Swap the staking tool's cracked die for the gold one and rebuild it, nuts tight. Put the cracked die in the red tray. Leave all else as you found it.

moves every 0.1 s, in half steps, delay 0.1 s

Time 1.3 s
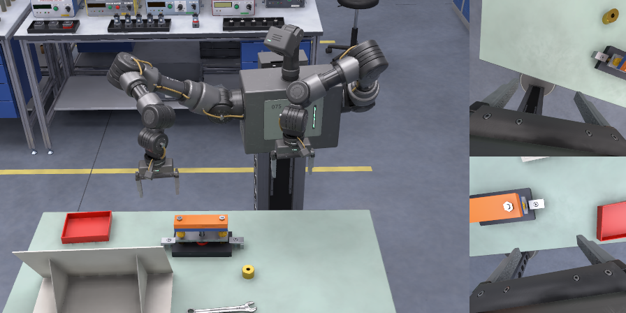C535 R436819647500600500401500488110e411731700 L548805655500600500401500488110e605712677

hold
R500496500 L500496500
R500486500e500486500 L500486500e500486500
R500472500e500470500 L500472500e500470500
R501456502e500456500 L500456500e500456500
R501446502e501452502 L501448502e501452502
R501442502e503450503 L501444502e501450504
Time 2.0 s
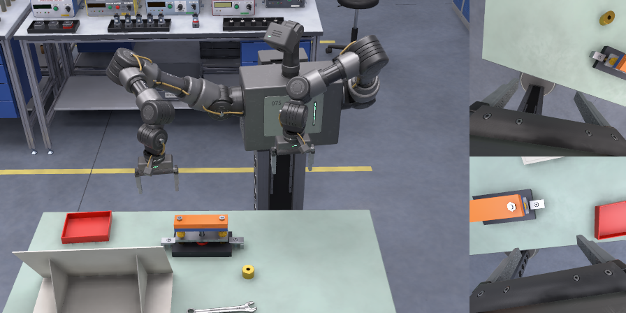C535 R436812647500600500401500488110e411723700 L548799655500600500401500488110e605704678

R500448500e501452502 L501448502e503452503
R500456500e500454500 L500454500e500454500
R500456500e500454500 L500454500e500454500
R500454500e500454500 L500454500e500454500
R500454500e500454500 L500454500e500454500
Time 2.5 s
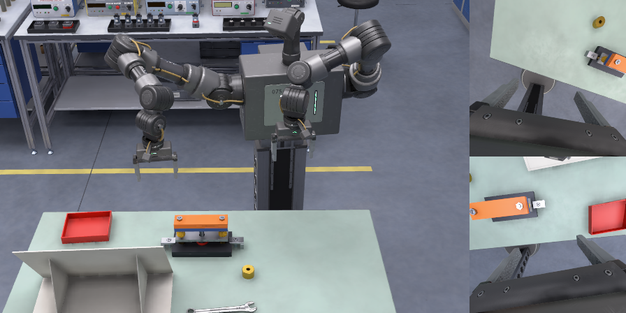C535 R436801647500600500401500488110e411713701 L548787655500600500401500488110e605695678

R501454502e500456500 L501456502e500456500
R501458502e500458500 L501458502e500458500
R500458500e500458500 L500458500e500458500
R500458500e500458500 L500458500e500458500
R500460500e499458498 L500460500e499458498
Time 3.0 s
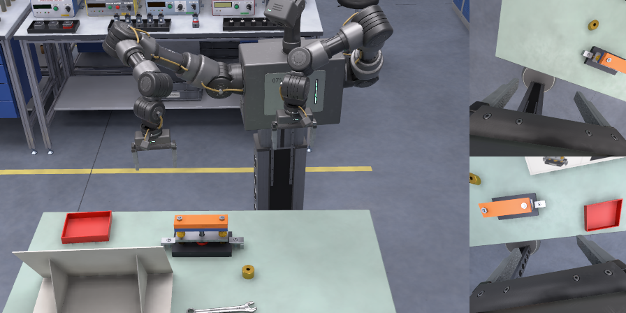C535 R436789647500600500401500488110e411702701 L548776655500600500401500488110e605683678

R500470500e496464495 L501470502e499462493
R500482500e496478495 L500484500e499476493
hold
R502500499
L502498499
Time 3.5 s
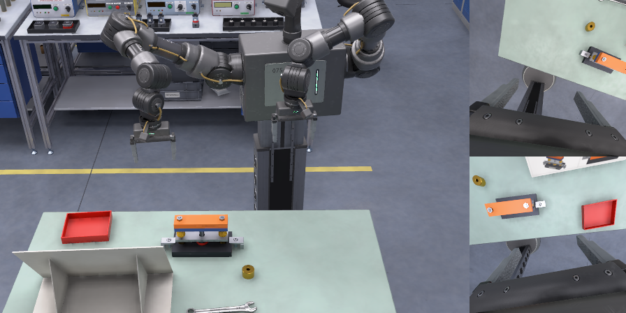C535 R436783647500600500401500488110e410695700 L548770655500600500401500488110e605676677

hold
hold
R501486502
R503474500
R508466494
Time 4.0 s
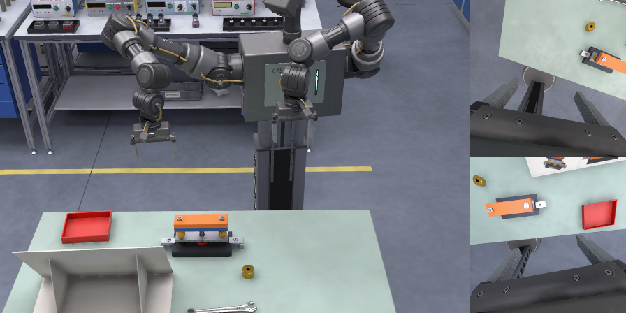C535 R436782647500600500401500488110e411695700 L548770655500600500401500488110e605676677

R518470488
R534500475
R548536464
R557566456
R559580452
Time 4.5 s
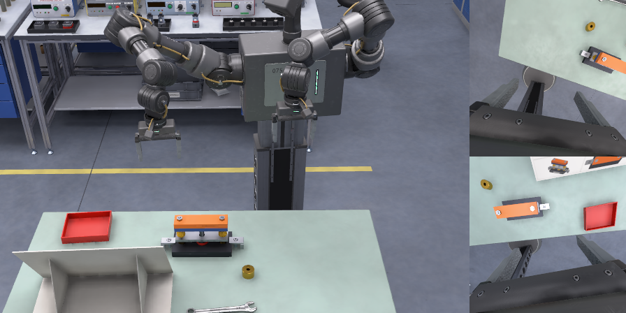C535 R442780643500600500401500489110e415691695 L548770655500600500401500488110e605676677

R557584453
R559586455
R560584456
R560582456
R557580456
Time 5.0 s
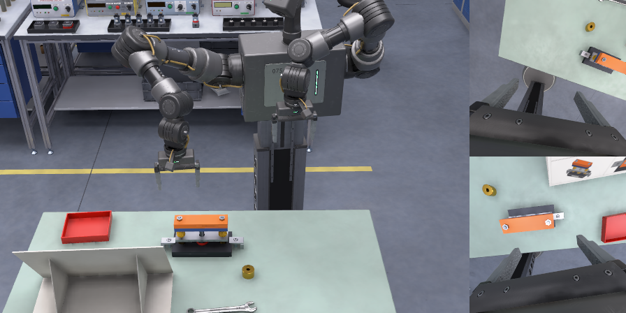C535 R457801631500600501401500489110e425697672 L548770655500600500401500488110e605676677

R553576457
R542560466
R529538479
R514518491
hold
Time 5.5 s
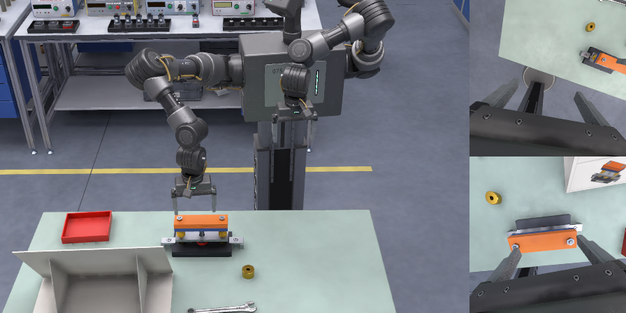C535 R468818622500600501401500489110e437706656 L548770654500600500401500488110e605676677

hold
hold
L500500500
B502500495
B506500481
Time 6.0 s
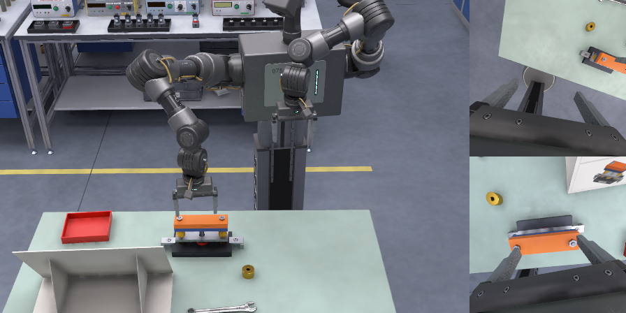C535 R469818622500600500401500489110e437707655 L548770655500600500401500488110e605676677

B510500465
L496500498 B512500457
R493502498 B510500464
B505500480
R504498502
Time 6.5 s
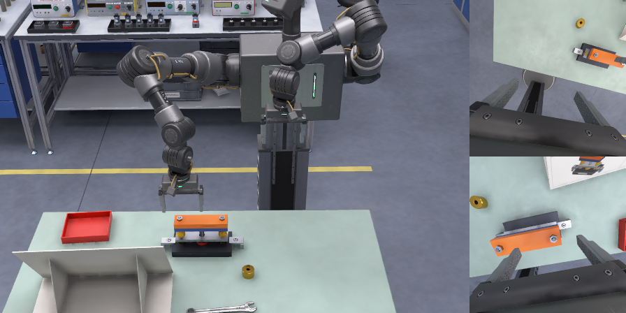C535 R454819626500600500400500500110e427707665 L536770650500600500400500500110e596676666

hold
hold
hold
hold
L495502497
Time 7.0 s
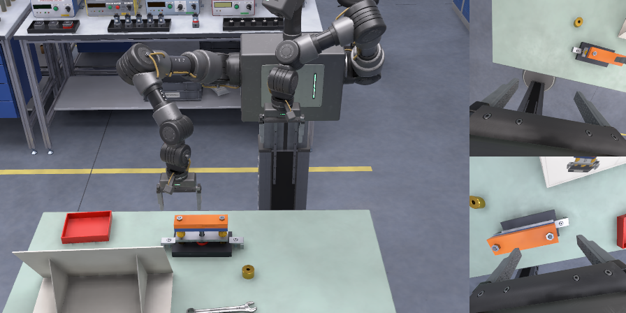C535 R456818627500600500400500500110e427707664 L538769651500600500400500500110e596676667

hold
hold
R504496502
hold
L506500498500498500500
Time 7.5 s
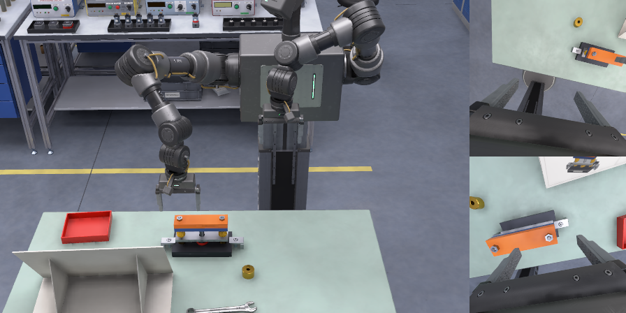C535 R455818627500600500400500500110e427707664 L537770651500600500400500500110e596676667

L517500496500492500500
L539500494500484500500
L566500492500476500500
L586500489500470500500
L598500487500466500500
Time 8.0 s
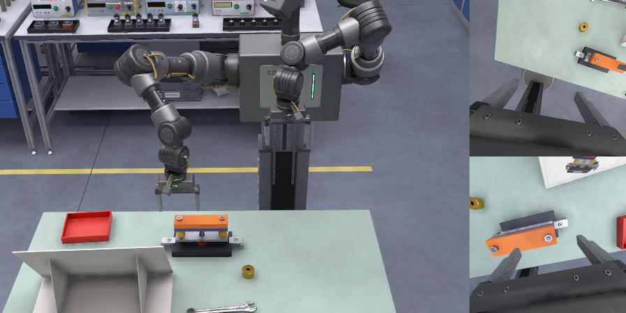C535 R455818627500600500400500500110e427707664 L544770650500600500401500490110e603676666

L599500486500464500500
L597498486500464500500
L597498486502464499500e584498511
L595500487502464499500
L596500488500464500500
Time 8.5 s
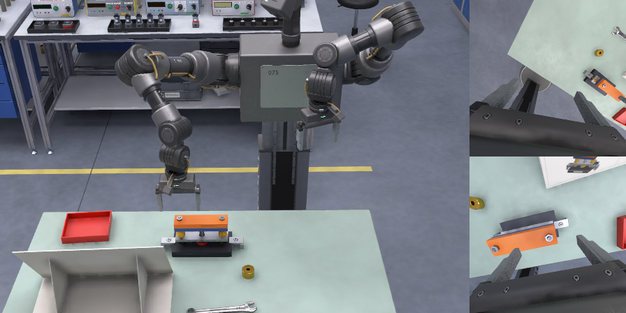C535 R455818627500600500400500500110e427707664 L568770646499600500408499460110e626676665

L598498487499464498500
L597498486499464498500
L590500486500466500500
L574500489500472500500
L556500493500480497500e536502519
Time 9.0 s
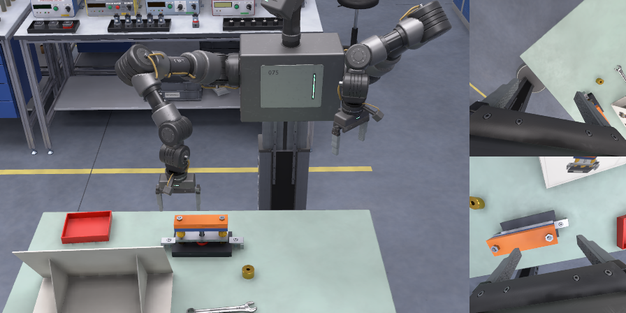C535 R455818627500600500400500500110e427707664 L592770643499600500425499434110e647678670

L533500496500488497500
hold
hold
hold
hold
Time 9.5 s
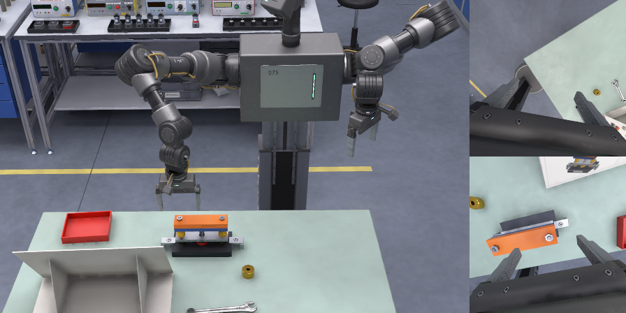C535 R455818627500600500400500500110e427707664 L600770642500600500432500427110e652679673

hold
R498500501
R494498502
R487494503498502501500
R480488504498504501500
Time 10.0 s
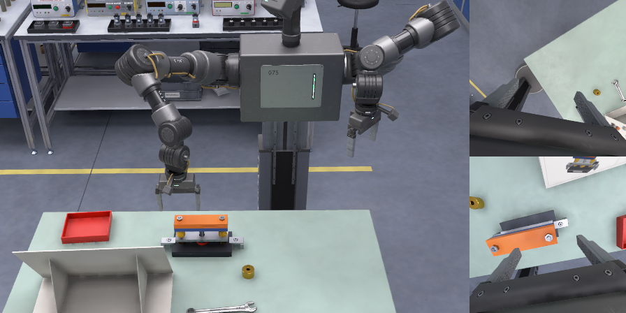C535 R455818627500600500400500500110e427707664 L600770642500600500432500427110e652679673

R474484506498506501500e491484518
R467480507498506501500e491478523
R461478509497508503500
R456476513498508504500
R451474516498510504500e479478538
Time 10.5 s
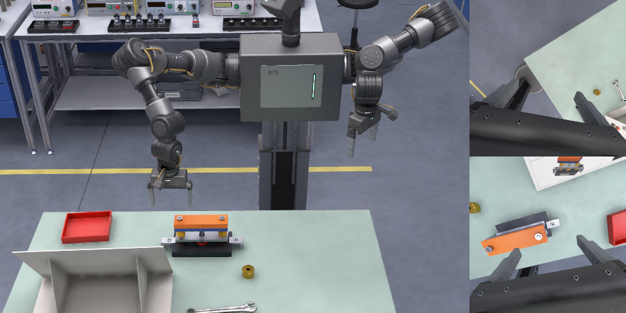C535 R448814628499600498400499505110e424703670 L600770642500600500432500427110e652679672

R447472520498510501500e479474543
R443470526497512500500e475476551
R444470530497514500500e473478556
R444470536497516500500e473482561
R445472537497516497500e472484564
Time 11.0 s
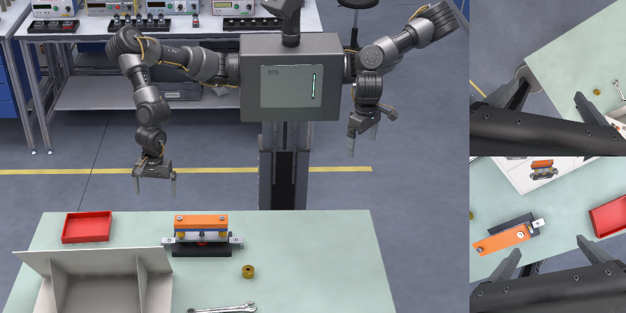C535 R434807634498600496401498515110e417698681 L600770642500600500432500427110e652679672

R447476543498516494500e469488569
R453480546498514494500e467492571
R456486551496514493500e467500573
R461492553497516490500e467506576
R469496554497516487500e468514578
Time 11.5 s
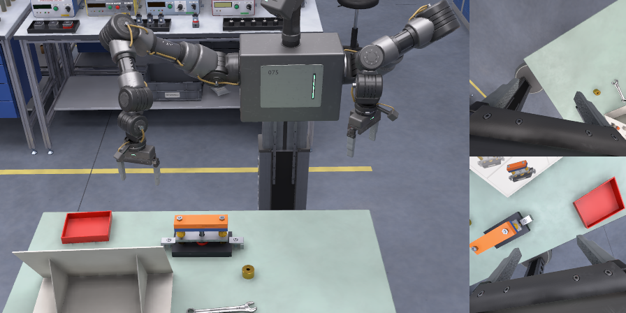C535 R422802645502600493404504527110e409696699 L600770642500600500432500427110e652679672

R477502555499514486500
R483510552497514484500
R490516547497512484500
R497524541496510483500e466550566
R505528535496508483500e467560561
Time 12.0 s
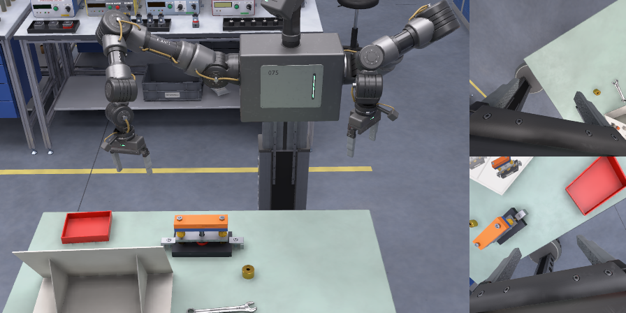C535 R416803658514598490409517539110e401702719 L600770642500600500432500427110e652679673

R514534530496506480500e469570551
R522538521496502480500e473570540
R531542513496500480500e474578532
R541542506496496483500e476584522
R551540499496492483500e480584511
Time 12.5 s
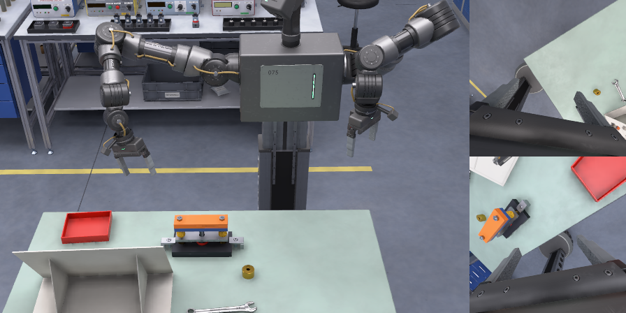C535 R420812664530594485415534541110e393719731 L600770642500600500432500427110e652679673

R561536492496488483500e485580494
R565532485496486483500e491574479
R569528480497482484500e492572468
R572524477497478487500e496568457
R574518473496476488500
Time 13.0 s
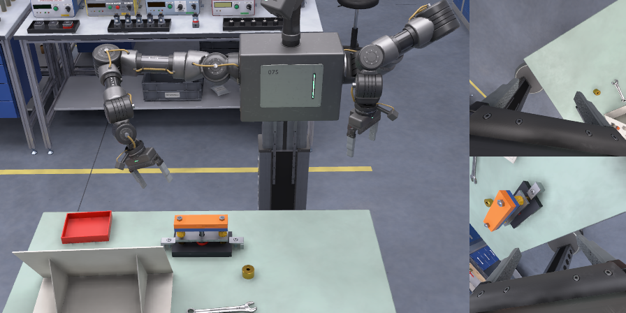C535 R437821661547587487418548529110e390742727 L600770642500600500432500427110e652679673

R574512473495474491500
R571506473495472494500e506538438 Le502500499
R567500474495472497500e508522434
R566494470493468501500e513512425
R561490471493466504500e515508418
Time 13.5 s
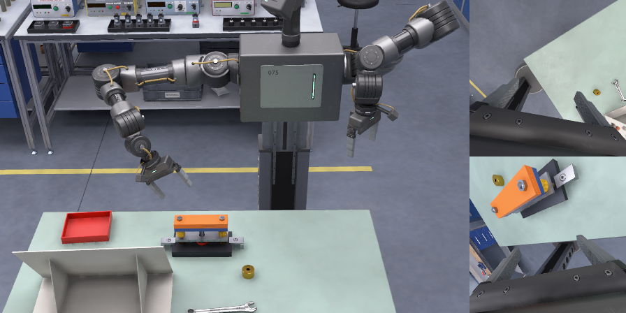C535 R452823656554584494417554511110e391750715 L600770642500600500432500427110e652679672

R548486474495468507500e519498425
R539484476495470509500e521484431
R531482478493472511500e520474432
R524480478493474514500e522466438
R516476479493474516500e527460442
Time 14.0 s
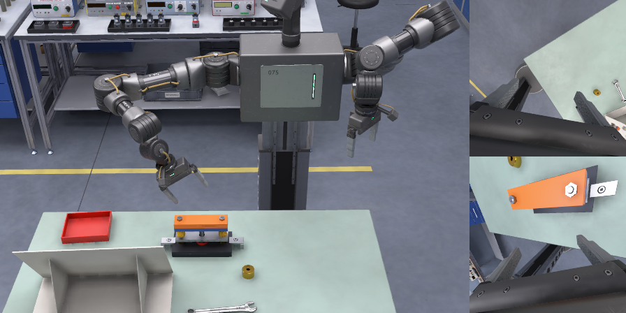C535 R464820649549587504414549485110e396748697 L600770642500600500432500427110e652679672

R509474480492476519500e521456447
R502472480492478519500e523448455
R495472481492478519500e528446459
R490472482494480518500e528448464
R486470483494484521500e524446470
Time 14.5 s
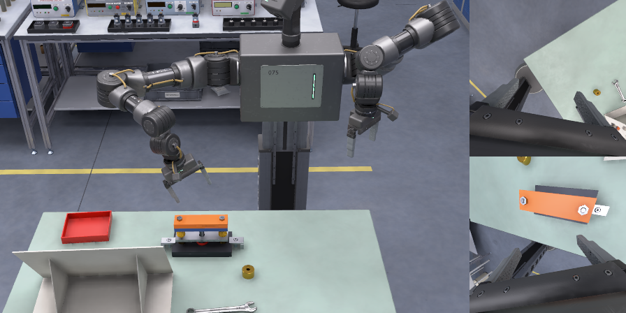C535 R466813643532595506413532462110e403734682 L600770642500600500432500427110e652679673

R482470484494486521500e524446475
R482470484495488519500e522450479
R480470485494490518500e523448487
R480470488494490518500e521450491
R480472491495492517500e518456493
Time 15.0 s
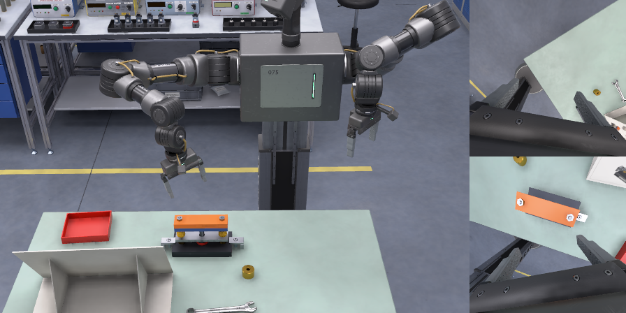C535 R461806640517599504414517452110e407724678 L600770642500600500432500427110e652679672

R480474491497494515500e518462493
R480476491497496513500e516464497
R484480493496496511500e513470500 L500500500
R485482494498496510500e510476500
R489486496498498507500e509484498
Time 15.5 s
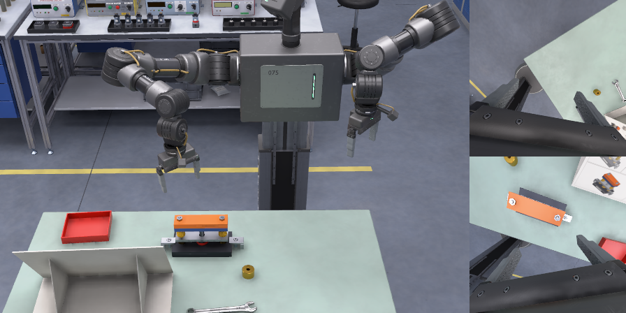C535 R456800637503600501415503447110e412713677 L600770642500600500432500427110e652679672

R493488498499498506500e507486499
R496494498498500504500e504490499
R497498500
hold
hold
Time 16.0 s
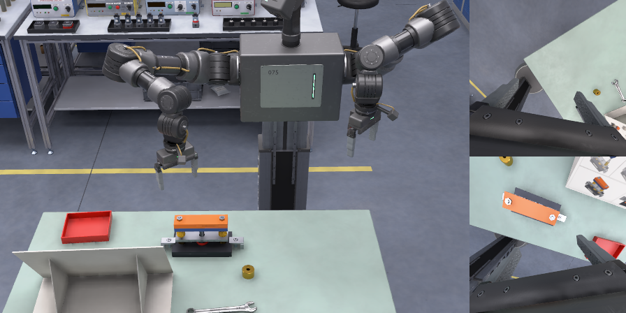C535 R455798636500600500416500446110e413711677 L600770642500600500432500427110e652679672

hold
R502510496500508500460
R501522489500520500460
R499542477500536500460
R500556469500550500460
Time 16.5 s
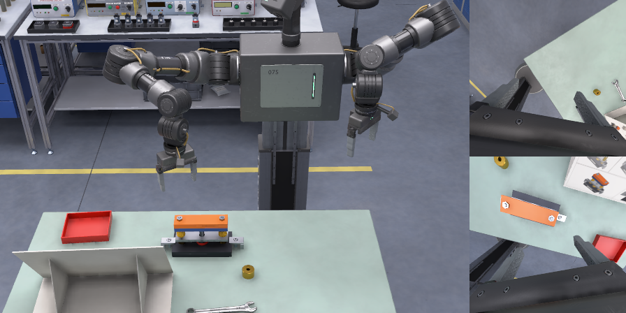C535 R455801635500600500411500454092e413712676 L600770642500600500432500427110e652679672

R501566466500558500460
R501564466500556500464
R498550473500544500500
R500532482499530498500e510514484
R501516492499516498500e505504493
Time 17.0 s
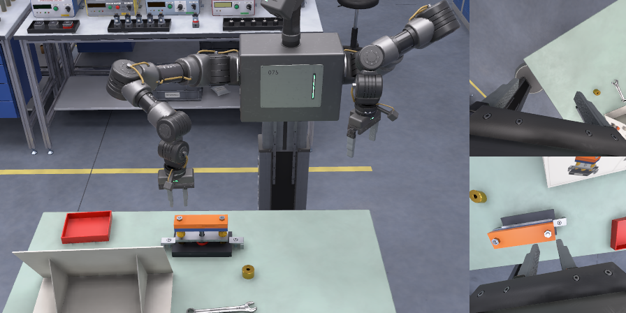C535 R455815627500600501400500495034e416721668 L600770642500600500432500427110e652679672

hold
hold
hold
hold
R500514500498500501496
R498530501e498528494
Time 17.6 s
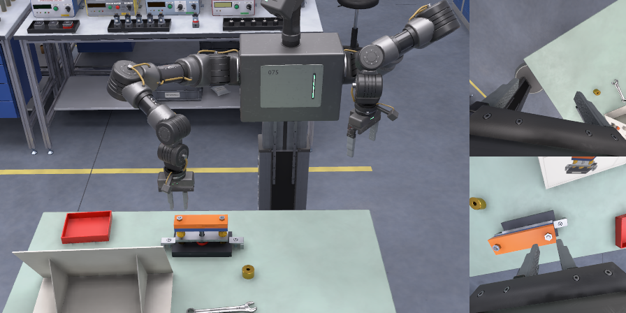C535 R455816627501600500400501500034e417721667 L600770642500600500432500427110e652679672

R498548501501498502500e497544490
R497558500
R497550500
R500532500
hold
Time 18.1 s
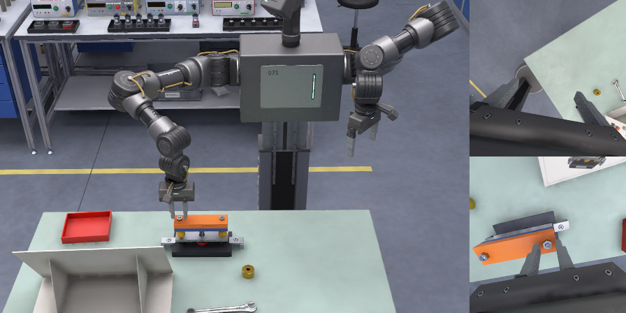C535 R454827627500600501400500499030e417730665 L600770642500600500432500427110e652679673

R501502502
hold
R498500501498500501470
hold
hold
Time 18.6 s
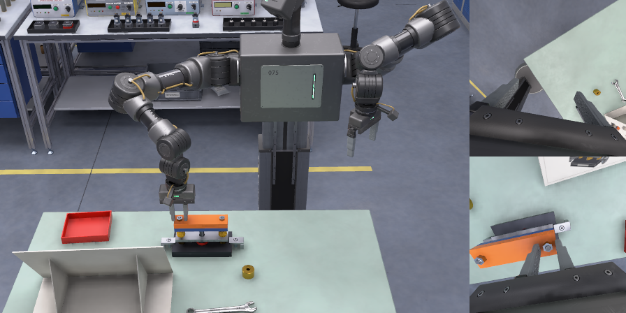C535 R454829627499600500400499499026e417731665 L600770642500600500432500427110e652679673

hold
R500500500
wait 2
R500500500500486500500
R500500500500472500500
R500500500500460500500
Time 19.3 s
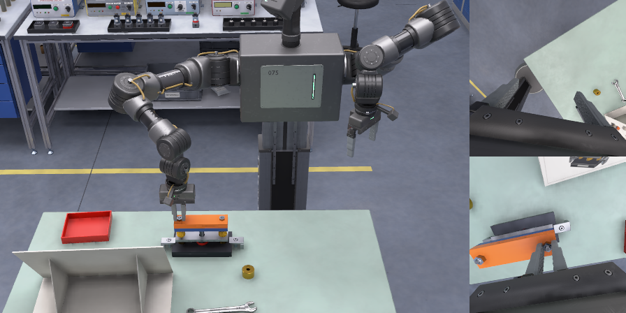C535 R454829627499600500400499497016e416731665 L600770642500600500432500427110e652679673

R500500500500458500500
R500500500500458500500
R500500500500460500500
R500500500500474500500
R500500500500488500500
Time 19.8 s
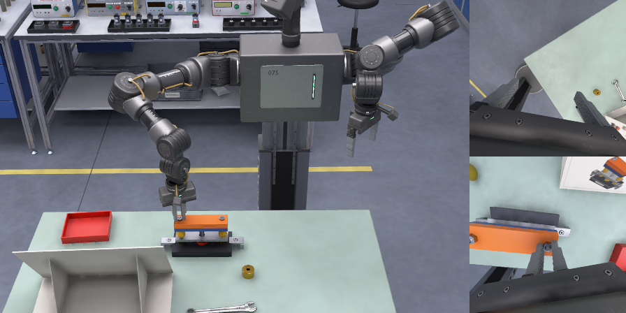C535 R454829627499600500407499463016e416731665 L600770642500600500432500427110e652679673

hold
hold
R500500500500468500500
R500500500500434500500
R500500500500402500500e500504500
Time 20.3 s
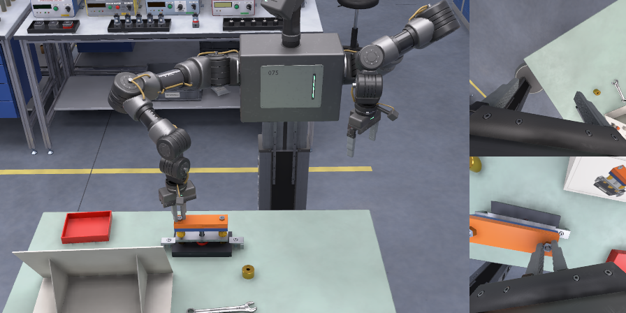C535 R454829627499600500412499453016e416731665 L600770642500600500432500427110e652679673

R500500500500388500500
R500500500501380502500
R500500500501378502500
R500500500501376502500e496508501
R500500500500374500500
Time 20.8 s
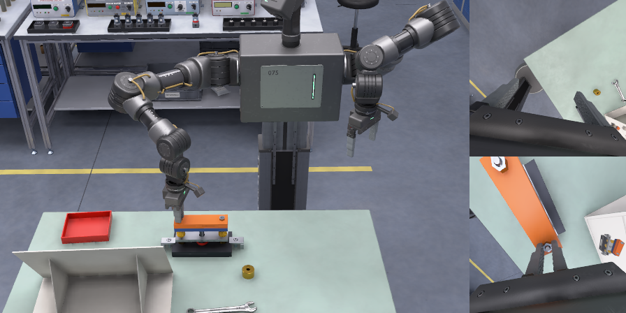C535 R454829627499600500487500401016e417730665 L600770642500600500432500427110e652679673

R500500500502376499500
R500500500500376500500
R500500500500376500500
R500500500500376500500e500504500
R500500500501378502500
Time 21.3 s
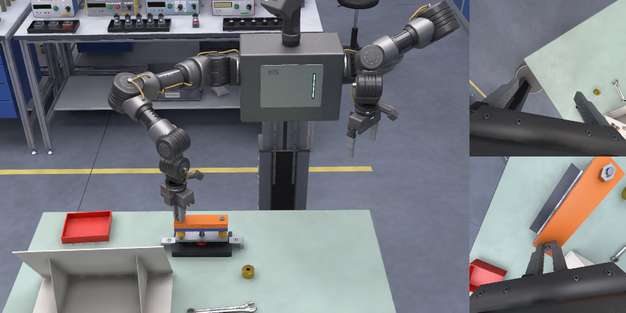C535 R454829627500600500582500442016e416731665 L600770642500600500432500427110e652679672

R500500500501376502500
R500500500500376500500
R500500500500376500500e498504501
R500500500500376500500
R500500500500376500500
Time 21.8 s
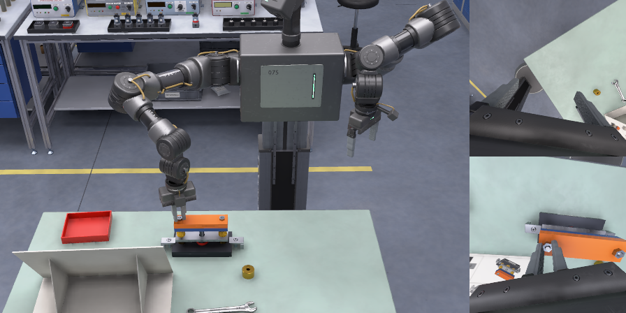C535 R454829627500600500590500543016e416731665 L600770642500600500432500427110e652679672

R500500500500376500500
R500500500500376500500e498502501
R500500500500376500500
R500500500500378500500
R500500500501390502500
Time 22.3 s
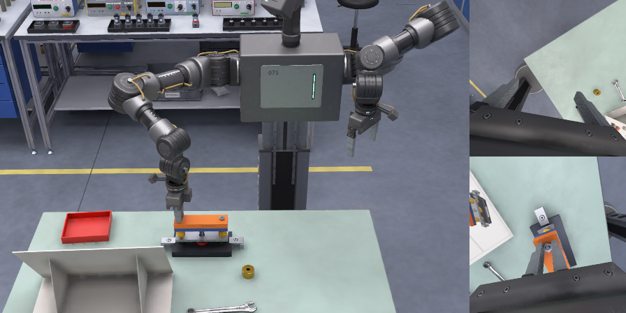C535 R454829627500600500494500600016e416731665 L600770642500600500432500427110e652679673

R500500500501408502500
R500500500500432500500
R500500500500454500510
R500500500500476500500
hold
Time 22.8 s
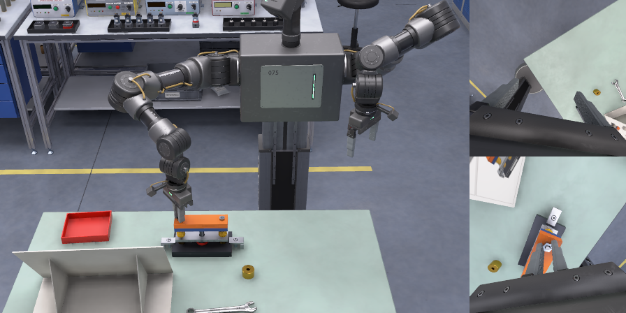C535 R454829627500600500438500578016e417730665 L600770642500600500432500427110e652679673

hold
R500500500500506500500
R500500500500532500500
R500498500500562500500
R500498500500592500500
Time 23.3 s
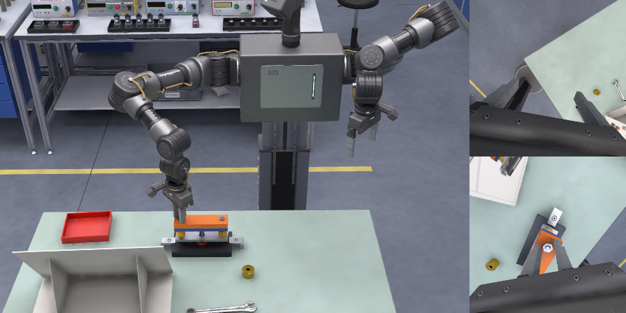C535 R454829627500600500441500580026e417730665 L600770642500600500432500427110e652679673

R498500501500608500500e500504500
R498502501500618500500
R500500500500620500500
R501500502500620500500
R500498500498618501500
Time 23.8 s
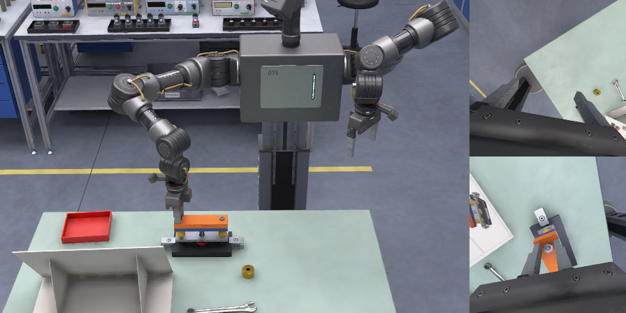C535 R454829627500600500528500596026e416732665 L600770642500600500432500427110e652679673

R500498500498620501500e498506501
R500500500500622500500
R501500502499620498500
R500500500500620500500
R500500500500620500500e496508501
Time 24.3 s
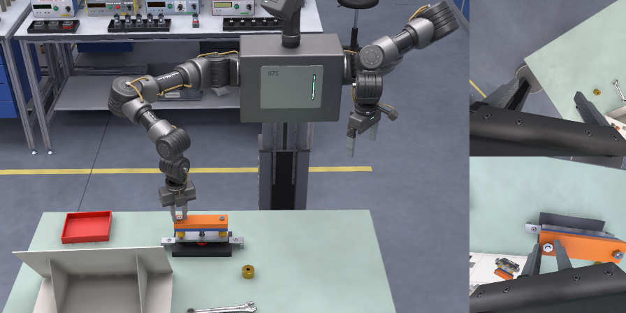C535 R454828627500600500599500515026e414736666 L600770642500600500432500427110e652679673

R500500500500620500500
R500498500498620501500
R500500500500620500500e506494498
R500498500500620500500
R501498502500620500500e500496500
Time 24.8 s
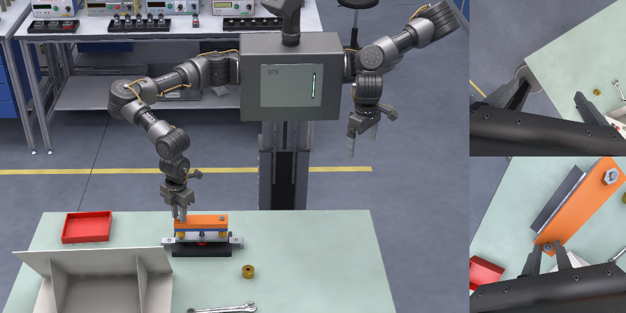C535 R454829627500600500571500430026e414737666 L600770642500600500432500427110e652679672

R501498502500620500500
R500500500500620500500
R500502500500618500500e502496499
R500500500500618500500e502486499
R500498500500620500500
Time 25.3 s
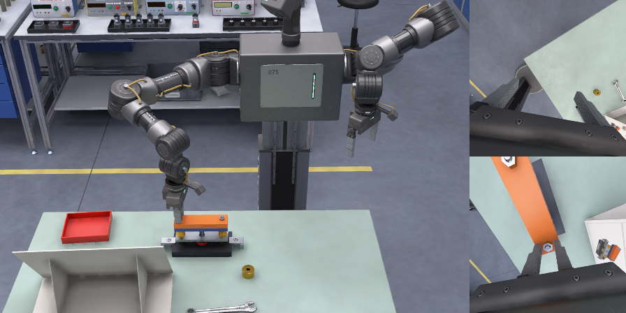C535 R454828627500600500476500403026e414737666 L600770642500600500432500427110e652679672

R501500502500618500500
R500500500500606500500
R500500500500590500500e498502501
R500500500500566500500e506486498
R500500500500544500474
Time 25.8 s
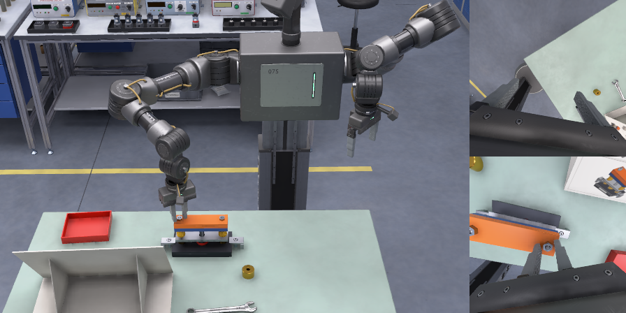C535 R454828627500600500407500463026e414737666 L600770642500600500432500427110e652678672

R500498500500522500500
hold
hold
hold
hold
R500498500500466500500e503490497
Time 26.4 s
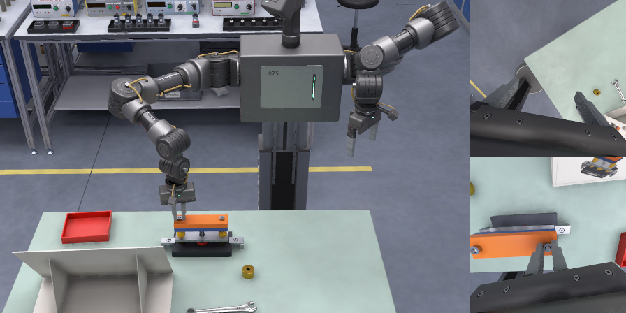C535 R454828627500600500402500482016e415736666 L600770642500600500432500427110e652679673

R500498500500430500500
R500498500500398500500
R500498500500384500500e504486499
R500498500500374500500
R500498500500370500500
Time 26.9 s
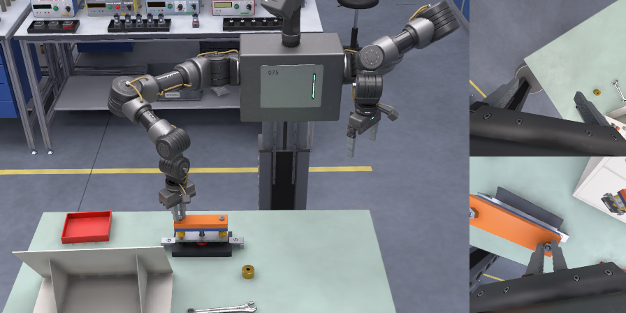C535 R454828627500600500438500421016e415733665 L600770642500600500432500427110e652679673

R500498500500370500500e503488497
R500498500500370500500
R500498500500370500500
R500498500500370500500
R500498500500370500500
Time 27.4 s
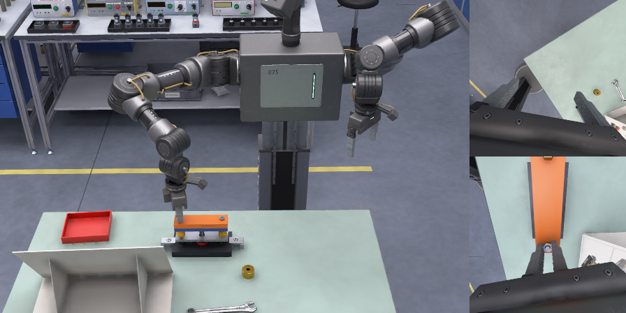C535 R454828627500600500534500406016e416731665 L600770642500600500432500427110e652679672

R500498500500370500500
R500498500500370500500
R500498500500370500500
R500498500500370500500e497506503
R500498500500372500500
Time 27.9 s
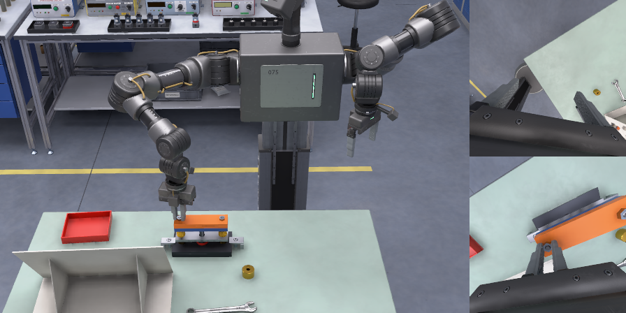C535 R454828627500600500599500490016e417730665 L600770642500600500432500427110e652679672

R500498500500372500500
R500498500500370500500
R500498500500370500500e497502503
R500498500500370500500
R500498500500370500500
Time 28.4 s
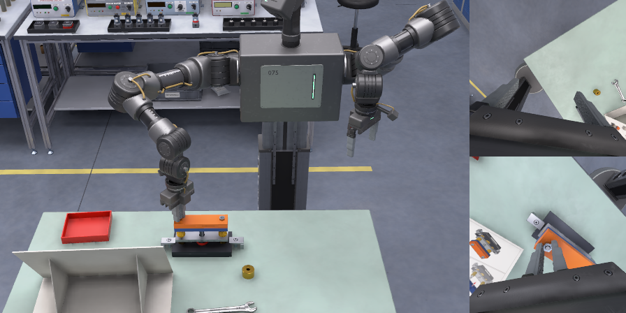C535 R454828627500600500543500590016e416731665 L600770642500600500432500427110e652679673

R500498500500372500500
R500498500500386500500
R500498500500404500500
R500498500500430500500
R500498500500452500510
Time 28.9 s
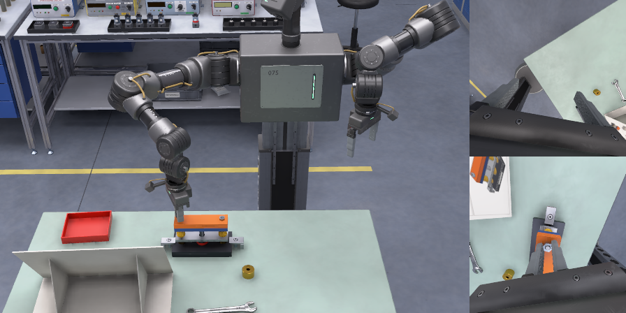C535 R454828627500600500456500590016e417729665 L600770642500600500432500427110e652679673

R500498500500476500500
hold
hold
R501500502500506500500
R500500500500532500500e503496497
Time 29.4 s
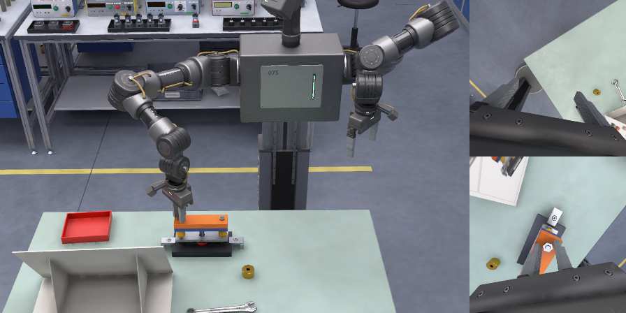C535 R454828627500600500437500578026e417729665 L600770642500600500432500427110e652679673

R498500501500562500500
R500500500500590500500
R500502503500608500500
R500500500500618500500
R500500500500620500500e500506500
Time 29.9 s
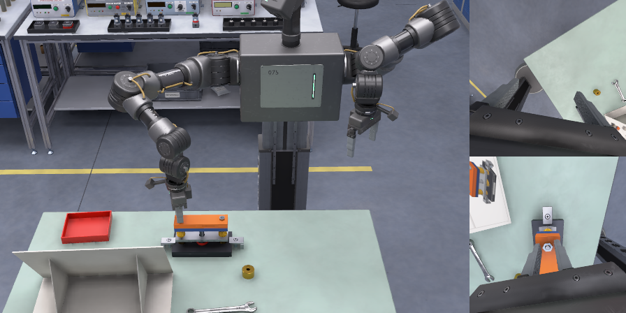C535 R454828627500600500500500600026e416731665 L600770642500600500432500427110e652679672

R500500500500618500500
R503498500500620500500
R501498502500620500500
R500500500498618501500
R500500500498620501500e494510502
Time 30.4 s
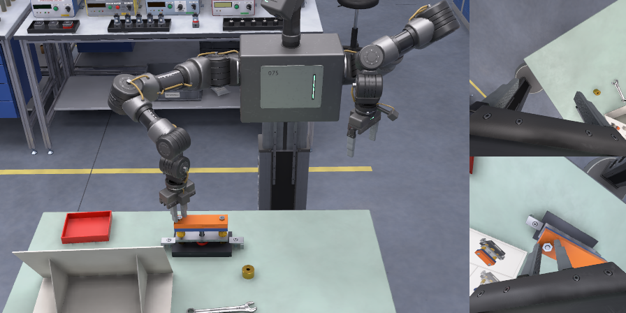C535 R454828627500600500580500560026e416733665 L600770642500600500432500427110e652679673

R500500500500620500500
R500500500500622500500
R498502501500620500500e498508501
R500500500498620501500
R500498500500618500500
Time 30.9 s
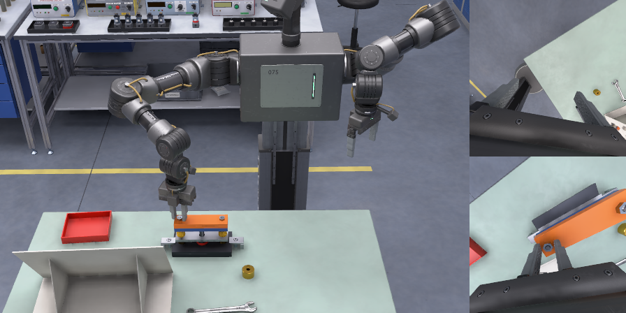C535 R454828627500600500592500461026e415736666 L600770642500600500432500427110e652679672

R501498502500618500500e500502500
R500500500500620500500e500492500
R500500500498620501500e500492500
R500500500500620500500
R501500502500620500500
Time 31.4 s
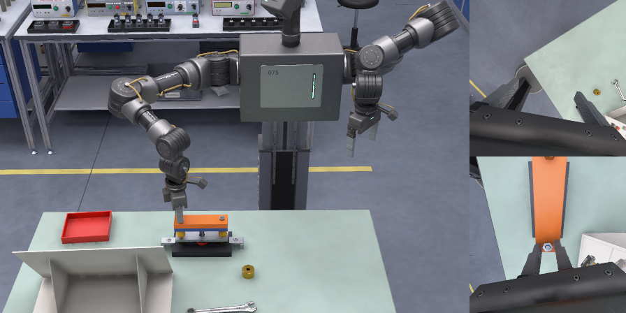C535 R454828627499600500514500401026e415736666 L600770642500600500432500427110e652679672

R500500500500618500500e502500499
R500500500500618500500e502488499
R500498500500616500500
R501500502500606500500e498500501
R500500500498590501500
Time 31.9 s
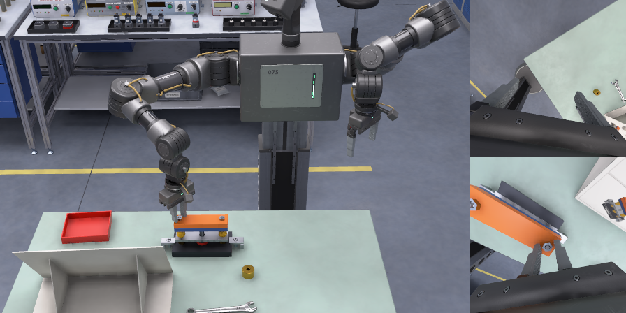C535 R454828627500600500423500437026e415736666 L600770642500600500432500427110e652679672

R500500500498566501500
R500500500500544500474
R500500500500522500500
hold
hold
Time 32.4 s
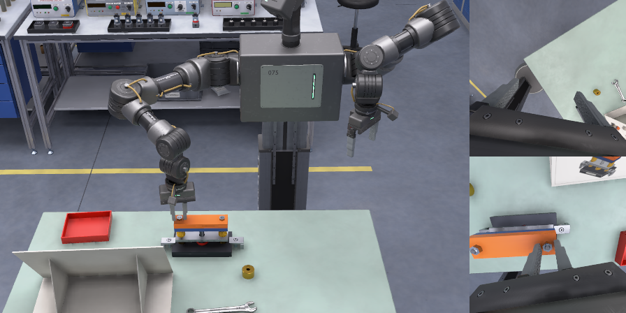C535 R454828627499600500401499484019e414737666 L600770642500600500432500427110e652679673

R500500500500500500500
hold
hold
hold
R500498500500470500500
R500498500500436500500
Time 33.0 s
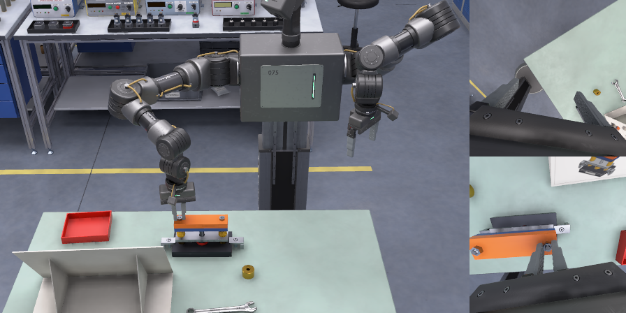C535 R454828627499600500401499484016e414737666 L600770642500600500432500427110e652679673

R500498500500406500500e502488499
R500498500500392500500
R500498500500382500500
R500498500500380500500e504488499
R500498500500380500500
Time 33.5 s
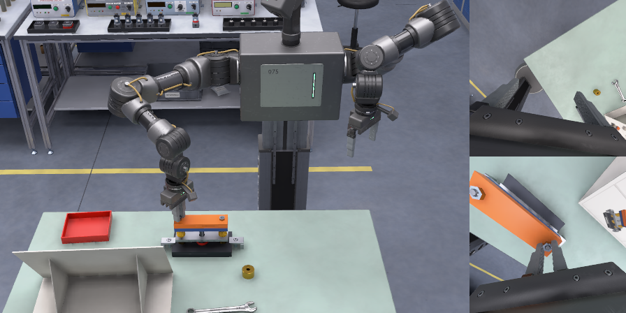C535 R454828627500600499449499414016e415735666 L600770642500600500432500427110e652678672

R500498500501382502500
R500498500501380502500e505490496
R500498500501380502500
R500498500500380500500e506484498
R500498500500382500500
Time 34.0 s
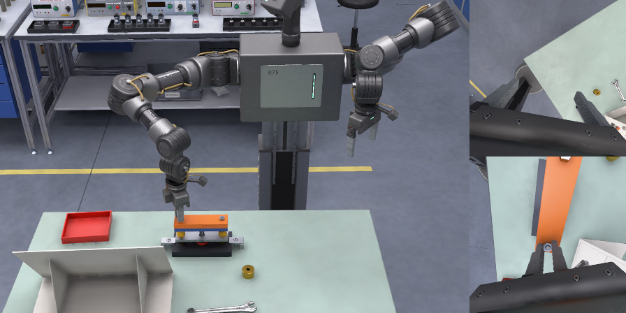C535 R454828627499600500548500412016e416732665 L600770642500600500432500427110e652679672

R500498500500380500500
R500498500501378502500
R500498500501380502500
R500498500500382500500
R500498500500382500500
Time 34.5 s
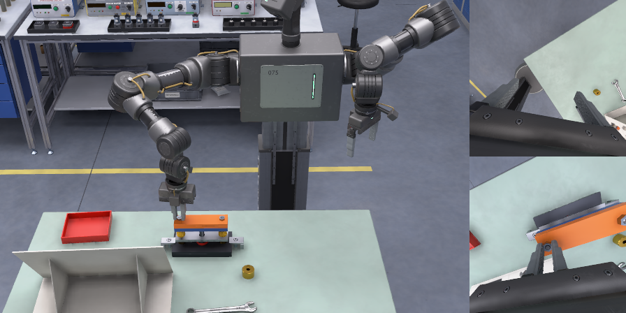C535 R454828627499600500600501496016e417730665 L600770642500600500432500427110e652679673

R500498500500378500500
R500498500501380502500e497508500
R500498500501380502500
R500498500500380500500
R500498500500380500500
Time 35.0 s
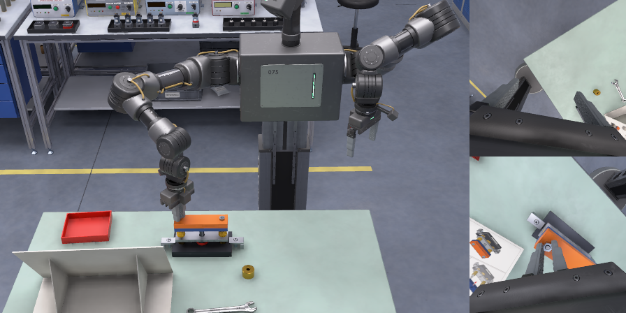C535 R454828627499600500554501584016e416731665 L600770642500600500432500427110e652679672

R500498500500380500500
R500498500501382502500e500504500
R500498500501396502500
R500498500500412500500
R500498500500434500500
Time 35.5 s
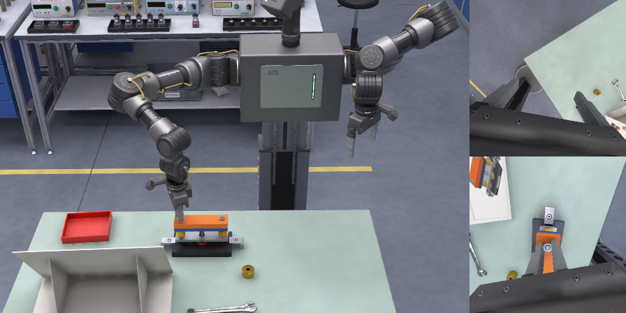C535 R454828627500600499461500592016e416731665 L600770642500600500432500427110e652679673

R500500500500456500510
R500500500500478500500
hold
R500500500501498502500
R500498500501504502500
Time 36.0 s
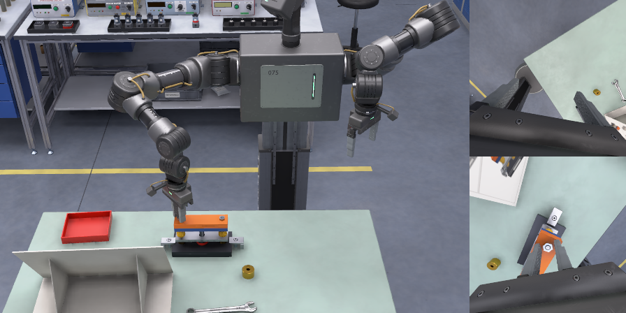C535 R454828627500600499438500578026e416730665 L600770642500600500432500427110e652679673

R500498500500532500500
R501500502499566498500
R500502503500596500500
R498500501500614500500e498506501
R500500500500622500500
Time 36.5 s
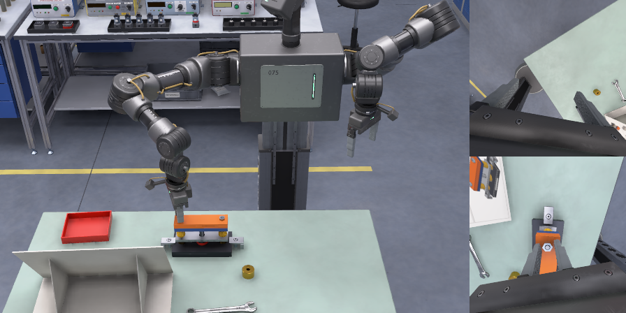C535 R454828627499600500482500598026e416732665 L600770642500600500432500427110e652679673

R502498499500624500500
R501500502500626500500
R500500500500628500500e493510504
R498500501500626500500
R499500498498626501500
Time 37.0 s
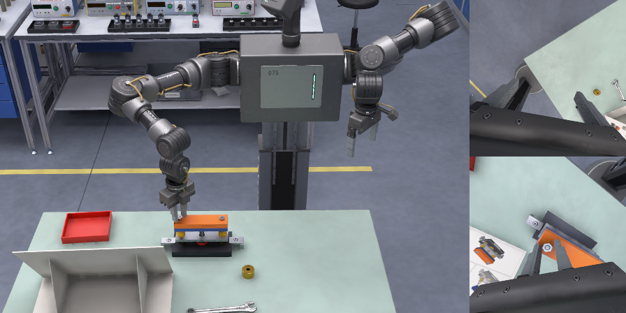C535 R454828627500600500578500562026e415734666 L600770642500600500432500427110e652679673

R500502500498626501500e498508501
R503500500498626501500
R501498502500624500500
R501498502499626498500e503492500
R498500501500626500500
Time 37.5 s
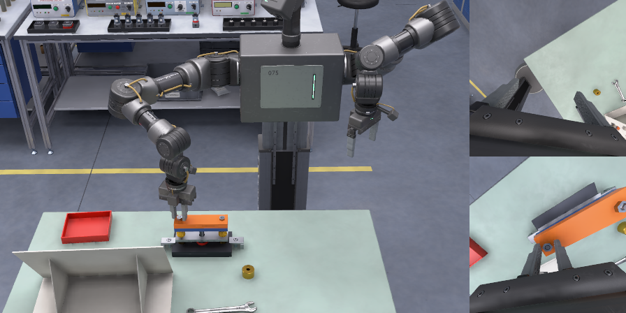C535 R454828627500600500591500460026e414737666 L600770642500600500432500427110e652679673

R500500500500624500500
R500500500500624500500e496508501
R500500500500622500500e503494497
R500500500500612500500e502488499
R500500500500594500500
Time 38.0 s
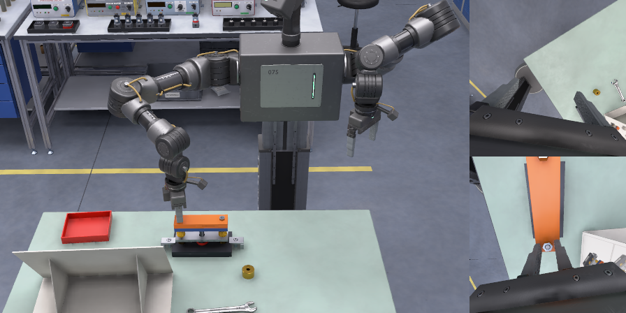C535 R454828627500600500509500400026e414736666 L600770642500600500432500427110e652679672

R500496500498570501500
R500500500500546500474
R501500502500524500500
hold
R500500500
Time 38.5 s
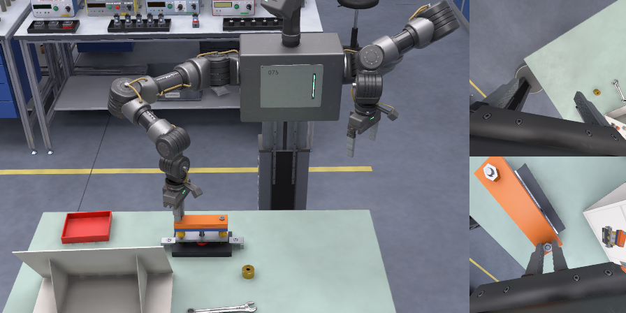C535 R454828627500600500463500407017e414736666 L600770642500600500432500427110e652679672

hold
hold
R500500500500466500500e500494500
R500500500500430500500
R500500500500398500500e504484499
R500500500500382500500
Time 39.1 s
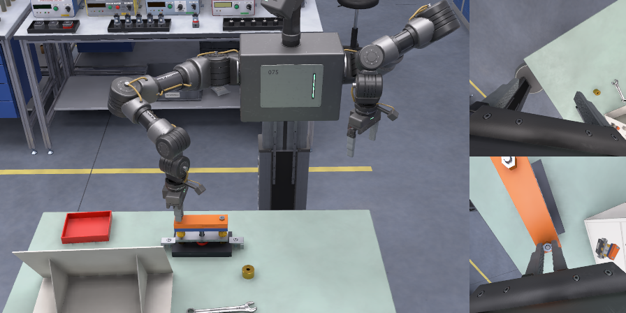C535 R454828627500600500493500400016e415735666 L600770642500600500432500427110e652679672

R500500500500372500500
R500500500501370502500
R500500500501372502500e506486495
R500500500500372500500
R500500500500372500500
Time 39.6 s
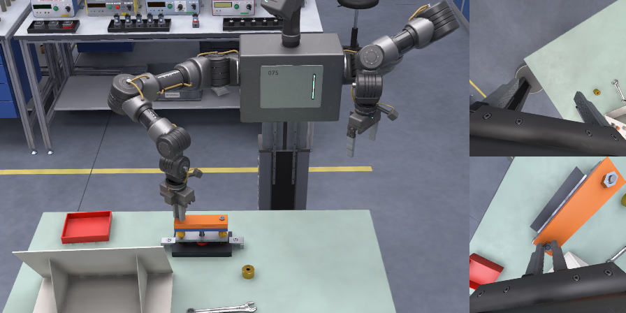C535 R454828627500600500586500448016e416732665 L600770642500600500432500427110e652679673

R500500500500370500500e507486496
R500500500500370500500
R500500500500372500500e500500500
R500500500501372502500
R500500500500370500500
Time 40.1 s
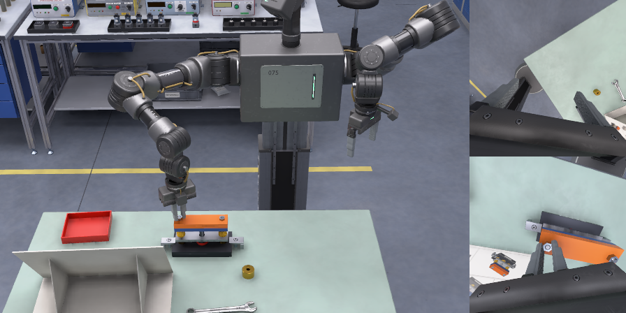C535 R454827627500600500577501564016e416730665 L600770642500600500432500427110e652679673

R500500500500370500500
R500500500500374500500e500502500
R500498500501386502500
R498496501501404502500
R500496500500430500500
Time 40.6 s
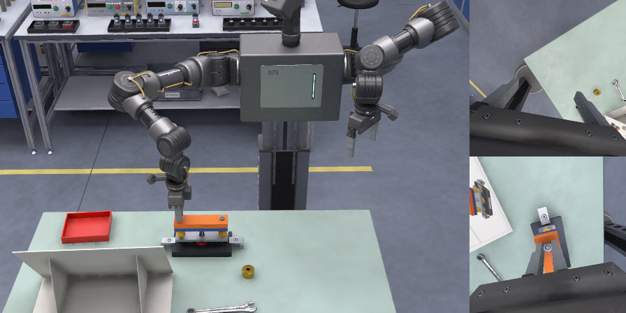C535 R454827627499600500494500600016e416730665 L600770642500600500432500427110e652679672

R500496500502452499500
R500498500500476500500
R500498500500492500500
hold
R500500500500500500500
hold
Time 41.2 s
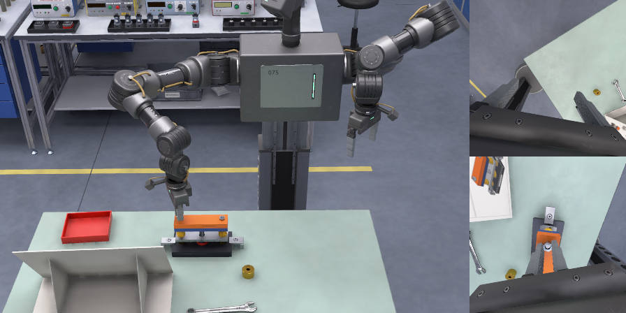C535 R454827627500600500465500594016e417729665 L600770642500600500432500427110e652679672

R501494502
R500486503
R498472501500504500500
R494458502500510500500
R488458504500528500500
R476476509500552500500
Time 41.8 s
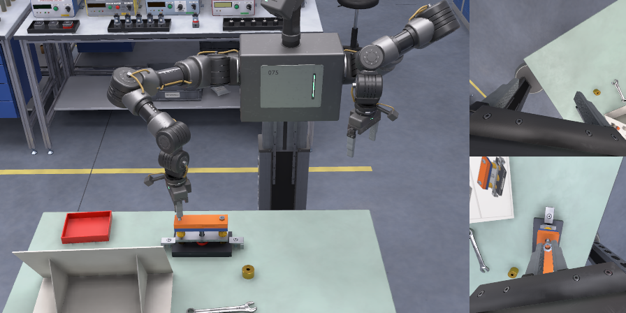C535 R454822627500600499468500595016e416726667 L600770642500600500432500427110e652679672

R465498513500574500500
R454516517500590500500
R453530518500596500500
R454538517500596500500
R457548517500592500500
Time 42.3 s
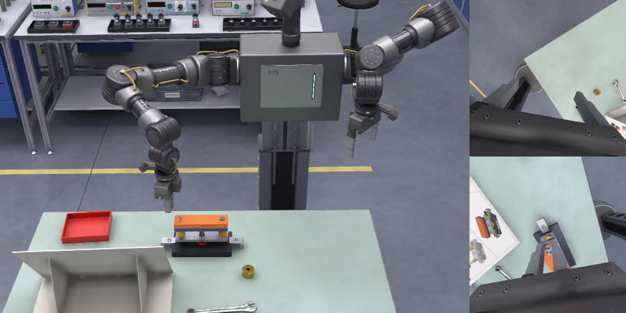C535 R445821630500600500530500595016e410729673 L600770642500600500432500427110e652679672

R459556516498586501500
R460564514498584501500e482534520
R462566513500584500500e485534517
R460568514500582500500e485538517
R462568513500580500500e484538515
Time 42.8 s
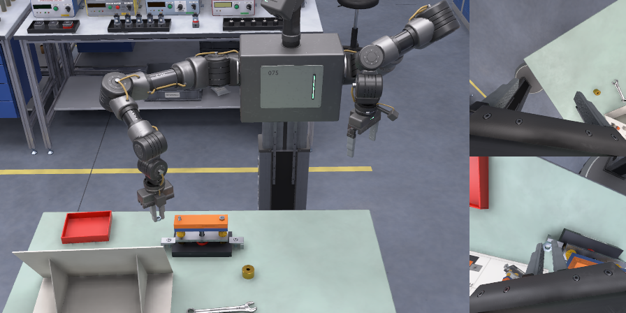C535 R435836634500600500588500547016e405738678 L600770642500600500432500427110e652679673

R466568512498570501500e492536509
R473570512498556501500e498534507
R484566508498536501500
R493556504500518500500
R498540501500506500500
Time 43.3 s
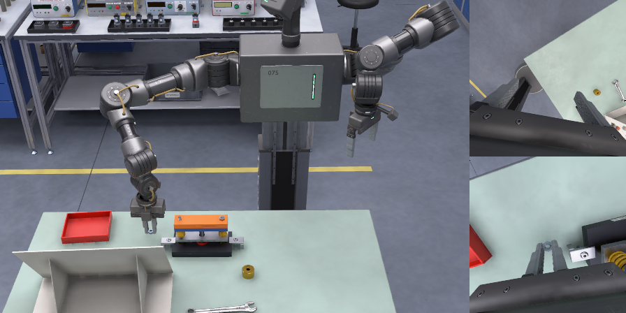C535 R427853637499600500600501495016e403748680 L600770642500600500432500427110e652679673

R500524500
R500512500
hold
hold
R500500500500500500514
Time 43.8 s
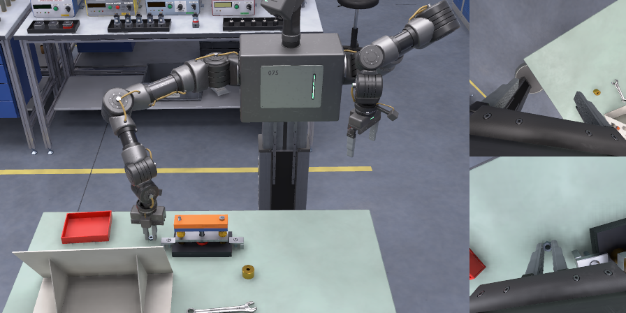C535 R427860637499600500600501492016e404751679 L600770642500600500432500427110e652679673

hold
hold
hold
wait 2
R501498502
R501486502
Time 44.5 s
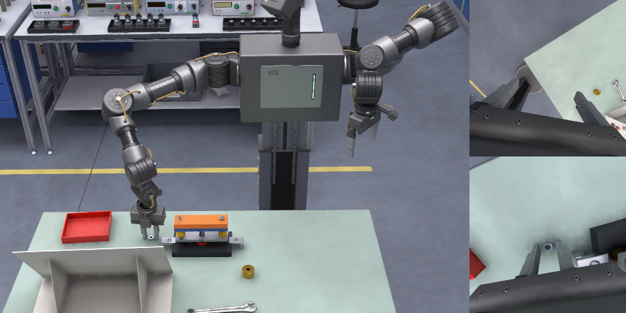C535 R427860637499600500600501492030e405751679 L600770642500600500432500427110e652679673

R503470500
R510442497499508498500
R519414495500518500500
R532394495500530500500
R543382493500538500500e501446502
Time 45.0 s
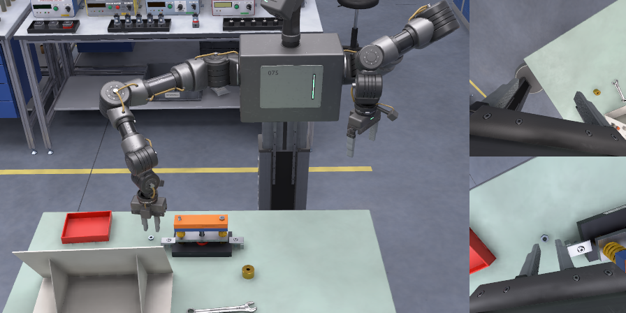C535 R429846636500600500599500484030e403747681 L600770642500600500432500427110e652679673

R553382493500548500500e510444490
R562392491500556500500e519438479
R578418488502570499500e534440459
R591450485503584500500
R609476481502598499500
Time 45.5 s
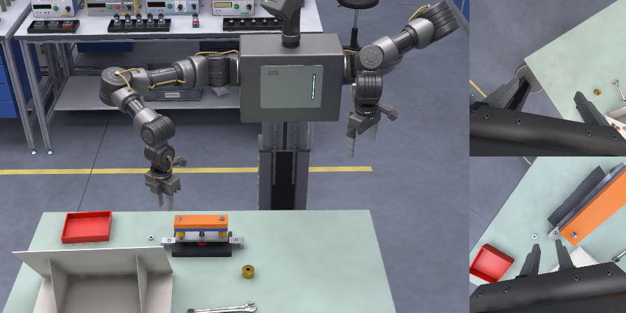C535 R445821634500600499580500440030e406733678 L600770642500600500432500427110e652679673

R618498481500608500500e572478418
R622506478500612500500e581480416
R620504479500612500500e586488419
R617506482500610497500e584504429
R608504484499602498500
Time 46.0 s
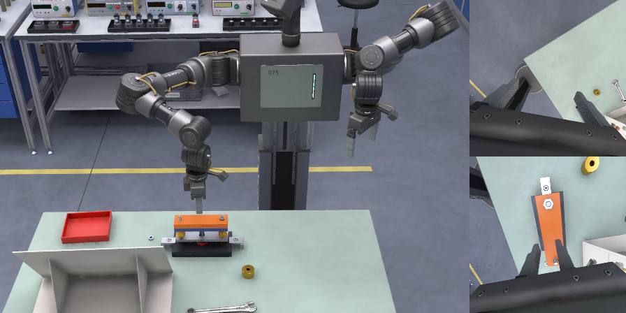C535 R474820629499600500499500400030e424728659 L600770642500600500432500427110e652679672

R582504487500578500500
R555502491500552500500
R527502496499528498500
hold
hold
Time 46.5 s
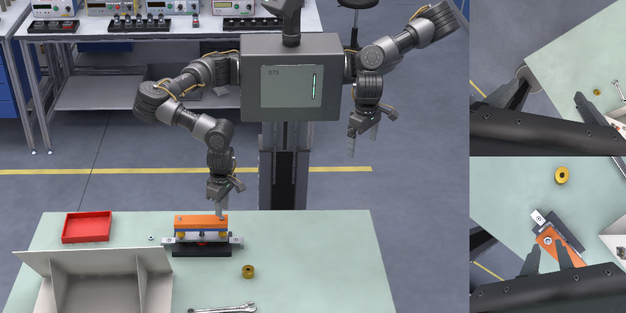C535 R490821627499600499450499413030e438729648 L600770642500600500432500427110e652679672

hold
hold
R500508500
R500520500502500499500
R498530501
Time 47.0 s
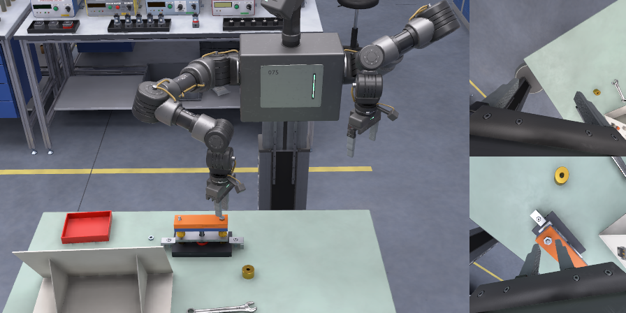C535 R490822627500600499451499413030e438730648 L600770642500600500432500427110e652679672

R497534500500502500500
R499528498
R500520500
R501508502500500500500
hold
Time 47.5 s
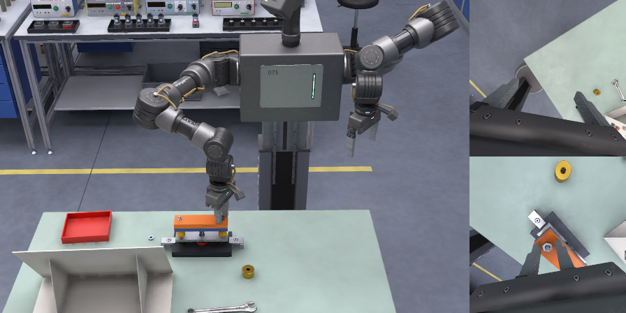C535 R489829627500600500450500413030e438735647 L600770642500600500432500427110e652679672

hold
R500500500500500500470
hold
hold
hold
hold
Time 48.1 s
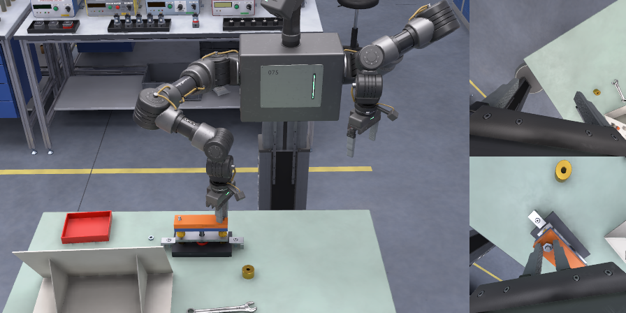C535 R489829627500600500450500413017e438735647 L600770642500600500432500427110e652679672

hold
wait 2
R500500500500486500500
R500500500500472500500
R500500500500462500500
R500500500500458500500e504492499
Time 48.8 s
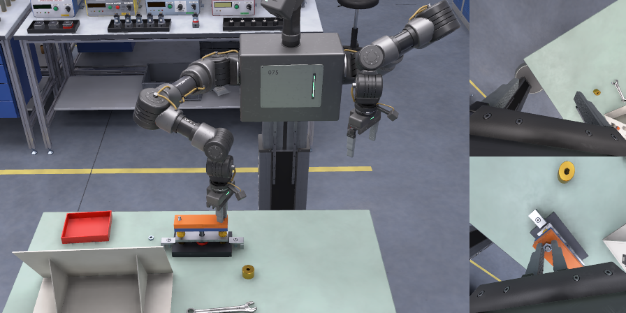C535 R489829627500600500457500410016e438735647 L600770642500600500432500427110e652679672

R500500500500456500500
R500500500500458500500
R500500500500474500500
hold
hold
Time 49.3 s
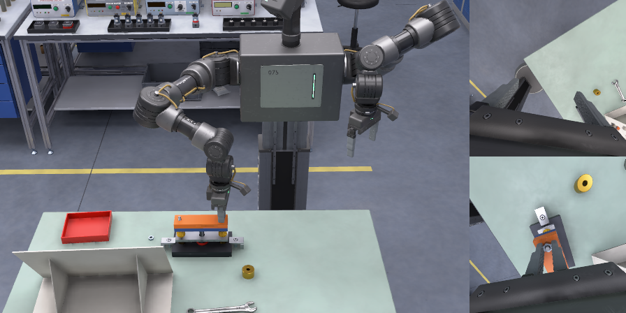C535 R489829627500600500489500401016e439734647 L600770642500600500432500427110e652679672

R501500502500466500500
R501500502500430500500e504488499
R501500502500398500500
R501500502500384500500
R501500502500374500500e503486500
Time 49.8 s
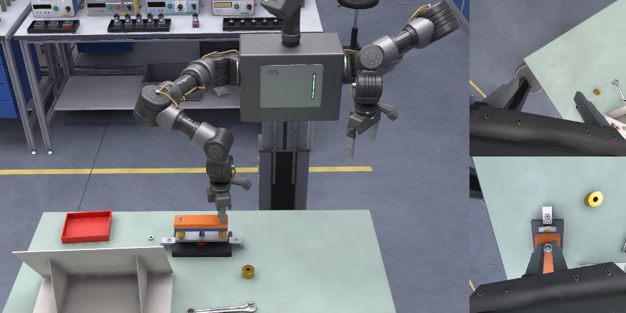C535 R489829627500600500530500405016e439732647 L600770642500600500432500427110e652679672

R501500502500370500500
R500500503500372500500
R500500503500370500500e507482499
R500500503500370500500
R500500503500370500500
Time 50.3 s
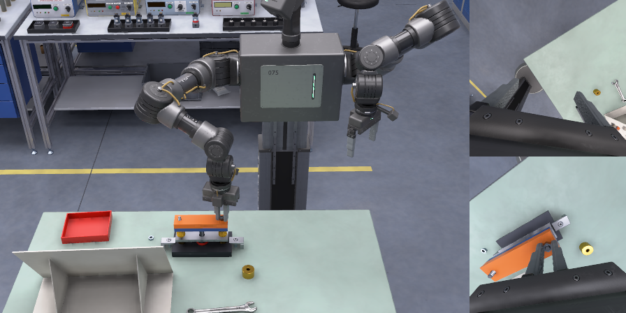C535 R489829627500600500599500483016e441728647 L600770642500600500432500427110e652679672

R500500503500370500500
R500500503500370500500e512484498
R498500501501370502500e502500499
R498500501501370502500
R498500501500372500500
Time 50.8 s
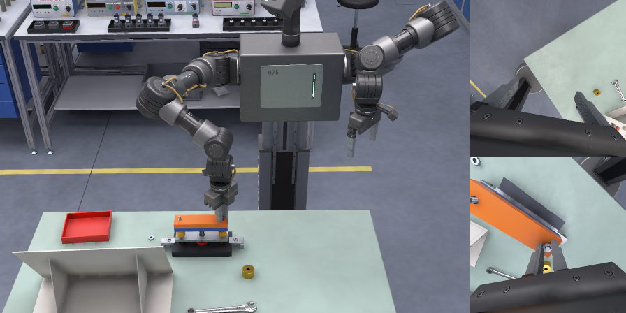C535 R489829627500600500558500582016e442726647 L600770642500600500432500427110e652679672

R498500501500372500500
R498500501500372500500e500504500
R498500501500374500500
R498500501500386500500
R498500501500404500500
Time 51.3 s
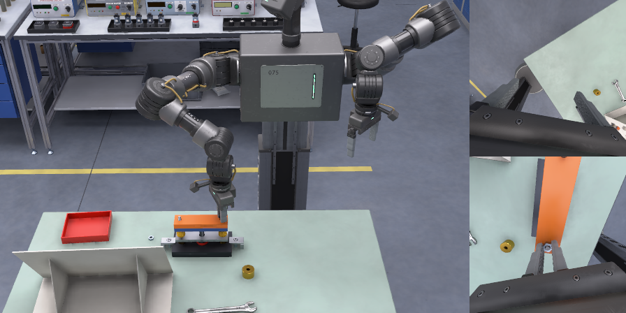C535 R489829627500600500453500588016e442726647 L600770642500600500432500427110e652679672

R498500501500430500500
R498500501500452500510
R498500501500474500500
hold
hold
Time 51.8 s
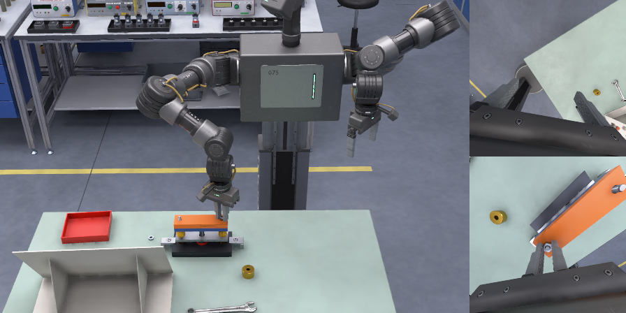C535 R489829627500600500412500548016e443725647 L600770642500600500432500427110e652679672

hold
hold
hold
hold
R502498499500506500500
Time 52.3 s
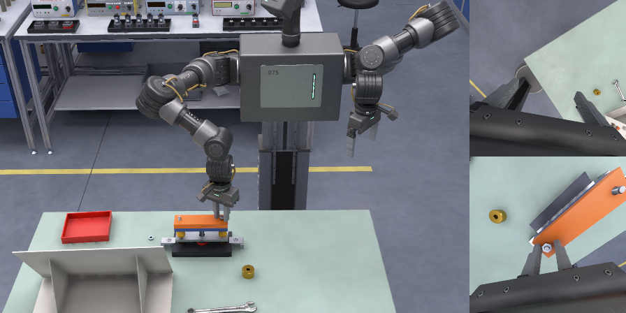C535 R489829627500600500413500548026e442725647 L600770642500600500432500427110e652679672

R502498499500530500500
R500500500500562500500
R500500500500592500500e497508500
R500500500500610500500
R500500500500616500500
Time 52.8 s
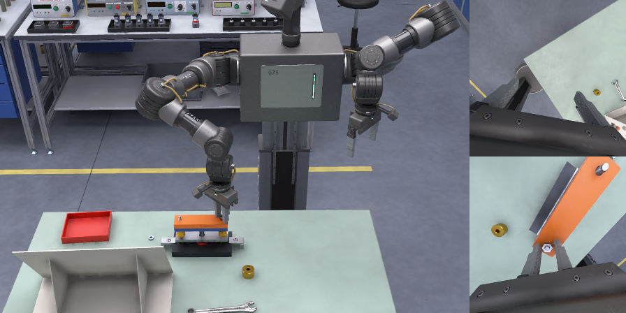C535 R489829627500600500436500577026e442726647 L600770642500600500432500427110e652679672

R500500500500618500500
R500500500500620500500e496510501
R498500501500622500500
R500498500500620500500
R500498500500620500500
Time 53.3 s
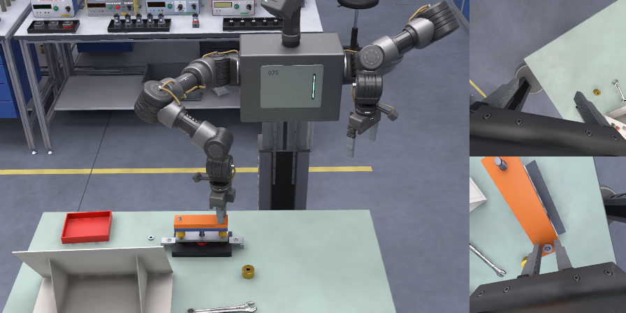C535 R489829627500600500533500595026e440729647 L600770642500600500432500427110e652679673

R500500500500618500500
R501502502501620502500e499510498
R501500502500620500500
R500498500500618500500
R498500501500620500500
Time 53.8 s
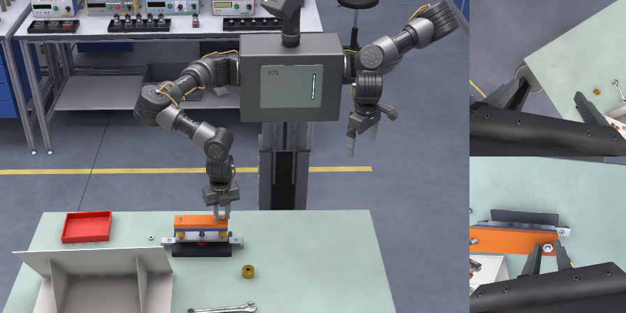C535 R489829627500600500598500520026e439732647 L600770642500600500432500427110e652679673

R500500500501620502500e499510498
R500500500501620502500
R502500499500620500500
R501500502498620501500e504492499
R500498500498620501500
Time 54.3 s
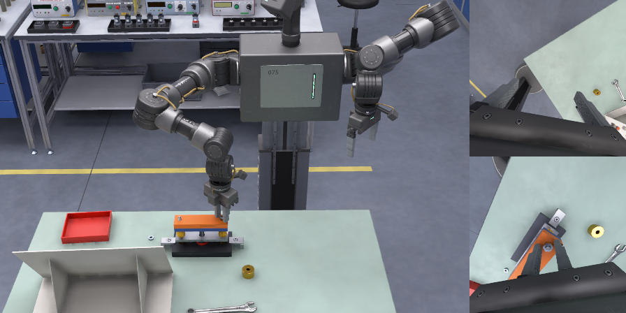C535 R489829627500600500567500426026e437736647 L600770642500600500432500427110e652679672

R500498500500620500500e504492499
R498500501500620500500
R498500501500618500500e500502500
R500500500500618500500e504494499
R500500500500606500500
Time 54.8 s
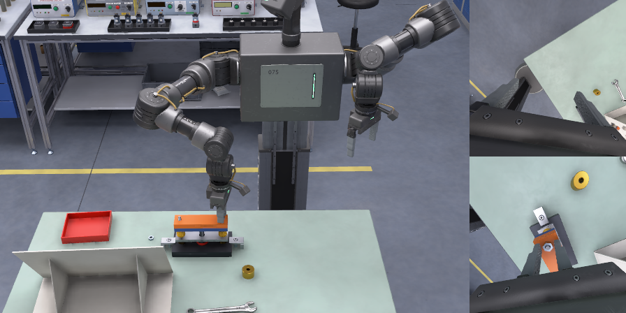C535 R489829627500600500470500404026e438735647 L600770642500600500432500427110e652679672

R501500502500590500500e500498500
R501500502500566500500
R500498500500544500474
R500500500500522500500
hold
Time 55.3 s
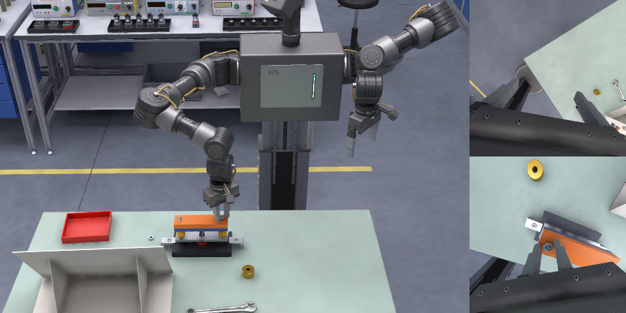C535 R489828627500600500415500448017e438735647 L600770642500600500432500427110e652679672

hold
hold
hold
R500500500500468500500
R500500500500436500500
R500500500502406499500e503486500
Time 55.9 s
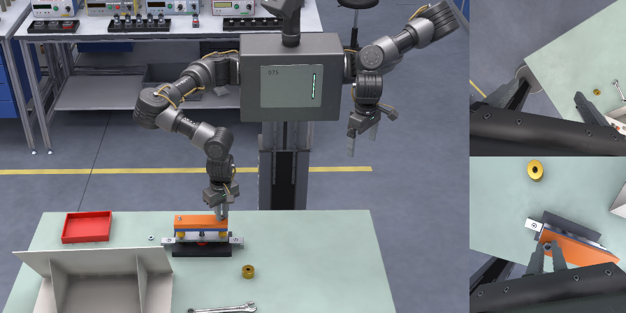C535 R489828627500600500422500438016e438735647 L600770642500600500432500427110e652679672

R500500500502392499500
R500500500500382500500
R500500500500382500500
R501500502500380500500e504486499
R501500502500380500500
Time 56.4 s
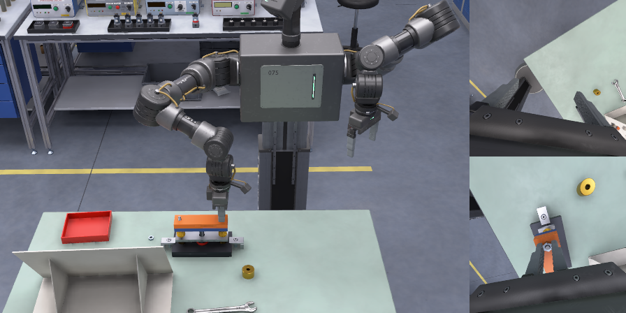C535 R489828627500600500505500400016e439732647 L600770642500600500432500427110e652679673

R501500502500378500500
R501500502500380500500e507484499
R501500502500380500500
R500500503500380500500
R500500503500380500500e507486499
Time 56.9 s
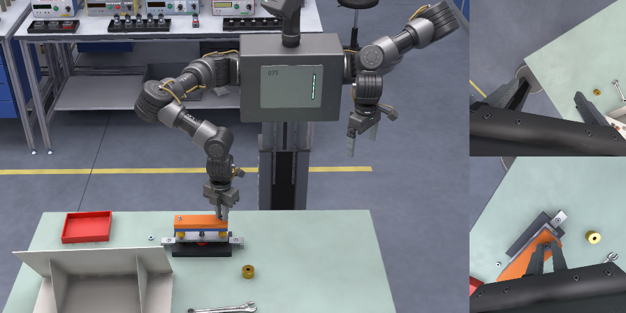C535 R489828626500600500589500454016e441728647 L600770642500600500432500427110e652679673

R500500503502382499500
R500500503502380499500
R500500503500380500500
R500500503500380500500e500500500
R500500503500380500500
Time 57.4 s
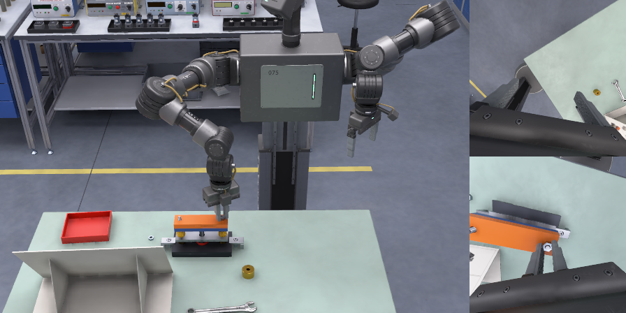C535 R489828627500600500585500552016e442725647 L600770642500600500432500427110e652679673

R498500501500378500500
R498500501500380500500
R498500501500382500500e496504501
R498500501500382500500
R498500501501380502500
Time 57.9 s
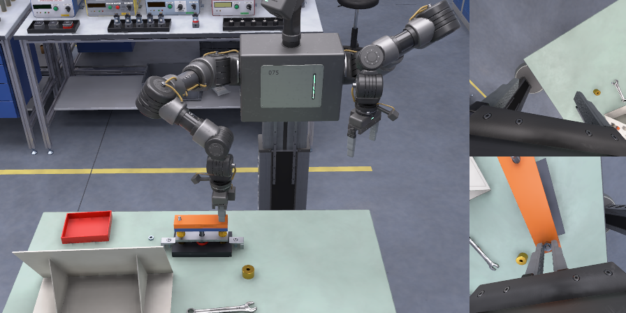C535 R490828627500600500488500599016e442725647 L600770642500600500432500427110e652679673

R498500501501382502500
R498500501500394500500
R498500501500412500500
R498500501500434500500
R498500501500454500510
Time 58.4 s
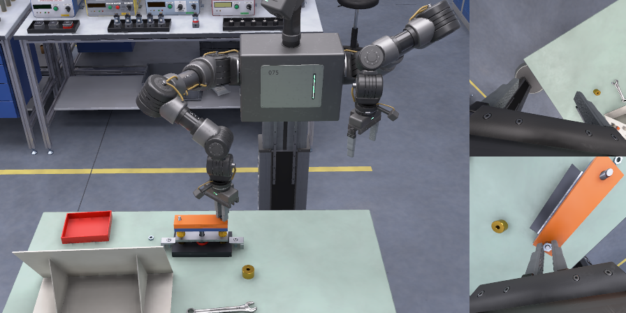C535 R489828627500600500421500561016e443724647 L600770642500600500432500427110e652679672

R498500501501476502500
hold
R502500499500500500500
R502500499499506498500
R500500500500532500500
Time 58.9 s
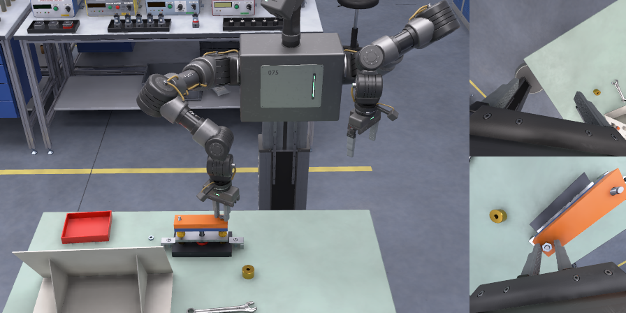C535 R489828627500600500413500548026e444723647 L600770642500600500432500427110e652679672

R500500500500562500500
R500500500500592500500e497508500
R500500500500610500500
R500498500500618500500
R500500500500620500500
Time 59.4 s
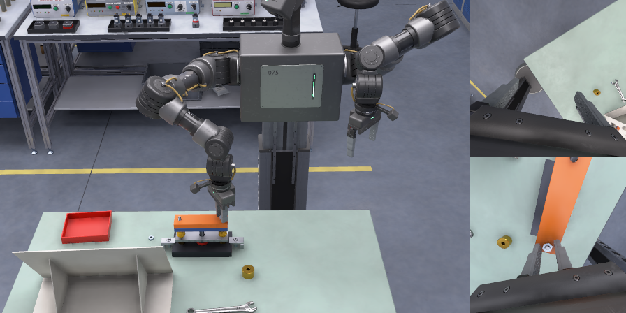C535 R489828627500600500462500592026e442725647 L600770642500600500432500427110e652679672

R500500500500620500500e493512501
R500500500500618500500
R500500500498618501500
R500500500500620500500
R500500500500620500500e496510501
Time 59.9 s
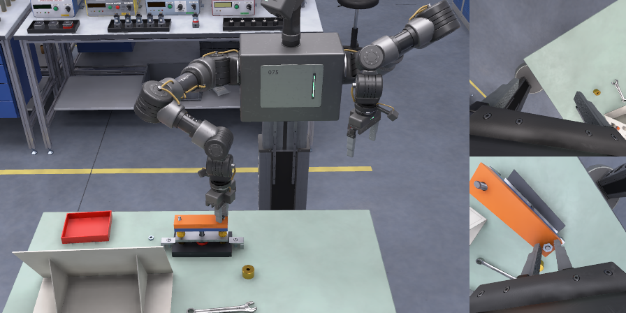C535 R489828627500600500560500580026e440729647 L600770642500600500432500427110e652679672

R500500500500620500500
R500500503501618502500
R500500503500620500500
R500500500500620500500e496510501
R500500500500620500500
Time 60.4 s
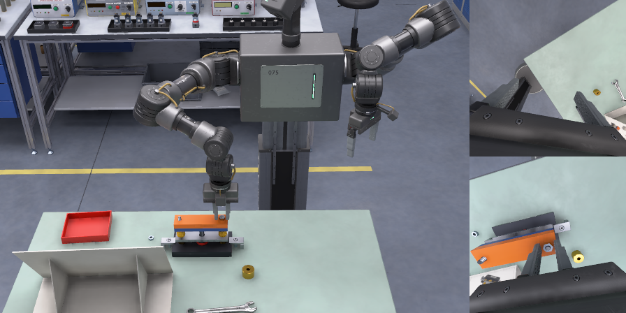C535 R489828627500600500599500489026e439732647 L600770642500600500432500427110e652679672

R500500500501620502500
R500500500501618502500
R500498500498618501500e496506501
R500500500498618501500e504490499
R500500500500620500500e504488499
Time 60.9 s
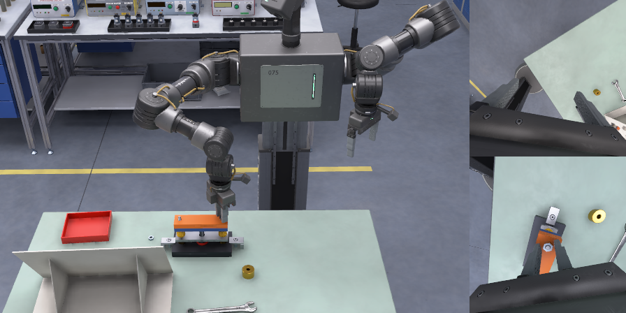C535 R489828627500600500542500409026e438735647 L600770642500600500432500427110e652679672

R502500499500622500500
R501500502500622500500
R500500500500618500500e496510501
R498500501500606500500e503490500
R500498500500588500500e503482500
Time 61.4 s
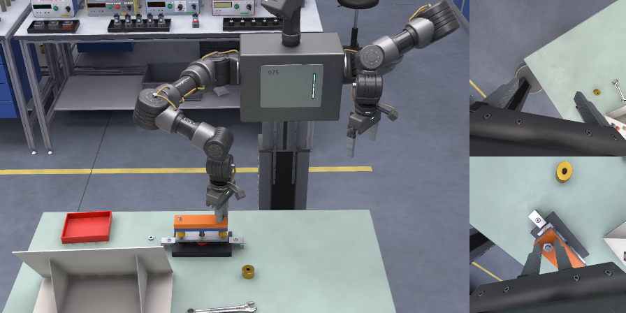C535 R489828627500600500444500417026e438735647 L600770642500600500432500427110e652679672

R501498502500566500500
R501498502500544500474
R500500500500522500500
hold
hold
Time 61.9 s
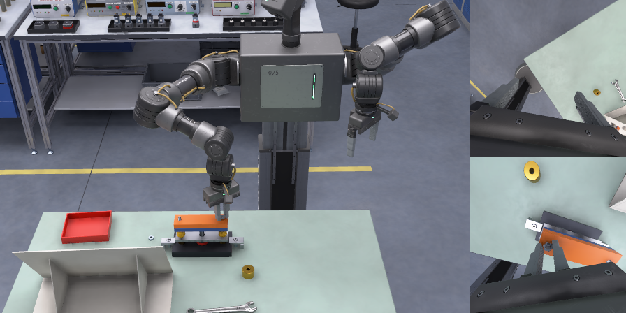C535 R489828627500600500414500449017e438734647 L600770642500600500432500427110e652679673

R500500500500500500500
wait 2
R500500500500470500500
R500500500500436500500
R500500500500406500500e504486499
R500500500500390500500
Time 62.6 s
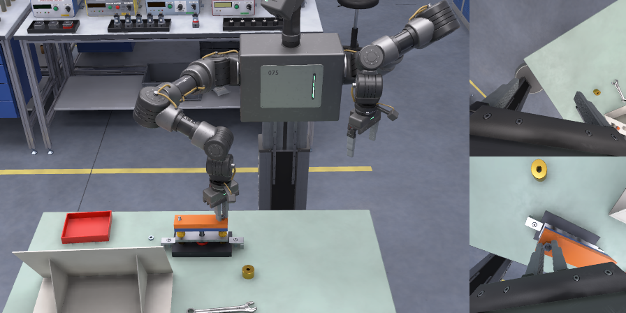C535 R489828627500600500426500433016e438734647 L600770642500600500432500427110e652679673

R500500500500382500500
R500500500500380500500e507486499
R501500502500380500500
R501500502500380500500
R501500502500382500500e509488498
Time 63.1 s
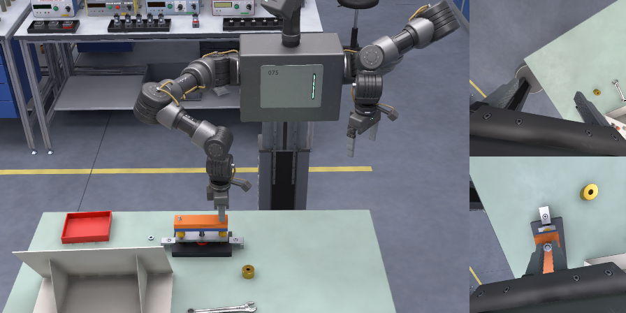C535 R489828627500600500516500401016e440730647 L600770642500600500432500427110e652679673

R501500502500382500500
R501500502500380500500
R500500503500378500500e506482501
R500500503500380500500
R500500503501380502500
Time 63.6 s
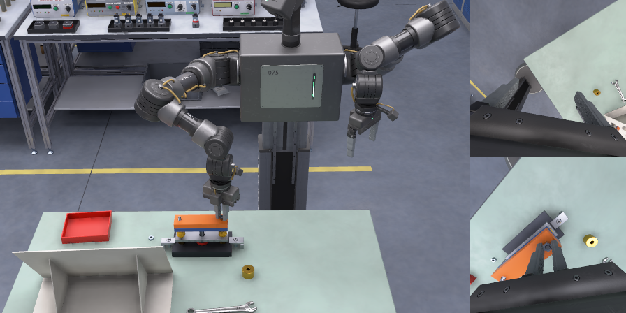C535 R489828626500600500596500473016e442725647 L600770642500600500432500427110e652679672

R500500503501380502500
R500500503500382500500e500502500
R500500503502382499500
R500500503502380499500
R498500501500380500500
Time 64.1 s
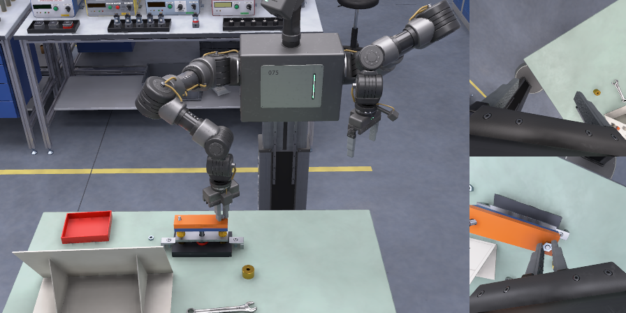C535 R489828627500600500579500561016e442725647 L600770642500600500432500427110e652679672

R498500501500378500500e497508500
R498500501500382500500
R498500501500382500500
R498500501500380500500
R498500501500382500500e500504500
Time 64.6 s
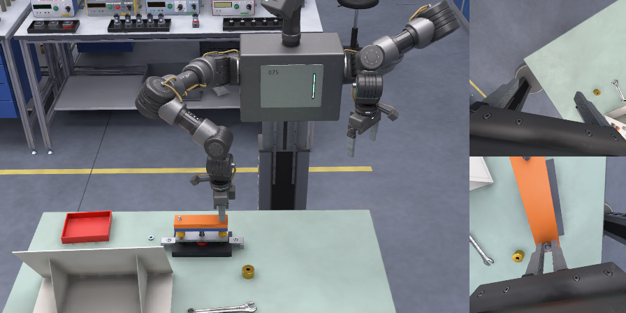C535 R490828627500600500487500599016e442725647 L600770642500600500432500427110e652679672

R498500501500394500500
R498500501500412500500
R498500501500434500500
R498500501500456500510
R498500501500478500500
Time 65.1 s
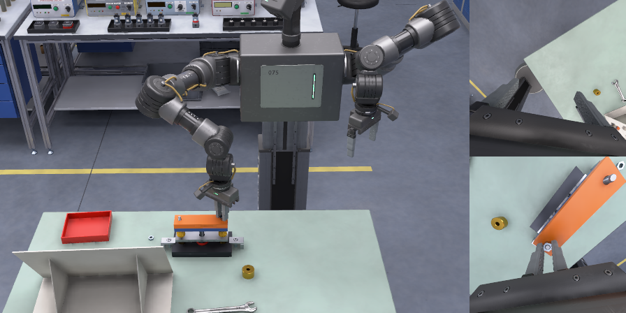C535 R489828627500600500418500557016e442724647 L600770642500600500432500427110e652679672

R498500501500492500500
R500500500
R502500499500506500500
R502500499500532500500
R500500500500562500500
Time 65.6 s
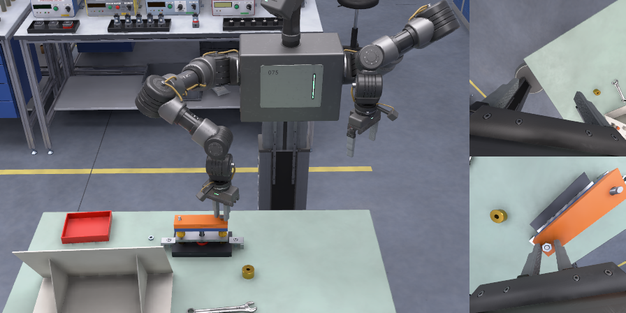C535 R489828627500600500413500549026e442724647 L600770642500600500432500427110e652679672

R500500500500592500500
R500500500500608500500
R500500500500618500500
R500500500500620500500
R500500500500620500500e496508501
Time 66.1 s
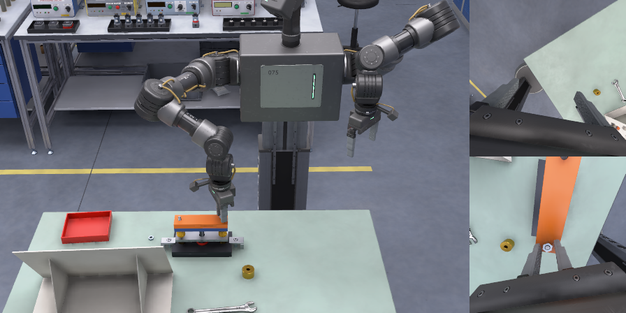C535 R489828627500600500471500596026e440728647 L600770642500600500432500427110e652679672

R498500501501620502500
R500498500500620500500
R500500500500620500500
R500500500500618500500
R500500500501620502500e499510498
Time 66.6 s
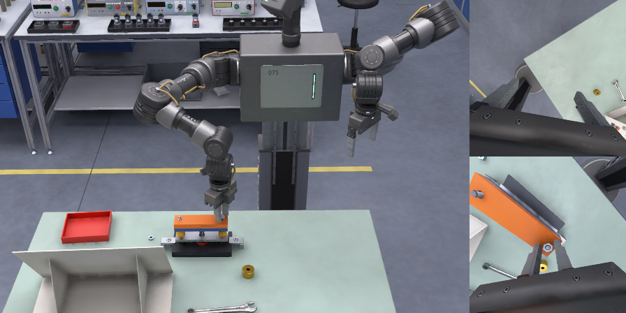C535 R489828627500600500575500566026e439732647 L600770642500600500432500427110e652679673

R500500500501618502500
R501500502500618500500
R501500502498620501500e496510501
R500500500498620501500
R500500500500620500500e504496499
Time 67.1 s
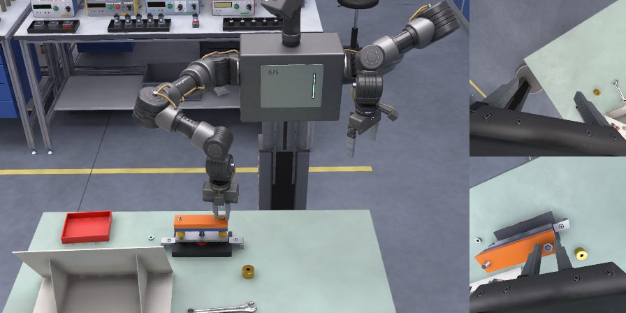C535 R489828627500600500598500479026e438734647 L600770642500600500432500427110e652679672

R500500500500620500500e500490500
R500498500500618500500
R501500502500618500500e500504500
R500500500500620500500
R500500500500620500500e500496500
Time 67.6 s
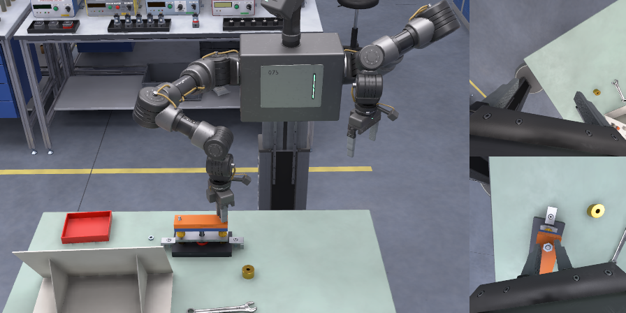C535 R489828627500600500532500405026e438734647 L600770642500600500432500427110e652679672

R500500500500620500500e504490499
R500500500500616500500
R500500500500606500500
R498500501500590500500
R500500500500566500500
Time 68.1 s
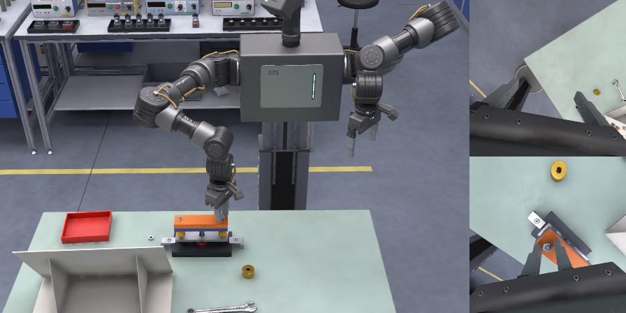C535 R489828627500600500437500422026e438734647 L600770642500600500432500427110e652679673

R500500500500544500474e500496500
R500500500500522500500
hold
hold
R500498500500500500500
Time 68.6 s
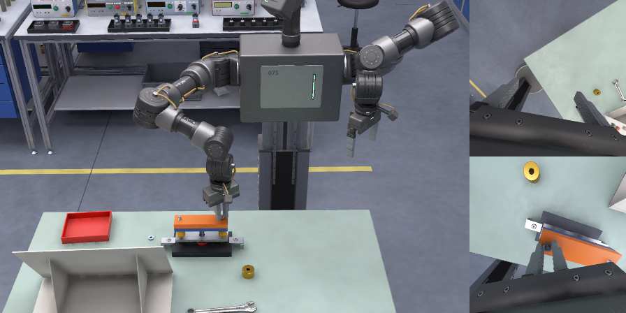C535 R489828627500600500414500448016e438735647 L600770642500600500432500427110e652679673

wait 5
R500496500
hold
hold
R500496500500468500500
R500496500500434500500
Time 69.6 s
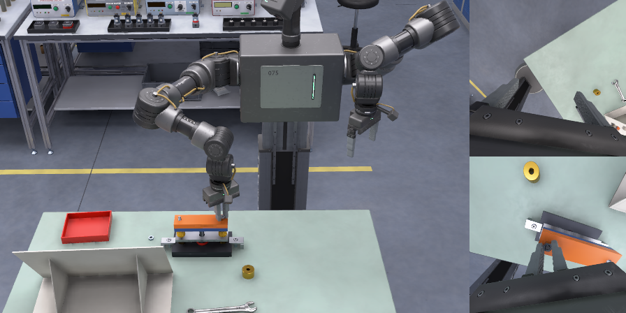C535 R489828627500600500415500448016e438735647 L600770642500600500432500427110e652679673

R500496500500404500500
R500496500500390500500
R500496500500380500500e503480500
R500496500500378500500
R500496500500378500500
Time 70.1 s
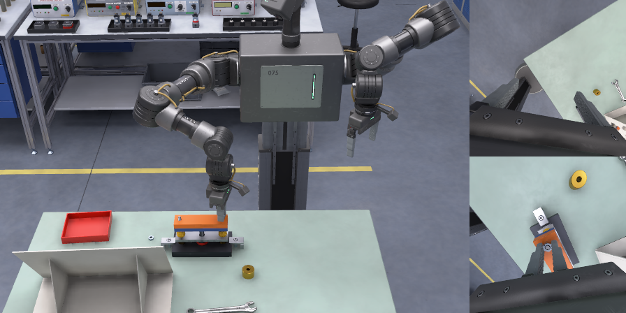C535 R489828627500600500487500401016e438733647 L600770642500600500432500427110e652679673

R500496500500378500500
R501496502500376500500e507482499
R501496502500378500500
R501496502500376500500
R501496502500376500500e507482499
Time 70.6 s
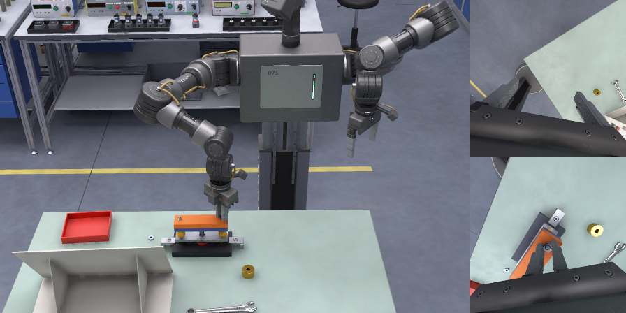C535 R489828627500600500580500440016e440729647 L600770642500600500432500427110e652679673

R500496503500376500500
R500496503500378500500
R500496503500378500500
R500496503500376500500e510482500
R498496501500378500500
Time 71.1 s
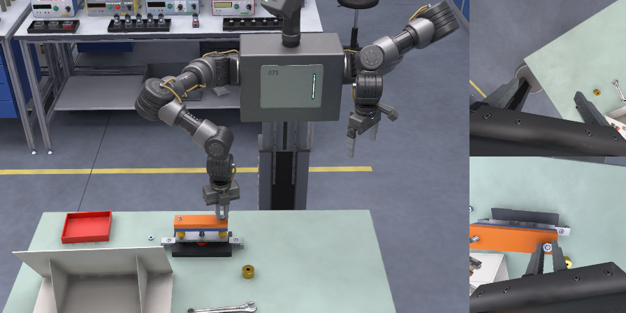C535 R489828627500600500591500541016e441726647 L600770642500600500432500427110e652679672

R498496501500378500500e498498501
R498496501500376500500
R498496501500380500500
R498494501500392500500
R498496501500410500500
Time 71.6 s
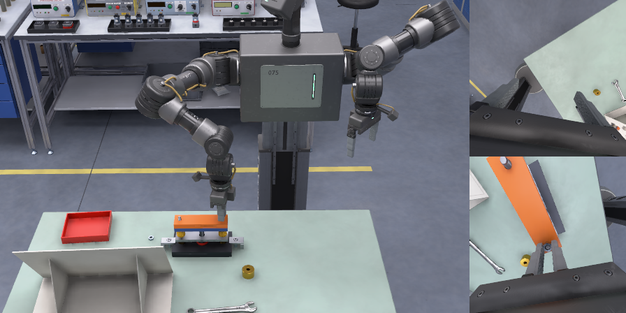C535 R489827627500600500510500600016e442725647 L600770642500600500432500427110e652679672

R500496500500432500500
R500496500501454502500
R500498500501478502500e502502499
R500500500500492500500
hold
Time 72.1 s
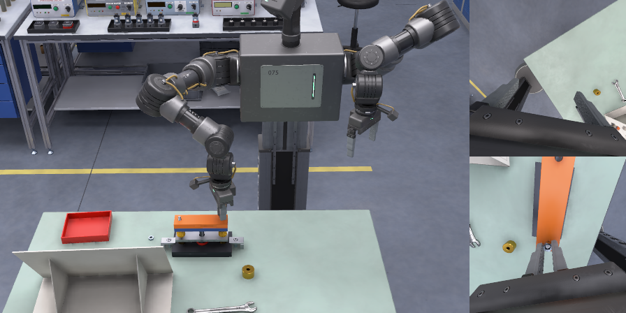C535 R489827627499600500466500594016e443723647 L600770642500600500432500427110e652679672

hold
R498490501
R501478502
R504460499500502500500
R513452497
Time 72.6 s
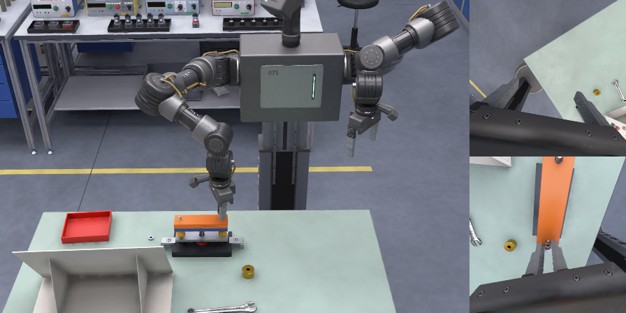C535 R489824627500600500466500594016e442722648 L600770642500600500432500427110e652679673

R532464489500506500500
R552492481501510502500
R565530475501512502500
R567560474500512500500
R562584478499512498500
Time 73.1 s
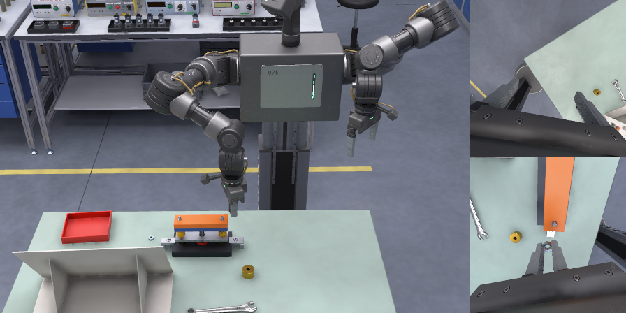C535 R500822623499600501473499596016e450720644 L600770642500600500432500427110e652679673

R553590480499510498500
R550596482499508498500
R546594483499508498500
R541592487500508500500e556566483
R531582487498506501500e546560490 Le499500498
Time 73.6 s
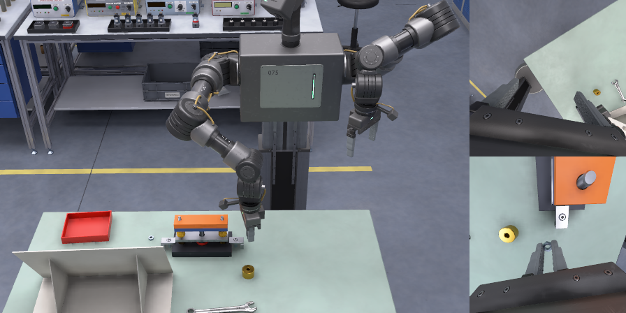C535 R513845618500600501481499598016e465738637 L600770642500600500432500427110e652679673

R519568492e533554493
R507554499e513544500
R500534500e504524502
R498520501
hold
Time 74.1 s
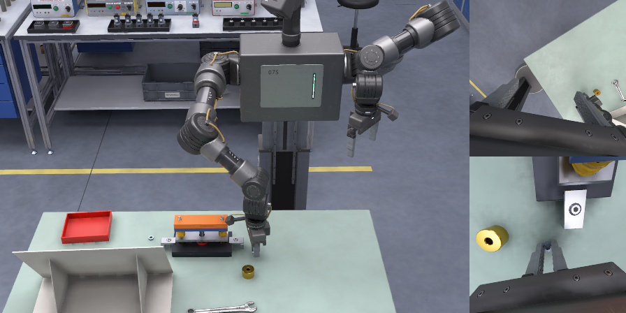C535 R517859617500600500483500598016e473750635 L600770642500600500432500427110e652679672

hold
hold
hold
hold
hold
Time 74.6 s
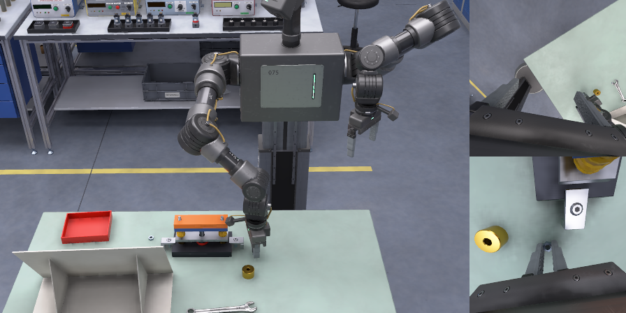C535 R517860617500600500483500598016e473751635 L600770642500600500432500427110e652679672

R500500500500500500514
hold
hold
hold
hold
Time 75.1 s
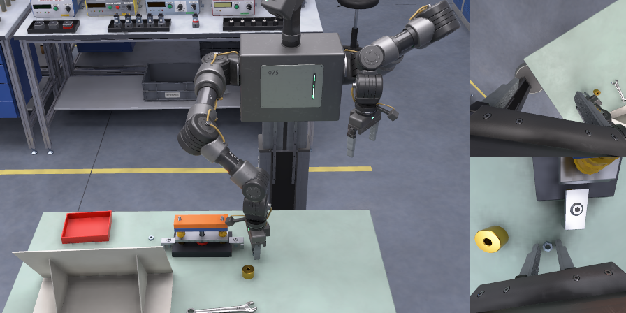C535 R517860617500600500483500598030e473751635 L600770642500600500432500427110e652679672

hold
R500498500
R500488500
R498472501
R491446502500502500500
R481424505500504500536
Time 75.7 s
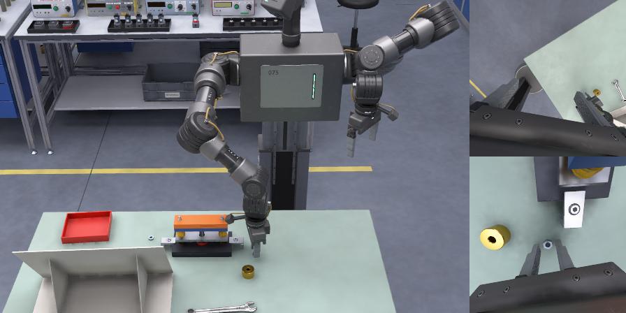C535 R517856617500600500483500598030e473749635 L600770642500600500432500427110e652679672

R468408508500504500500
R456402513502504499500
R450400512502506499500
R446402513500506500500
R440410512500506500500e441430532
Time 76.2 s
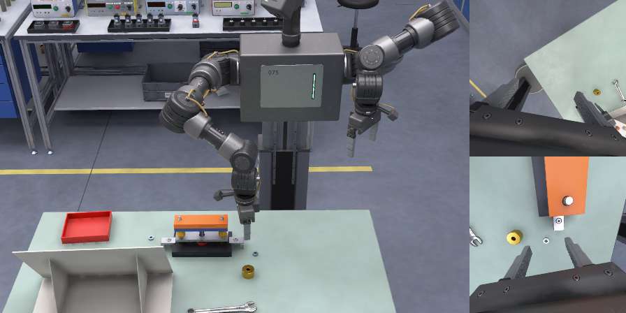C535 R507833619500600500487500599066e460733638 L600770642500600500432500427110e652679672

R433422516501508502500
R417448519501510502500
R404470522500510500500
R398494524502510499500
R398506524503510500500
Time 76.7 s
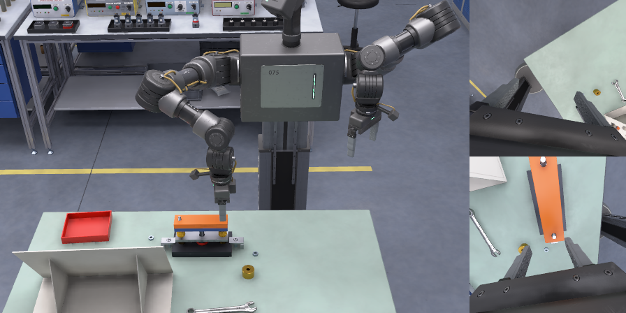C535 R487818623500600499494501600066e442720648 L600770642500600500432500427110e652679672

R417526519501510502500
R445540512
R472554507500504500500
R490556503e487550497
R500546500
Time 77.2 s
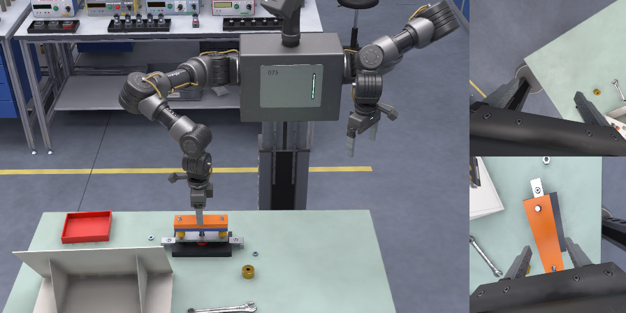C535 R472827627500600500500500600066e428726656 L600770642500600500432500427110e652679672

R500532500
R500516500
hold
hold
R502498499500500500460
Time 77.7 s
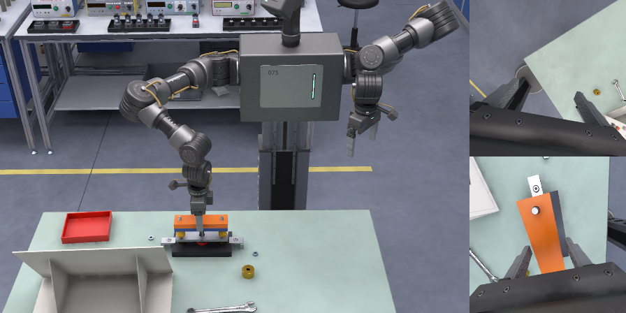C535 R472833627500600500501500600066e427732655 L600770642500600500432500427110e652679672

R500500500500500500460
R500500500500500500460
R500500500500500500460
R501500502500500500460
R501500502500500500490
R500500500500500500490
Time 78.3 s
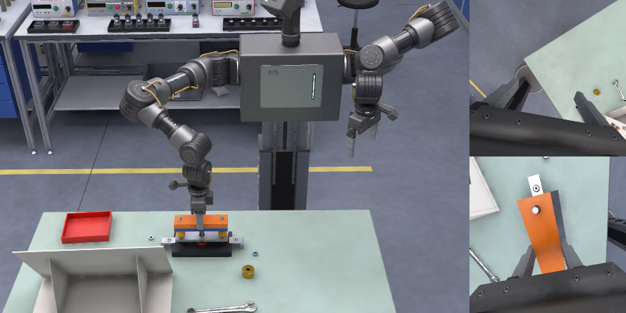C535 R472833627500600500501500600048e427732655 L600770642500600500432500427110e652679672

R500500500500500500490
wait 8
R501492502
R501478502
R500454500
R500432500
R492426499
R475424495
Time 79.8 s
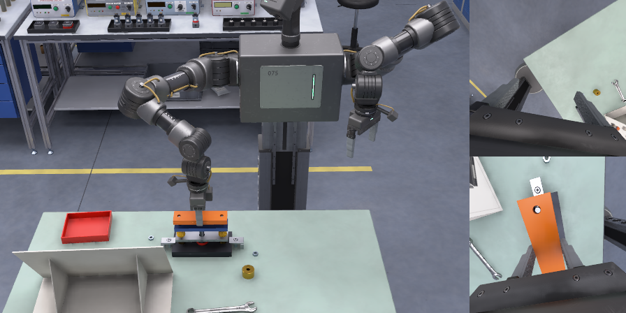C535 R471827627500600500500500600048e426728656 L600770641500600500432500427110e652679673

R445446486
R417468477
R399490474e462502536
R389496472e467500535
R389498472
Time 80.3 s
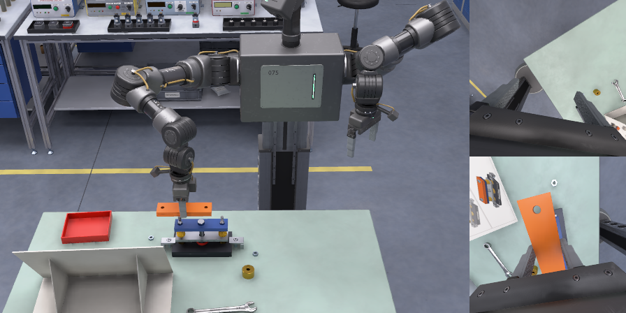C535 R454817622501600501500499600048e417724666 L600770642500600500432500427110e652679672

R392500475
R399510474
R410528478
R427554480e493546495
R443578484
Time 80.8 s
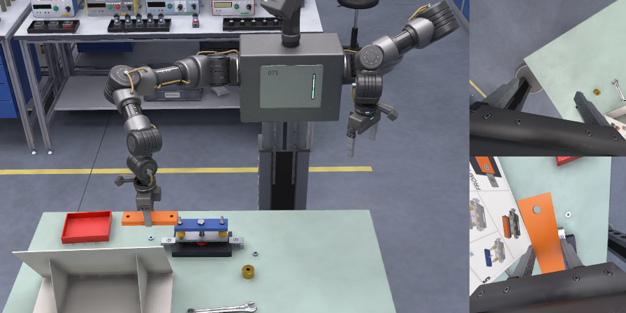C535 R430821616501600500500500600048e413727670 L600770642500600500432500427110e652679673

R458596490
R468600493
R475598495
R482592497
R489578499
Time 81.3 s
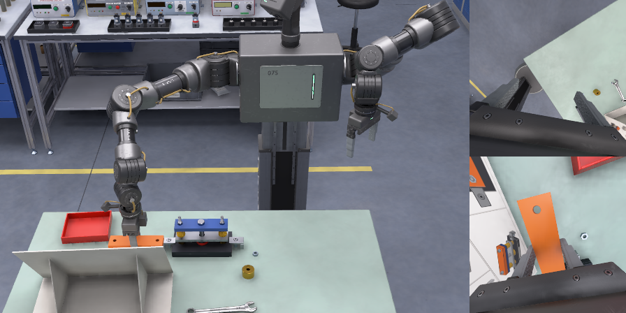C535 R418845612501600501501499600048e414743665 L600770642500600500432500427110e652679673

R497556500
R502532499
R504514502
hold
R504498502
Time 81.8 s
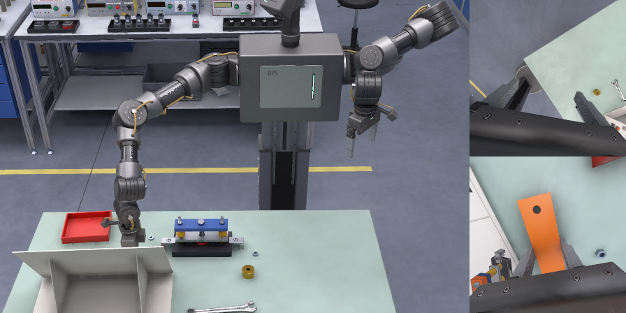C535 R416859612500600500500500600048e417752662 L600770642500600500432500427110e652679673

hold
hold
R500494500
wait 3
R501492502
hold
hold
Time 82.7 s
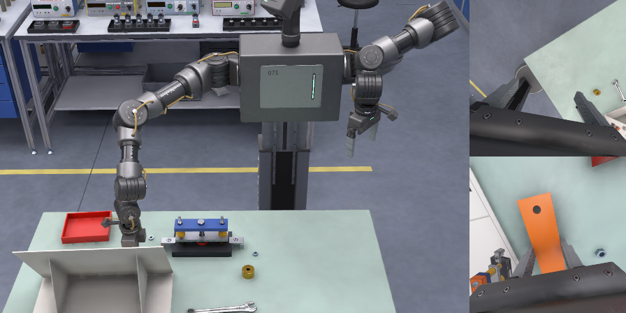C535 R416859612500600500500500600048e418752662 L600770642500600500432500427110e652679673

hold
hold
R501498502500500500518
hold
hold
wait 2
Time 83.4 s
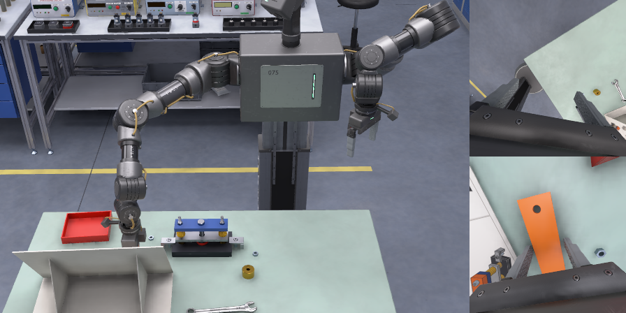C535 R417859612500600500500500600066e418752662 L600770642500600500432500427110e652679672

hold
R500494500
R503484500
R510464502
R518440506
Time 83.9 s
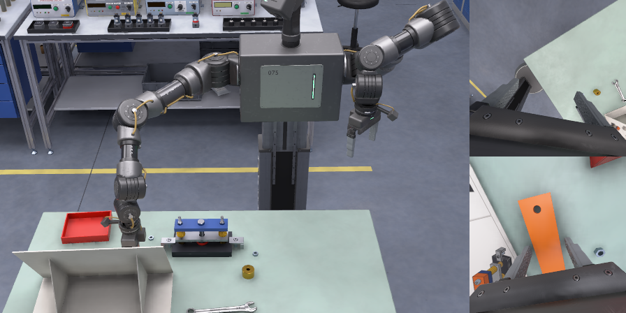C535 R417858612500600500501500600066e417752663 L600770642500600500432500427110e652679672

R533420509
R554414515
R572414519
R579414521
R582416521
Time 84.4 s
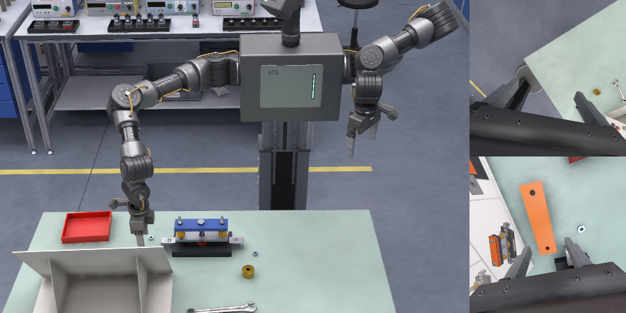C535 R427840615500600500501500600066e413740667 L600770642500600500432500427110e652679672

R582420521
R587430522
R594446524e524460483
R602468527e530476473
R607492529e539490463
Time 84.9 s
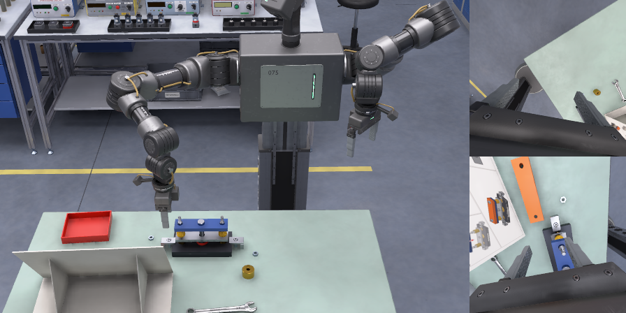C535 R448821620500600499500501600066e415730667 L600770642500600500432500427110e652679673

R600522527
R585546521
R560560516
R533564509
R511556504500500500500
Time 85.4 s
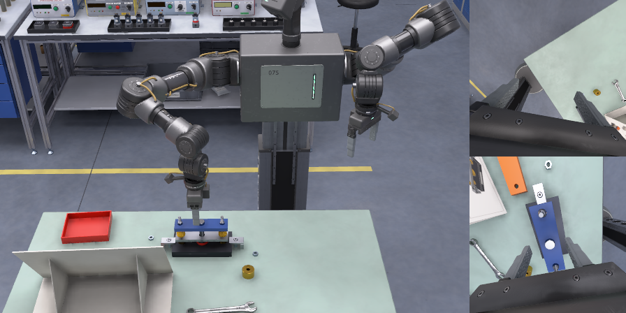C535 R471829627500600500501500600066e425734656 L600770642500600500432500427110e652679673

R501542502
R500524500
hold
hold
hold
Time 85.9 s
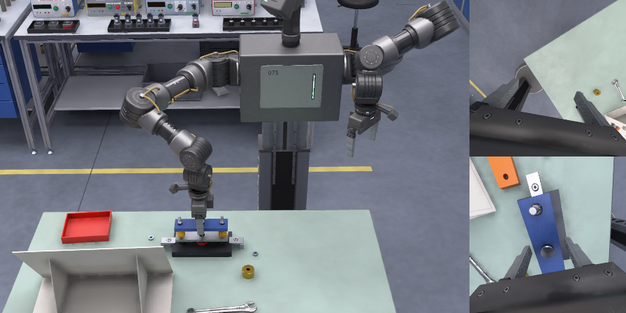C535 R472837627500600500500500600066e426738655 L600770642500600500432500427110e652679673

R498500501500500500460
R498500501500500500460
R500500500500500500460
R500500500500500500460
R501500502500500500490
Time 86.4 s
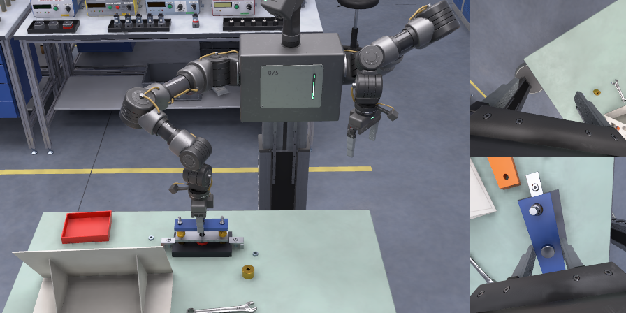C535 R472837627500600500500500600048e426738655 L600770642500600500432500427110e652679673

R501500502500500500490
R501500502500500500490
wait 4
R500490500
R500476500
R501452502
R503430500
R503418503e497442513
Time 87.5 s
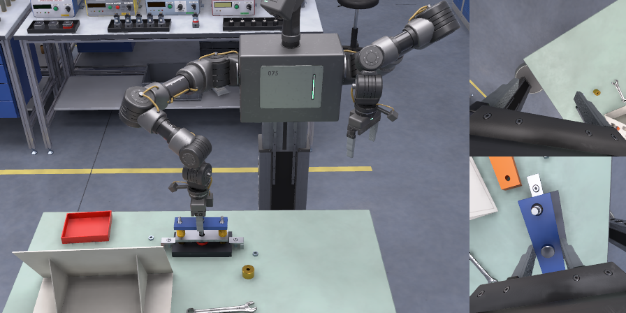C535 R472833627500600501500499600048e426736655 L600770641500600500432500427110e652679673

R506414508e494446515
R513432525e496458514
R525458544e496478508
R543498565e509498492
R558526574e525514477
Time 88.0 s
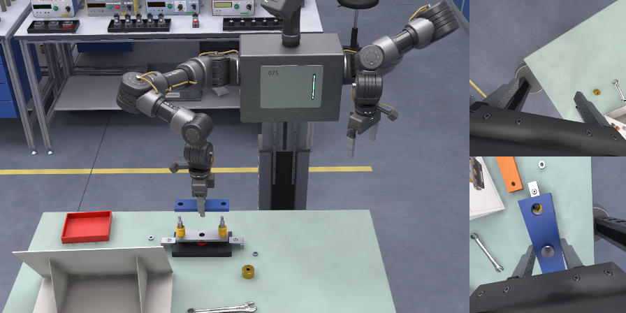C535 R474818631500600500501500600048e425726658 L600770642500600500432500427110e652679673

R568546574e545528460
R576550564e563536451
R585550550e578540444
R590552540e592540442
R591552529e599544447
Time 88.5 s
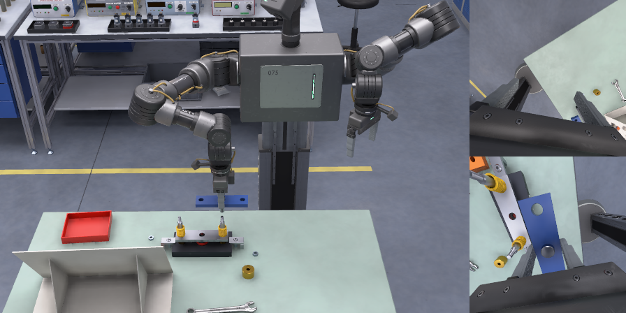C535 R491829648499600500501500600048e437734648 L600770642500600500432500427110e652679673

R585554518e594552457
R564556509e571552470
R539558504e544550485
R514562501
R501562502
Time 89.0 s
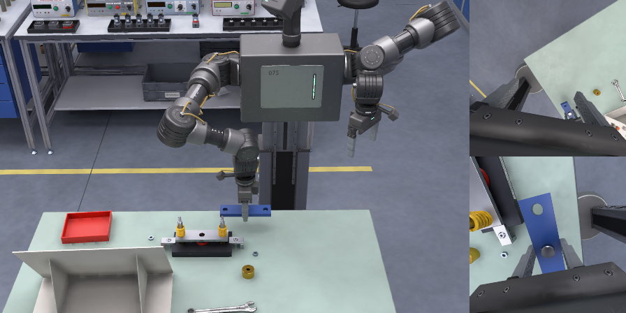C535 R510846652500600500500500600048e458750638 L600770642500600500432500427110e652679672

R497554503
R498544501
R500530500
R500518500
hold
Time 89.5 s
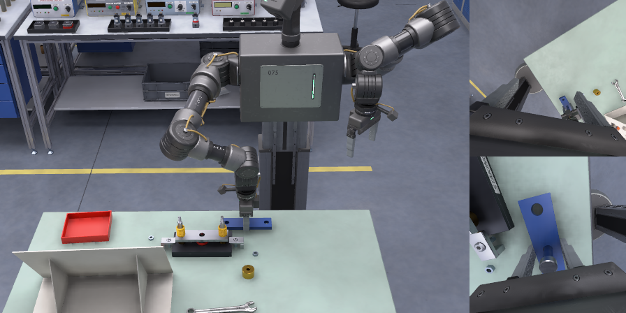C535 R509859652500600500500500600048e458759639 L600770642500600500432500427110e652679672

hold
R498502501500500500518
hold
hold
hold
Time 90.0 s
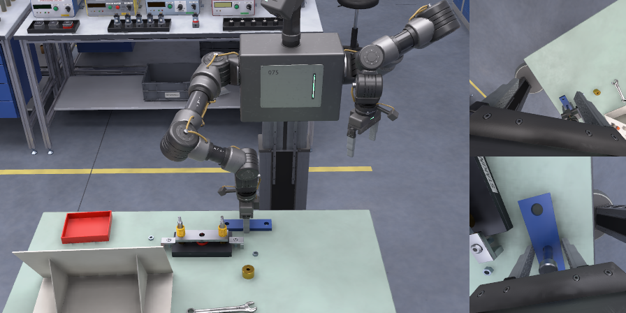C535 R509860652500600500500500600062e458760639 L600770642500600500432500427110e652679672

R500498500
R500486500
R500470500
R498440494
R493416485
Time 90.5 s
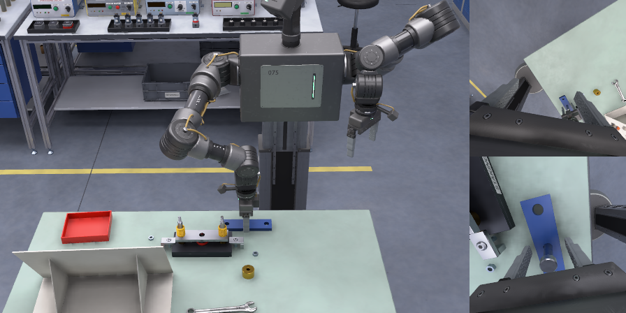C535 R509856652500600500500500600066e458758639 L600770642500600500432500427110e652679672

R486400470e478408502 Le501500502
R478398461
R469398450
R460406445
R449418441
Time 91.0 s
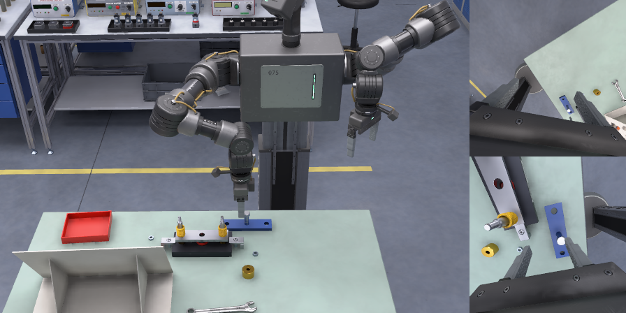C535 R504831643500600500500500600066e451738641 L600770642500600500432500427110e652679673

R439434444
R428466450
R419498455
R417538465e449524526
R421566476e454540522
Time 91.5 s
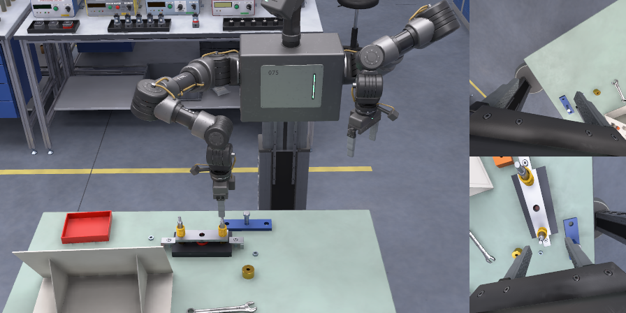C535 R485823629500600500500500600066e434730650 L600770642500600500432500427110e652679673

R430584487e463548518
R438588494
R458582499
R476572502
R493552501
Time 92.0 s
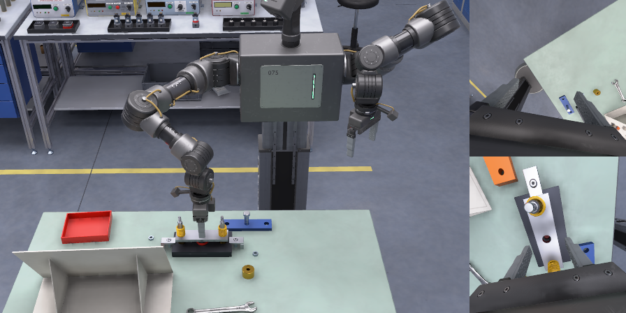C535 R472842627500600501500499600066e428740653 L600770642500600500432500427110e652679673

R499534498
R502516499
hold
hold
R500500503500500500460
R498500501500500500460
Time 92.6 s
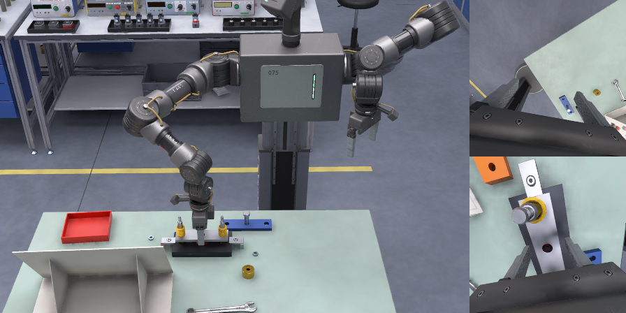C535 R472848627500600500500500600066e428746653 L600770642500600500432500427110e652679673

R500500500500500500460
R501500502500500500460
R501500502500500500490
R501500502500500500490
R501500502500500500490
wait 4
R501488502
R501476502
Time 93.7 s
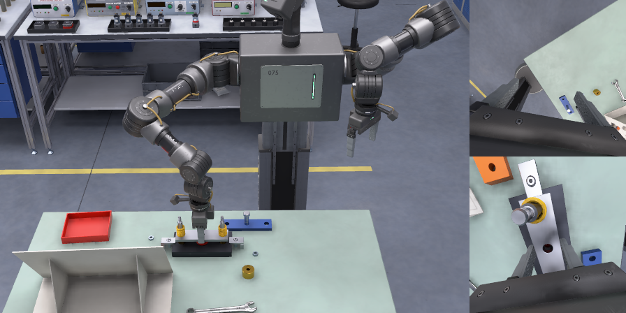C535 R472848627500600500500500600048e428746653 L600770642500600500432500427110e652679673

R501452502
R501432502
R503416500
R501414502
R501416502
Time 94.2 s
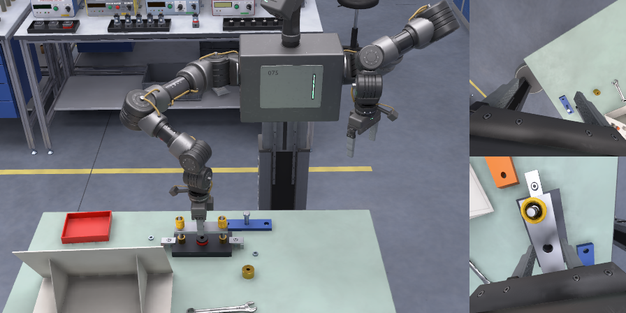C535 R472835627500600500500500600048e426736655 L600770642500600500432500427110e652679673

R500420503e497448513
R493428511e490452519
R481438524e477462529
R463464546e459482544
R447492564e443500557
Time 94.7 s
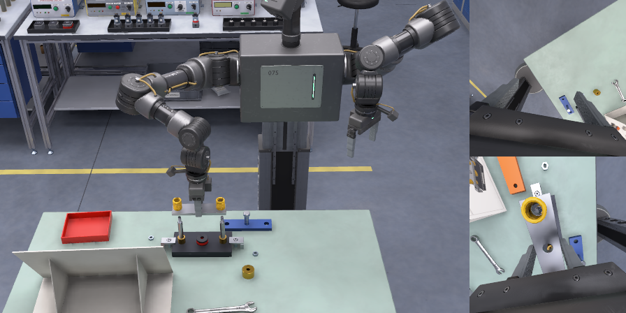C535 R470819629500600500500500600048e423727659 L600770642500600500432500427110e652679673

R440526575e440522559
R443548570e446536554
R451572563e459552544
R457586555e466558538
R461592550e469556535
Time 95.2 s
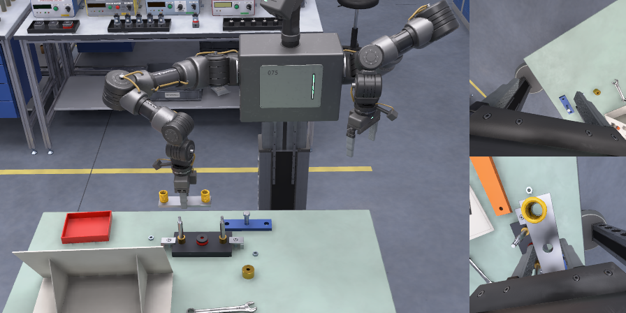C535 R457827645500600500500500600048e409733673 L600770642500600500432500427110e652679673

R464592548e471560537
R467588542e477566535 Le500498500
R472580536
R484566521
R495552509
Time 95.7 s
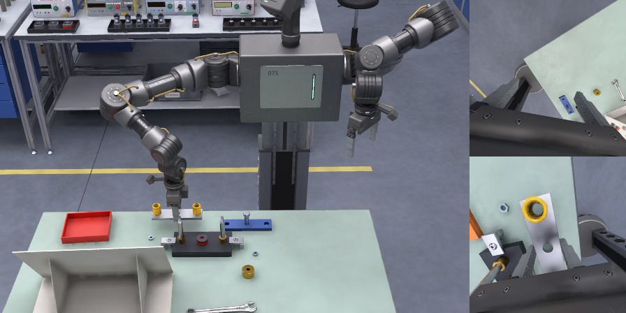C535 R448851656500600500500500600048e403749681 L600770642500600500432500427110e652679673

R501532502
R503514500
R503502500
hold
hold
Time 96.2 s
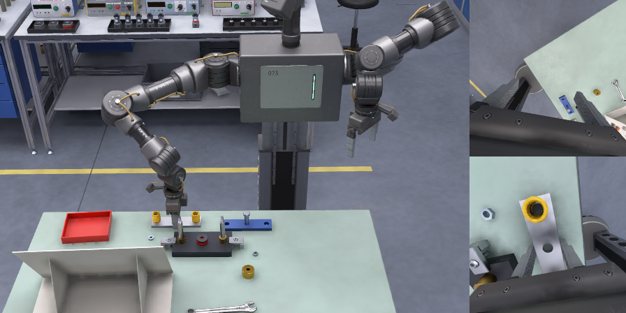C535 R447860657500600500500500600048e403754681 L600770642500600500432500427110e652679673

hold
R500498500
R500496500
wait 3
R503500500500500500518
hold
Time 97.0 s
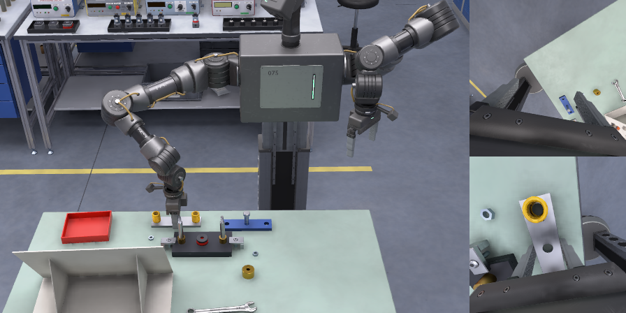C535 R447860657500600500500500600048e403754681 L600770642500600500432500427110e652679673

hold
R498500501
R498496501
R498484501
R504466499
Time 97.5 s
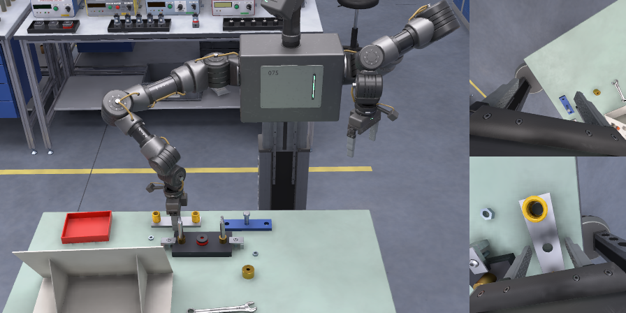C535 R447859657500600500500500600066e403754681 L600770642500600500432500427110e652679673

R516440495
R534426488500500500492
R556424477
R575440465
R579462445e564474414
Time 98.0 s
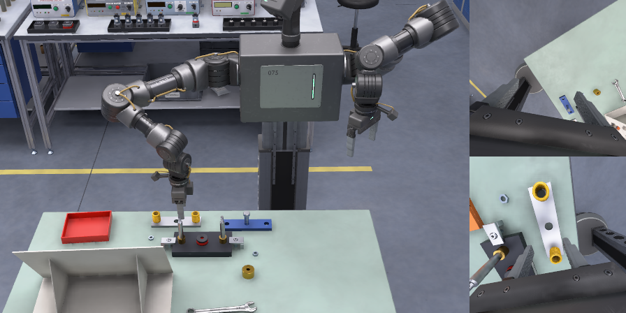C535 R455844654500600499500501600058e405747678 L600770642500600500432500427110e652679673

R575480428e570476415
R561492414
R546502408
R527516413
R514534432
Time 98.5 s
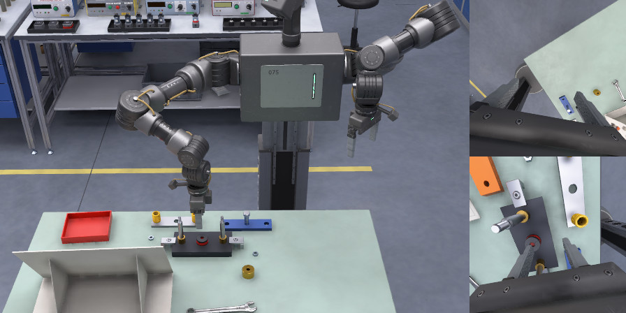C535 R471841635500600500500500600058e421743659 L600770642500600500432500427110e652679672

R504552458
R500556482
R497546497
R500528500
hold
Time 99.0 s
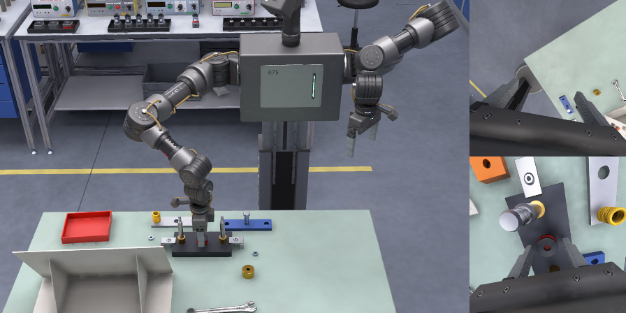C535 R472852627500600500500500600058e427750654 L600770642500600500432500427110e652679672

hold
hold
R500500500500500500460
R500500500500500500460
R500500500500500500460
R500500500500500500460
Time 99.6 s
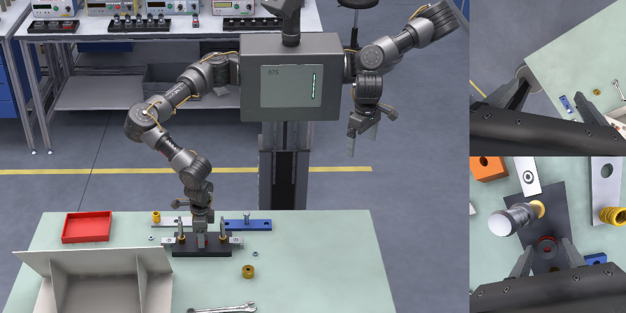C535 R472853627500600500500500600048e428751654 L600770642500600500432500427110e652679672

R500500500500500500460
hold
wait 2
R500488503
R498474501
R497446503
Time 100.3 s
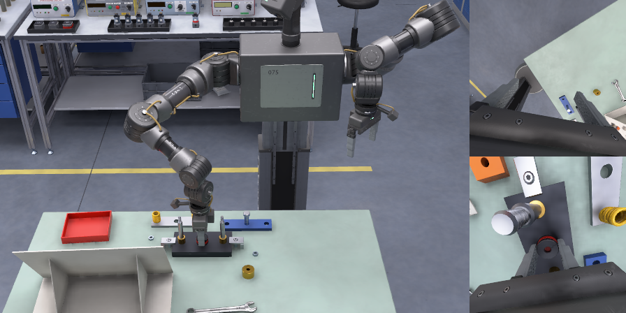C535 R472852627500600500500500600040e427751654 L600770642500600500432500427110e652679672

R493422504500502500500
R485398504e481432518
R479390506500504500500
R475386505e482418528
R471390506501504502500e478416533
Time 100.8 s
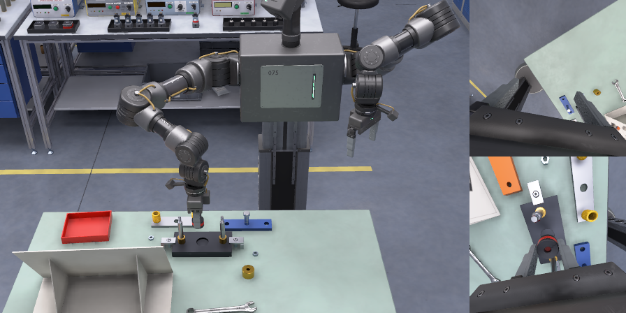C535 R468830628500600500502500600040e423738658 L600770642500600500432500427110e652679673

R456414510501506502500e473436540
R439444514500510500500e461466550
R416484520502512499500
R400512523500514500500
R389530526500516500500
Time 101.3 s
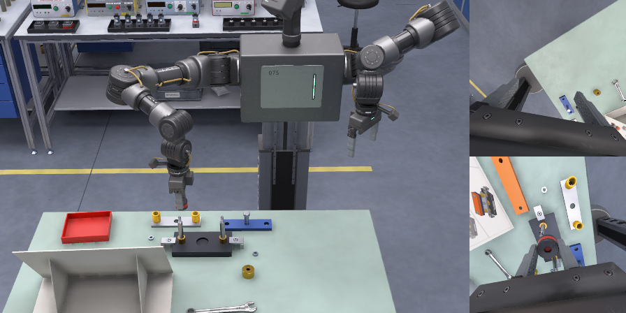C535 R454816631500600500509500600040e414726669 L600770642500600500432500427110e652679673

R389532526500516500500
R391532525500516500500
R394532525501516502500
R394534525500516503500
R392534523498516501500
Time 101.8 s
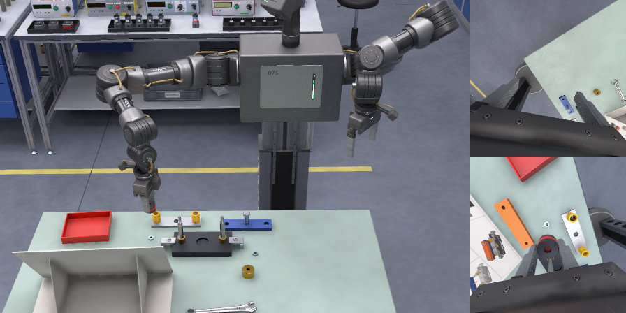C535 R424825637500600501524499597040e399736689 L600770642500600500432500427110e652679673

R391534525498516501500
R392534526500516500500
R392534526500516500500
R394534525500516500500
R394534525500516503500
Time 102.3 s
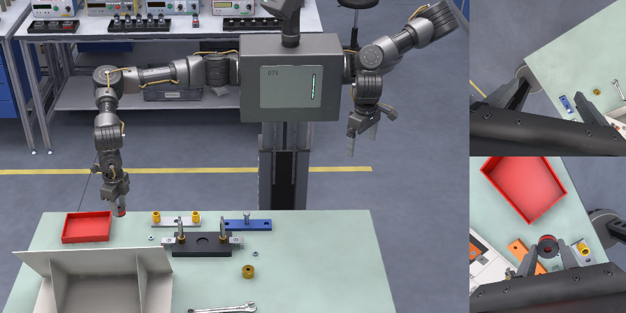C535 R399833643501600500536499593040e395741698 L600770642500600500432500427110e652679673

R394534522500516503500
R397532522498516501500
R403528520500514500500
R426520517501510502500
R452514511500506503500
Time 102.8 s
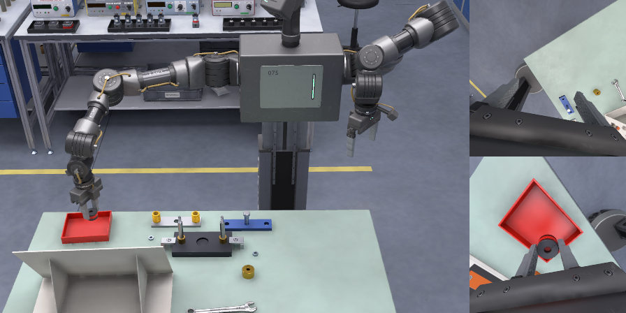C535 R371842649501600500549499587040e395746699 L600770642500600500432500427110e652679673

R478506505
hold
hold
hold
hold
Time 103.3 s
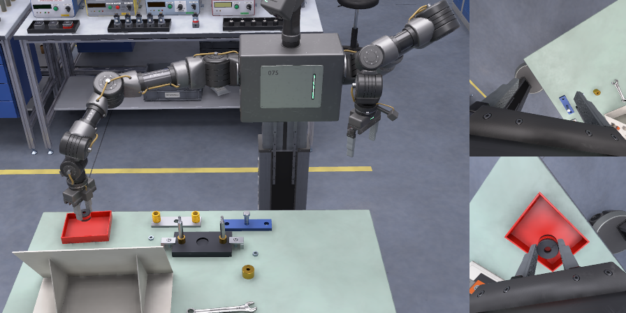C535 R369843650499600500550500587040e395747699 L600770642500600500432500427110e652679673

R502508499
R502520499
R501538502
R501546502
R500544500
R500534497
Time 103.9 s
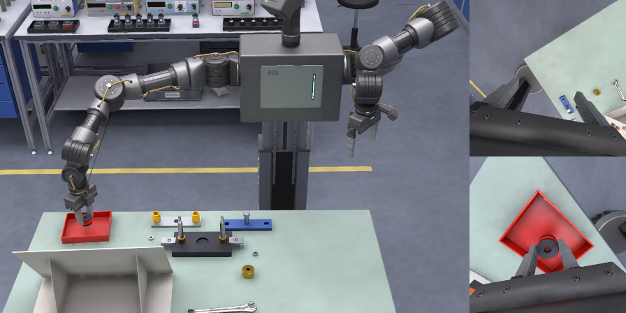C535 R369852650500600500550500587040e396751695 L600770642500600500432500427110e652679673

R500522500
R501510502
hold
hold
hold
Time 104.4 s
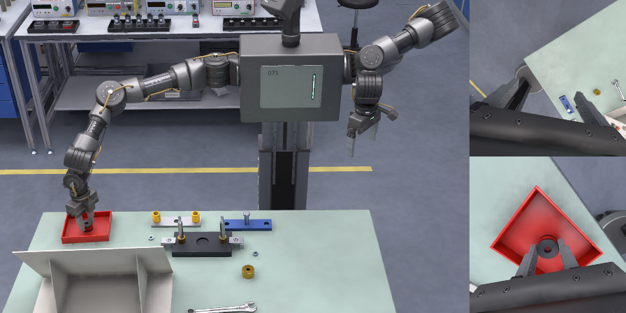C535 R369856650500600500550500587040e397752694 L600770642500600500432500427110e652679673

hold
R500500500500500500519
hold
hold
hold
hold
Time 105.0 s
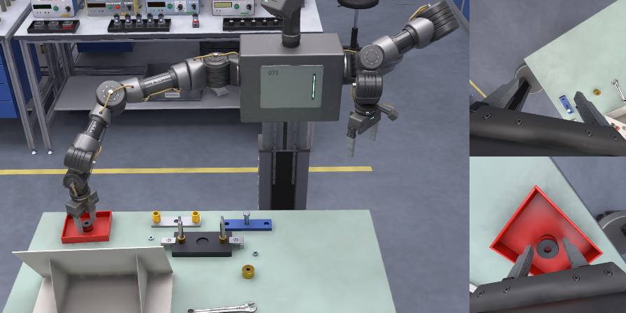C535 R369856650500600500550500587059e397752694 L600770642500600500432500427110e652679673

hold
R500492500
R500480500
R502460499
R507438496
R524430488499498498500
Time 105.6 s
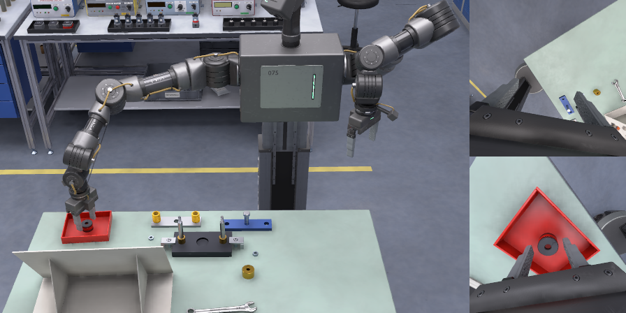C535 R369852649499600500550500587059e396751696 L600770642500600500432500427110e652679673

R545436473500494500500e497466505
R570452459502492499500e506472485
R591466444502490499500e515478467
R601476441502490499500
R606478440500488500500
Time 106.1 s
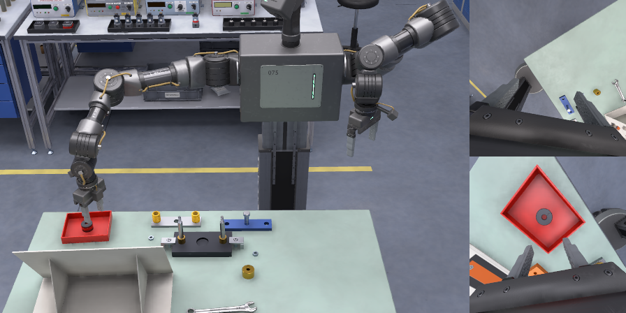C535 R381838642500600500546500589059e396744696 L600770642500600500432500427110e652679673

R605478442500488500500
R603480446500488500500
R606480447500488500500
R608480448500488500500
R609480450500488497500
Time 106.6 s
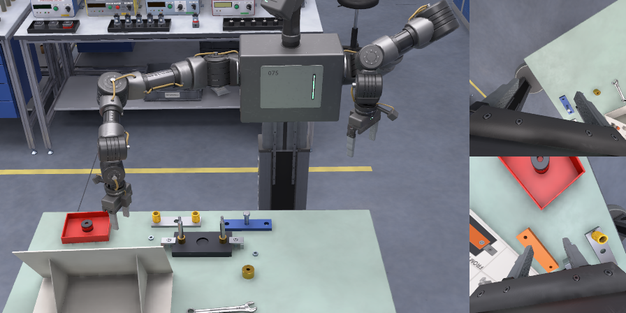C535 R408833628499600500536500593059e402740683 L600770642500600500432500427110e652679673

R607480451502488499500e545484435
R609480453500488500500e549482434
R610480454500488500500e553480436
R611486459499490498500
R611490459500490500500
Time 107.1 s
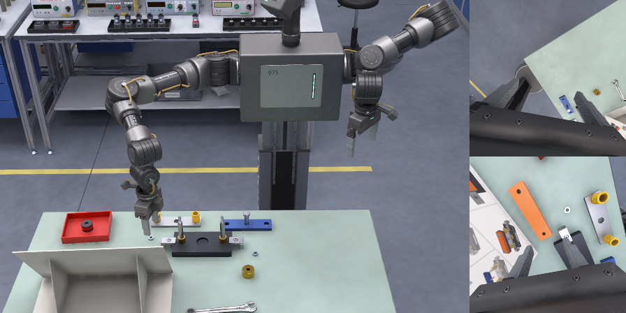C535 R438828614500600500525500597059e416736664 L600770642500600500432500427110e652679673

R609500460500488500500
R609516463502488499500
R607528464499488498500
R609534465499488498500
R610536467500488500500
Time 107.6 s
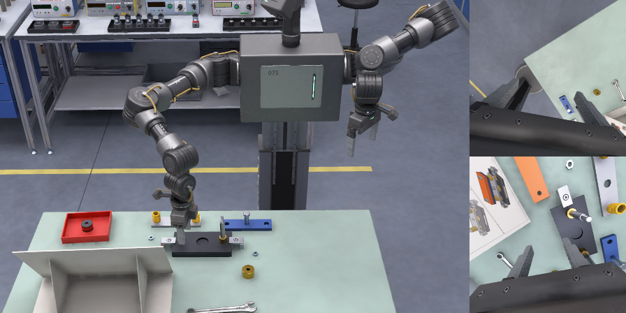C535 R463830606500600500517500599059e431738652 L600770642500600500432500427110e652679673

R612538470500490500500
R612538470500490500500
R609538473499488498500
R609536475499488498500
R606534478497490500500
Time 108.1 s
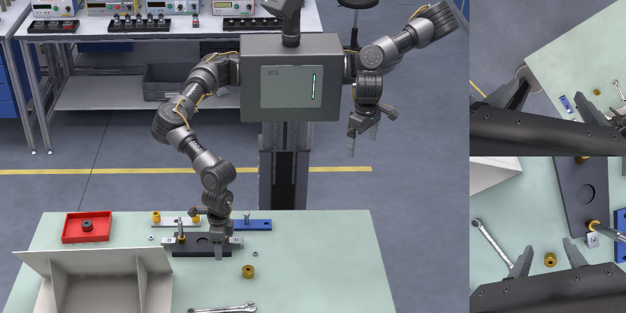C535 R491839598500600501507499600059e454745639 L600770642500600500432500427110e652679673

R591528482498492501500
R564520487500494500500
R536512494500496500500
hold
R502500499
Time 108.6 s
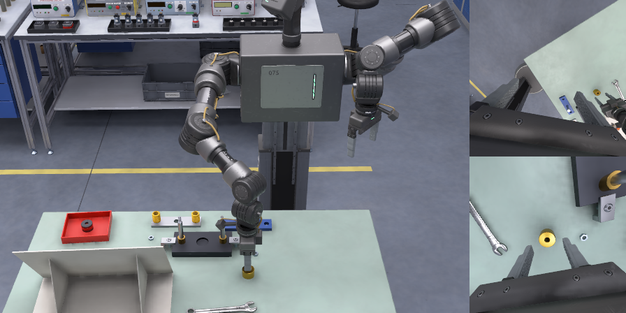C535 R511846594500600501500499600059e474750635 L600770642500600500432500427110e652679673

hold
hold
R500512500
R500526500
R497542500
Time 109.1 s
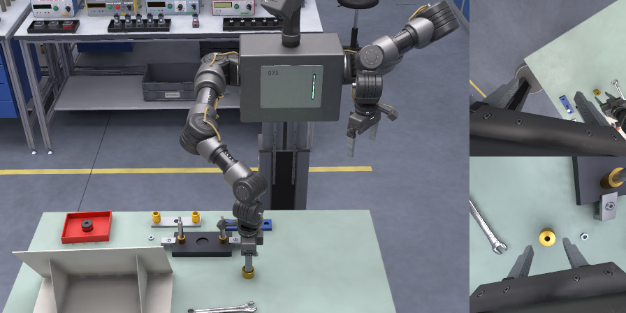C535 R511846594500600500500500600059e474751635 L600770642500600500432500427110e652679673

R496548498
R494542499
R498528501
R500512500
hold
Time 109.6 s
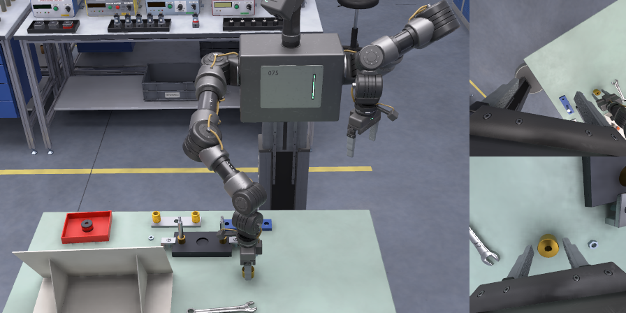C535 R510856594500600500500500600059e476758636 L600770642500600500432500427110e652679673

hold
R500498500500500500460
R500498500500500500460
R500500500500500500460
R501500502500500500460
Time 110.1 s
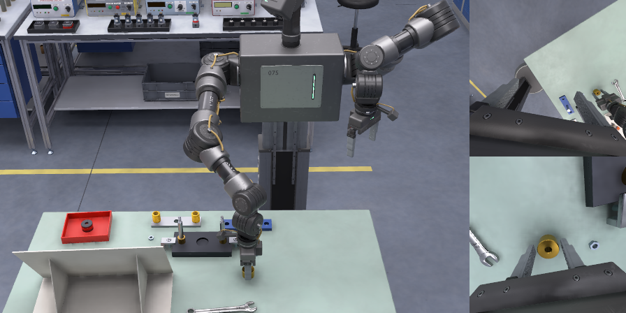C535 R510857594500600500500500600043e476758636 L600770642500600500432500427110e652679673

R501500502500500500462
hold
R500500500
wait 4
R500490500
R498478501
R494460499
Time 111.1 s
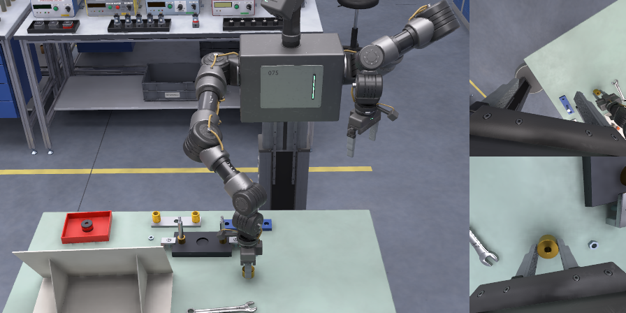C535 R510855594500600500500500600038e476757635 L600770642500600500432500427110e652679673

R484448503
R459446510
R435456522
R416468533
R408478542e401470527
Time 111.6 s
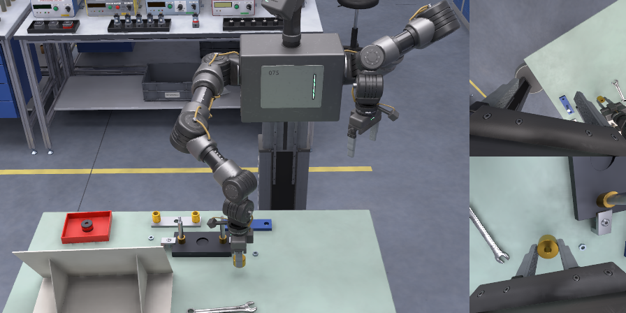C535 R501845596500600500500500600038e466750636 L600770642500600500432500427110e652679673

R409484553
R418488561
R429496574
R436508580
R446522583
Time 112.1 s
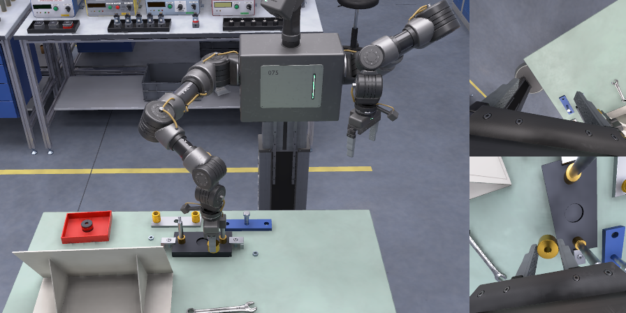C535 R481843611500600500500500600038e441745645 L600770642500600500432500427110e652679673

R456534579
R473532561
R484522541
R494510521
hold
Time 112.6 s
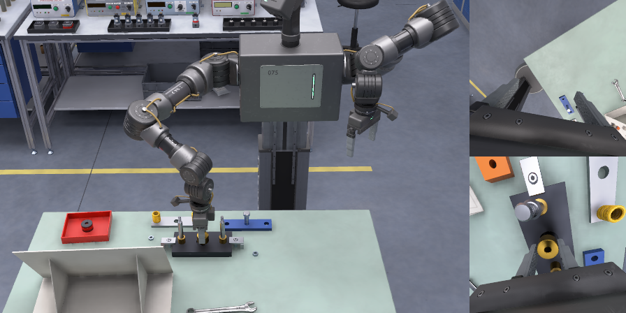C535 R472849626500600500500500600038e428749653 L600770642500600500432500427110e652679673

hold
hold
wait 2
R499498498
hold
R498498501
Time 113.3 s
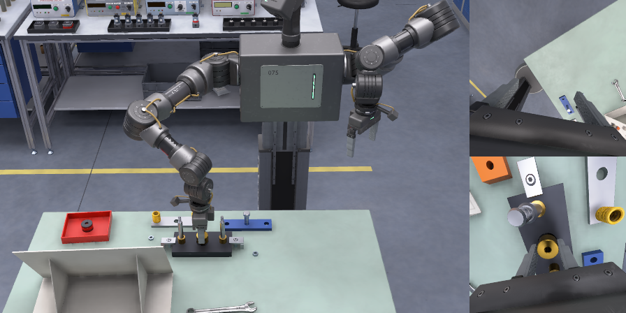C535 R472850627500600500500500600038e427749654 L600770642500600500432500427110e652679673

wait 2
R500498500
hold
R500500500
R500504500
R500508500
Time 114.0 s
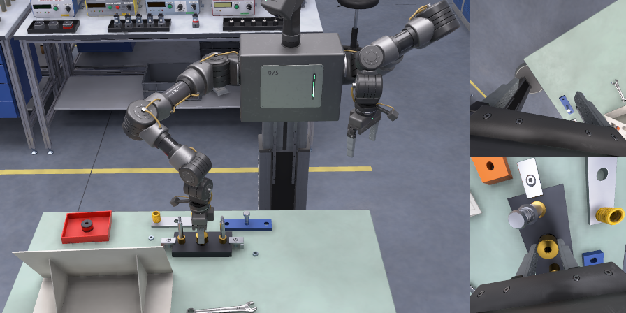C535 R472850627500600500500500600038e427749654 L600770642500600500432500427110e652679673

R500510500
R500510500
R501510502
R501506502
R501502502
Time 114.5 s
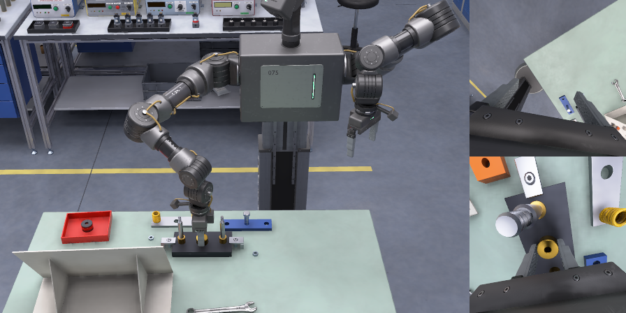C535 R472853627500600500500500600039e428751654 L600770642500600500432500427110e652679673

hold
hold
R500502500500500500520
hold
hold
hold
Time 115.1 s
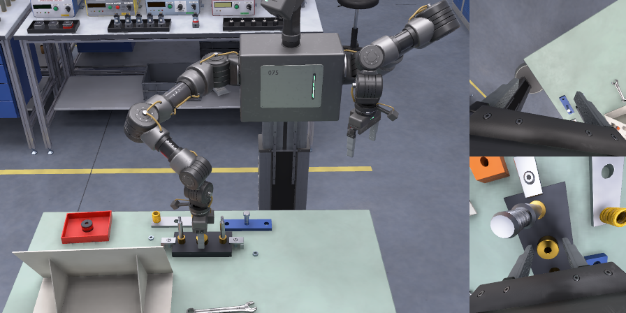C535 R472853627500600500500500600058e428751654 L600770642500600500432500427110e652679673

R501494502
R501482502
R499466506
R499450514
R497446534500500500508e477460516
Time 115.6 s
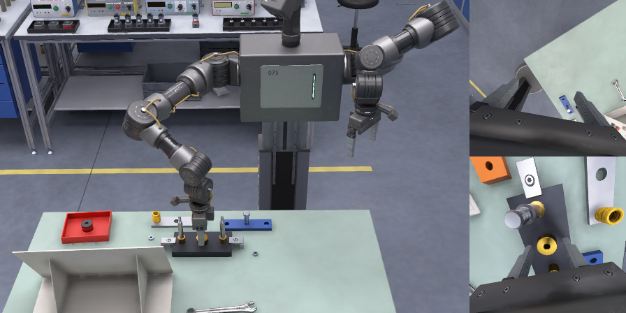C535 R472849627500600500500500600058e427749654 L600770642500600500432500427110e652679673

R491458559
R480480576
R467498583
R455510581
R443514572
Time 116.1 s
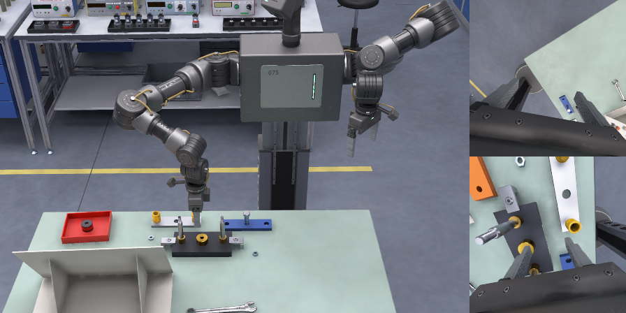C535 R467842643500600500500500600066e418744661 L600770642500600500432500427110e652679673

R433514560
R426512548
R429512537
R444510523
R465506511
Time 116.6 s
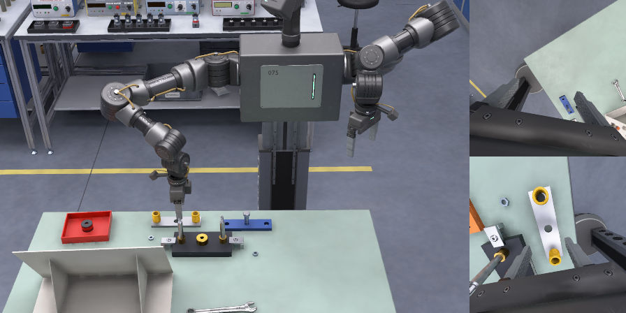C535 R450845656500600500500500600066e404747679 L600770642500600500432500427110e652679673

hold
R498500501
hold
hold
R500510500
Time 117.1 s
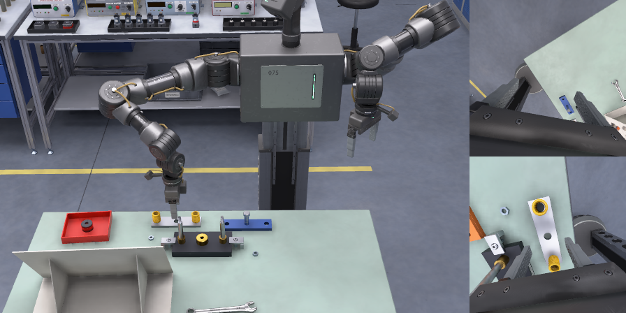C535 R447846657500600500500500600066e401747684 L600770642500600500432500427110e652679673

R500522500e502506493
R498538501e507512489
R499548498
R500550500
R501544502
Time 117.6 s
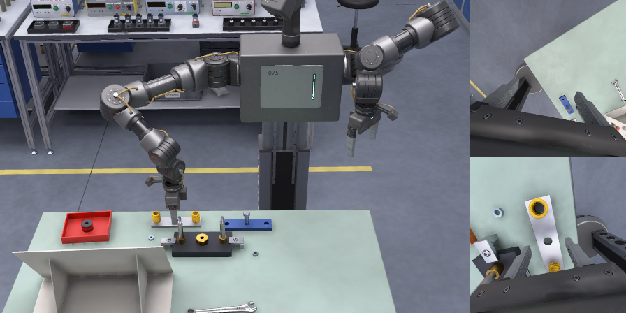C535 R447854657500600500500500600066e402750682 L600770642500600500432500427110e652679673

R500530500
R500518500
R500508500
hold
hold
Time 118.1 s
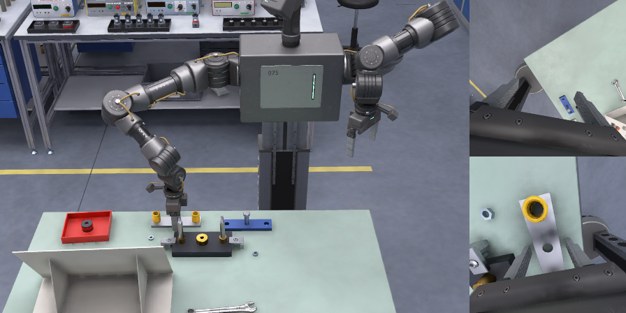C535 R447860657500600500500500600066e403754681 L600770642500600500432500427110e652679673

R500498500500498500460
R500500500500498500460
R500500500500500500460
R500500500500500500460
R500498500500500500460
R500498500500500500490
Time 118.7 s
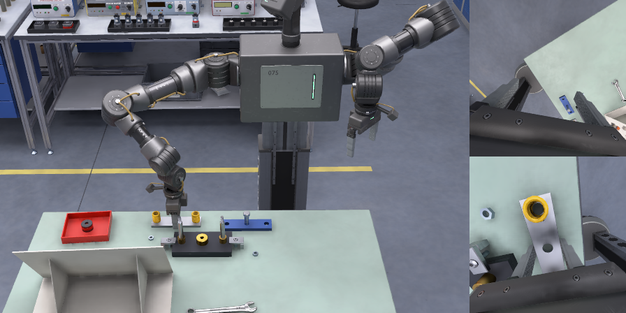C535 R447860657500600500499500600048e403754681 L600770642500600500432500427110e652679673

R500498500500500500490
R500498500500500500490
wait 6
R501498502
hold
hold
R501488502
R501474502
R505452493
R511434488
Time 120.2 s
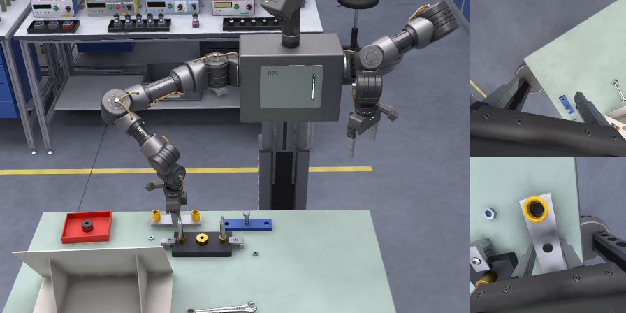C535 R447857657500600500499500600048e403753681 L600770642500600500432500427110e652679673

R521414475
R529404466e512448477 Le500500500
R535400458e519440469
R539404456e523440465
R540404454e526444466
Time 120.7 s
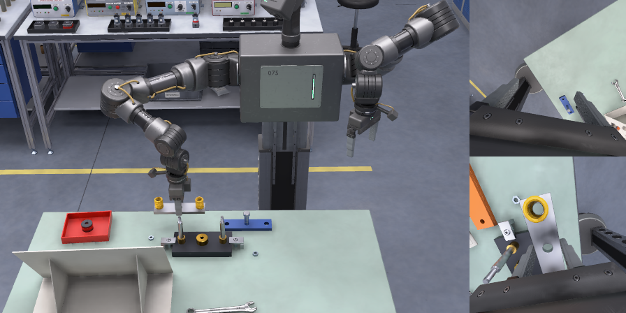C535 R453836650500600500500500600048e405743678 L600770642500600500432500427110e652679673

R540410451e536436462
R545428445e546438455
R550452438e555450447
R555486434e557482440
R553514436e557504440
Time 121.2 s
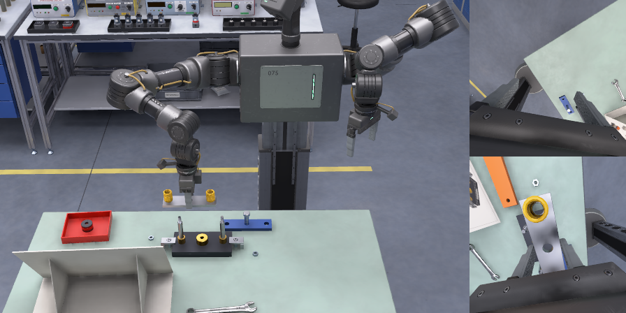C535 R464820636500600501500499600048e415729667 L600770642500600500432500427110e652679673

R544522449e550512451
R529518466e536506468
R514508486
hold
hold
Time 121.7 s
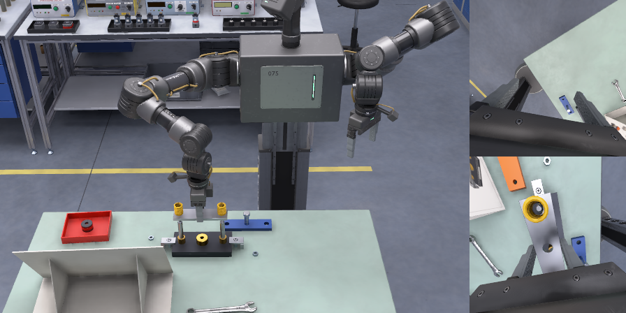C535 R472825627500600501499499600048e426730657 L600770642500600500432500427110e652679673

hold
hold
R500498500
R500500500
R501504502
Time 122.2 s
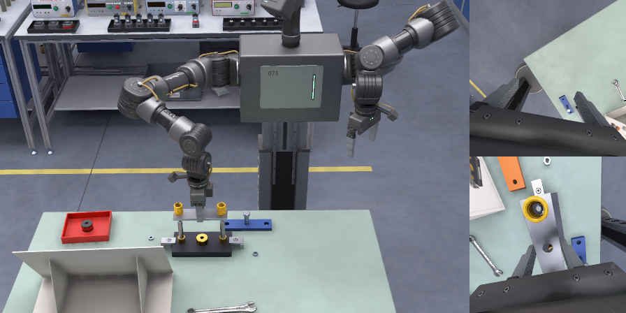C535 R472825627500600500499500600048e425730657 L600770642500600500432500427110e652679673

R501506502
R501506502
R500506500
R501506502
R501506502
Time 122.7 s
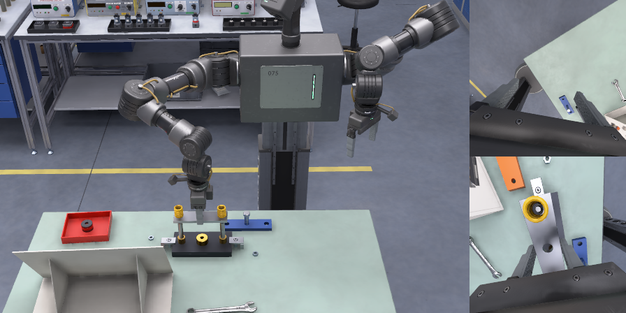C535 R472828627500600500499500600048e426732656 L600770642500600500432500427110e652679673

R501504502
R501504502
R501506502
R501506502
R500506500
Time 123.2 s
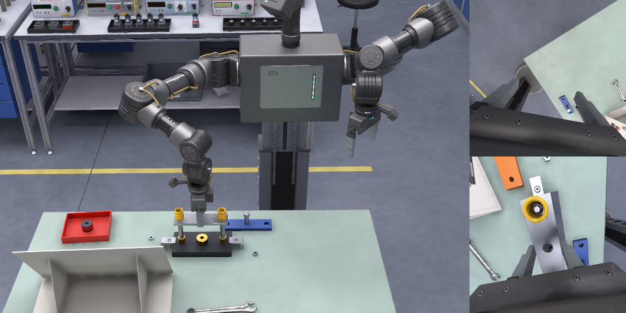C535 R472830627500600500499500600048e426734656 L600770642500600500432500427110e652679673

R500506500
R501506502
R501506502
R501506502
R501506502
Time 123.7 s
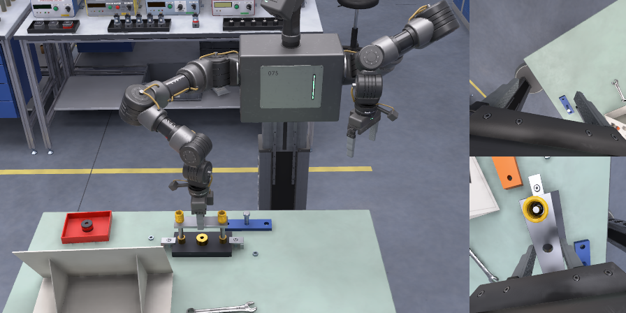C535 R472833627500600500499500600048e426736655 L600770642500600500432500427110e652679673

R501502502
hold
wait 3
R501500502
R501508502
R501522502
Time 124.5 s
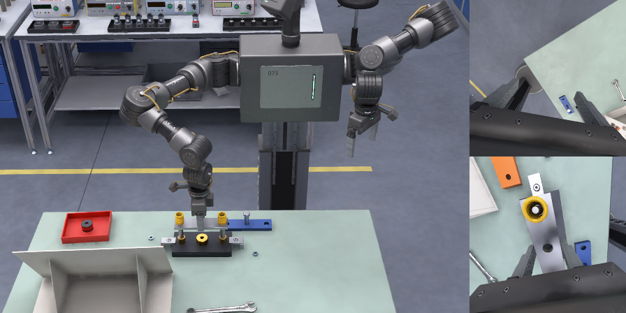C535 R472835627500600500499500600048e426737655 L600770642500600500432500427110e652679673

R500530500
R498536501
R501536502
R501532502
R501524502
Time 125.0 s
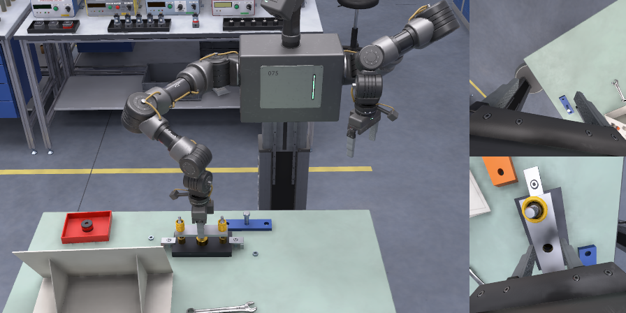C535 R472844627500600500499500600048e427743654 L600770642500600500432500427110e652679673

R501514502
R501506502
R500498500
hold
hold
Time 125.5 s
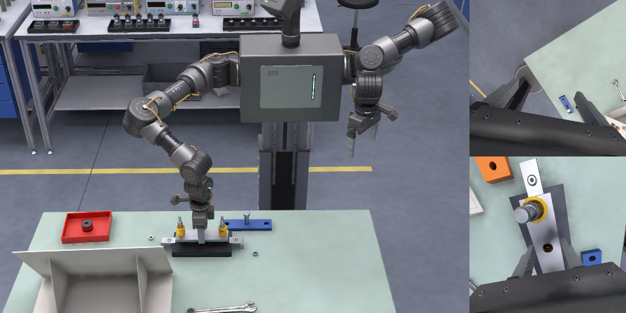C535 R472848627500600500499500600048e428746653 L600770642500600500432500427110e652679673

hold
R501498502500500500518
hold
hold
hold
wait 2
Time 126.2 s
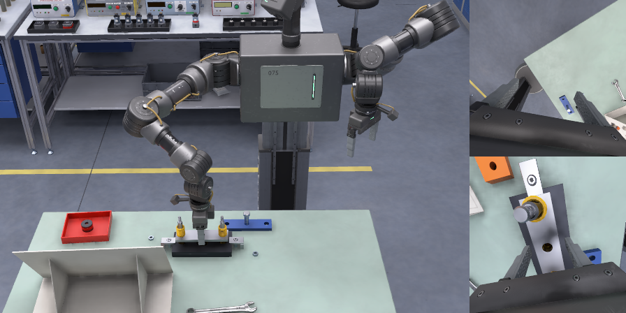C535 R472848627500600500499500600066e428746653 L600770642500600500432500427110e652679673

R498494501
R498480501
R502458506
R510434518e494454508
R518416534e489440512
R528408550e496434511
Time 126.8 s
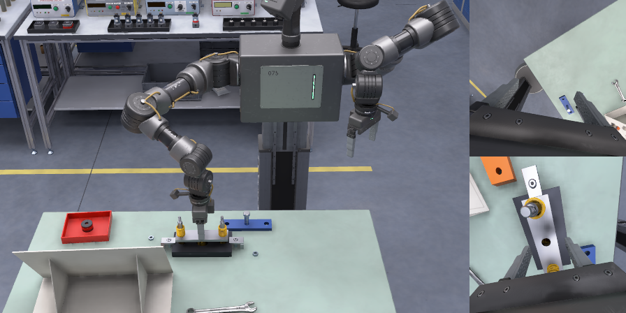C535 R473841628500600500499500600066e427741654 L600770642500600500432500427110e652679673

R538412556e501440507
R545426561
R555456558500502500500
R563498555
R572536547
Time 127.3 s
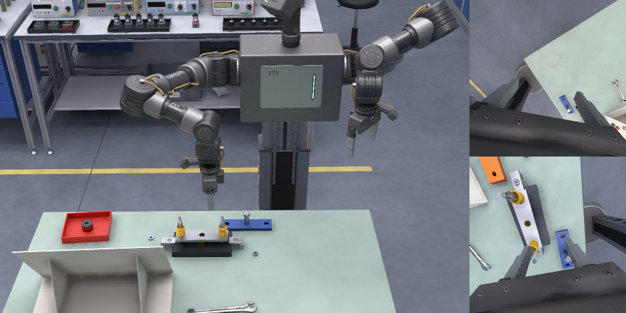C535 R482821642500600499500501600066e428728655 L600770642500600500432500427110e652679673

R580560541
R585572531
R587572522e601556446
R575560513e586550460
R558542507e567534474
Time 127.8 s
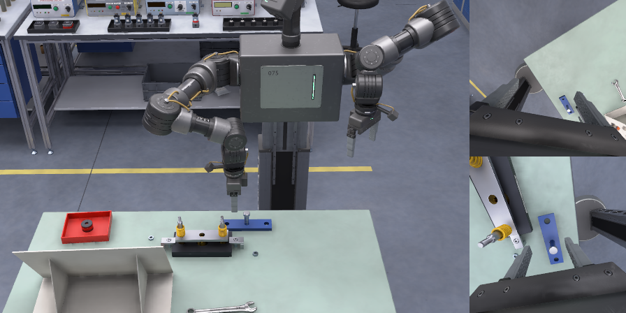C535 R502835651500600500500500600066e448739642 L600770642500600500432500427110e652679673

R534524503e534526488
R513508500e515512496
Re500506500
hold
hold
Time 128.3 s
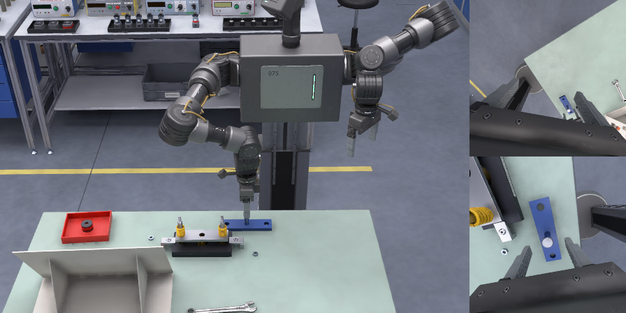C535 R510841652500600500500500600066e458744638 L600770642500600500432500427110e652679673

hold
hold
R500500500
R499502498
hold
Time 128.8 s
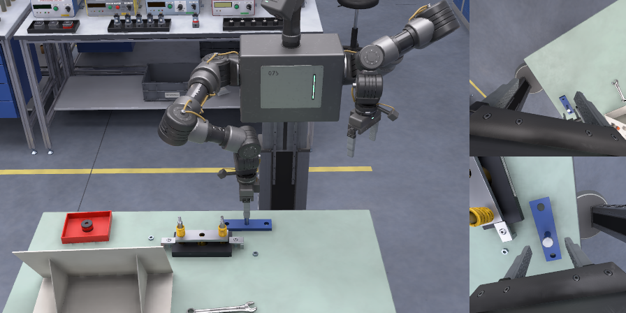C535 R510841652500600500500500600066e458744638 L600770642500600500432500427110e652679673

R500500500
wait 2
R500514500
R500530500
R498552501
R500564500
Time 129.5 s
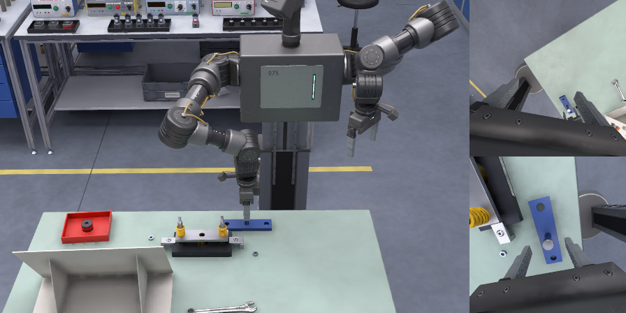C535 R510845652500600500500500600066e458747638 L600770642500600500432500427110e652679673

R498564501
R500554500
R500540500
R501526502
hold
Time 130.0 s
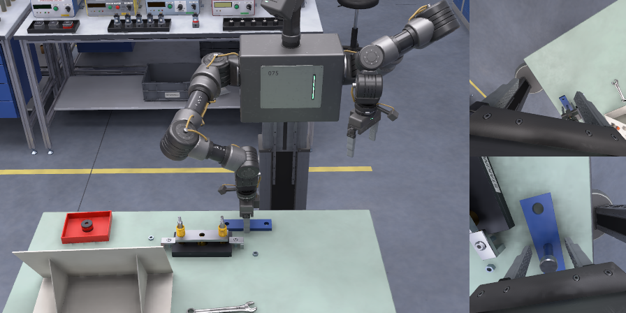C535 R510859652500600500500500600066e458759639 L600770642500600500432500427110e652679673

hold
R500500500
R500500500500500500460
R500500500500500500460
R500500500500500500460
R500500500500500500460
R500500500500500500460
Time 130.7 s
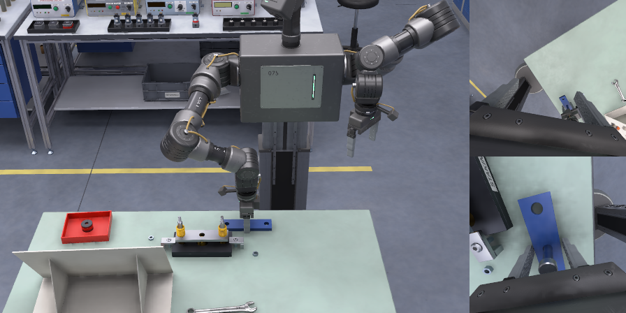C535 R510860652500600500500500600048e458760639 L600770642500600500432500427110e652679673

R500500500500500500490
R500500500500500500490
R500500500500500500490
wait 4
R500490500
R500476500
R500454500e501456494
R500436500
R498420501
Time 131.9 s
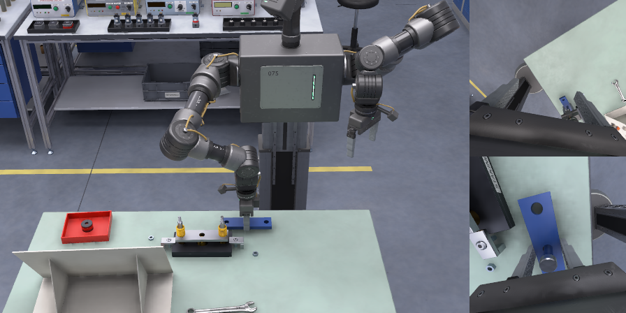C535 R510856652500600500500500600048e458757639 L600770642500600500432500427110e652679673

R494418502
R473422499
R451426496
R427430490
R416434483
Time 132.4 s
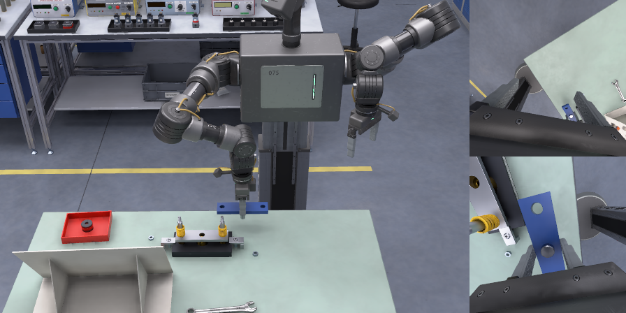C535 R505838651500600500500500600048e451741640 L600770642500600500432500427110e652679673

R412436471
R417438462e420450557
R424446448e435458553
R432456439e449474545
R439478428e467488529
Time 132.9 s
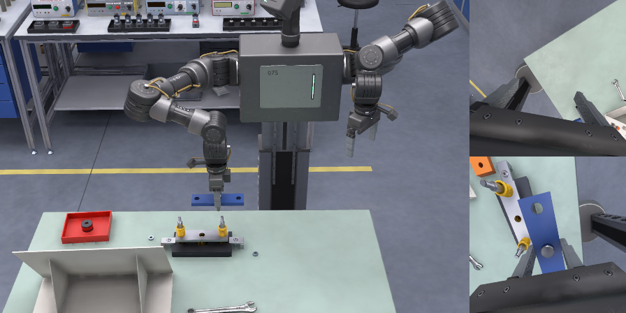C535 R484824643500600500500500600048e430729653 L600770642500600500432500427110e652679673

R448500427e485502513
R462514438e496512501
R479514458e500512497
R494506479e506506495
Re502500499
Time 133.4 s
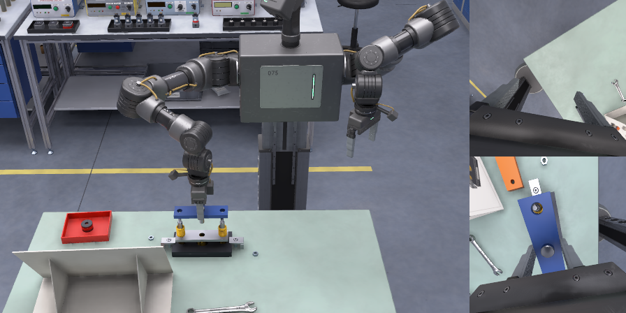C535 R472824627500600500500500600048e425730657 L600770642500600500432500427110e652679673

R503492503
hold
hold
hold
hold
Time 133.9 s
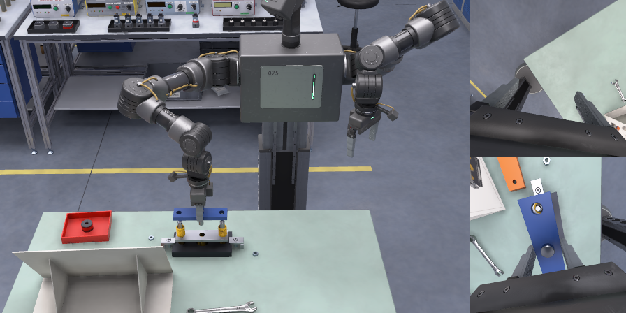C535 R472825627500600500500500600048e425731657 L600770642500600500432500427110e652679673

hold
hold
R501498502
R501502502
R501506502
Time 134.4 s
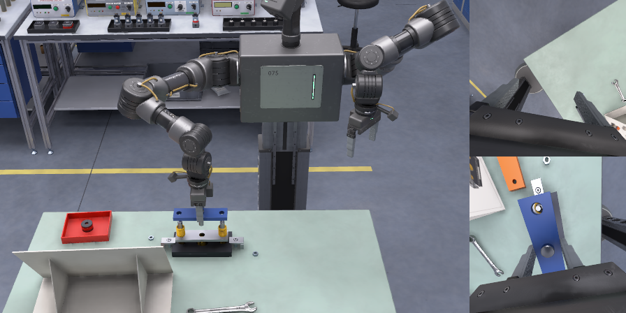C535 R472826627500600500500500600048e425731657 L600770642500600500432500427110e652679673

R501506502
R501506502
R501504502
R501504502
R501504502
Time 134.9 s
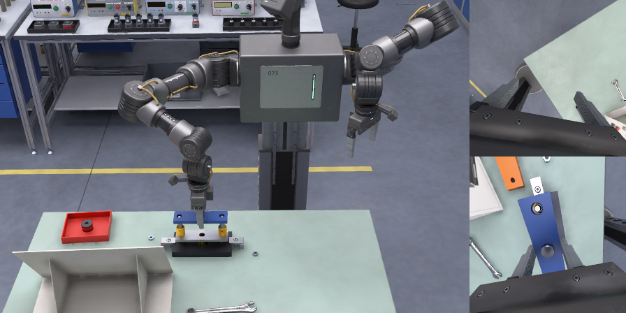C535 R472828627500600500500500600048e425733656 L600770642500600500432500427110e652679673

R501506502
R501504502
R501504502
R501504502
R501506502
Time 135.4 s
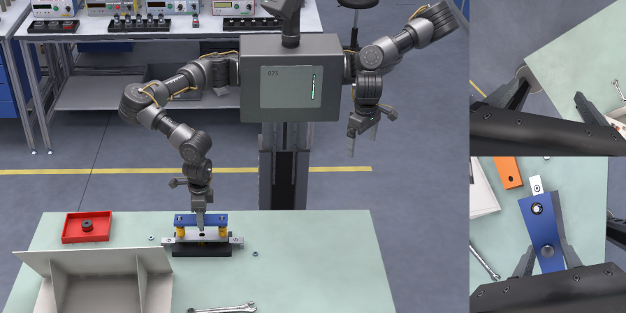C535 R472832627500600500500500600048e426735656 L600770642500600500432500427110e652679673

R501506502
R501504502
R501504502
R501504502
R501506502
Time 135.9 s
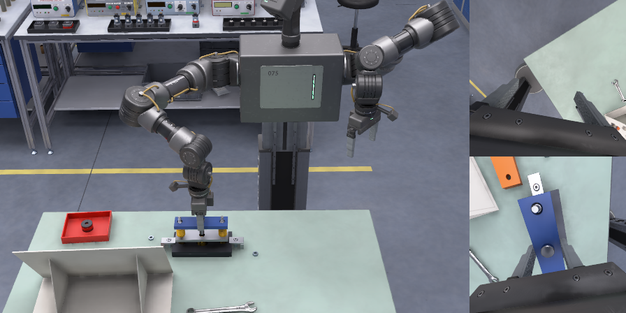C535 R472834627500600500500500600048e426737655 L600770642500600500432500427110e652679673

R501504502
R501504502
R501500502
hold
hold
R501502502500500500518
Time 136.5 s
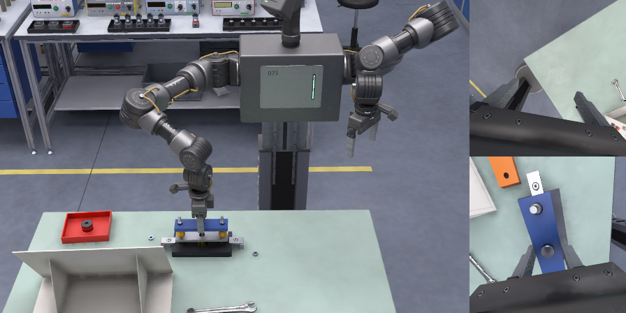C535 R472837627500600500500500600048e426739655 L600770642500600500432500427110e652679673

hold
hold
hold
R498500501
hold
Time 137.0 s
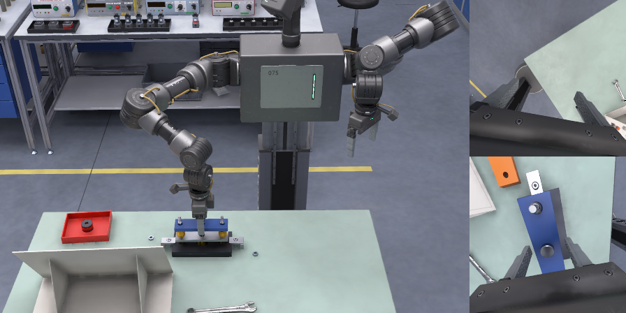C535 R472837627500600500500500600066e426739655 L600770642500600500432500427110e652679673

R498492501
R500480500e503480500
R491464502
R475448505
R448452509
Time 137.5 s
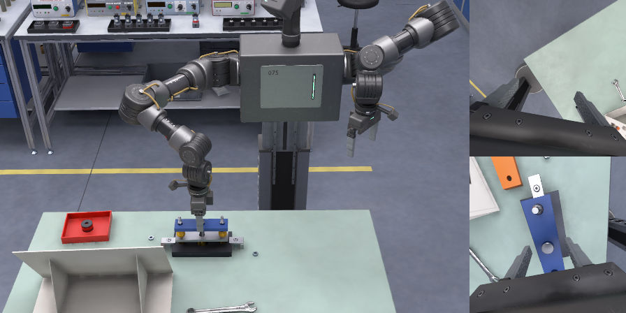C535 R471832627500600500500500600066e426736655 L600770642500600500432500427110e652679673

R420470509
R398494508
R389512500
R390528489
R397540478
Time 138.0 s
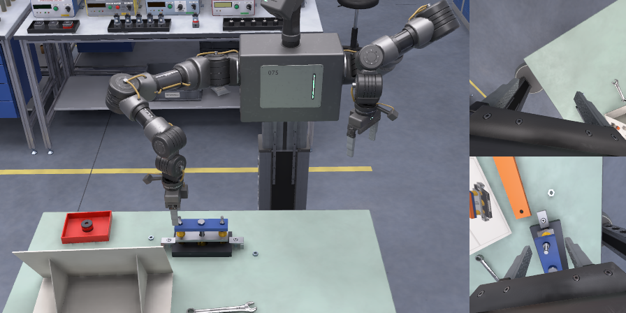C535 R449828628501600500500500600066e413733668 L600770642500600500432500427110e652679673

R403550470e487522513
R409554461
R414558454
R420556449
R434550451
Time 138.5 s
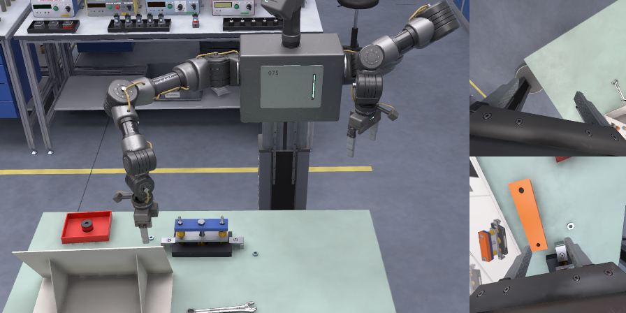C535 R426841619501600500500500600066e410740671 L600770642500600500432500427110e652679673

R453536461
R475520476
R491506489
hold
hold
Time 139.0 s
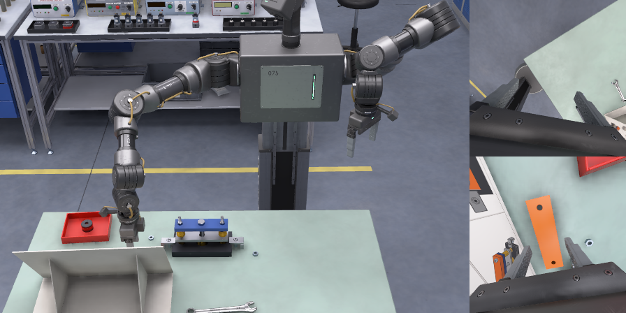C535 R417848612500600500500500600066e415746665 L600770642500600500432500427110e652679673

hold
R500514500
R499530498
R500546500
R500552500
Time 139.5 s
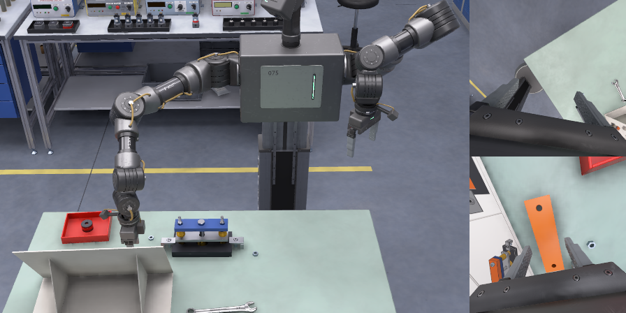C535 R417851612500600500500500600066e415747664 L600770642500600500432500427110e652679673

R500546500
R500530500
R500514500
hold
hold
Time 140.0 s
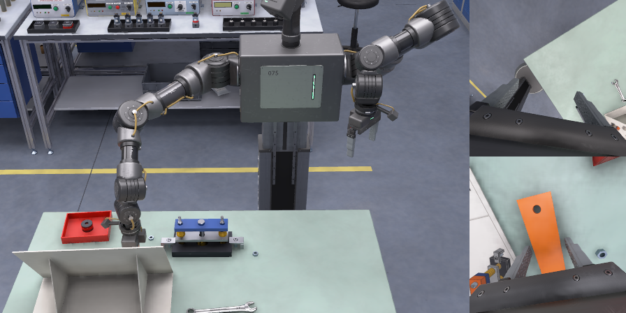C535 R417860612500600500500500600066e417754663 L600770642500600500432500427110e652679673

R500498500500500500460
R500498500500500500460
R502500499500500500460
R501500502500500500460
R500500500500500500460
R500500500500500500490
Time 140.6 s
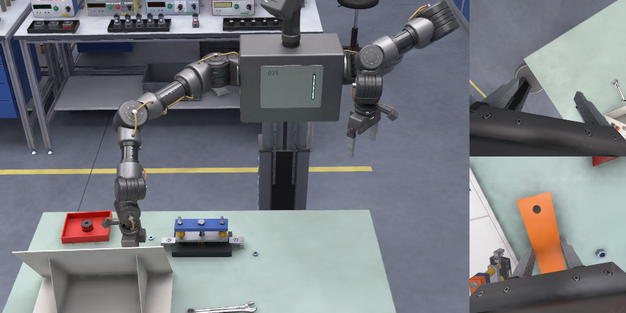C535 R417860612500600500500500600048e418753663 L600770642500600500432500427110e652679673

R500500500500500500490
R500500500500500500490
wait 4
R500490500
R503476500
R508448501
R514420501
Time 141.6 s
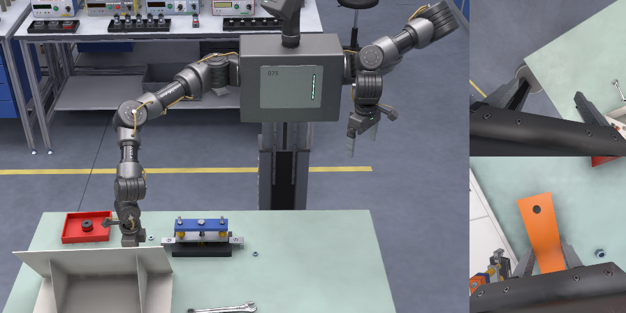C535 R417858612500600500500500600048e416751663 L600770641500600500432500427110e652679673

R522392505
R529382510
R532382510
R533390509
R540396508e497442513
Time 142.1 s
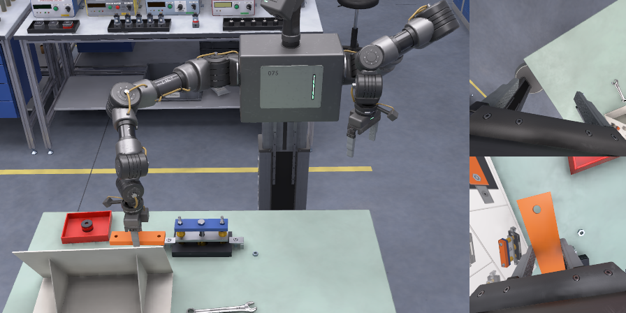C535 R422834614500600500500500600048e412736669 L600770642500600500432500427110e652679673

R549408512e500448510
R569436518e504462505
R589462523e509480495
R602486527e514490486
R605496528e522494477
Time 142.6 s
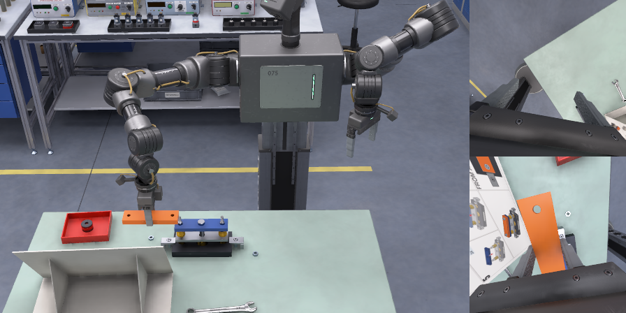C535 R435819617500600500500500600048e413729670 L600770642500600500432500427110e652679673

R608504528e529498469
R608504528e535500464
R602508527e540504460
R597514527e540508460
R570514520e533510468
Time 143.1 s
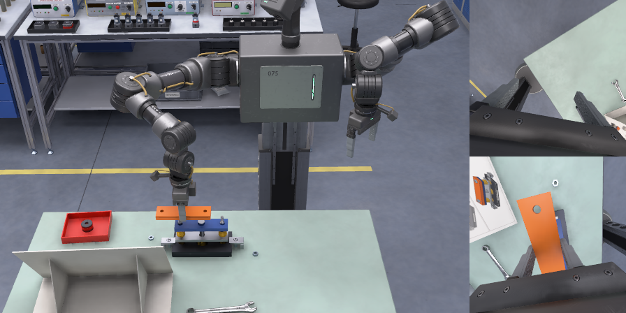C535 R461821624500600500500500600048e420729662 L600770642500600500432500427110e652679673

R547510513e524508478
R521504506e512502490
Re503500497
R500492503
hold
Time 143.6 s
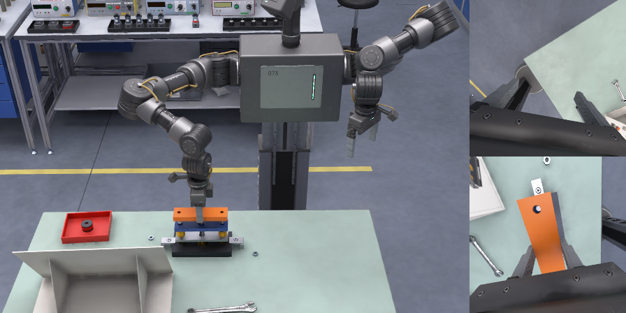C535 R472825626500600500500500600048e425731657 L600770642500600500432500427110e652679673

hold
hold
hold
R503490503
R503490503
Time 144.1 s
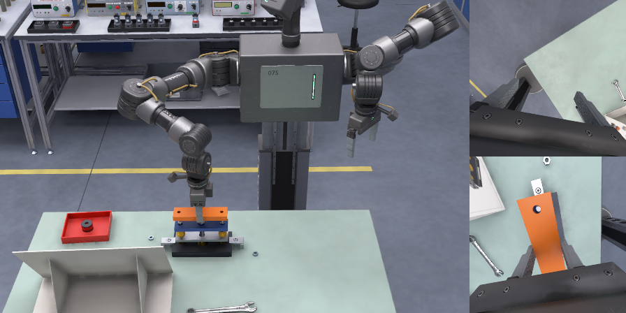C535 R472825627500600500500500600048e425731657 L600770642500600500432500427110e652679673

hold
hold
R501496502
R501500502
R501504502
R501504502
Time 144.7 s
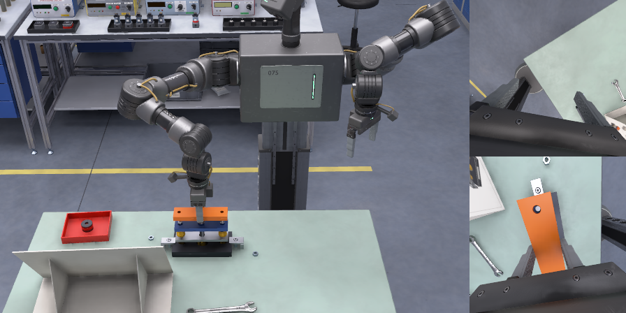C535 R472825627500600500500500600048e425732657 L600770642500600500432500427110e652679673

R501504502
R501504502
R503504503
R501504502
R501504502
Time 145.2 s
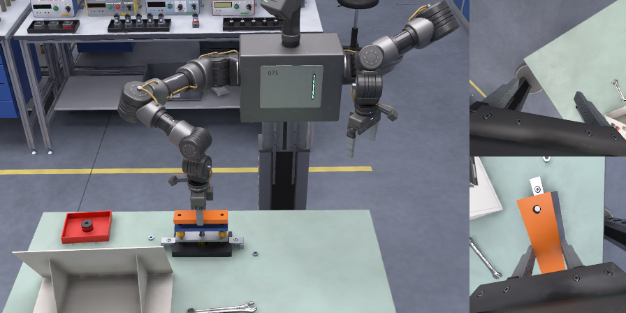C535 R472828627500600500500500600048e425734656 L600770642500600500432500427110e652679673

R501504502
R500504503
R501504502
R501504502e507500496
R501504502e507500496
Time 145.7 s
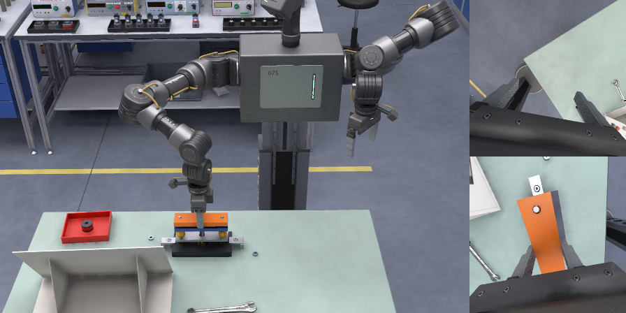C535 R472832627500600500500500600048e426736655 L600770642500600500432500427110e652679673

R501500502e500502500
hold
hold
hold
hold
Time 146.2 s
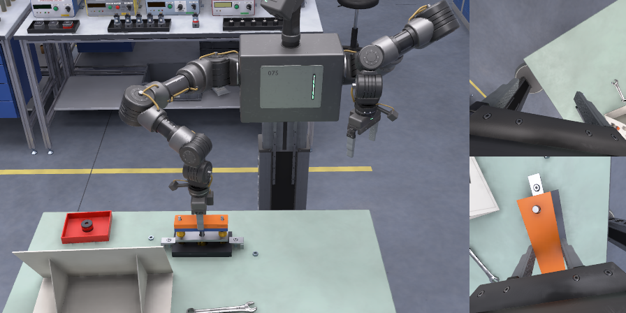C535 R472833627500600500500500600048e426736655 L600770642500600500432500427110e652679673

hold
R501500502500498500518
hold
hold
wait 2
R498500501
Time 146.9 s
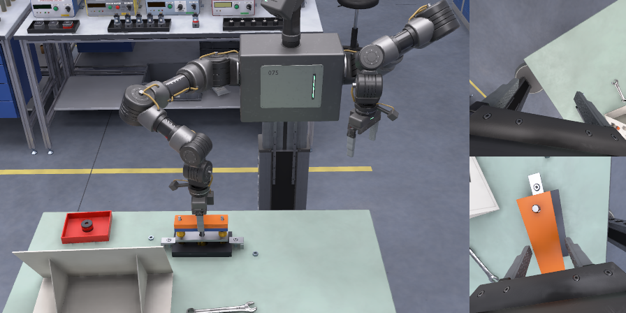C535 R472833627500600500499500600066e426737655 L600770642500600500432500427110e652679673

R500498503
R500488503
R500472500
R498448501500504500500
R494434505500508500464e488454517
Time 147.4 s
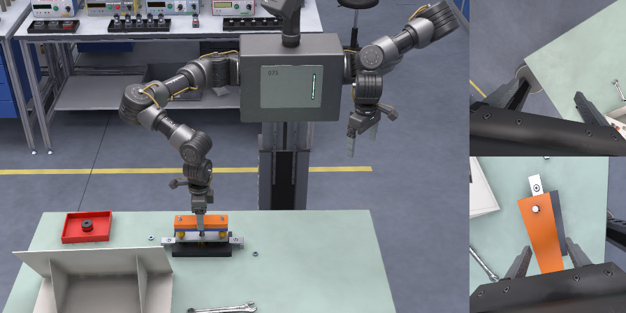C535 R472830627500600500499500600066e425733656 L600770642500600500432500427110e652679673

R478438521500526500500e477458529
R461452534500546500500
R437476546500572500500
R420500550500590500500
R412524544501596502500
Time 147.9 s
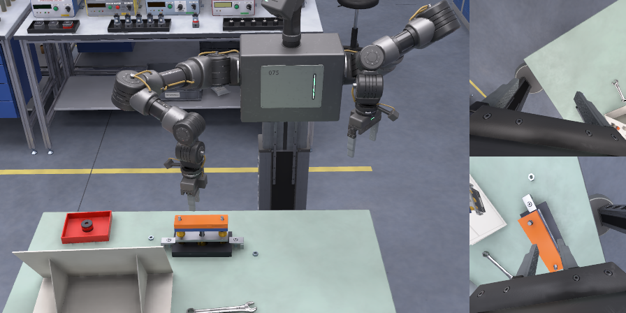C535 R465818633500600499529500596031e417728664 L600770642500600500432500427110e652679673

R416542533502592499500
R423558519500584500500e461536550
R428572510501576502500
R433580500501568502500
R434582495500566500500
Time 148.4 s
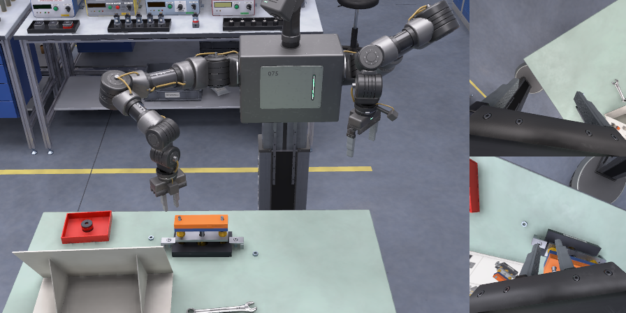C535 R444829640500600500588500548030e405737679 L600770642500600500432500427110e652679673

R433582490498564501500
R437576487498560501500
R451558488498546501500
R468538490498530501500
R485518494498514501500
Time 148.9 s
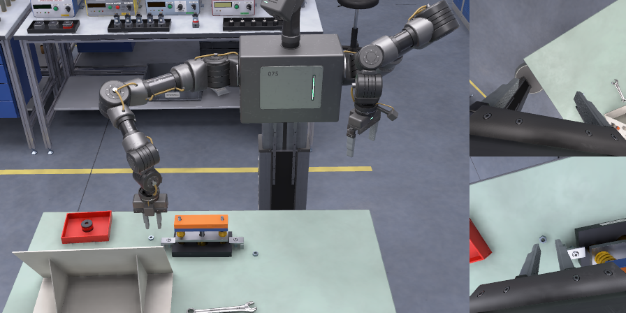C535 R429849638500600501600500498030e402747682 L600770642500600500432500427110e652679673

hold
hold
hold
hold
hold
hold
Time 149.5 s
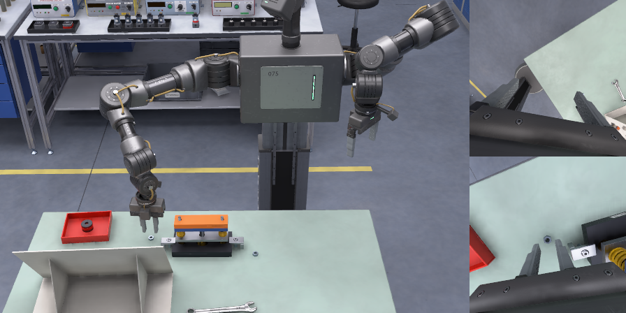C535 R427851637499600500600501492030e402748682 L600770642500600500432500427110e652679673

R499500498
hold
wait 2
R500510500500502500500
R500520500500506500500
R500534500500508500500
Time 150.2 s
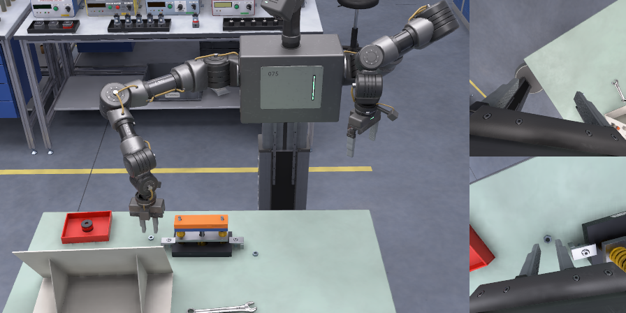C535 R427852637500600500600500491030e403749681 L600770642500600500432500427110e652679673

R500538500500508500500e508514488
R500534500
R500522500
hold
hold
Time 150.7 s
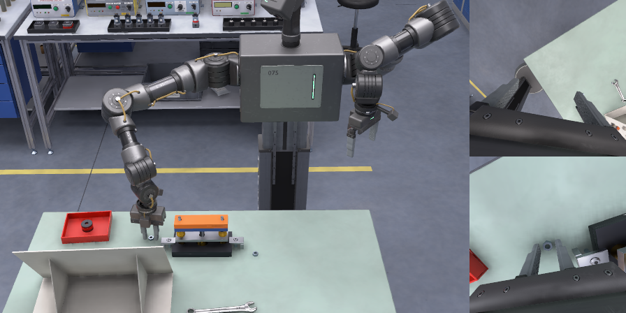C535 R427860637500600500599500487030e404752679 L600770642500600500432500427110e652679673

hold
R500500500499502498470
hold
R500500500500500500500
hold
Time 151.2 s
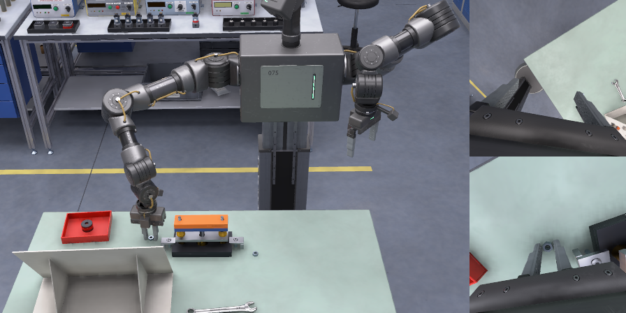C535 R427860637500600500599500486017e404752680 L600770642500600500432500427110e652679673

hold
hold
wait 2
R500490500
R502478499
R504456499500492500500
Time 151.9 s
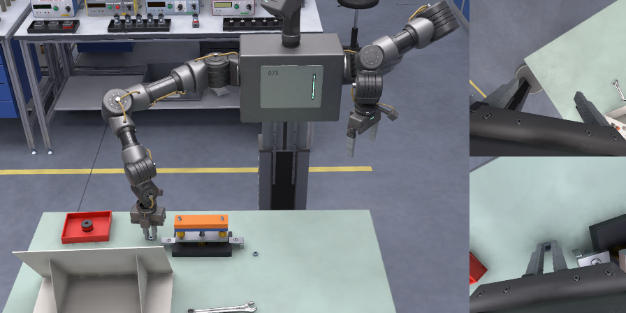C535 R427859637500600500599500486016e404751680 L600770642500600500432500427110e652679673

R510440497500482500500
R521430494500462500500
R528428490502444499500
R535428487503430500500e507458486
R540428486501424502500e512454483
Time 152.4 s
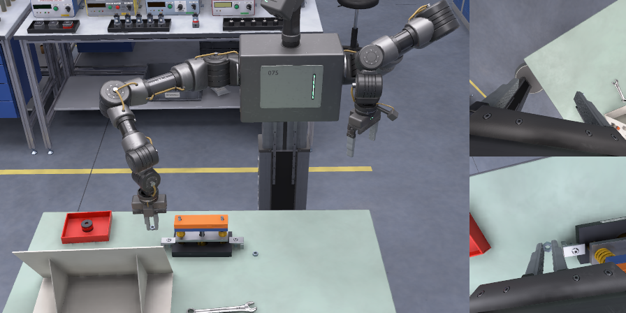C535 R430845635500600499599500510016e403745681 L600770642500600500432500427110e652679673

R541430487500420500500e515456483
R540430486500420500500e515458483
R540436486502418499500e519462476
R541444484500414500500e524464473
R546460483500410500500e526470471
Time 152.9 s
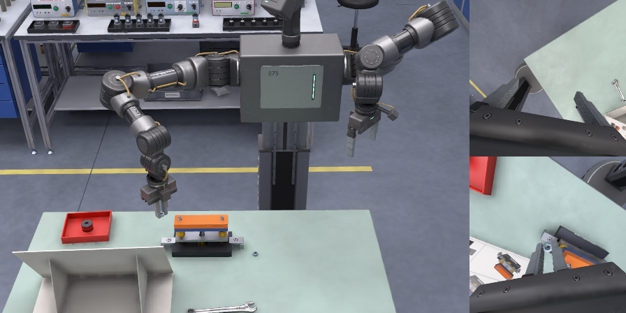C535 R440827632500600500570500571016e406734677 L600769642500600500432500427110e652679673

R549476484500406500500e529478469
R549494484500406500500e529488466
R544510485500410500500e532494463
R534516488500432500500
R522516492500454500500
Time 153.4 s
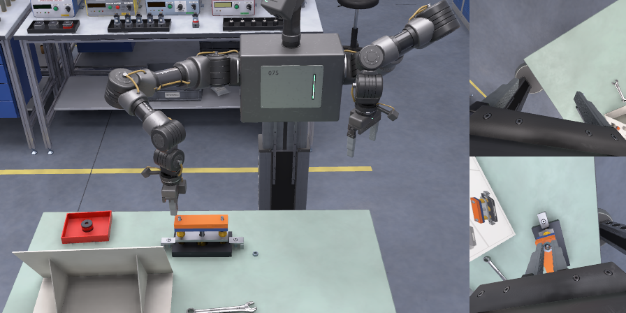C535 R453823627500600500492500600016e415729667 L600770642500600500432500427110e652679673

R510510497500478500500
hold
hold
hold
R500502500
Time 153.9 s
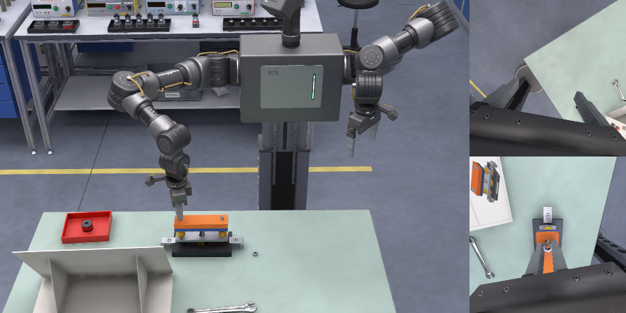C535 R455825627500600500477500597016e416730666 L600770642500600500432500427110e652679673

R500506500
R500508500
R500510500
R500510500
R501510502
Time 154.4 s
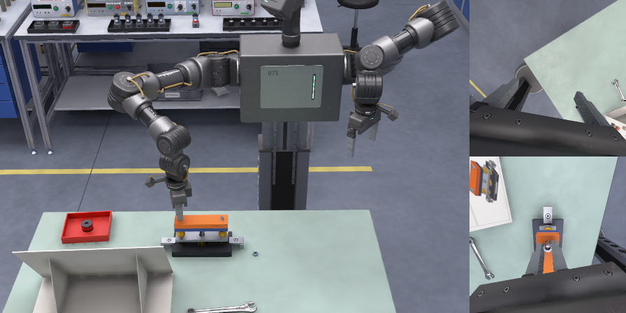C535 R455826627500600500478500597016e416731666 L600770642500600500432500427110e652679673

R501508502
hold
hold
R500500500500530500500
R500500500500564500500
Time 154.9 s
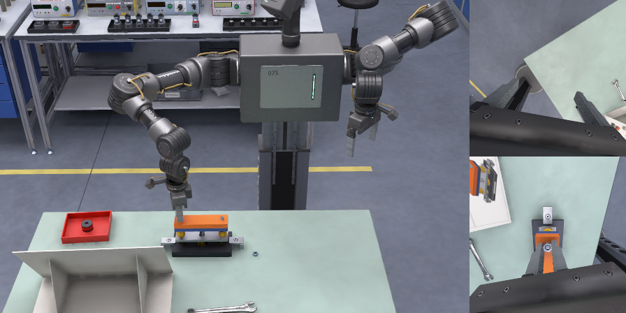C535 R454828627500600500479500598016e416732665 L600770642500600500432500427110e652679673

R500500500500594500500
R500500500500608500500
R500500500500618500500e500506500
R500500500500620500500
R500500500500620500500
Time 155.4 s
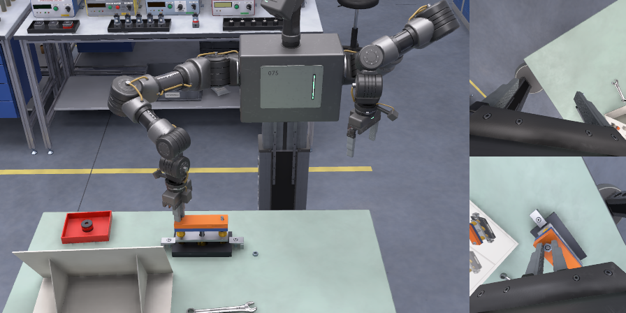C535 R454828627500600500552500585016e415734666 L600770642500600500432500427110e652679673

R500500500500620500500
R500500500500620500500
R500500500500620500500e500504500
R500500500500620500500
R501500502500620500500e500490500
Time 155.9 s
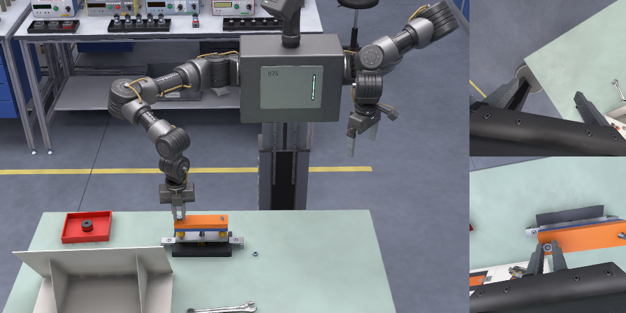C535 R454828627500600500600500498016e414737666 L600770642500600500432500427110e652679673

R501500502500620500500
R501500502500618500500
R501500502500620500500e498506501
R501500502500622500500
R501500502500620500500e503492497
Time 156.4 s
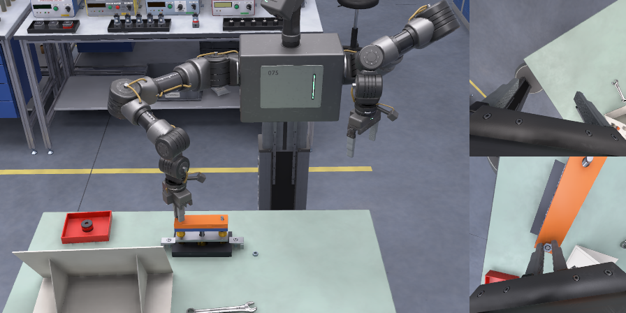C535 R454828627500600500540500408016e414737666 L600770642500600500432500427110e652679673

R500500500500620500500
R500500500500620500500e502498499
R500500500500620500500
R500500500500622500500e500504500
R500500500500620500500e502492499
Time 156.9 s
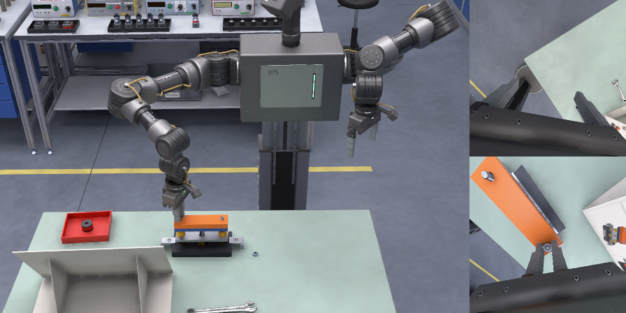C535 R454828627500600500450500413016e414737666 L600770642500600500432500427110e652679673

R500500500500620500500
R500500500500618500500e500498500
R500500500500606500500
R500500500500590500500
R500500500500566500500
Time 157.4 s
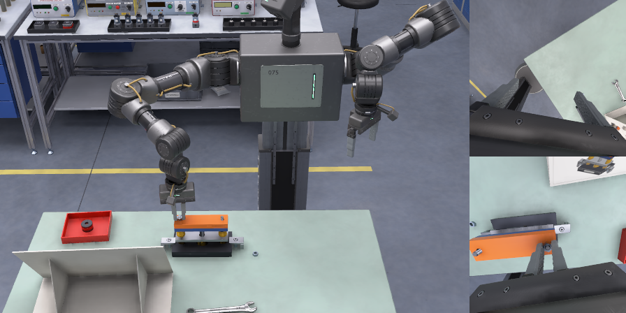C535 R454828627500600500400500496016e414736666 L600770642500600500432500427110e652679673

R500500500500544500510
R500500500500524500500
hold
hold
R500500500500494500500
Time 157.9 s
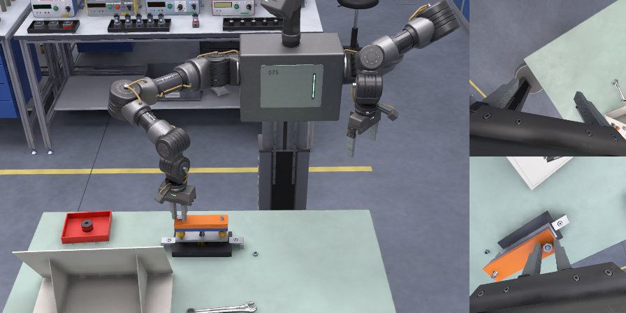C535 R454828627500600500405500531026e414738666 L600770642500600500432500427110e652679673

R501500502500468500500
R503500500500438500500e502490499
R502500499500408500500
R500500500500390500500
R500500500500384500500e500488500
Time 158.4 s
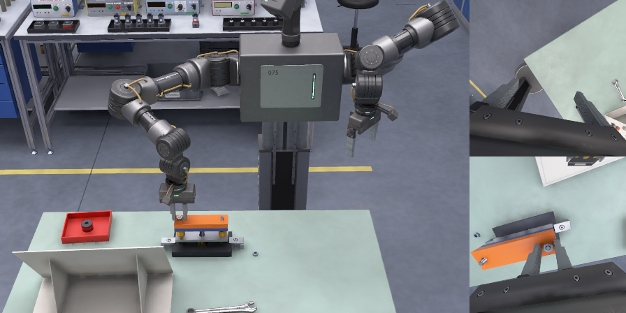C535 R455828627500600500400500494026e414737666 L600770642500600500432500427110e652679673

R498500501500380500500
R500500500500380500500
R501500502500380500500e506486498
R500498500500380500500
R500498500500380500500
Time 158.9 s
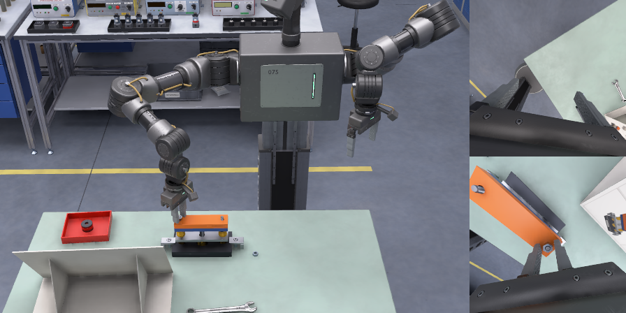C535 R455828627500600500453500412026e415734666 L600770642500600500432500427110e652679672

R500498500500382500500
R500500500500380500500e503490497
R500500500500380500500
R500500500500380500500
R501500502500380500500
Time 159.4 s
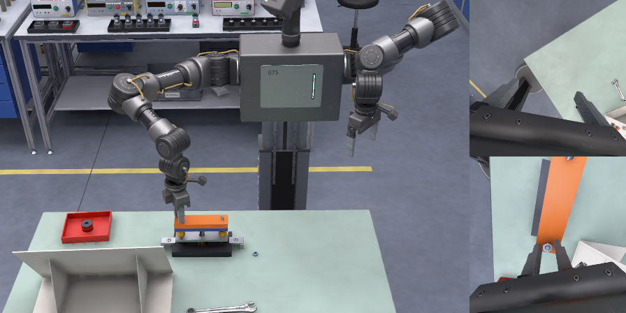C535 R454828627500600500560500420026e416731665 L600770642500600500432500427110e652679673

R501500502500378500500
R501500502500380500500
R500500500500380500500
R500500500499380498500
R500500500499380498500e494510505
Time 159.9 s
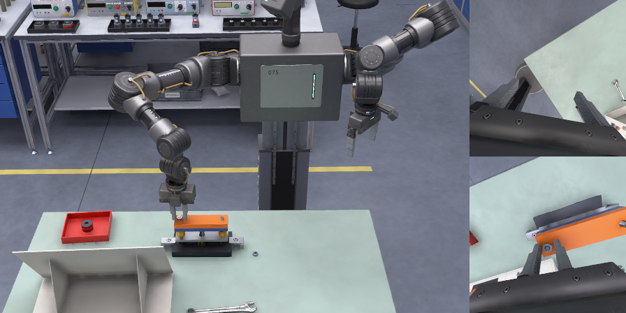C535 R455828627500600500600500501026e417730665 L600770642500600500432500427110e652679673

R500498500500382500500
R498500501500382500500
R500500500500380500500
R500500500500382500500
R502498499500394500500e498504501
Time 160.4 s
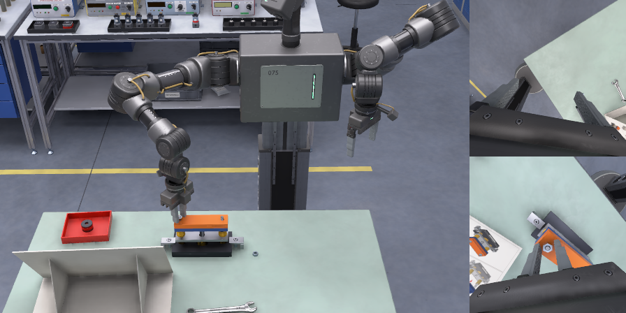C535 R454828627500600500550500587026e416731665 L600770642500600500432500427110e652679673

R500500500500410500500
R498500501500434500500
R500498500500456500474
R500500500500478500500
hold
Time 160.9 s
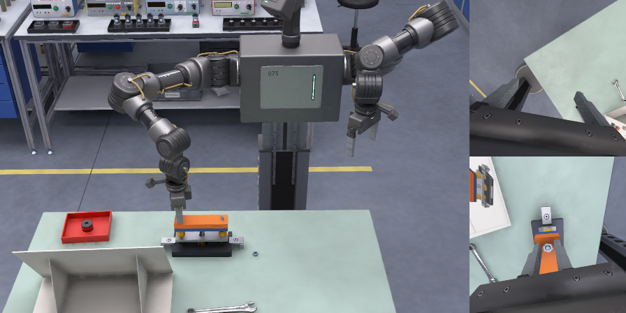C535 R454828627500600500483500598026e416731665 L600770642500600500432500427110e652679673

R500500500
hold
hold
R500500500500530500500
R500500500500564500500
R500500500500594500500
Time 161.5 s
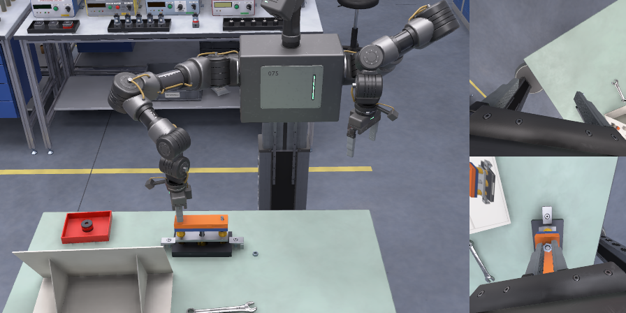C535 R455828627500600500485500599016e416731665 L600770642500600500432500427110e652679673

R500500500500610500500
R500500500500616500500e496510501
R500500500500620500500
R500500500500620500500
R500500500500620500500e497508503
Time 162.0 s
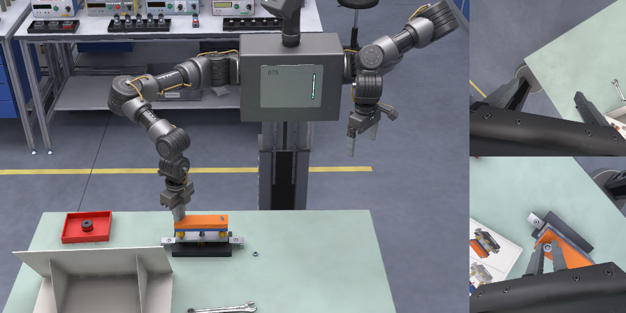C535 R454828627500600500570500572016e415734666 L600770642500600500432500427110e652678673

R501500502500620500500
R501500502500620500500
R501500502500618500500
R501500502500618500500e500506500
R501500502500622500500
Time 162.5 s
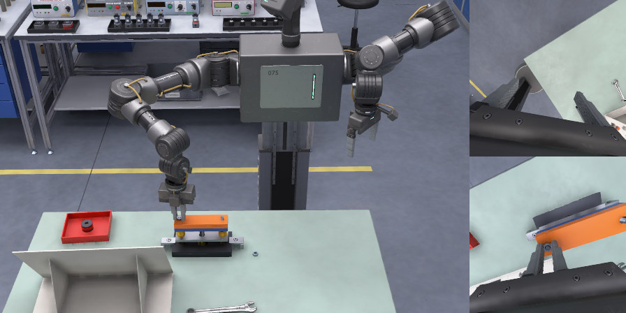C535 R454828627500600500594500467016e414737666 L600770642500600500432500427110e652679673

R501500502500620500500e502492499
R501500502500620500500
R501500502500620500500e503496497
R501500502500620500500
R503500500500618500500e502502499
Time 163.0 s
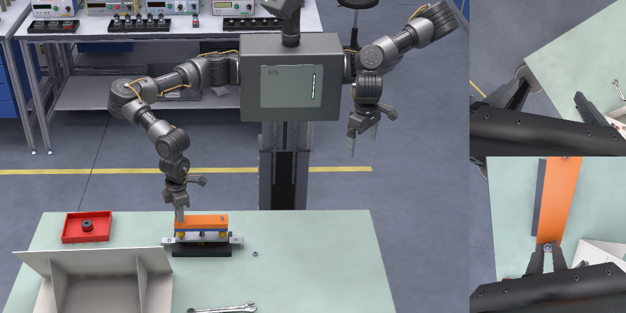C535 R454828627500600500529500404016e414736666 L600770642500600500432500427110e652679673

R503500500500620500500e503492497
R503500500500620500500
R503500500500620500500e502500499
R502500499500622500500
R502500499500620500500
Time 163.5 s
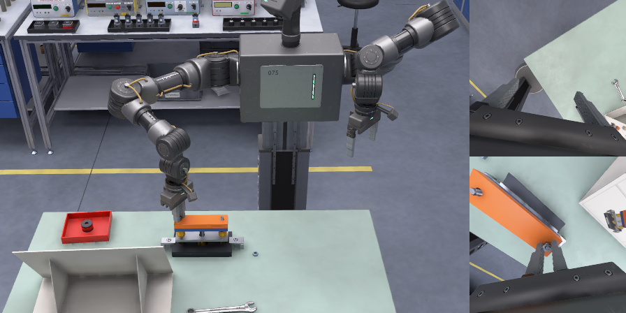C535 R454828627500600500433500426016e415736666 L600770642500600500432500427110e652679673

R502500499499616498500e498498501
R502500499499606498500e504488499
R502500499500590500500
R502500499500566500500
R500500500500544500510
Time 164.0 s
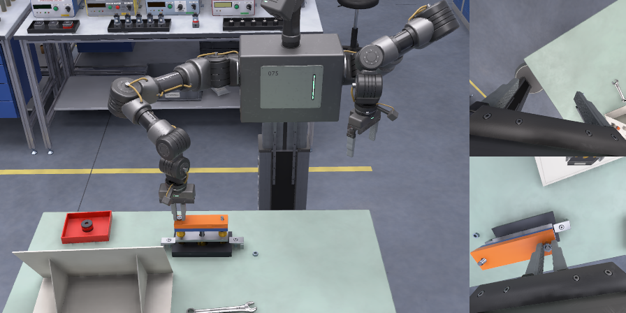C535 R454828627500600500401500511016e415736666 L600770642500600500432500427110e652680673

R500500500500524500500
hold
hold
R500500500500494500500
R500500500500468500500
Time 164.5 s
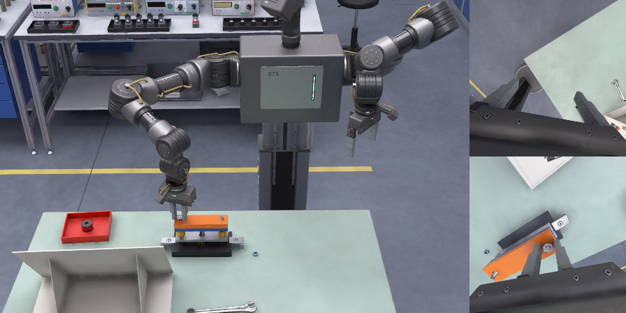C535 R455828627500600500405500531026e415737666 L600770642500600500432500427110e652679673

R500500500500438500500
R500500500500408500500e503486497
R500500500500390500500
R502498499499382498500
R501500502500380500500
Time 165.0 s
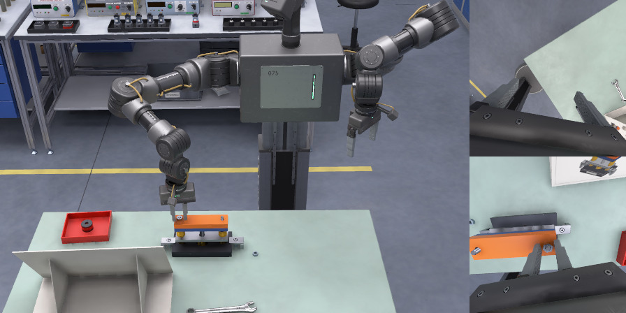C535 R454828627500600500403500474026e415735665 L600770642500600500432500427110e652679673

R500500500500382500500e502488499
R498500501500380500500
R500498500500380500500
R501500502500380500500e506486498
R500500500500382500500
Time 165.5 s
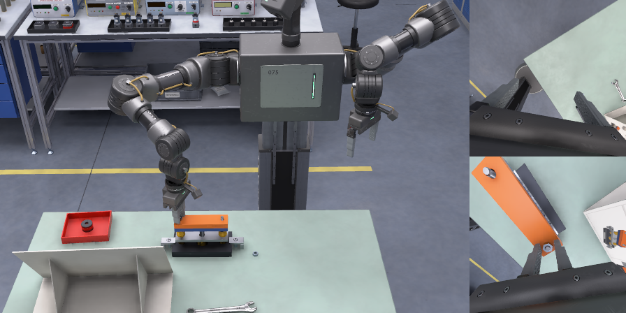C535 R454829627500600500473500404026e415733665 L600770642500600500432500427110e652679672

R500500500500382500500
R500498500500380500500
R500500500500380500500e500500500
R500500500500380500500
R500500500500382500500
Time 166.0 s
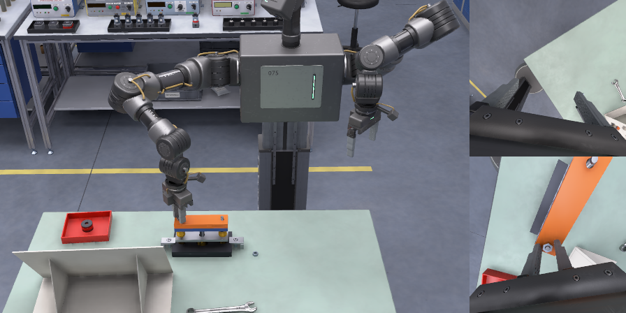C535 R455829627500600500569500428026e416731665 L600770642500600500432500427110e652679673

R501498502500380500500
R501498502499380498500e495506504
R500500500499380498500
R498502501500380500500
R500500500500380500500
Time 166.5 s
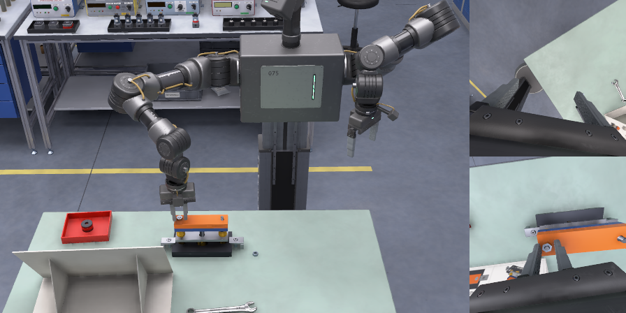C535 R455828627500600500597500522026e416731665 L600770642500600500432500427110e652679673

R500500500500380500500
R500498500500380500500e498504501
R500500500500384500500
R500500500500396500500
R500500500500412500500
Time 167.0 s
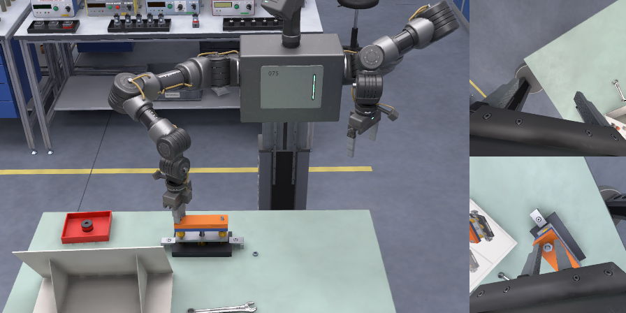C535 R455829627500600500522500598026e416731665 L600770642500600500432500427110e652679673

R500500500500434500500
R501500502500456500474
R500498500500478500500
R500498500
R500500500500498500500
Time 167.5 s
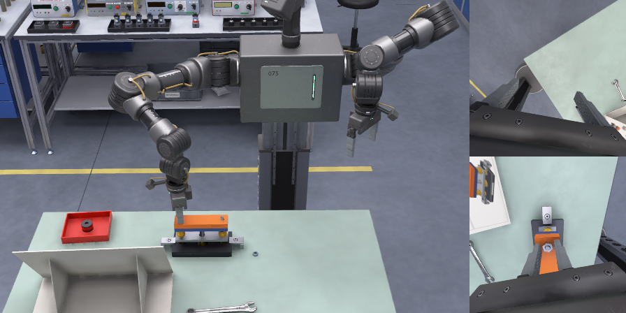C535 R455828627500600500479500598018e417730665 L600770642500600500432500427110e652679673

hold
hold
hold
hold
R500500500500532500500
R500500500500564500500
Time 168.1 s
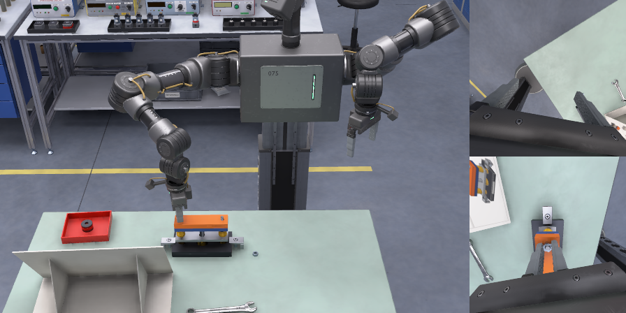C535 R455828627500600500480500598016e417730665 L600770642500600500432500427110e652679673

R500500500500594500500e494508502
R500500500500610500500
R500500500500618500500e498504501
R500500500500618500500
R500500500500620500500
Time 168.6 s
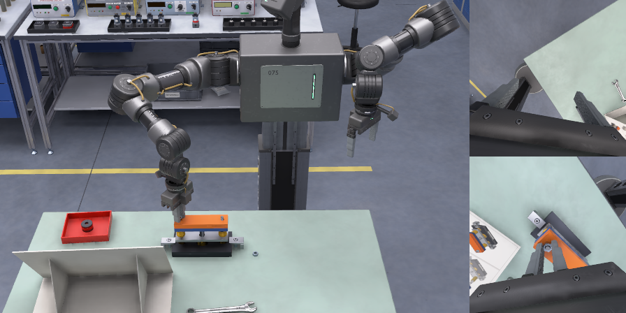C535 R455828627500600500562500579016e416732665 L600770642500600500432500427110e652679673

R500500500500620500500
R501500502500620500500
R501500502500620500500e500508500
R501500502500620500500
R501500502500620500500
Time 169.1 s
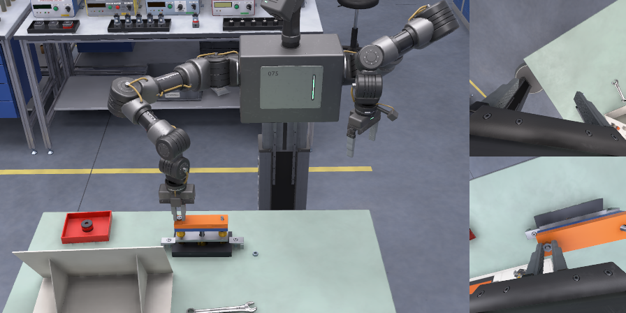C535 R454829627500600500597500477016e415735666 L600770642500600500432500427110e652679673

R501500502500620500500
R501500502500620500500e497508500
R501500502500618500500
R501500502500618500500e502492499
R501500502500618500500e506488498
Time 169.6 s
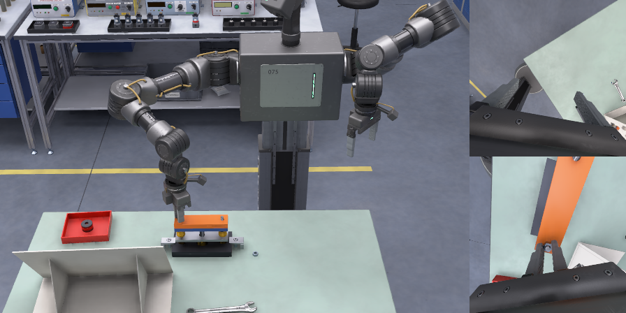C535 R454829627500600500530500405016e414737666 L600770642500600500432500427110e652679672

R503500500500620500500
R503500500500620500500
R503500500500620500500
R503500500500620500500e503494497
R502500499500620500500
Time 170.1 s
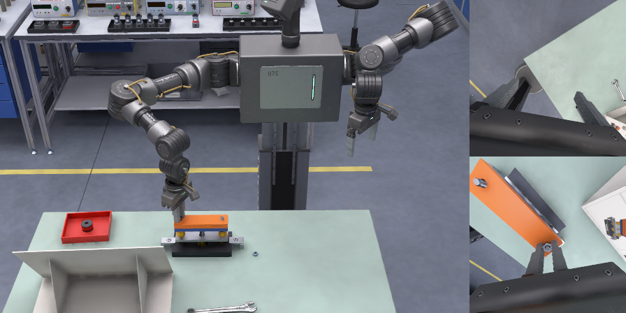C535 R454829627500600500441500419016e414738666 L600770642500600500432500427110e652679673

R502500499500618500500e502496499
R502500499500616500500
R502500499500606500500
R502500499500590500500e500504500
R502500499500566500500
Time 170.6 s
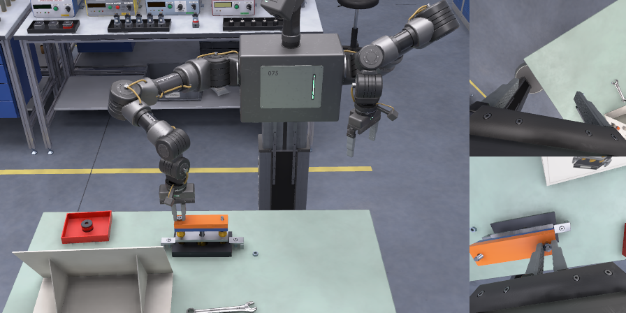C535 R454829627500600500400500510016e414738666 L600770642500600500432500427110e652679673

R502500499500544500510
R500500500500524500500
hold
hold
R500500500500494500500
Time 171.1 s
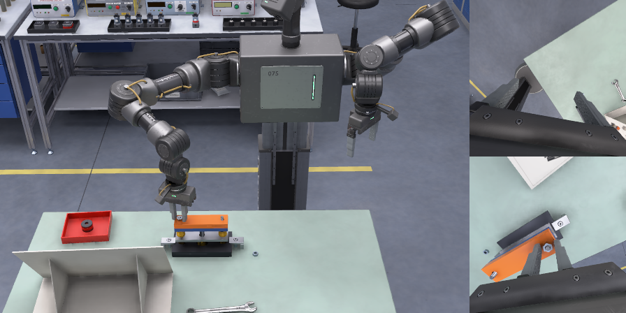C535 R454829627500600500405500530026e414738666 L600770642500600500432500427110e652679673

R500500500500468500500
R500500500500438500500
R500500500500410500500
R500500500500392500500e502488499
R500500500500382500500
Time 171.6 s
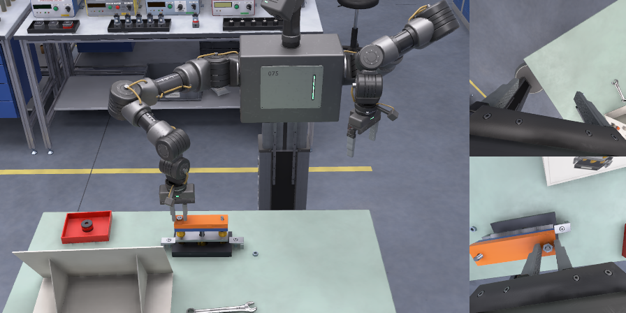C535 R454829627500600500401500484026e414738666 L600770642500600500432500427110e652679673

R501498502500382500500
R501500502500382500500e502490499
R500500500500380500500
R500500500500380500500
R500500500500382500500e506484498
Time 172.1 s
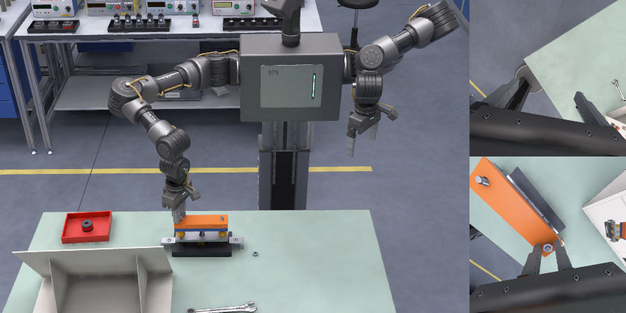C535 R454829627500600500462500407026e415735665 L600770642500600500432500427110e652679673

R500498500500380500500
R500498500500380500500
R501498502500382500500
R500500500500384500500e502490499
R500500500500396500500
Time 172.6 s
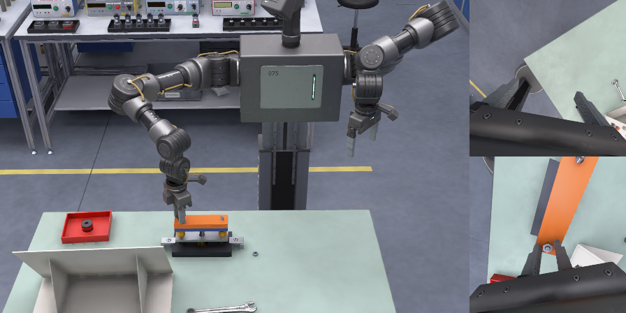C535 R455829627500600500560500420026e416732665 L600770642500600500432500427110e652679673

R500500500500410500500
R500502500500434500500
R500500500500456500474e502494499
R500500500500478500500
hold
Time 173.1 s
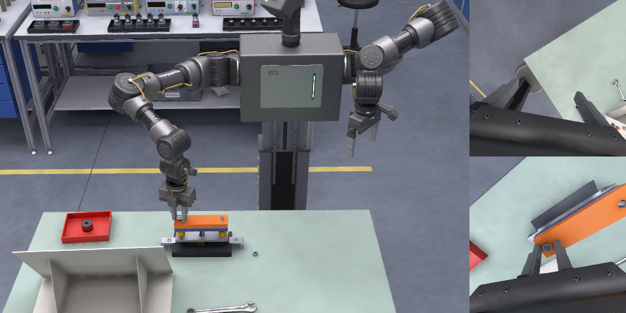C535 R455829627500600500595500469026e417731665 L600770642500600500432500427110e652679673

hold
R501500502
hold
hold
hold
R501500502500532500500
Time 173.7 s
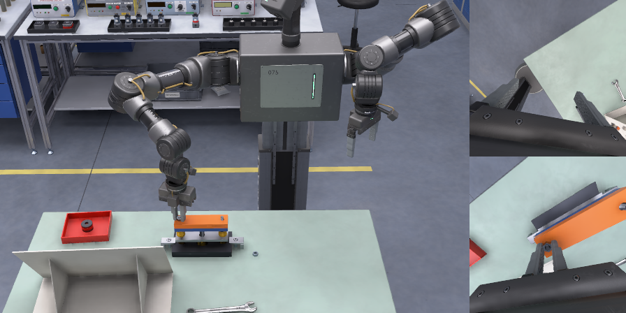C535 R454829627500600500595500470016e417730665 L600770642500600500432500427110e652679672

R501500502500568500500
R501500502500600500500e497508503
R501500502500616500500
R501500502500626500500
R503500500500628500500e494512502
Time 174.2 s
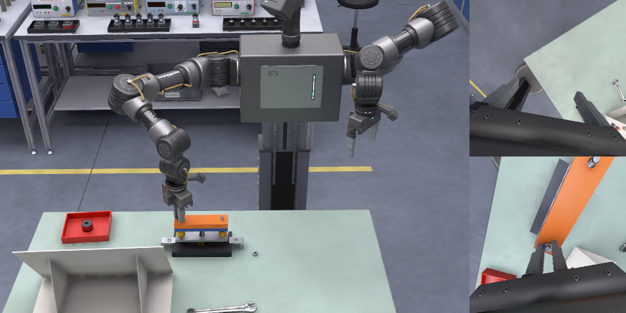C535 R454829627500600500553500415016e416732665 L600770642500600500432500427110e652679673

R503500500500628500500
R503500500500628500500e498506501
R503500500500628500500
R503500500500628500500
R502500499500626500500e494512502
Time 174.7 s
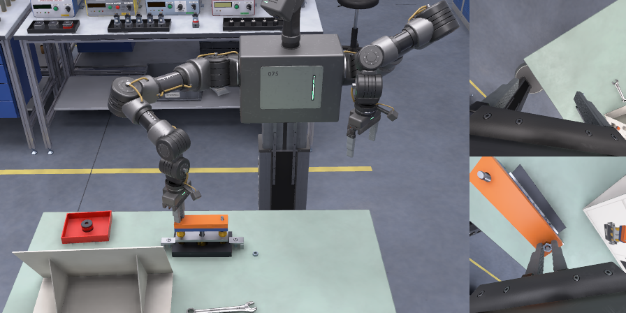C535 R454829627500600500448500415016e415735666 L600770642500600500432500427110e652679673

R502500499500624500500
R502500499500612500500
R502500499500596500500e498506501
R502500499500570500500
R502500499500546500500
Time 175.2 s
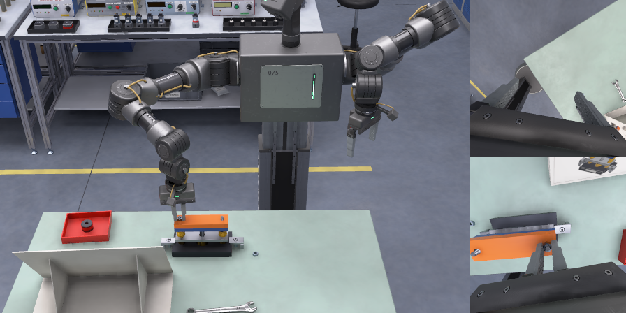C535 R454829627500600500400500498016e414738666 L600770642500600500432500427110e652679673

R502500499500524500500
hold
hold
hold
R502500499500500500512
hold
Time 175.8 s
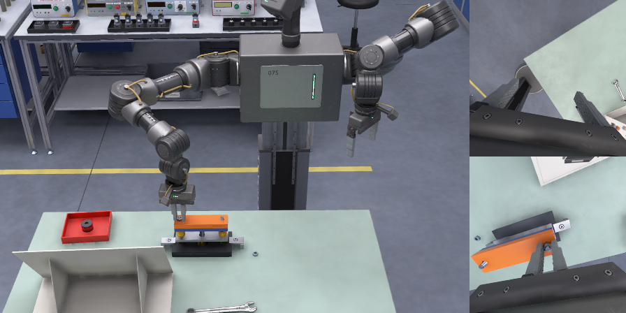C535 R454829627500600500400500508016e414738666 L600770642500600500432500427110e652679673

hold
hold
R498492501
R498480501e500480503
R507464502500492500500e506462501
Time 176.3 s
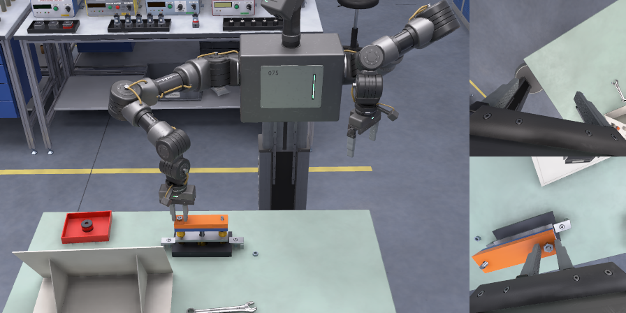C535 R455829627500600500400500508028e414738666 L600770642500600500432500427110e652679673

R519448505498478501500e507454499
R540450511500452500500e518456490
R563466513500426500500
R578488514500404500500
R586498510500392500500
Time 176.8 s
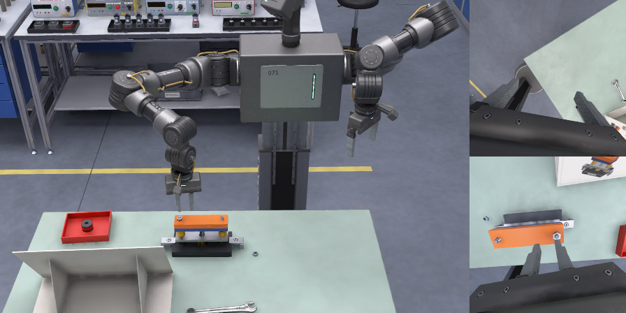C535 R462819628500600500402500478028e418728664 L600770642500600500432500427110e652679673

R588504506500386500500
R588506500500386500500e563488451
R589506495500386500500e570490450
R586506489500388500500e573488453
R585508484502388499500e575494456
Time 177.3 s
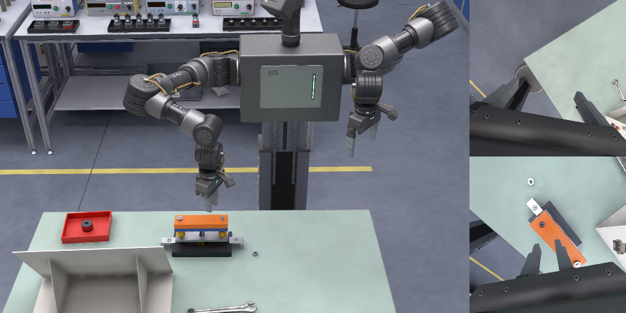C535 R483819629500600500463499407028e433726652 L600770642500600500432500427110e652679673

R582512480500390500500e578496460
R576528476500394500500
R567548474500406500500
R559570475500416500500
R552586475499426498500
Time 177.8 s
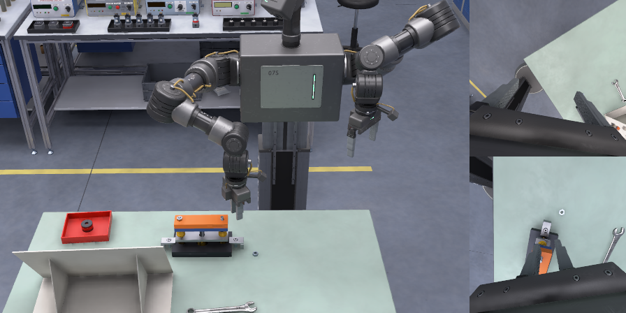C535 R503825624500600500552500414028e452728642 L600770642500600500432500427110e652679673

R547594475499432498500
R543594473499438498500
R535578477499448498500
R524556483500462500500
R514532489498476501500
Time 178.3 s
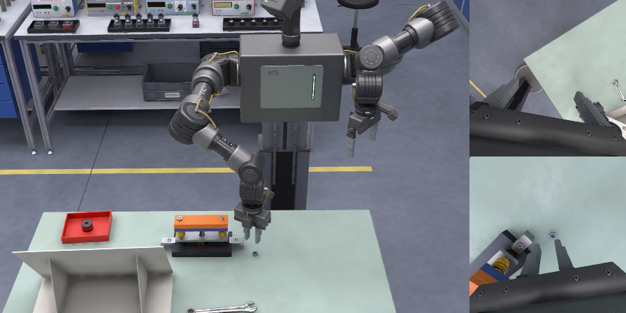C535 R516848618500600501591500459028e470744636 L600770642500600500432500427110e652679673

hold
R502502499
hold
hold
R500510500500504500503
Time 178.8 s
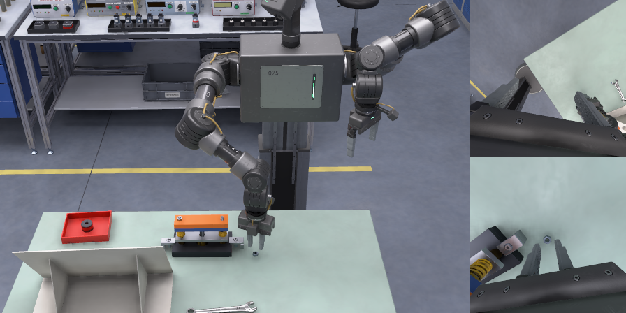C535 R517851617500600500594500466028e471745635 L600770642500600500432500427110e652679673

R500520500500506500500
R498534501500510500500
R497538500500510500500
R497534500
R500522500
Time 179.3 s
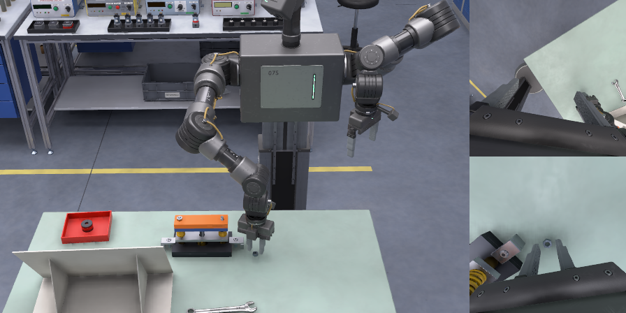C535 R517857617500600500592500461031e472750635 L600770642500600500432500427110e652679673

R500510500499502498500
hold
hold
R500500500500500500469
R500500500
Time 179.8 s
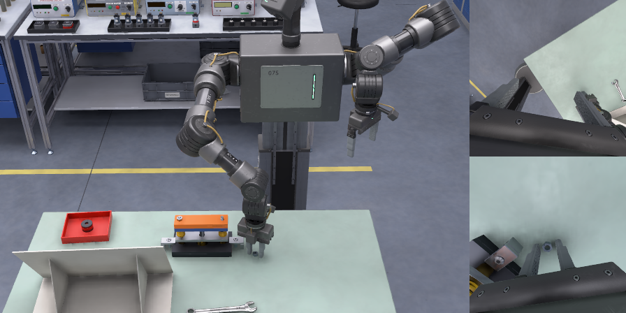C535 R517860617500600500591500459031e472753636 L600770642500600500432500427110e652679673

hold
hold
hold
hold
R500488500
R498476501500498500500
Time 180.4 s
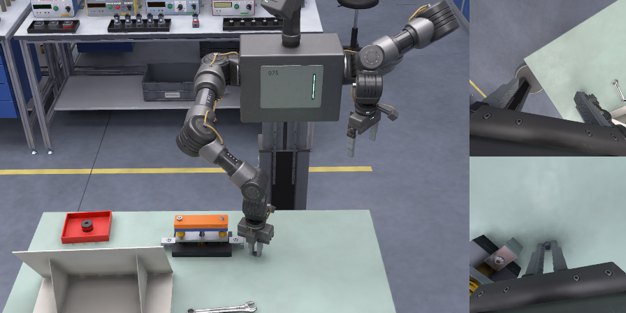C535 R517860617500600500591500459016e472753635 L600770642500600500432500427110e652679673

R496456501500486500500
R493442504500472500500
R485432507500450500500
R478434511500428500500e479428506
R472438510501412502500e479424509
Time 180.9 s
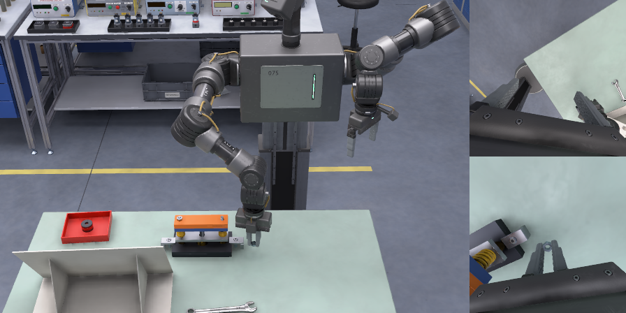C535 R515847618500600499599500484016e469743636 L600770642500600500432500427110e652679673

R470446511501406502500e480438511
R469450513501402502500e465458513
R468450511500398500500
R468452511502398499500
R467454514502398499500e466464518
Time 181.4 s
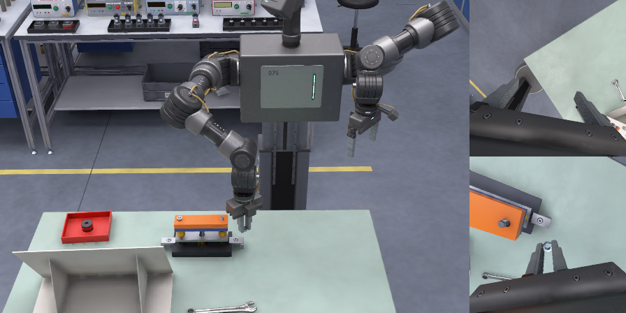C535 R507834620500600499578500563016e461729639 L600770642500600500432500427110e652679673

R469454513500398500500e460466520
R469456513500398500500
R468462511501396502500e467472519
R467470514501396502500e466484518
R466484512500392500500
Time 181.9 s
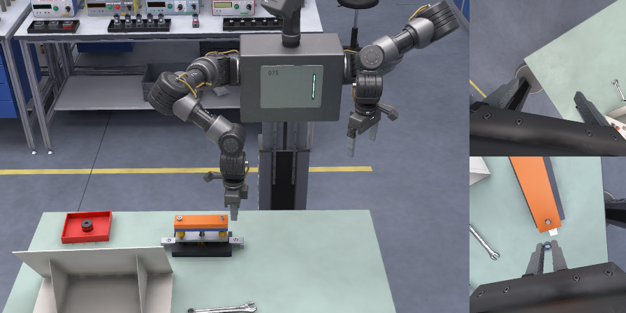C535 R499823623500600500500500600016e453720644 L600770642500600500432500427110e652679673

R466496512500392500500e466500515
R468508511500396500500e463514512
R470516511500402500500e469514510
R476516509500426500500
R485514507500448500500
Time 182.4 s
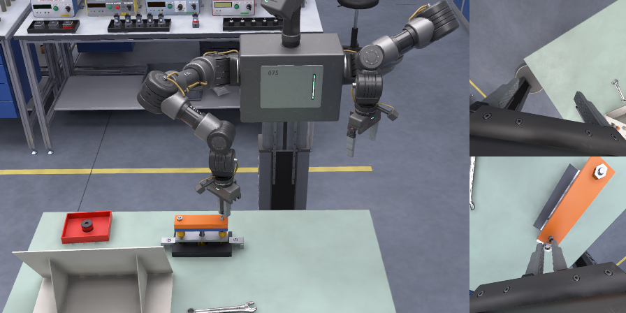C535 R491824626500600500423500564016e444721647 L600770642500600500432500427110e652679673

R493506504500474500500
hold
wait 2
R500502500
R501506502
R501510502
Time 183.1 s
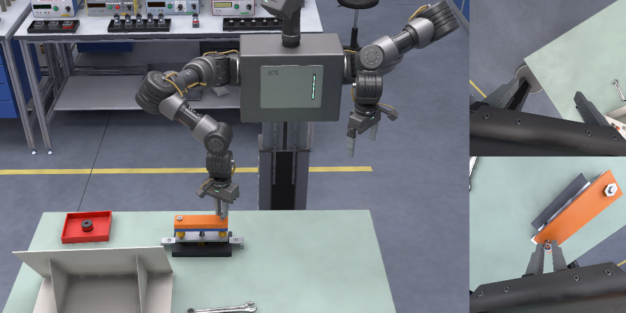C535 R489825627500600500414500551016e443721648 L600770642500600500432500427110e652679673

R501510502
R500510500
R500510500
R500508500
hold
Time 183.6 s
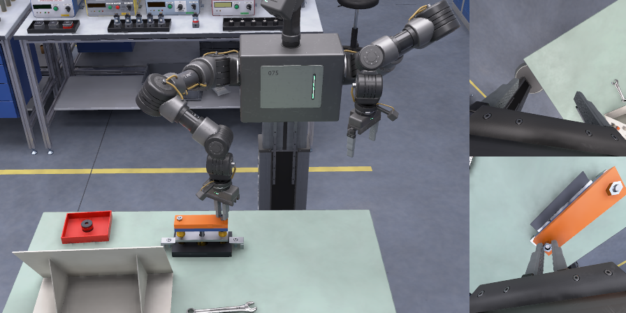C535 R489827627500600500414500551016e443723647 L600770642500600500432500427110e652679673

hold
R501502502500532500500
R501502502500568500500
R501502502500602500500
R500502500500618500500e494512499
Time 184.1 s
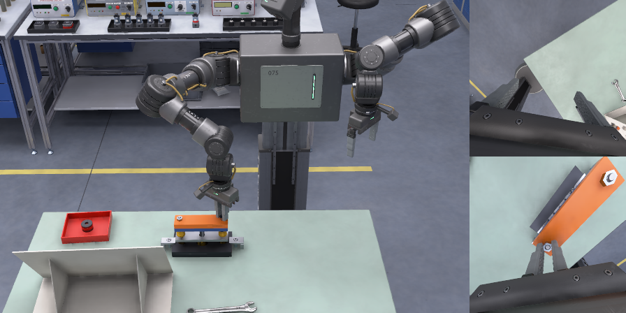C535 R489828627500600500426500568016e442724647 L600770642500600500432500427110e652679673

R500502500500628500500
R500502500500630500500
R500502500500630500500
R500502500500630500500e493514501
R498502501500630500500
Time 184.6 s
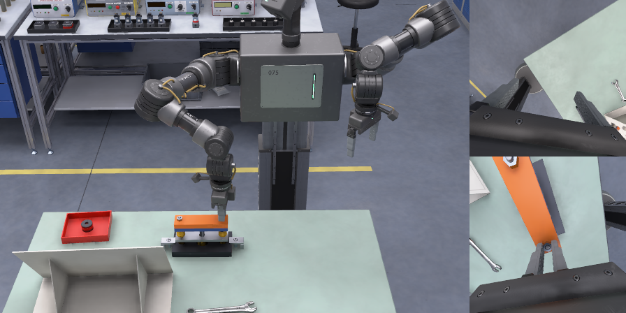C535 R490828627500600500535500594016e440729647 L600770642500600500432500427110e652679673

R500502503500630500500
R500502503500630500500e497514500
R500502503500628500500
R500502503500628500500
R500502503502628499500
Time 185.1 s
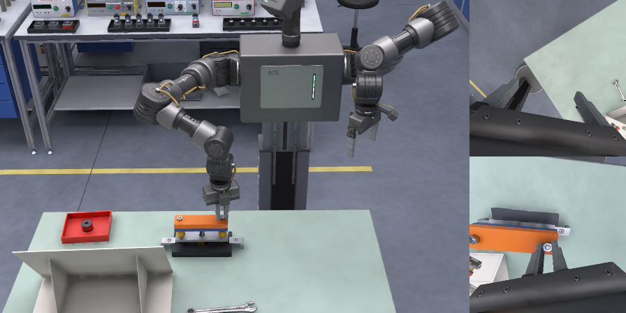C535 R489828626500600500598500521016e439731647 L600770642500600500432500427110e652679673

R500502503502630499500e496512501
R500502503500630500500
R500502503500630500500
R500502503500630500500e500502500
R501502502500628500500e506492498
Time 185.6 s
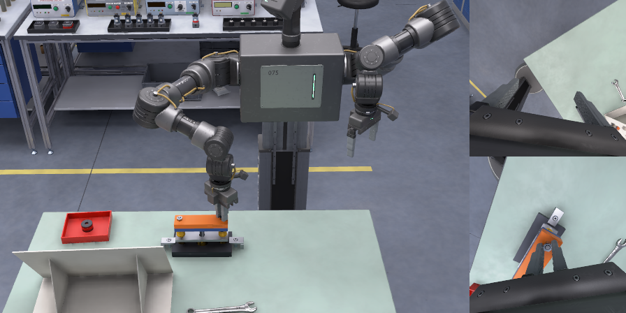C535 R489828627500600500561500421016e438735647 L600770642500600500432500427110e652679673

R501502502500630500500
R501502502500630500500e497510500
R501502502500628500500
R501502502500630500500e504492499
R501502502500628500500
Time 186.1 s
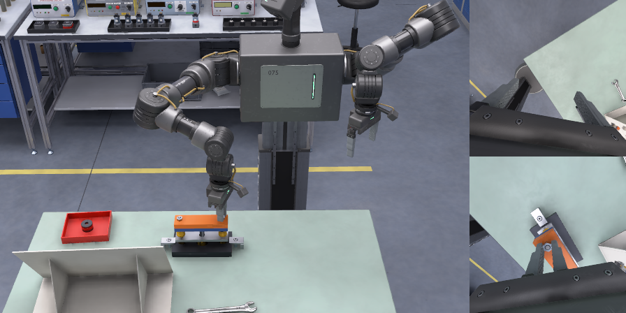C535 R489828627500600500456500410016e438735647 L600770642500600500432500427110e652679673

R501502502500614500500e500496500
R501502502499596498500
R501502502499570498500
R501502502500548500510
R501502502500524500500
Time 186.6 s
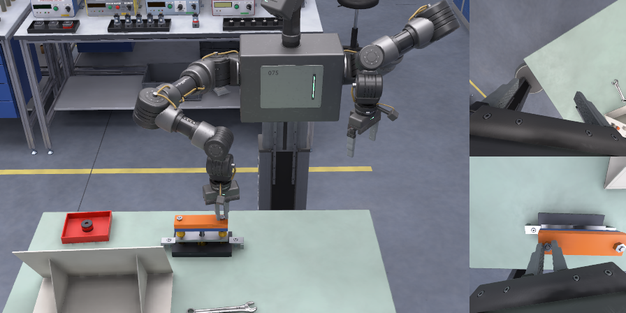C535 R489828627500600500401500483016e438735647 L600770642500600500432500427110e652679673

hold
hold
R500498500500496500500
R500498500500470500500
R500500500500438500500e504488499
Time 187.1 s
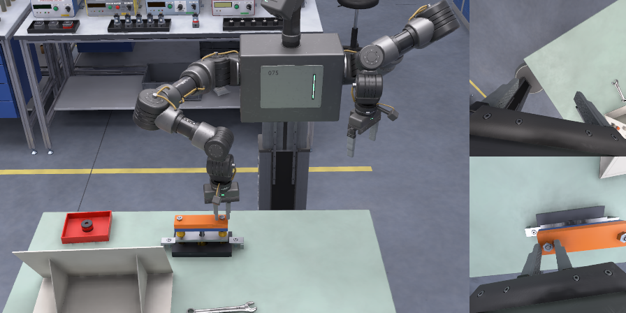C535 R490828627500600500401500489026e438736647 L600770642500600500432500427110e652679673

R500500500500408500500
R500500500500392500500
R500500500500384500500
R500500500500380500500e503484500
R500498500500380500500
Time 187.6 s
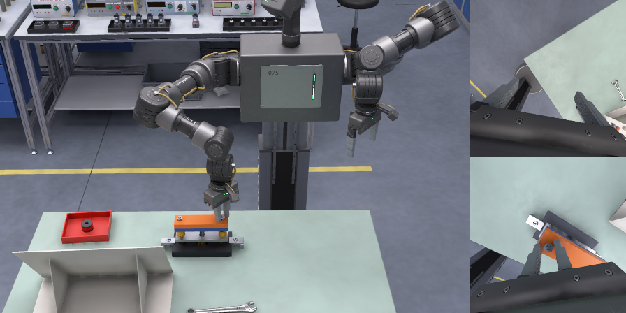C535 R490828627500600500436500423026e438734647 L600770642500600500432500427110e652679673

R500498500500380500500
R500498500500380500500e509488498
R500500500500380500500
R500500500500380500500
R500502500500380500500e507484499
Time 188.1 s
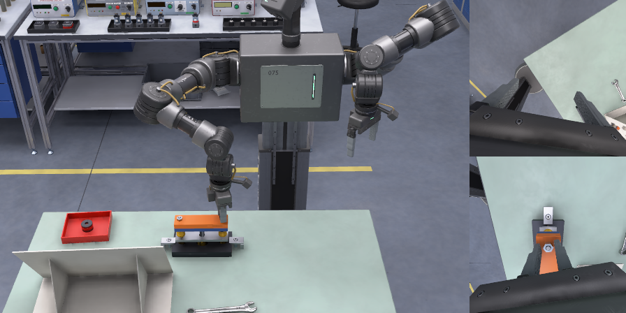C535 R490828627500600500533500406026e440730647 L600770642500600500432500427110e652679673

R500500500500380500500
R500498500500380500500
R501498502500380500500
R500500500500380500500e507484499
R500500500500380500500
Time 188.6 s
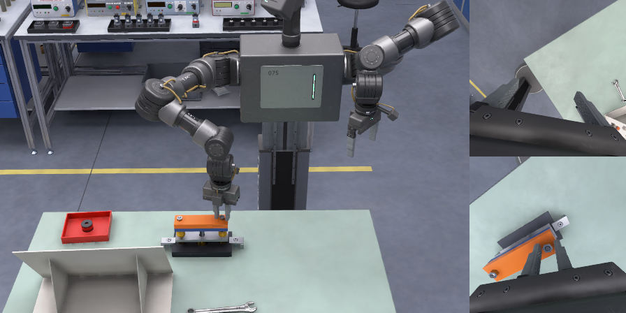C535 R490828627500600500598500481026e441727647 L600770642500600500432500427110e652679673

R500500500500380500500
R501500502500380500500e493508501
R500500500499380498500
R498500501500380500500
R498500501500380500500
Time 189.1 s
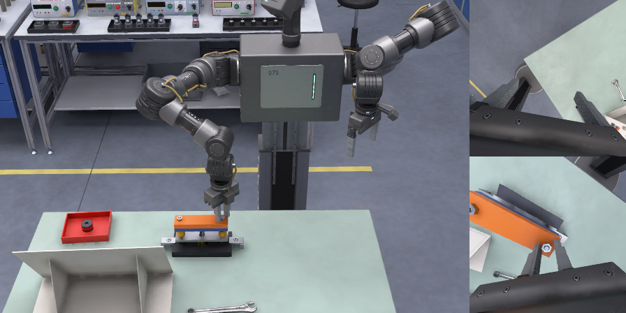C535 R490828627500600500567500574026e442726647 L600770642500600500432500427110e652679673

R500500500500380500500e500502500
R500500500500384500500
R500500500500394500500
R500500500500410500500
R500500500500434500500
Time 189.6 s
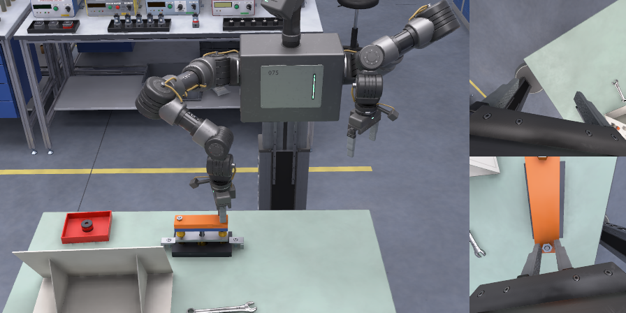C535 R489828627500600500466500594026e442725647 L600770642500600500432500427110e652679673

R500500500500456500474
R501498502500478500500
R500498500500492500500
hold
hold
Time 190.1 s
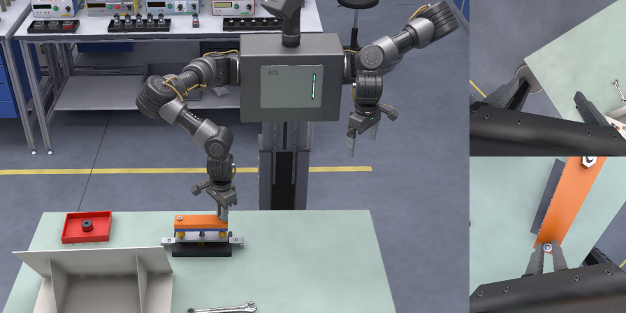C535 R490828627500600500441500581017e443724647 L600770642500600500432500427110e652679673

hold
hold
R498500501500532500500
R498500501500564500500
R498500501500594500500e496504501
R498500501500610500500
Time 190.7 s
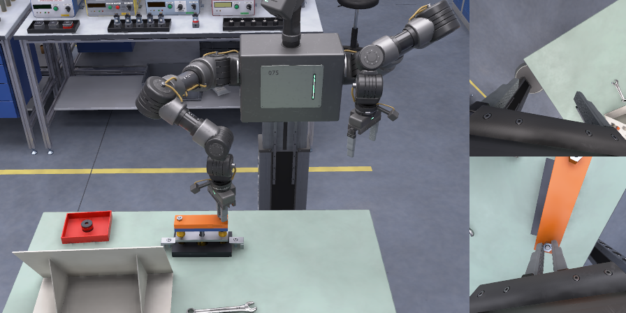C535 R490828627500600500459500591016e442725647 L600770642500600500432500427110e652679673

R498500501500618500500
R500500503500620500500
R500500503502620499500
R500500503502620499500e491510502
R500500503500622500500
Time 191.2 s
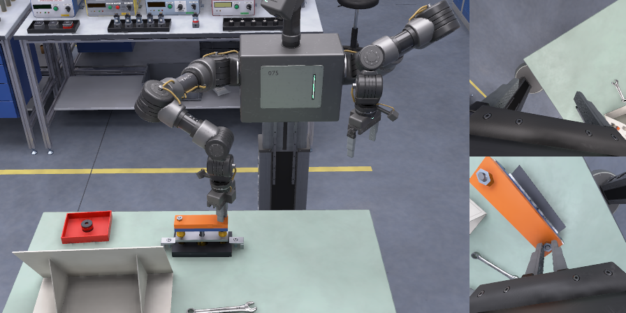C535 R490828626500600500553500585016e441728647 L600770642500600500432500427110e652679673

R498500504501620502500
R499500506500620500500
R501500504500620500500e497512500
R501500504502620499500
R501500504502620499500
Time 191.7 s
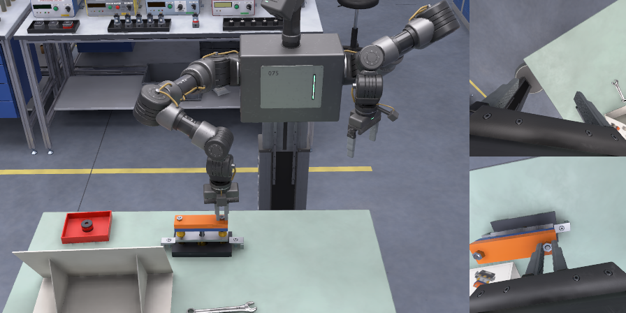C535 R489828626500600499600500497016e439732647 L600770642500600500432500427110e652679673

R501500504502620499500
R501500504502620499500e500510500
R501500504502622499500
R503500503502622499500
R503500503502620499500e500500500
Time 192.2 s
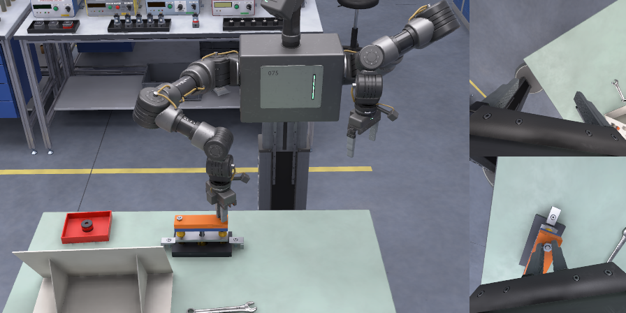C535 R489828626500600500548500412016e438734647 L600770642500600500432500427110e652679673

R503500503500618500500e506488498
R503500503500620500500
R503500503500620500500
R503500503500620500500e496510501
R503500500500616500500e506490498
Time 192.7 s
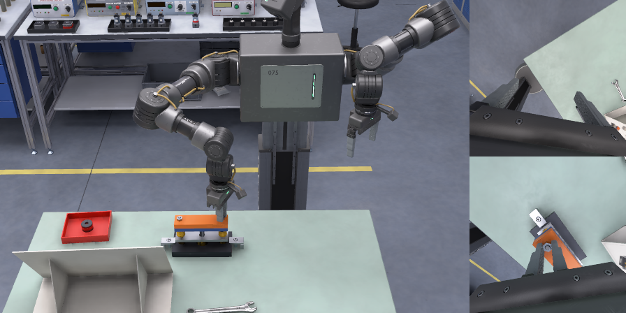C535 R489829627500600500441500419016e438736647 L600770642500600500432500427110e652679673

R503500500500606500500
R503500500500590500500e500492500
R501500502500566500500
R501500502500544500510
R501500502499524498500
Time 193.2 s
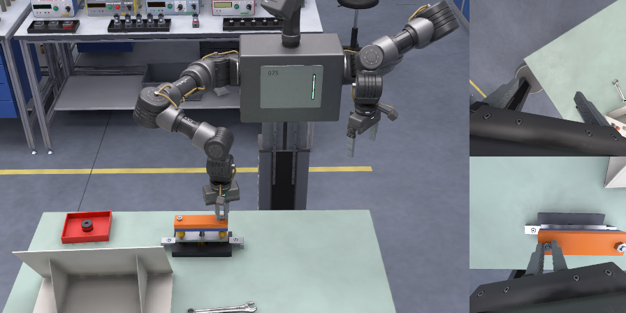C535 R489829627500600500402500480016e439734647 L600770642500600500432500427110e652679673

hold
R500500500
R500500500500494500500
R499500498500468500500
R500500500500438500500
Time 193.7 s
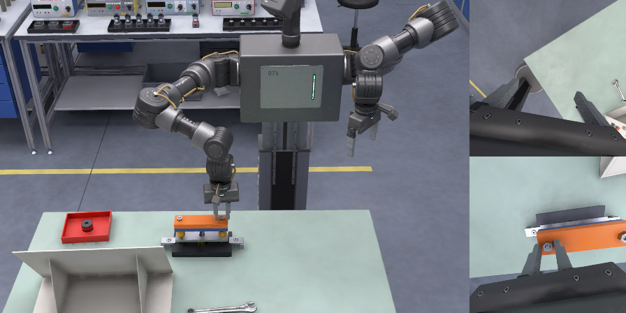C535 R490829627500600500401500489026e438735647 L600770642500600500432500427110e652679673

R500498500500410500500e504490499
R500498500500390500500
R500498500500382500500e509482498
R500502500500382500500
R500500500500380500500
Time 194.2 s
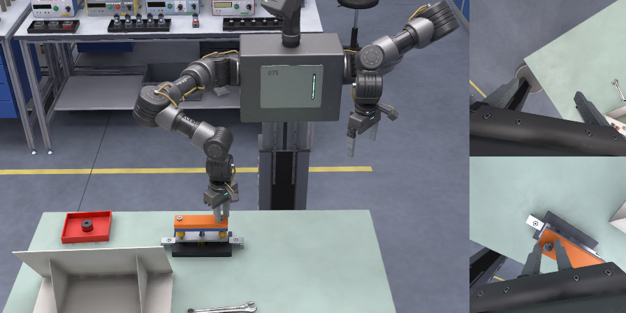C535 R489829627500600500444500417026e439732647 L600770642500600500432500427110e652679673

R500500500500380500500
R500498500500380500500e507480499
R501500502498380501500
R501500502498380501500
R500500500500380500500
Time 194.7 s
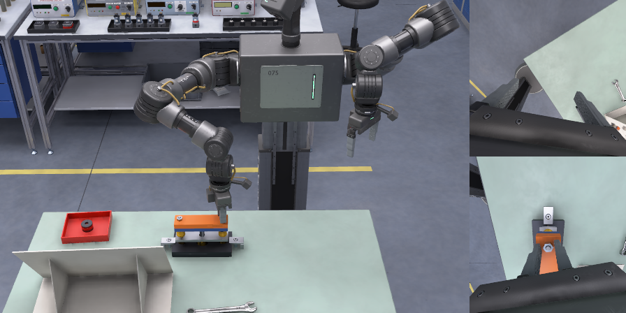C535 R490829627500600500543500410026e441728647 L600770642500600500432500427110e652679673

R500498500500382500500e506484501
R500500500500380500500
R498500501500380500500
R500500500500380500500
R500500500500380500500e496500501
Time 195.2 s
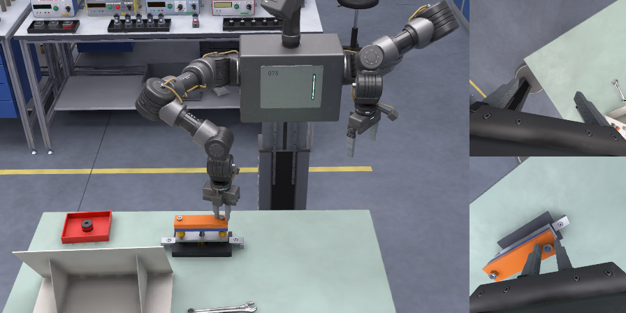C535 R490829627500600500598500480026e442726647 L600770642500600500432500427110e652679673

R500500500500380500500
R500500500500380500500
R500500500500380500500
R501498502500380500500e496506501
R500498500500380500500
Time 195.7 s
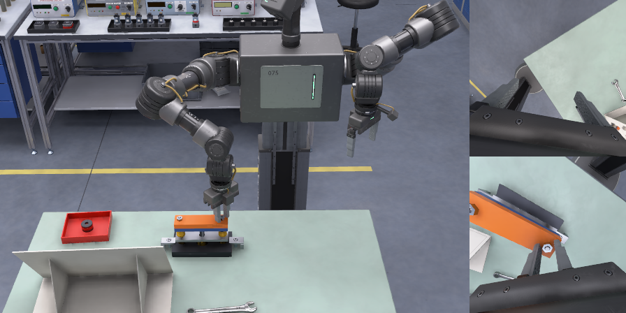C535 R489829627500600500567500574026e443725647 L600770642500600500432500427110e652679673

R500500500500380500500
R500500500500384500500
R500500500500394500500e496500501
R500500500500410500500
R500500500500434500500
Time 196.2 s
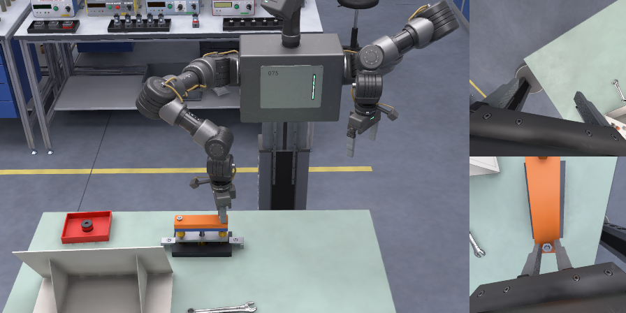C535 R490828627500600500466500594026e442726647 L600770642500600500432500427110e652679673

R500500500500456500474
R500500500500478500500
hold
hold
hold
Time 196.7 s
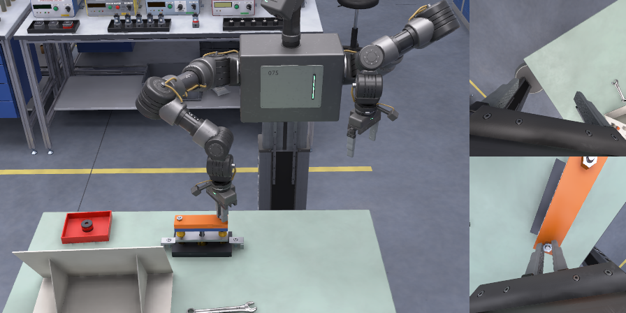C535 R490829627500600500441500581016e442725647 L600770642500600500432500427110e652679673

hold
R500500503500532500500
R500500503500564500500
R500500503500594500500
R500500503500610500500
R500500503500620500500
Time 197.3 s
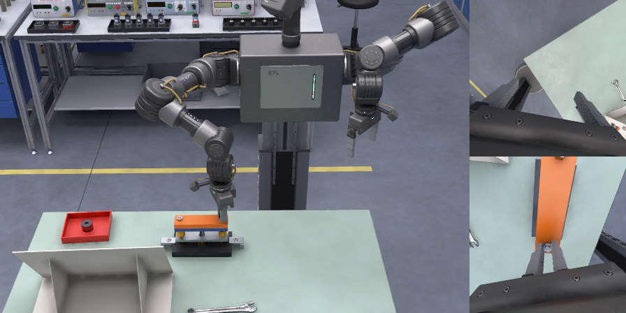C535 R490829627500600500474500597016e441727647 L600770642500600500432500427110e652679673

R500500503500620500500
R500500503500620500500
R500500503500620500500e491510502
R500500503500620500500
R500500503500620500500
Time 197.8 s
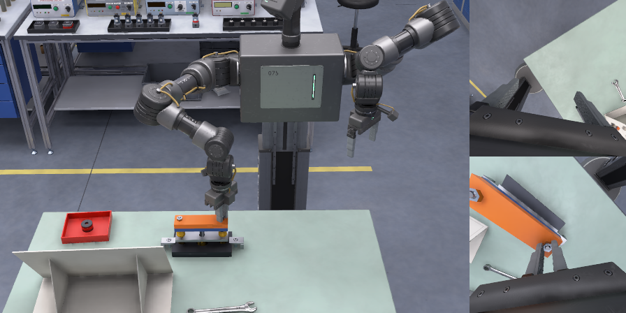C535 R490829626500600500570500571016e440731647 L600770642500600500432500427110e652679673

R500500503500622500500
R501500504502620499500e496510501
R501500504502620499500
R501500504500620500500
R501500504500622500500
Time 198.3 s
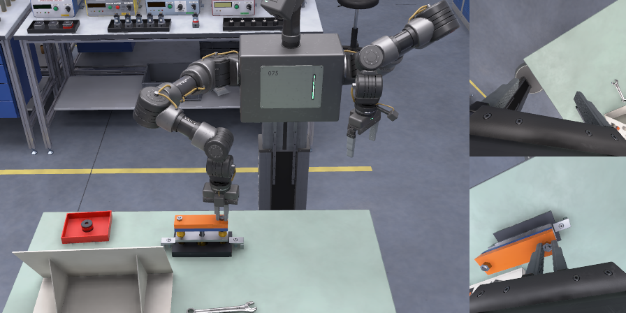C535 R489829626500600500597500477016e438734647 L600770642500600500432500427110e652679673

R501500504500622500500e496502501
R501500504500620500500e504488499
R503500503500620500500
R503500503500622500500e496502501
R503500503500620500500
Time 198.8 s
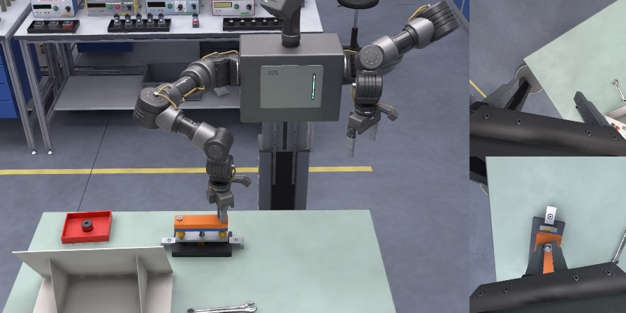C535 R489829627499600500519500402016e438735647 L600770642500600500432500427110e652679673

R503500503500620500500e502498499
R503500503499620498500e498488501
R501500502499620498500
R501500502500618500500
R501500502502606499500
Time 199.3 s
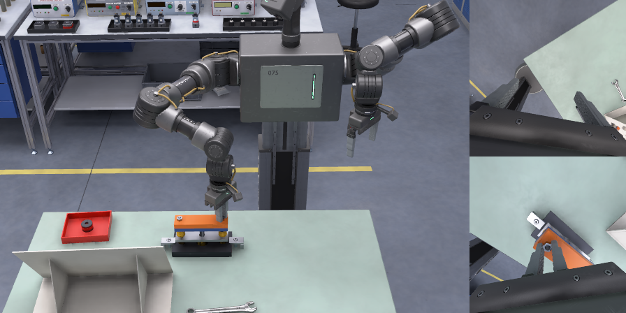C535 R489829627500600499425499434016e438735647 L600770642500600500432500427110e652679673

R501500502502588499500e496506501
R501500502500566500500
R501500502500544500510
R501500502500522500500
hold
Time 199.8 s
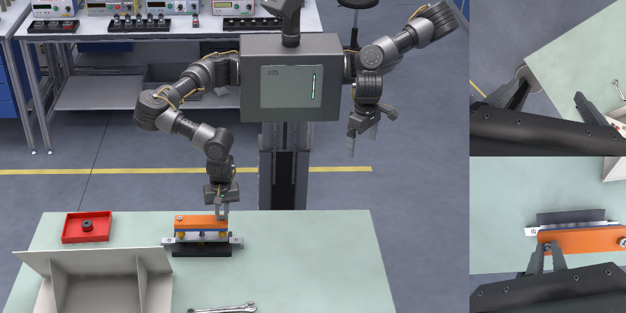C535 R489829627500600500401500487016e438736647 L600770642500600500432500427110e652679673

hold
R500500500500494500500
R500500500500470500500
R500500500500440500500
R500498500500408500500e504488499
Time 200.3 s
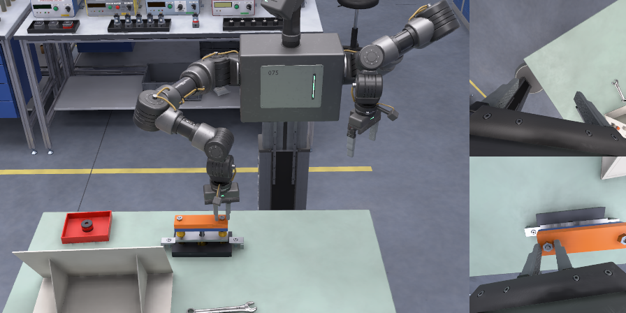C535 R489829627500600500401500483026e438737647 L600770642500600500432500427110e652679673

R500498500500390500500
R500498500500384500500
R500502500500382500500e503486500
R500500500500382500500
R500500500500382500500
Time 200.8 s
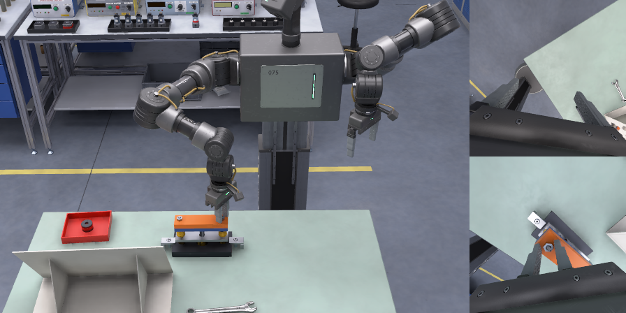C535 R490829627500600500452500412026e439734647 L600770642500600500432500427110e652679673

R500498500500380500500e503484500
R498500501500380500500
R500498500500382500500
R501500502500380500500
R500500500500380500500e507484499
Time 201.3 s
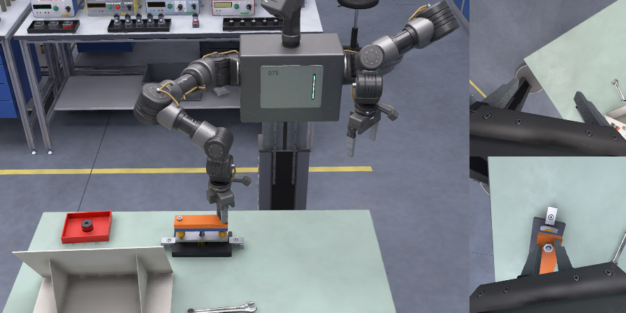C535 R489829627500600500550500414026e440731647 L600770642500600500432500427110e652679673

R500500500500384500500
R500498500500396500500
R500500500500412500500
R500500500500434500500
R500500500500456500474e504490499
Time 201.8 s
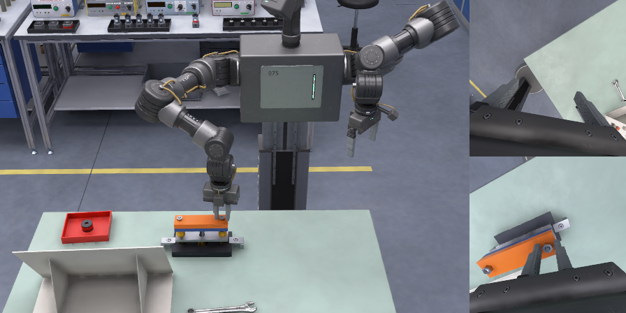C535 R490829627500600500599500489026e441728647 L600770642500600500432500427110e652679673

R500500500500478500500
hold
hold
hold
hold
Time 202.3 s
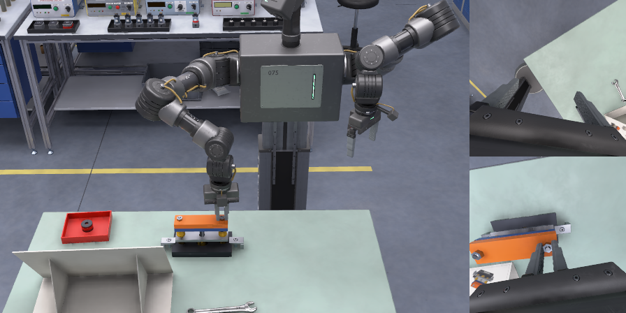C535 R489829627500600500600500510016e442727647 L600770642500600500432500427110e652679673

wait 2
R501500502500534500500
R501500502500568500500
R501500502500602500500
R501500502500618500500e493512501
R500500500500628500500
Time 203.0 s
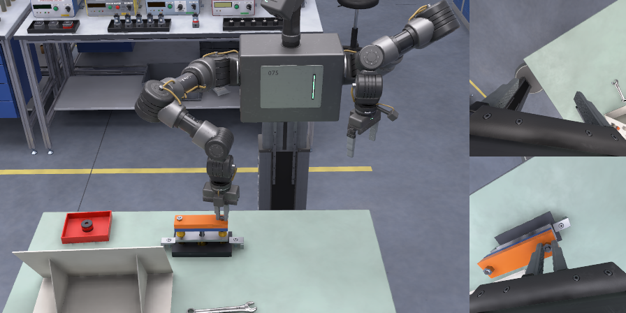C535 R489829627500600500596500471016e441728647 L600770642500600500432500427110e652679673

R500500500500626500500
R500500500500628500500e491512502
R498500501500628500500
R500500503500630500500
R500500503500626500500e496514501
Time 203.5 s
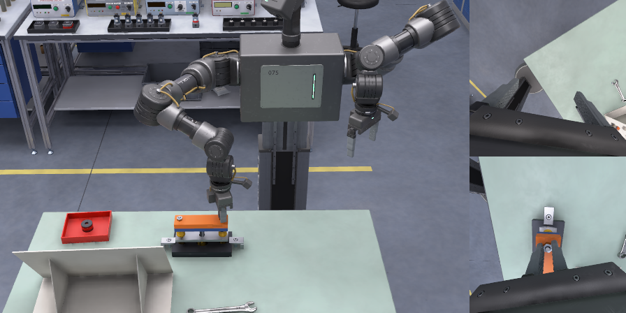C535 R490829627500600500506500400016e439733647 L600770642500600500432500427110e652679673

R500500503500614500500
R500500503500596500500
R500500503500570500500
R500500503500548500500
R500500503500524500500
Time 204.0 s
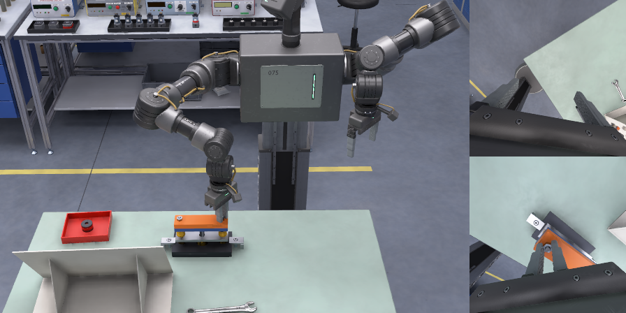C535 R490829626500600500434500425016e438735647 L600770642500600500432500427110e652679673

hold
hold
R500500503500500500512
hold
hold
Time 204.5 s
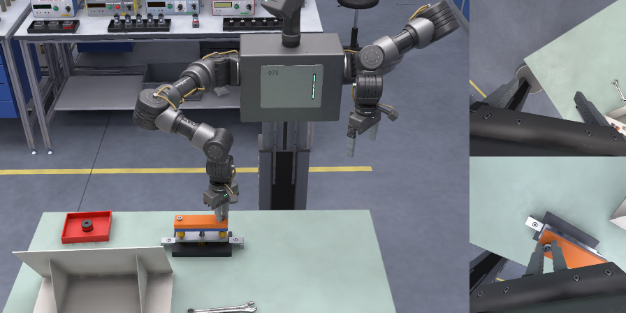C535 R490829626500600500426500433016e438735647 L600770642500600500432500427110e652679673

hold
R501498502500500500508
R500492500
R500482500
R500468500e501472504
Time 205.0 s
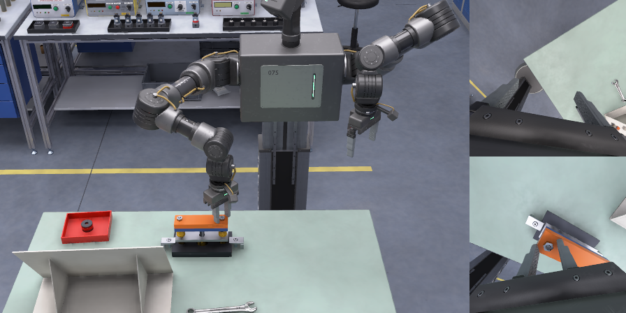C535 R489829627500600500426500433036e438735647 L600770642500600500432500427110e652679673

R500458500e502462506
R500462500e502464506
R501472502e505472503
hold
R500496500
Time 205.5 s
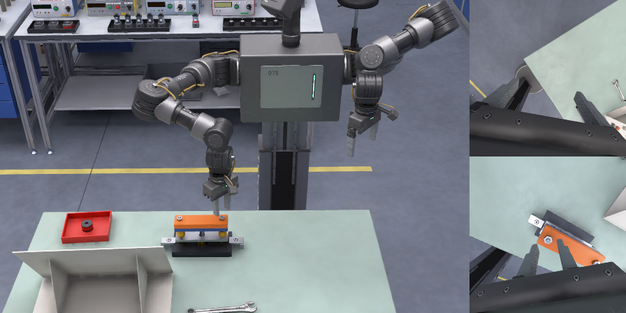C535 R490820627500600500426500433036e438728649 L600770642500600500432500427110e652679673

hold
hold
hold
B501500504
B503500516
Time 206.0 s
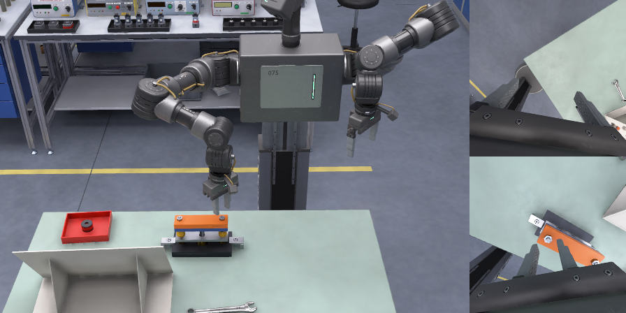C535 R489820627500600500426500433036e438727649 L600770642500600500432500427110e652679673

B506500533
R505500496 L504500499 B509500550
B511501561
B512501569
L506502501 B513501571
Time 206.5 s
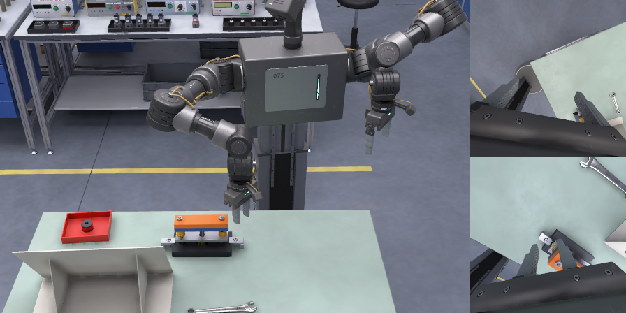C535 R509820615500600500437500423036e452727632 L616770647500600500444500417110e661679683

R500498503 B513501569
B511501563
B509501551
B506500536
L496498501 B504500519
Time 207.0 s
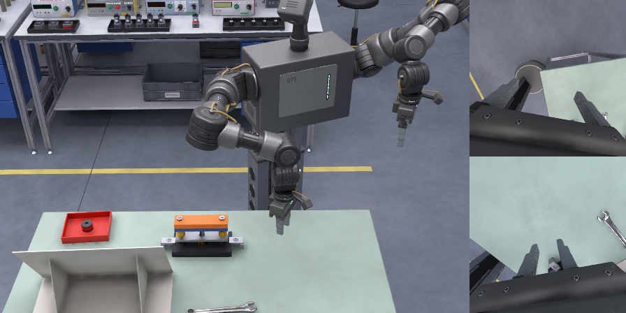C535 R540820604500600500455500411036e482727606 L637770658500600500463500407110e673679705

R496500501
R493500501 L492498499
hold
hold
hold
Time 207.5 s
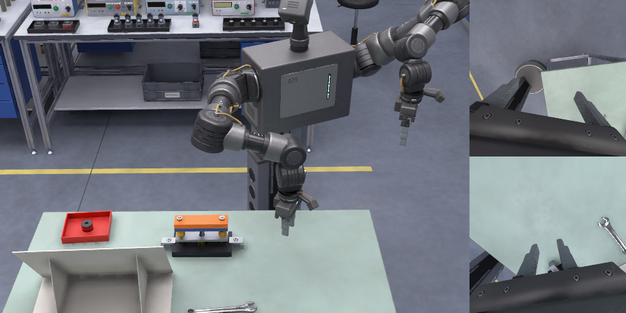C535 R542820603500600500457500410036e486727603 L638770659500600500465500406110e674679707

R496504495500486500500
R487508487500470500500
R473516476500444500500
R462522466500422500500
R454526460500408500500e473506504
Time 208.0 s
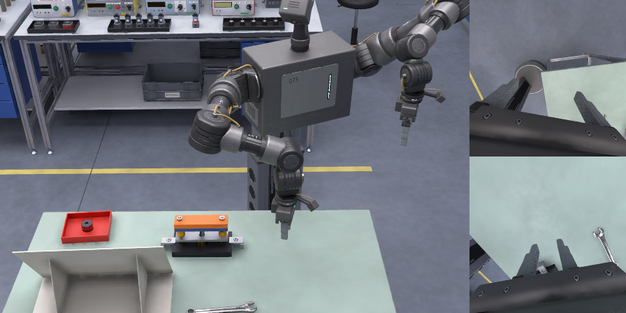C535 R539822600500600500483500401036e484728603 L638770659500600500465500406110e674679707

R455528457500402500500e468504505
R456528459499398498500e471504506
R456528459497398500500
R455526457498398501500
R453528458498398501500e477518503
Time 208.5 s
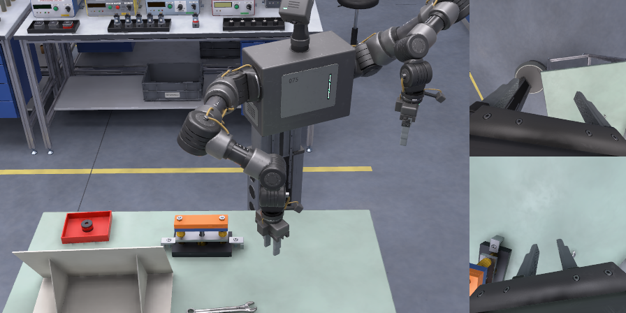C535 R527829589500600500563500422036e476730605 L638770659500600500465500406110e674679707

R453528458500396500500e477522503
R455528457500398500500e474528503
R455526457499398498500e477526503
R455528457497400500500e480526504
R455528457497398500500e484522503
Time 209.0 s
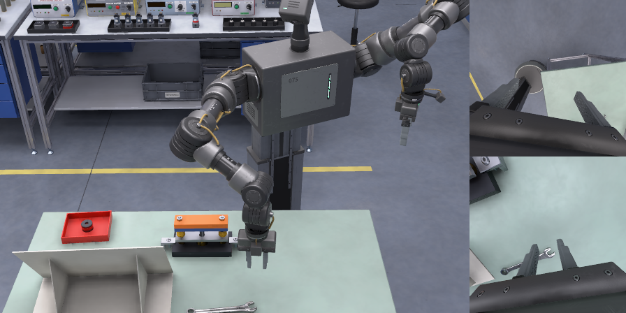C535 R516836578501600500600499499036e471735605 L638770659500600500465500406110e674679707

R456528459498398501500e488526502
R455526457500398500500e493522501
R454530460500398500500e493528501
R455526457499398498500e496524501
R456528459498398501500e502528499
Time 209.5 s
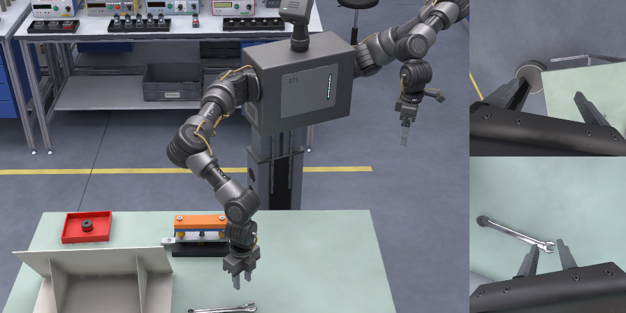C535 R505843567500600500564500577036e468741606 L638770659500600500465500406110e674679708

R456526459498400501500e506526498
R461524462500408500500e506524498
R469518471500428500500e504520499 Le498500501
R479512481498452501500e503520500
R490504490497478500500e499506498
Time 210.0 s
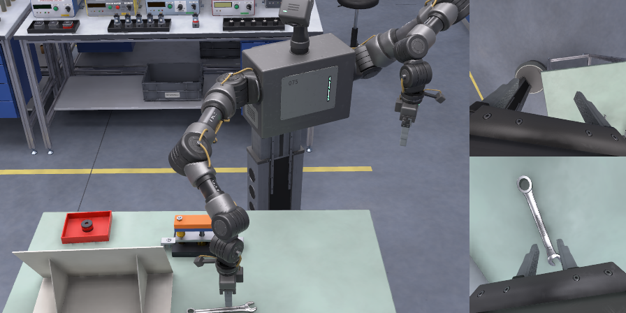C535 R495849558500600500495500600036e469748605 L638769659500600500465500406110e674680708

R494506499500492500500e500506500
hold
hold
R502500499
hold
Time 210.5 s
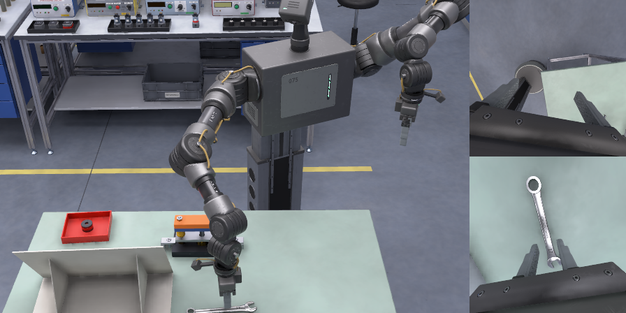C535 R494850558500600500489500599036e470749605 L638770659500600500465500406110e674679707

R500500500
R500506503
R500516503500504500500
R500532503500506500500
R501546502500506500500
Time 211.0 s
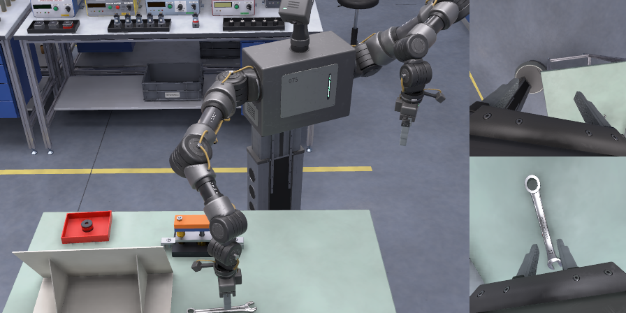C535 R494852558500600500490500600036e470750605 L638770659500600500465500406110e674679707

R500546500500504500500
R500534500
R500516500
hold
hold
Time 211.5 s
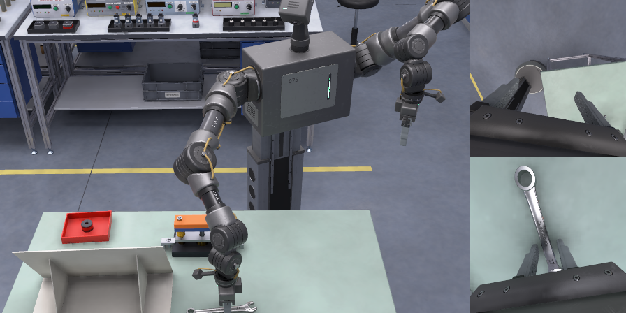C535 R494860558500600500493500600036e472756605 L638770659500600500465500406110e674679708

R500502500500500500464
R500502500
hold
hold
hold
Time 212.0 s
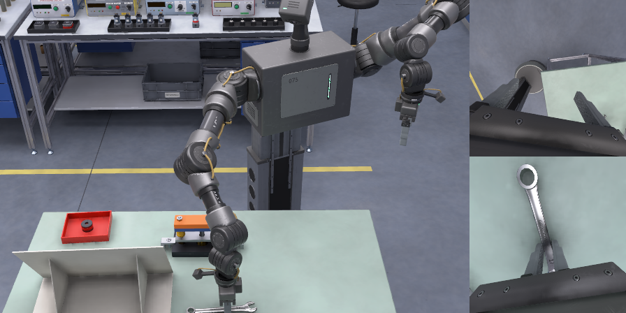C535 R494860558500600500493500600018e472756605 L638770659500600500465500406110e674679707

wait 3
R498488501
R501474502
R511452507
R524436519
R545432536
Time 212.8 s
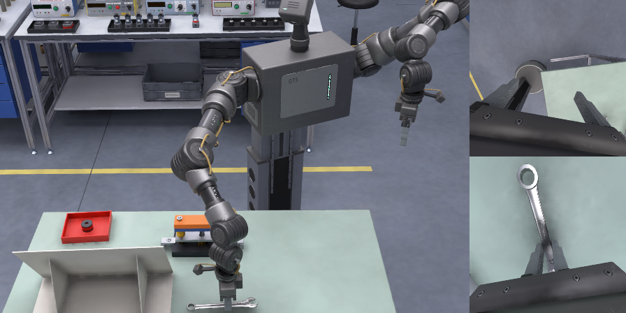C535 R495854559500600500493500600018e471753605 L638770659500600500465500406110e674679707

R563438549
R577446559
R579450562
R582450562
R582450562
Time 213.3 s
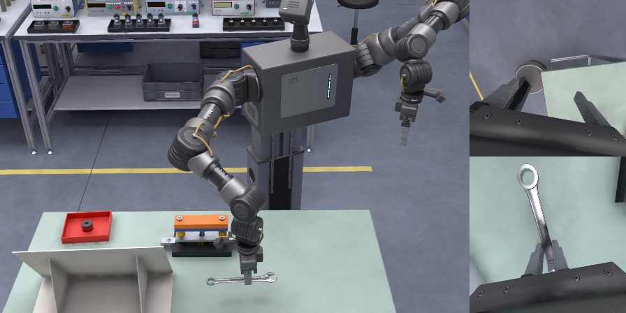C535 R512840572500600500493500600018e468744606 L638770659500600500465500406110e674679707

R582450562
R580450564e539468491
R583450564e549462491
R582452562e561452492
R579452562e563450495
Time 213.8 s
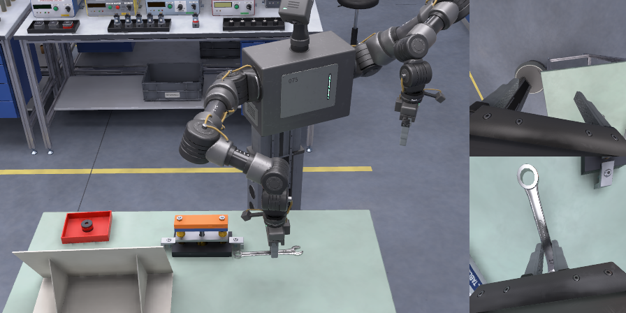C535 R532827587500600500493500600018e477736604 L638770659500600500465500406110e674679707

R571454555
R555466545
R537478529e534478501
R516490513e520482502
R505496503500500500500
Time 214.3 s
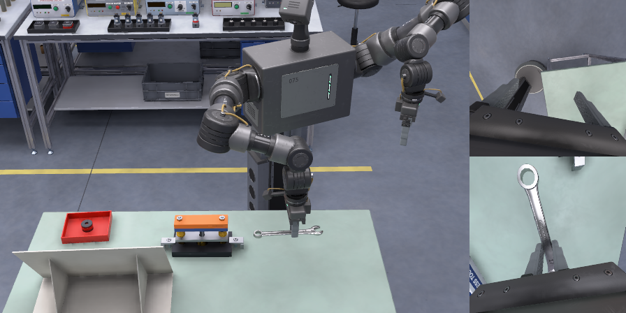C535 R546819599500600500493500600018e490727603 L638770659500600500465500406110e674679708

hold
R500498500
hold
B499500496
B496500485
B492500468
R494498502 L494498499 B488501451
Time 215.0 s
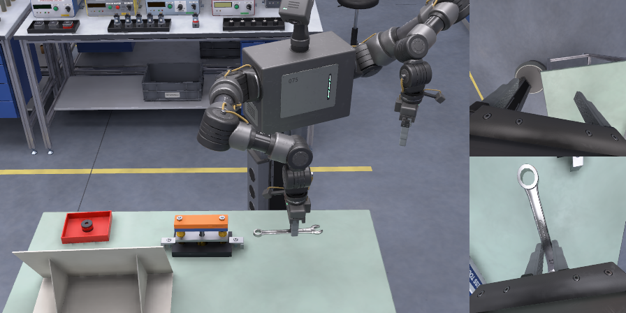C535 R545819599500600500494500600018e489726604 L637770658500600500464500407110e673679706

R491498502 B484501438
B482501430
B481501427
R500498503500502500500 L500500503 B481501427
B482501432
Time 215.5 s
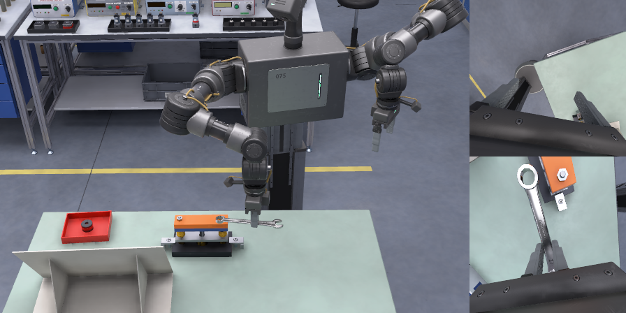C535 R512819611500600500516500599018e459726629 L615770649500600500445500417110e662679688

B485501441
B489501455
R503500497 L503500500 B492500472
hold
R507498496 L509502498
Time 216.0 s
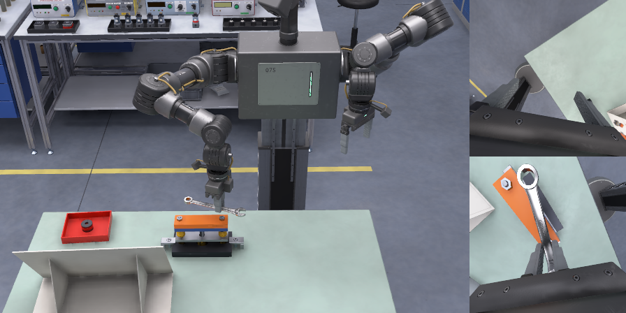C535 R487819628500600500535500594018e438726655 L595770646501600500430500429110e648679675

L509502498
hold
R498500501500498500500
hold
hold
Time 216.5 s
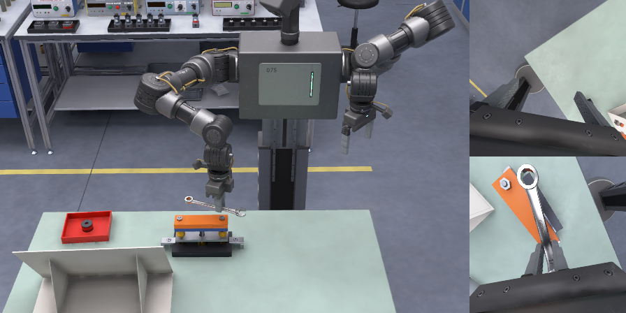C535 R488819628500600500535500594018e438726655 L597770646500600500430500429110e649679675

hold
hold
R488500495500496500500
R468502490500490500500
R439502483500480500500
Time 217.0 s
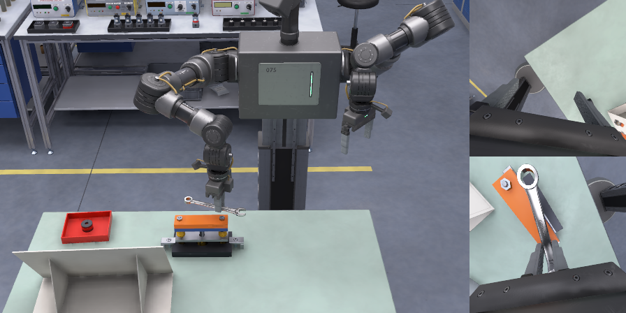C535 R487819628500600500533500594018e438726655 L597770646500600500430500429110e649679675

R419504476500472500500
R402506469500468500500
R399506469500466500500
R397506468500466500500
R398506467498466501500
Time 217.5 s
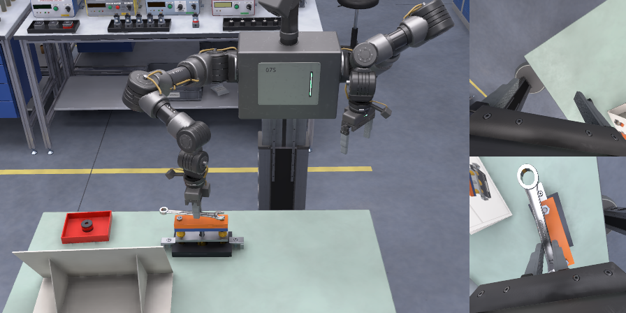C535 R467820621501600500511500599018e428727661 L596770646500600500430500429110e649679675

R399506469498466501500e478498518
R409504471498468501500e486494514
R430502477500476500500
R455502485500484500500
R478500492
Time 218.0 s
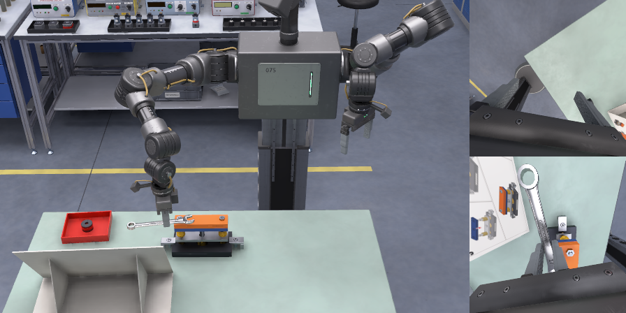C535 R444822614501600500484500599018e423727666 L596770646500600500430500429110e649679676

hold
hold
hold
R491494508
R477490513
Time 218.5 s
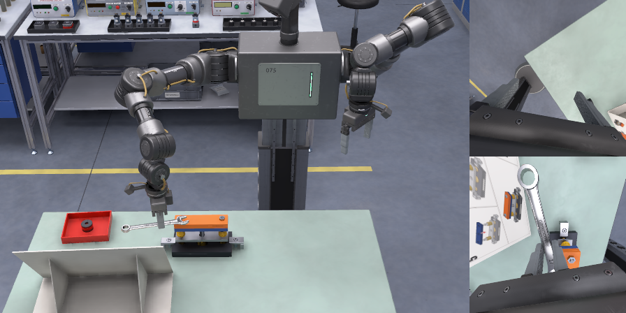C535 R441822613500600500480500598018e422727666 L596770646500600500430500429110e649679676

R461486522
R450486528
R453500525
R467518519500500503500
R484532508
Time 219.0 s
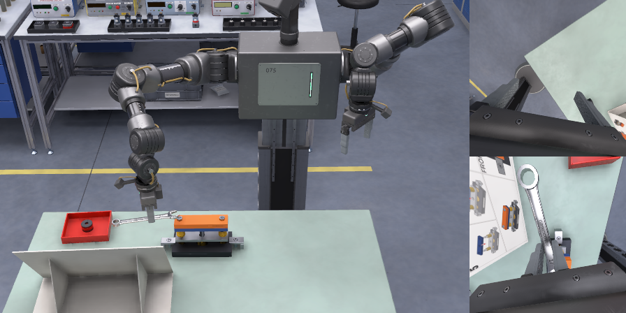C535 R432820618501600500480500598018e416726672 L596770646500600500430500429110e649679676

R494536502
R500530500
R503518500
R501508502
hold
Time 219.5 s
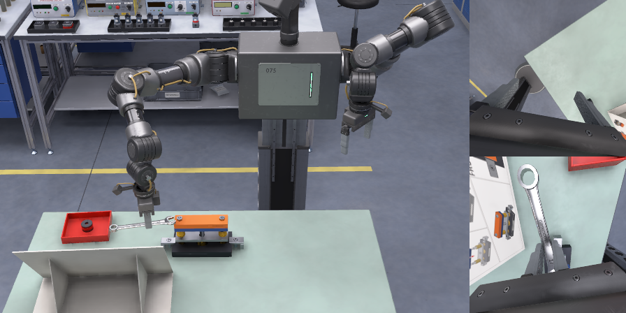C535 R430828619499600500480500598018e415731672 L596770646500600500430500429110e649679676

hold
hold
hold
R501500504500502500500
R505500509499504498500
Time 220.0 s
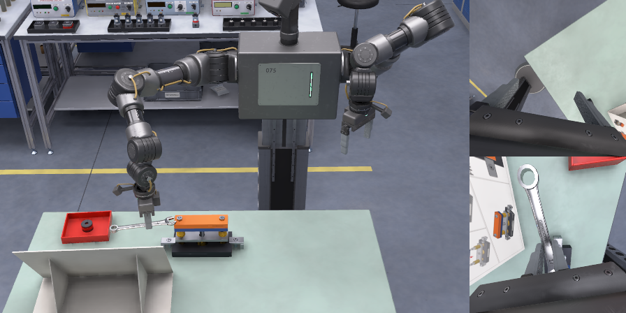C535 R430828619499600500481500598018e415731672 L596770646500600500430500429110e649679676

R508500509
R509500508
R511500507e497512500
R512500505e497514500
R511498504
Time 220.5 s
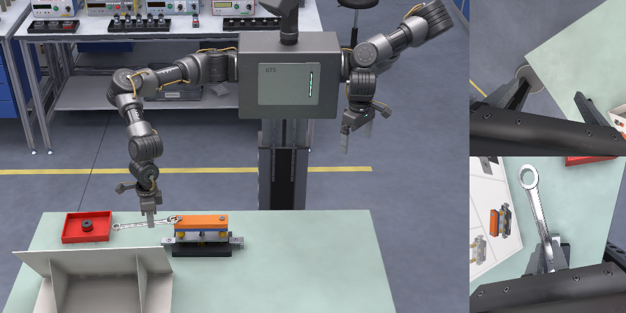C535 R432828621500600499482501598018e414732673 L596770646500600500430500429110e649679676

R511498507
R511498507
R511498507
R511498507
R509498505
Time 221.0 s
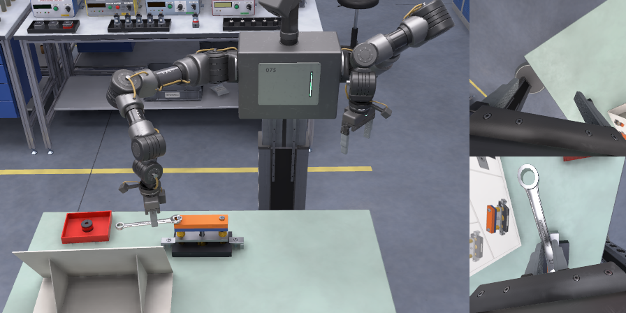C535 R435828622500600499483501598018e413733673 L596770646500600500430500429110e649679675

R507500505
hold
R501498502
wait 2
R498498510502512499500
R498498520502528499500
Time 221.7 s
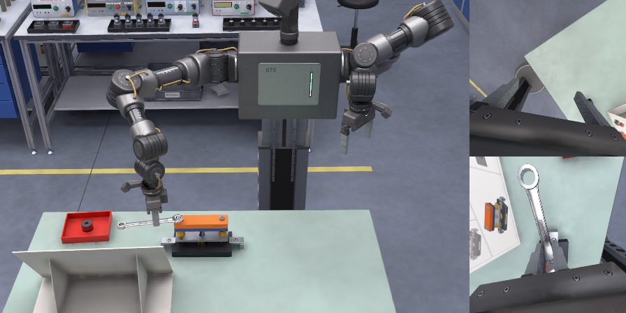C535 R436828622500600499482501598018e413733673 L596770646500600500430500429110e649679675

R499500534500548500500
R501500543501560502500
R506498549501566502500
R512498550503566500500
R518498547502568499500
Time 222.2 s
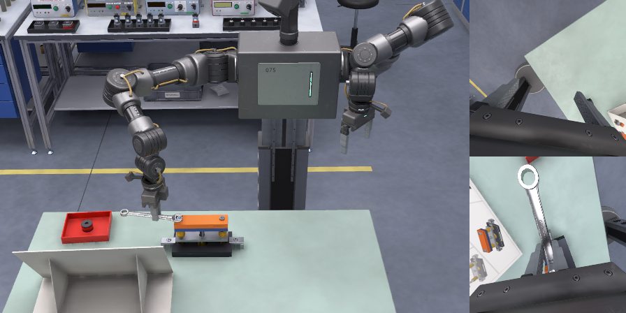C535 R435828630500600499523501597018e408734679 L596770646500600500430500429110e649679675

R524498545502566499500
R530498543502568499500e490500513
R534498539502566499500
R539498535502566499500
R544498531502568499500
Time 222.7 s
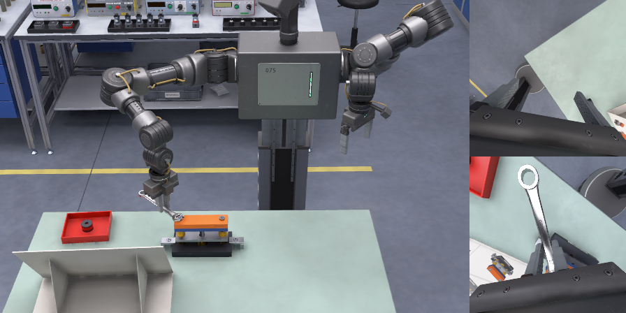C535 R441828641499600499577501563018e405736683 L596770646500600500430500429110e649679676

R547498526502568499500
R551498521500566497500
R553498514500566497500
R553498508500566497500e521498472
R555498501503566497500e526494466
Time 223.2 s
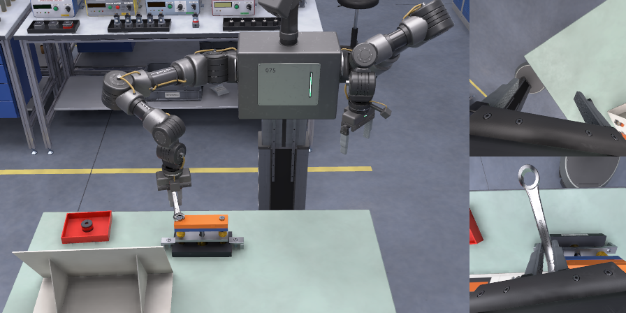C535 R451828645499600499599501515018e407737680 L596770646500600500430500429110e649679676

R557498494500568497500e528498464
R558498489500568497500e532502463
R557498482500568497500e532502463
R551498477499562496500e527502470
R547498475499556496500e528492472
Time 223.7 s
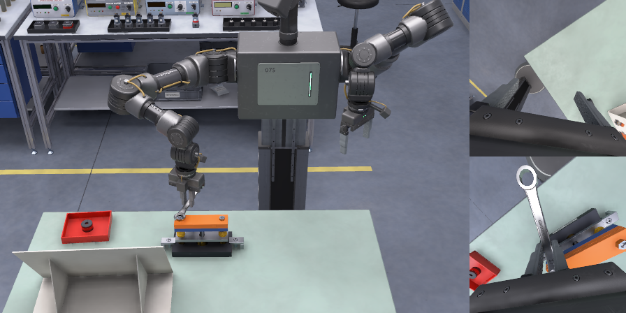C535 R461828645498600500591502459018e415737672 L596770646501600500430500429110e649679675

R540498473499546496500e525482477
R535498474497538497500e526486478
R531498472497536497500e520494484
R530498470497534497500
R526498471496528495500
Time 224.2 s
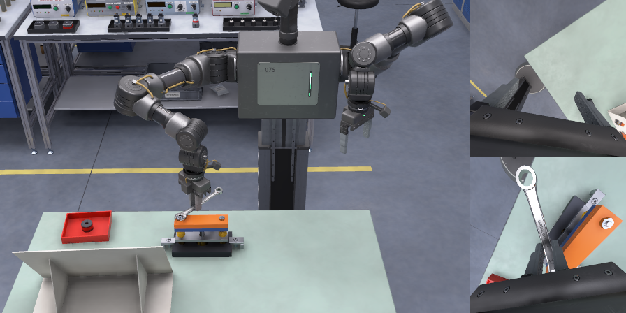C535 R467829641498600501569502427018e421734666 L596770646500600500430500429110e649679675

R521498475496522495500
hold
hold
hold
R521498478 L508504494
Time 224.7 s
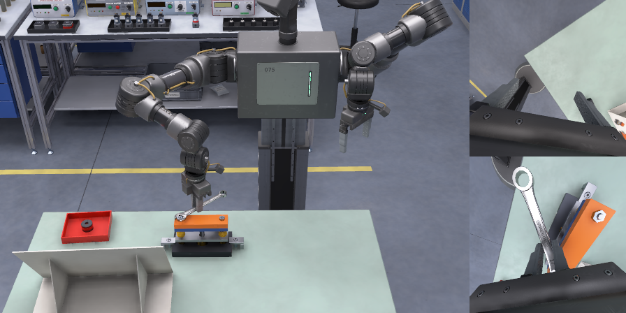C535 R468829640498600502559503420019e422735664 L595769647501600500430500429110e649679676

hold
R516496482496502495500
R511496488496494495500
R505496496496486495500
R498496504495482497500
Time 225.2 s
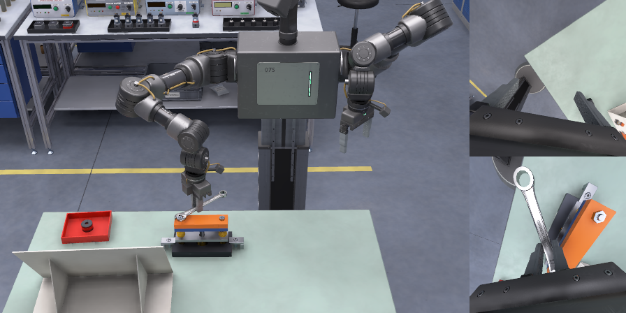C535 R468829640499600502561503421018e422735665 L596769647500600500430500429110e649679676

R497496505496482498500
R497498505499488498500
L498498501
R498498501
hold
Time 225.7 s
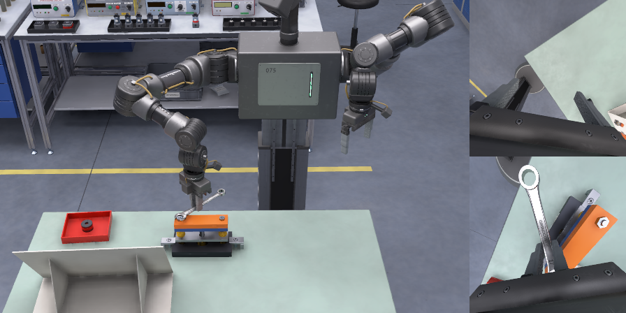C535 R468828641500600500569500427018e419735667 L596770646500600500430500429110e649679676

hold
R502500506
R507500512 L498500501
R512498518 L500500503
R513498523 L501500502
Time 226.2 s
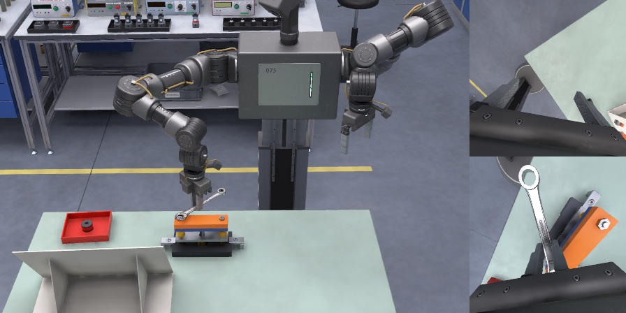C535 R468829642500600500569500428018e419735667 L596770646500600500430500429110e649679676

R513498523
R510498518
R506490508
R503480503500498500500
R503466500500488500500
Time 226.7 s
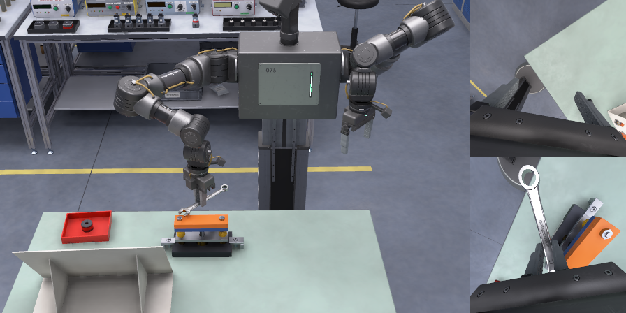C535 R471827646500600500569500428018e419734667 L596770646500600500430500429110e649679676

R504462502500474500500
R505470503500452500500e504474502
R507484505500434500500e504480499
R508494504500422500500e503490497
R508498504500416500500e505496496
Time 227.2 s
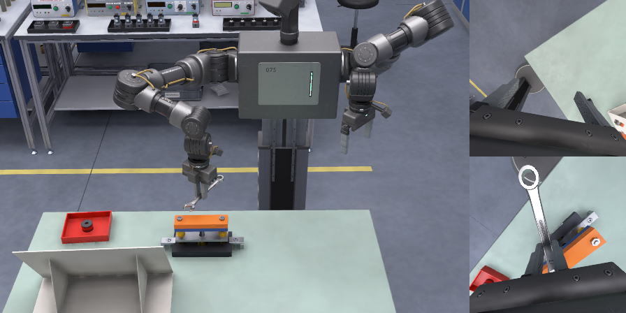C535 R472821647500600500591500458018e420729667 L596770646500600500430500429110e649679675

R508500504500416500500e505494496
R509500505500416500500
R509504505500420500500
R509510505500426500500
R505520503500446500500
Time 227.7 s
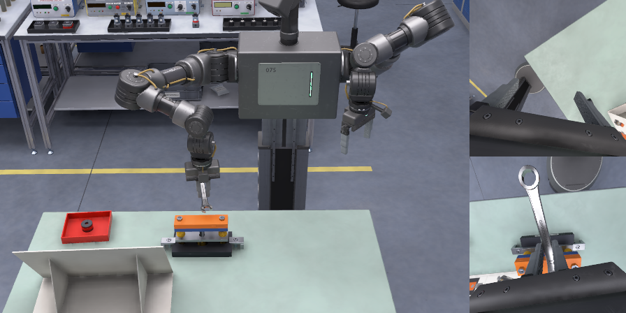C535 R474821648500600500598500521018e422729666 L596770646500600500430500429110e649679675

R501530502500468500500
R501530502502486499500
R500522500500494500500
R500510500
hold
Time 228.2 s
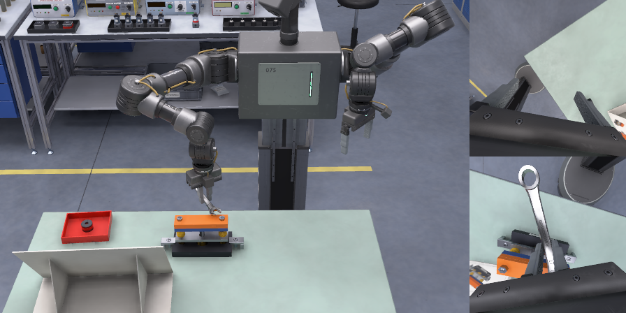C535 R475827648500600500588500547018e422733665 L596770646500600500430500429110e649679675

hold
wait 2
R502500499
R505502496
R509502495
R509500492
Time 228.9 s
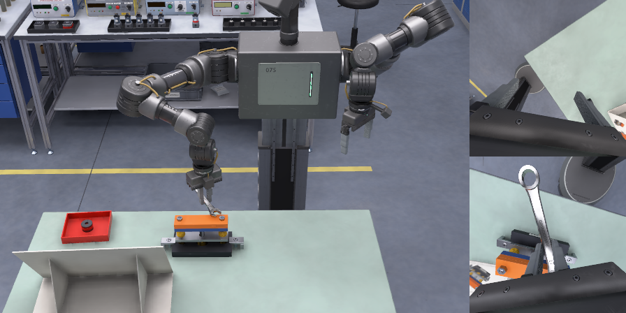C535 R475828648500600500588500548018e423734664 L596770646500600500430500429110e649679675

R509498492
R509498492
R509498492
R508500491
R509500492
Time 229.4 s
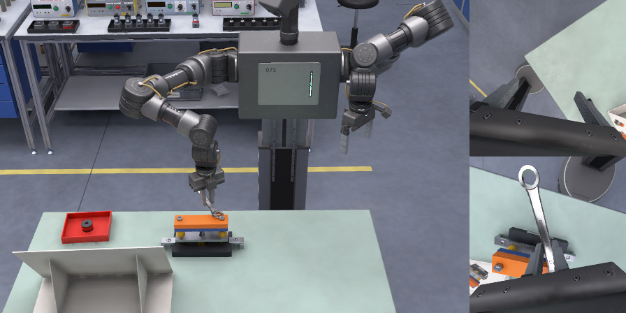C535 R477828646500600500588500547018e425734662 L596770646500600500430500429110e649679675

R509500492
R509498492
R508498494
R506498495
hold
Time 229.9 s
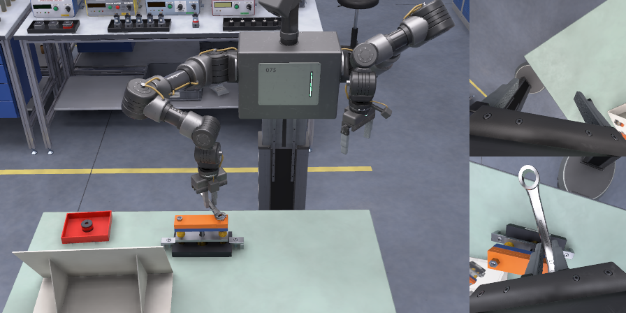C535 R479828643500600500588500547018e428734660 L596770646500600500430500429110e649679675

hold
hold
R509500505500512500500e505494496
R519500510502528499500e514496491
R531498513502546499500
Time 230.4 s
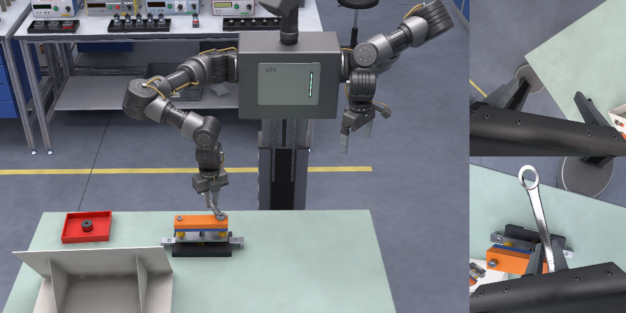C535 R481829644500600499591500542018e428734660 L596770646500600500430500429110e649679675

R540498514502558499500
R547498510500564500500
R551498505499566498500
R551498499500568497500
R551498492500568497500e539500478
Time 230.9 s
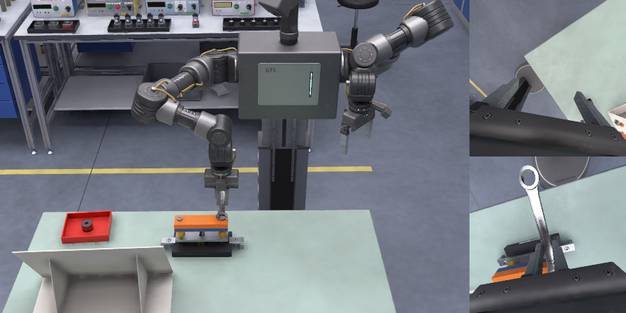C535 R490829646499600500600501491018e436734655 L596770646500600500430500429110e649679675

R550498488500566497500
R547498482499566498500
R547498475499566498500
R543498470499568498500e539500484
R541498464499568498500e540486486
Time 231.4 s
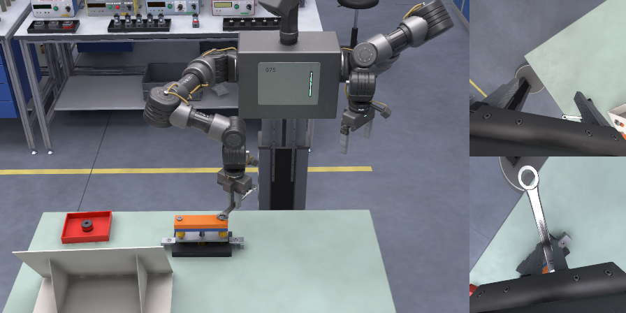C535 R502829641499600500574501432018e448735649 L596770646500600500430500429110e649679675

R535498458499568498500e537482488
R530496455497568497500
R525496451497566497500
R518498449499566498500
R513498446497568500500
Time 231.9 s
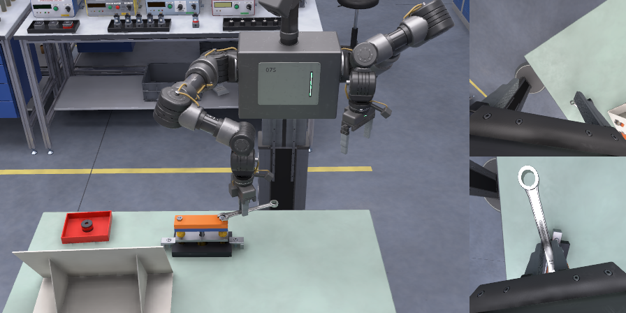C535 R507829633500600501530501404018e454734647 L596770646500600500430500429110e649679675

R506498444497568500500e512504496
R500498443496568501500e513486497
R494498445496564501500e512484498
R489496449496556501500e504496499
R487496456496548501500e500502500
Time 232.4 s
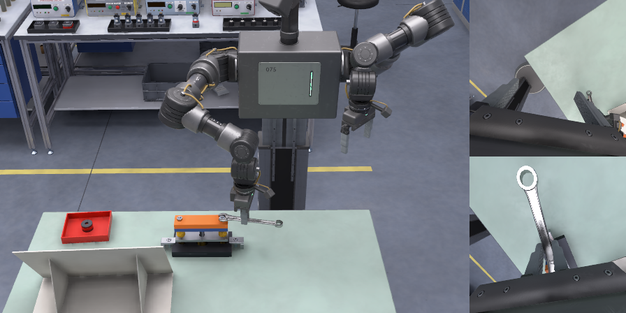C535 R508829623500600502474502403018e458734646 L596770647500600500430500429110e649679675

R486496460496540501500e496500501
R484496464496536501500
R482496466496534501500
R482498468496530501500
R483498473496522501500
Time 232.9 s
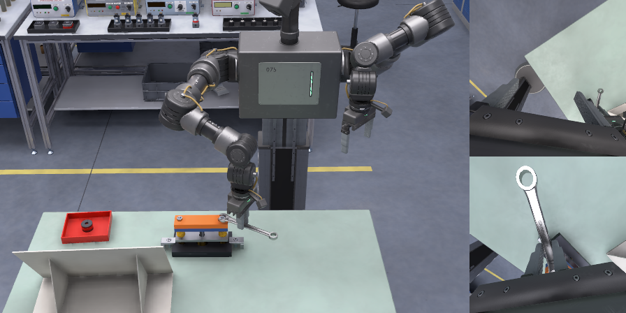C535 R506829618501600502446502416018e458736645 L597770647500600500430500429110e649679676

R485498479496514501500
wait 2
R489498483
hold
R488498482496506501500
R486498480496510501500
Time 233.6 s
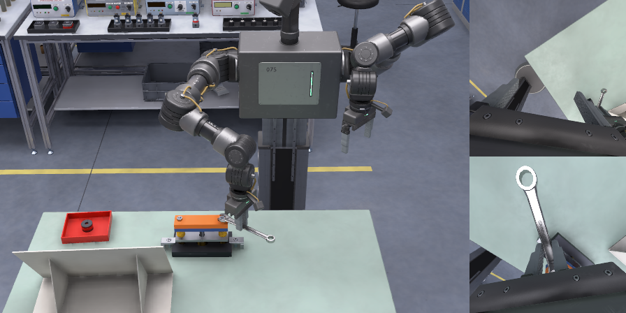C535 R506828616501600502441502419018e457737645 L597770647500600500430500429110e649679675

R484498477496514501500
R482498478497516503500
R482498478497514503500
hold
hold
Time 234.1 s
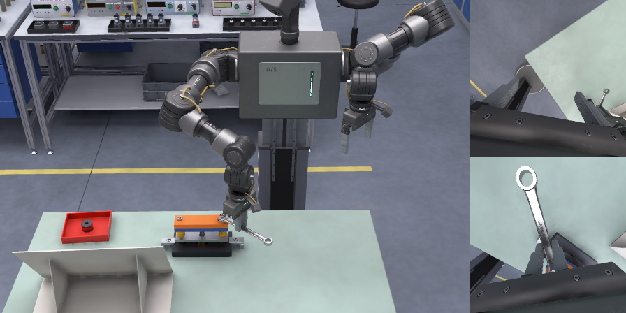C535 R505828615501600502435502424018e457737645 L597770647500600500430500429110e649679675

hold
R485498481494510502500
R481498480494514502500
R481498480497518503500
R479498478497518503500
hold
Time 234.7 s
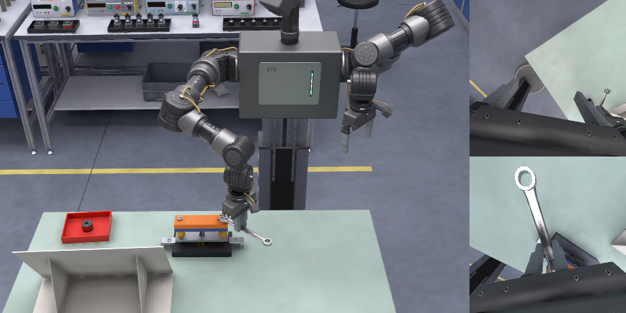C535 R504828615501600502432502427018e457737646 L597770647500600500430500429110e649679675

R479498478494512502500
hold
hold
R487498485495500504500
R494498492495490504500
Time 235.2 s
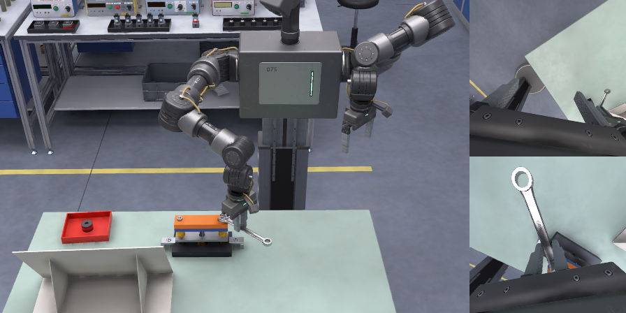C535 R504828615502600502429503429019e456738646 L597770647500600500430500429110e649679675

R500498500495482504500
R505498506496482501500
R506498508497486500500
hold
R500498503500498500500
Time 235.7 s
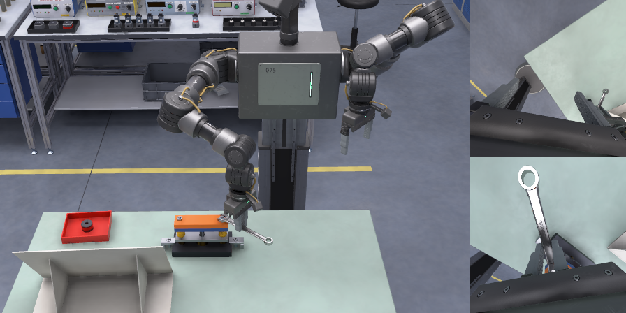C535 R505828616500600500438500421018e457737646 L596770646500600500430500429110e649679675

hold
hold
R506498498
R513498497
R521498494
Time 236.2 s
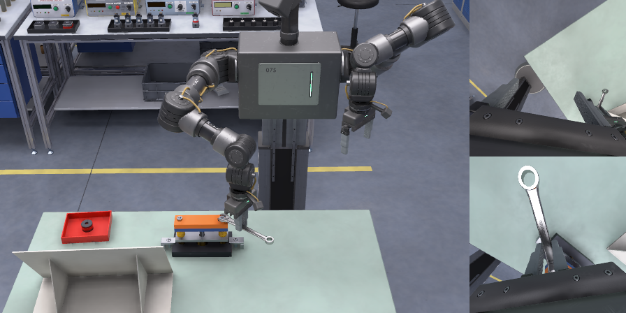C535 R506828615500600500439500421018e458737645 L596770646500600500430500429110e649679675

R526498491
R525498493e526494494
R519498495
R510490497
R502482499e504478502
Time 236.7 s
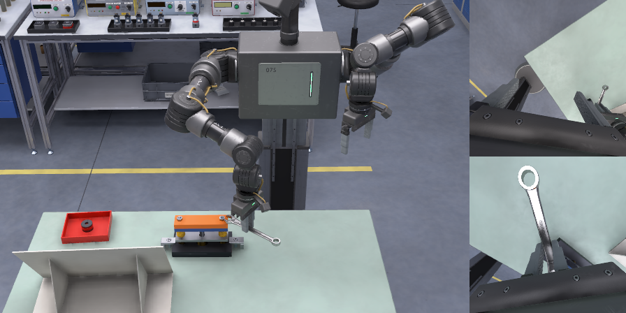C535 R511828614500600500439500421018e463736644 L596770646500600500430500429110e649679675

R499468498e504460505
R500460500e502458506
R501462502
R501474502
hold
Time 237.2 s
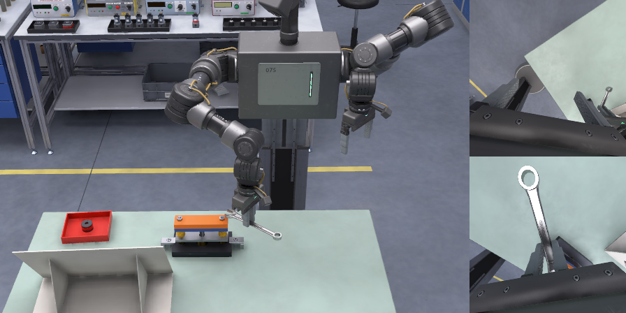C535 R511821614500600500439500421018e464729645 L596770646500600500430500429110e649679675

hold
hold
R498498501
hold
B501500504
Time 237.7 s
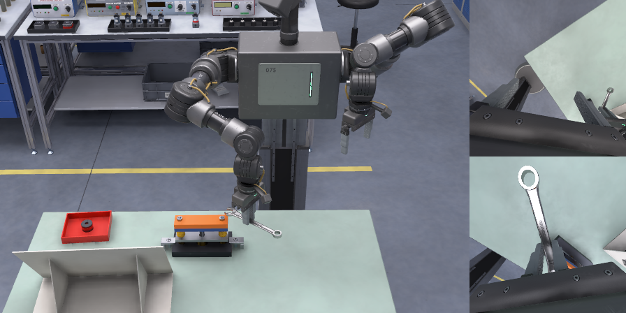C535 R511820614500600500439500421018e464728645 L596770646500600500430500429110e649679675

B504500515
B508500532
R505500496 B512501549
L509502498 B516501563
R509500498 B518501571
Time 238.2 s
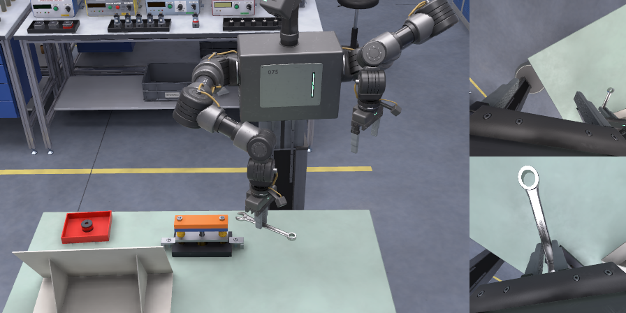C535 R524820607501600500447500415018e472728636 L606770648501600500437500422110e654679680

B519501575
B519501575
R500498503 B518501571
R498498501 B515501562
B512501549
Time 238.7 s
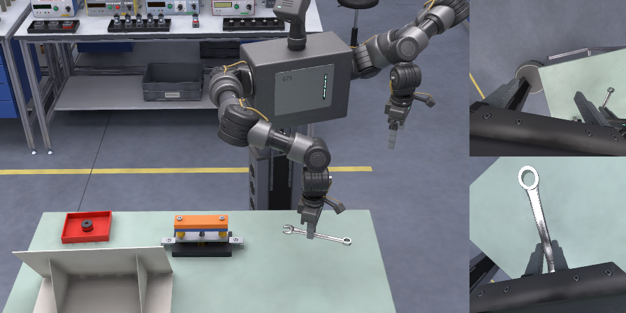C535 R563820596500600500470500405018e504728612 L632770656500600500458500409110e670679699

L498500501 B508501531
R494498502 B504500514
R491498502 L492498499
hold
hold
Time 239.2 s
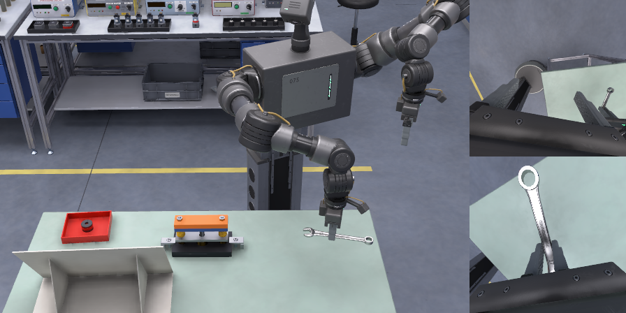C535 R575820595500600500477500403018e518728604 L639770660500600500466500406110e674679708

hold
hold
R503498500
hold
hold
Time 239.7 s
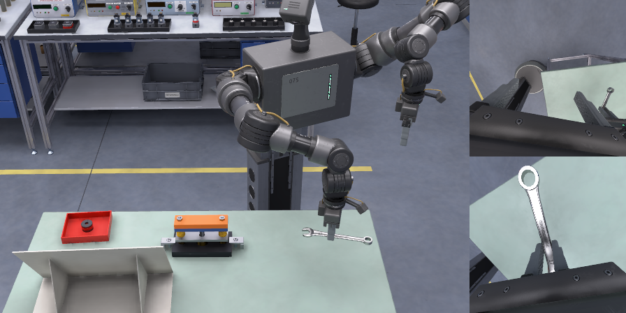C535 R574820595500600500477500403018e518728604 L639770659500600500465500406110e674679708

hold
hold
R501488502
R500476500
R496460498500494500500
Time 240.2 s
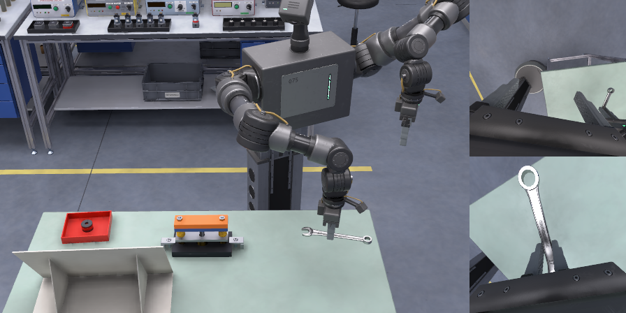C535 R574818595500600500477500403018e517728604 L638770659500600500465500406110e674679708

R488454495500486500500
R471468487500466500500
R455492480500446500500
R440516474500428500500
R433528469500418500500e449496495
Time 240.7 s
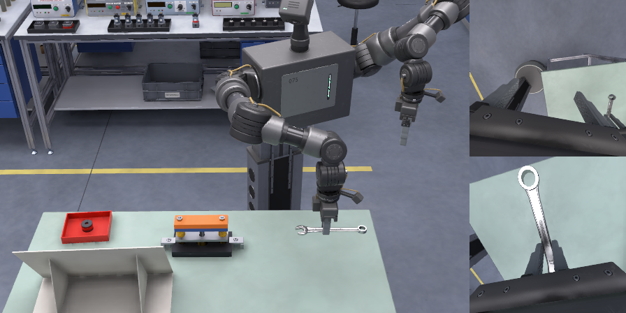C535 R568812592500600500505500400018e512722605 L638770660500600500465500406110e674679708

R429536467500414500500e451498496
R429534467499412498500
R431534469499414498500
R431532469498412501500
R431534469498414501500e452524495
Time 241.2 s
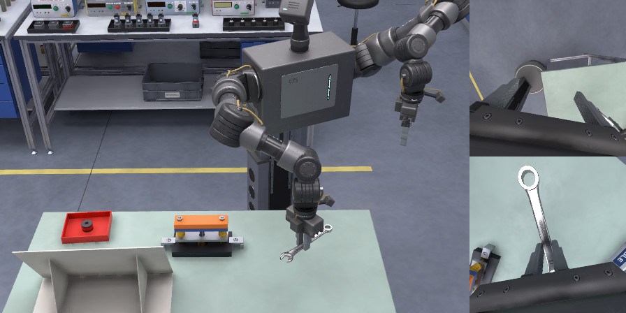C535 R548822583500600500576500436018e498723603 L638770659500600500465500406110e674679708

R431534469500412500500e444536494
R429536467500412500500e442540496
R429536467500412500500e448534499
R431534469499414498500e454530501
R431534469499412498500e456530503
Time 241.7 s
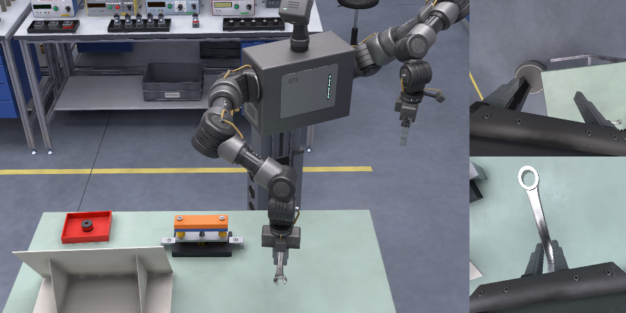C535 R531831575500600500600500506018e484732603 L638770659500600500465500406110e674679708

R432532468497414500500e461530503
R432534470498414501500e460530504
R431534469500412500500e463532505
R431534469500412500500e468530505
R432534468500412500500e470528504
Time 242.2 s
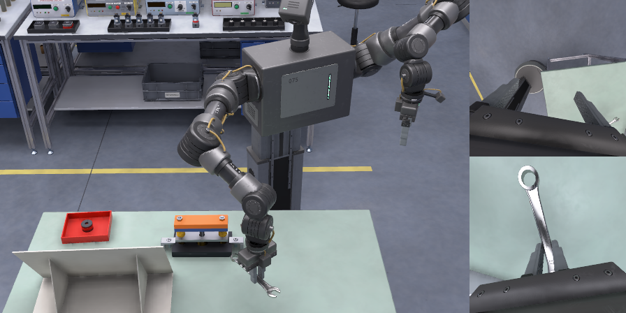C535 R514840567500600500569499573018e475739604 L638770659500600500465500406110e674679708

R431534469498412501500e477532506
R431534469498414501500e475536505
R435536471499418498500e478536505
R446542475500432500500e493538501
R462548482500450500500e501542502
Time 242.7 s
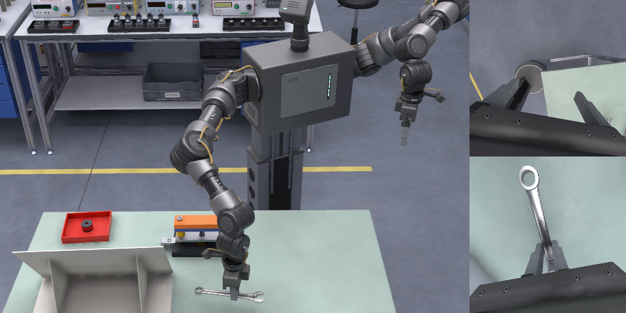C535 R499848560501600500511500599018e470746605 L638770659500600500465500406110e674679708

R480550491498472501500
R493548498
R500536500
R501520502500498500500
R500506500
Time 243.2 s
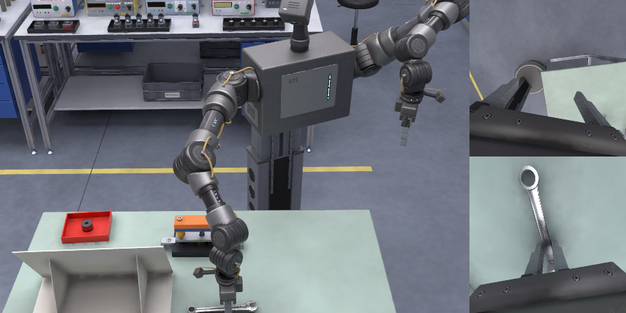C535 R495860558500600500493500600018e472755605 L638770659500600500465500406110e674679708

hold
hold
R500500500500500500518
hold
hold
hold
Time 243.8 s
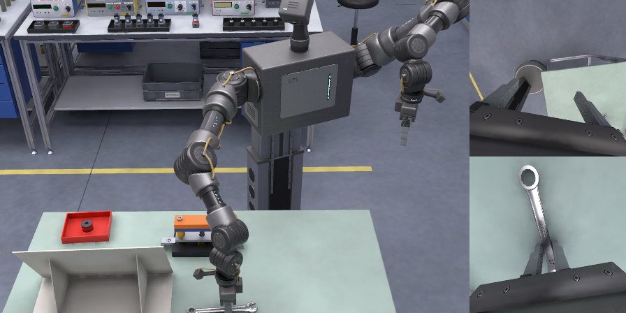C535 R495860558500600500492500600035e473756605 L638770659500600500465500406110e674679708

hold
hold
R500494500
R501482502
R501462502
R501440502
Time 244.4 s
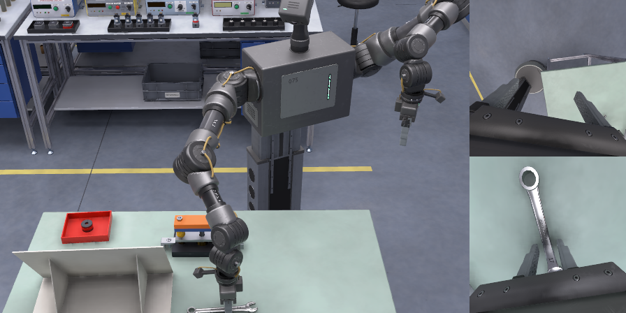C535 R495858558500600500492500600036e472755605 L638770659500600500465500406110e674679708

R502424509500500500540
R506416521500500500540
R509416536500500500540
R515420550502500499540
R515434550502500499540
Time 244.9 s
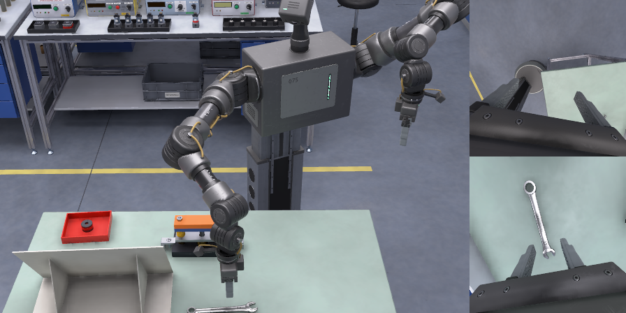C535 R496839563500600499492501600057e464743607 L638770659500600500465500406110e674679708

R513454538501500502540
R509474524501500502534
R505490509
hold
hold
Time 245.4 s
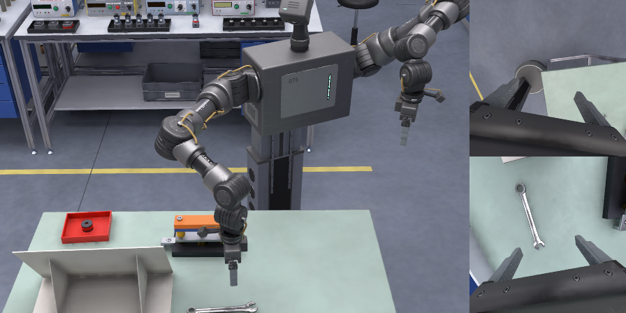C535 R499830570500600500492500600110e459737610 L638770659500600500465500406110e674679708

hold
hold
hold
hold
hold
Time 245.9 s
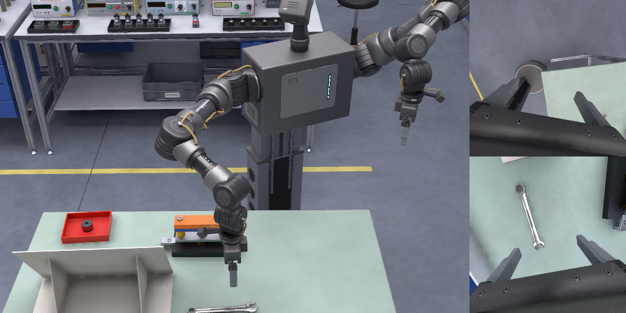C535 R498830570500600500492500600110e459737610 L638770659500600500465500406110e674679708

hold
hold
hold
hold
hold
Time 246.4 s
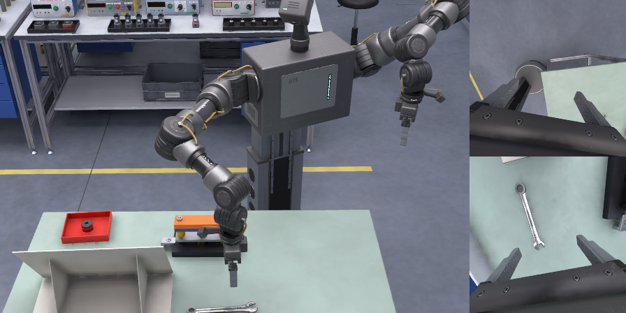C535 R498830570500600500492500600110e459737610 L638770659500600500465500406110e674679708

done
